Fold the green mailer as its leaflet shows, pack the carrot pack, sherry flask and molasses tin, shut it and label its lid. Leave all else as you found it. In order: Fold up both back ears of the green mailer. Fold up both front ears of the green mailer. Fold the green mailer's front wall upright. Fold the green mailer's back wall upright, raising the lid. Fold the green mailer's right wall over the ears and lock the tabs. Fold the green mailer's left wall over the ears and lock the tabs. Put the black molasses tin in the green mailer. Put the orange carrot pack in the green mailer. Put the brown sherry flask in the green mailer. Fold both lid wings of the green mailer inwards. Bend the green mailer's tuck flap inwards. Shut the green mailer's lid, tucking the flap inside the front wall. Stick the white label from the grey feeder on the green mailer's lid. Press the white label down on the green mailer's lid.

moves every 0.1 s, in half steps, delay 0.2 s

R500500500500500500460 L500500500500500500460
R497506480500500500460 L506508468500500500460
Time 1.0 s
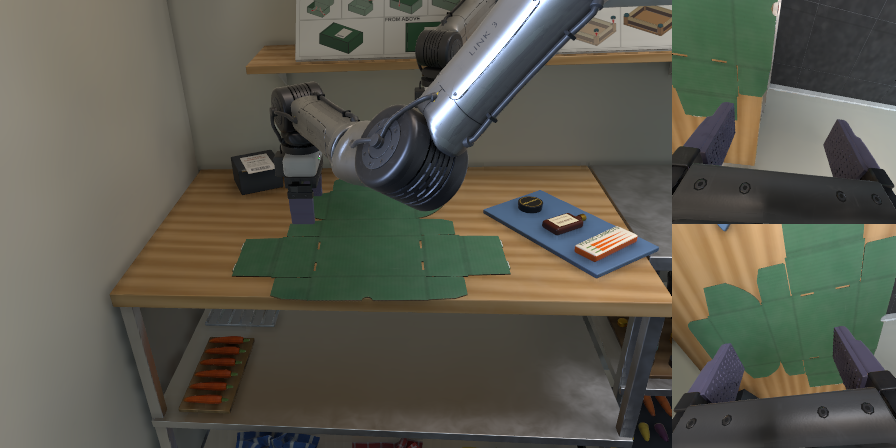C529 R544611551500600500490500400094e593534609 L477615483500600500490500401094e514563411

R497518449500500500460 L515518420500500500460
R497528423 L524528382500498500500
R495528421500498500460 L525528380500498500460
R496520445500498500460 L519520415500500500460
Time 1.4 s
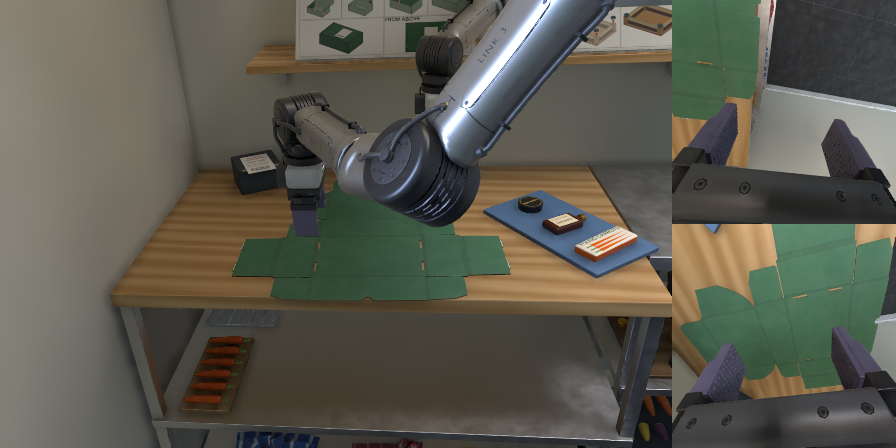C529 R543614542500600500490500400082e593544603 L480618468500600500491500400080e518565397

R497508475500500500460 L507510462500500500460
R500500500502500501460 L500502496500500500460
R499500504500500500460 L499500504500500500460
R501500498500500500460 L500500500498500499460
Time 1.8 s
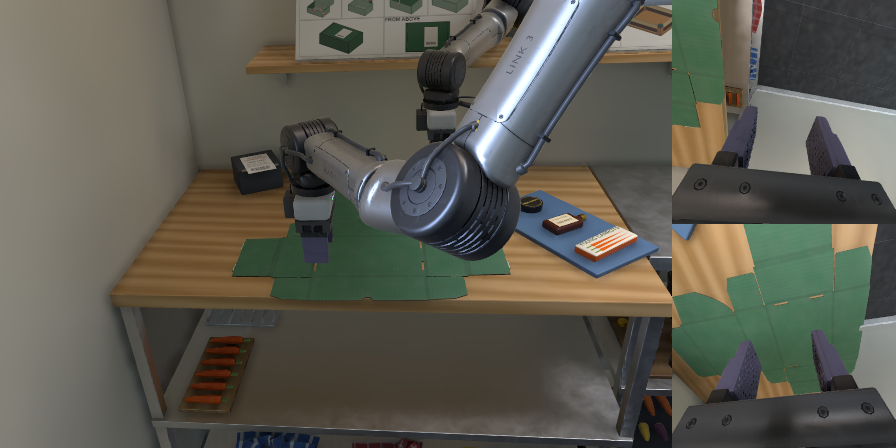C529 R543617535500600500491500400046e592551597 L482621458500600500491500400044e522565387

R500500500500500500463 L500500500500500500465
hold
hold
hold
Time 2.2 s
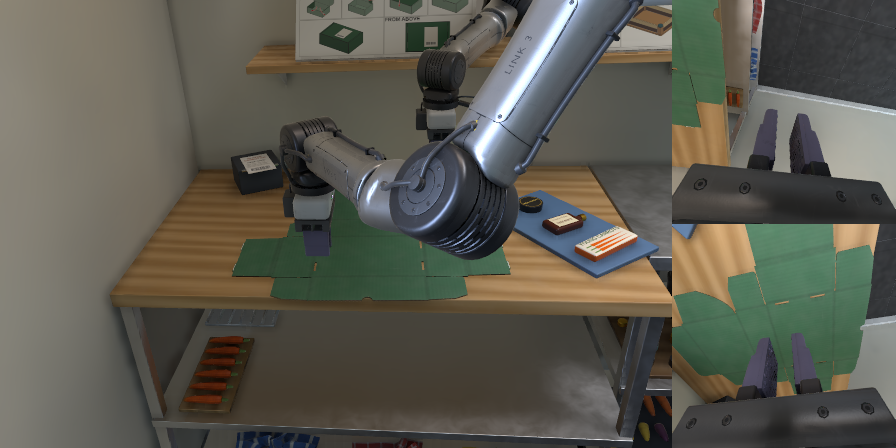C529 R543617535500600500491500400010e592551597 L482621457500600500491500400008e522565387

R500502496 L501502492
R498512467 L511512451e511492457
R495522438 L519522404498498499500
R489528420 L524528376
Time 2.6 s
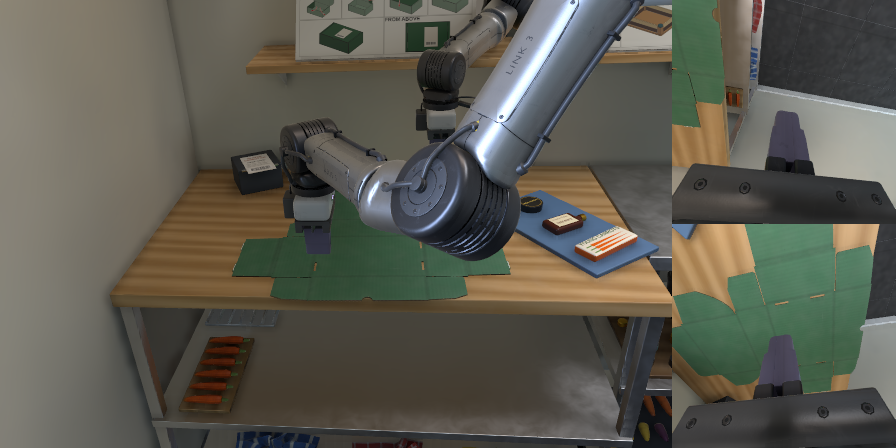C529 R542618533500600500491500400000e592554595 L483622454499600500491500400000e523564383

R479528425 L525528380
R461532426500498500500 L523528384
R443536423 L525528380500498500500
R426536427 L523528380
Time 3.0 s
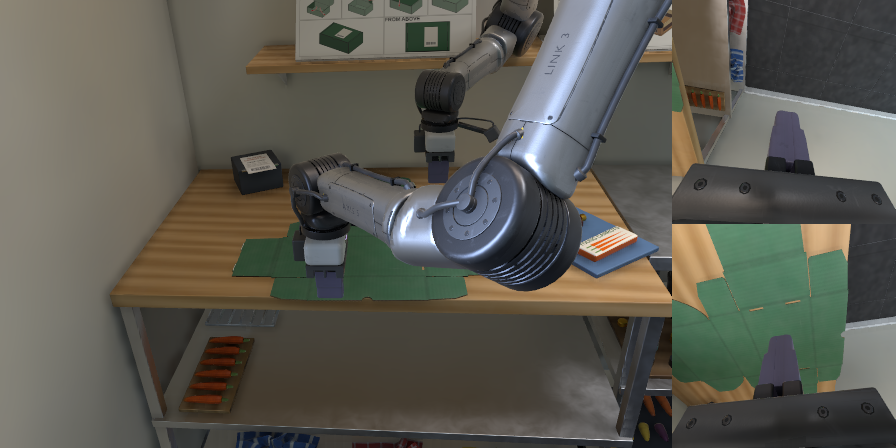C529 R538625516500600500492500400000e587566580 L488628428500600500491499400000e533560363

R417534432 L524528382
R414534435499498502500 L524528382e536454433
R414536435 L524528382500498500500
R414536435500498500500e423514424 L523526380
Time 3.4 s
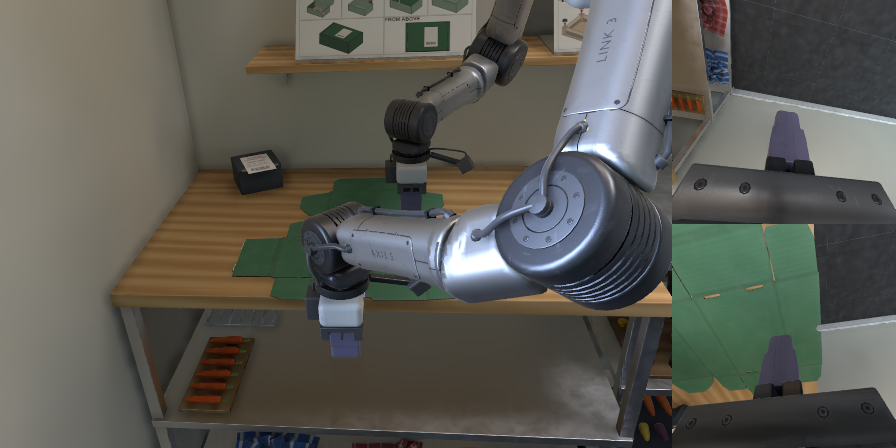C529 R520633501500600500492500400000e573575562 L493634402500600500492500400000e542551347

R420532442 L523524391
R450518465 L512514432
L505506478
R500500504
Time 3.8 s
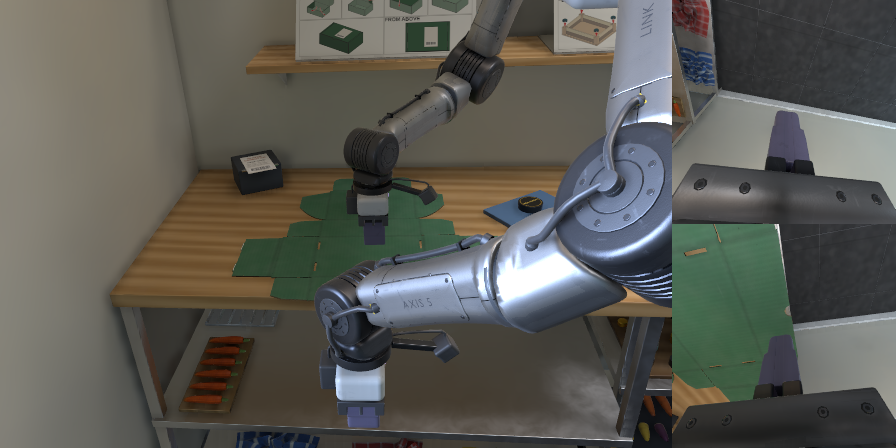C529 R504639488501600500493500400000e559577548 L497639379500600499493499400000e548544338

R501500503
hold
B501500497
B502500490
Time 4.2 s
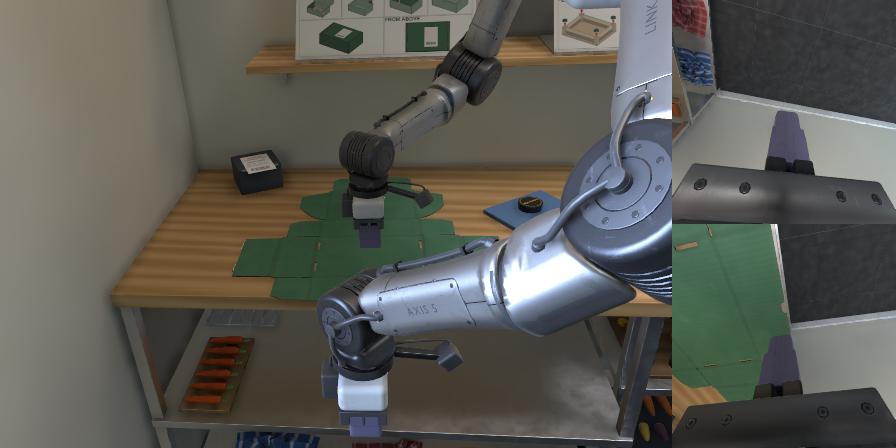C529 R504639489500600500493500400000e559577548 L497639380500600500493500400000e548544338

L500500500 B503500483
B504500476
B505500470
B507500463
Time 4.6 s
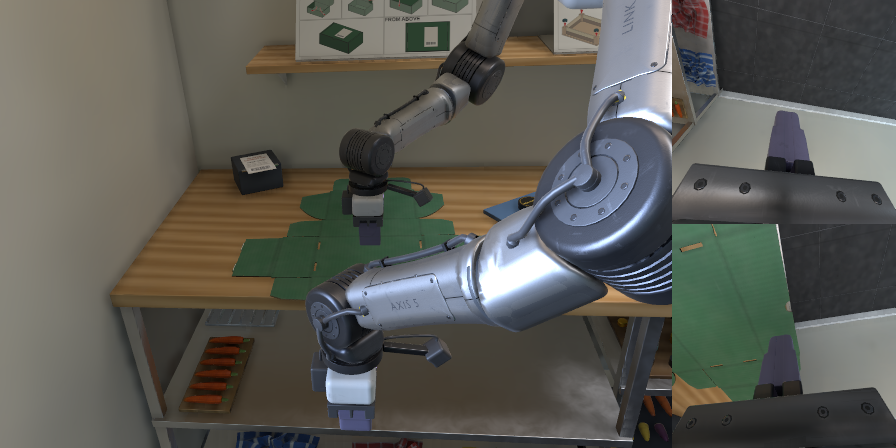C529 R505639494500600500487500401000e562577549 L491639385500600500487500401000e541544340

B508501457
B509501451
B511501446
B512502441
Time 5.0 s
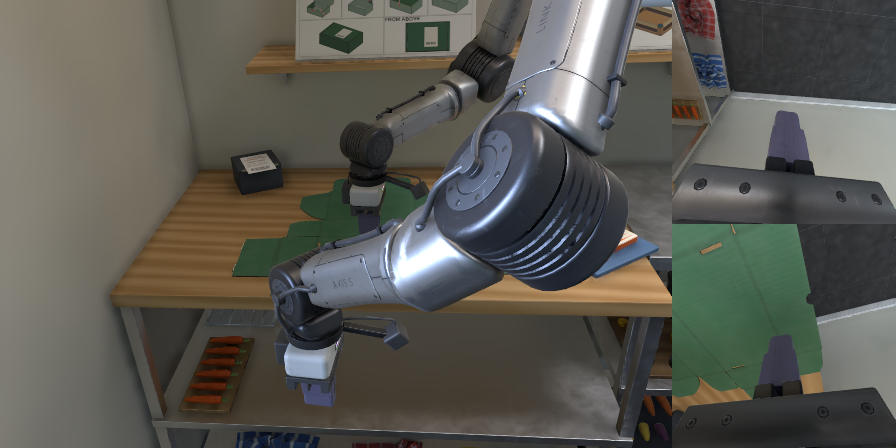C529 R505639503500600500476500403000e569577552 L479639397500600500476499403000e521544347

B513503436
B514504431
B515505427
B516506424
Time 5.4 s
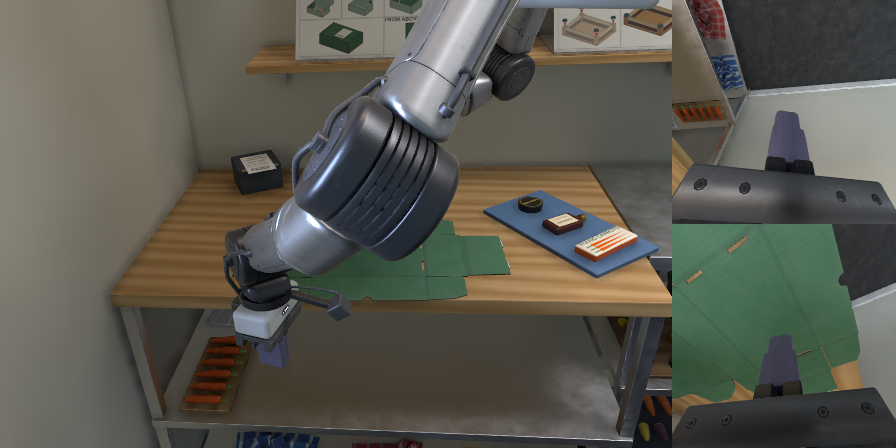C529 R508639521500600500455500410000e580577554 L460639423500600500455500411000e494544362

B517507422
B517509419
B517510417
B517511416
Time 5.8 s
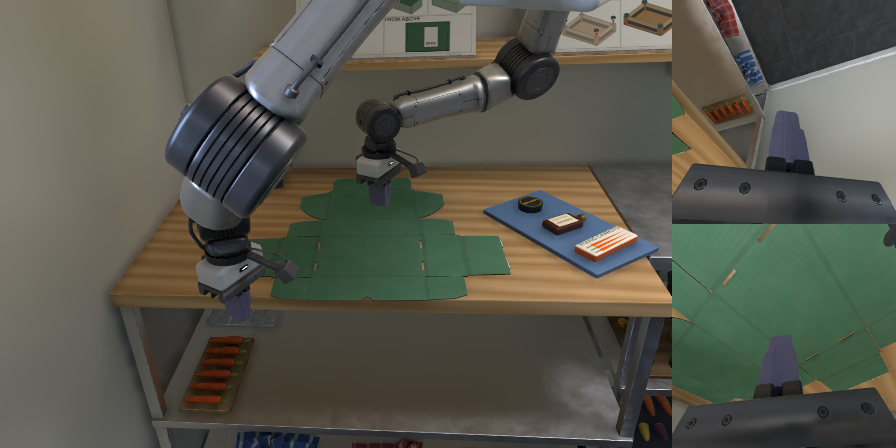C529 R513639535500600500438500422000e592577552 L446639449500600500438500422000e463544386

B516513416
B515514416
B515514416
B513514417
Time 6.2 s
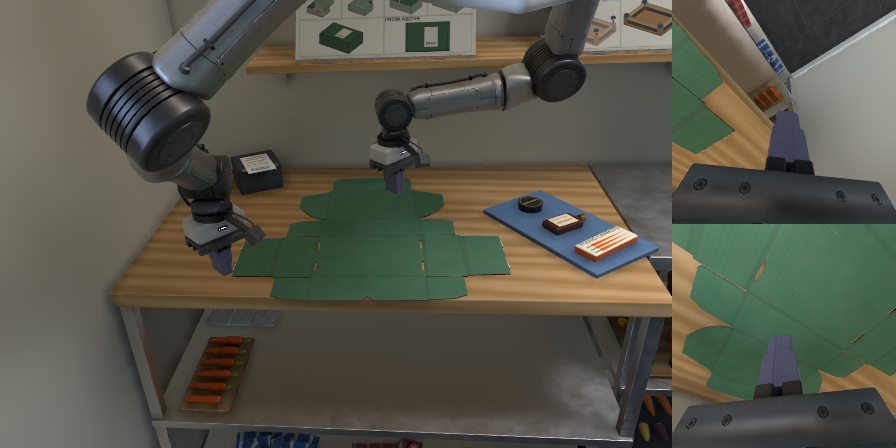C529 R523639548500600499420500440000e603577545 L436639482499600500420499440000e437544416

B511515419
B510515422
B509515424
B507515427
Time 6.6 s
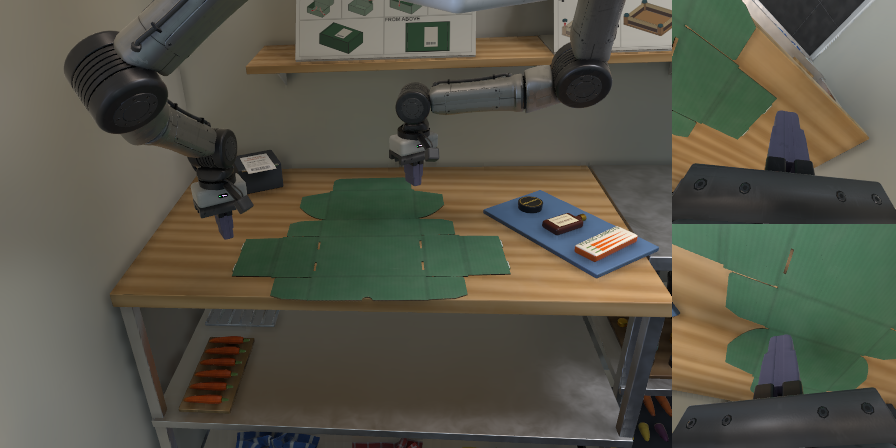C529 R535639556500600499408500461000e612577533 L434639513500600500408500461000e419544450

B506514431
B505513436
B504512441
B503511446
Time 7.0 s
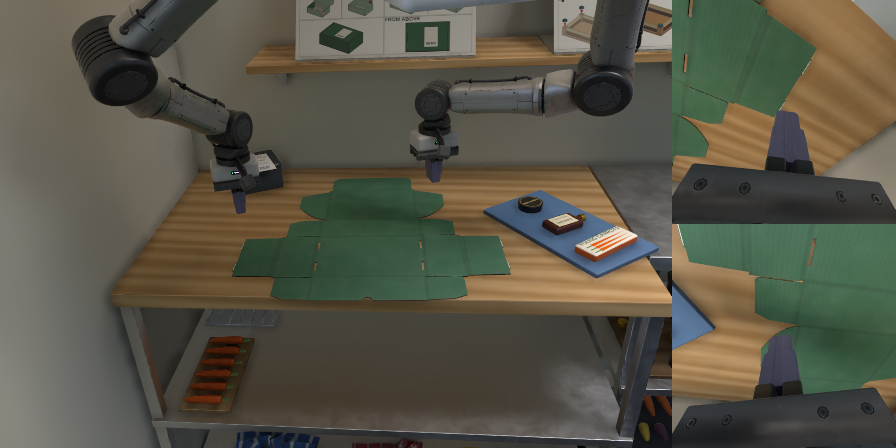C529 R546639559500600500402500482000e617577520 L439639538500600500402500482000e411544479

B502509451
B502508457
B501507463
B500506470
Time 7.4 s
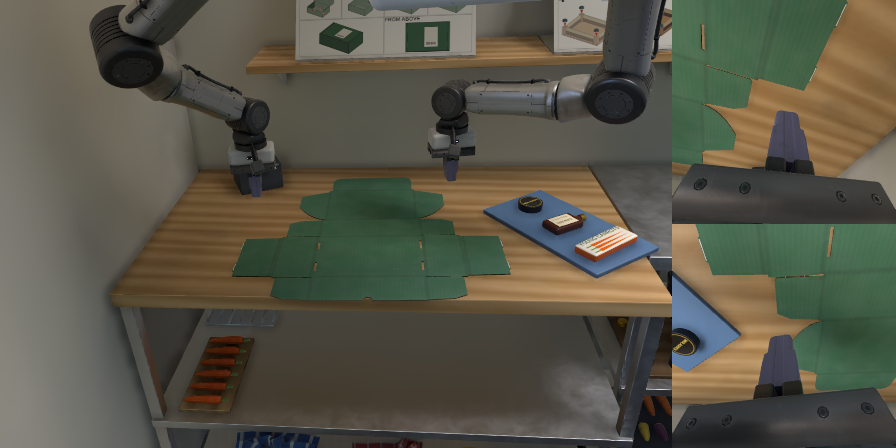C529 R556639558500600500400500498000e619577510 L447639556500600500400500498000e409544500

B500504477
B500503483
B500501490
hold
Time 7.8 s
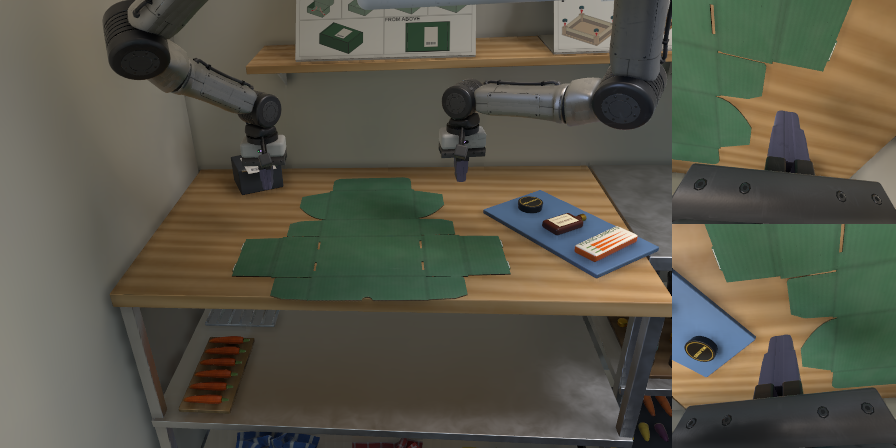C529 R559639557500600500400500504000e620577504 L450639561500600500400500504000e410544510

hold
hold
hold
hold
R500502500 L500502500
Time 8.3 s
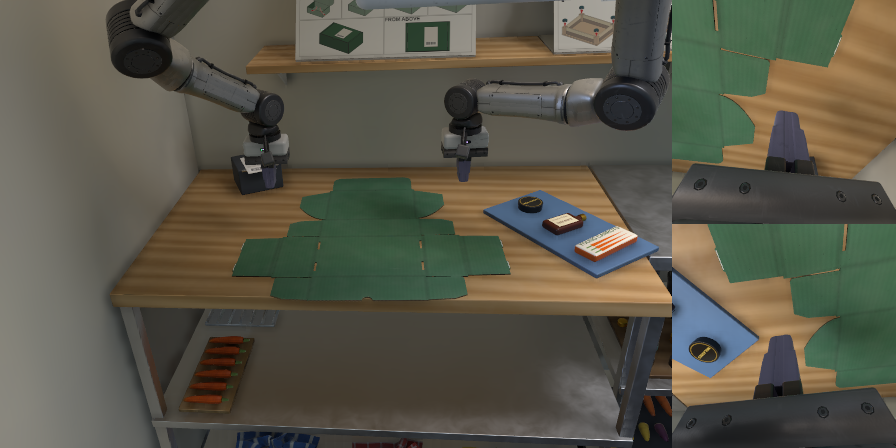C529 R560639557500600500400500505000e620577503 L451639562500600500400500505000e410544511

R500512500e500512500 L500512500e500512500
R500530500e500530500 L500530500e500530500
R501544498e500542500 L501544498e502544501
R500550500e498544499 L500550500e504548500
R500550500e498542499 L500550500e504546500
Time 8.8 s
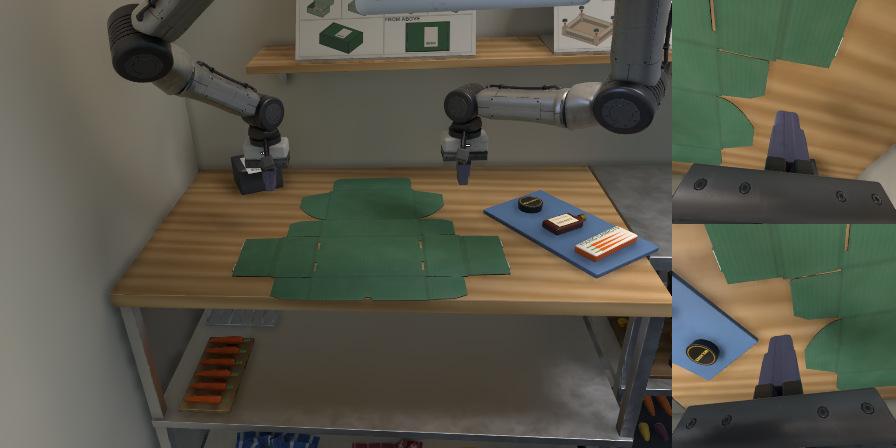C529 R560644557500600500400500505000e620583503 L451644562500600500400500505000e410550511

R500542500e500540500 L500544500e502542501
R500534500e502540501 L500534500e497536501
R499522502e504536501 L500522500e494528500
L500508500
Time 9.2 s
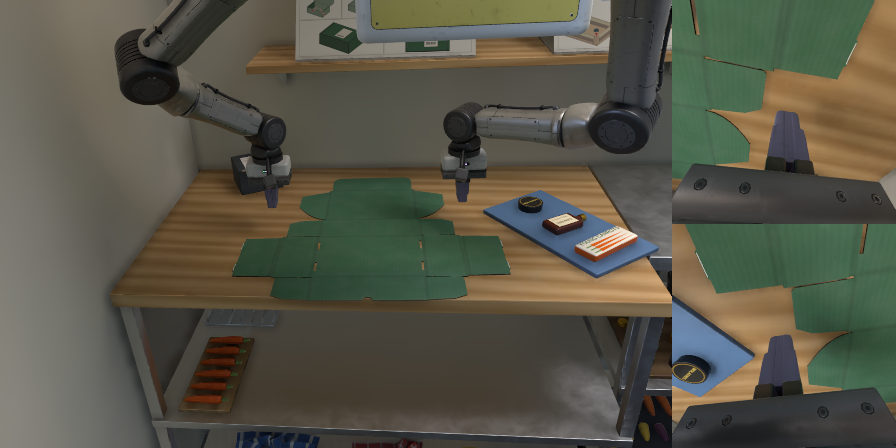C529 R560654557500600500400500505000e620592503 L451654562500600500400500505000e410559511

R500500500
hold
hold
hold
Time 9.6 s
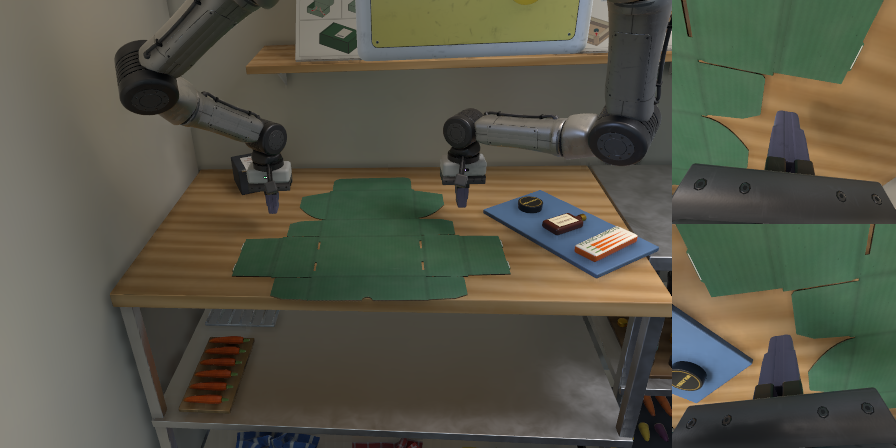C529 R560655557500600500400500505000e620594504 L451655562500600500400500505000e410560511

R507528499500502500500 L509528510500502500500
R512552496500504500500 L516550519500504500500
R512538496500504500500 L516538515
R504512500 L502512505500502500500
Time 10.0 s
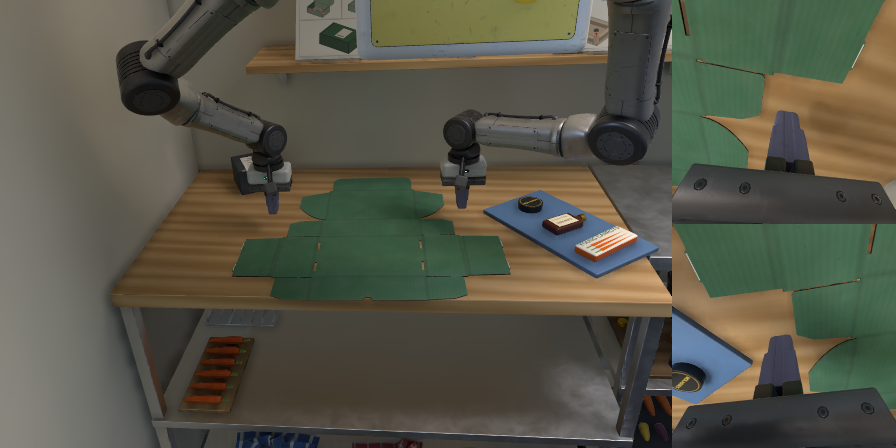C529 R561660557500600500400500506000e619594503 L452660563500600500400500506000e414565512

L496500500
hold
hold
hold
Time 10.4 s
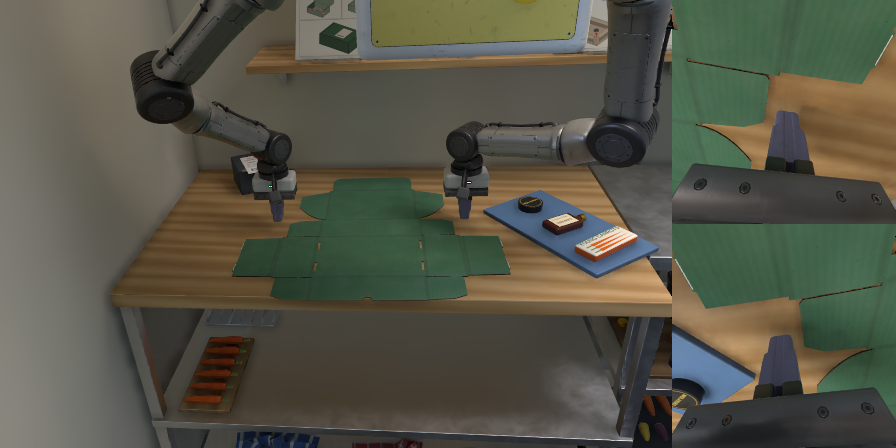C529 R562663556500600500400500507000e619594502 L453663564500600500400500507000e415566513

R496522499 L501524498
R494544498 L502544494
R495542496 L505542493
R494526500 L505526498
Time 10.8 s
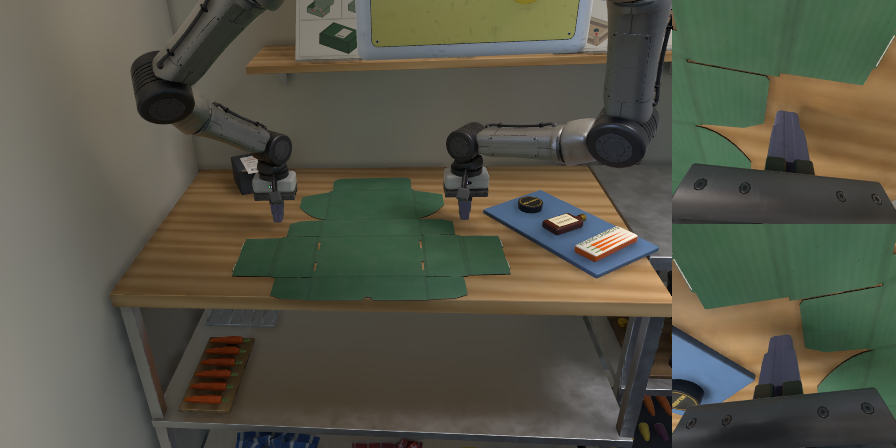C529 R561666556500600500400500507000e617595502 L453666564500600500400500507000e417568513

R490512503 L508512501
R487502501 L513504501
R480502503 L509500499
R478500502
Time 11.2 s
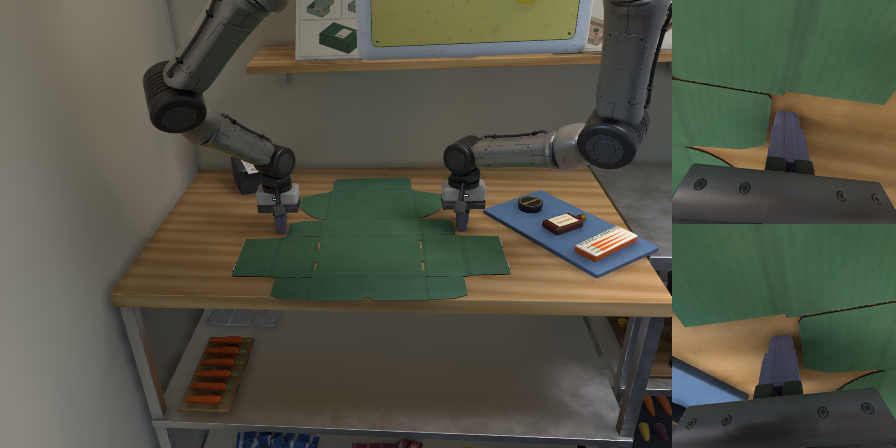C529 R560671556500600500400500507000e614595503 L454671563500600500400500507000e420571513

R487494501
R489484500
R489470500502500512500
R482458501502500522500
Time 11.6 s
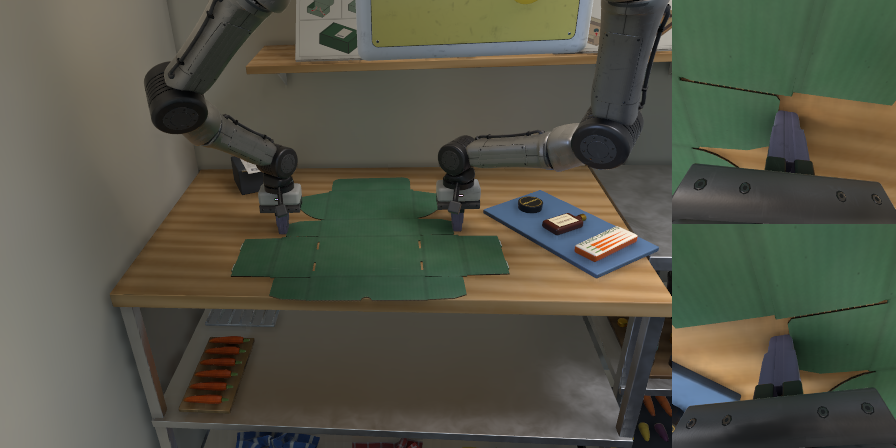C529 R557670556501600500400501507000e613595503 L455671563499600500400499507000e420571513

R470448501501498529500
R454444503501500529500
R436450502503500520500e490500504
R426462502
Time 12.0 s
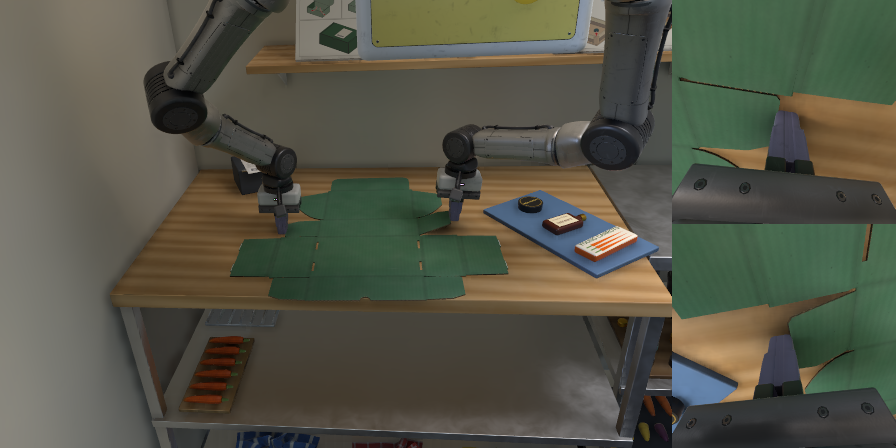C529 R554660557486599501401486507000e617595501 L454671563499600500400499507000e420571513

R419482504
R421498503499500502500
R427514505
R433530505499500497500
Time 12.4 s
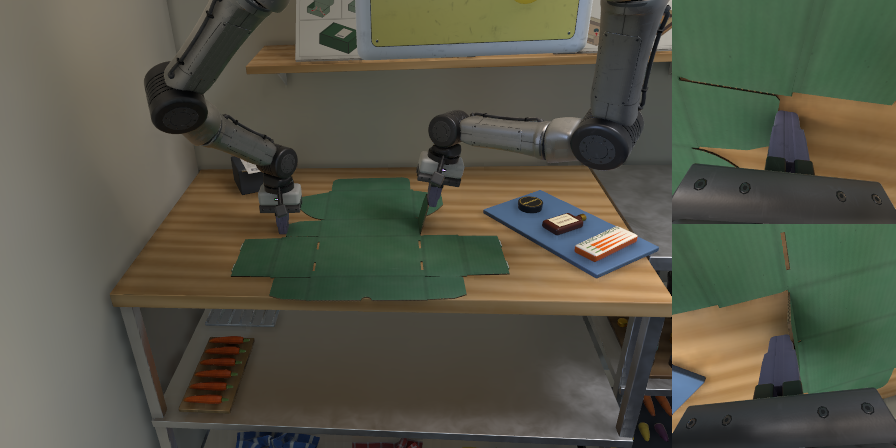C529 R538654558480598502402480507000e607596504 L455671563499600500400499507000e420571513

R443548503499500491500
R454556501501500487500
R474552500500500489500
R487540501500500494500
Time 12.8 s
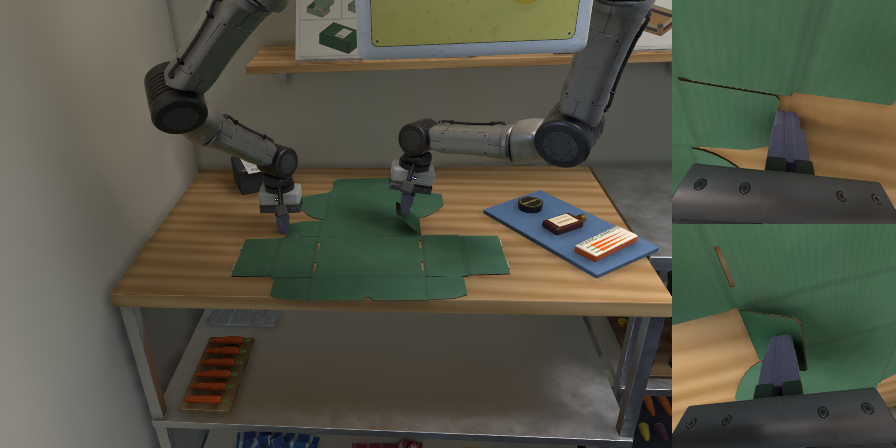C529 R525662559484599501402484507000e591594508 L455671563500600500400500507000e420571513

R497522501
R500508500
hold
hold
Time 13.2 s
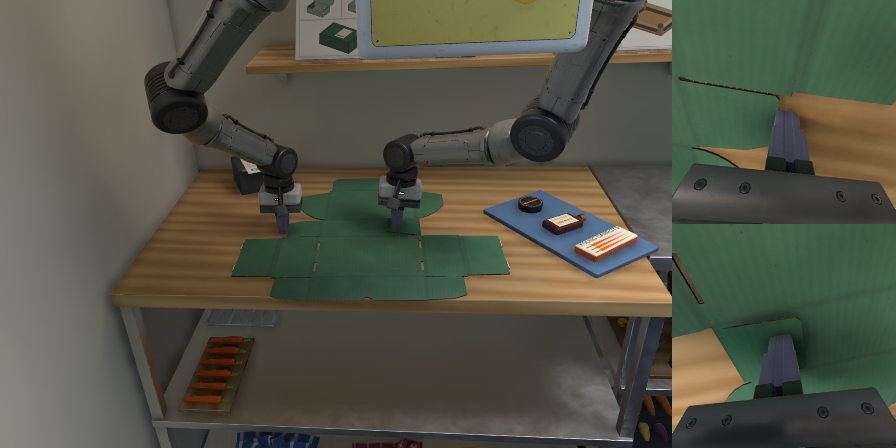C529 R522668559488599501401488507000e586593510 L455671563500600500400500507000e420571513

L506500500
L510500502
L513494501
L513484501500500496500
L517470500499500487500
L523458501498500478500
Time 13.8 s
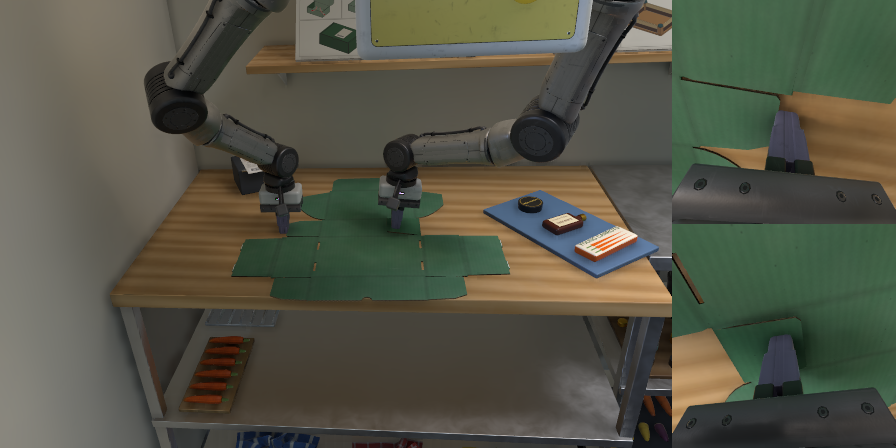C529 R522668559488599501401488507000e587593510 L455669563499600500400499507000e419570513

L537450500499500471500
L553446498499500471500
L571452496500500478500
L584466495
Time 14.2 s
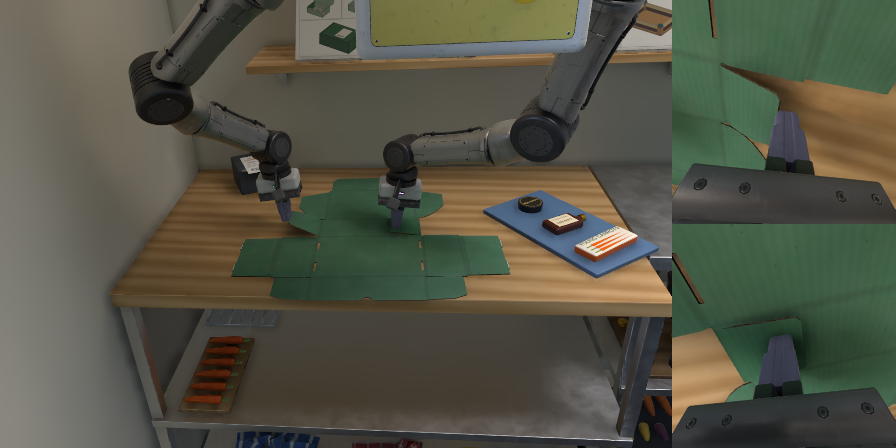C529 R522668559488599501401488507000e587593510 L460659563515599499401516507000e413565511

L588486495500500496500
L579496495
L575514496e539534516
L571530496500500500500
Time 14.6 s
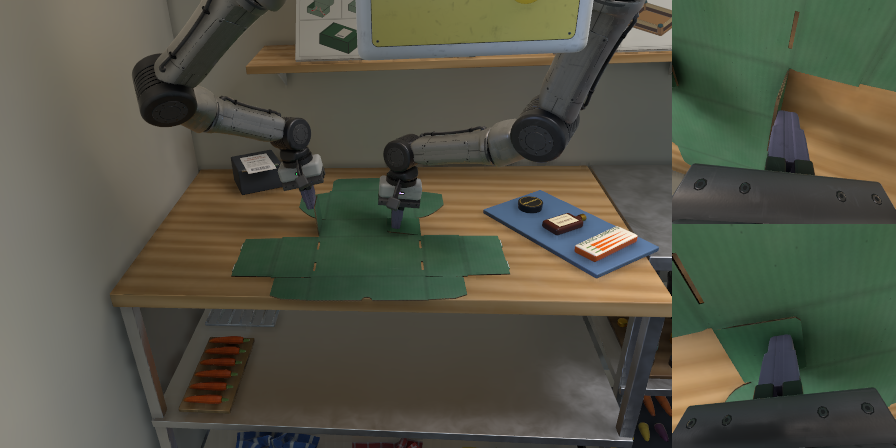C529 R522668559488599501401488507000e586593510 L478654562520598498402520507000e418569513

L557546497501500507500
L545558496501500513500
L527554498500500511500
R500500500 L513532499501500507500
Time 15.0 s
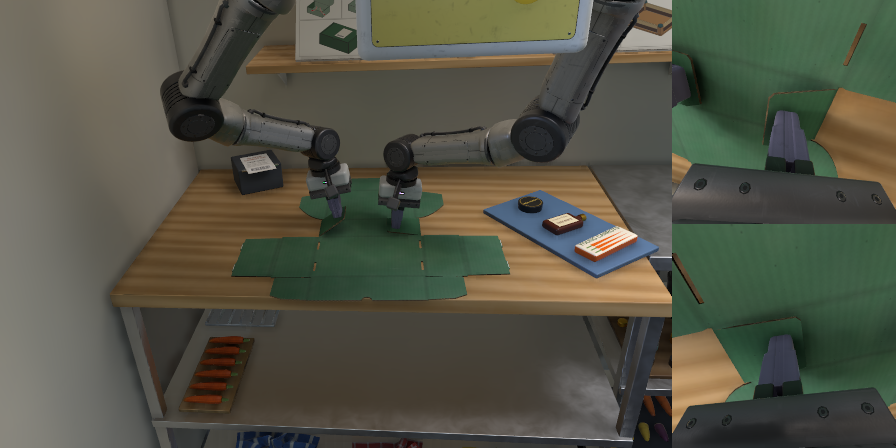C529 R522668559488599501401488507000e586593510 L491664561515599499401515507000e429578515

R500454500 L502468501
R501404496e538506496 L499408497
R510394480e548508489 L484392485499500502500
R524414458499500497500 L472410463
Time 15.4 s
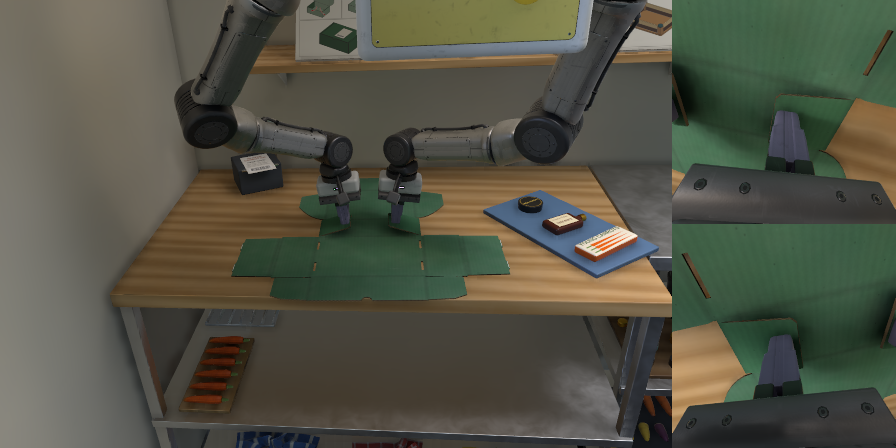C529 R522658558488599501401488507000e591594509 L492658561512599500401512507000e428577516

R544456423498500495500 L451454429499500504500
R556492398498500495500 L431492403500500506500
R564512385499500493500 L424512394500500506500
R564520385499500493500 L423520396500500504500
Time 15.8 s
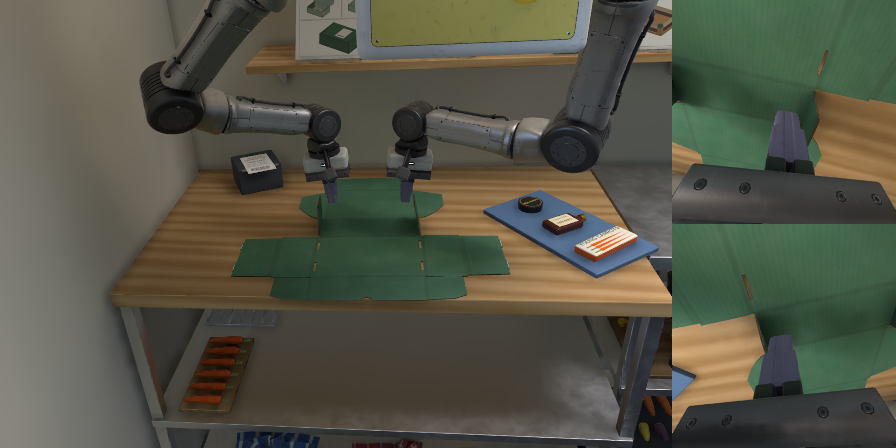C529 R530647544490600501401490507000e603597499 L482647548509600500401509507000e415568508

R563530392499500493500e569500424 L424530400500500504500e455452452
R562540394499500493500e568494428 L426538401500500506500
R562544394500500494500e562490428 L427544404500500506500
R560546395500500496500 L429546402500500506500
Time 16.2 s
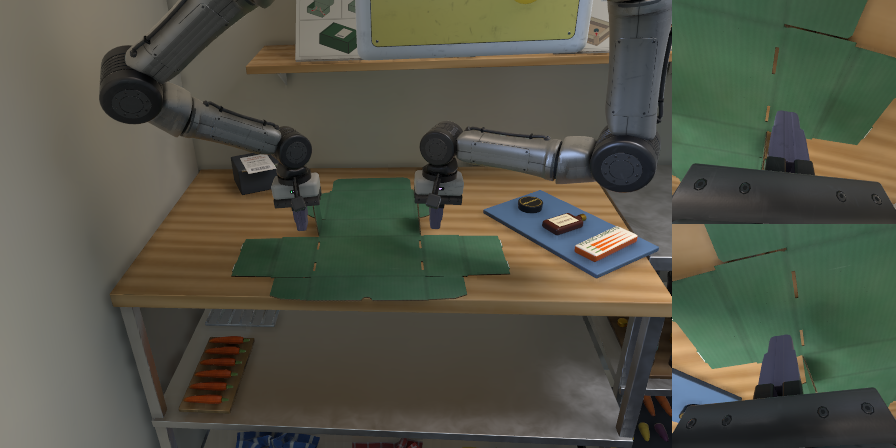C529 R543653520495600500400495507000e617598482 L466653526505600500400505507000e405558496

R560546395498498495500 L429546404500500506500
R556542404499498493500 L432542412500500506500
R534526438 L458524444
L484508481
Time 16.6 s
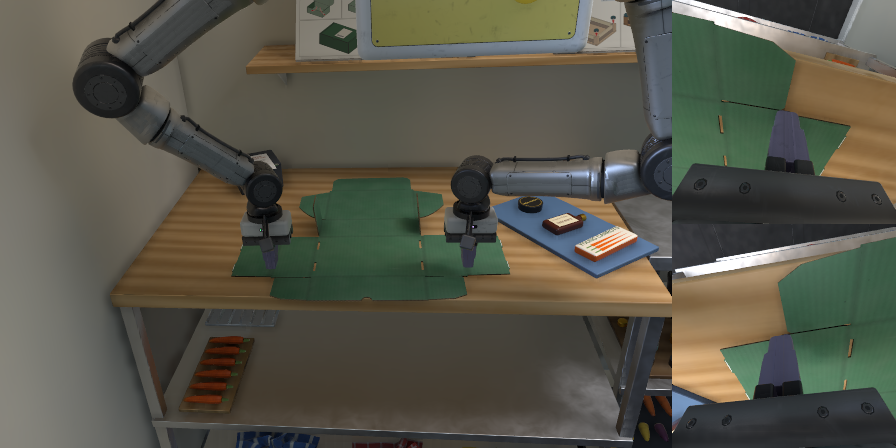C529 R556663498500600500400500506000e628594467 L450663505500600500400500507000e402553487

R500500504
hold
R501504498 L501502498
R497520503 L501520503
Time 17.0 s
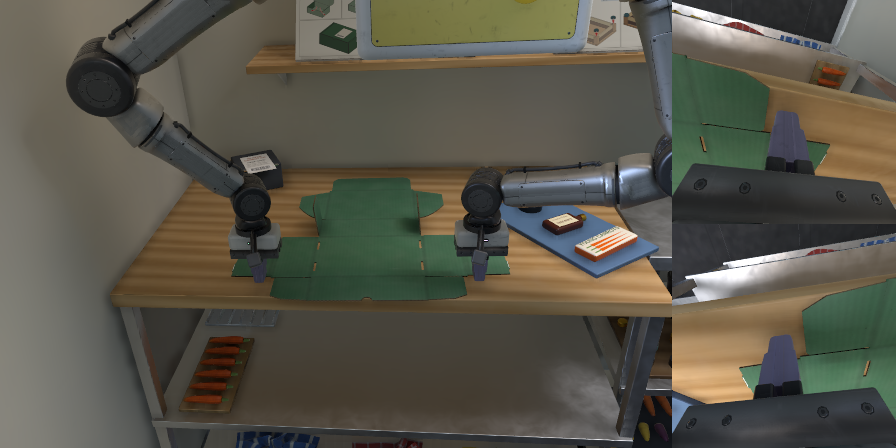C529 R557664495500600500400500506000e629594465 L448664503500600500400500507000e401553486

R491536505 L500538504
R492536503 L503536503
R494526500 L504524500
R491512501 L509512499
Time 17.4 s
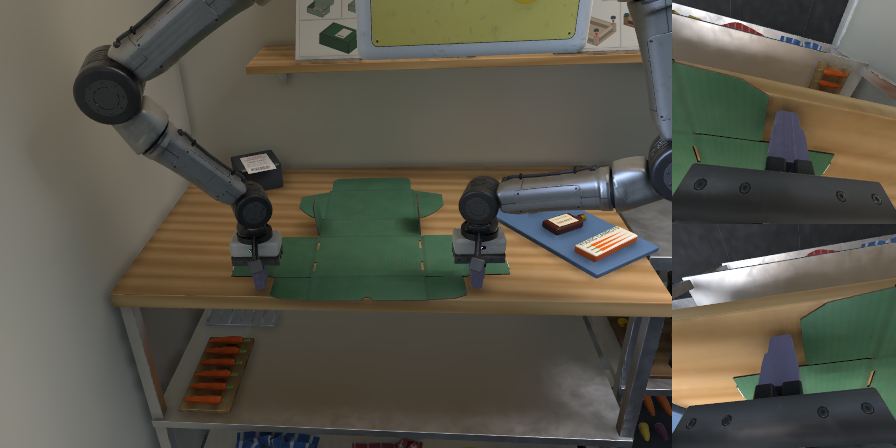C529 R556670496500600500400500506000e627595466 L448670503500600500400500507000e404557486

R486504503e490504509 L512504498
R478502502e485506509 L509502499
R471502501e483508506
R482496501
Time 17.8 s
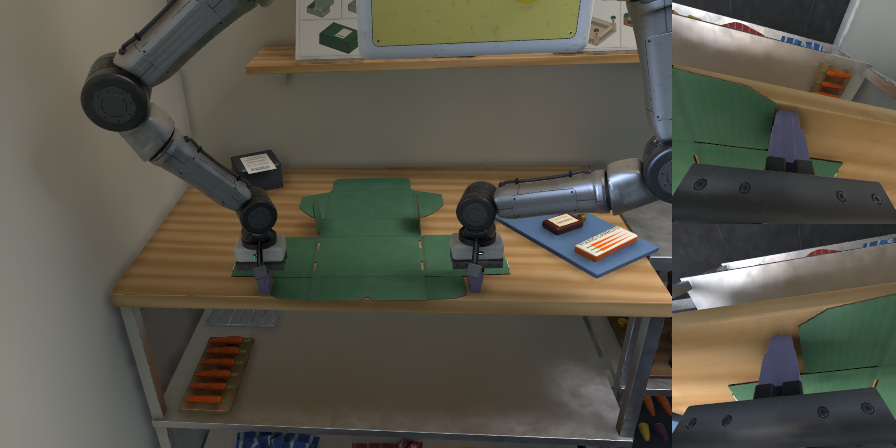C529 R554671496500600500400500507000e624595467 L450671503500600500400500507000e405559485

R488486502500500504500
R485470500501500513500
R480456501502500522500
R468446500501500529500
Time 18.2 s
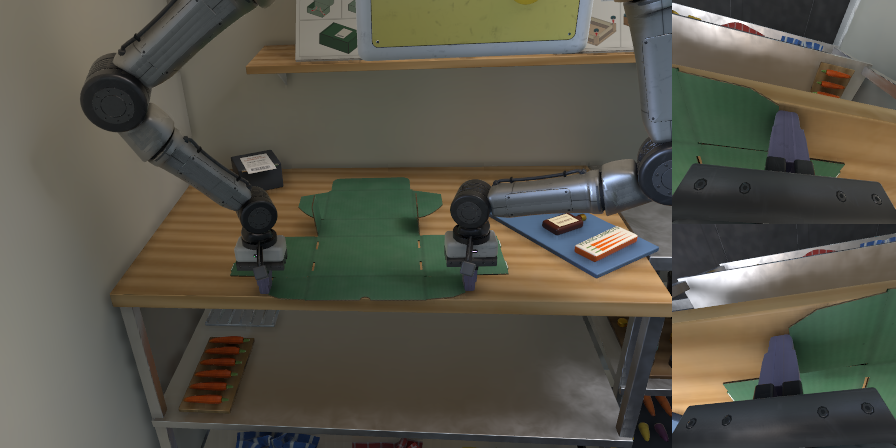C529 R552668496498600500400498507000e625596466 L450671503500600500400500507000e405559485

R452442502501500530500
R434450503502500522500
R421464503e454514507
R416482505
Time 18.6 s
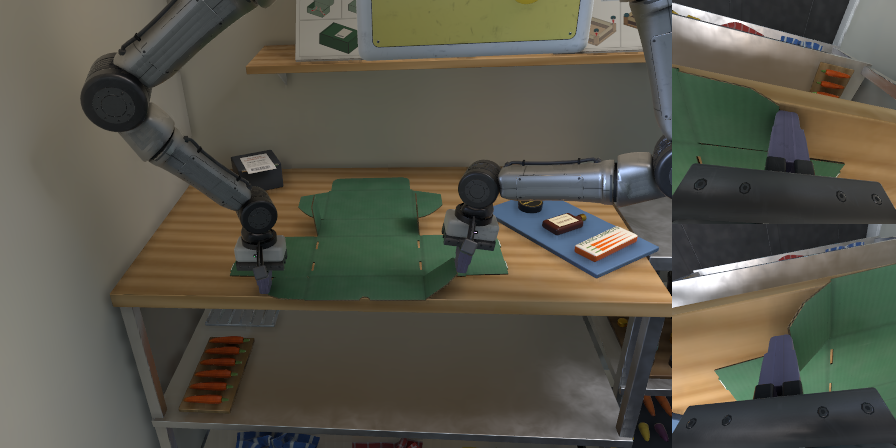C529 R545656497481598501402481507000e627595465 L450671503499600500400499507000e405559485

R424496506
R427514505
R431530505499500497500
R445546504499500493500
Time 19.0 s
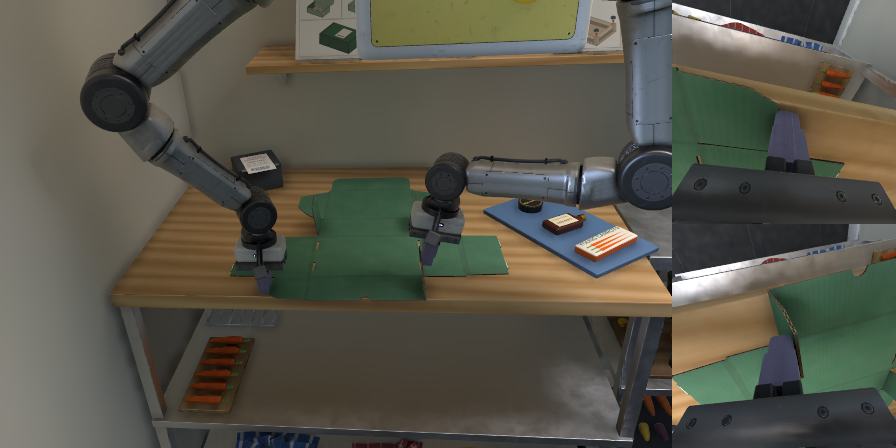C529 R527656498480598502402480507000e612598467 L450671503500600500400500507000e405559485

R456556502500500489500
R474552500500500489500e451502519
R489540500499500493500
R499522502
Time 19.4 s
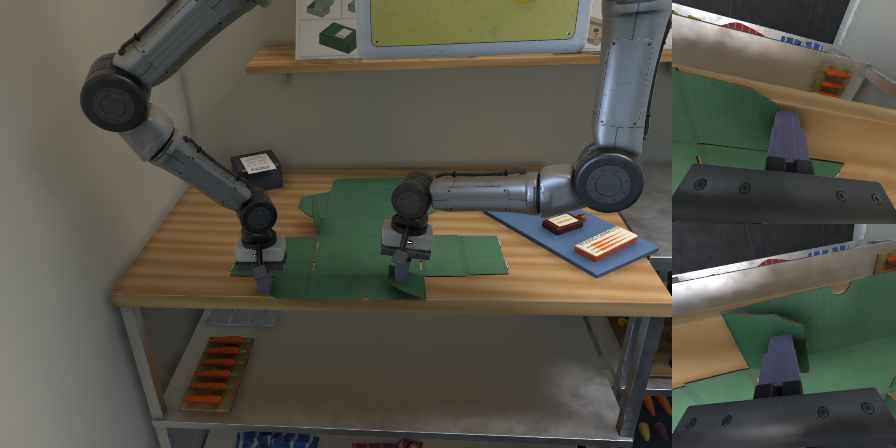C529 R517667499487599501401487507000e598599470 L450671503500600500400500507000e405559485

hold
hold
L509502499
L513500499
L513494499
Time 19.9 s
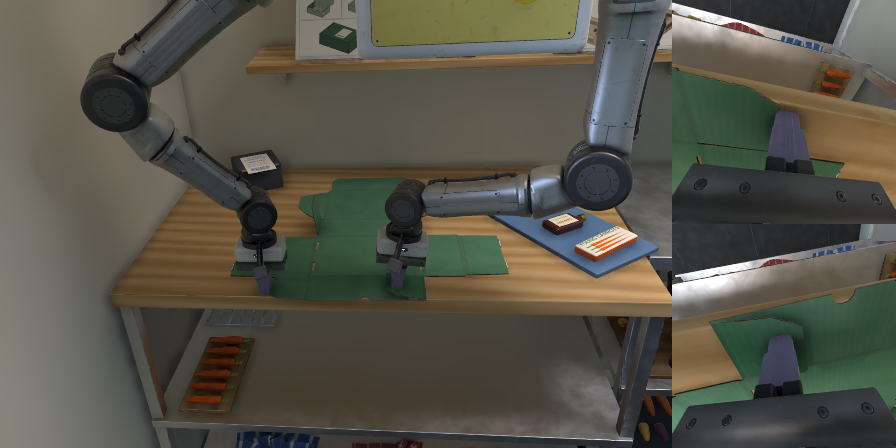C529 R517668499488599501401488507000e597599471 L450671503499600500400499507000e405559485

L513484499500500496500
L518470499499500487500
L525458497498500478500
L538448498499500471500
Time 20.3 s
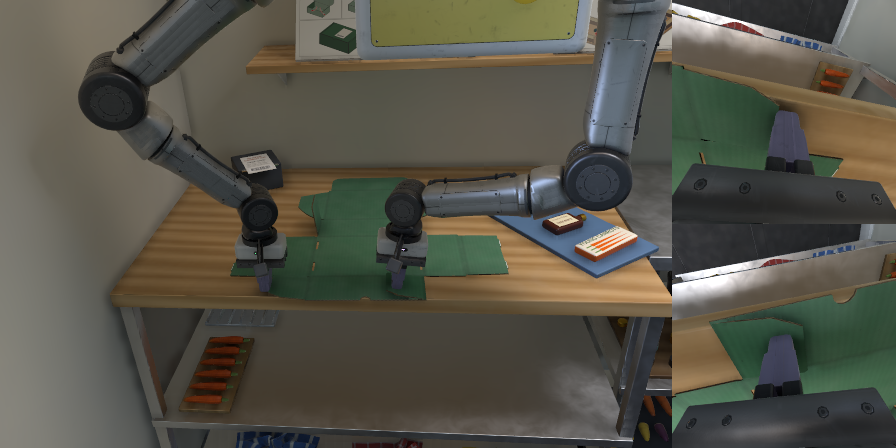C529 R517668499488599501401488507000e597599471 L451668503502600500400502507000e404557486

L553446496499500470500
L571452494498498478500
L587466494499500487500
L593486494
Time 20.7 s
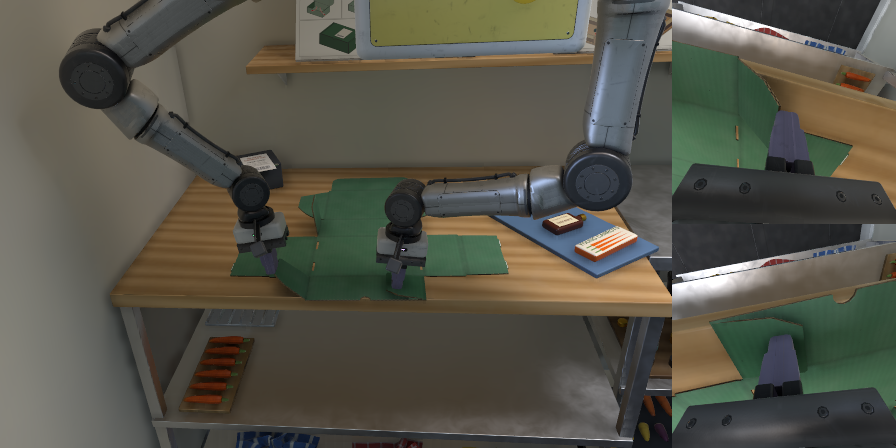C529 R517668499488599501401488507000e597599471 L458656503518598498402518507000e399549487

L591508494e534560490
L581522496e542566491
L568530497501500503500e547564491
L557546497501500509500
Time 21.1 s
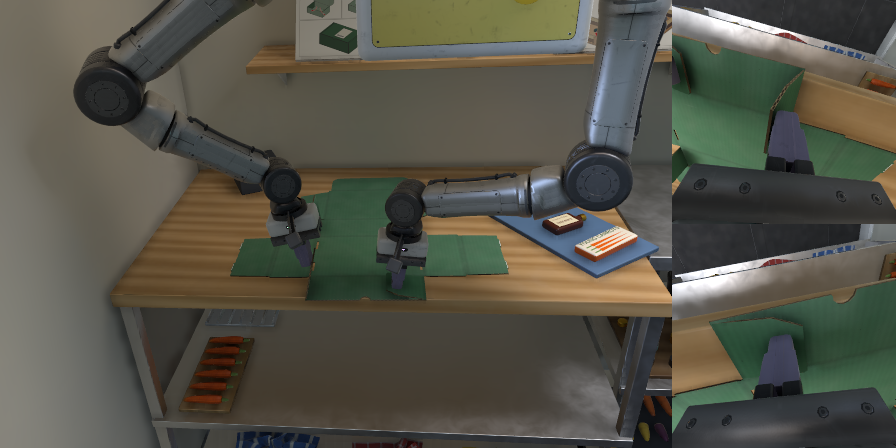C529 R517668499488599501401488507000e597600471 L477656501521598498402521507000e406560485

L546556497501500513500
L529552499502500512500
R500506500501496498500 L513532499
R500488500501474498500 L502468501499500502500
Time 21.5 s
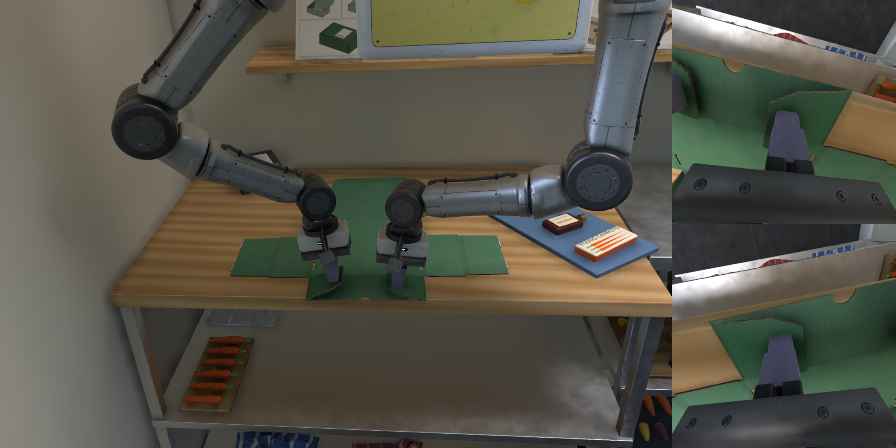C529 R517668499487599501401487507000e596599471 L487666501513599499401513507000e417573483

R500468500503452497500 L500406504499500502540
R500454500503442497500 L504392523501500503540
R500450500503440497500 L512414546500500504540
R502450501504440495500e512498550 L524456581500500506540e512514550
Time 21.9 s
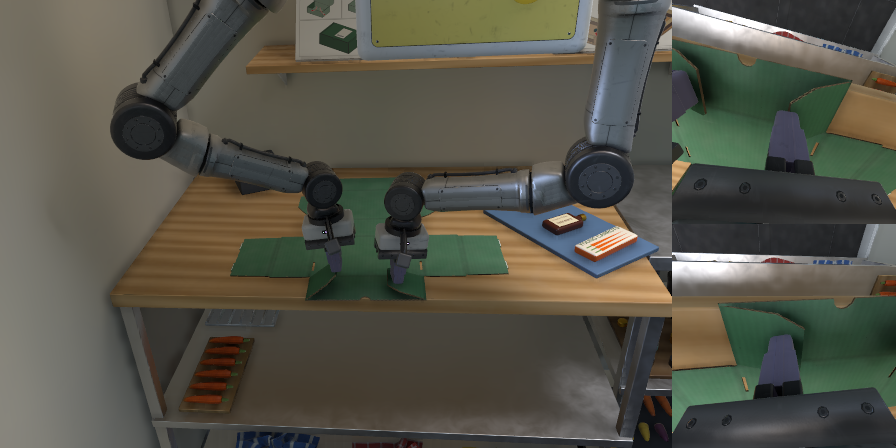C529 R517662498489599499403490478000e599600476 L488652503512599499401512507004e413569483

R502450501502440494500 L533498610499500508540e541540564
R501450503502442494500 L540534615501500509540e561556563
R504454500501442496540 L543556606501500509540
R514466497501440496540 L544570595501500509540
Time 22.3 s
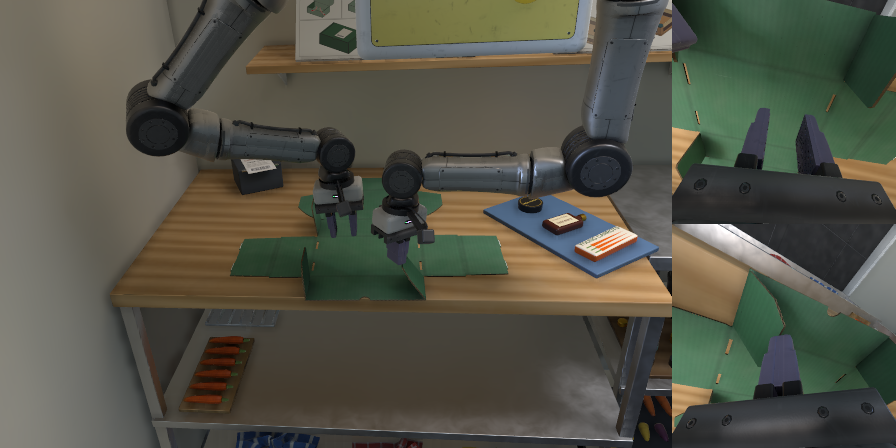C529 R517650499494600498426494433000e601599487 L496652526505600499400505507044e420576495

R528480500503440497540 L541572586501500509539
R541494499504442495540 L527546550
R547502495502442494540 L509514515
R545504495501442496540 L496502499
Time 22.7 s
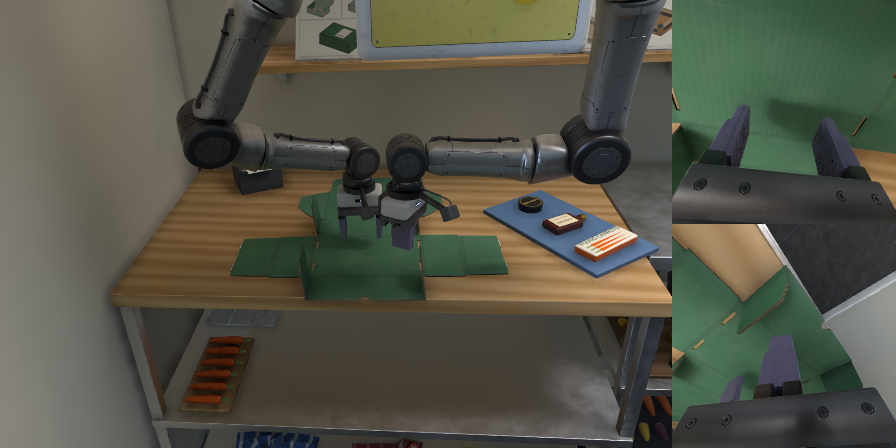C529 R523646498497600499457498410000e606598497 L503663540500600499400500507076e436586505

R546504499503446497540e537482547
R532502500501466498540 L502500501
R511500500500488500540
R499500497500498500540
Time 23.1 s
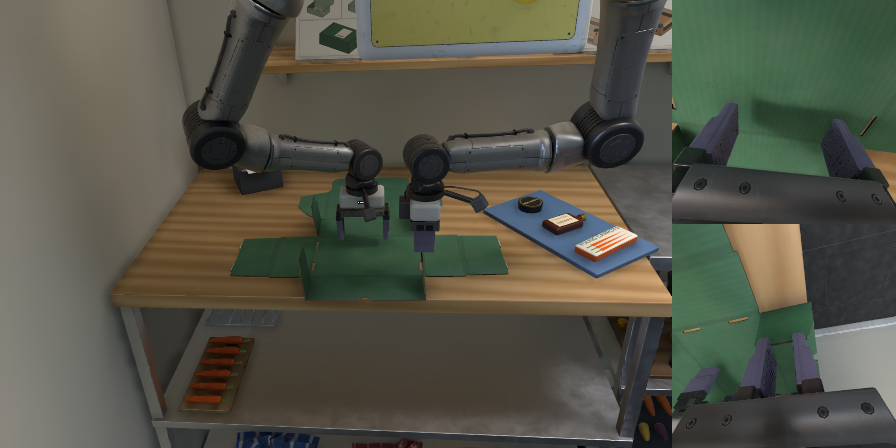C529 R532647498500600500493500400034e613595506 L503664541500600500400500507088e436586505

R498500499501500498540
R499500502500502500540
R500500500500502500537
hold
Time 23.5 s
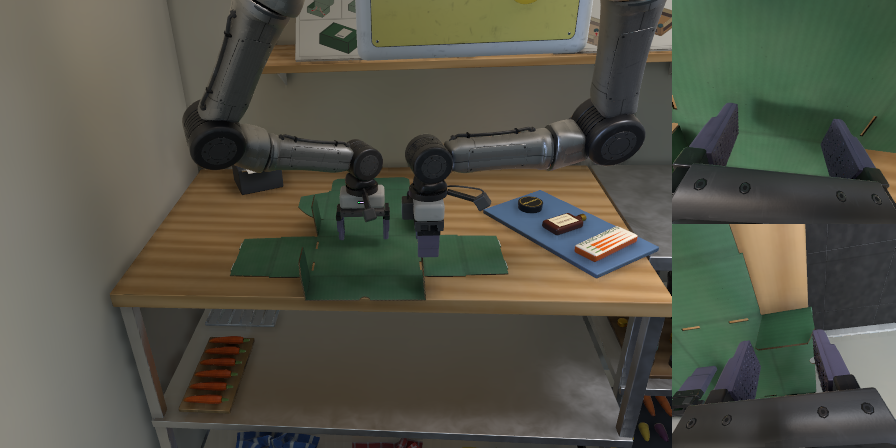C529 R532647498500600500493500400070e613595506 L503664540500600500400500507088e436586505

hold
hold
hold
R497532501 L496520500
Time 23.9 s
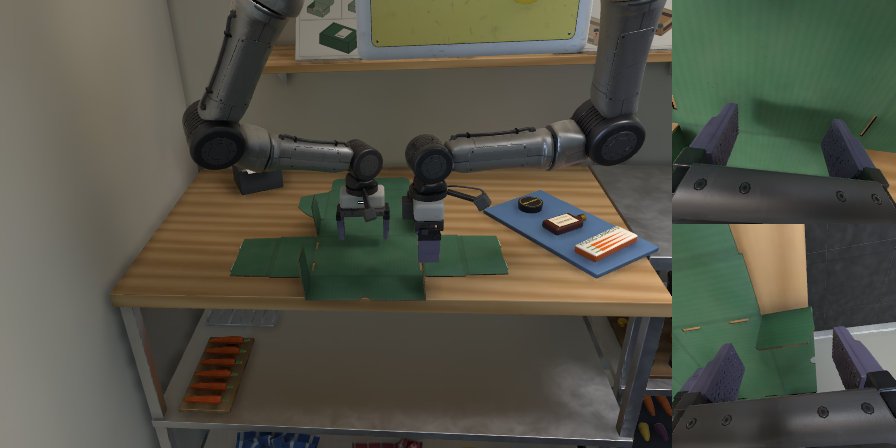C529 R532647498500600500493500400094e613595506 L503664540500600500400500507088e436586505

R495564502 L492538499
R496578500 L494544498
R497570501 L498538499
R498542510 L500522500
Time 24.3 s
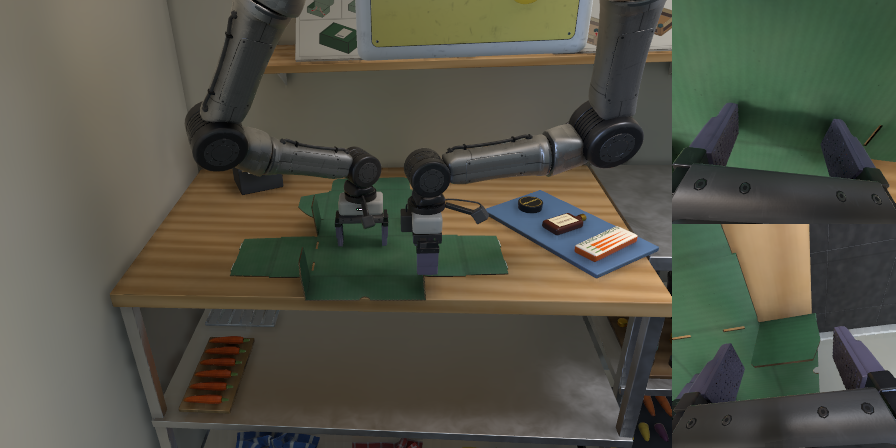C529 R531658498500600500493500400094e611595504 L502670540500600500400500507088e438587504

R502510516 L500522500
R503484519
R505470519
R505462530
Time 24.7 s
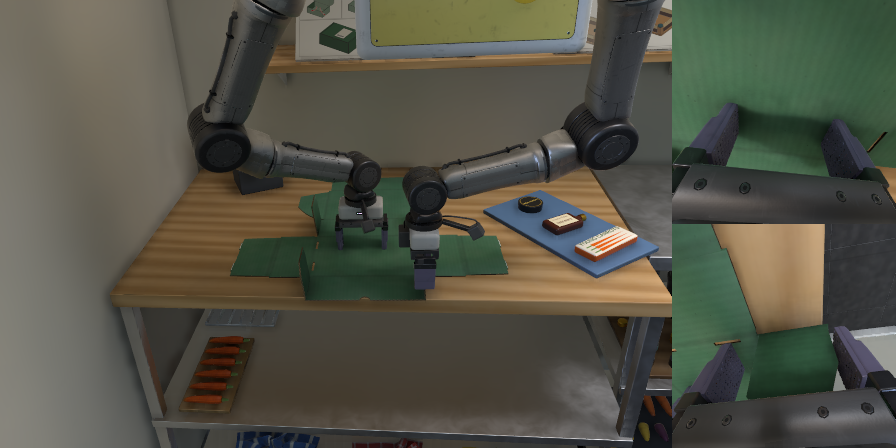C529 R531662500500600500493500400094e610595504 L502670540500600500400500507088e439587504

R507460542 L500522500500500500500
R507464552
R506470559
R507478563e504486538
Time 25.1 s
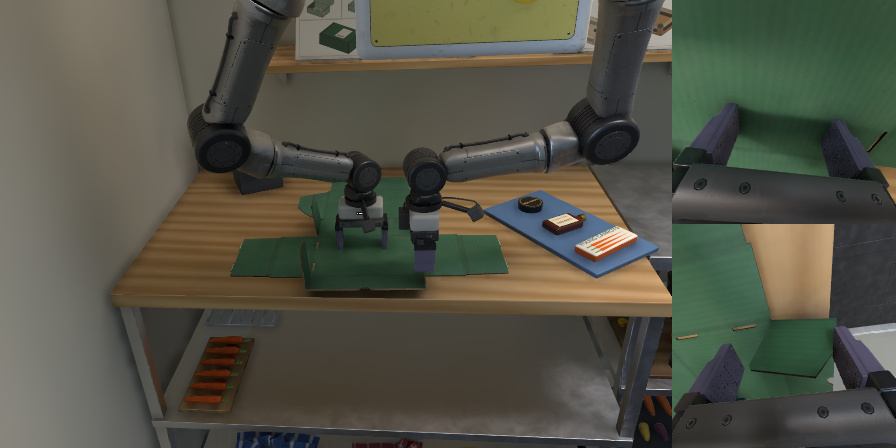C529 R531654506500600499493499400094e612594508 L502670540500600500400500507087e439587504

R508486566
R510496567
R509506564
R509514558
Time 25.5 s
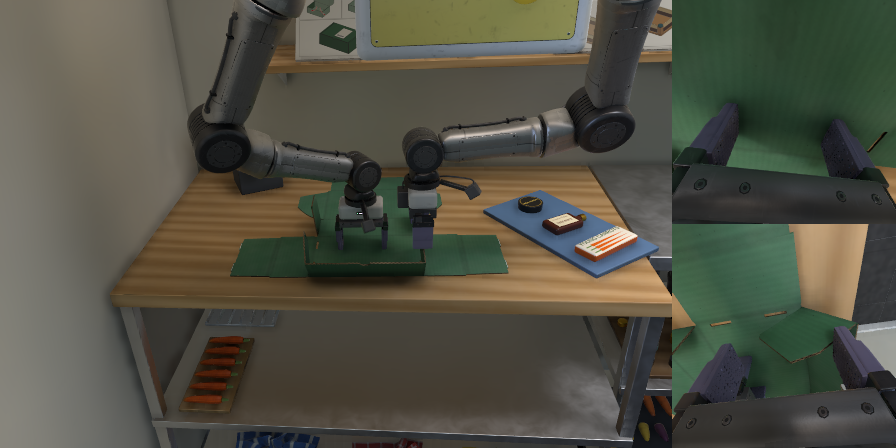C529 R532649518500600498493498400094e613591516 L502670540500600500400500507087e439587504

R508520549
R509516542
R507510535 L500516500
R506508522 L499478497502500501500
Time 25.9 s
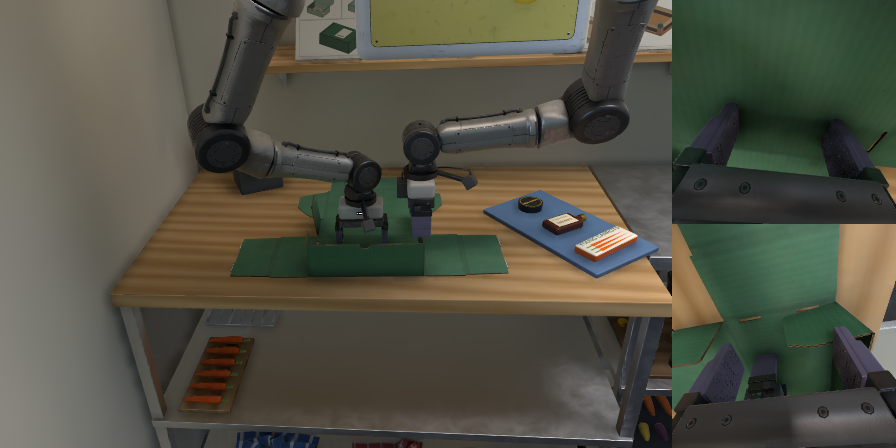C529 R532651529500600498493498400094e612589520 L502670540500600500400500507087e439587504

R507510516 L499434491504500500500e466480499
R502508505 L499402482507500499500
L496402466
L497422438504500500500
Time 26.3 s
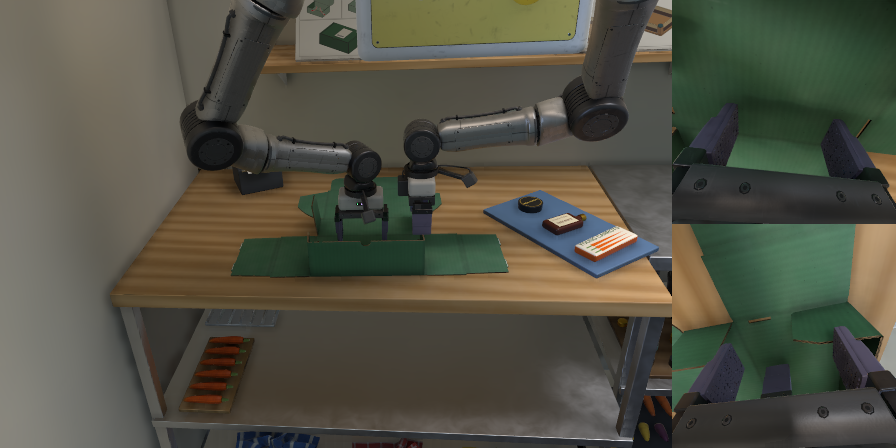C529 R533651531500600498493498400094e612589521 L502658538500600503400500507088e432584503

L495444416506500500500
L493470400
L493490400504500500500
L495510421e488490456
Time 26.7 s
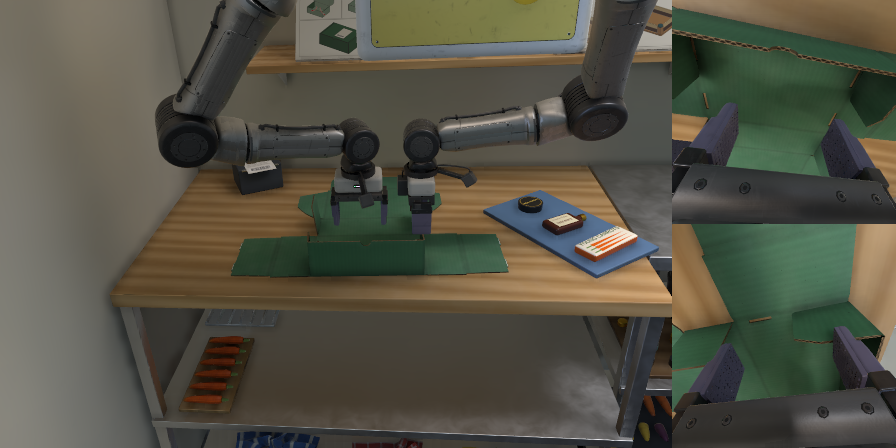C529 R533651532500600498493498400094e612588521 L500645522500600506400500507088e425580494

L497526449e497496475
L498534478502500501500e503504486
R502504505 L499532491
R504484532 L501520498
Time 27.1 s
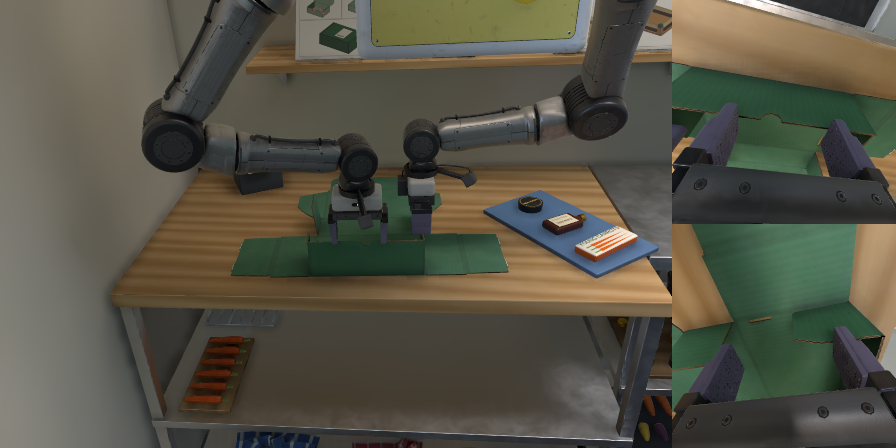C529 R533651532500600499493499400094e612588521 L499650510500600509400500507087e424579487

R507466568
R509470596
R509492607
R508530592
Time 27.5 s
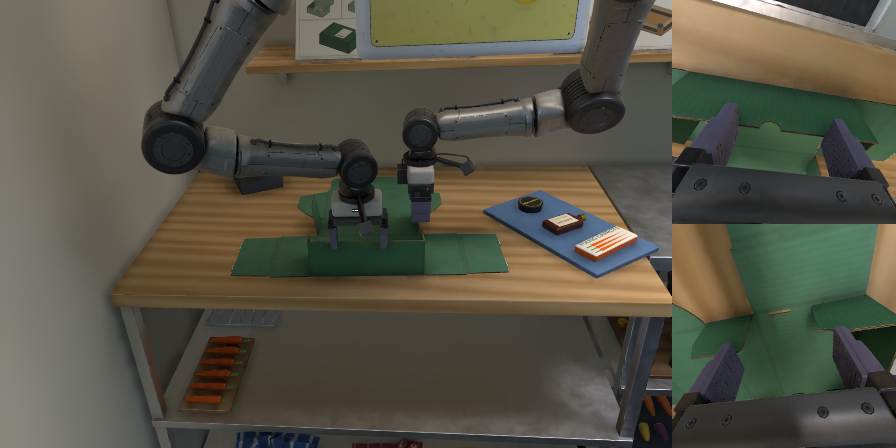C529 R534647544500600500493500400094e613585527 L499650510501600509400500507087e424579486

R507558563
R505544530
R503516508
hold
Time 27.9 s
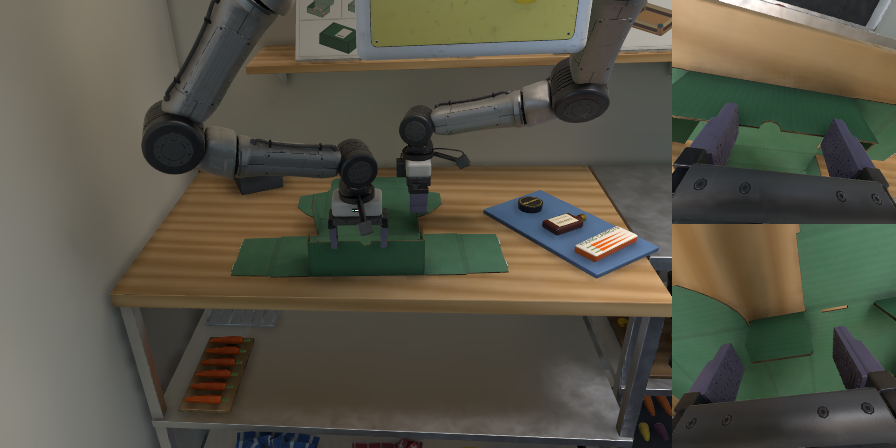C529 R535655559500600500493500400094e608583531 L499650510501600509400500507087e424579486

hold
hold
hold
hold
R505502498
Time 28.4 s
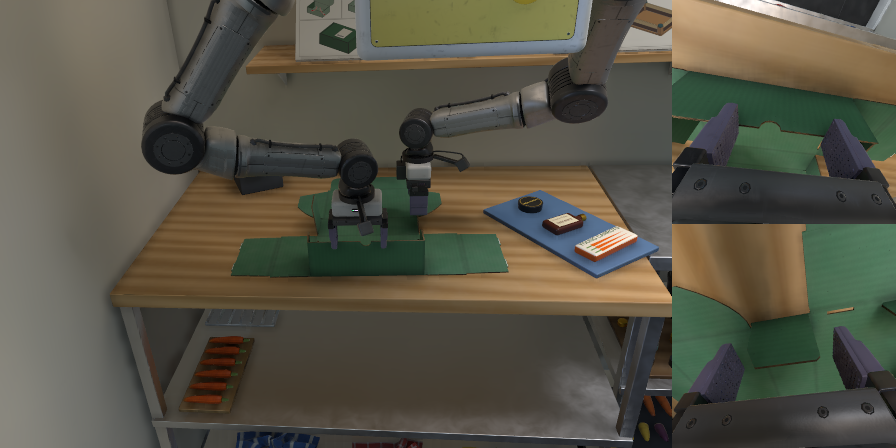C529 R535655559500600500493500400094e608583531 L499650510501600509400500507087e424579486

hold
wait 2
R503532499e489500500
R503558499500498500500
R504542491
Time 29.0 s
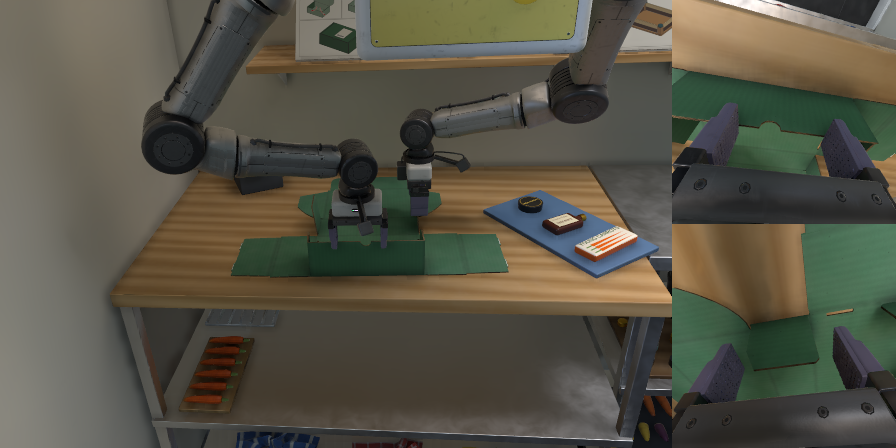C529 R535656559500600500493500400094e607583531 L499650510501600509400500507087e424579486

R502510484
R502484484
R502472475
R501466466
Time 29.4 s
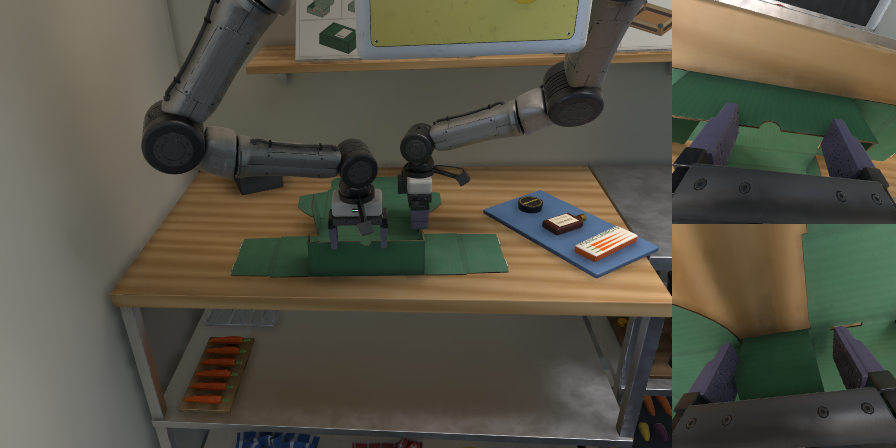C529 R535662558500600501494501400094e606584529 L499650510501600509400500507087e424579486

R501464455
R499468444494500500500
R499474437489498500500
R499482433487498499500
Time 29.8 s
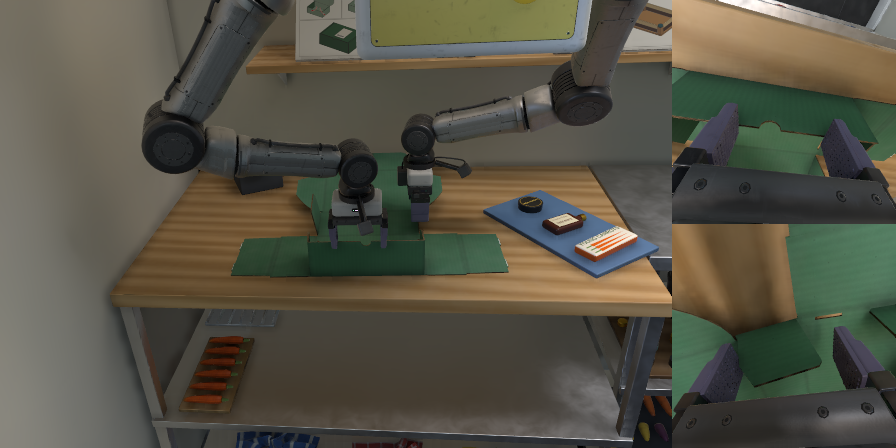C529 R535654552500600502494502400094e611584528 L499650510501600509400500507087e424579486

R502490432487500499500
R501500429
R502510432
R502518436
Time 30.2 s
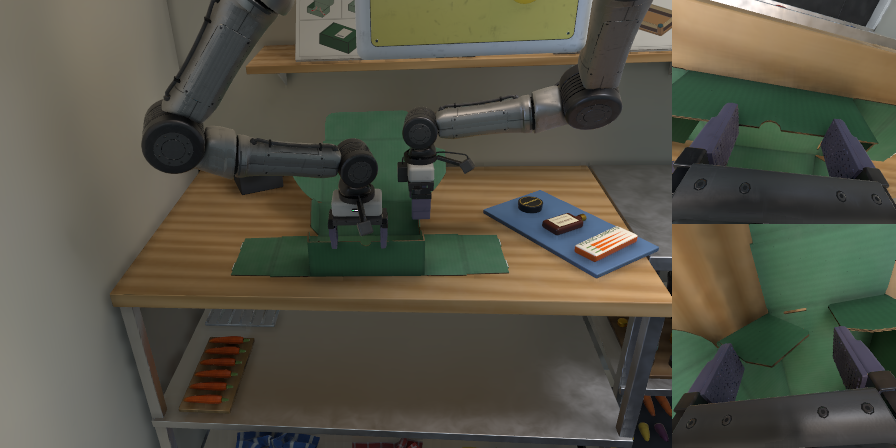C529 R534649541499600498494498400094e613586525 L499650510501600509400500507087e424579486

R503524445
R505530465498500499500
R507532488503500499500
R507526499501500498500
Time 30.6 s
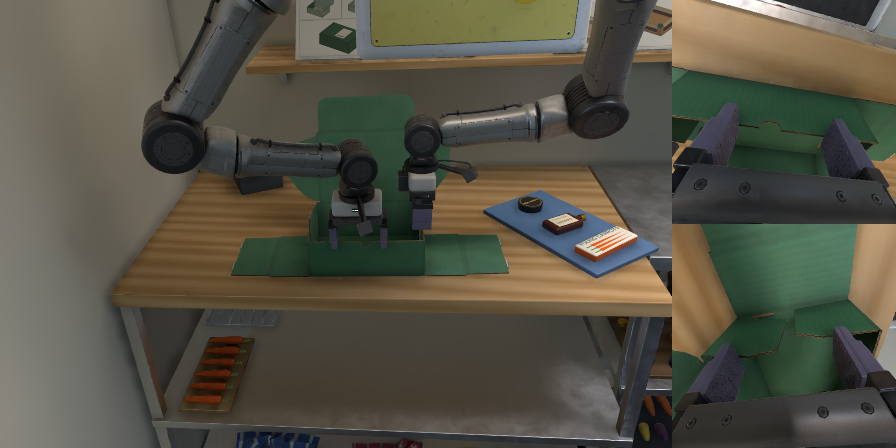C529 R533650530499600498494498400093e613589520 L499650510501600509400500507087e424579486

R508524501496498499474
hold
hold
hold
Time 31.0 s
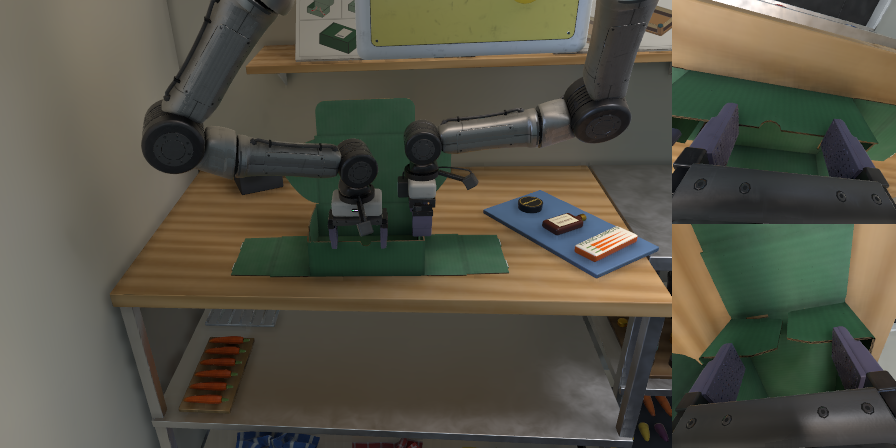C529 R533651529499600502495502400092e613589519 L499650510501600509400500507087e424579486

hold
hold
hold
hold
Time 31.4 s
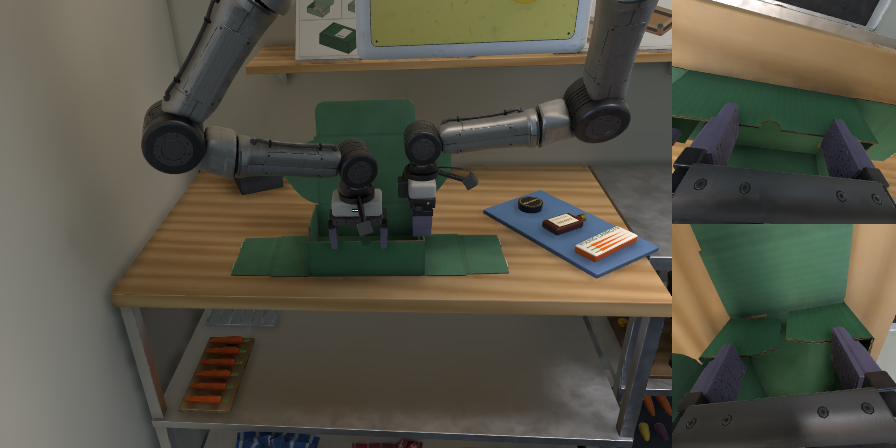C529 R533651528499600500495500400085e613589519 L499650510501600510400500507087e424579486

R510520502
hold
hold
hold
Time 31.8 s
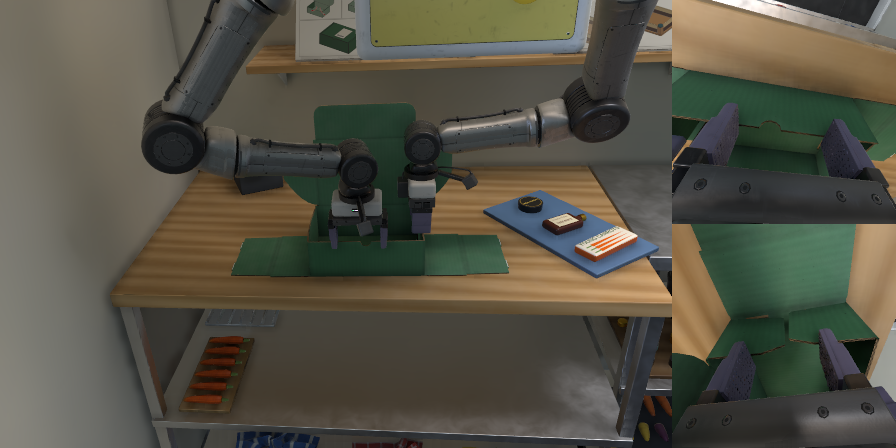C529 R533651530499600501495501400068e613589520 L499650510501600509400500507087e424579486

L483488515496500500468
L463462533491500501500
L439462555491498501500
L424484566493498501500
L416500574494500500500
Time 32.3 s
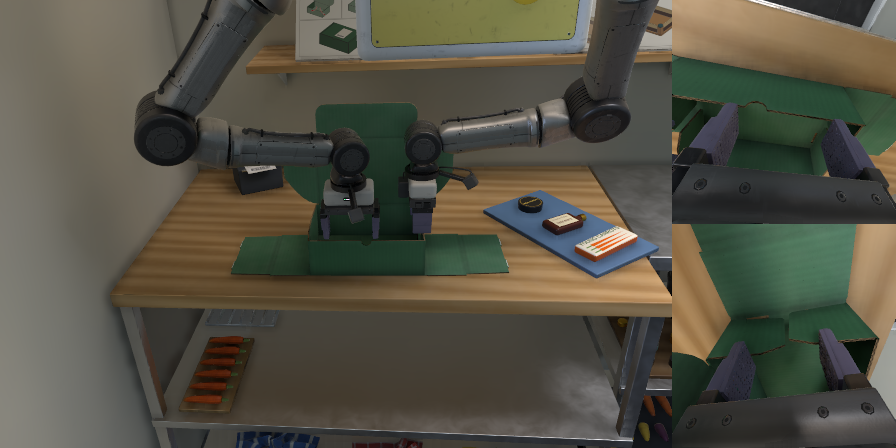C529 R533651530499600501495501400068e613589520 L492644516500600505400500507084e418574491

L418508570494500500460
L442534552496500500464
L471566529e510510517
L491586511
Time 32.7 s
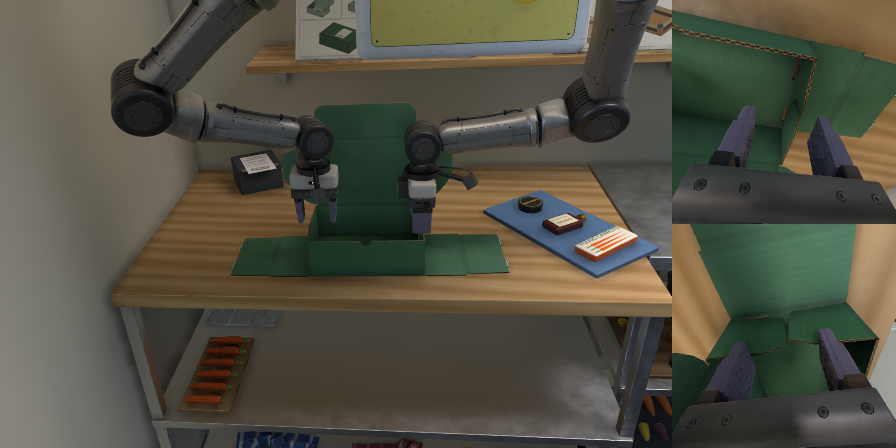C529 R533651530499600501495501400068e613589520 L476647531500600501400500507048e410565498

R509518495 L498586506
L503562499
L503536499500500500470
L499516497
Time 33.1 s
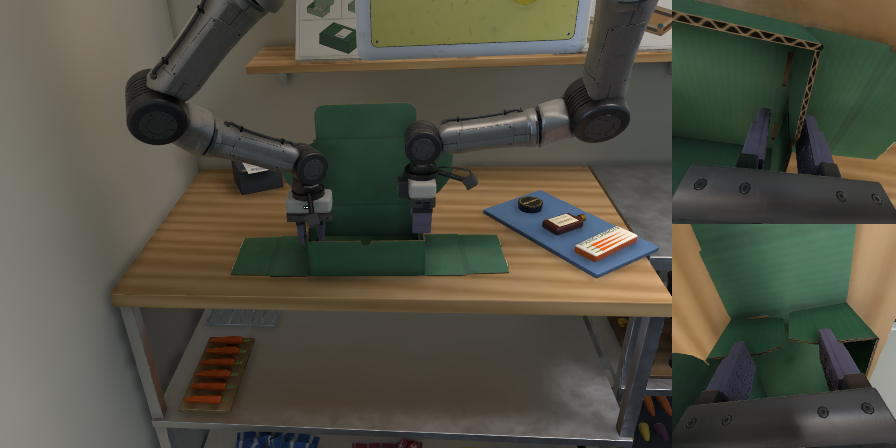C529 R533651530499600501495501400068e613589520 L474664533500600500400500507030e416571499

hold
L503500497
hold
hold
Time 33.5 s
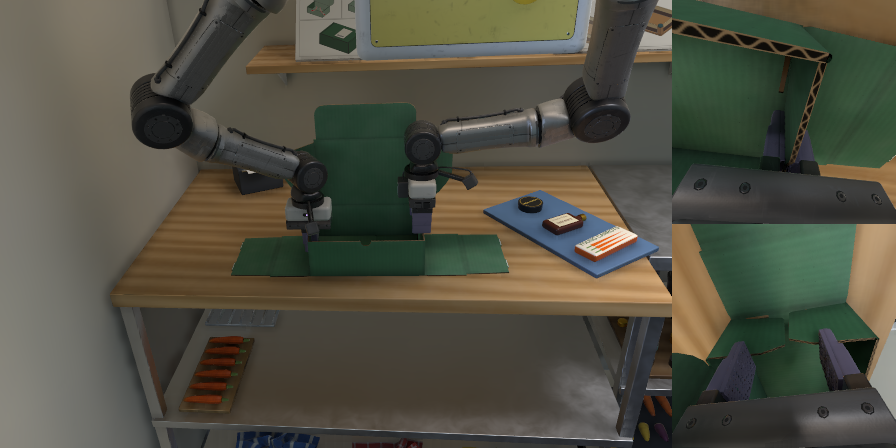C529 R533651530499600501495501400068e613589520 L474666533500600500400500507004e417572499

R507514494499506497508 L499500497
R511486494499526497500
R521458491498548499500
R542456487498558499500e545504469
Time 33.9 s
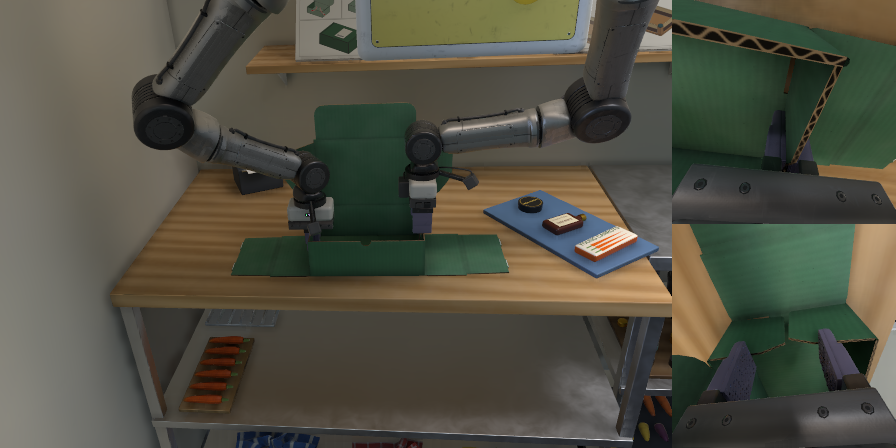C529 R534650529500600501487501401066e614590518 L474666533500600500400500507003e417573499

R567474484500558500500
R583488477500558500500
R586492474500558500500
R585496481500558500500
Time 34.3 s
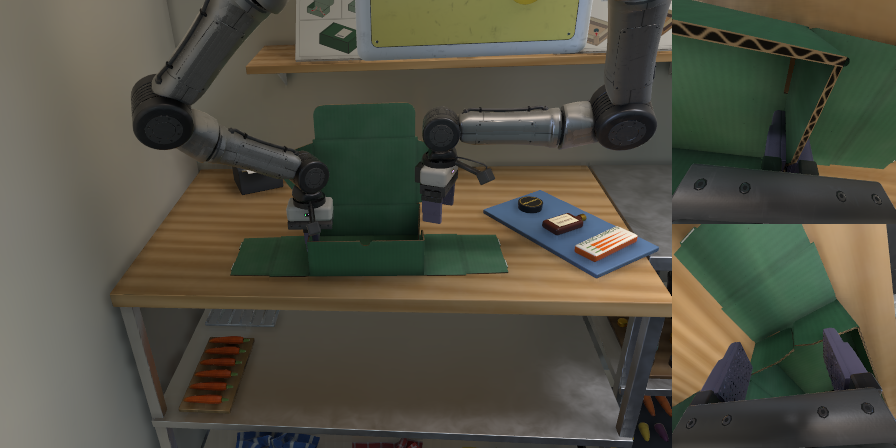C529 R547643525500600500447500415076e627590509 L474666533500600500400500507003e417572499

R585502487500558500500
R586510496500558500500 L500500500499500497500
R585516502500558500500 L500500500499500493500
R586518507501558498500e558474457 L497500501500500489500
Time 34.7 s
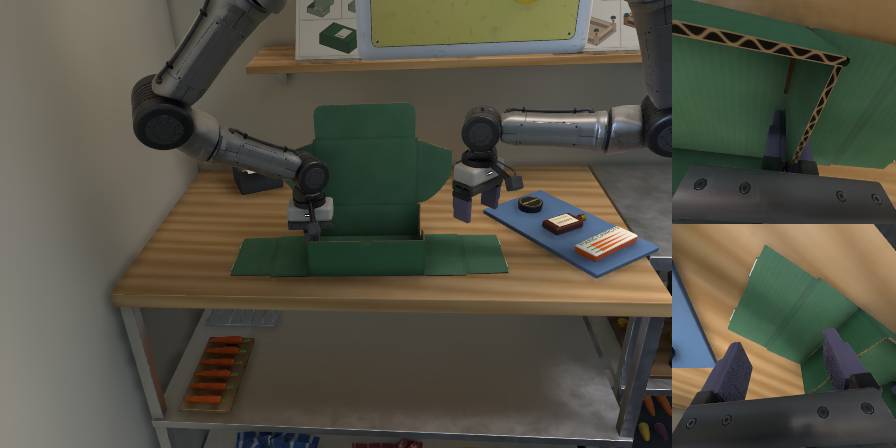C529 R565643522500600500416500446076e642588495 L474666533500600500400500507003e417572499

R586520507501558498500 L497500501499500487500
R585522508500558500500 L497500501499500487500
R579528506500554500500 L497500501501500487500
R558556506500538500500
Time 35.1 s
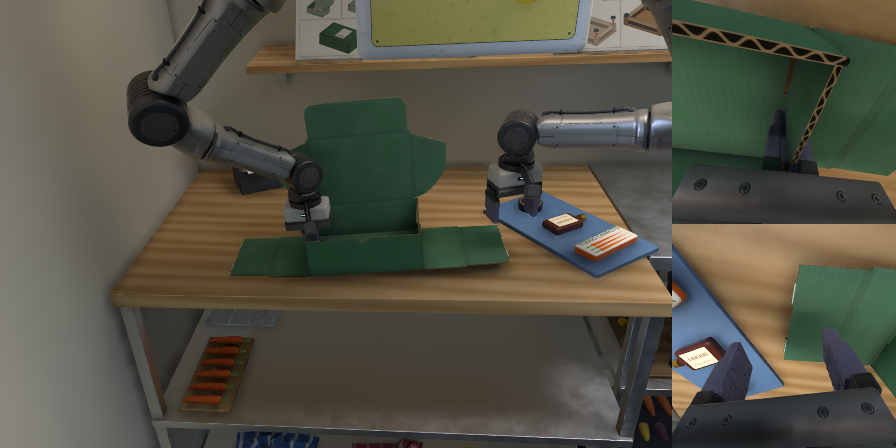C529 R584648524500600500401500488076e654582485 L474666533509600499401509507003e415570498

R532582502500520500500 L500500500499500497500
R513560501
hold
hold
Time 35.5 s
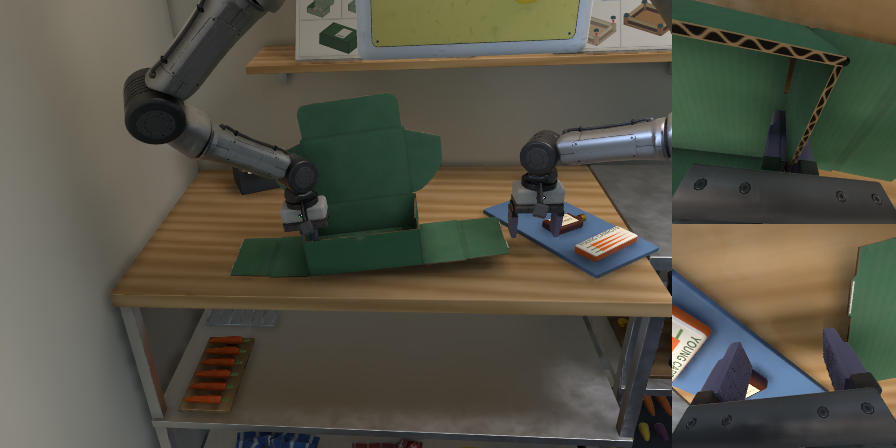C529 R592661524500600500400500507076e654582481 L474666533511599499401511507003e414569498

hold
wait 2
R497500501
hold
R497500501
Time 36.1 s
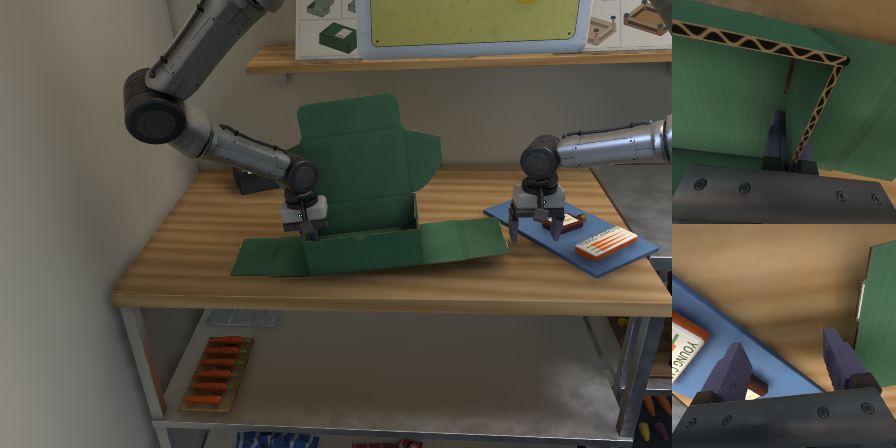C529 R592660524500600500400500507076e654582481 L474666533511599499401511507003e414569498

hold
hold
hold
R482504501
R467502502
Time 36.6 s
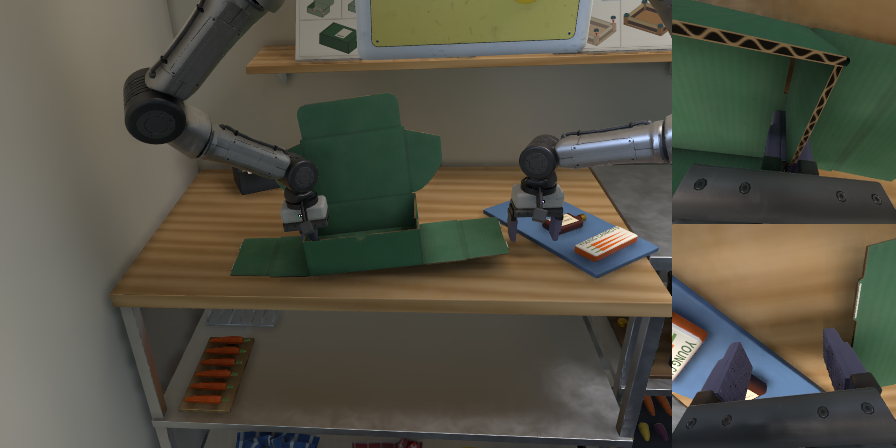C529 R592660525500600500400500507076e654582481 L474666533511599499401511507003e414569498

R467482502
R478456502
R480440501
R478438502e504496512
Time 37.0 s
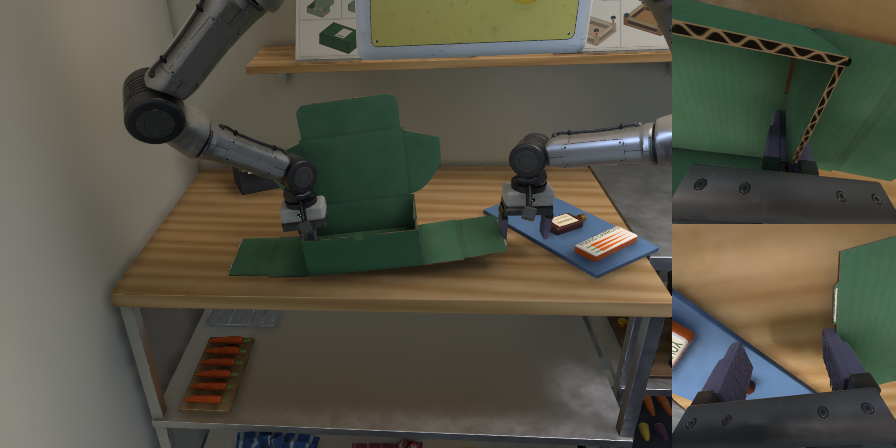C529 R586656525500600500400500507075e651584482 L473666533511599499401511507003e414569498

R471442501e498500516 L504500500501500498500
R467448502 L504500500500500500500
R456456502 L504500500499500504500
R447462502 L504500500500500506500
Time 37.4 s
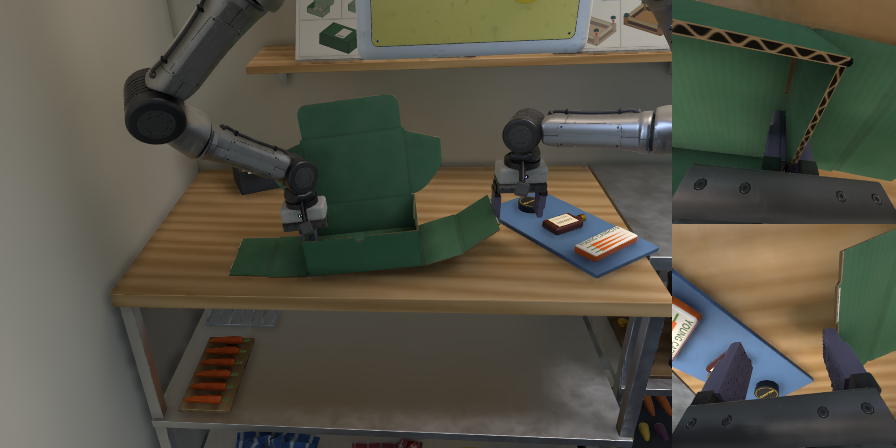C529 R581644525500600500400500507075e650584484 L473666533510600499401510507003e415570498

R438472503 L504500500500500506500
R432480503 L505500498500500506500
R427488505 L507500499500500504500
R423492503 L507498499499500504500
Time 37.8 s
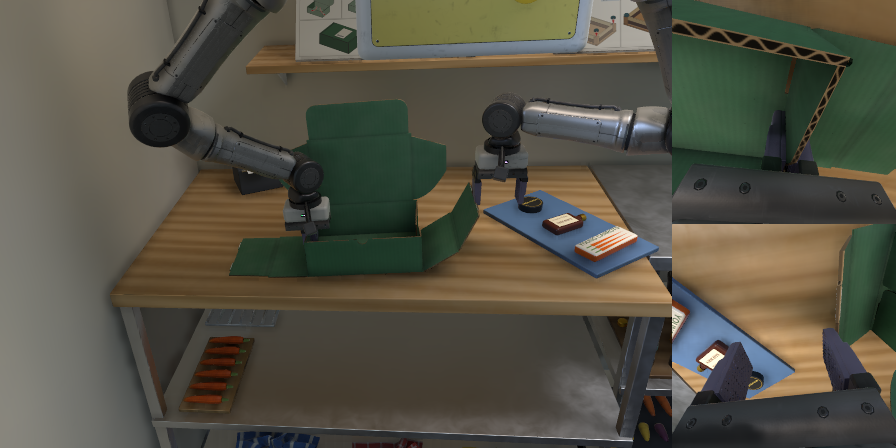C529 R569637526500600500400500507075e641589488 L474666533502600500400502507003e416571498

R419492504
R416490505e422522527 L503500499500500500500
R412496505e420518528
R413506506e418514521
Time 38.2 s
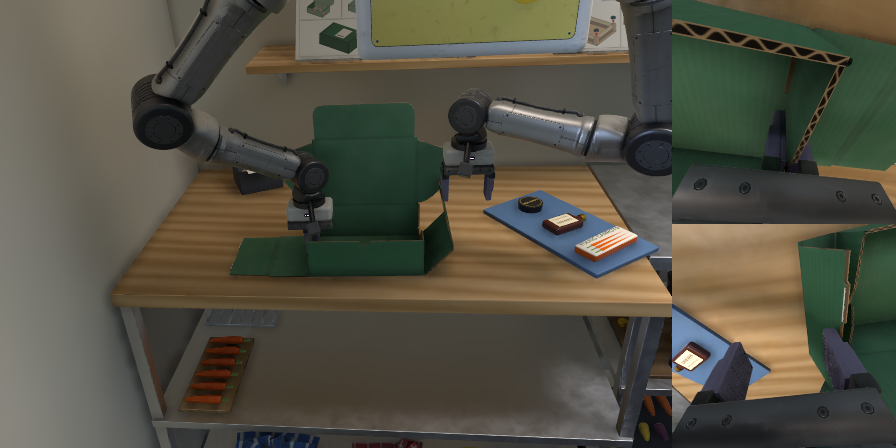C529 R549635528500600500400500506075e625595492 L474666533500600500400500506003e417572498

R419524504e423510514
R428542503e432508509
R447562502e448506505
R469578502499500497500e461502501
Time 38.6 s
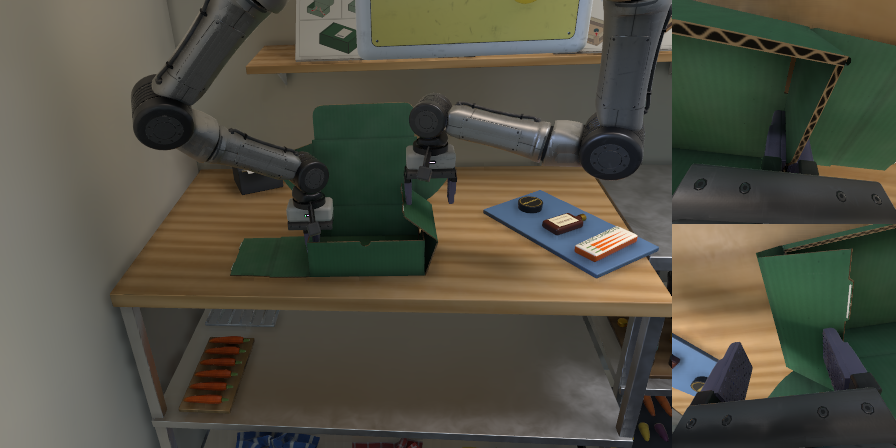C529 R534640529500600500400500507075e608597496 L474666533500600500400500507003e417572498

R491582501500500489500e469500502
R504578500500500485500
R512566498500500485500
R515552500498500488500
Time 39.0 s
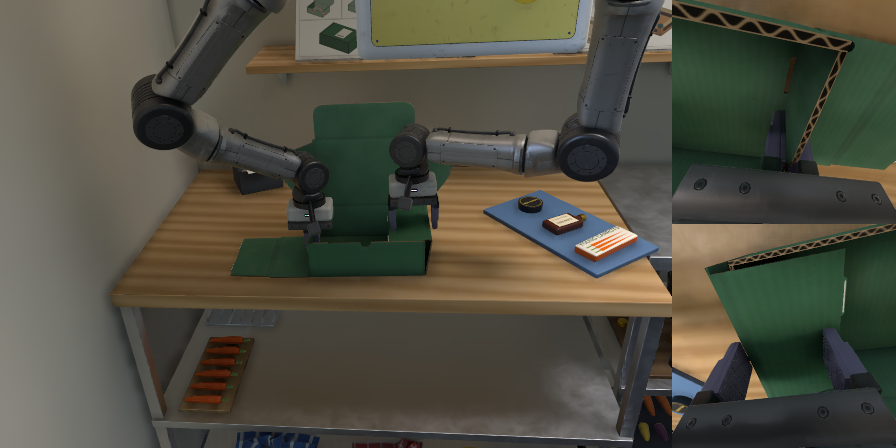C529 R530656529507600500400507507075e601598497 L474666533500600500400500506003e417572498

R511526500499500493500
R504508500
hold
R503500499500500500460
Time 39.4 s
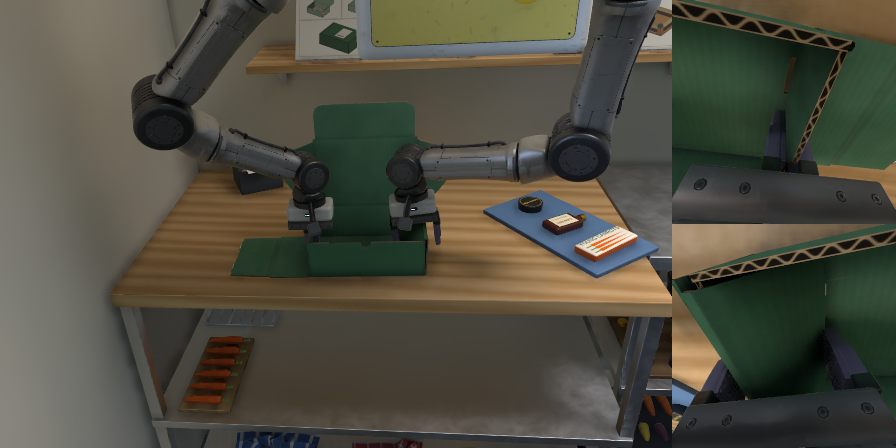C529 R531663529512599499401512507076e598598497 L474666533500600500400500507003e417572498

R502500501500500500460
R500500500500500500460
R500500500500500500460
R500500500500500500460
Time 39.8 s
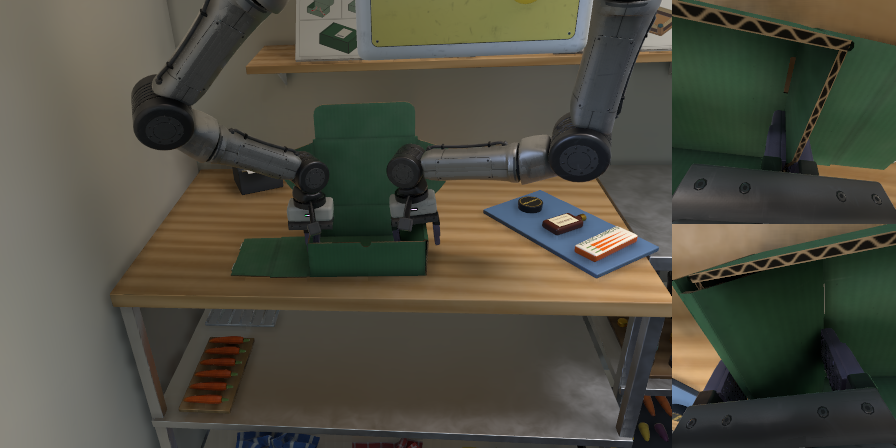C529 R531663529512599499401512506063e599598497 L475666533500600500400500507003e417572498

R502500501501500498460
R502500501501500498463
hold
hold
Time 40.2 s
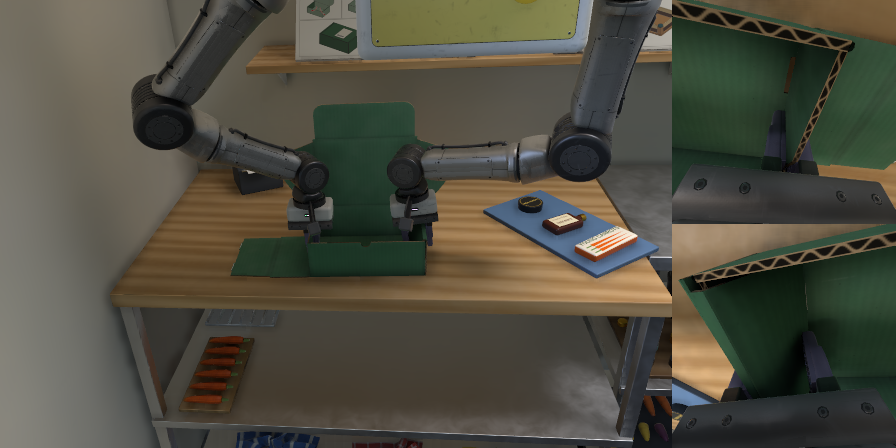C529 R532663529513599499401513506030e599598497 L474666533500600500400500506003e417572498

hold
R496502499498502499500 L505500498500502500500
R501502498499502504500
R505504498501500509500
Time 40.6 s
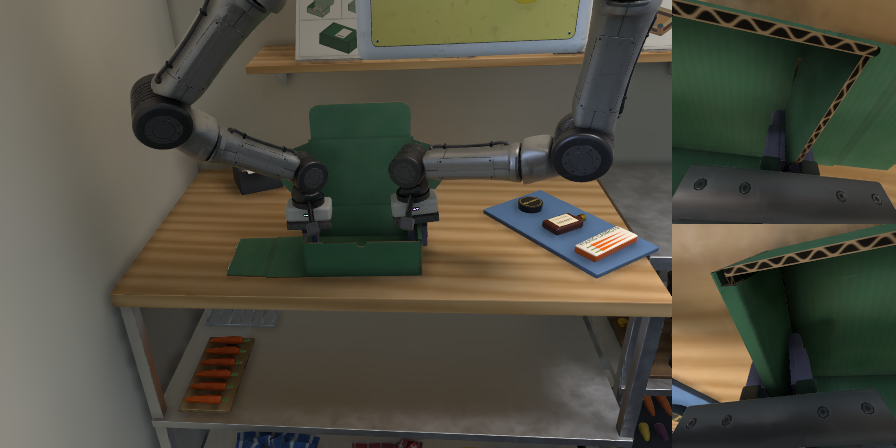C529 R532663529510599499401510507014e600598497 L474666533500600500400500506004e417572498

R509506499500500511496
R512506498500500511500
R509512499
R505520498500502500500
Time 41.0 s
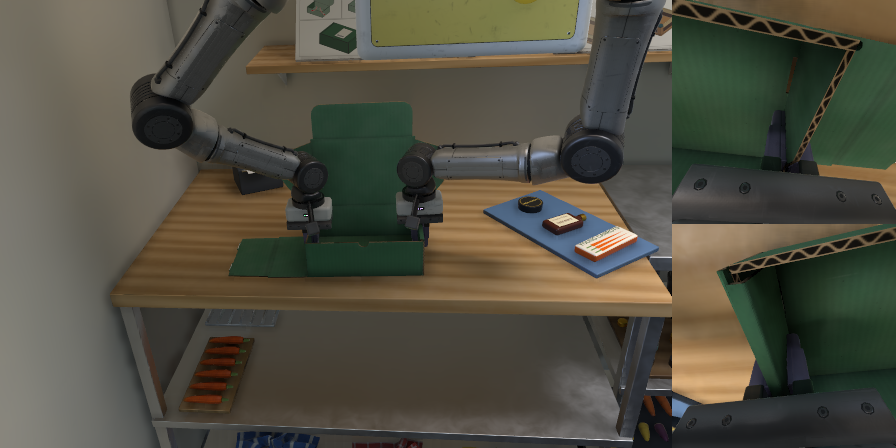C529 R533663529500600500400500506010e605598495 L474666533500600500400500507003e417572498

R503526499500502500497
R501524498
R501522496500500500506
hold
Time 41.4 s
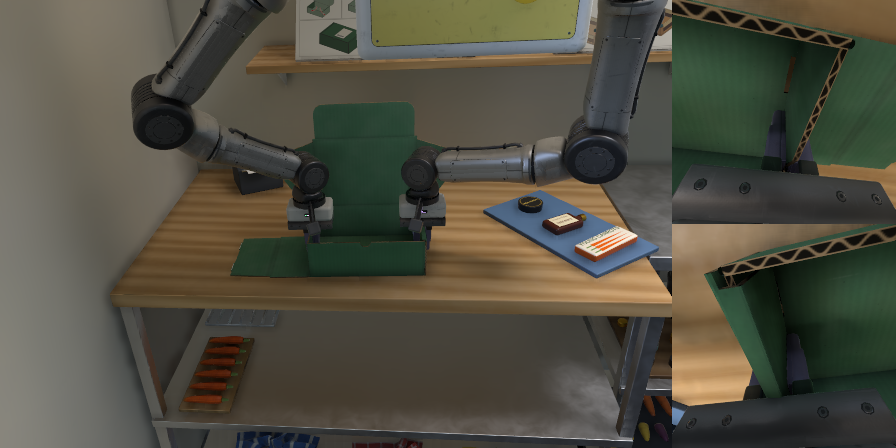C529 R534665529500600500400500506010e605598494 L474666533500600500400500507003e417572498

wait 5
R503520497500502500490 L500500500500500500537
hold
hold
hold
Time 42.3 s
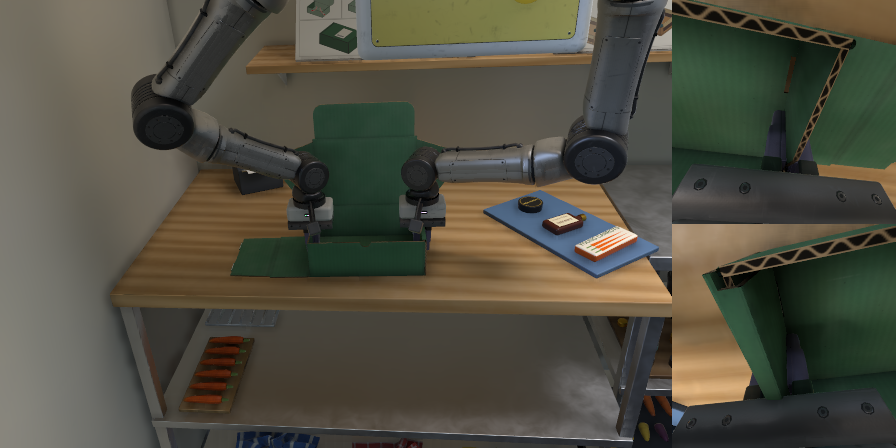C529 R534665529500600500400500506010e605598494 L474666533500600500400500507003e417572498

hold
hold
hold
hold
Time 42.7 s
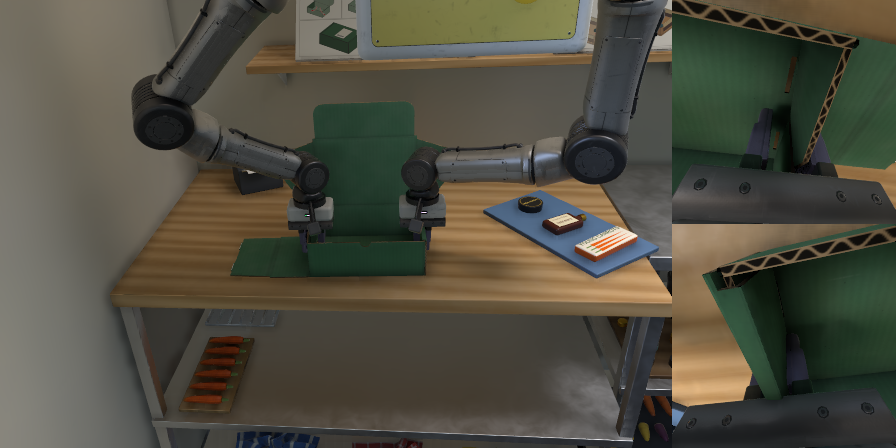C529 R534665529500600500400500506009e605598494 L474666533500600500400500507034e417572498

hold
hold
R501514496 L500474500
R501506496 L500428500
R501502496 L485400500500500500535
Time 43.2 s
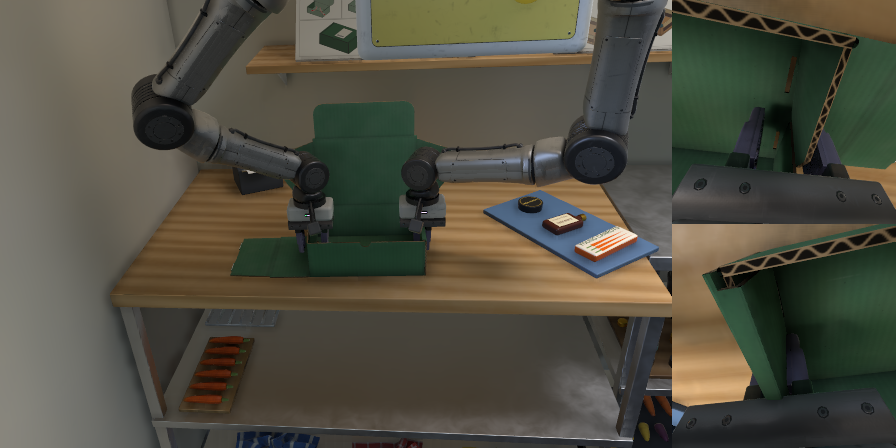C529 R534665529500600500400500507009e605598494 L475664533500600500400500507040e416572498

R501500498 L463402500
L435424502
R500500500 L407450506
L389478507
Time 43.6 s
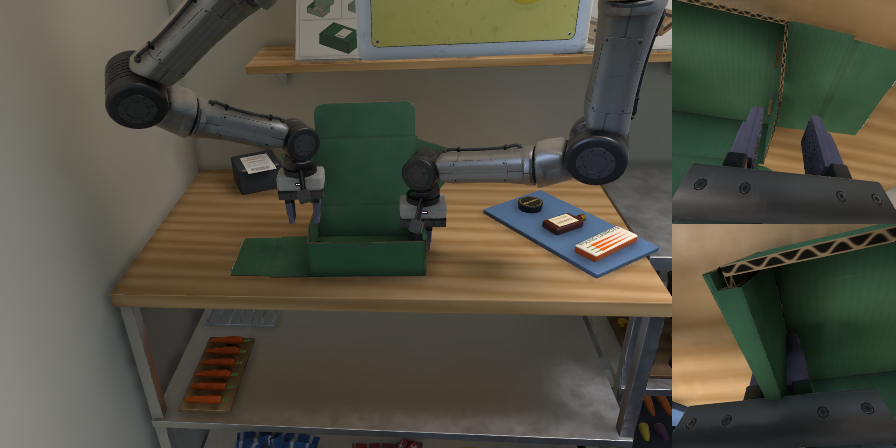C529 R534665529500600500400500507009e605598494 L467644533500600500400500507052e405557498

R500500500500500504500 L385500507
R502500501501500509500 L385516507
R502500501502500512500 L387524508
R502500501501500513500 L387528506
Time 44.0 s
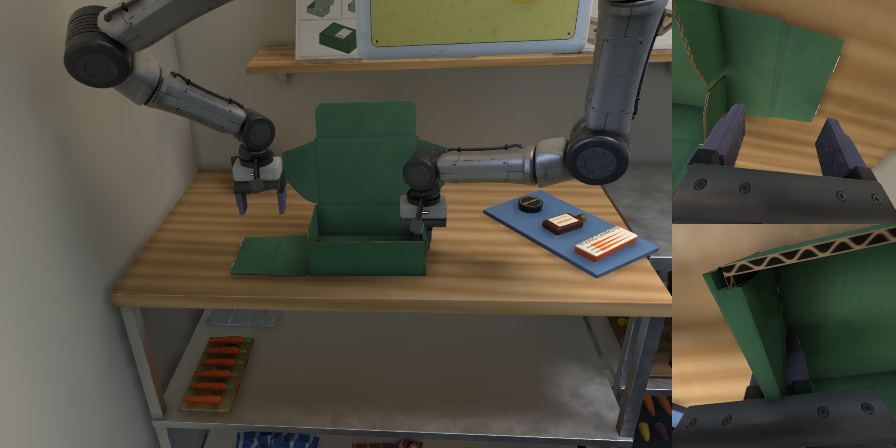C529 R534665529497600500400497507009e606598493 L443643535500600500400500507075e396541498

R503500499501500513500e523498501 L387530506
R503500499501500509500 L407548506
L442580505
L476578501e525558508
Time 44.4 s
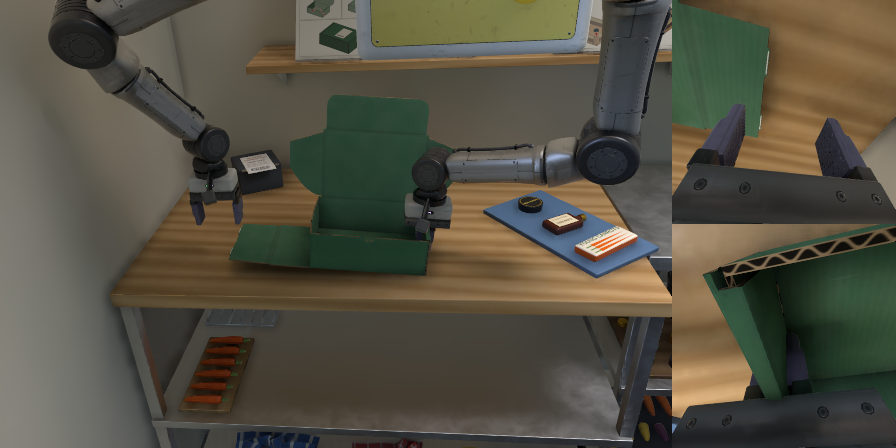C529 R534665529489599501401489507009e610598493 L419650537500600500400500507075e394537498

L496540500
L497508503
hold
hold
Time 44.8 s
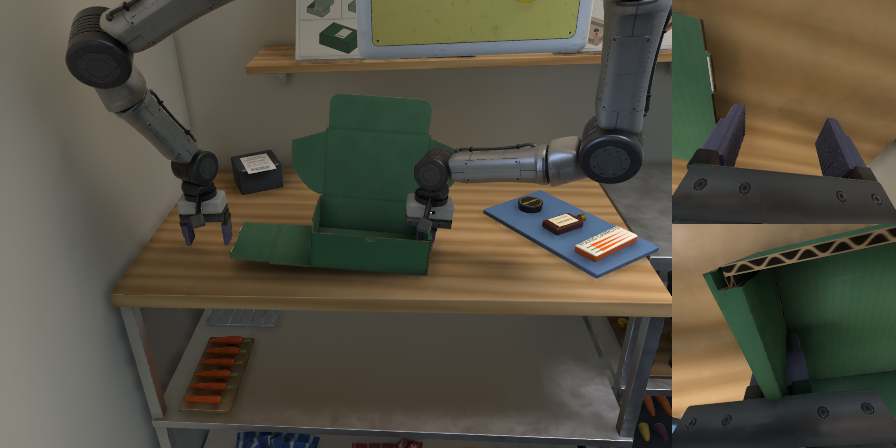C529 R534665529489599501401489507009e610598493 L416660537500600500400500507075e398544499

hold
L520504499
L536502497
L534482496
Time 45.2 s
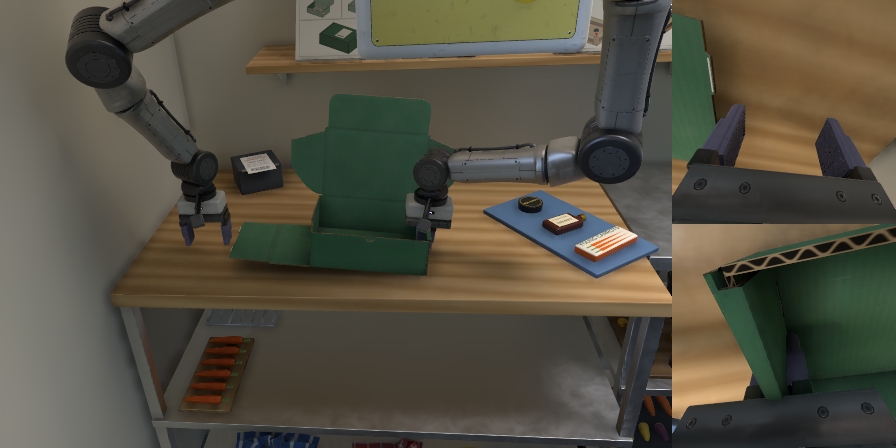C529 R534665529489599501401489507009e610598493 L417660537500600500400500507075e398545499

L520456499
L520442499
L524440499
L529442497
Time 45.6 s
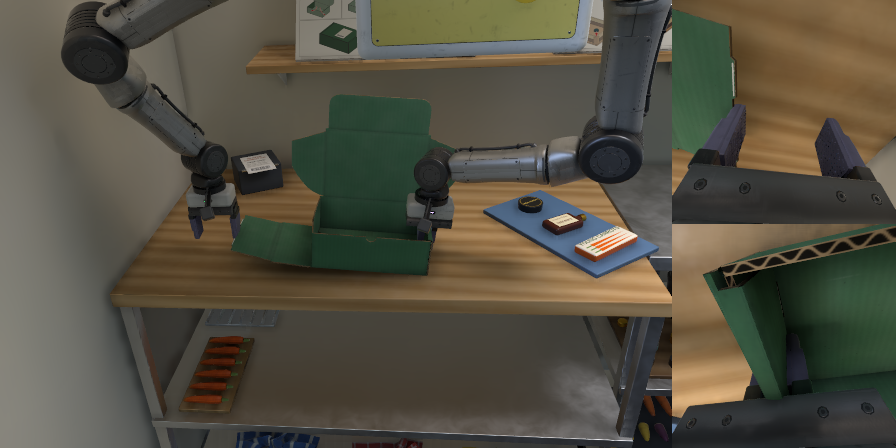C529 R535665529490599501401490507009e610598493 L423653537500600500400500507074e396540498

R494500500500500500500 L536448497
R494500500500500496500 L543456496
R494500500500500494500 L551462497
R496500500500500494500 L562472497
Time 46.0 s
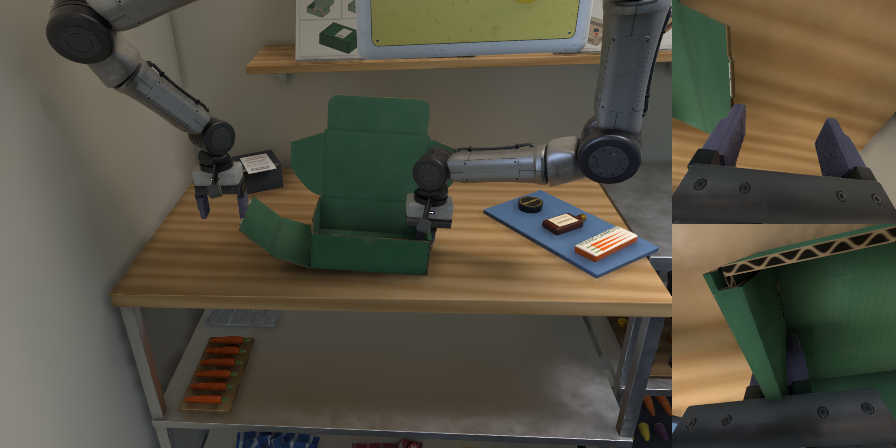C529 R535665529492600501401492507009e609598493 L430641536500600500400500507074e393532498

R496500500500500494500 L571482496
R496500500500500496500 L575490496
R496500500500500496500 L576494494
L582492494
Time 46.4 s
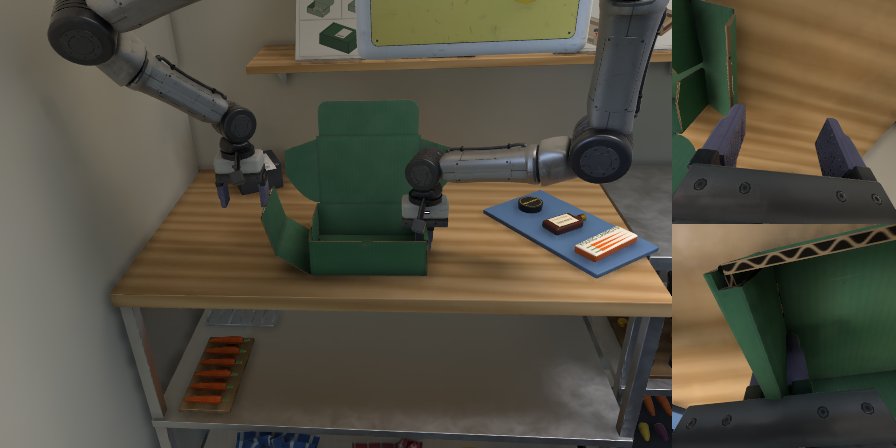C529 R534665529499600500400499507009e606598494 L444637535500600500400500507074e394536498

R498500499500500500500 L587490494
L588496495
R498500499 L587506494
L584524495
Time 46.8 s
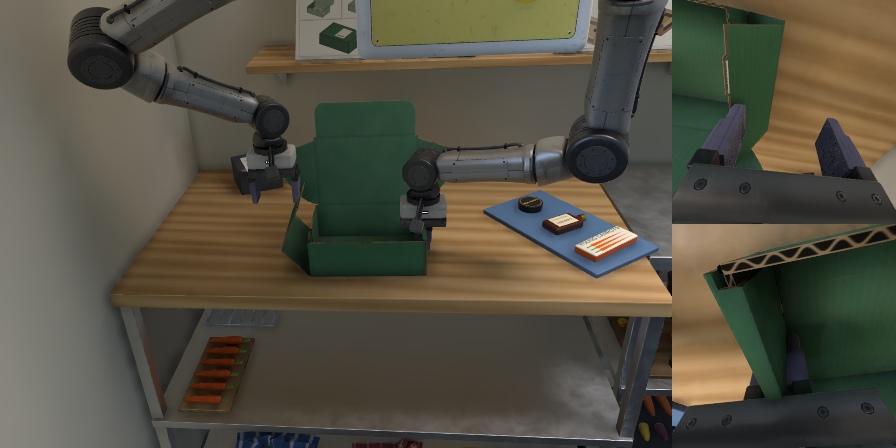C529 R534665529500600500400500507009e605598495 L462635534500600500400500507074e400548499

L573544495
L553564496499500502500e549568507
L533578498500500504500
L511582500500500511500
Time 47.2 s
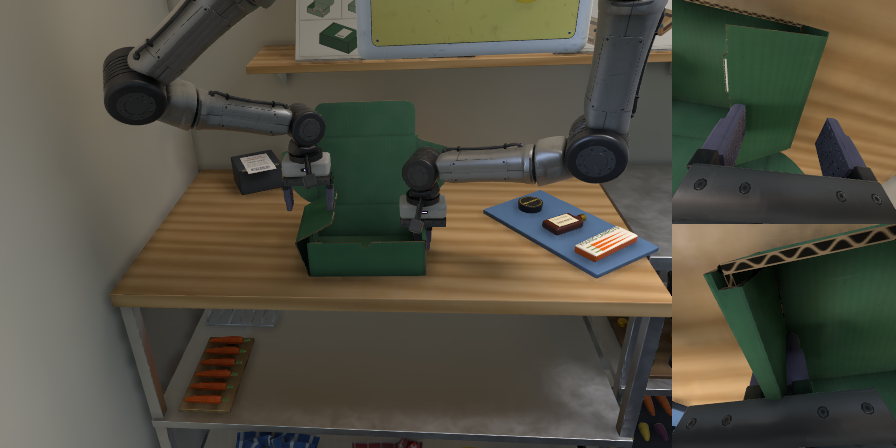C529 R534665529500600500400500507009e605598495 L477644533500600500400500507075e410564500

L496578499500500515500
L500504500500500500500
hold
hold
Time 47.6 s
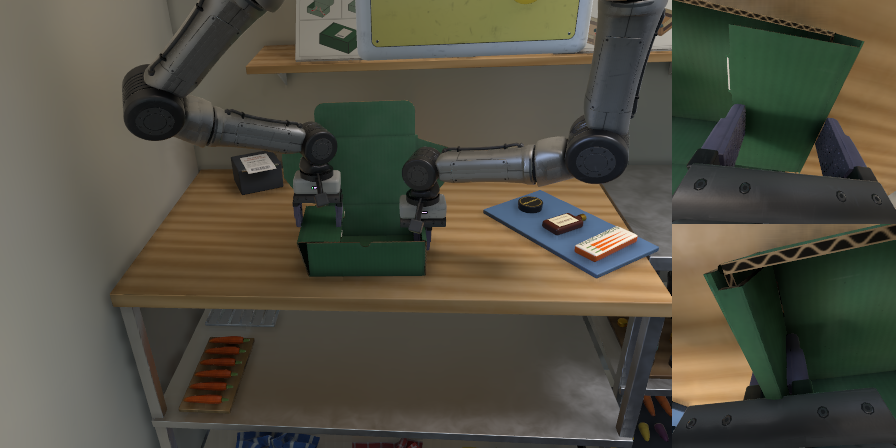C529 R534665529500600500400500507009e605598495 L479650533497600500400497507074e414569500

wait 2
L496498500499500497510
L489496500500500494500
L489496500
L494498500499500497500
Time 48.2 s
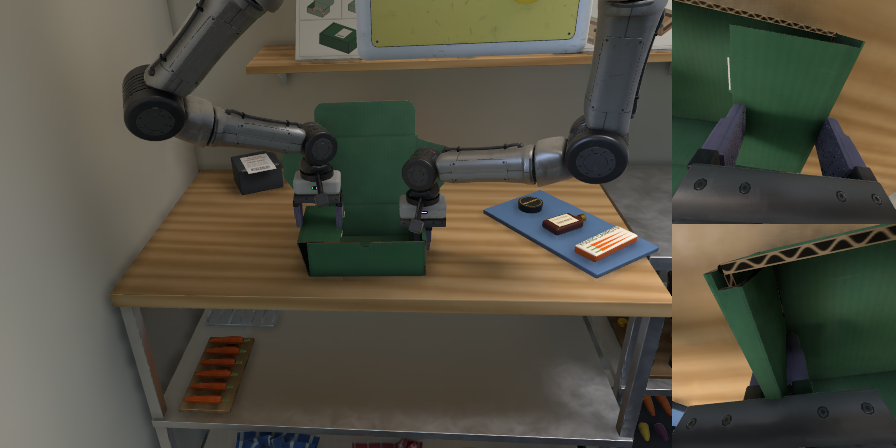C529 R534665529500600500400500507009e605598495 L478650533499600500400499507075e412567500

L500504500499500491500
L502508501499500482500
L501510498498500473500
L501512498499500471500
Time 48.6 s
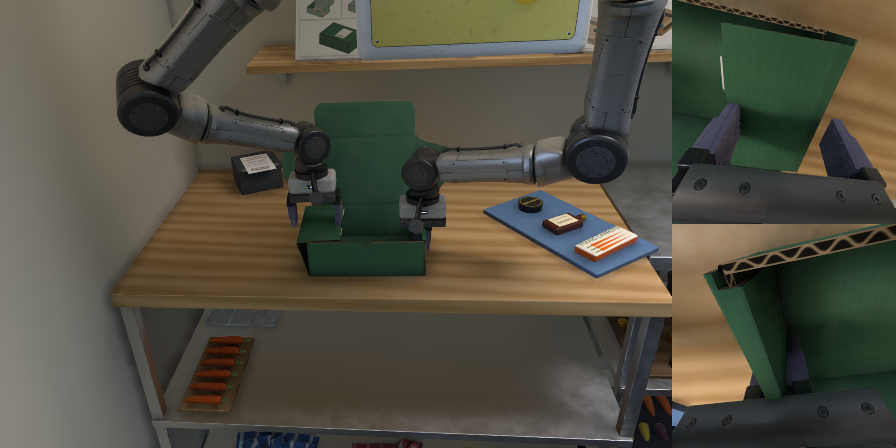C529 R534665529500600500400500507009e605598495 L477650533505600500400505507084e411565499

L500508500499500482500
hold
hold
L500500500500500500460
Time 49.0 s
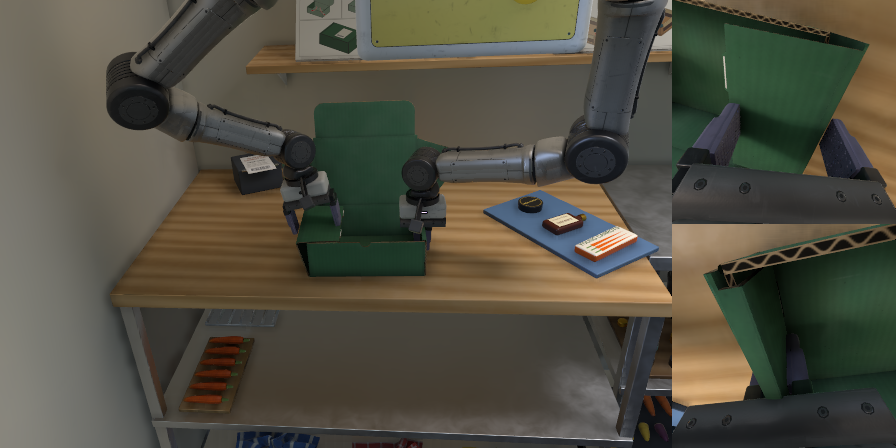C529 R534665529500600500400500507009e605598495 L478652533521598498402521506084e408562498

L500500500500500500460
L500500500500500500460
L500500500500500500460
L500502500500500500467
hold
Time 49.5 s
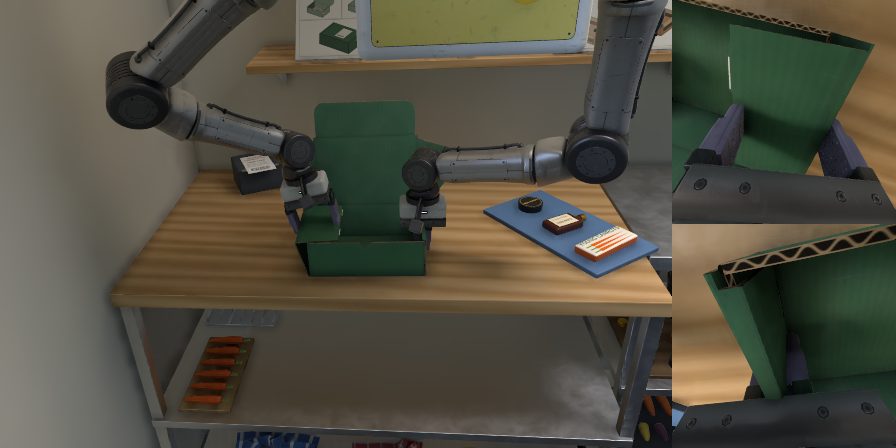C529 R534665529500600500400500507009e605598495 L478651533521598498403521507068e408562498

hold
hold
L500500500
L502498501
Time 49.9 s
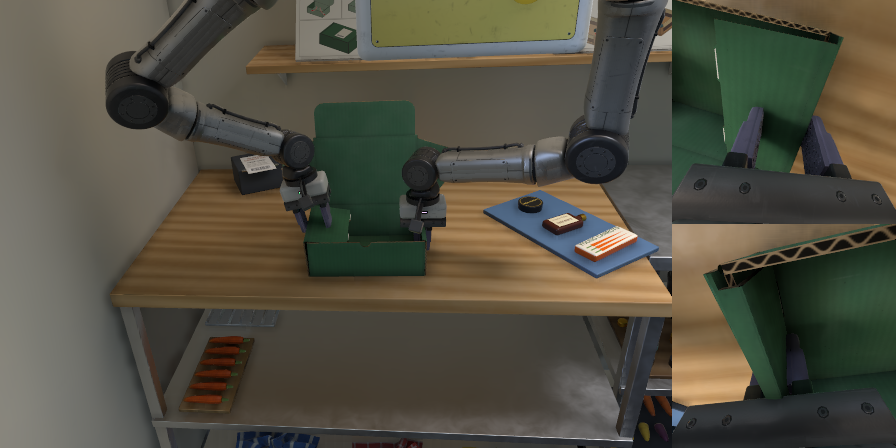C529 R534665529500600500400500507009e605598495 L478652533521598498403521507041e408562498

L504498500
hold
hold
R500500500
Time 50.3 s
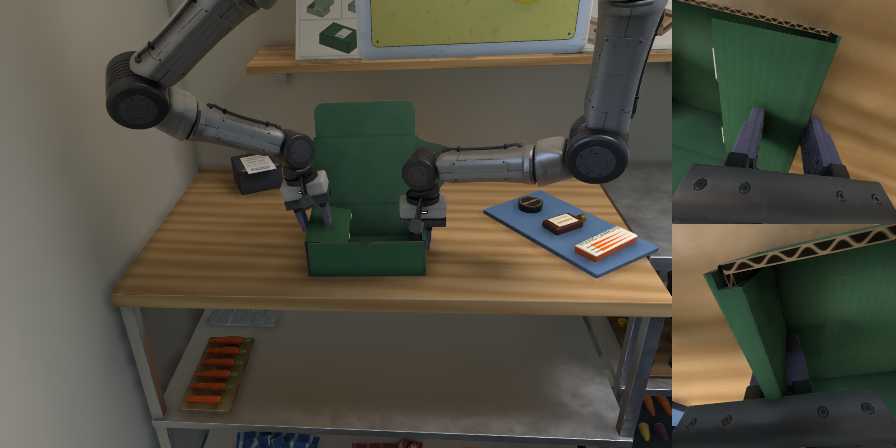C529 R534665529500600500400500507009e605598495 L478651533521598498403521507041e408563498

hold
L500502500501500503500
L500510500501500507500
L500522500502500512500
L498532499500500515500
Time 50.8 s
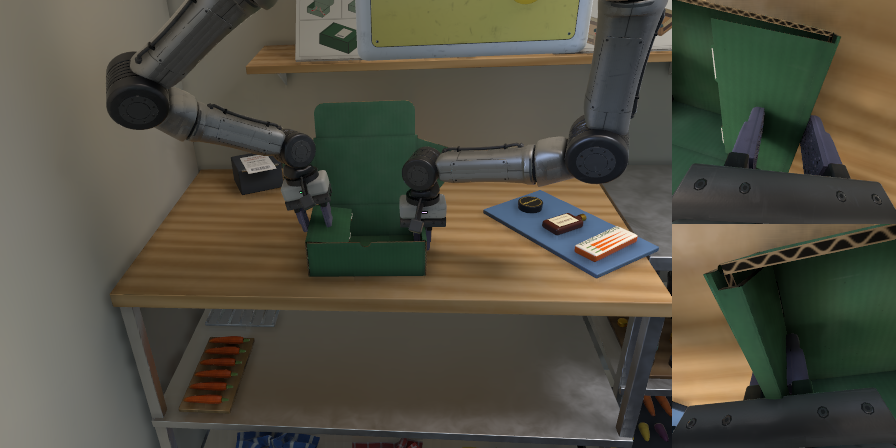C529 R534665529500600500400500507009e605598495 L478651533520598499402520507040e409563498

L498536499500500517500
L496534500501500520500
L491534501501500520500
L487530499501500518500
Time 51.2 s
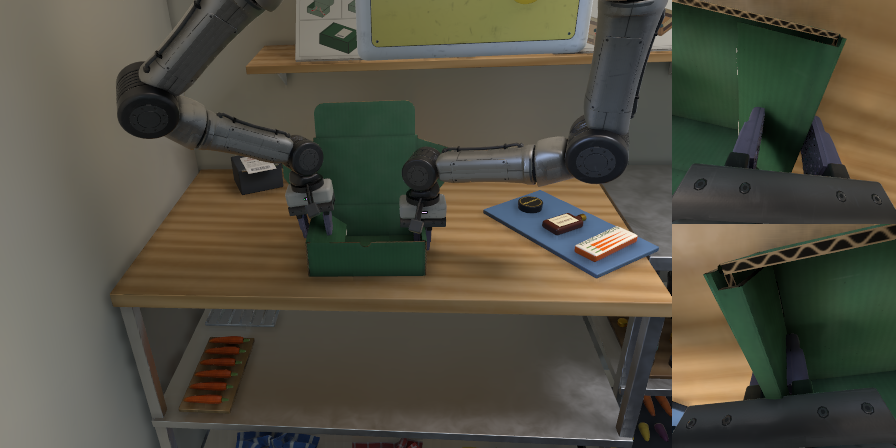C529 R534665529500600500400500507009e605598495 L478658533509600499401509507040e414569498

L487524499502500516500
hold
L496504500500500504500
L497502501499500502500
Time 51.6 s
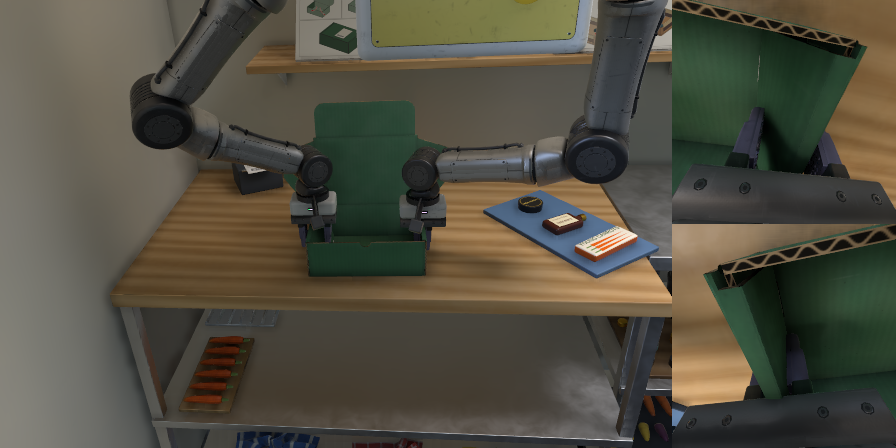C529 R534665529500600500400500507009e605598495 L476663533498600500400498507040e417573498

L500500500500500500468
L500500500500500500500
hold
hold
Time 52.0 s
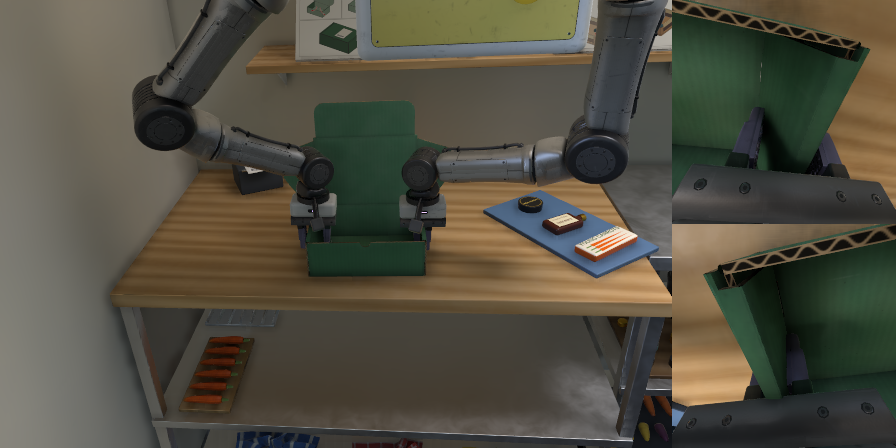C529 R534665529500600500400500507009e605598495 L476663533497600500400497507040e417573498

hold
hold
hold
hold
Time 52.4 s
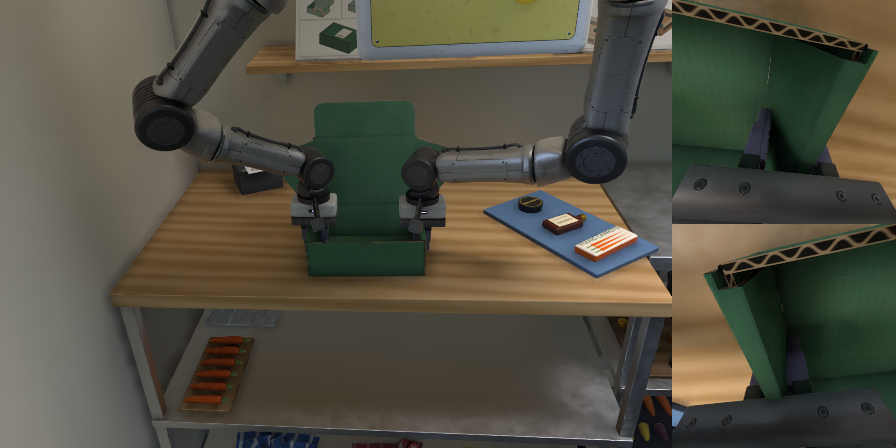C529 R533665529499600500400499507009e605598495 L476663533498600500400498507025e417572498

L496504500
L491506501500500500500
L489510500501500498500
L491518501
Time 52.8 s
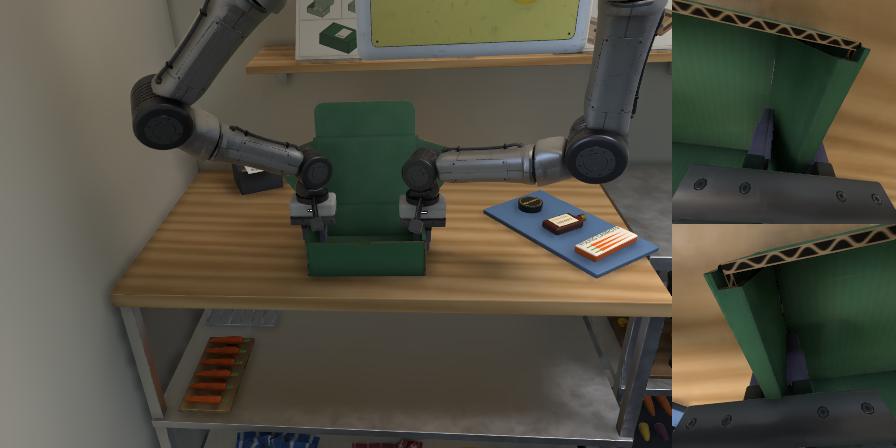C529 R534665529500600500400500507009e605598495 L476663533500600500400500507022e416572498

L494526500
L494534500
L494536500
hold
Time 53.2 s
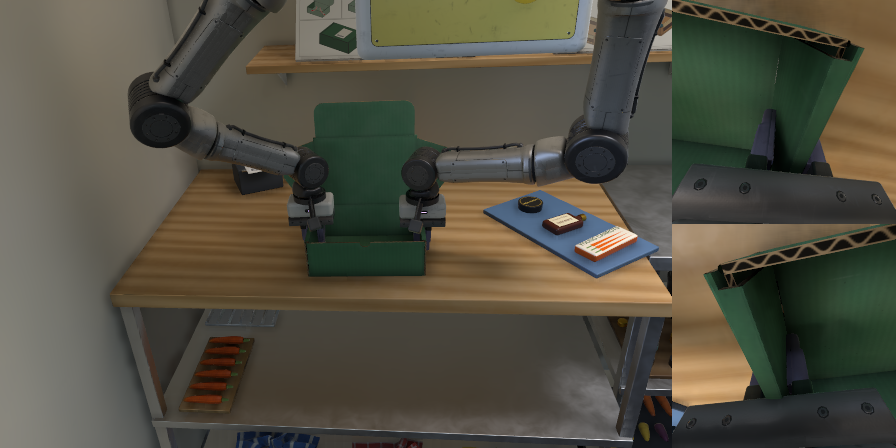C529 R533665529500600500400500507009e605598495 L475664533502600500400502507020e417572498

hold
hold
L493512497500500506500
L494500498499500508500
L493492497500500511500
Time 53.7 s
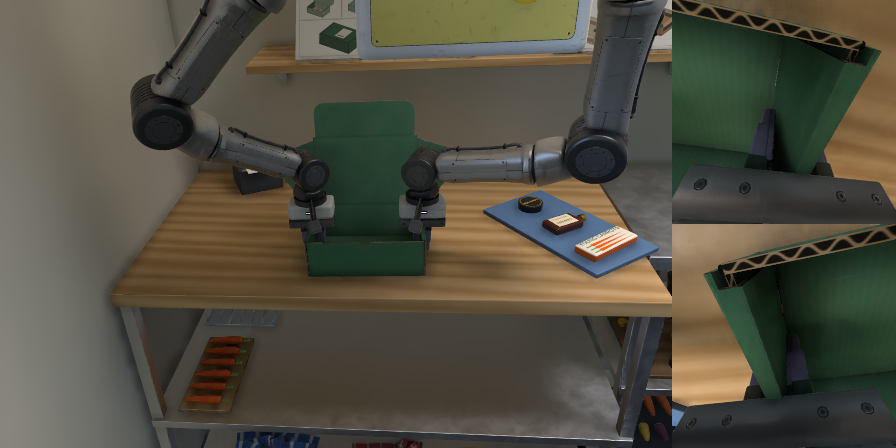C529 R533665529500600500400500507009e605598495 L476665533502600500400502507020e417572498

L494490500500500511490
L496494500501500509492
L497498501500500504493
L498500499501500503494
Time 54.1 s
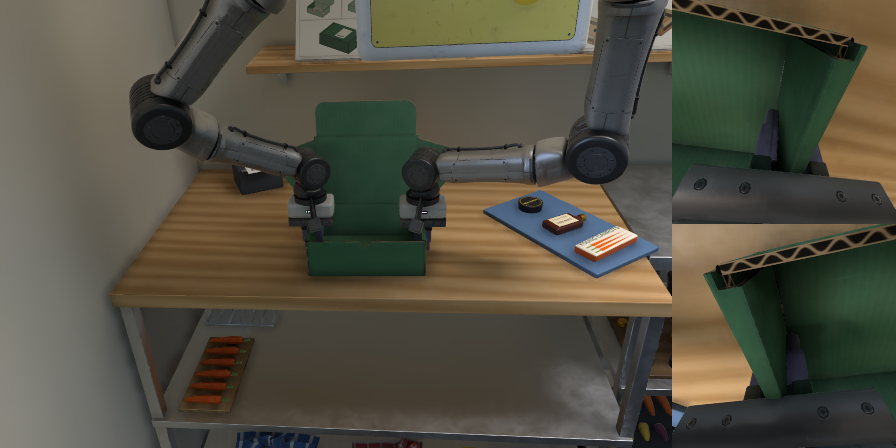C529 R534665529499600500400499507009e606598495 L475663533498600500400498507013e417572498

L498500499501500503494
L500500500501500503494
L502500501499500502495
L500500500499500502495
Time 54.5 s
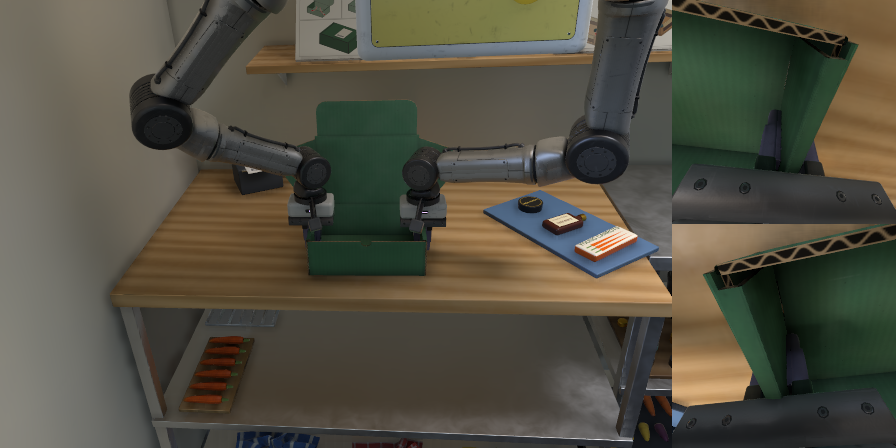C529 R534665529499600500400499507009e606598495 L474663533498600500400498507009e417572498

L500500500501500503495
hold
hold
hold
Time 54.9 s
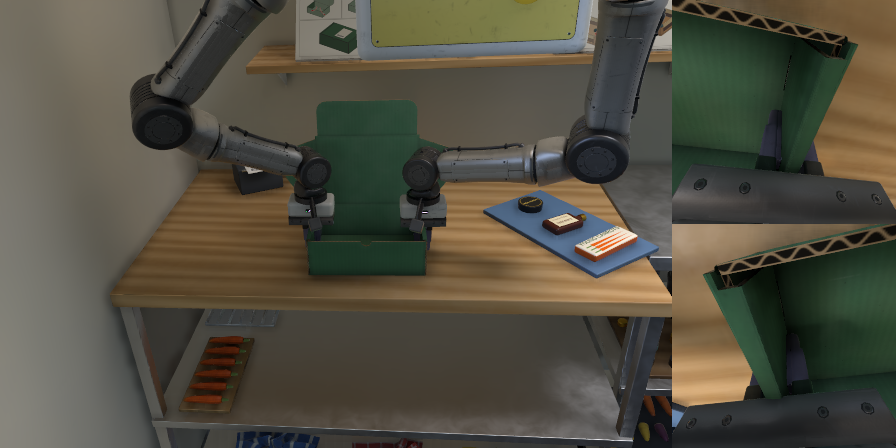C529 R534665529499600500400499507009e606598495 L474663533497600500400497507009e417572498

L500500500499500502507
hold
L500504500500500500500
L500510500500500496500
L500514500500500496500
L500514500499500497500
L500518500
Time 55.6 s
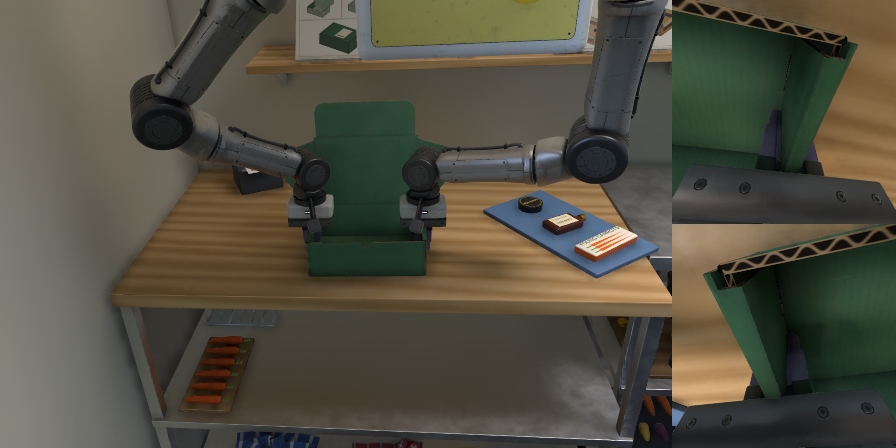C529 R534665529500600500400500507009e605598495 L474664533500600500400500507009e417572498

L500522500
L501522498
hold
hold
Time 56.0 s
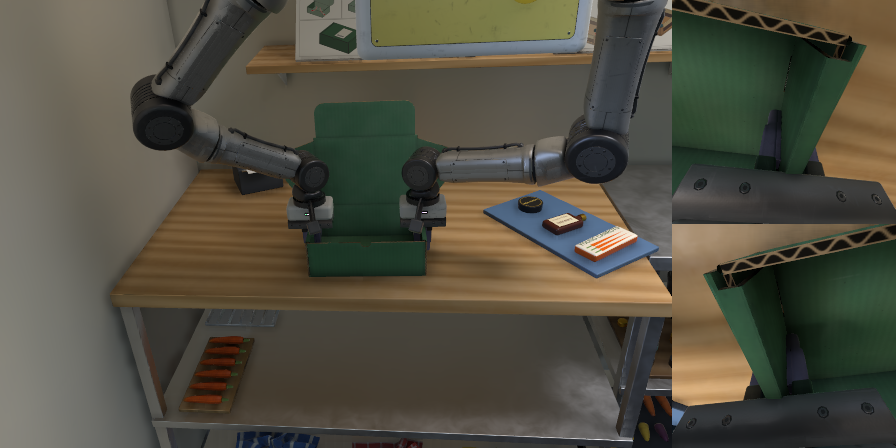C529 R534665529500600500400500507009e605598495 L474665533500600500400500507009e417572498

hold
L501510498
R502498501 L503502499
R510492506 L510494506
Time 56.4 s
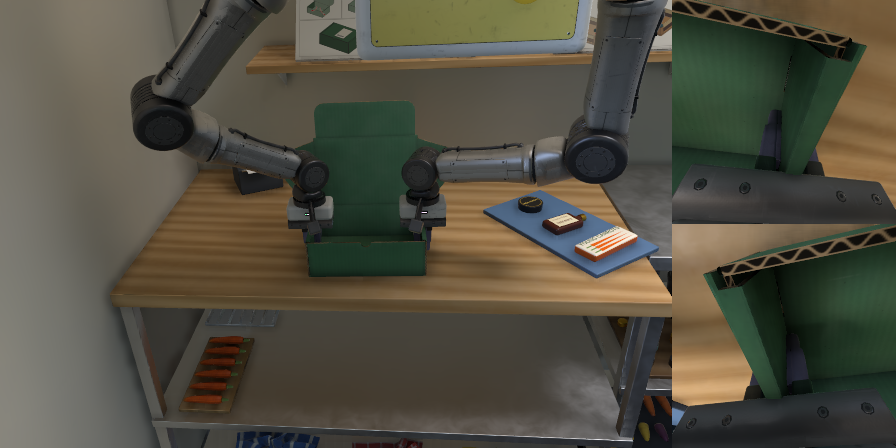C529 R534665529500600500400500507009e605598495 L474665533500600500400500507009e417572498

R522488515 L524490516500502500500e510506517
R540490529500502500500 L541490532e524516527
R554494537500502500500 L554494541500502500500
R564498543500502500500 L565498548500504500500
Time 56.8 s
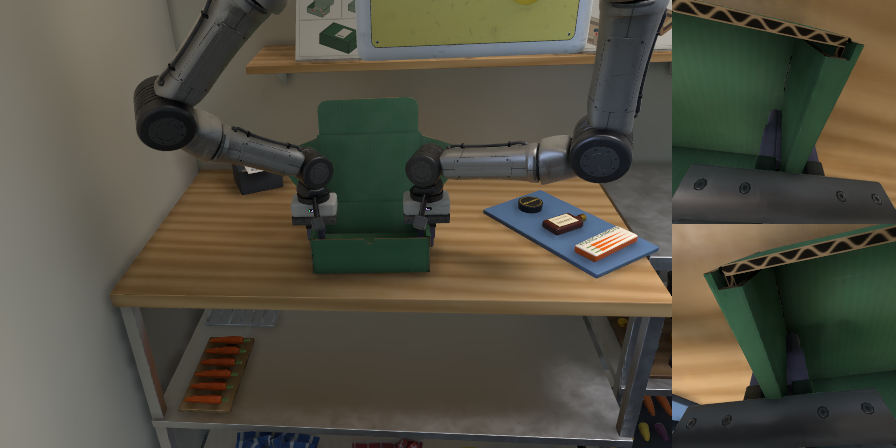C529 R538663532500600500400500508009e609598496 L479664536500600500400500508009e420574501

R566500544500504500500 L569500549
R564500543 L565502548
R558502538 L558504543500502500500
R544508531500502500500 L543508532500502500500
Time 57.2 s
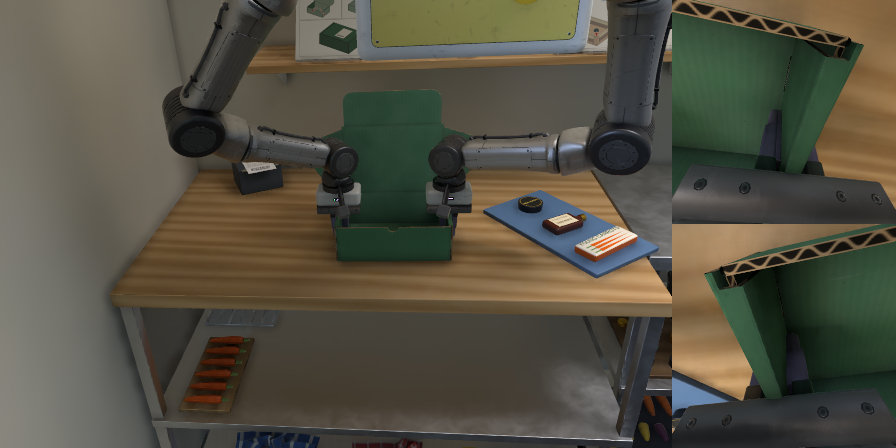C529 R553663541500600500400500509009e619595499 L493663547500600500400500510009e431581508

R529510520502502501531 L528510522500502500531
R513508510 L513506510
hold
hold
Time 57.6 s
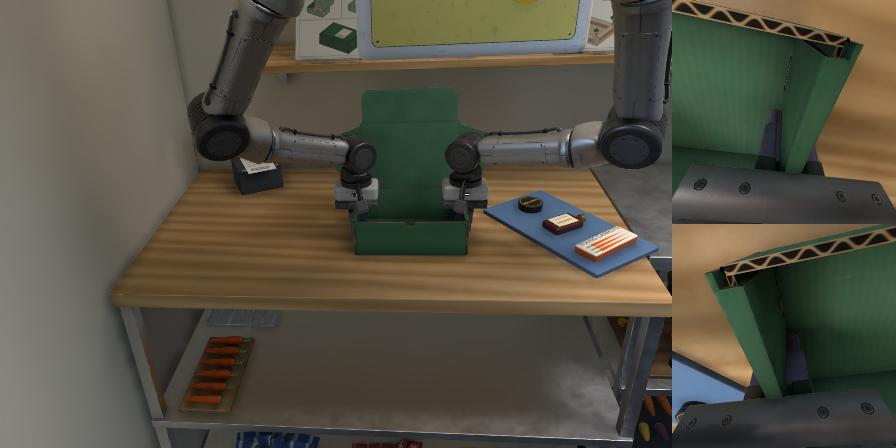C529 R560665546500600500401500510011e623594500 L500665552500600500401500511009e438585512

hold
L500502500
hold
hold
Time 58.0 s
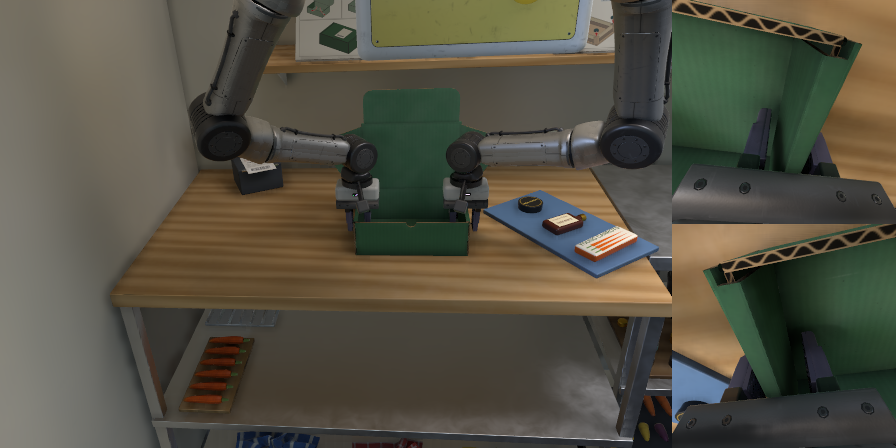C529 R560665546500600500401500510040e623594500 L500665552500600500401500511037e438585512

R501492498 L500494500
R501448498e519492507 L500450500
R503402499500500500540e532488511 L498404499500506500500
R518390503500500500540e543484506 L490400503500526500500
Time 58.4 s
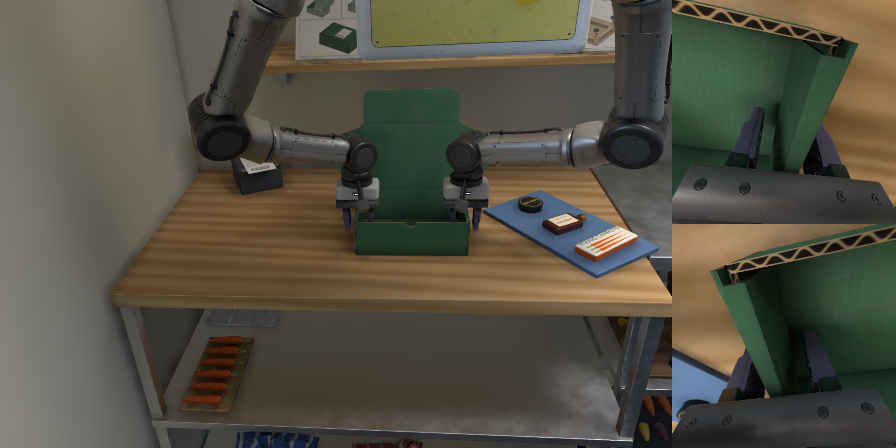C529 R560657545500600500401500510040e625593500 L501657552500600500401500511040e436584512

R541408499500500500540e552482499 L478422500500548500500
R578446493498500499540e574474487 L451456498500558500500
R611482493498500499540e592464475 L424482497500560500540
R624500496500500500533e597454468 L415488498500560500540
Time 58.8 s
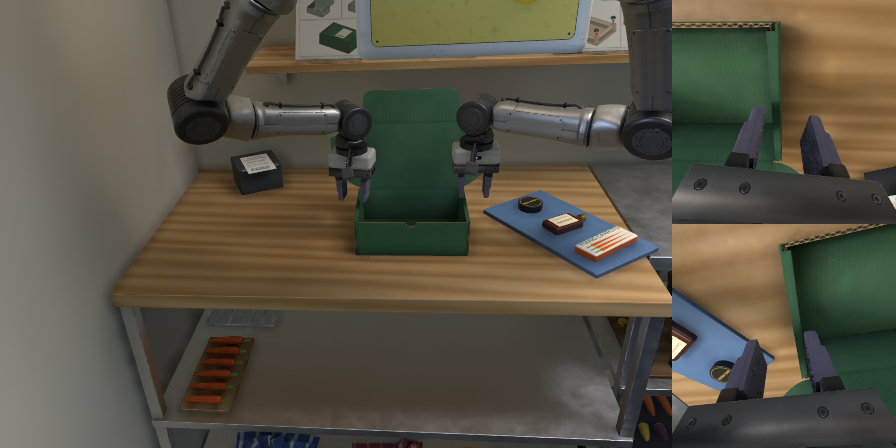C529 R569641545500600500401500511052e637589500 L495644552500600500408500540040e425574516

R623506506 L422478501500560500540
R601524539 L437454507500558500540
R577546570 L449434509499558502540
R559560589 L454420512499558502540
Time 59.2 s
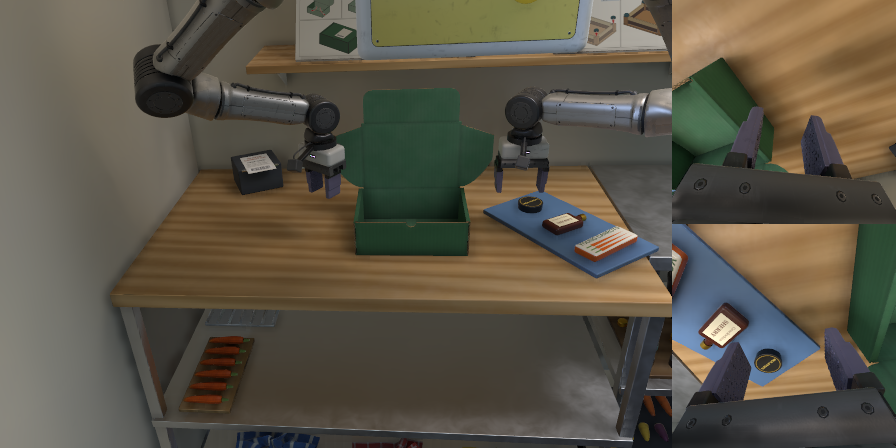C529 R594644547500600500401500510085e654580495 L479638552501600500434500576052e412560517

R551562583 L459416510500560500533
R530540549 L463416507498560499500
R511514515 L462418508498558499500
R500500500 L462418508500558500500
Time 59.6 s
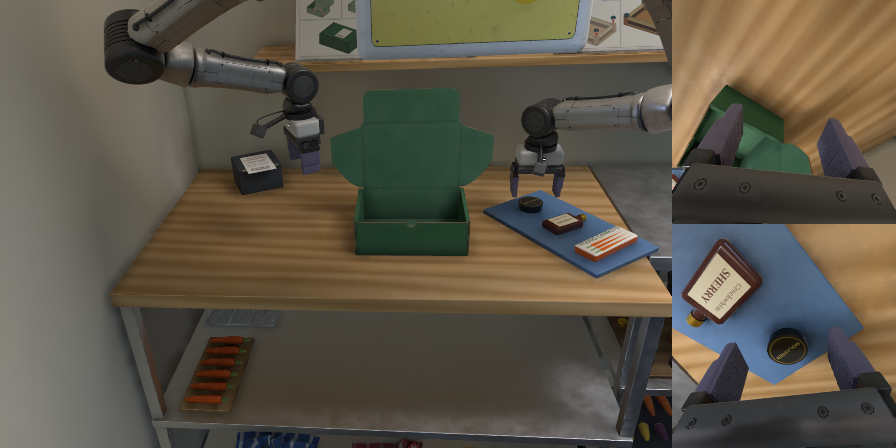C529 R604655563499600500401499511085e651580502 L470620554500600500474500597088e403545517

L464422509500554500500
L478452506500534500500
L495484502
L503500499
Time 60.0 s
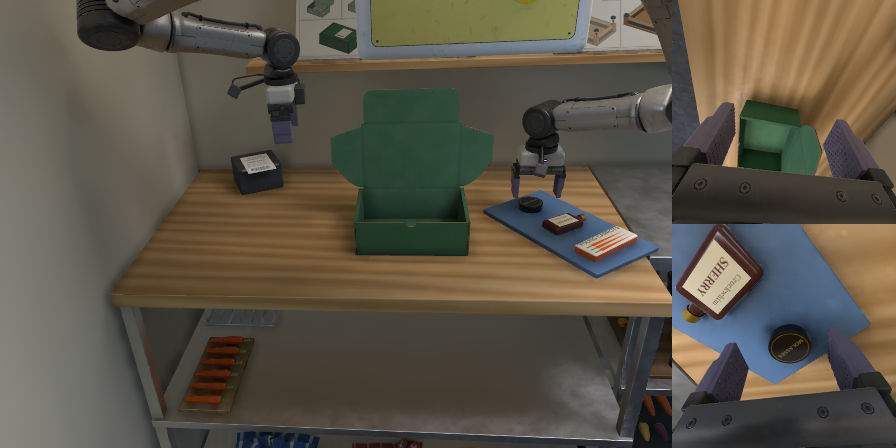C529 R604655563500600500401499511085e651580502 L463605556500600500510500599094e397532515

hold
R498506506
R500534528
R502560548
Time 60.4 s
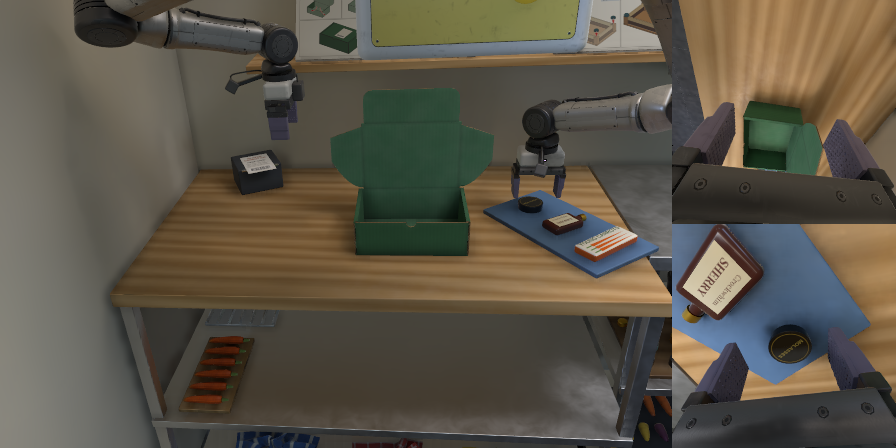C529 R604656563500600500401500511085e651580502 L463605556500600500511500599094e397532515

R500552537
R499526513
R503510499
hold
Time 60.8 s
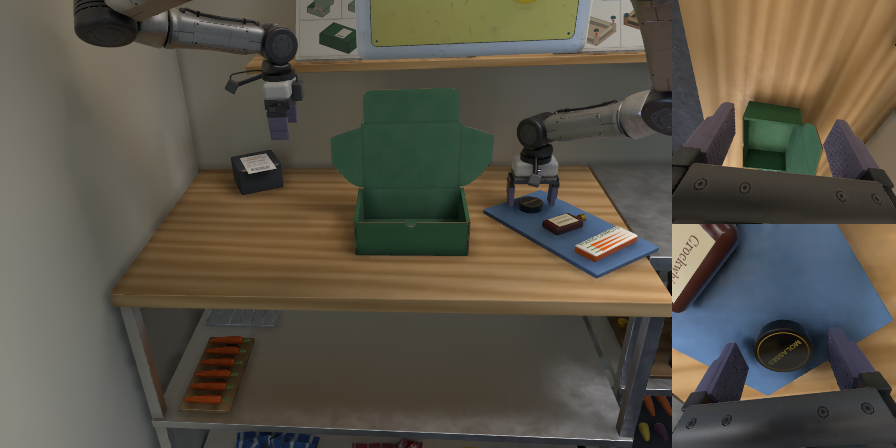C529 R604665570500600500401500511085e643583508 L463605556500600500510500599094e397532515

hold
R500500500500500500462
hold
hold
hold
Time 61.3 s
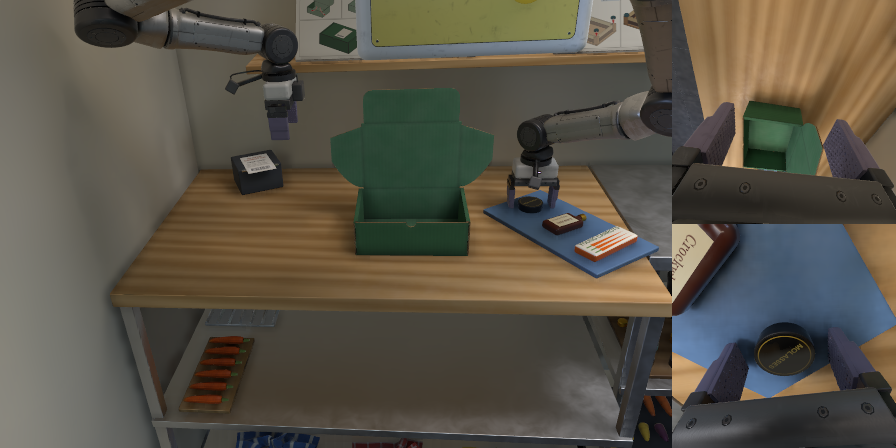C529 R605666570500600500401500510085e643583508 L463605556500600500510500599094e397532515

hold
hold
hold
hold
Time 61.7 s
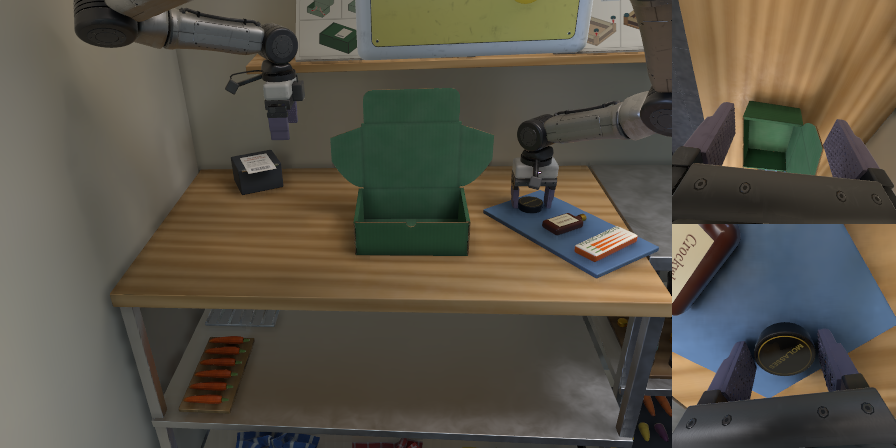C529 R605666570500600500401500510058e643583508 L463605556500600500510500599094e397532515

hold
hold
R496454490
R488410476e548478483
R478404448e550478473
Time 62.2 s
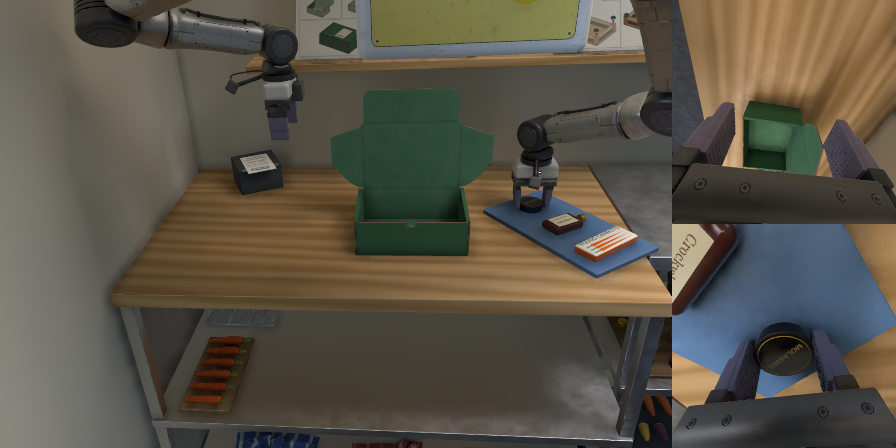C529 R605665570500600500401500511057e645582507 L463605556500600500510500599094e397532515

R465424421
R455446404
R448460404498500499500
R427472419
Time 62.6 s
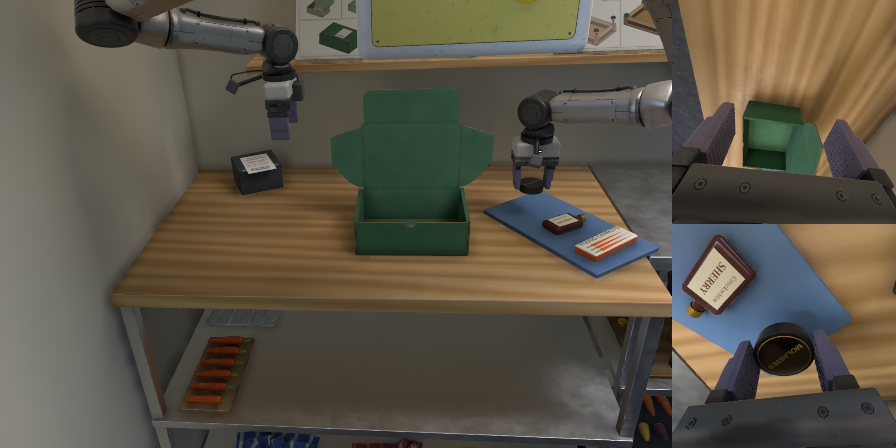C529 R599646557500600501401500510057e654579498 L463605556501600500510500599094e397532515

R406484438
R390492458
R384494473
R382496487e409540523
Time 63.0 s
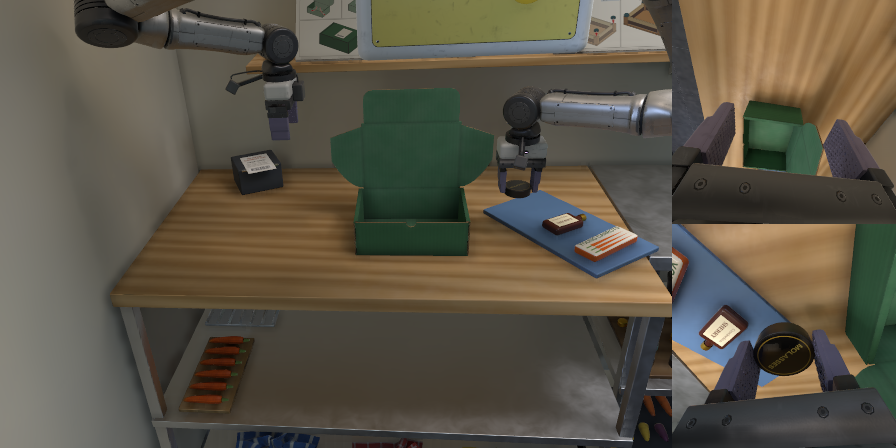C529 R582641541500600500401500510057e645586494 L463605556500600500510500599094e397532515

R380498497e403534532
R380498508e399528532
R381500510e393520530
R383502511e394512528
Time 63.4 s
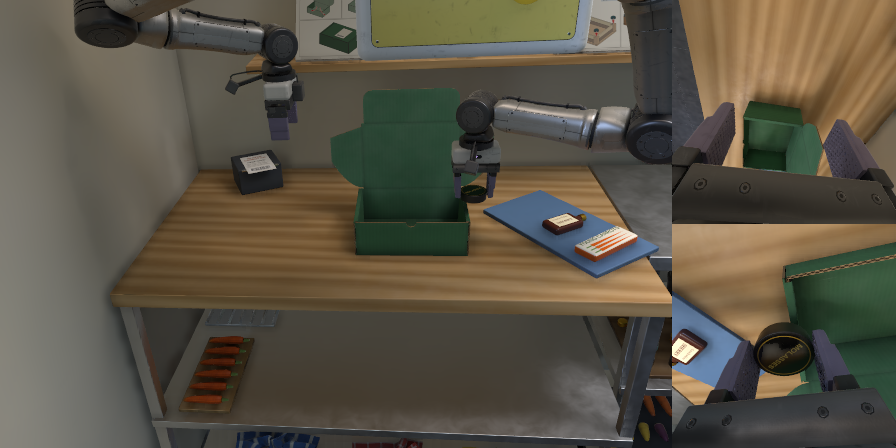C529 R556640539500600500401500511057e624594500 L463605556500600500510500599094e397532515

R390510512e400506524
R423542508e428504512
R464572503
R494588500
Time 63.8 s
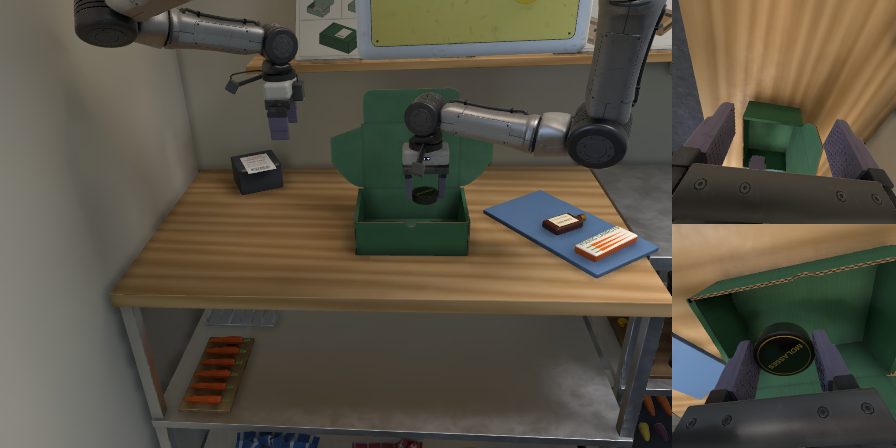C529 R531642542500600500401500510057e603595506 L463605556500600500510500599094e397532515

R500588500
R502576501
R503558499
R504536500
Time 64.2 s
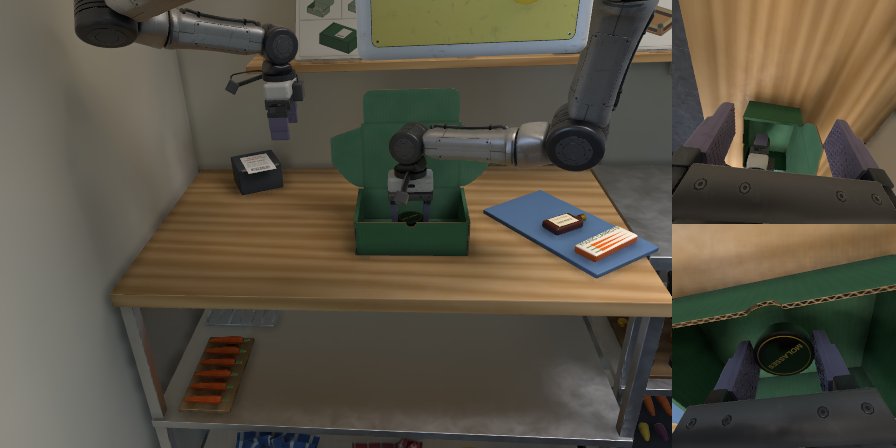C529 R529661542500600500401500511057e598596504 L463605556500600500510500599094e397532515

R503520499
hold
R500502500
hold
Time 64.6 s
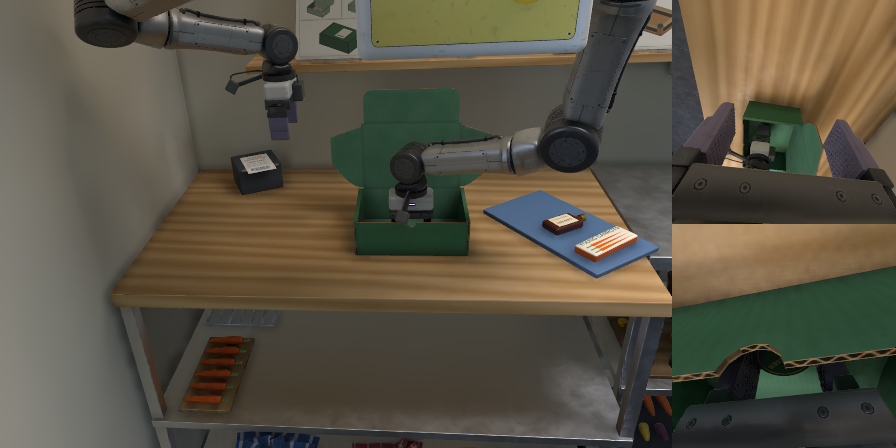C529 R529668542500600500401500510057e597596503 L463605556500600500510500599094e397532515

hold
R500502500500500500513
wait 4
R500500500
hold
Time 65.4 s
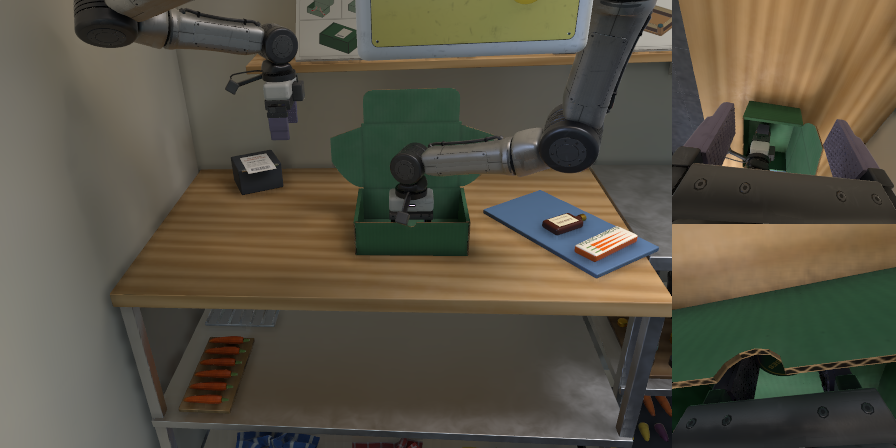C529 R529668542500600500401500510068e597596503 L463605556500600500510500599094e397532515

hold
R500472500
R500424500e525498508
R502392501500506500500e531498508
R508384501500514500500e525500502
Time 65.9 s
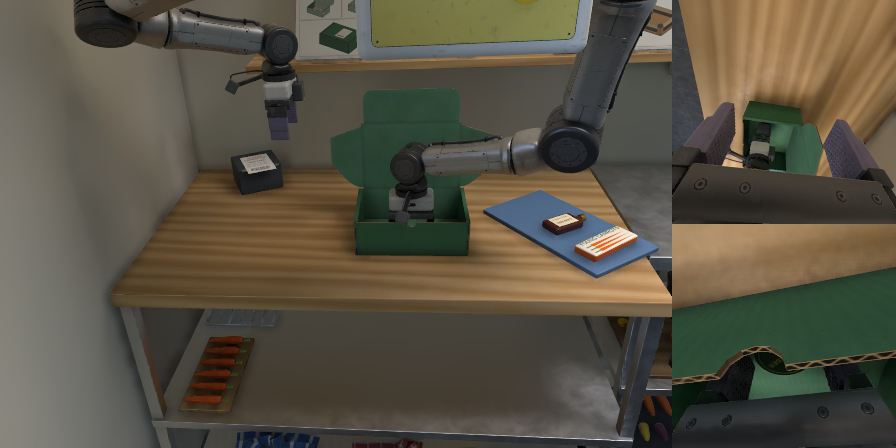C529 R529663542500600500401500510070e599596504 L463605556500600500510500599094e397532515

R534408496500522500500e537502489
R579450491498528499500
R612484489499530497500
R622498487501528498500
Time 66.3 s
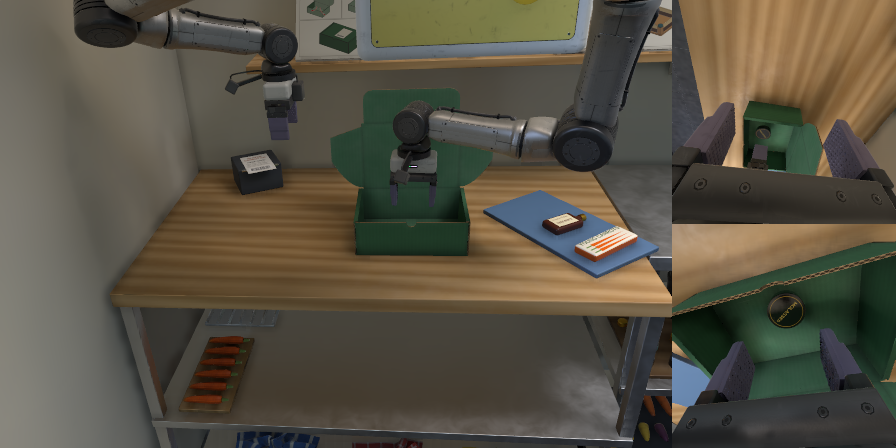C529 R534642542499600500403499522070e609596501 L463605556500600500510500599094e397532515

R620502486500528500511
R618502485500528500500e595480452
R618504481500528500500e593474451
R616506474500526500500e590468443
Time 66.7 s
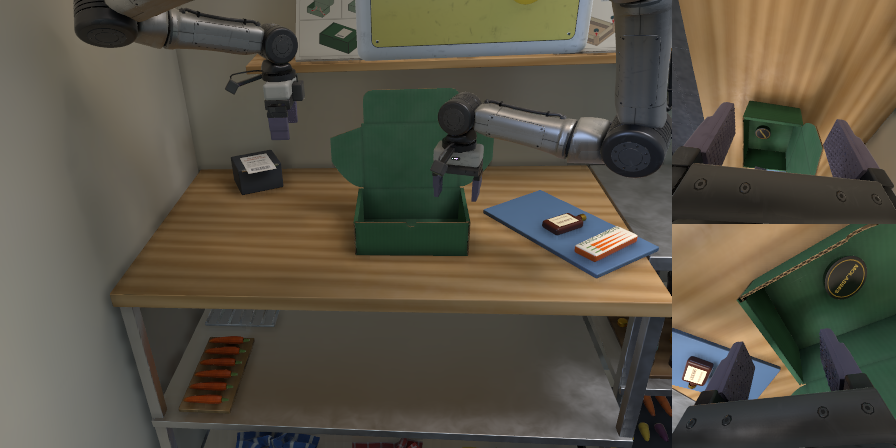C529 R560641539499600500410499543070e630594490 L463605556501600500510500599094e397532515

R614508468498526499500e585462439
R614508468499528497500e582456442
R614508468501528498500
R613510466500526500500
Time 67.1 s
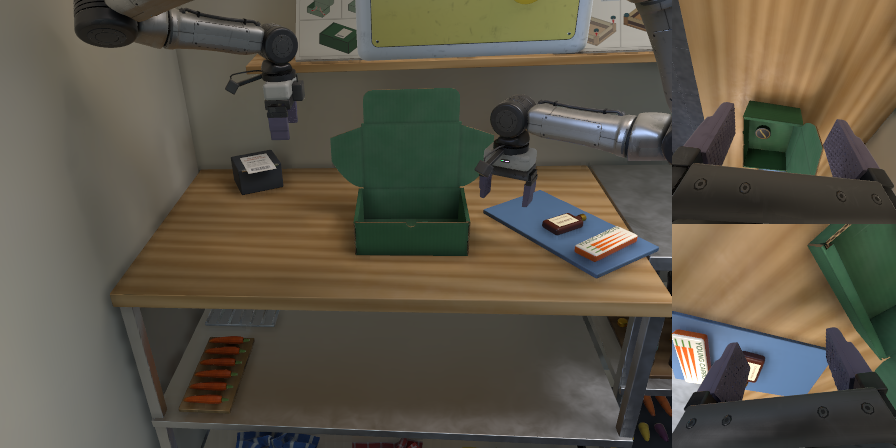C529 R585642533500600500420500560081e648586477 L463605556501600500510500599094e397532515

R612516468500526500500
R610526469500528500500
R604540471500528500500
R598556471500528500500e534462470
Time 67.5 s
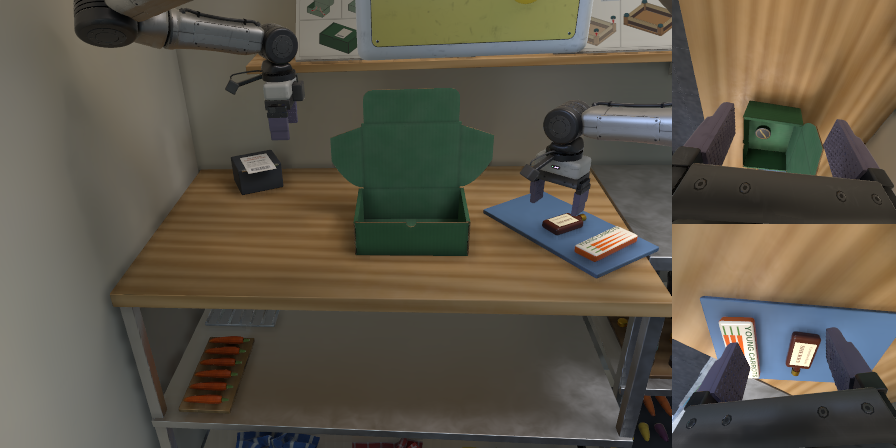C529 R610645526500600500434500575081e663574466 L463605556501600500510500599094e397532515

R574550478500522500500
R536524491
hold
hold
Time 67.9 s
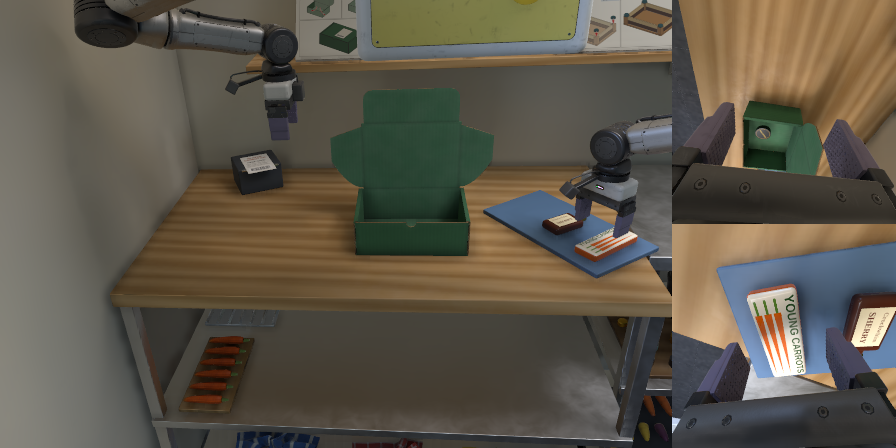C529 R628655520499600500449500586081e668568461 L463605556501600500510500599094e397532515

hold
R519534512
R536564523501498498500
R527552519
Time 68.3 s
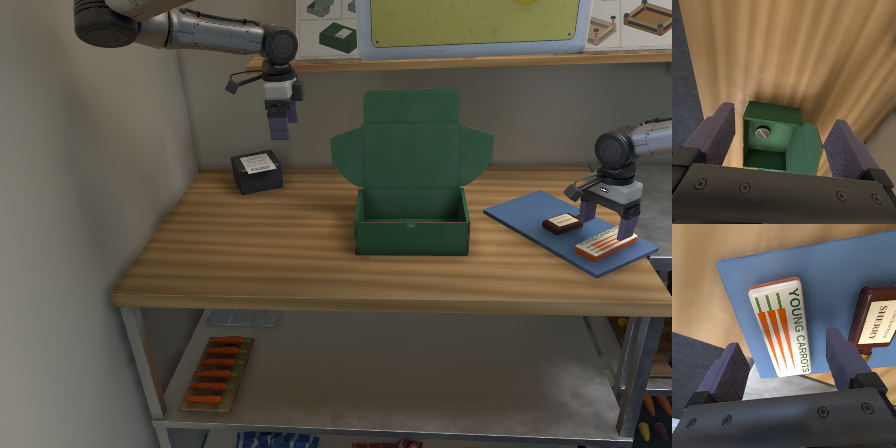C529 R628656520499600500449500586081e667569462 L463605556500600500510500599094e397532515

R509526506
R500510500
hold
hold
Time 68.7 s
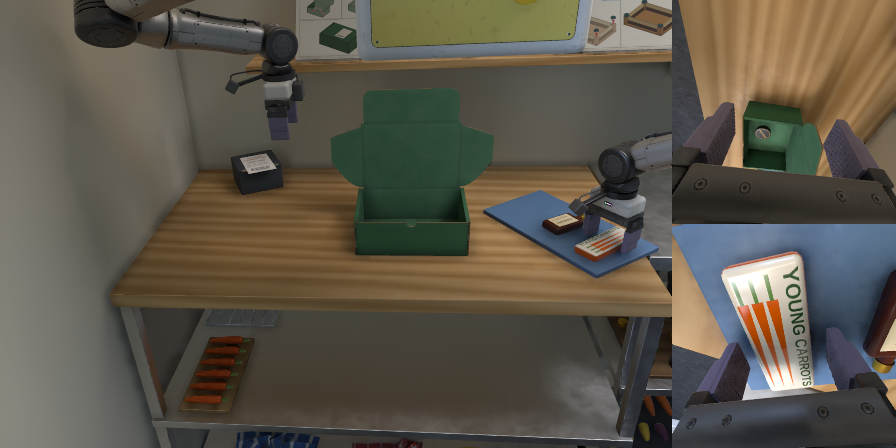C529 R633666523500600500448500585081e664573464 L463605556500600500510500599094e397532515

R501500498500500500462
hold
R500500500
hold
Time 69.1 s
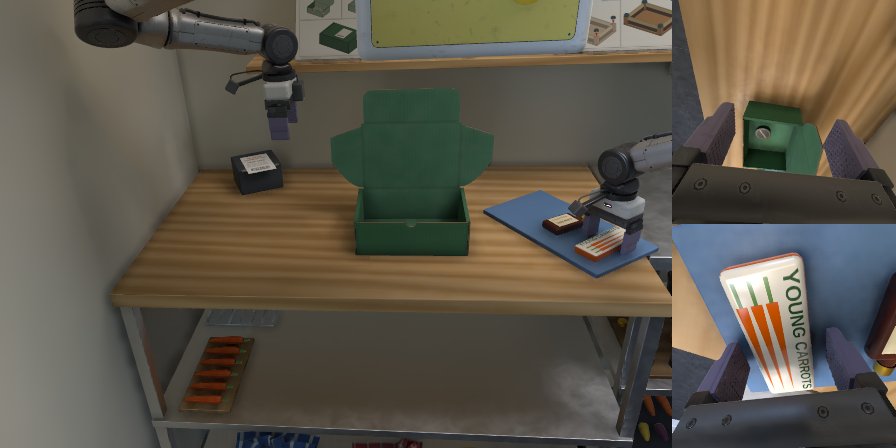C529 R633666523500600500448500585081e664573464 L463605556500600500510500599094e397532515

hold
hold
hold
hold
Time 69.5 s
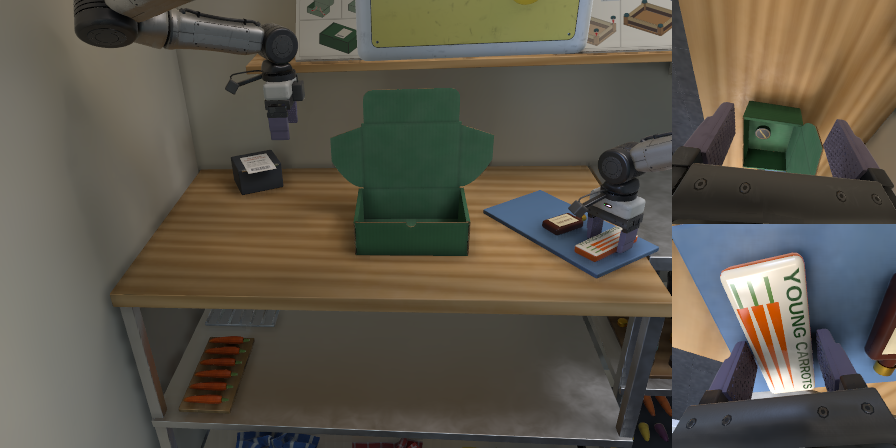C529 R633666523500600500448500585056e664573464 L463605556500600500510500599094e397532515

hold
hold
R488452504500494500500
R472408510500488500500
R446404521500474500500
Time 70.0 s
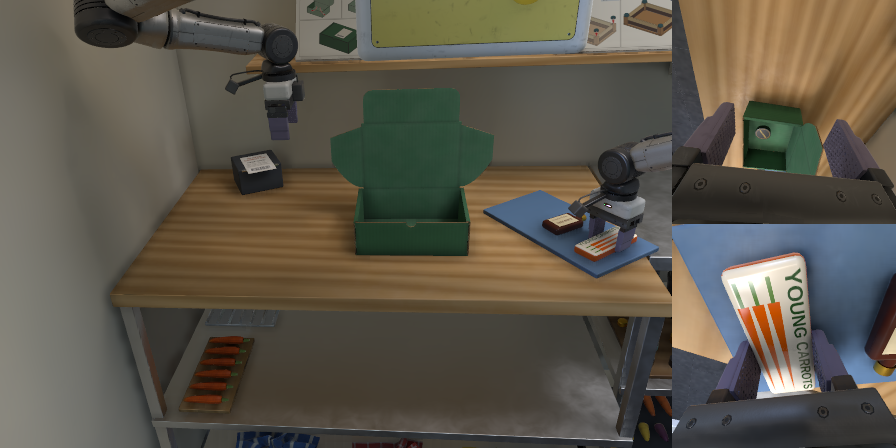C529 R632665523500600500448500585055e666571464 L463605556500600500510500599094e397532515

R417426529499462502500
R393450535499456502500e473534552
R388468537498456499500e456548560
R387480540500456500500
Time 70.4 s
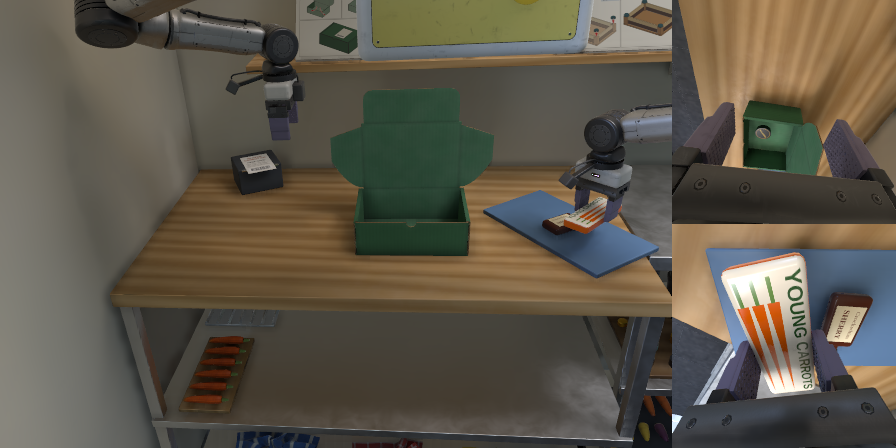C529 R619646528500600500430500571055e665572470 L463605556500600500510500599094e397532515

R385486540500456500500
R385490538500456500500
R385490540500456500500
R385490540499458502500
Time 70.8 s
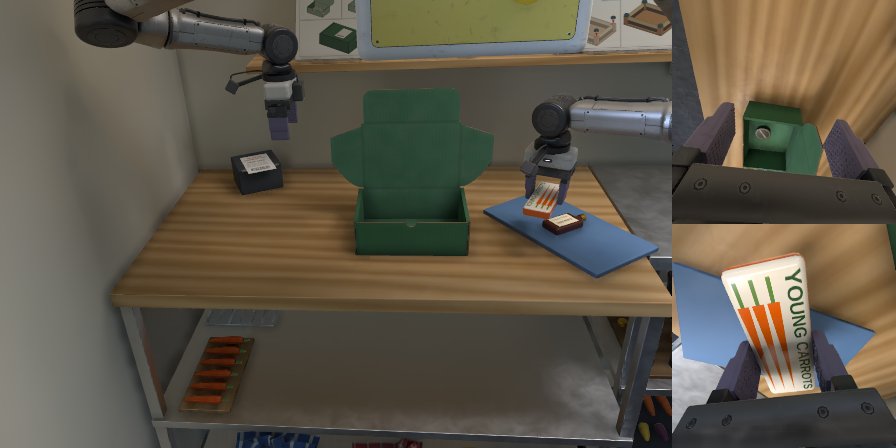C529 R594642537500600500410500544055e651584484 L463605556500600500510500599094e397532515

R385490538499460502500
R384492531500472500500e415524567
R383494524500484500500
R380496520
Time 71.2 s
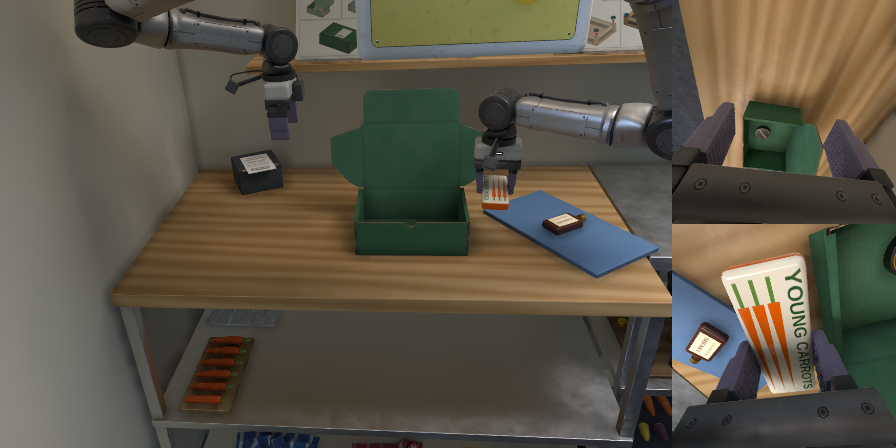C529 R569641545500600500401500515055e633591500 L463605556500600500510500599094e397532515

R378498518
R381498517
R381500517
R381500517e391490534
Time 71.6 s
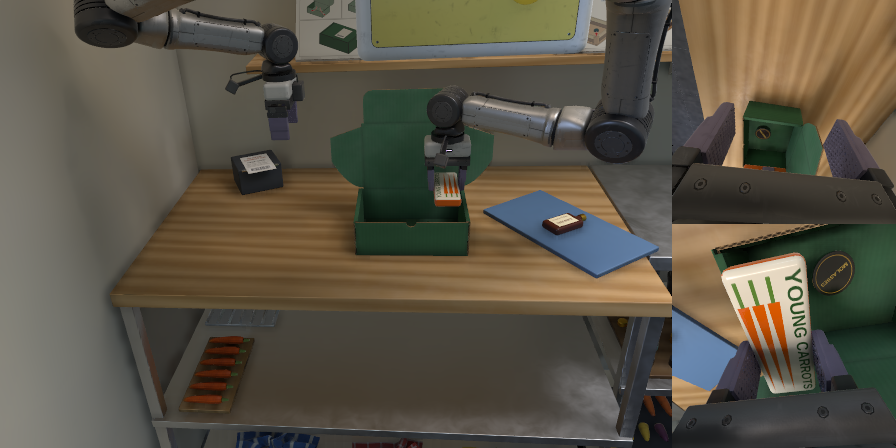C529 R543640550500600499401500511055e610594508 L463605556500600500510500599094e397532515

R386508516e397484530
R421538513e422488516
R460572508e452494502
R491590505e471496497
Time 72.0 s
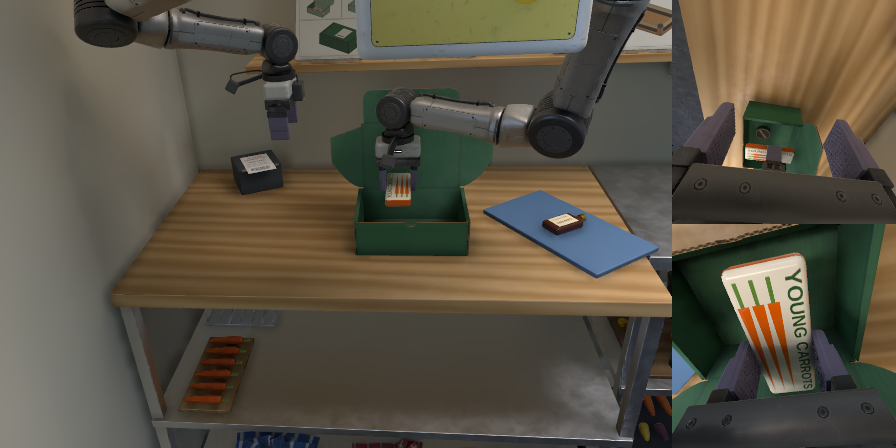C529 R518642554500600500401500511055e588592514 L463605556500600500510500599094e397532515

R500590504
R503576503
R504558501e484492508
R504538501e494492515
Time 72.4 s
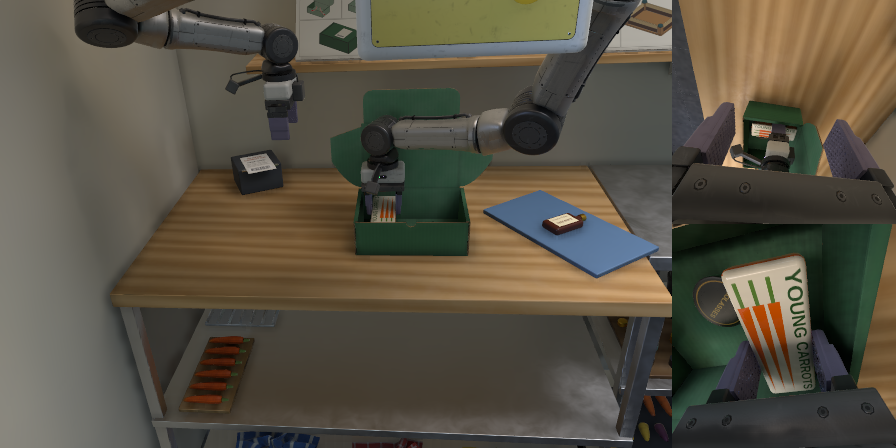C529 R515661555500600499401500511055e581591514 L463605556500600500510500599094e397532515

R503520503e497494512
Re500498506
hold
hold
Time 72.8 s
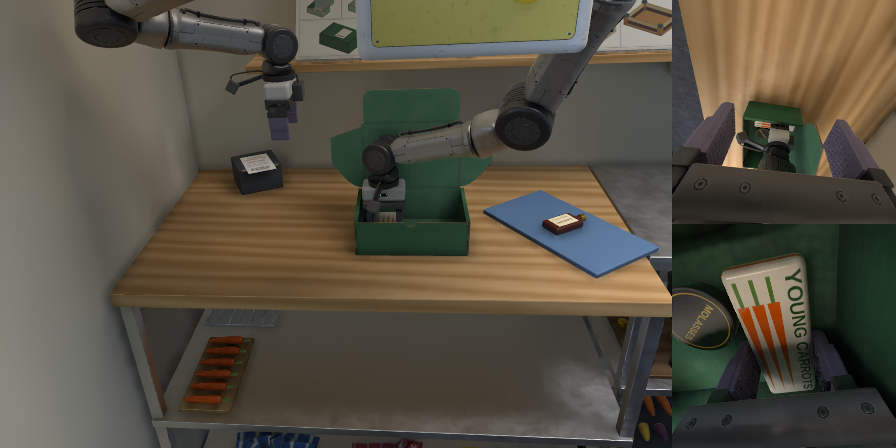C529 R515668555500600500401500511055e580589516 L463605556500600500510500599094e397532515

hold
hold
R500502500500500500513
hold
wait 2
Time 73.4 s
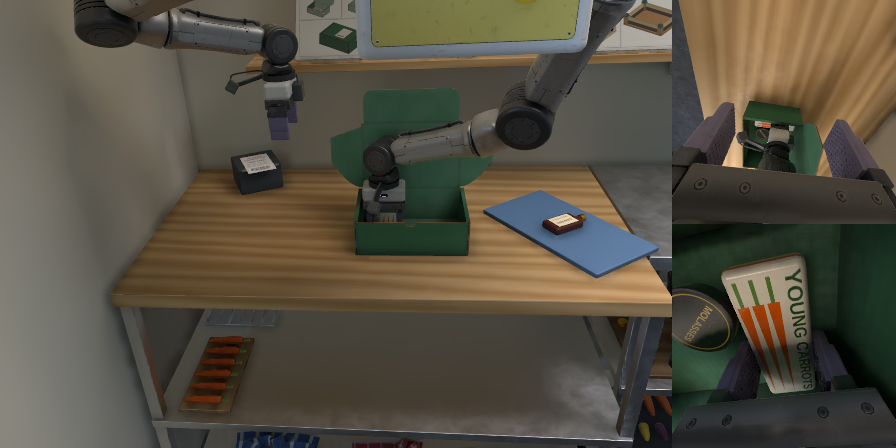C529 R515668555500600500401500511055e580589516 L463605556500600500510500599094e397532515

hold
hold
R500470500
R500418500
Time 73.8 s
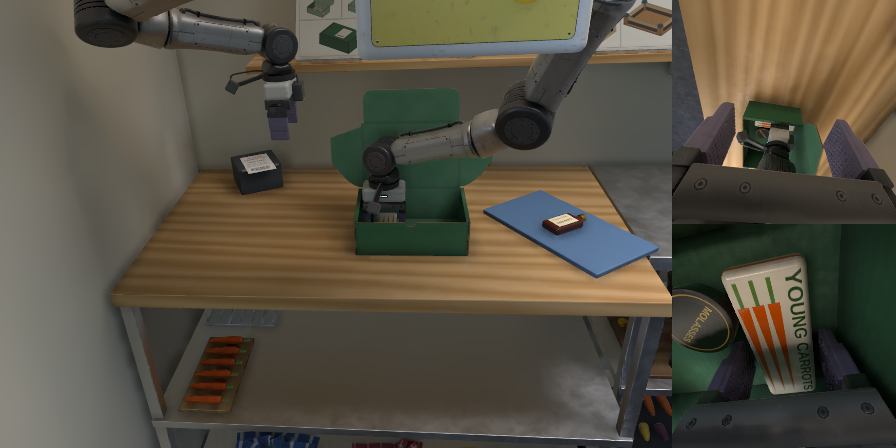C529 R515668555500600500401500511068e580589516 L463605556500600500510500599094e397532515

R506386500500506500500
R518382499500518500500e549506502
R549410492500526500500e564512491
R593456484500530500500e589518471
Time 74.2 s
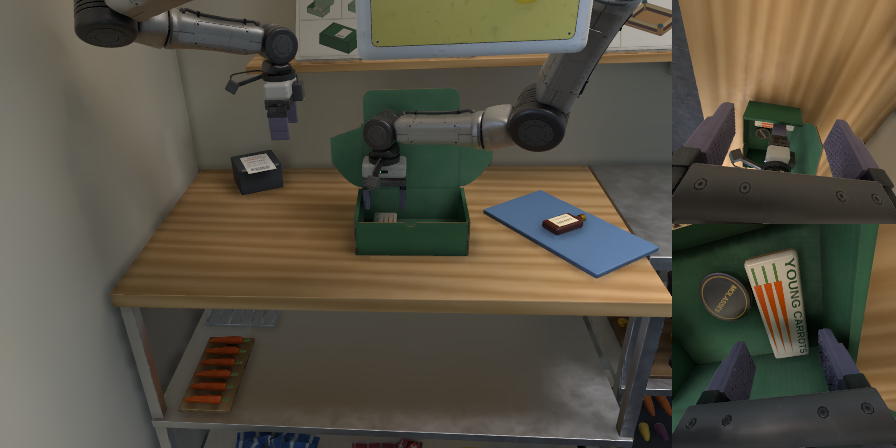C529 R517647555499600500401499517068e589591516 L463605556501600500510500599094e397532515

R622490476499532497500e607518455
R631500475499530497500
R628502476498530499500
R628502476498530499500
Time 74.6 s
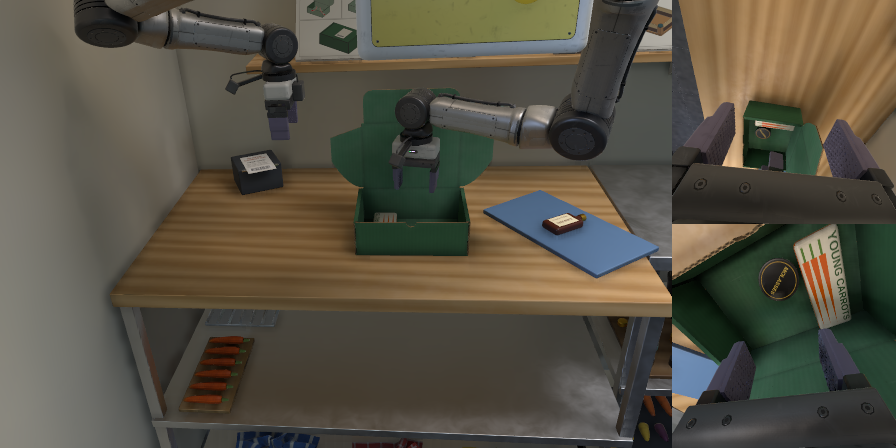C529 R540641551500600500407500538068e610594508 L463605556501600500510500599094e397532515

R630502473500530500500
R627502469500530500500e605482439
R625502464501530498500e600474439
R622500461501530498500e594466432
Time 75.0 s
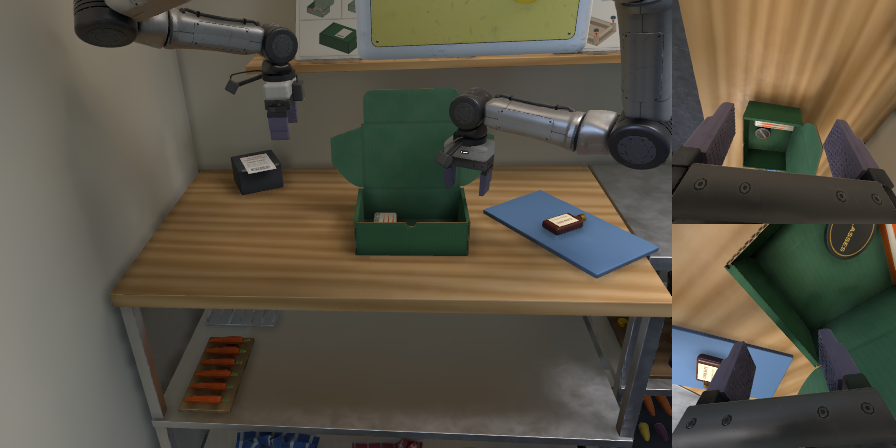C529 R567641545499600500418499558068e632592494 L463605556501600500510500599094e397532515

R619500455500530500500e591458429
R620500454498530499500
R609512464498530499511
R591534483500530500500
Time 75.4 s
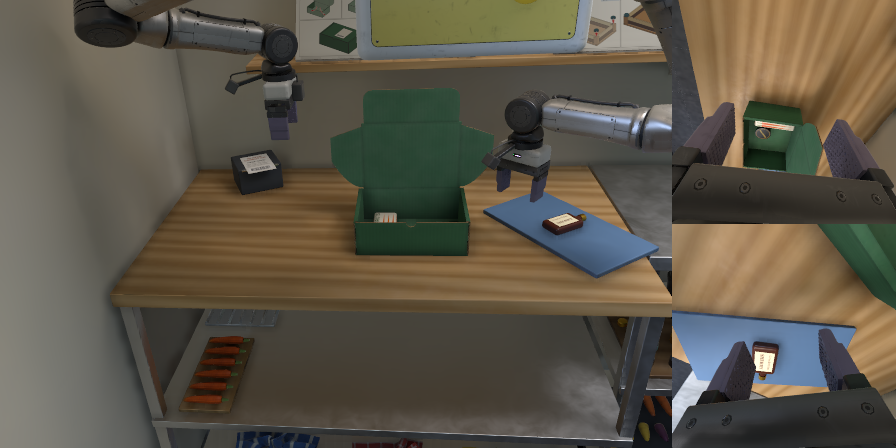C529 R594641535500600500433500575068e652584479 L463605556501600500510500599094e397532515

R571556518500530500500
R556568559501530498500
R536556566501522498500
R516526535500510500500
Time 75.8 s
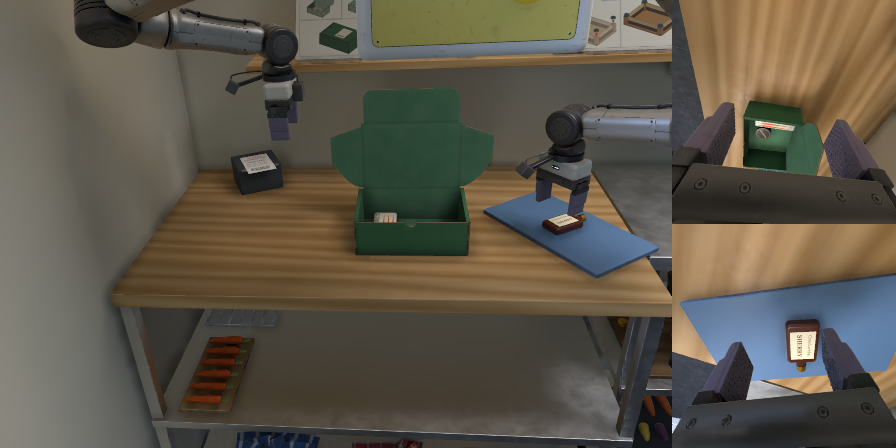C529 R610652538500600500452500588079e656581475 L463605556501600500510500599094e397532515

hold
hold
hold
hold
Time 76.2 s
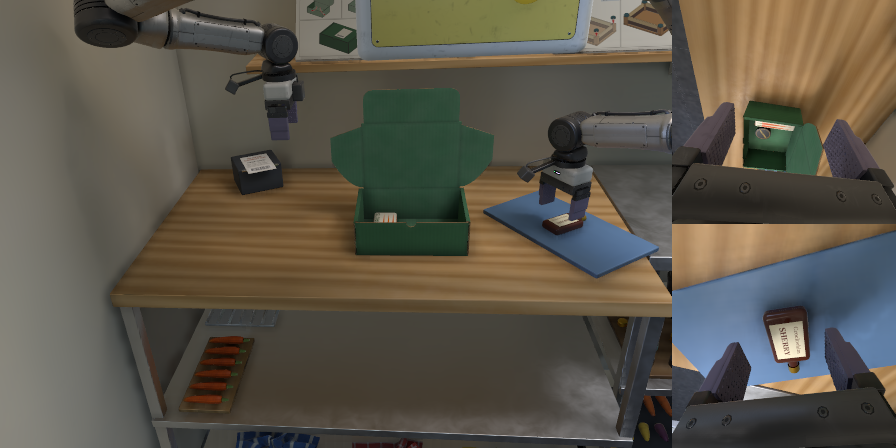C529 R613655543500600500456500590079e654582478 L463605556500600500510500599094e397532515

hold
hold
R523534513500504500500
R540564525500506500500
R531552519
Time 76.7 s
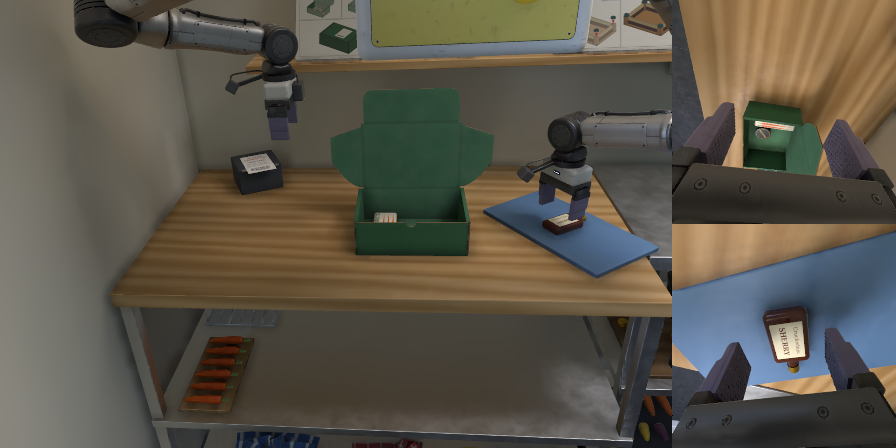C529 R614658544500600500457500590079e653583478 L463605556500600500510500599094e397532515

R510526508
hold
R500502500
Re506496502
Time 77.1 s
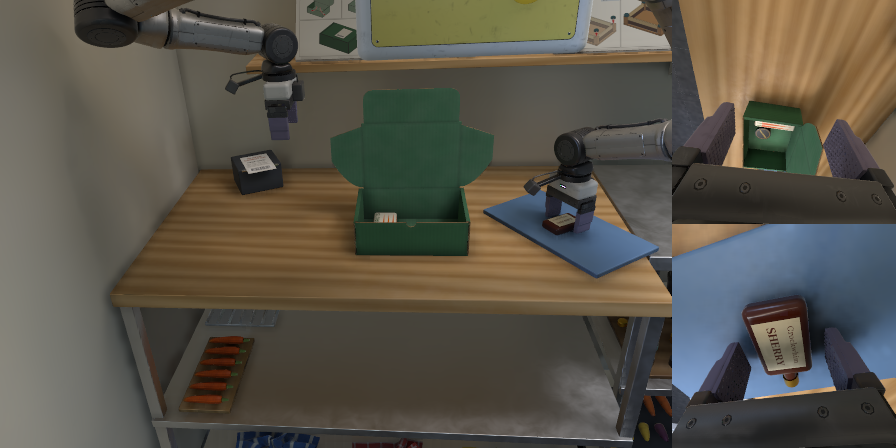C529 R618666546500600500459500591079e651584480 L463605556500600500510500599094e397532515

R501500498500500500462
R500500500
hold
hold
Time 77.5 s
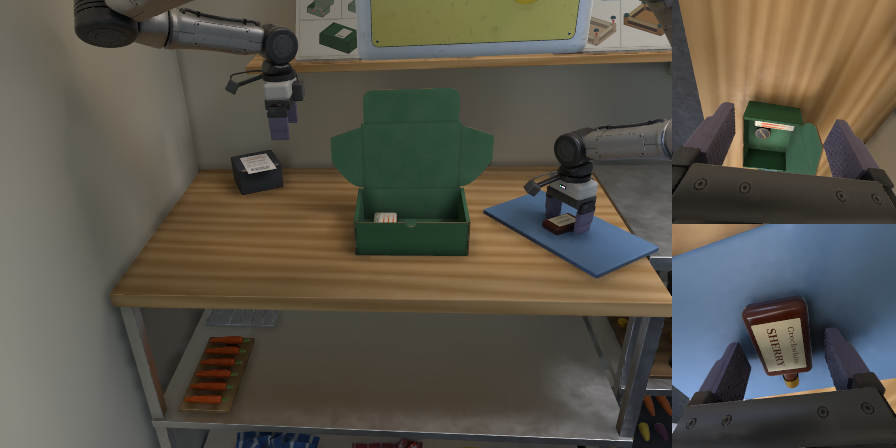C529 R618666546500600500459500591078e652584481 L463605556500600500510500599094e397532515

hold
hold
hold
hold
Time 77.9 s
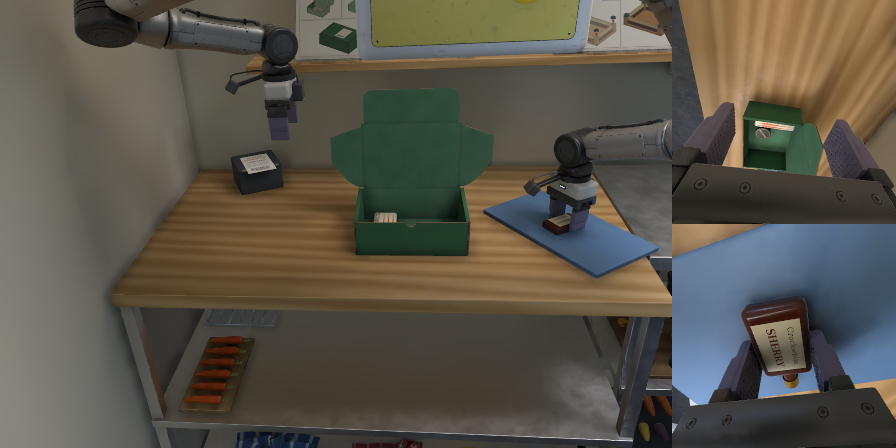C529 R618666546500600500459500591052e652584481 L463605556500600500510500599094e397532515

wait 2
R490454498500494500500
R475410492500484500500
R452406485500466500500
R427426479500452500500
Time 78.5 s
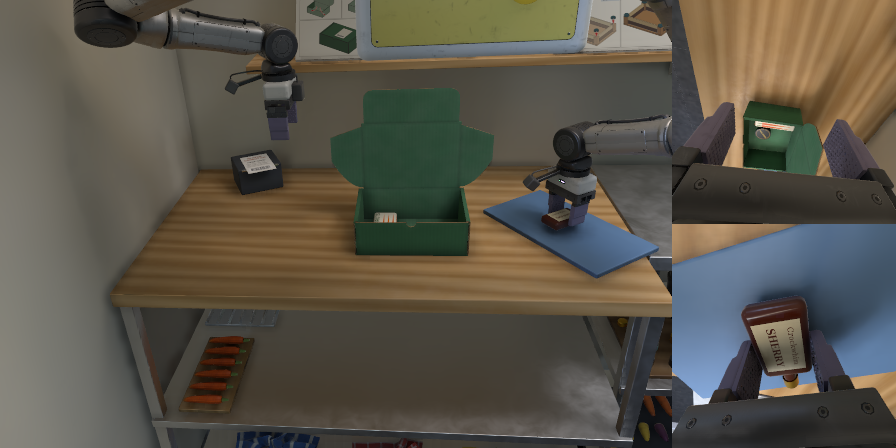C529 R616656546500600500454500589052e655582480 L463605556501600500510500599094e397532515

R410442477500444500500
R406452481500442500500e486508535
R402468497497442501500
R396484512497442501500
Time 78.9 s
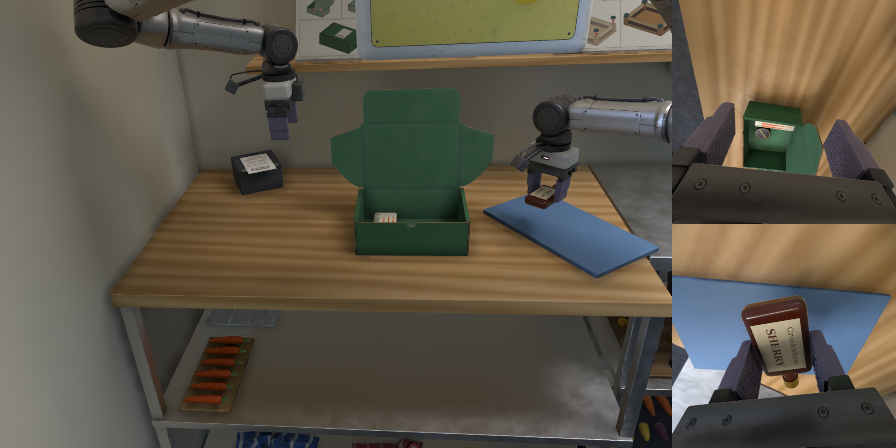C529 R596642541500600500420500559052e655582484 L463605556500600500510500599094e397532515

R391494519500442500500
R390496520500446500500
R390496522500456500500
R387496523499468502500
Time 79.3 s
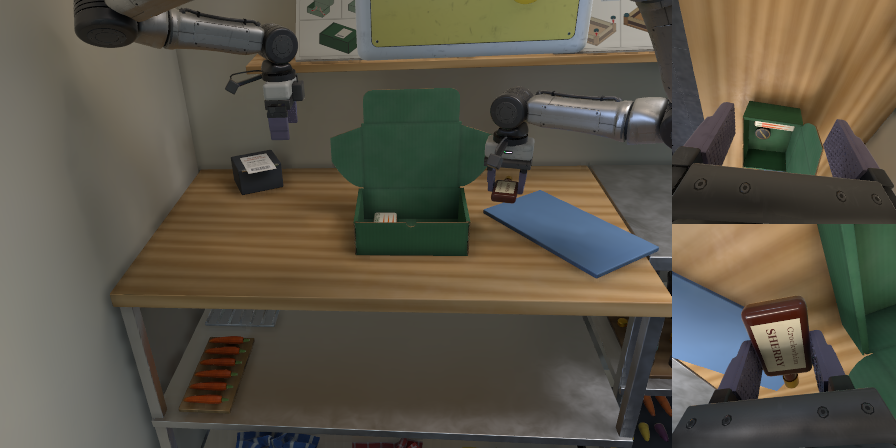C529 R575641544500600500403500526052e641588497 L463605556500600500510500599094e397532515

R383500522499482502500e407518553
R388508522
R422538518
R459572510
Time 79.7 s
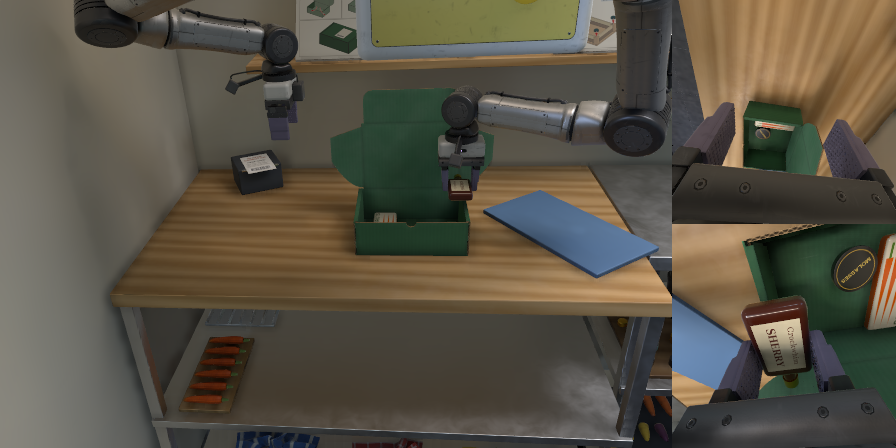C529 R551641550500600500401500510052e621592509 L463605556500600500510500599094e397532515

R490590504
R500590504
R503576503
R504558501
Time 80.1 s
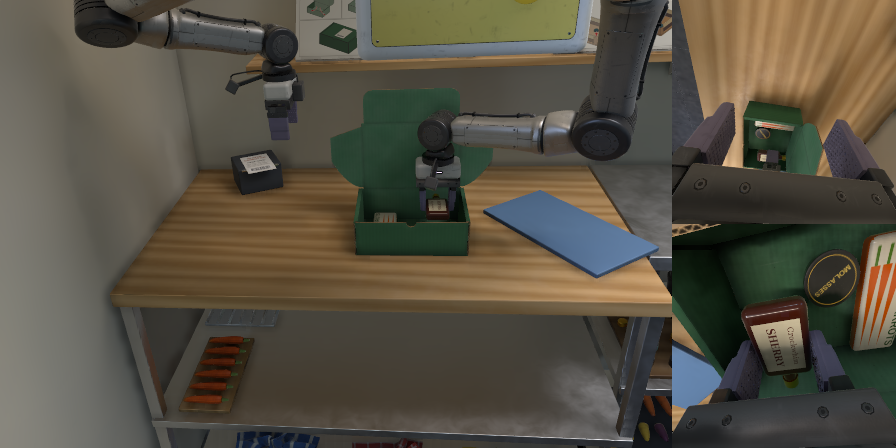C529 R545658552500600499401500510052e612594509 L463605556500600500510500599094e397532515

R504536501e492500503
R502520501502500501513
R499508502
R501504498
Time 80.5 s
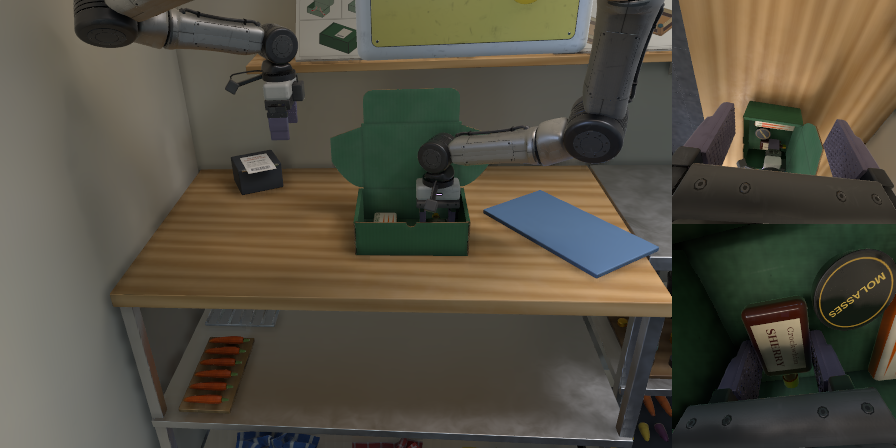C529 R545667552500600500401500510052e609594509 L463605556500600500510500599094e397532515

hold
hold
hold
hold
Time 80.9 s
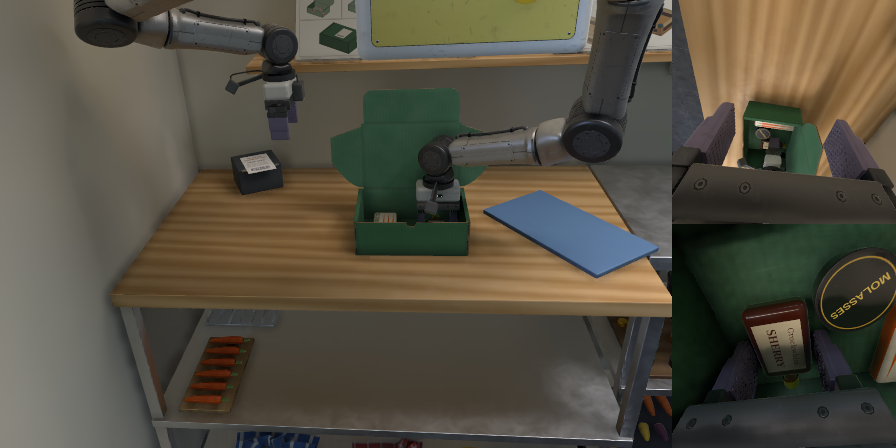C529 R545668552500600500401500510065e609594508 L463605556500600500510500599094e397532515

hold
R500450500 L513502510500500500460
R498402499500498500500 L527504519500500500460
R503396499501480498500 L535504525500500500460
R501412492498460499500e533484531 L531504524
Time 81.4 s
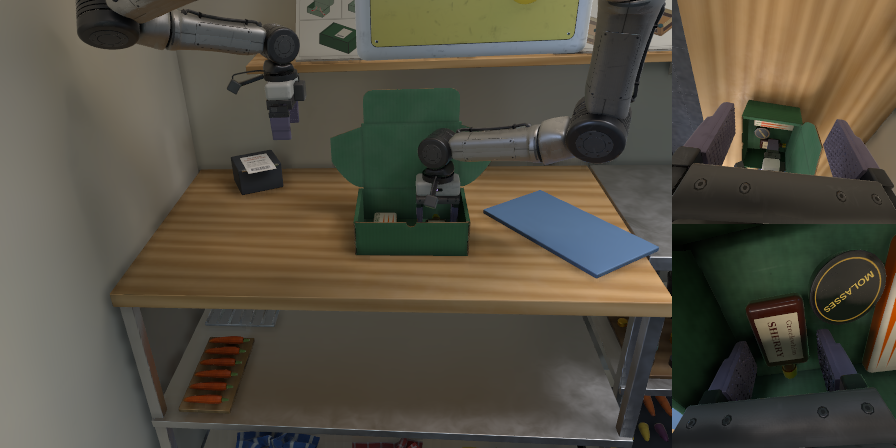C529 R545655552499600501400499508065e613594508 L467605559501600500510500599090e398535518

R503424488498448499500e534478538 L531504524499500502465
R508430490500444500486 L533504524
R523438490500444500500 L531506524
R538442492498444499500 L530506521
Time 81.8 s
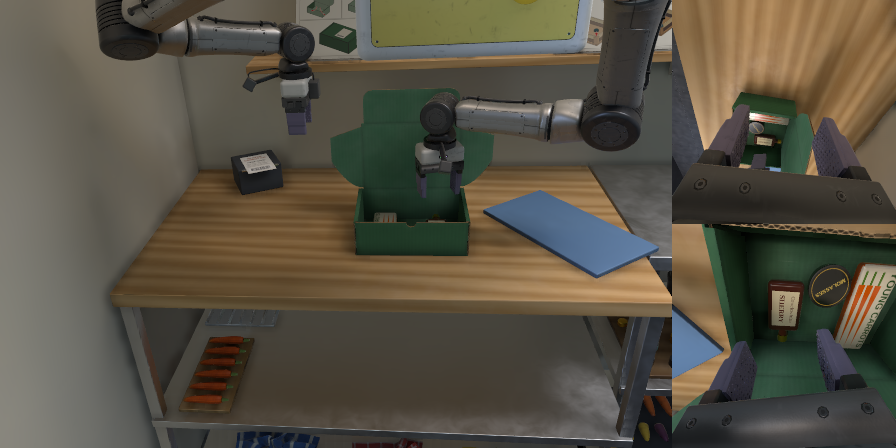C529 R546640550500600501403500475065e620590515 L473606563500600500510500599058e404541524

R548446493498442499500 L531504524
R552448495498442499500 L533504524e525518529
R553450496500444500500 L531506524e525516529
R553450496500444500500 L532506522
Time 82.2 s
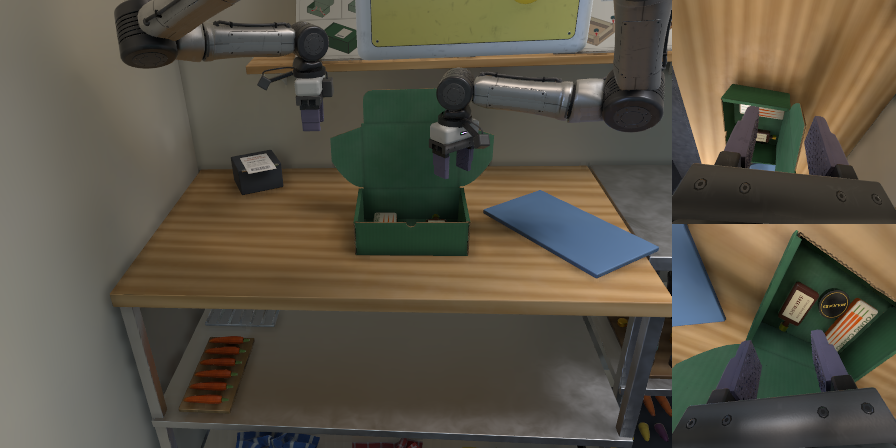C529 R555628548500600500422500437051e633582521 L480607568500600500510500599050e409546530

R553450496498444499500 L531510519
R553452496498444499500 L529514518
R553452498500444500500 L524520516
R550454503500446500500 L518522509
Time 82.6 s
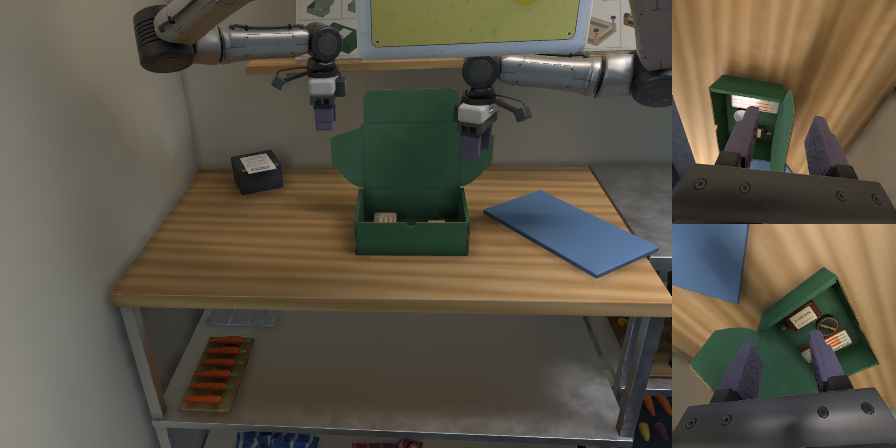C529 R567617547500600500456500410051e646573525 L486609572500600500510501599050e415550535

R541462527500456500500 L511524504
R527474556500468500500 L508526501
R508498581498484499500 L504528500
R493524586 L504528500
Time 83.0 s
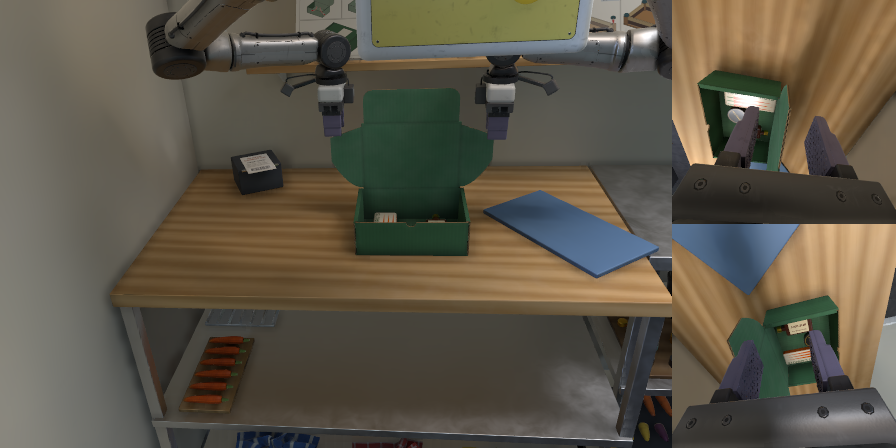C529 R576609553500600500488500401051e654563529 L489615574500600500510500599050e418554536

R486554557500500500500 L504528500
R485568520502500501460e475518503 L505526498500500500460
R492550499502500501460 L503516497500500500460
R496518499503502499460 L500504500501500498460
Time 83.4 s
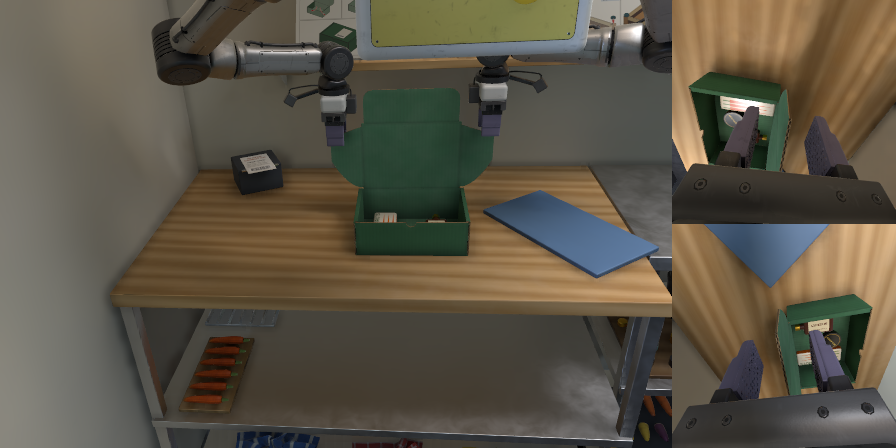C529 R574619565500600499490499400051e649564533 L490621574500600499510501599050e420557536

R499502502
R498500499500500500500 L500500500500500500500
R500500500500500500460 L500500500500500500460
R500500500500500500465 L500500500500500500465
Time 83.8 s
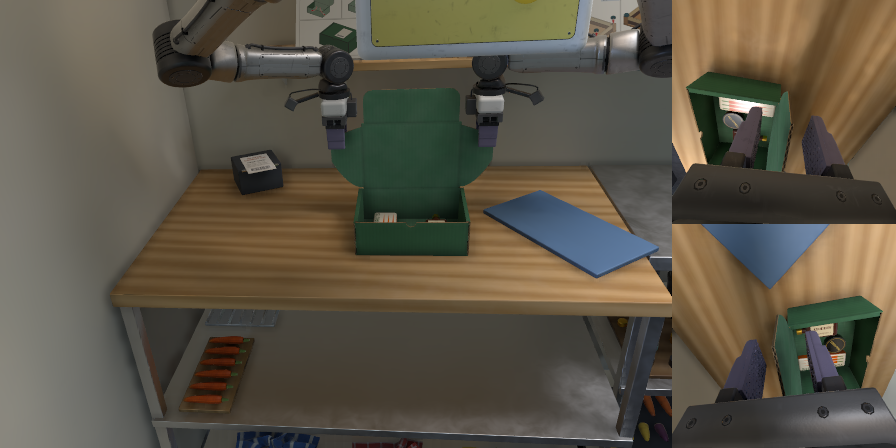C529 R573621565500600500490500401035e648564533 L490621574500600500510500599035e420557536

hold
hold
hold
hold
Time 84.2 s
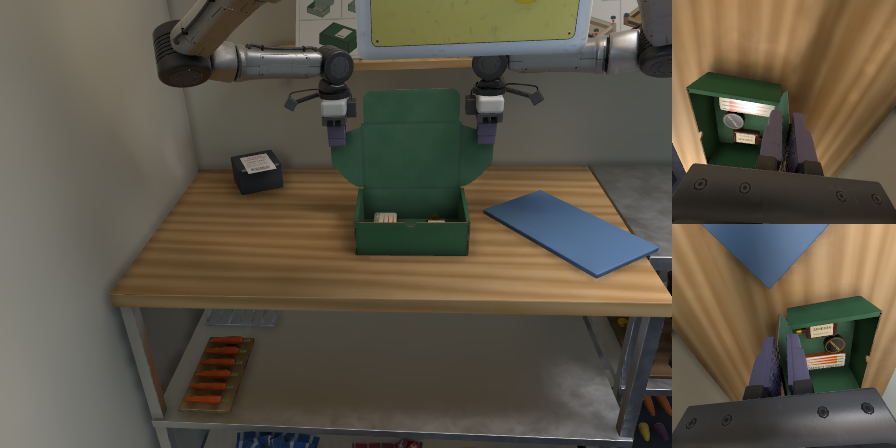C529 R573621565500600500490500401004e648564533 L490621574500600500510500599003e420557536

hold
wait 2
R499500493500516500500 L501500492500484500500
R498500484500532500500 L500500483500468500500
R493500474502546501500 L502500473502454501500
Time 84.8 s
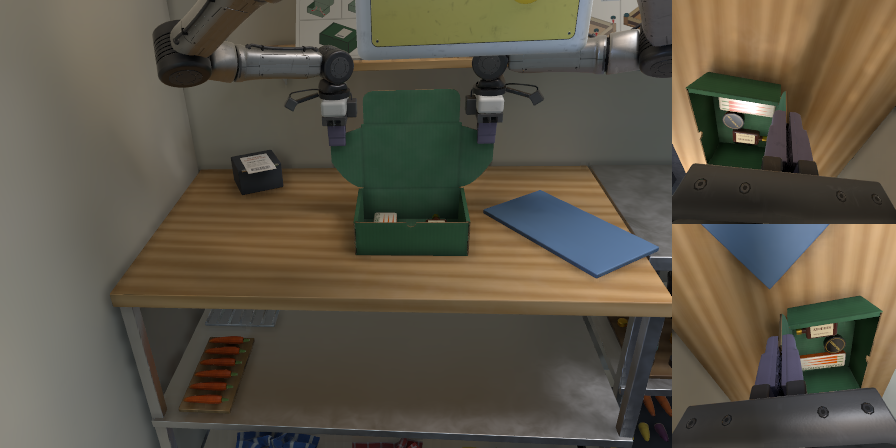C529 R573621565500600500488500401002e648565532 L490621574500600500509500600002e420557535

R490500470502556501500 L504500469503444499500
R485502468504560501500 L507502466503440499500
R482502469504560501500 L511502468503440499500
R480502470504560501500 L515502469503440497500
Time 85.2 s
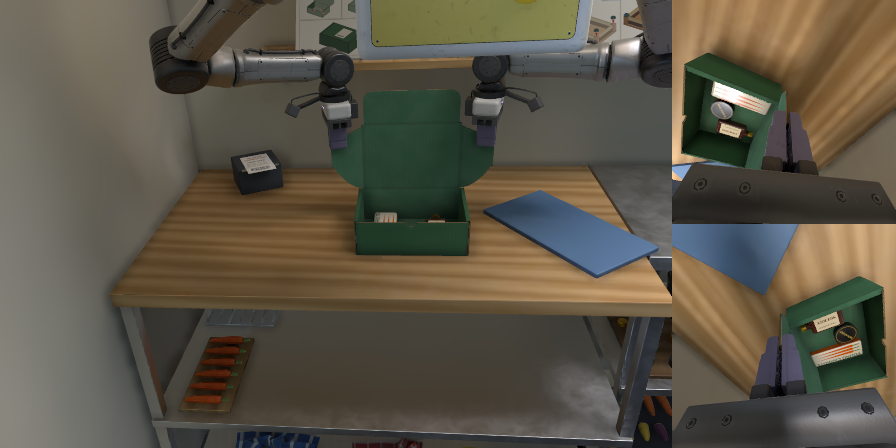C529 R572621559500600502453502412002e647571526 L491621568501600502473498596002e419560530

R478502474506560502500 L516502472503440497500
R475502477504560501500 L519502473501440496500
R473502482503560503500 L521502476501440496500
R472502484503560503500 L523502479501440496500
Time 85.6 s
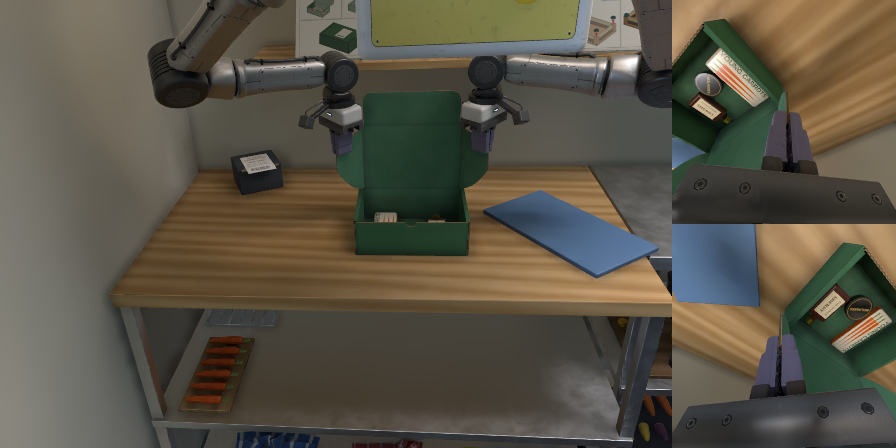C529 R567622553501600506416504446002e643578520 L494622561501600506429497570002e420566524

R471502486503558503500 L525502482501440496500e519530484
R470502490504558506500 L528502485502440494500e522530483
R469504492504558506500 L528502485502442494500
R473504491507552505500e467522474 L525504486505448493500
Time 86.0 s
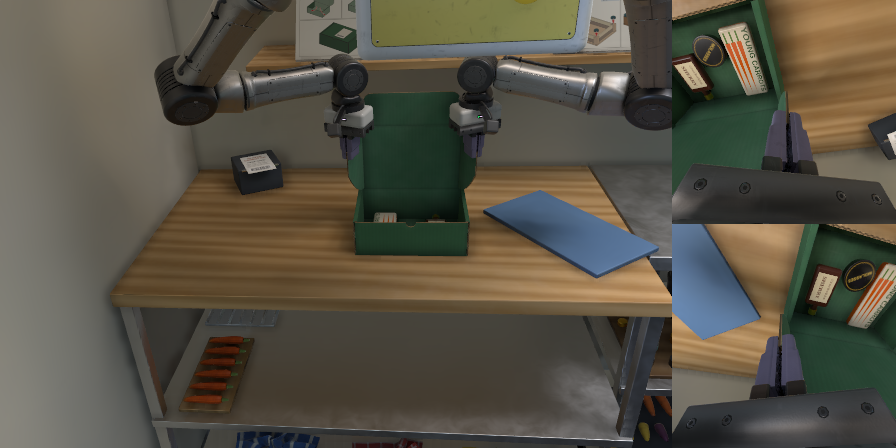C529 R562622550501600507402502482002e635586513 L499622557501600508407498537002e425572520

R478508489511542504500 L520506487509458493500
R487514484519524501500 L510512480517476494500
R493520474529508499500 L500520472527492496500
R496530466538500496500 L497530464538500496500
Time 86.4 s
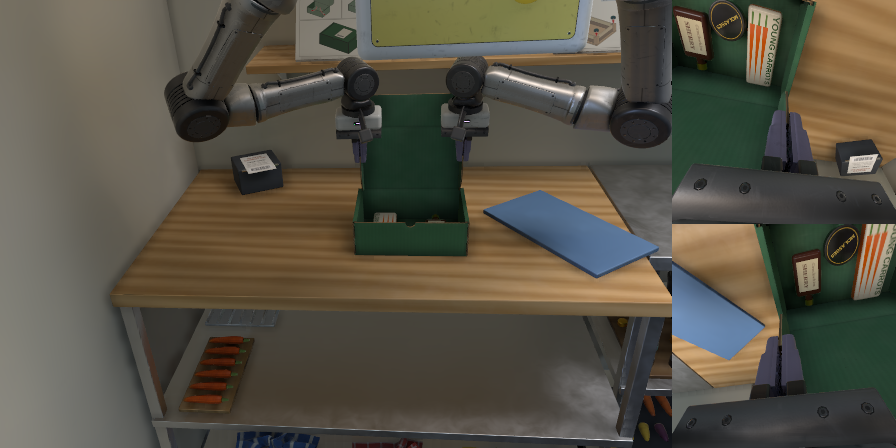C529 R557623548501599514402499518002e630590507 L504623554501599514400501503002e428578513

R497538460545500495500 L496538462545500495500
R497546460552500495500 L497544460550500494500
R497550464553500496500e507510451 L495550464552500495500e493506426
R498554469552500495500e499508459 L496552468552500495500e502508432
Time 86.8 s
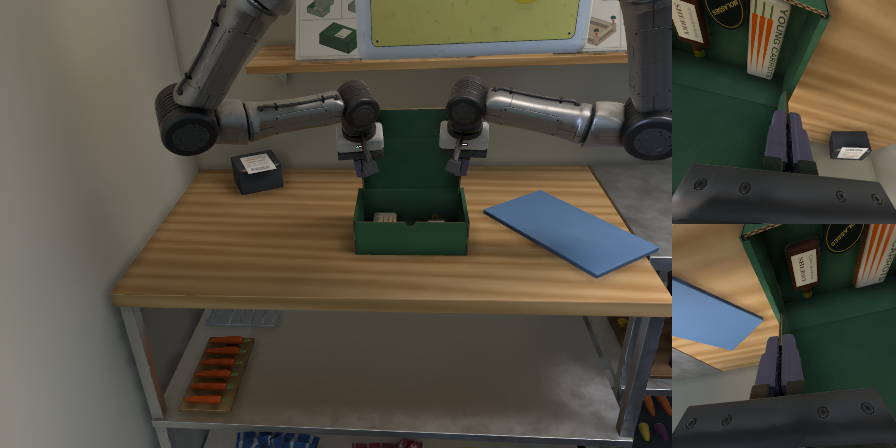C529 R556630541505590543402497519002e632592496 L503630547504590544400504502002e424579498

R499552476549500496500 L497550475549500496500
R499544482540498497500 L499542482540502497500
R501534487529498497500 L500532489529502497500
R500520496516500498500 L500518496516500498500
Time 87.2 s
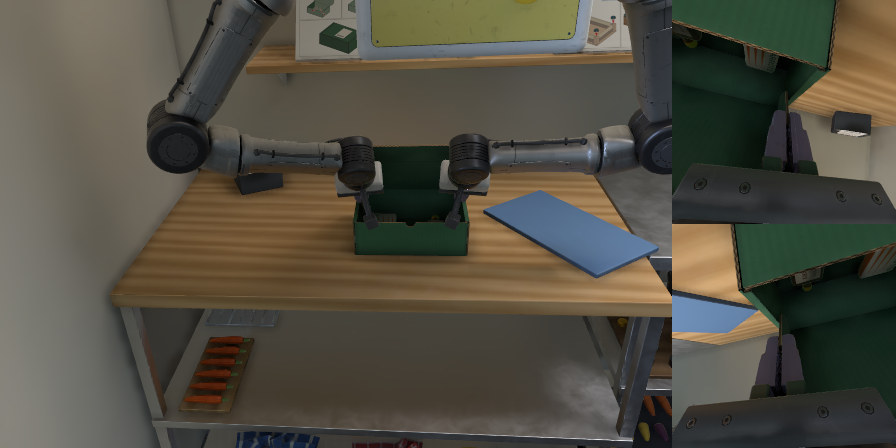C529 R555641535508567574402493516002e630594488 L502641541507567574400507504002e426581485

hold
hold
hold
R500502500500500500520 L500500500500500500520
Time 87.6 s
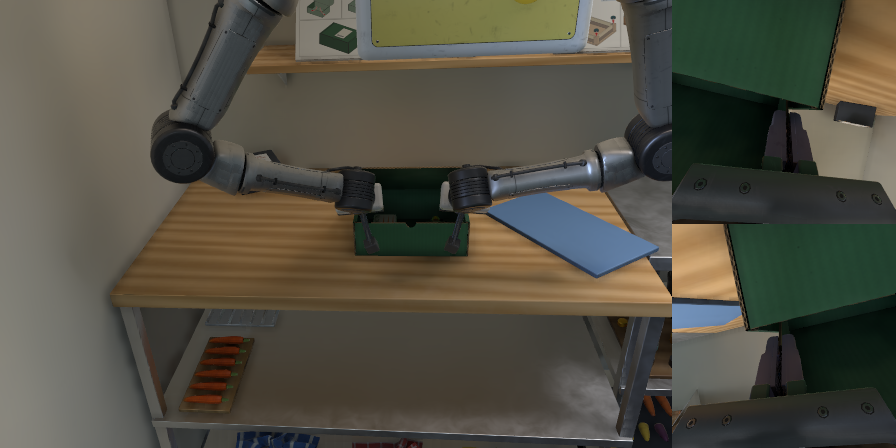C529 R555644534509559580401493516002e629594487 L502644540508558581400507505002e428582482

hold
hold
hold
hold
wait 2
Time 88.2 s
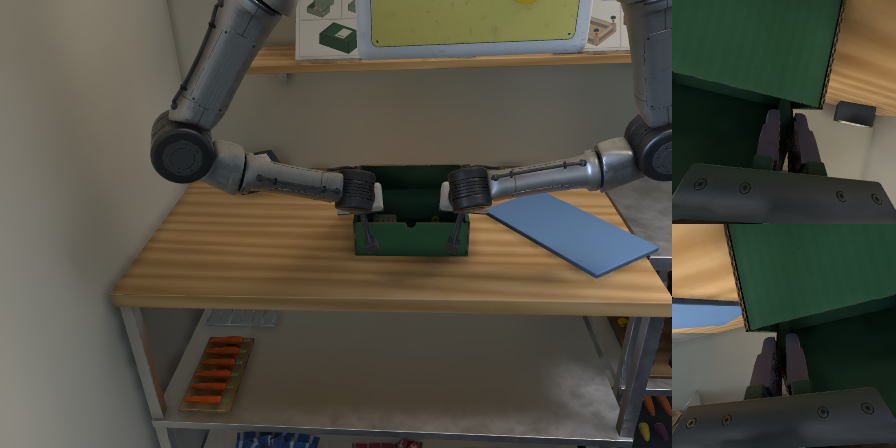C529 R555644534509559580401493516018e629595487 L502644540508558581400507505021e428582482

hold
R496484483499496497500 L495484481497500501540
R491456453499492493500 L488458445496502500540
R482440443494484483500e506498491 L463454442481504499540e441452491
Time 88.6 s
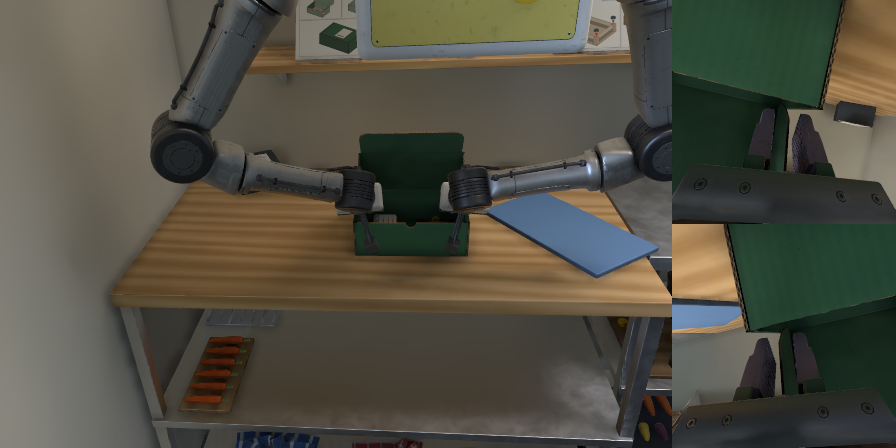C529 R555643533508559580401494514022e629594486 L502643539508559580400507505022e427581482

R476440462491470468500e498500516 L435474480461508495540e419430534
R471442492492462460500e492500531 L420490528448510494540e416418570
R471444497492458456500e485500537 L424500538444512495540e428416583
R474446490490458455500e480500539 L447514541444512495540
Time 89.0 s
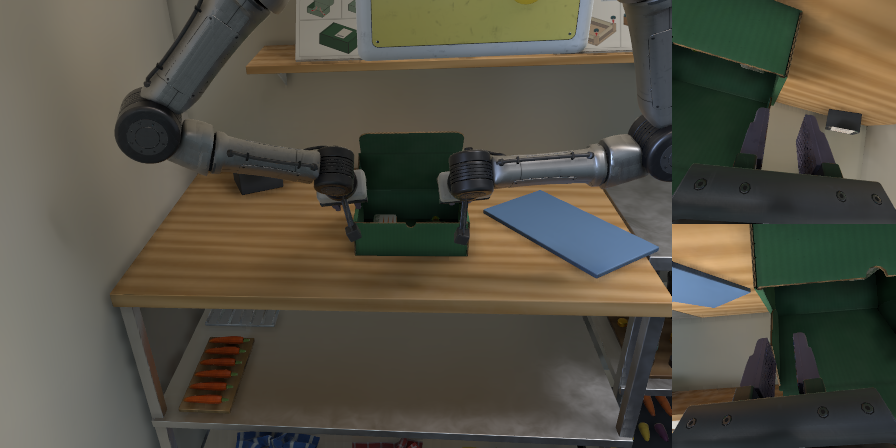C529 R550630525505562578401515494022e630594488 L490637534514577563401511508041e412568487

R476448490489460457500 L478532554444512495540
R474448494489462459500e471506512 L503540562450510495535
R474448494489460457500e467512480 L514542551461508495500
R472448489489460457500e462516465 L513540531474504496500
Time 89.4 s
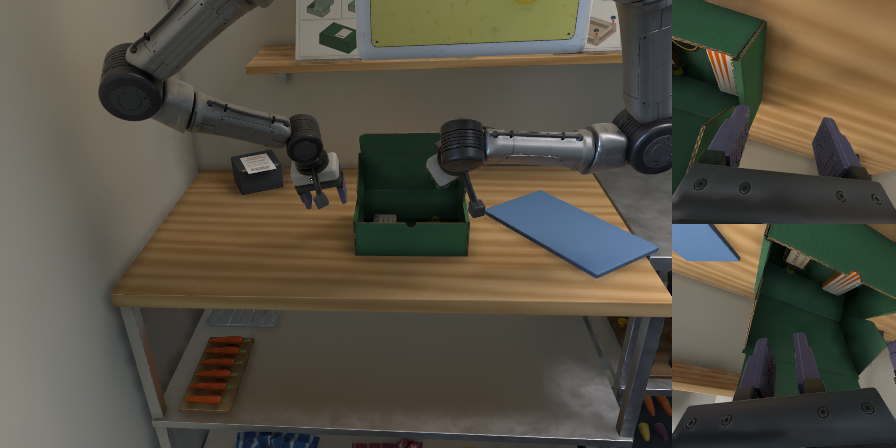C529 R544618523502567574417543464022e625595494 L484642544521594527402518510077e408560505

R474448494489460457500e456516465 L512538513
R476448505489460457540e452512470 L507534503
R479452515489458457540e450510475 L503532499
R482456527489458457540e448508483 L500526500
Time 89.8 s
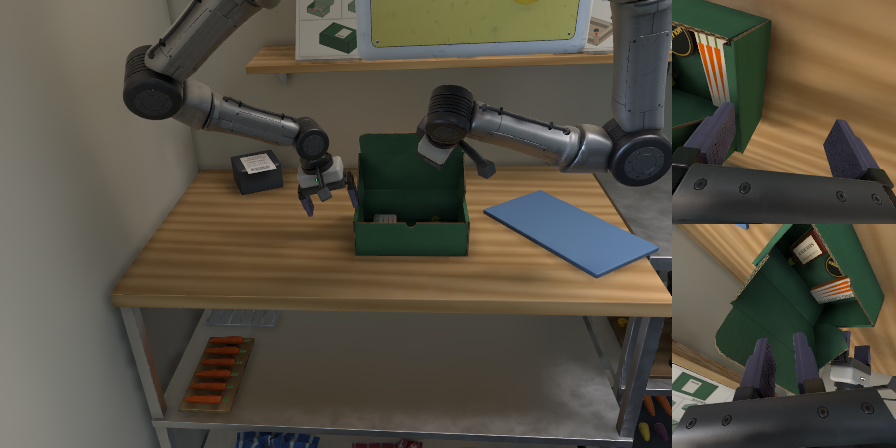C529 R539607522503573568450560438022e615598487 L487651548523596515403521510094e413564511

R485458537490458455540e445508493
R491466533493466465540e451506498
R495482517497482481536e475504498 L498518499501500507500
hold
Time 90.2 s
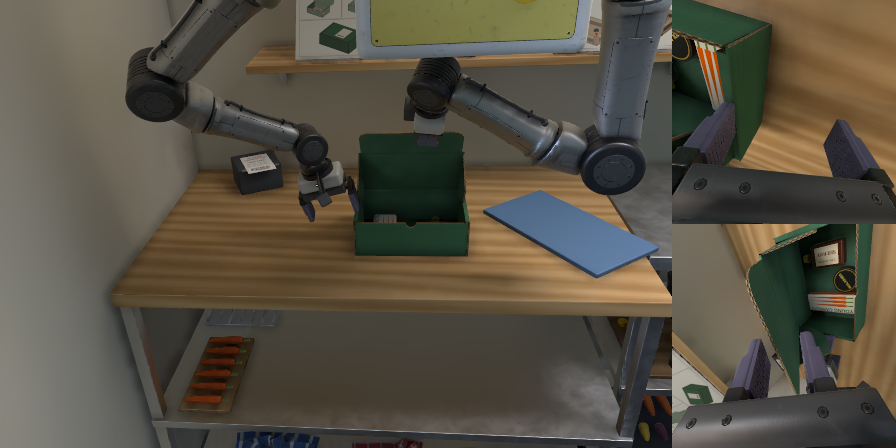C529 R535598530506577564491564424048e605599485 L487652548526595514404525510094e413564511

hold
hold
hold
L498516499
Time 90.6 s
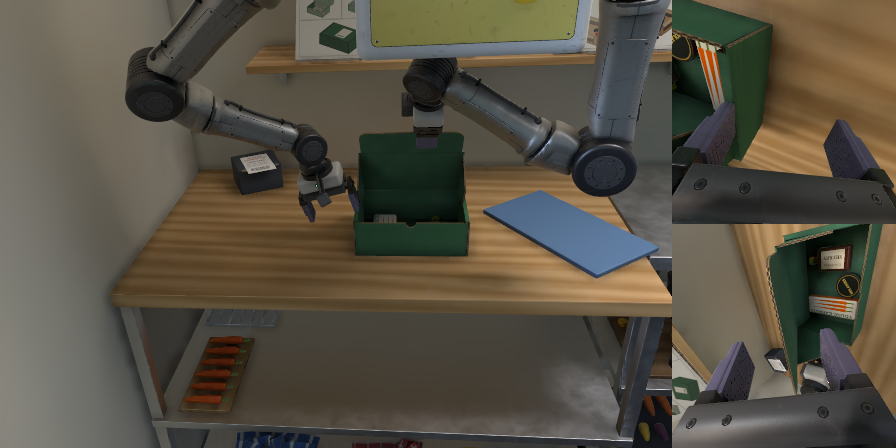C529 R535598530506577564492564424071e604599485 L487652548527595514404525510094e413564512

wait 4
R503500499
R505500498
hold
hold
hold
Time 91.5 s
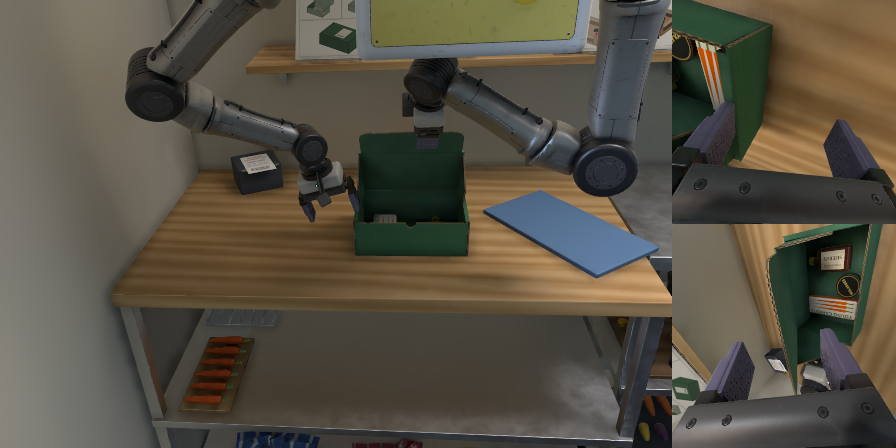C529 R536598530506576564492564424071e604599485 L487652548527595514404525510094e413564512

R503516514493502501500e495500485
R504534527487502501500e492502473
R504540532489500500500e491502468
R504536527496500500460e495502470
R503522514500500500460e499500480
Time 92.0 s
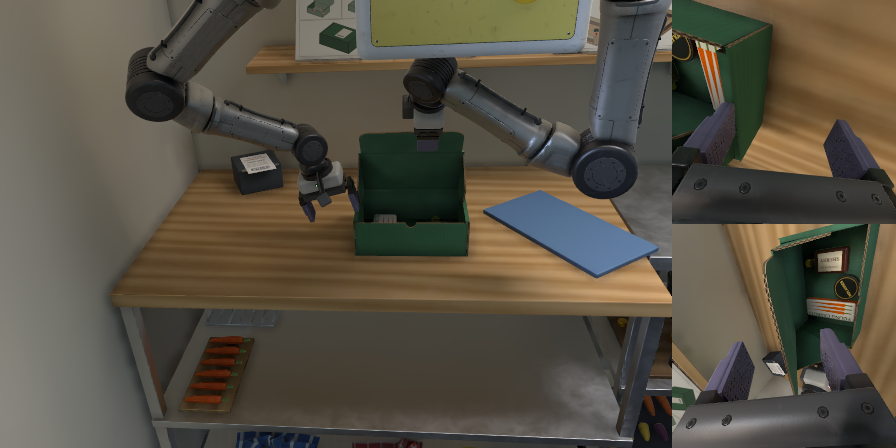C529 R536604534507581559491559420071e603600480 L487652548527595514404525510094e413564512

R503508503500500500460
hold
R503500499500500500460
R503500499500500500460
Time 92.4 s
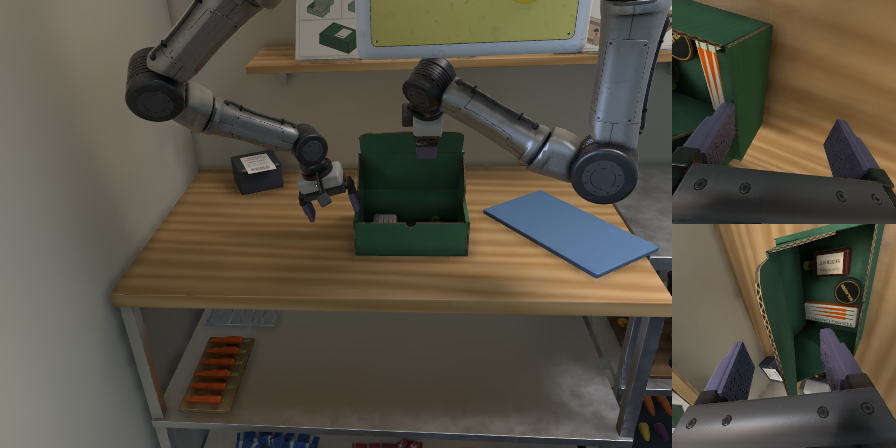C529 R536606536506581558491559420065e602600478 L487652548527595514404525510094e413564512

R503500499500500500460
R501500498500500500460
R501500498500500500467
hold
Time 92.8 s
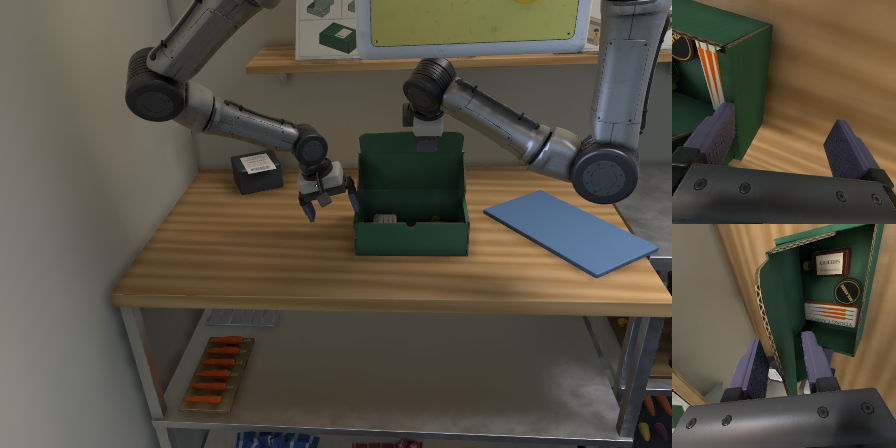C529 R536606536506581558491559420029e603600478 L487652548527595514404525510094e413564512

R502500501
hold
R503500499503500499500
R501502496513500499500
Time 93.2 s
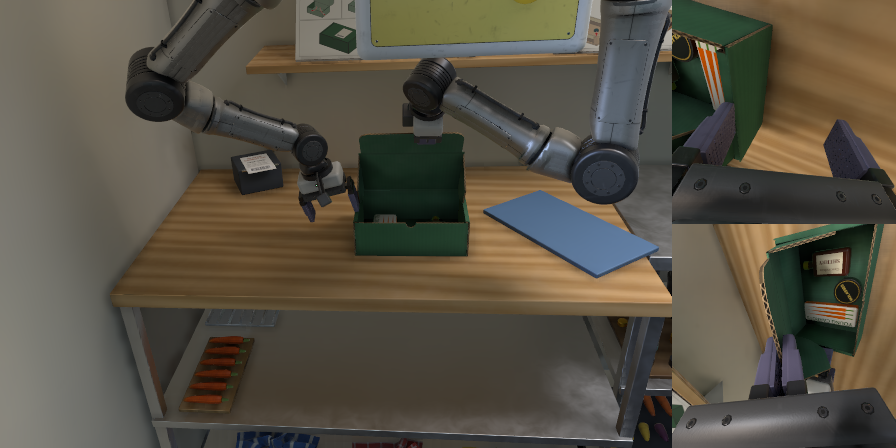C529 R536606536506581559491559420003e603600478 L487652548526595514404525510094e413564512

R501504496525500497500
R502508494538500496500
R501510496550500494500
R501512496556500495500
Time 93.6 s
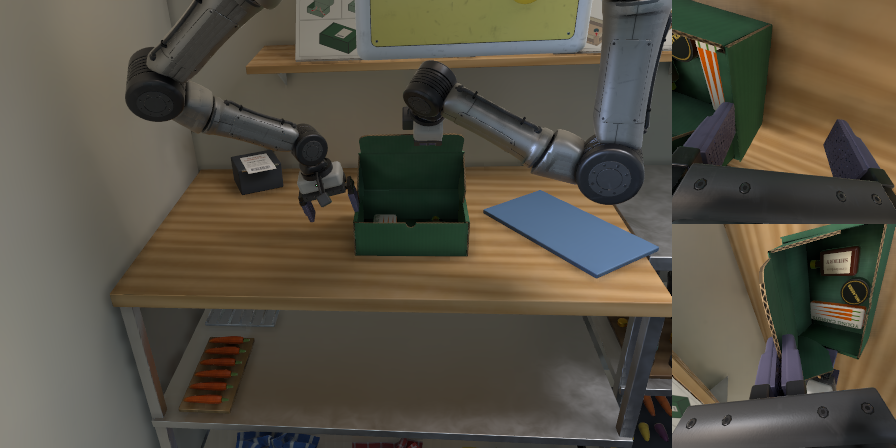C529 R536607536507572569492569428003e606599476 L487652548527595514404525510094e413564512

R501514498557500493500e527498509
R503518499559500494500
R503522499563500493500
R501524498565500494500
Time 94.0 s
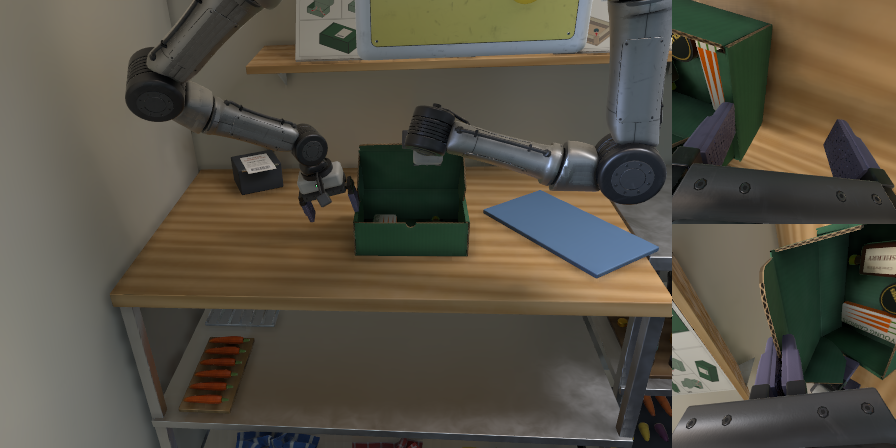C529 R536610534510540591496592460003e612599477 L487652548527595514404525510094e413564512

R502526501563500493500e488502530
R501524503559500494500e479502535
R503520503552500495500
R503512503536500495500
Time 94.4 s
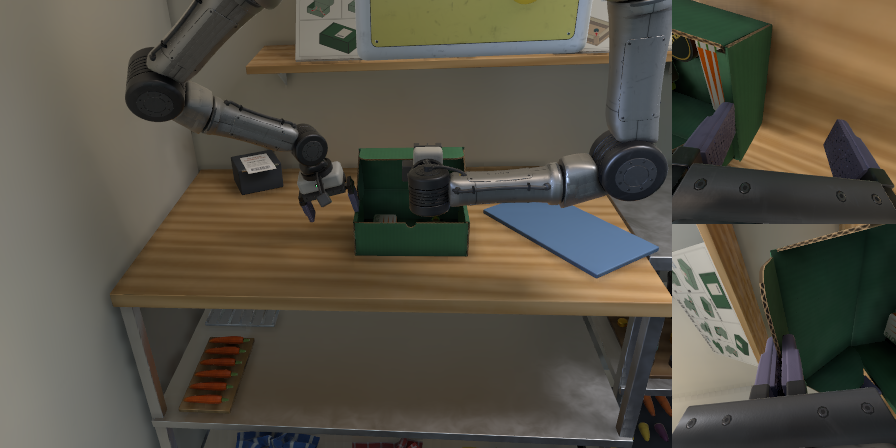C529 R536615534511494599500600506003e610599482 L487652548526595514404525510094e413564512

R503506503520500497527
R502502501511500500500
hold
hold
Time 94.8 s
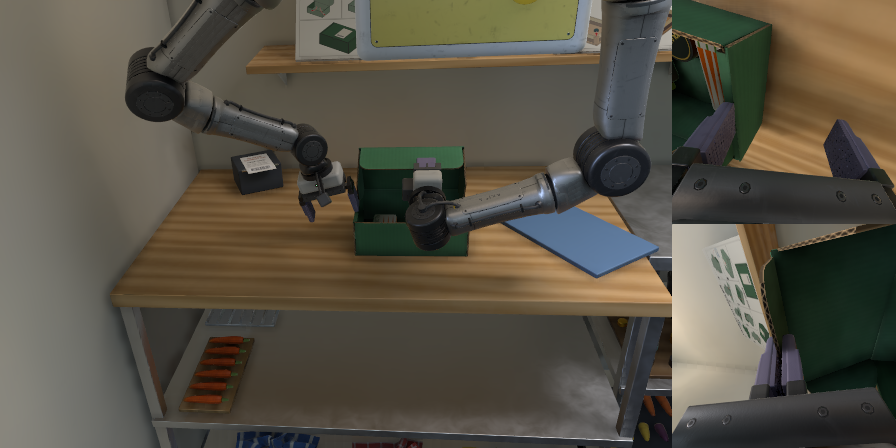C529 R536618534510472596503596527003e607599484 L487652548526595514404525510094e413564512

hold
hold
hold
hold
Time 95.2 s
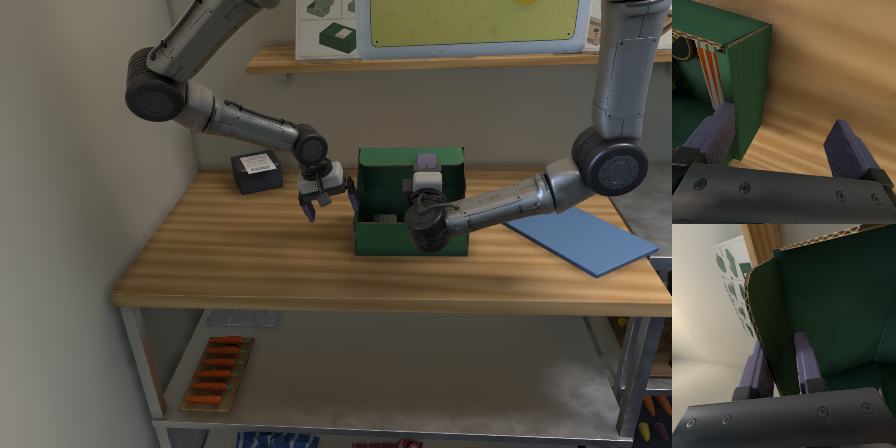C529 R536618534510471595503596529031e607599484 L487652548526595514404525510094e413564512

R500500494498500499540
R494496461485500500500
R487490430469500502500
R484476433460500503500
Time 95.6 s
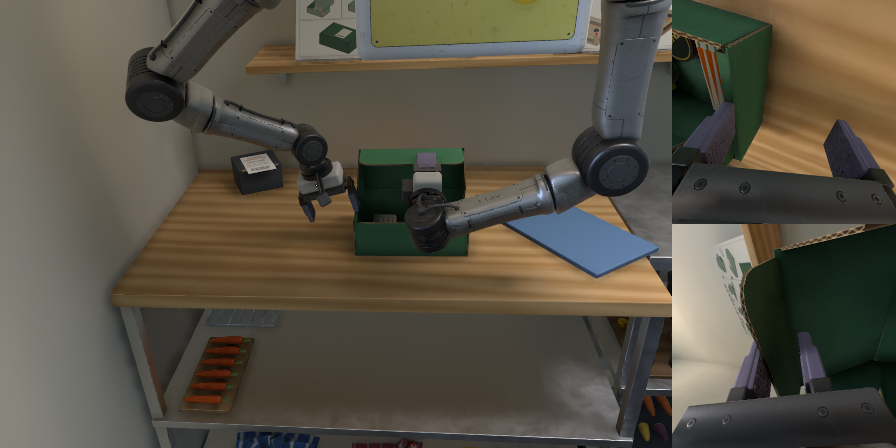C529 R535617531510475596503597525030e607599482 L487652548526595514404525510094e413564511

R486462460457500504500
R489452485455500505500e506498470
R490450494457500504500
R494466500473500502500
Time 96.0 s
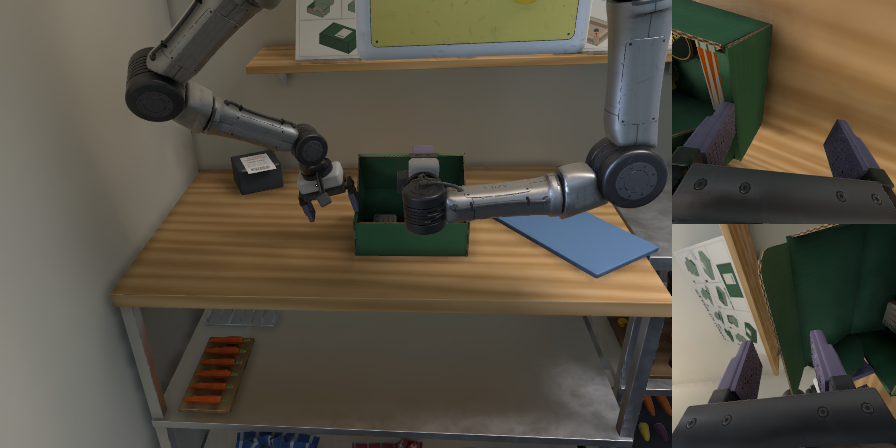C529 R532608522511512599499599488066e608599471 L487652548527595514404525510094e413564512

hold
hold
hold
R498486506480500503500
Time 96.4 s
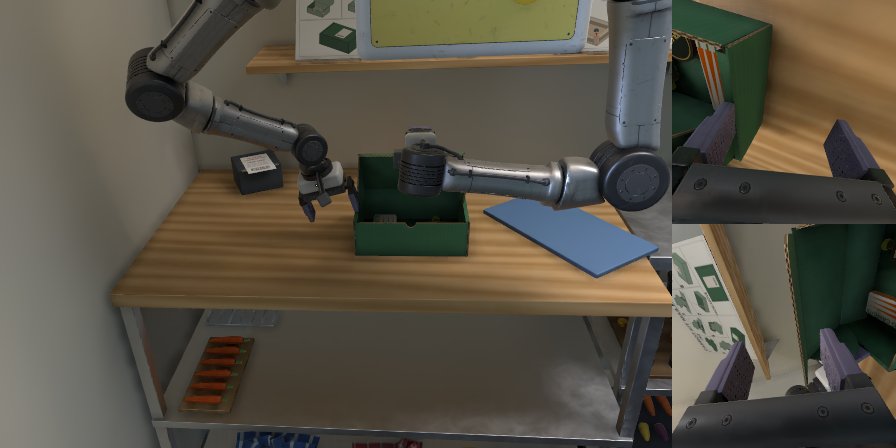C529 R531606521510520598498598481070e608599469 L487652548526595514404525510094e413564512

R495474513457500504500
R493470519448500505500e468500489
R495474524447500504500e460502499
R497486540446500506500e453502509
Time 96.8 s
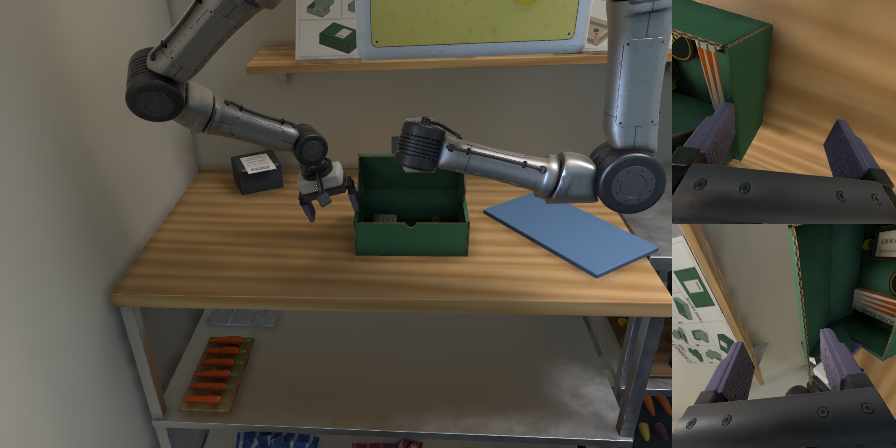C529 R530601524510544589495590457070e604599467 L487652548526595514404525510094e413564512

R497500555446500506500e448502522
R500510565448500505500e445500536
R502516564448500505500
R503524536455500505500
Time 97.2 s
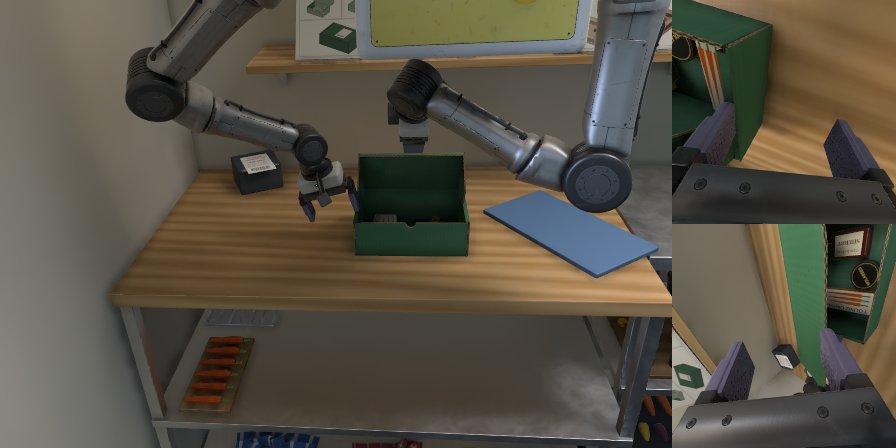C529 R529601535507576565492565425070e593599472 L487652548526595514404525510094e413564512

R499534502462500504500
R500548485469500502500
R502554486478500502500
R502556490482500501500
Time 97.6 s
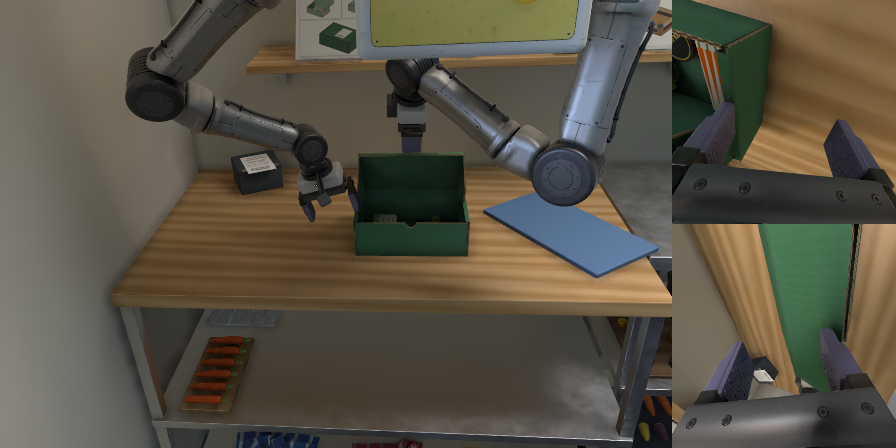C529 R529608539504592540490540409070e586599474 L487652548526595514404525510094e413564512

R502556494485500500500
R503554499487500501500
R502552501489500500500
R502550505491500501500
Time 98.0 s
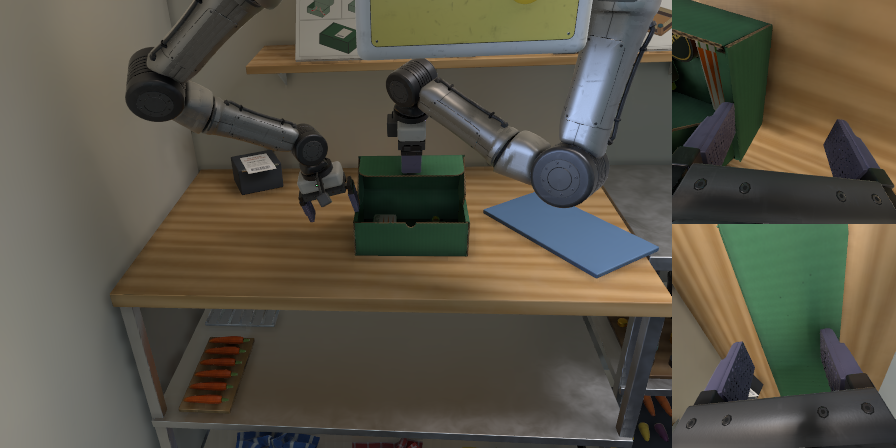C529 R529620537503596528490528405071e586599472 L487652548526595514404525510094e413564512

R504550510496500500500
R505548515497500501500
R505546515498500499500
R504544510
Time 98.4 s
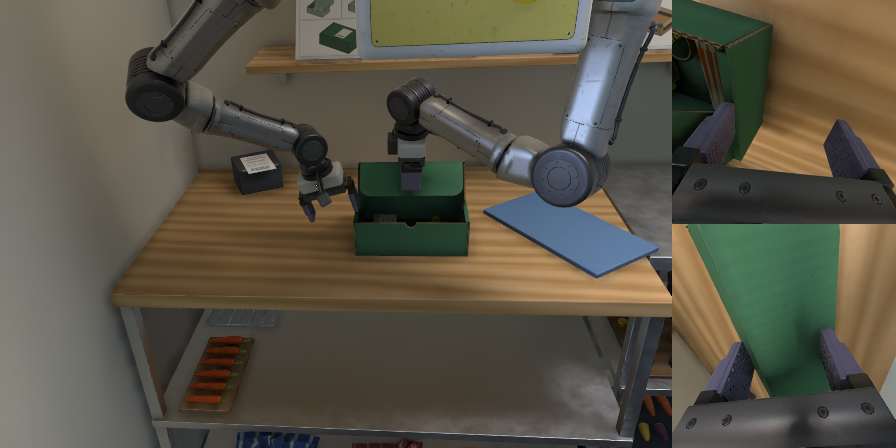C529 R529630539502597522490522403071e587599473 L487652548527595514404525510094e413564512

R502540505
R504538501
R503536499
R502536494503500499500
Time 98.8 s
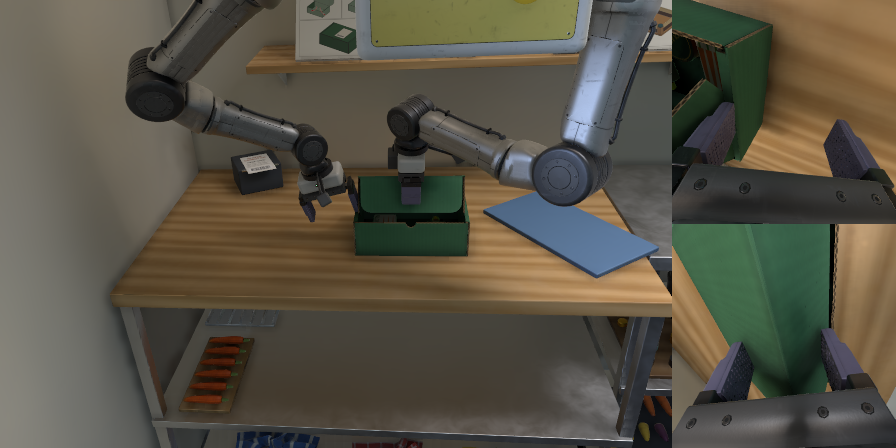C529 R529639540502597522490522403072e588599474 L487652548527595514404525510094e413564512

R501534492503500499523
R502524490
R503512488496498500500
R501506487
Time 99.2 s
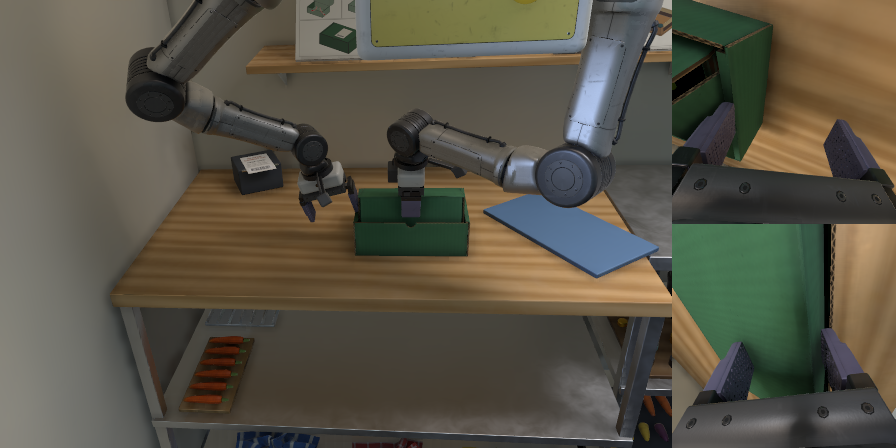C529 R529645538503597524489524404072e588599472 L487652548527595514404525510094e413564512

R502506486494500500500
R501516487491500501500
R502526490489500500500
R501528492489500500500
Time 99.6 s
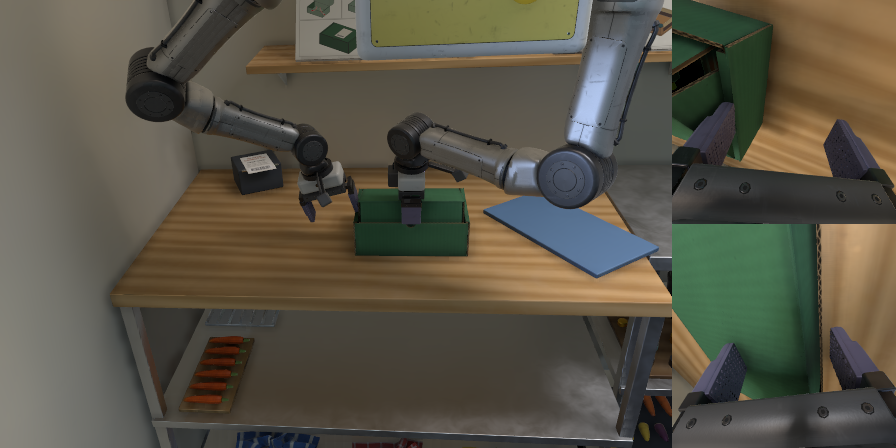C529 R529646536502598520490520403094e588599471 L487652548527595514404525510094e413564512

R502524494491500501500
R501520496493500501500
R501516496
hold
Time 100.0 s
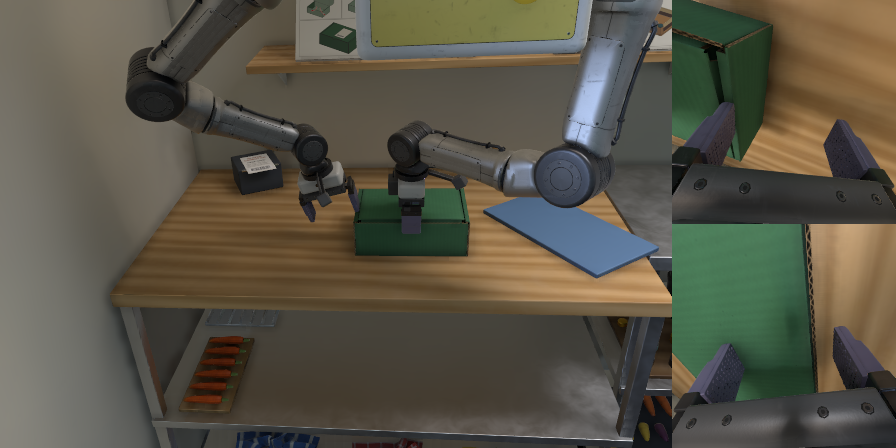C529 R529651535501599514490514402094e588599472 L487652548527595514404525510094e413564512

hold
R507456505494500500460 L487470512508504518460
R517410518489500500460 L472430527515508528460
R536408549487500501460 L450430560517510528460
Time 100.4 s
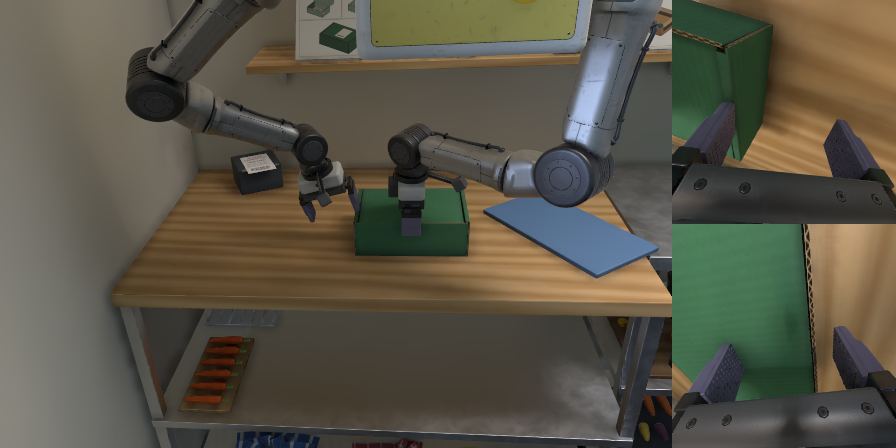C529 R529649535502599513490513401094e588599473 L486650549523596515403521512093e412563512

R558436575487500501500 L428456583516510526500
R573450592487500501460 L418470596514510523460
R567456585488500502460 L417474594513510520460
R542474551493500501460 L415476593513510520464
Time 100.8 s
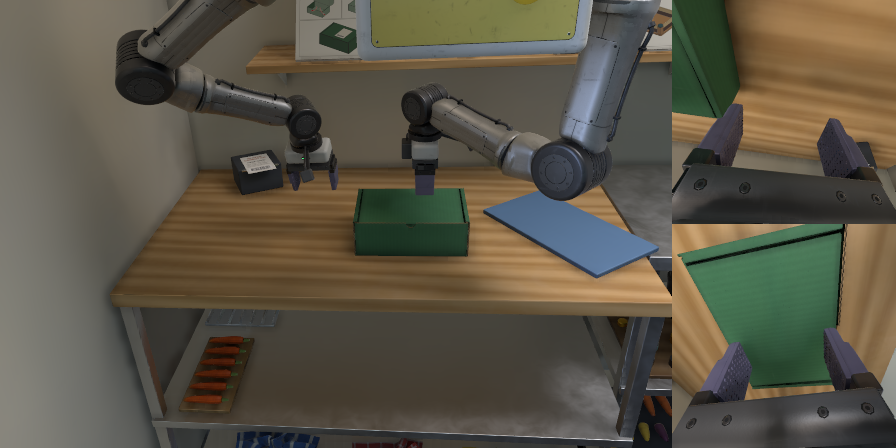C529 R541633549500600503490503401068e590599484 L473638565506597525402501521070e408555516

R515492517498500499460 L415476593513510520500e492468525
R501500498500500500460 L416476591513510522500
R497500501500500500460 L417474594513510522500
L419474593513510520500
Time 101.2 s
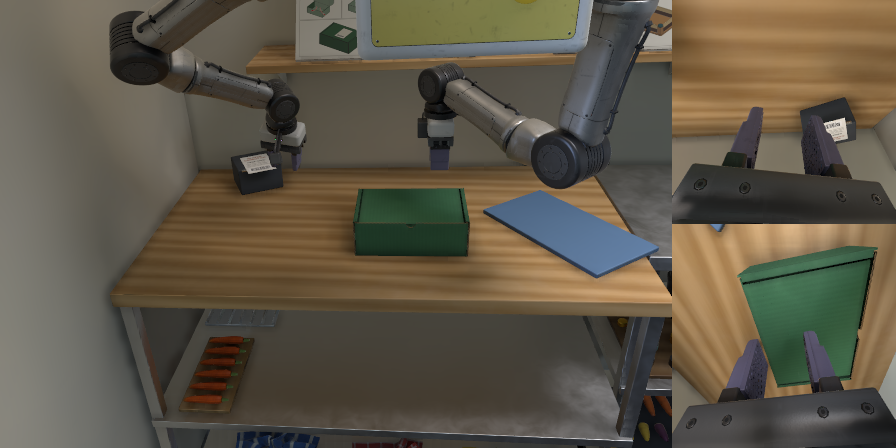C529 R546629555500600500490500401032e592599489 L454633585494594534405484528034e406548521

L422476585512510518500
L450486553508506512500
hold
hold
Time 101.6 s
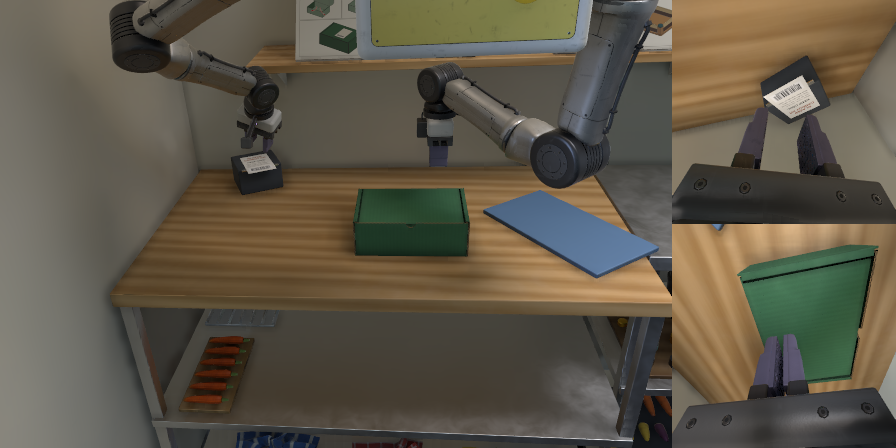C529 R546629556500600500490500401000e592599490 L439628602485589542410470532034e406545525

hold
L500500500
hold
hold
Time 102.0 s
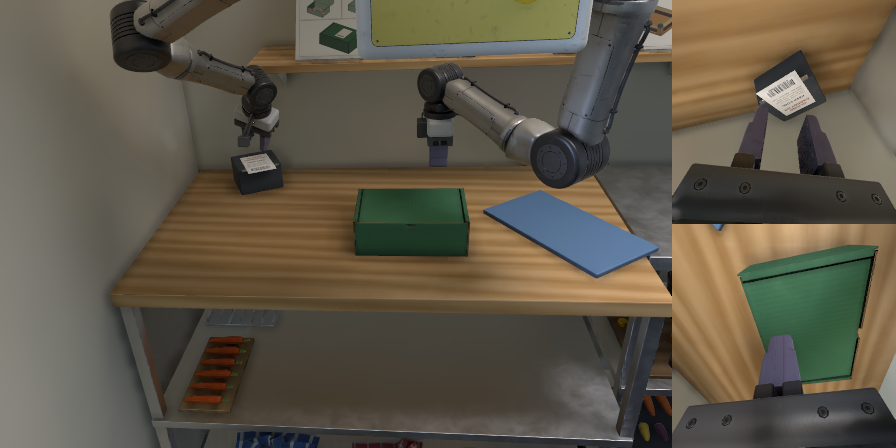C529 R546629556500600500490500401000e592599490 L439628602485589543410469532034e406546525

R500502500 L500500500
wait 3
L502516501511510520500
L504532501525520540500
L509540499529524546500
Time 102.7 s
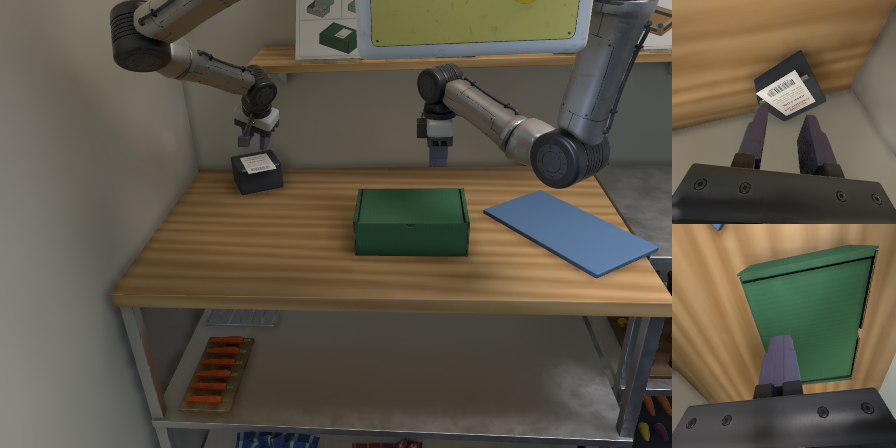C529 R546629556500600500490500401000e592599490 L439629603481587546413463533034e407547525

L506538500531524547500
L504538501531526547500e531548498
L506538500531526547500e537550500
L506538500531524547500e541552499
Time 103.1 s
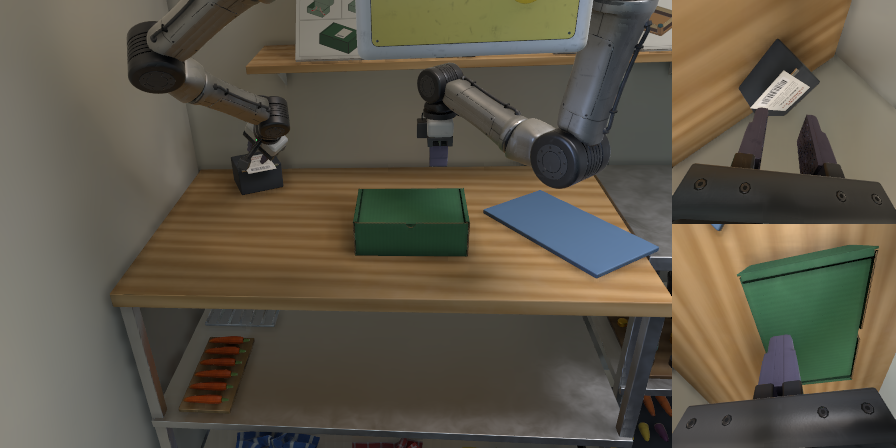C529 R546629556500600500490500401000e592599490 L440638603465564568439429535034e413557524

L506538500531524547500
L504538501530524549500
L503536503529524546500
L500530515524520536500
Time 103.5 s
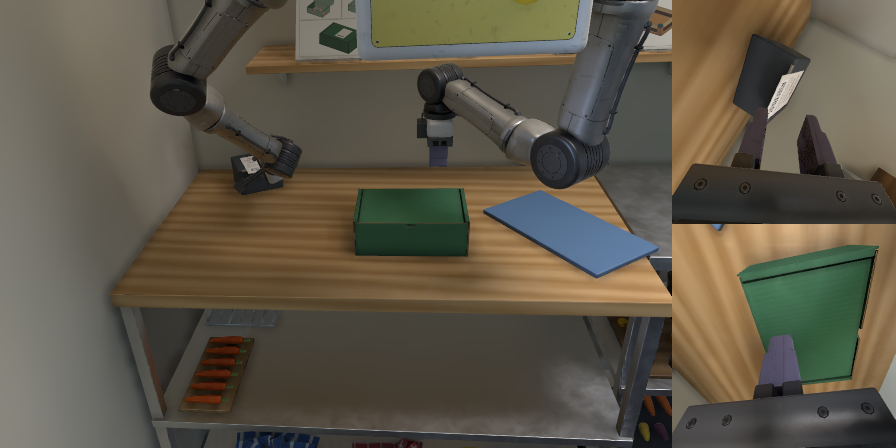C529 R546629556500600500490500401000e592599490 L441646603462533586474407524034e423569524

L494522532516514524500
L485512548507506514500
L481508553
L485504537
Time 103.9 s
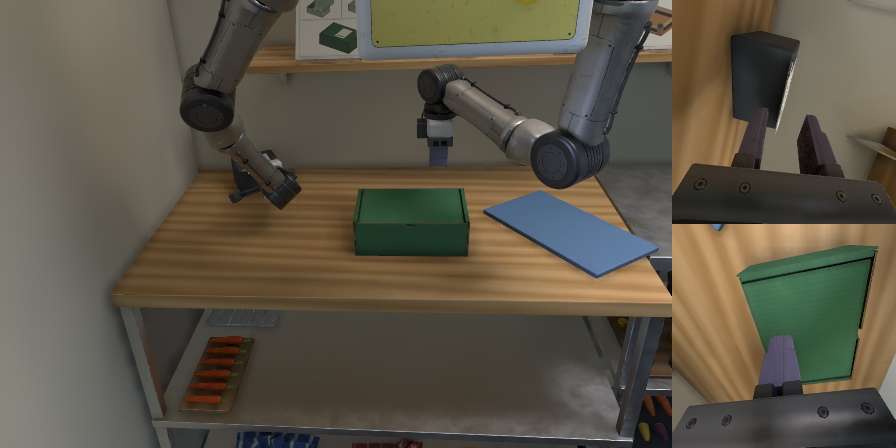C529 R546629556500600500490500401000e592599490 L440651610467514593495401513034e434576527

L493502519500500500466
L498502506
hold
hold
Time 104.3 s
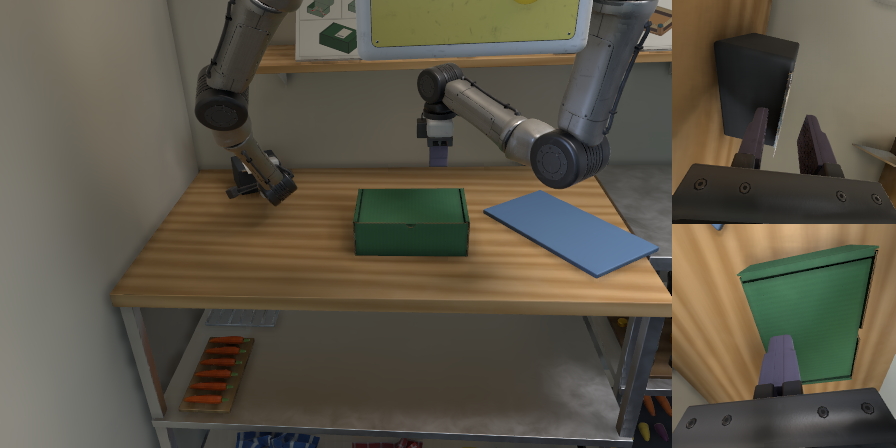C529 R546629556500600500490500401000e592599490 L438651615467514594496401513033e438577530

hold
hold
hold
hold
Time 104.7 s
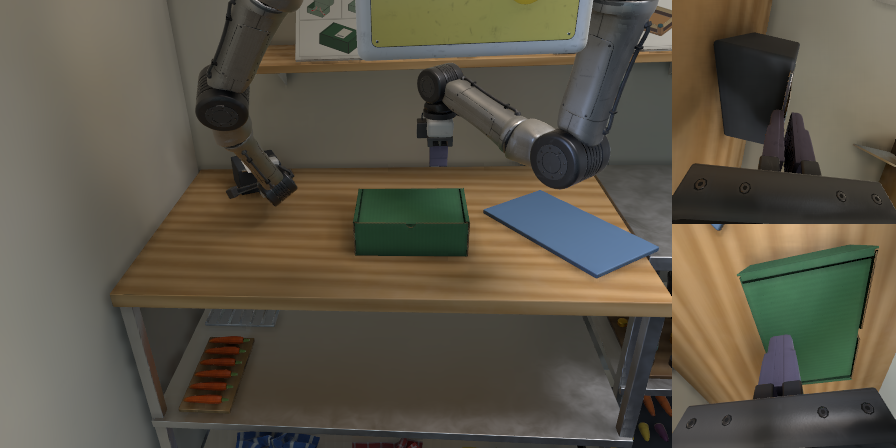C529 R546629556500600500490500401000e592599490 L438651615467514593496401513001e438577530

hold
hold
L507488481
L516470461
L527448440498506499500e426460470
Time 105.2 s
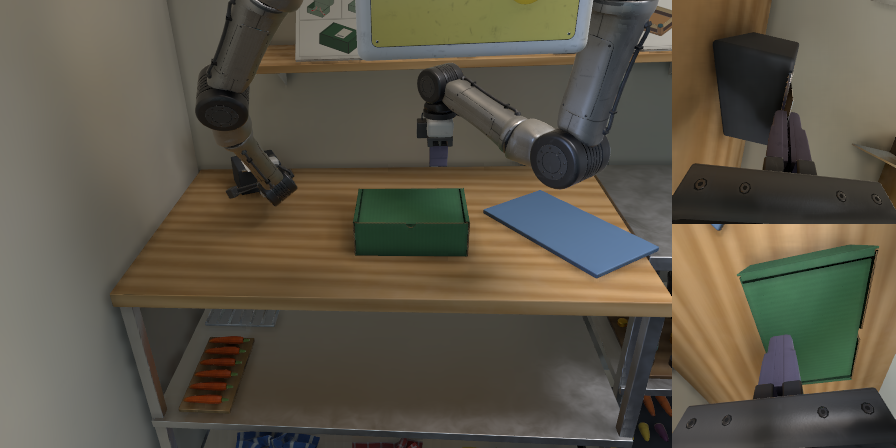C529 R546629556500600500490500401000e592599490 L438651615467513593496401513000e436576529

L538432433500510500500e420448468
L561444430500514500500e447468472
L588474426500514500500e482496475
L603494425501514498500e506516481
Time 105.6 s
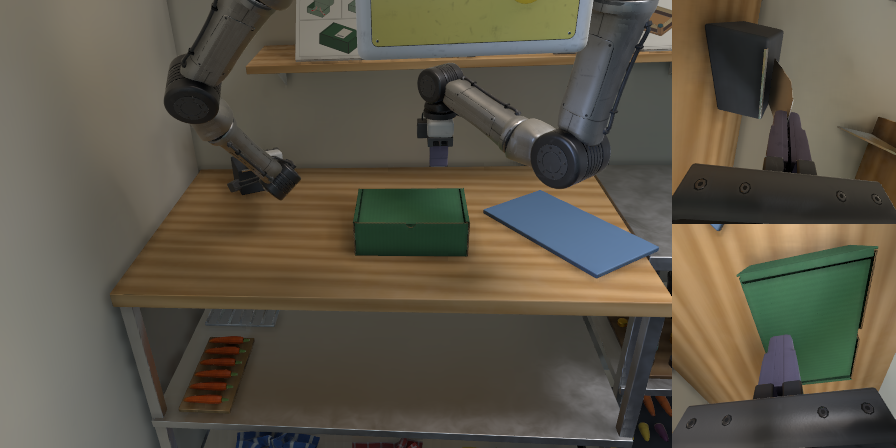C529 R546629556500600500490500401000e592599490 L445639602472515595496401514000e421568522

L607498427502514501500e516524483
L605500428502514501500e522530483
L605500426500514500500e528532485
L605500426500512500500e532532485
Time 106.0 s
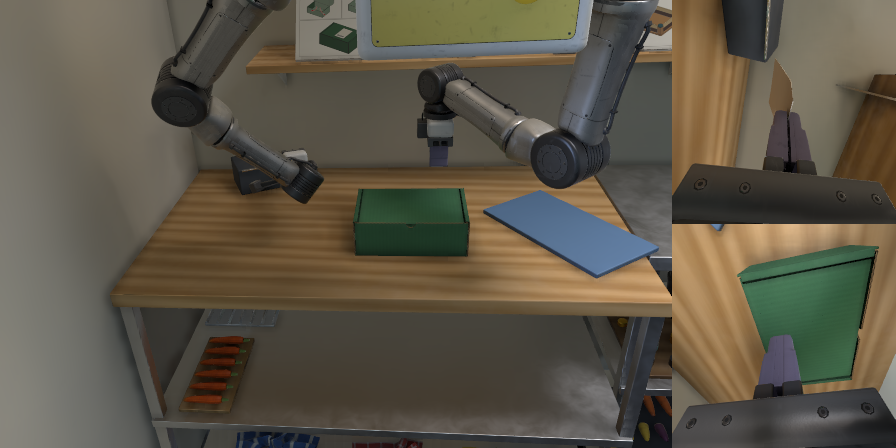C529 R546629556500600500490500401000e592599490 L467637586482515597498401515000e424572518

L605500428500512500500e538536485
L605500428500514500500e542538482
L603500427500514500500e546538482
L603500427500514500500e551538482
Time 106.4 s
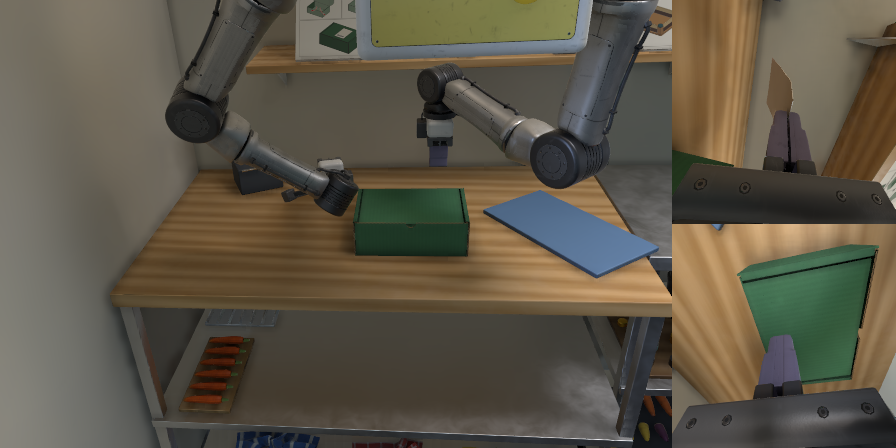C529 R546629556500600500490500401000e592599490 L489637570491515598499401515000e432580515

L605500428500514500500e555538481
L603500425500512500500e560538479
L603500427500512500500e565536477
L603500427500514500500e568534476
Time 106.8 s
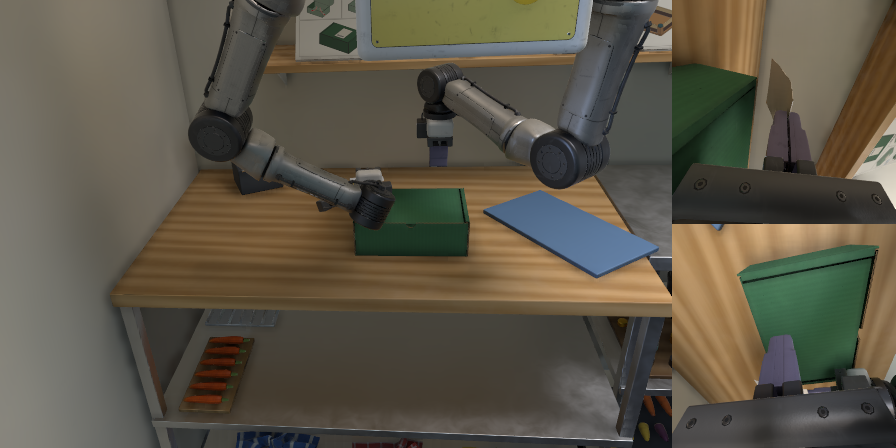C529 R546629556500600500490500401000e592599490 L512637553501515599501401515000e443588510

L599500430500514500500e566530475
L564498455e545518484
L524498484
L499500502
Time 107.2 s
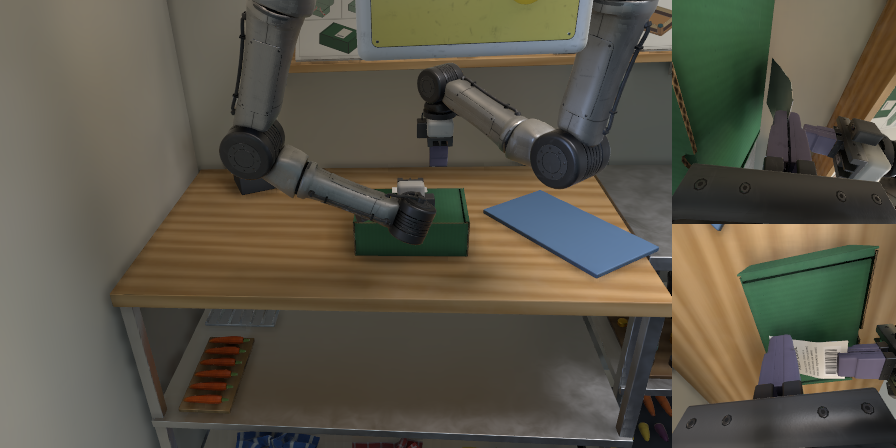C529 R546629555500600500490500401000e592599490 L533637538510515598502401515000e457594505

hold
hold
hold
R480520503 L499514502
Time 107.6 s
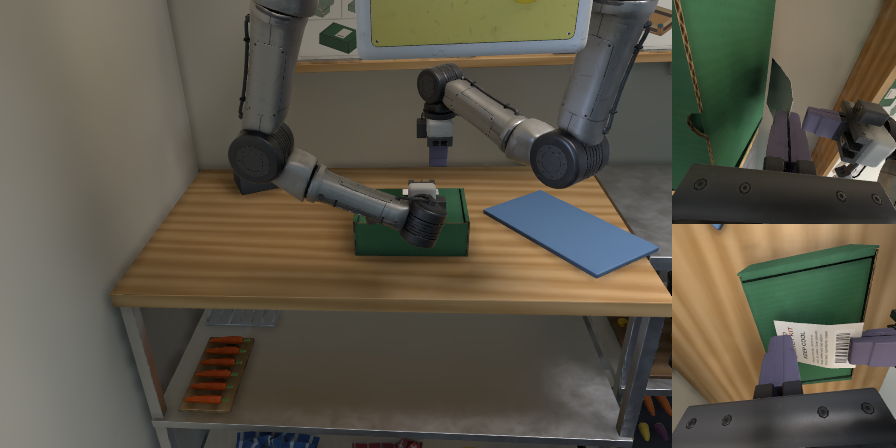C529 R546629556500600500490500401000e592599490 L534637537510516598502401515000e457594505

R462538504 L500528500
R453546505 L498530499
R457546506 L498526499
R474546505 L500522500
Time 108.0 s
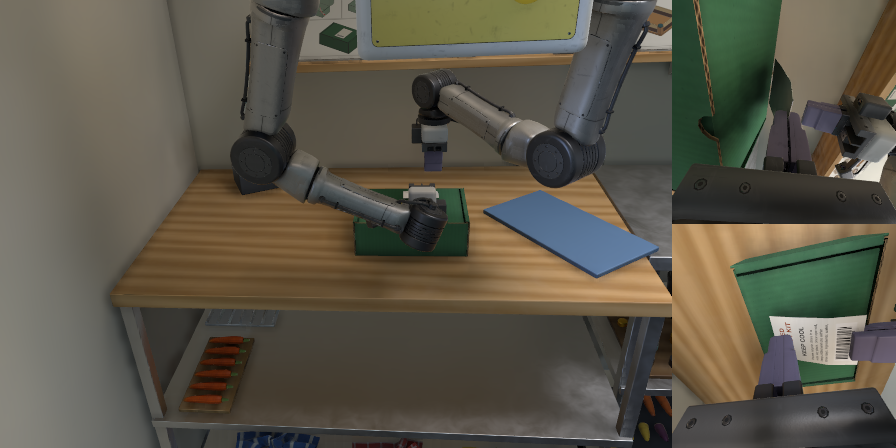C529 R541635556500600499490499401000e587598491 L534641537510515598502401515000e459595504

R491546501 L502520501
R501542498 L502512501
R501532498
R500524500
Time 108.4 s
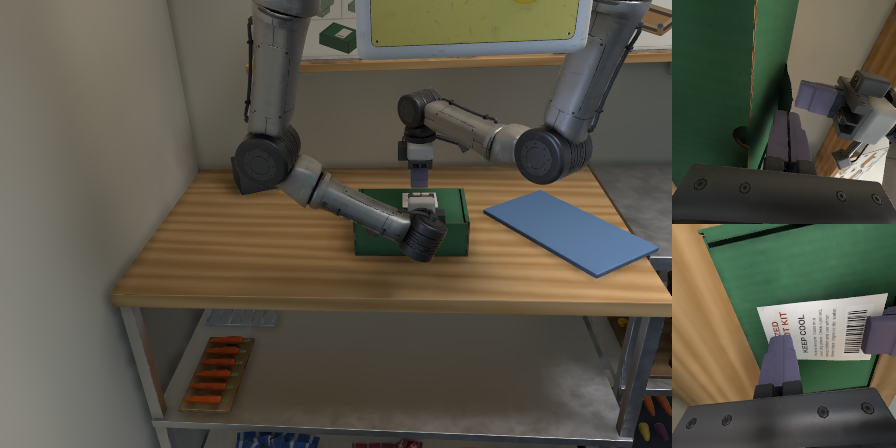C529 R536645557500600499490499401000e585598492 L534646537510515598502401515000e461596504

R500518500 L500500500498500499512
R500510500 L500500500
R500506500
hold
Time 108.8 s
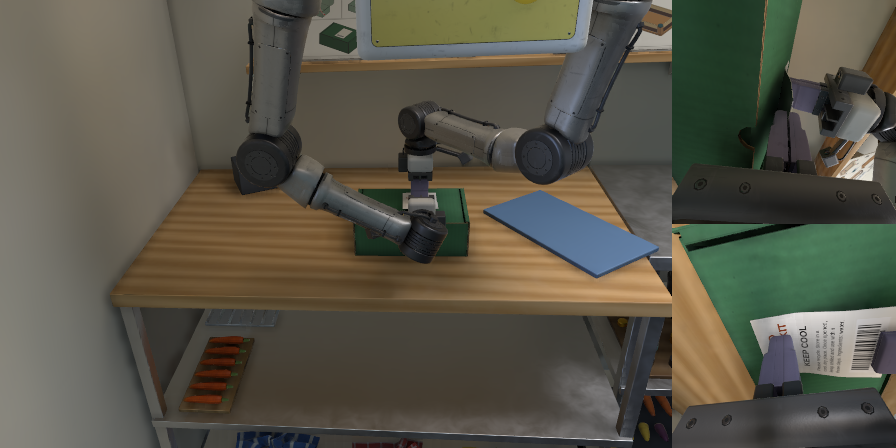C529 R536649557500600500490500401000e585598492 L534646537510516598502401516000e460596504

hold
hold
L501500498
L499496491
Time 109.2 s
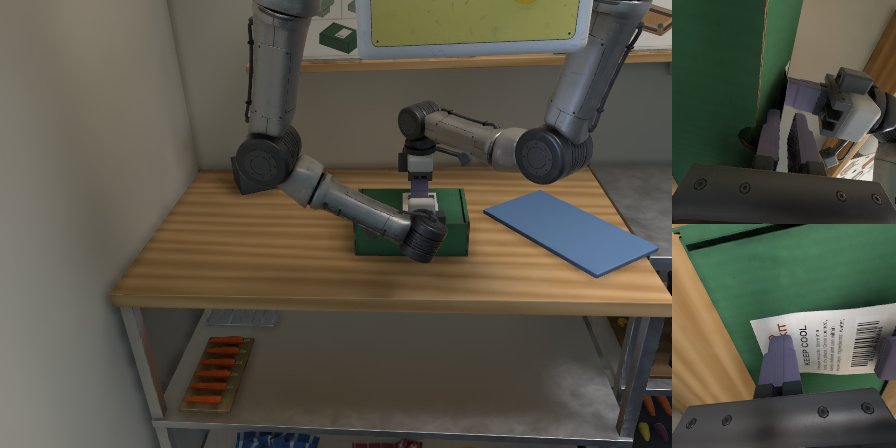C529 R536649557500600500490500401000e585598492 L534646537510516598502401516012e460596504

L497492481
L495490459
R500504500 L490488440500500500540
R501490498 L465470438496500500540e456490480
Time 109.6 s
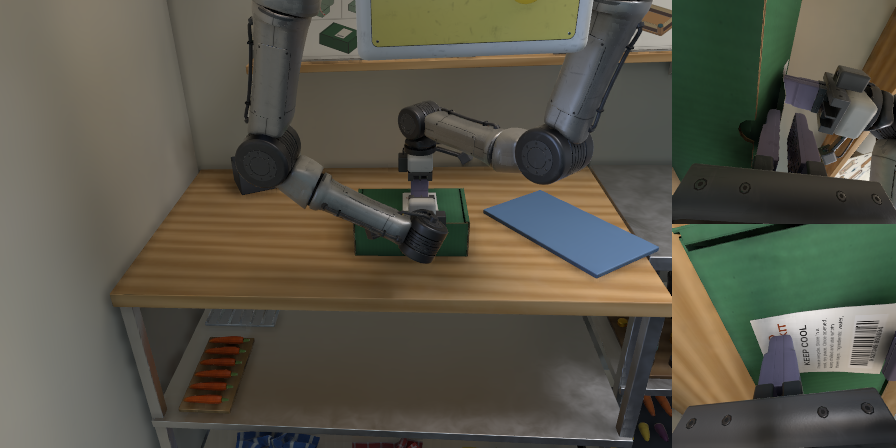C529 R536649557500600500490500401000e585598492 L533644533510516598501401516012e459596501

R499478491 L437450453489500500540e423476493
R494478467e499504465 L414448483486500503540e403462504
R494492441 L406454503486500503538e398452513
R494510450 L403456515487500501500e398442517
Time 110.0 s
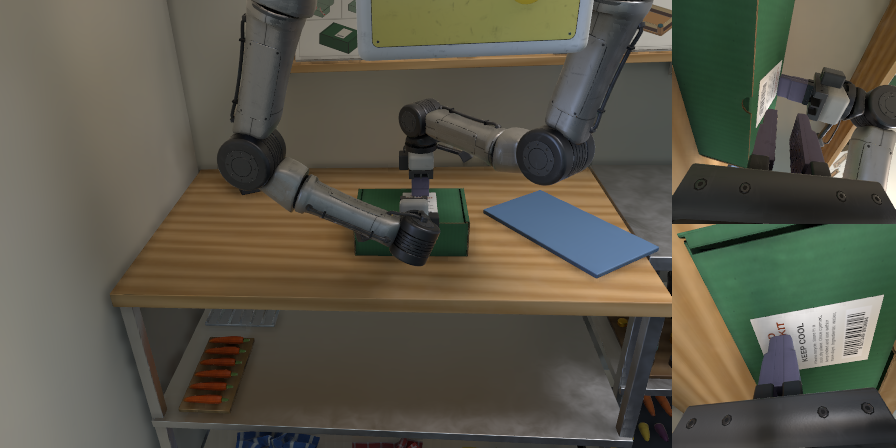C529 R536646556500600500490500401000e586598489 L524637523510522597502402522026e445591499

R499520480 L403456521487500501500e401434516
R500522500 L402458523487500501500e404428513
R500520500 L402460519487500501500e409420513
L403458517487500501500
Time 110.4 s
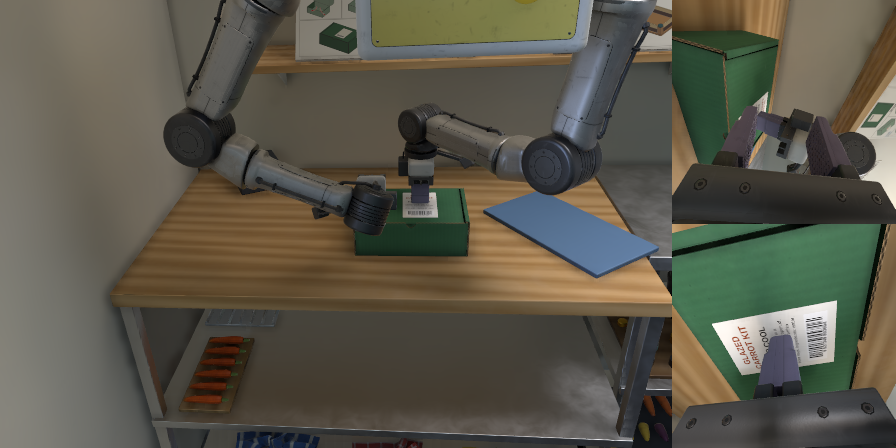C529 R535649547500600500490500401000e586599484 L503627526510533594503406533060e423577502

R500504500 L411460518487500501500
R499490497 L444476510
R499476491 L481492503
R499476465
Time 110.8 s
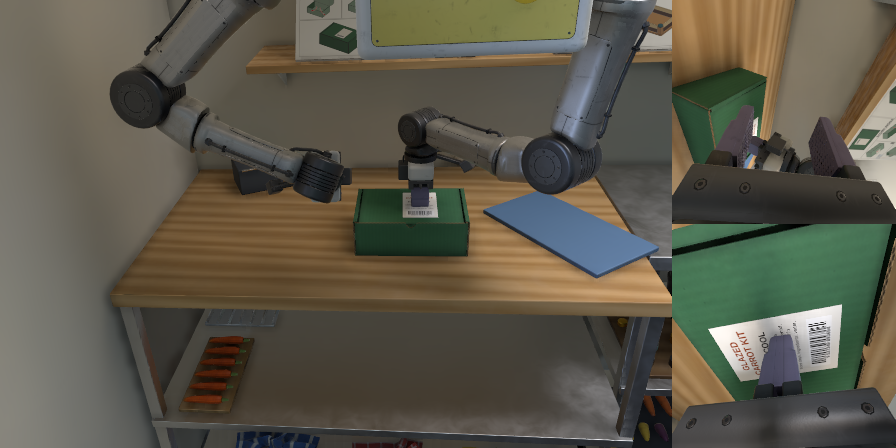C529 R535650547500600500490500401000e586599484 L483619530510542590504409542060e408560503

R495490442
R494510450
R497522480
R500522500
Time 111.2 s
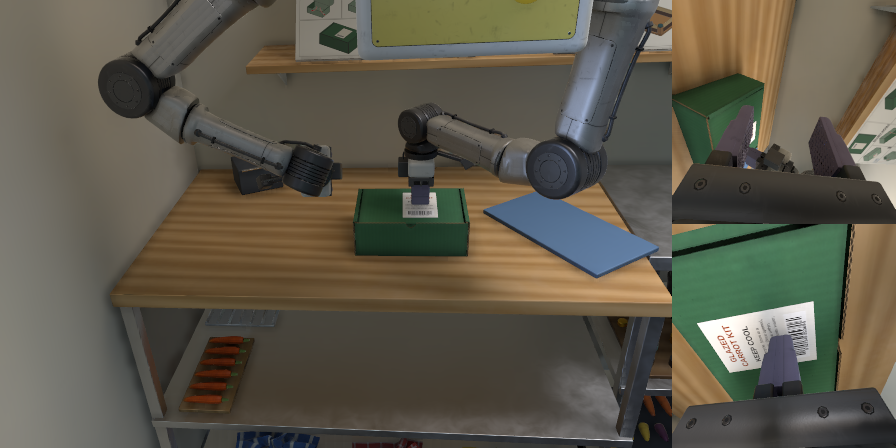C529 R534646539500600500490500401000e587599477 L483619530510542590504409542060e408560503

R500518500
hold
R500506500
hold
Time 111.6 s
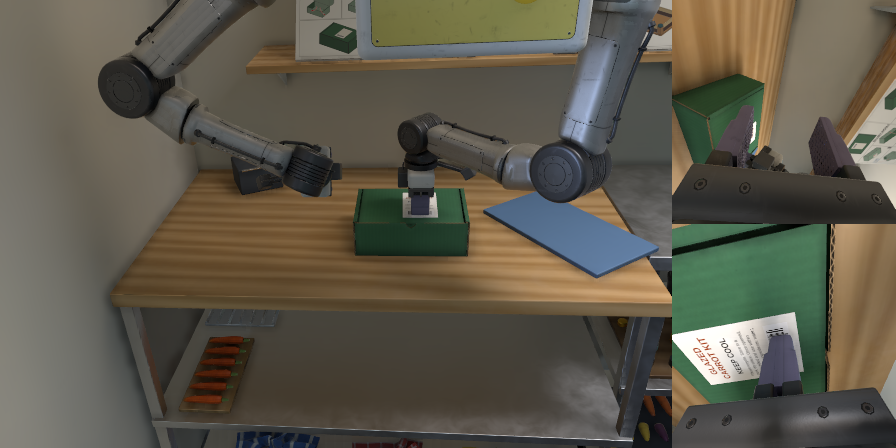C529 R534650538500600500490500401000e587599476 L483619530510542590504409542060e408560503

hold
R502476501500500500540
R506446502500500500540
R517434507500500500540
R530438510500500500540
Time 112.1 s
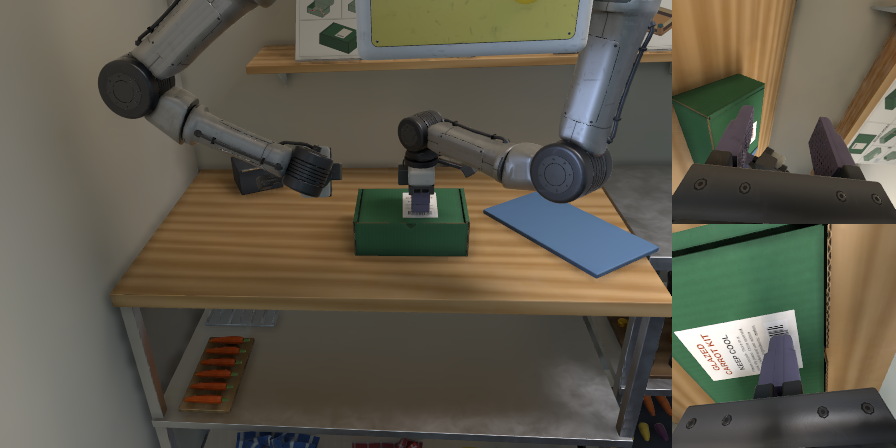C529 R534644538500600500490500401000e588599476 L483619530510542590504409542060e408560503

R543444515500500500540
R549450518500500500540
R550452520500500500540
R551452518500500500540
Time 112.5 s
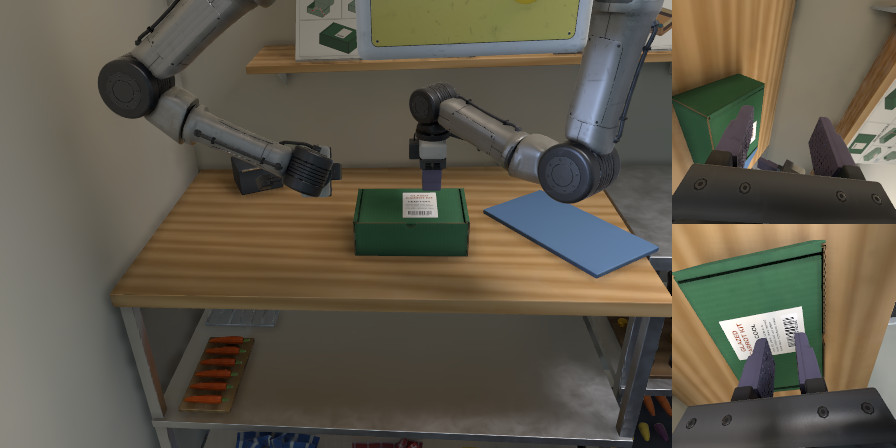C529 R543632541500600500490500401034e592599477 L483619530510542590504409542060e408560503

R553452519499502497540
R547456517498500499540e514502512
R528474511500500500534
R509492504
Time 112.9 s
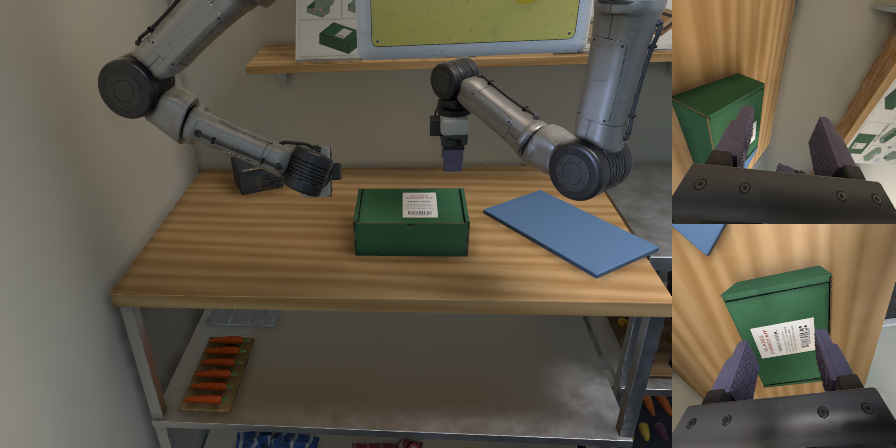C529 R554622545500600500490500401070e597600480 L483619530510542590504409542060e408560503

R500500500
hold
hold
hold
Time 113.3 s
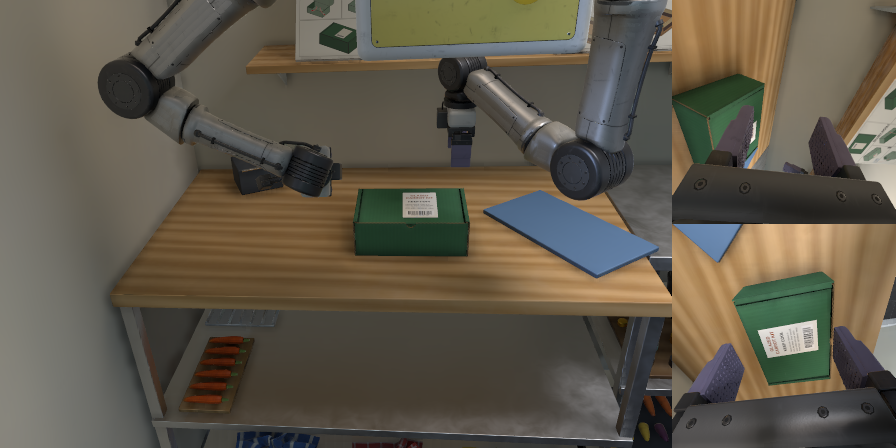C529 R555621545500600500489500401094e598600480 L483619530510542590504409542060e408560503

hold
hold
hold
hold
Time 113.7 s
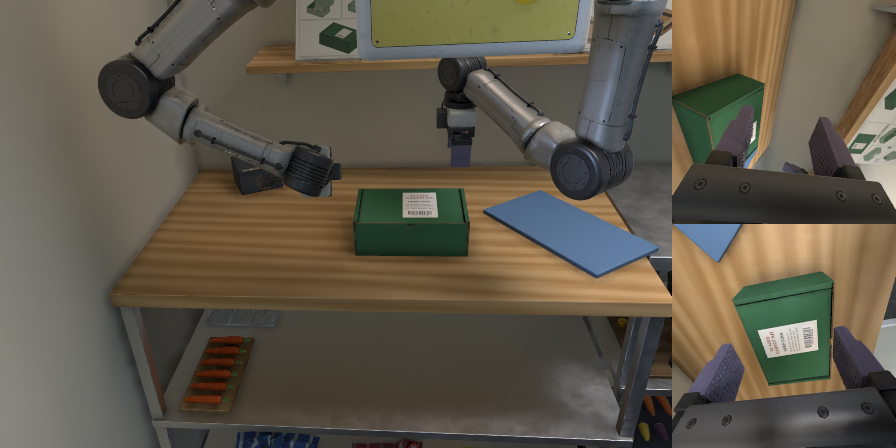C529 R555621545500600500489500401094e597600480 L483619530510542590504409542060e408560503

hold
hold
hold
hold
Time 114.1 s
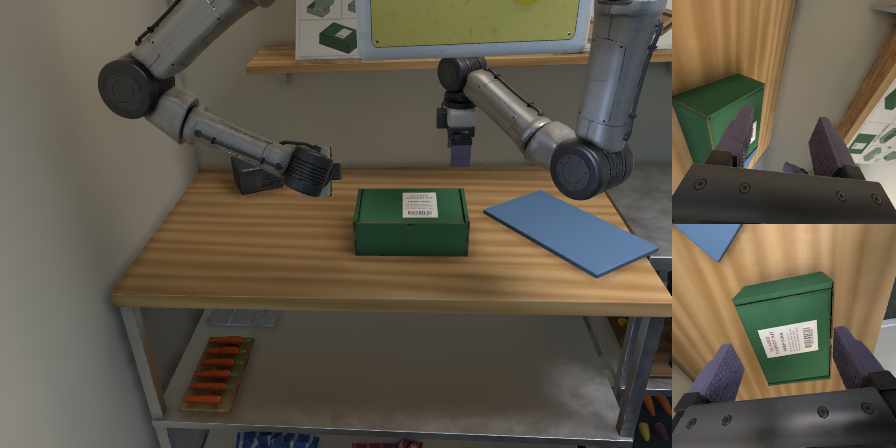C529 R555621545500600500489500401094e597600480 L483619530510542590504409542060e408560503

done
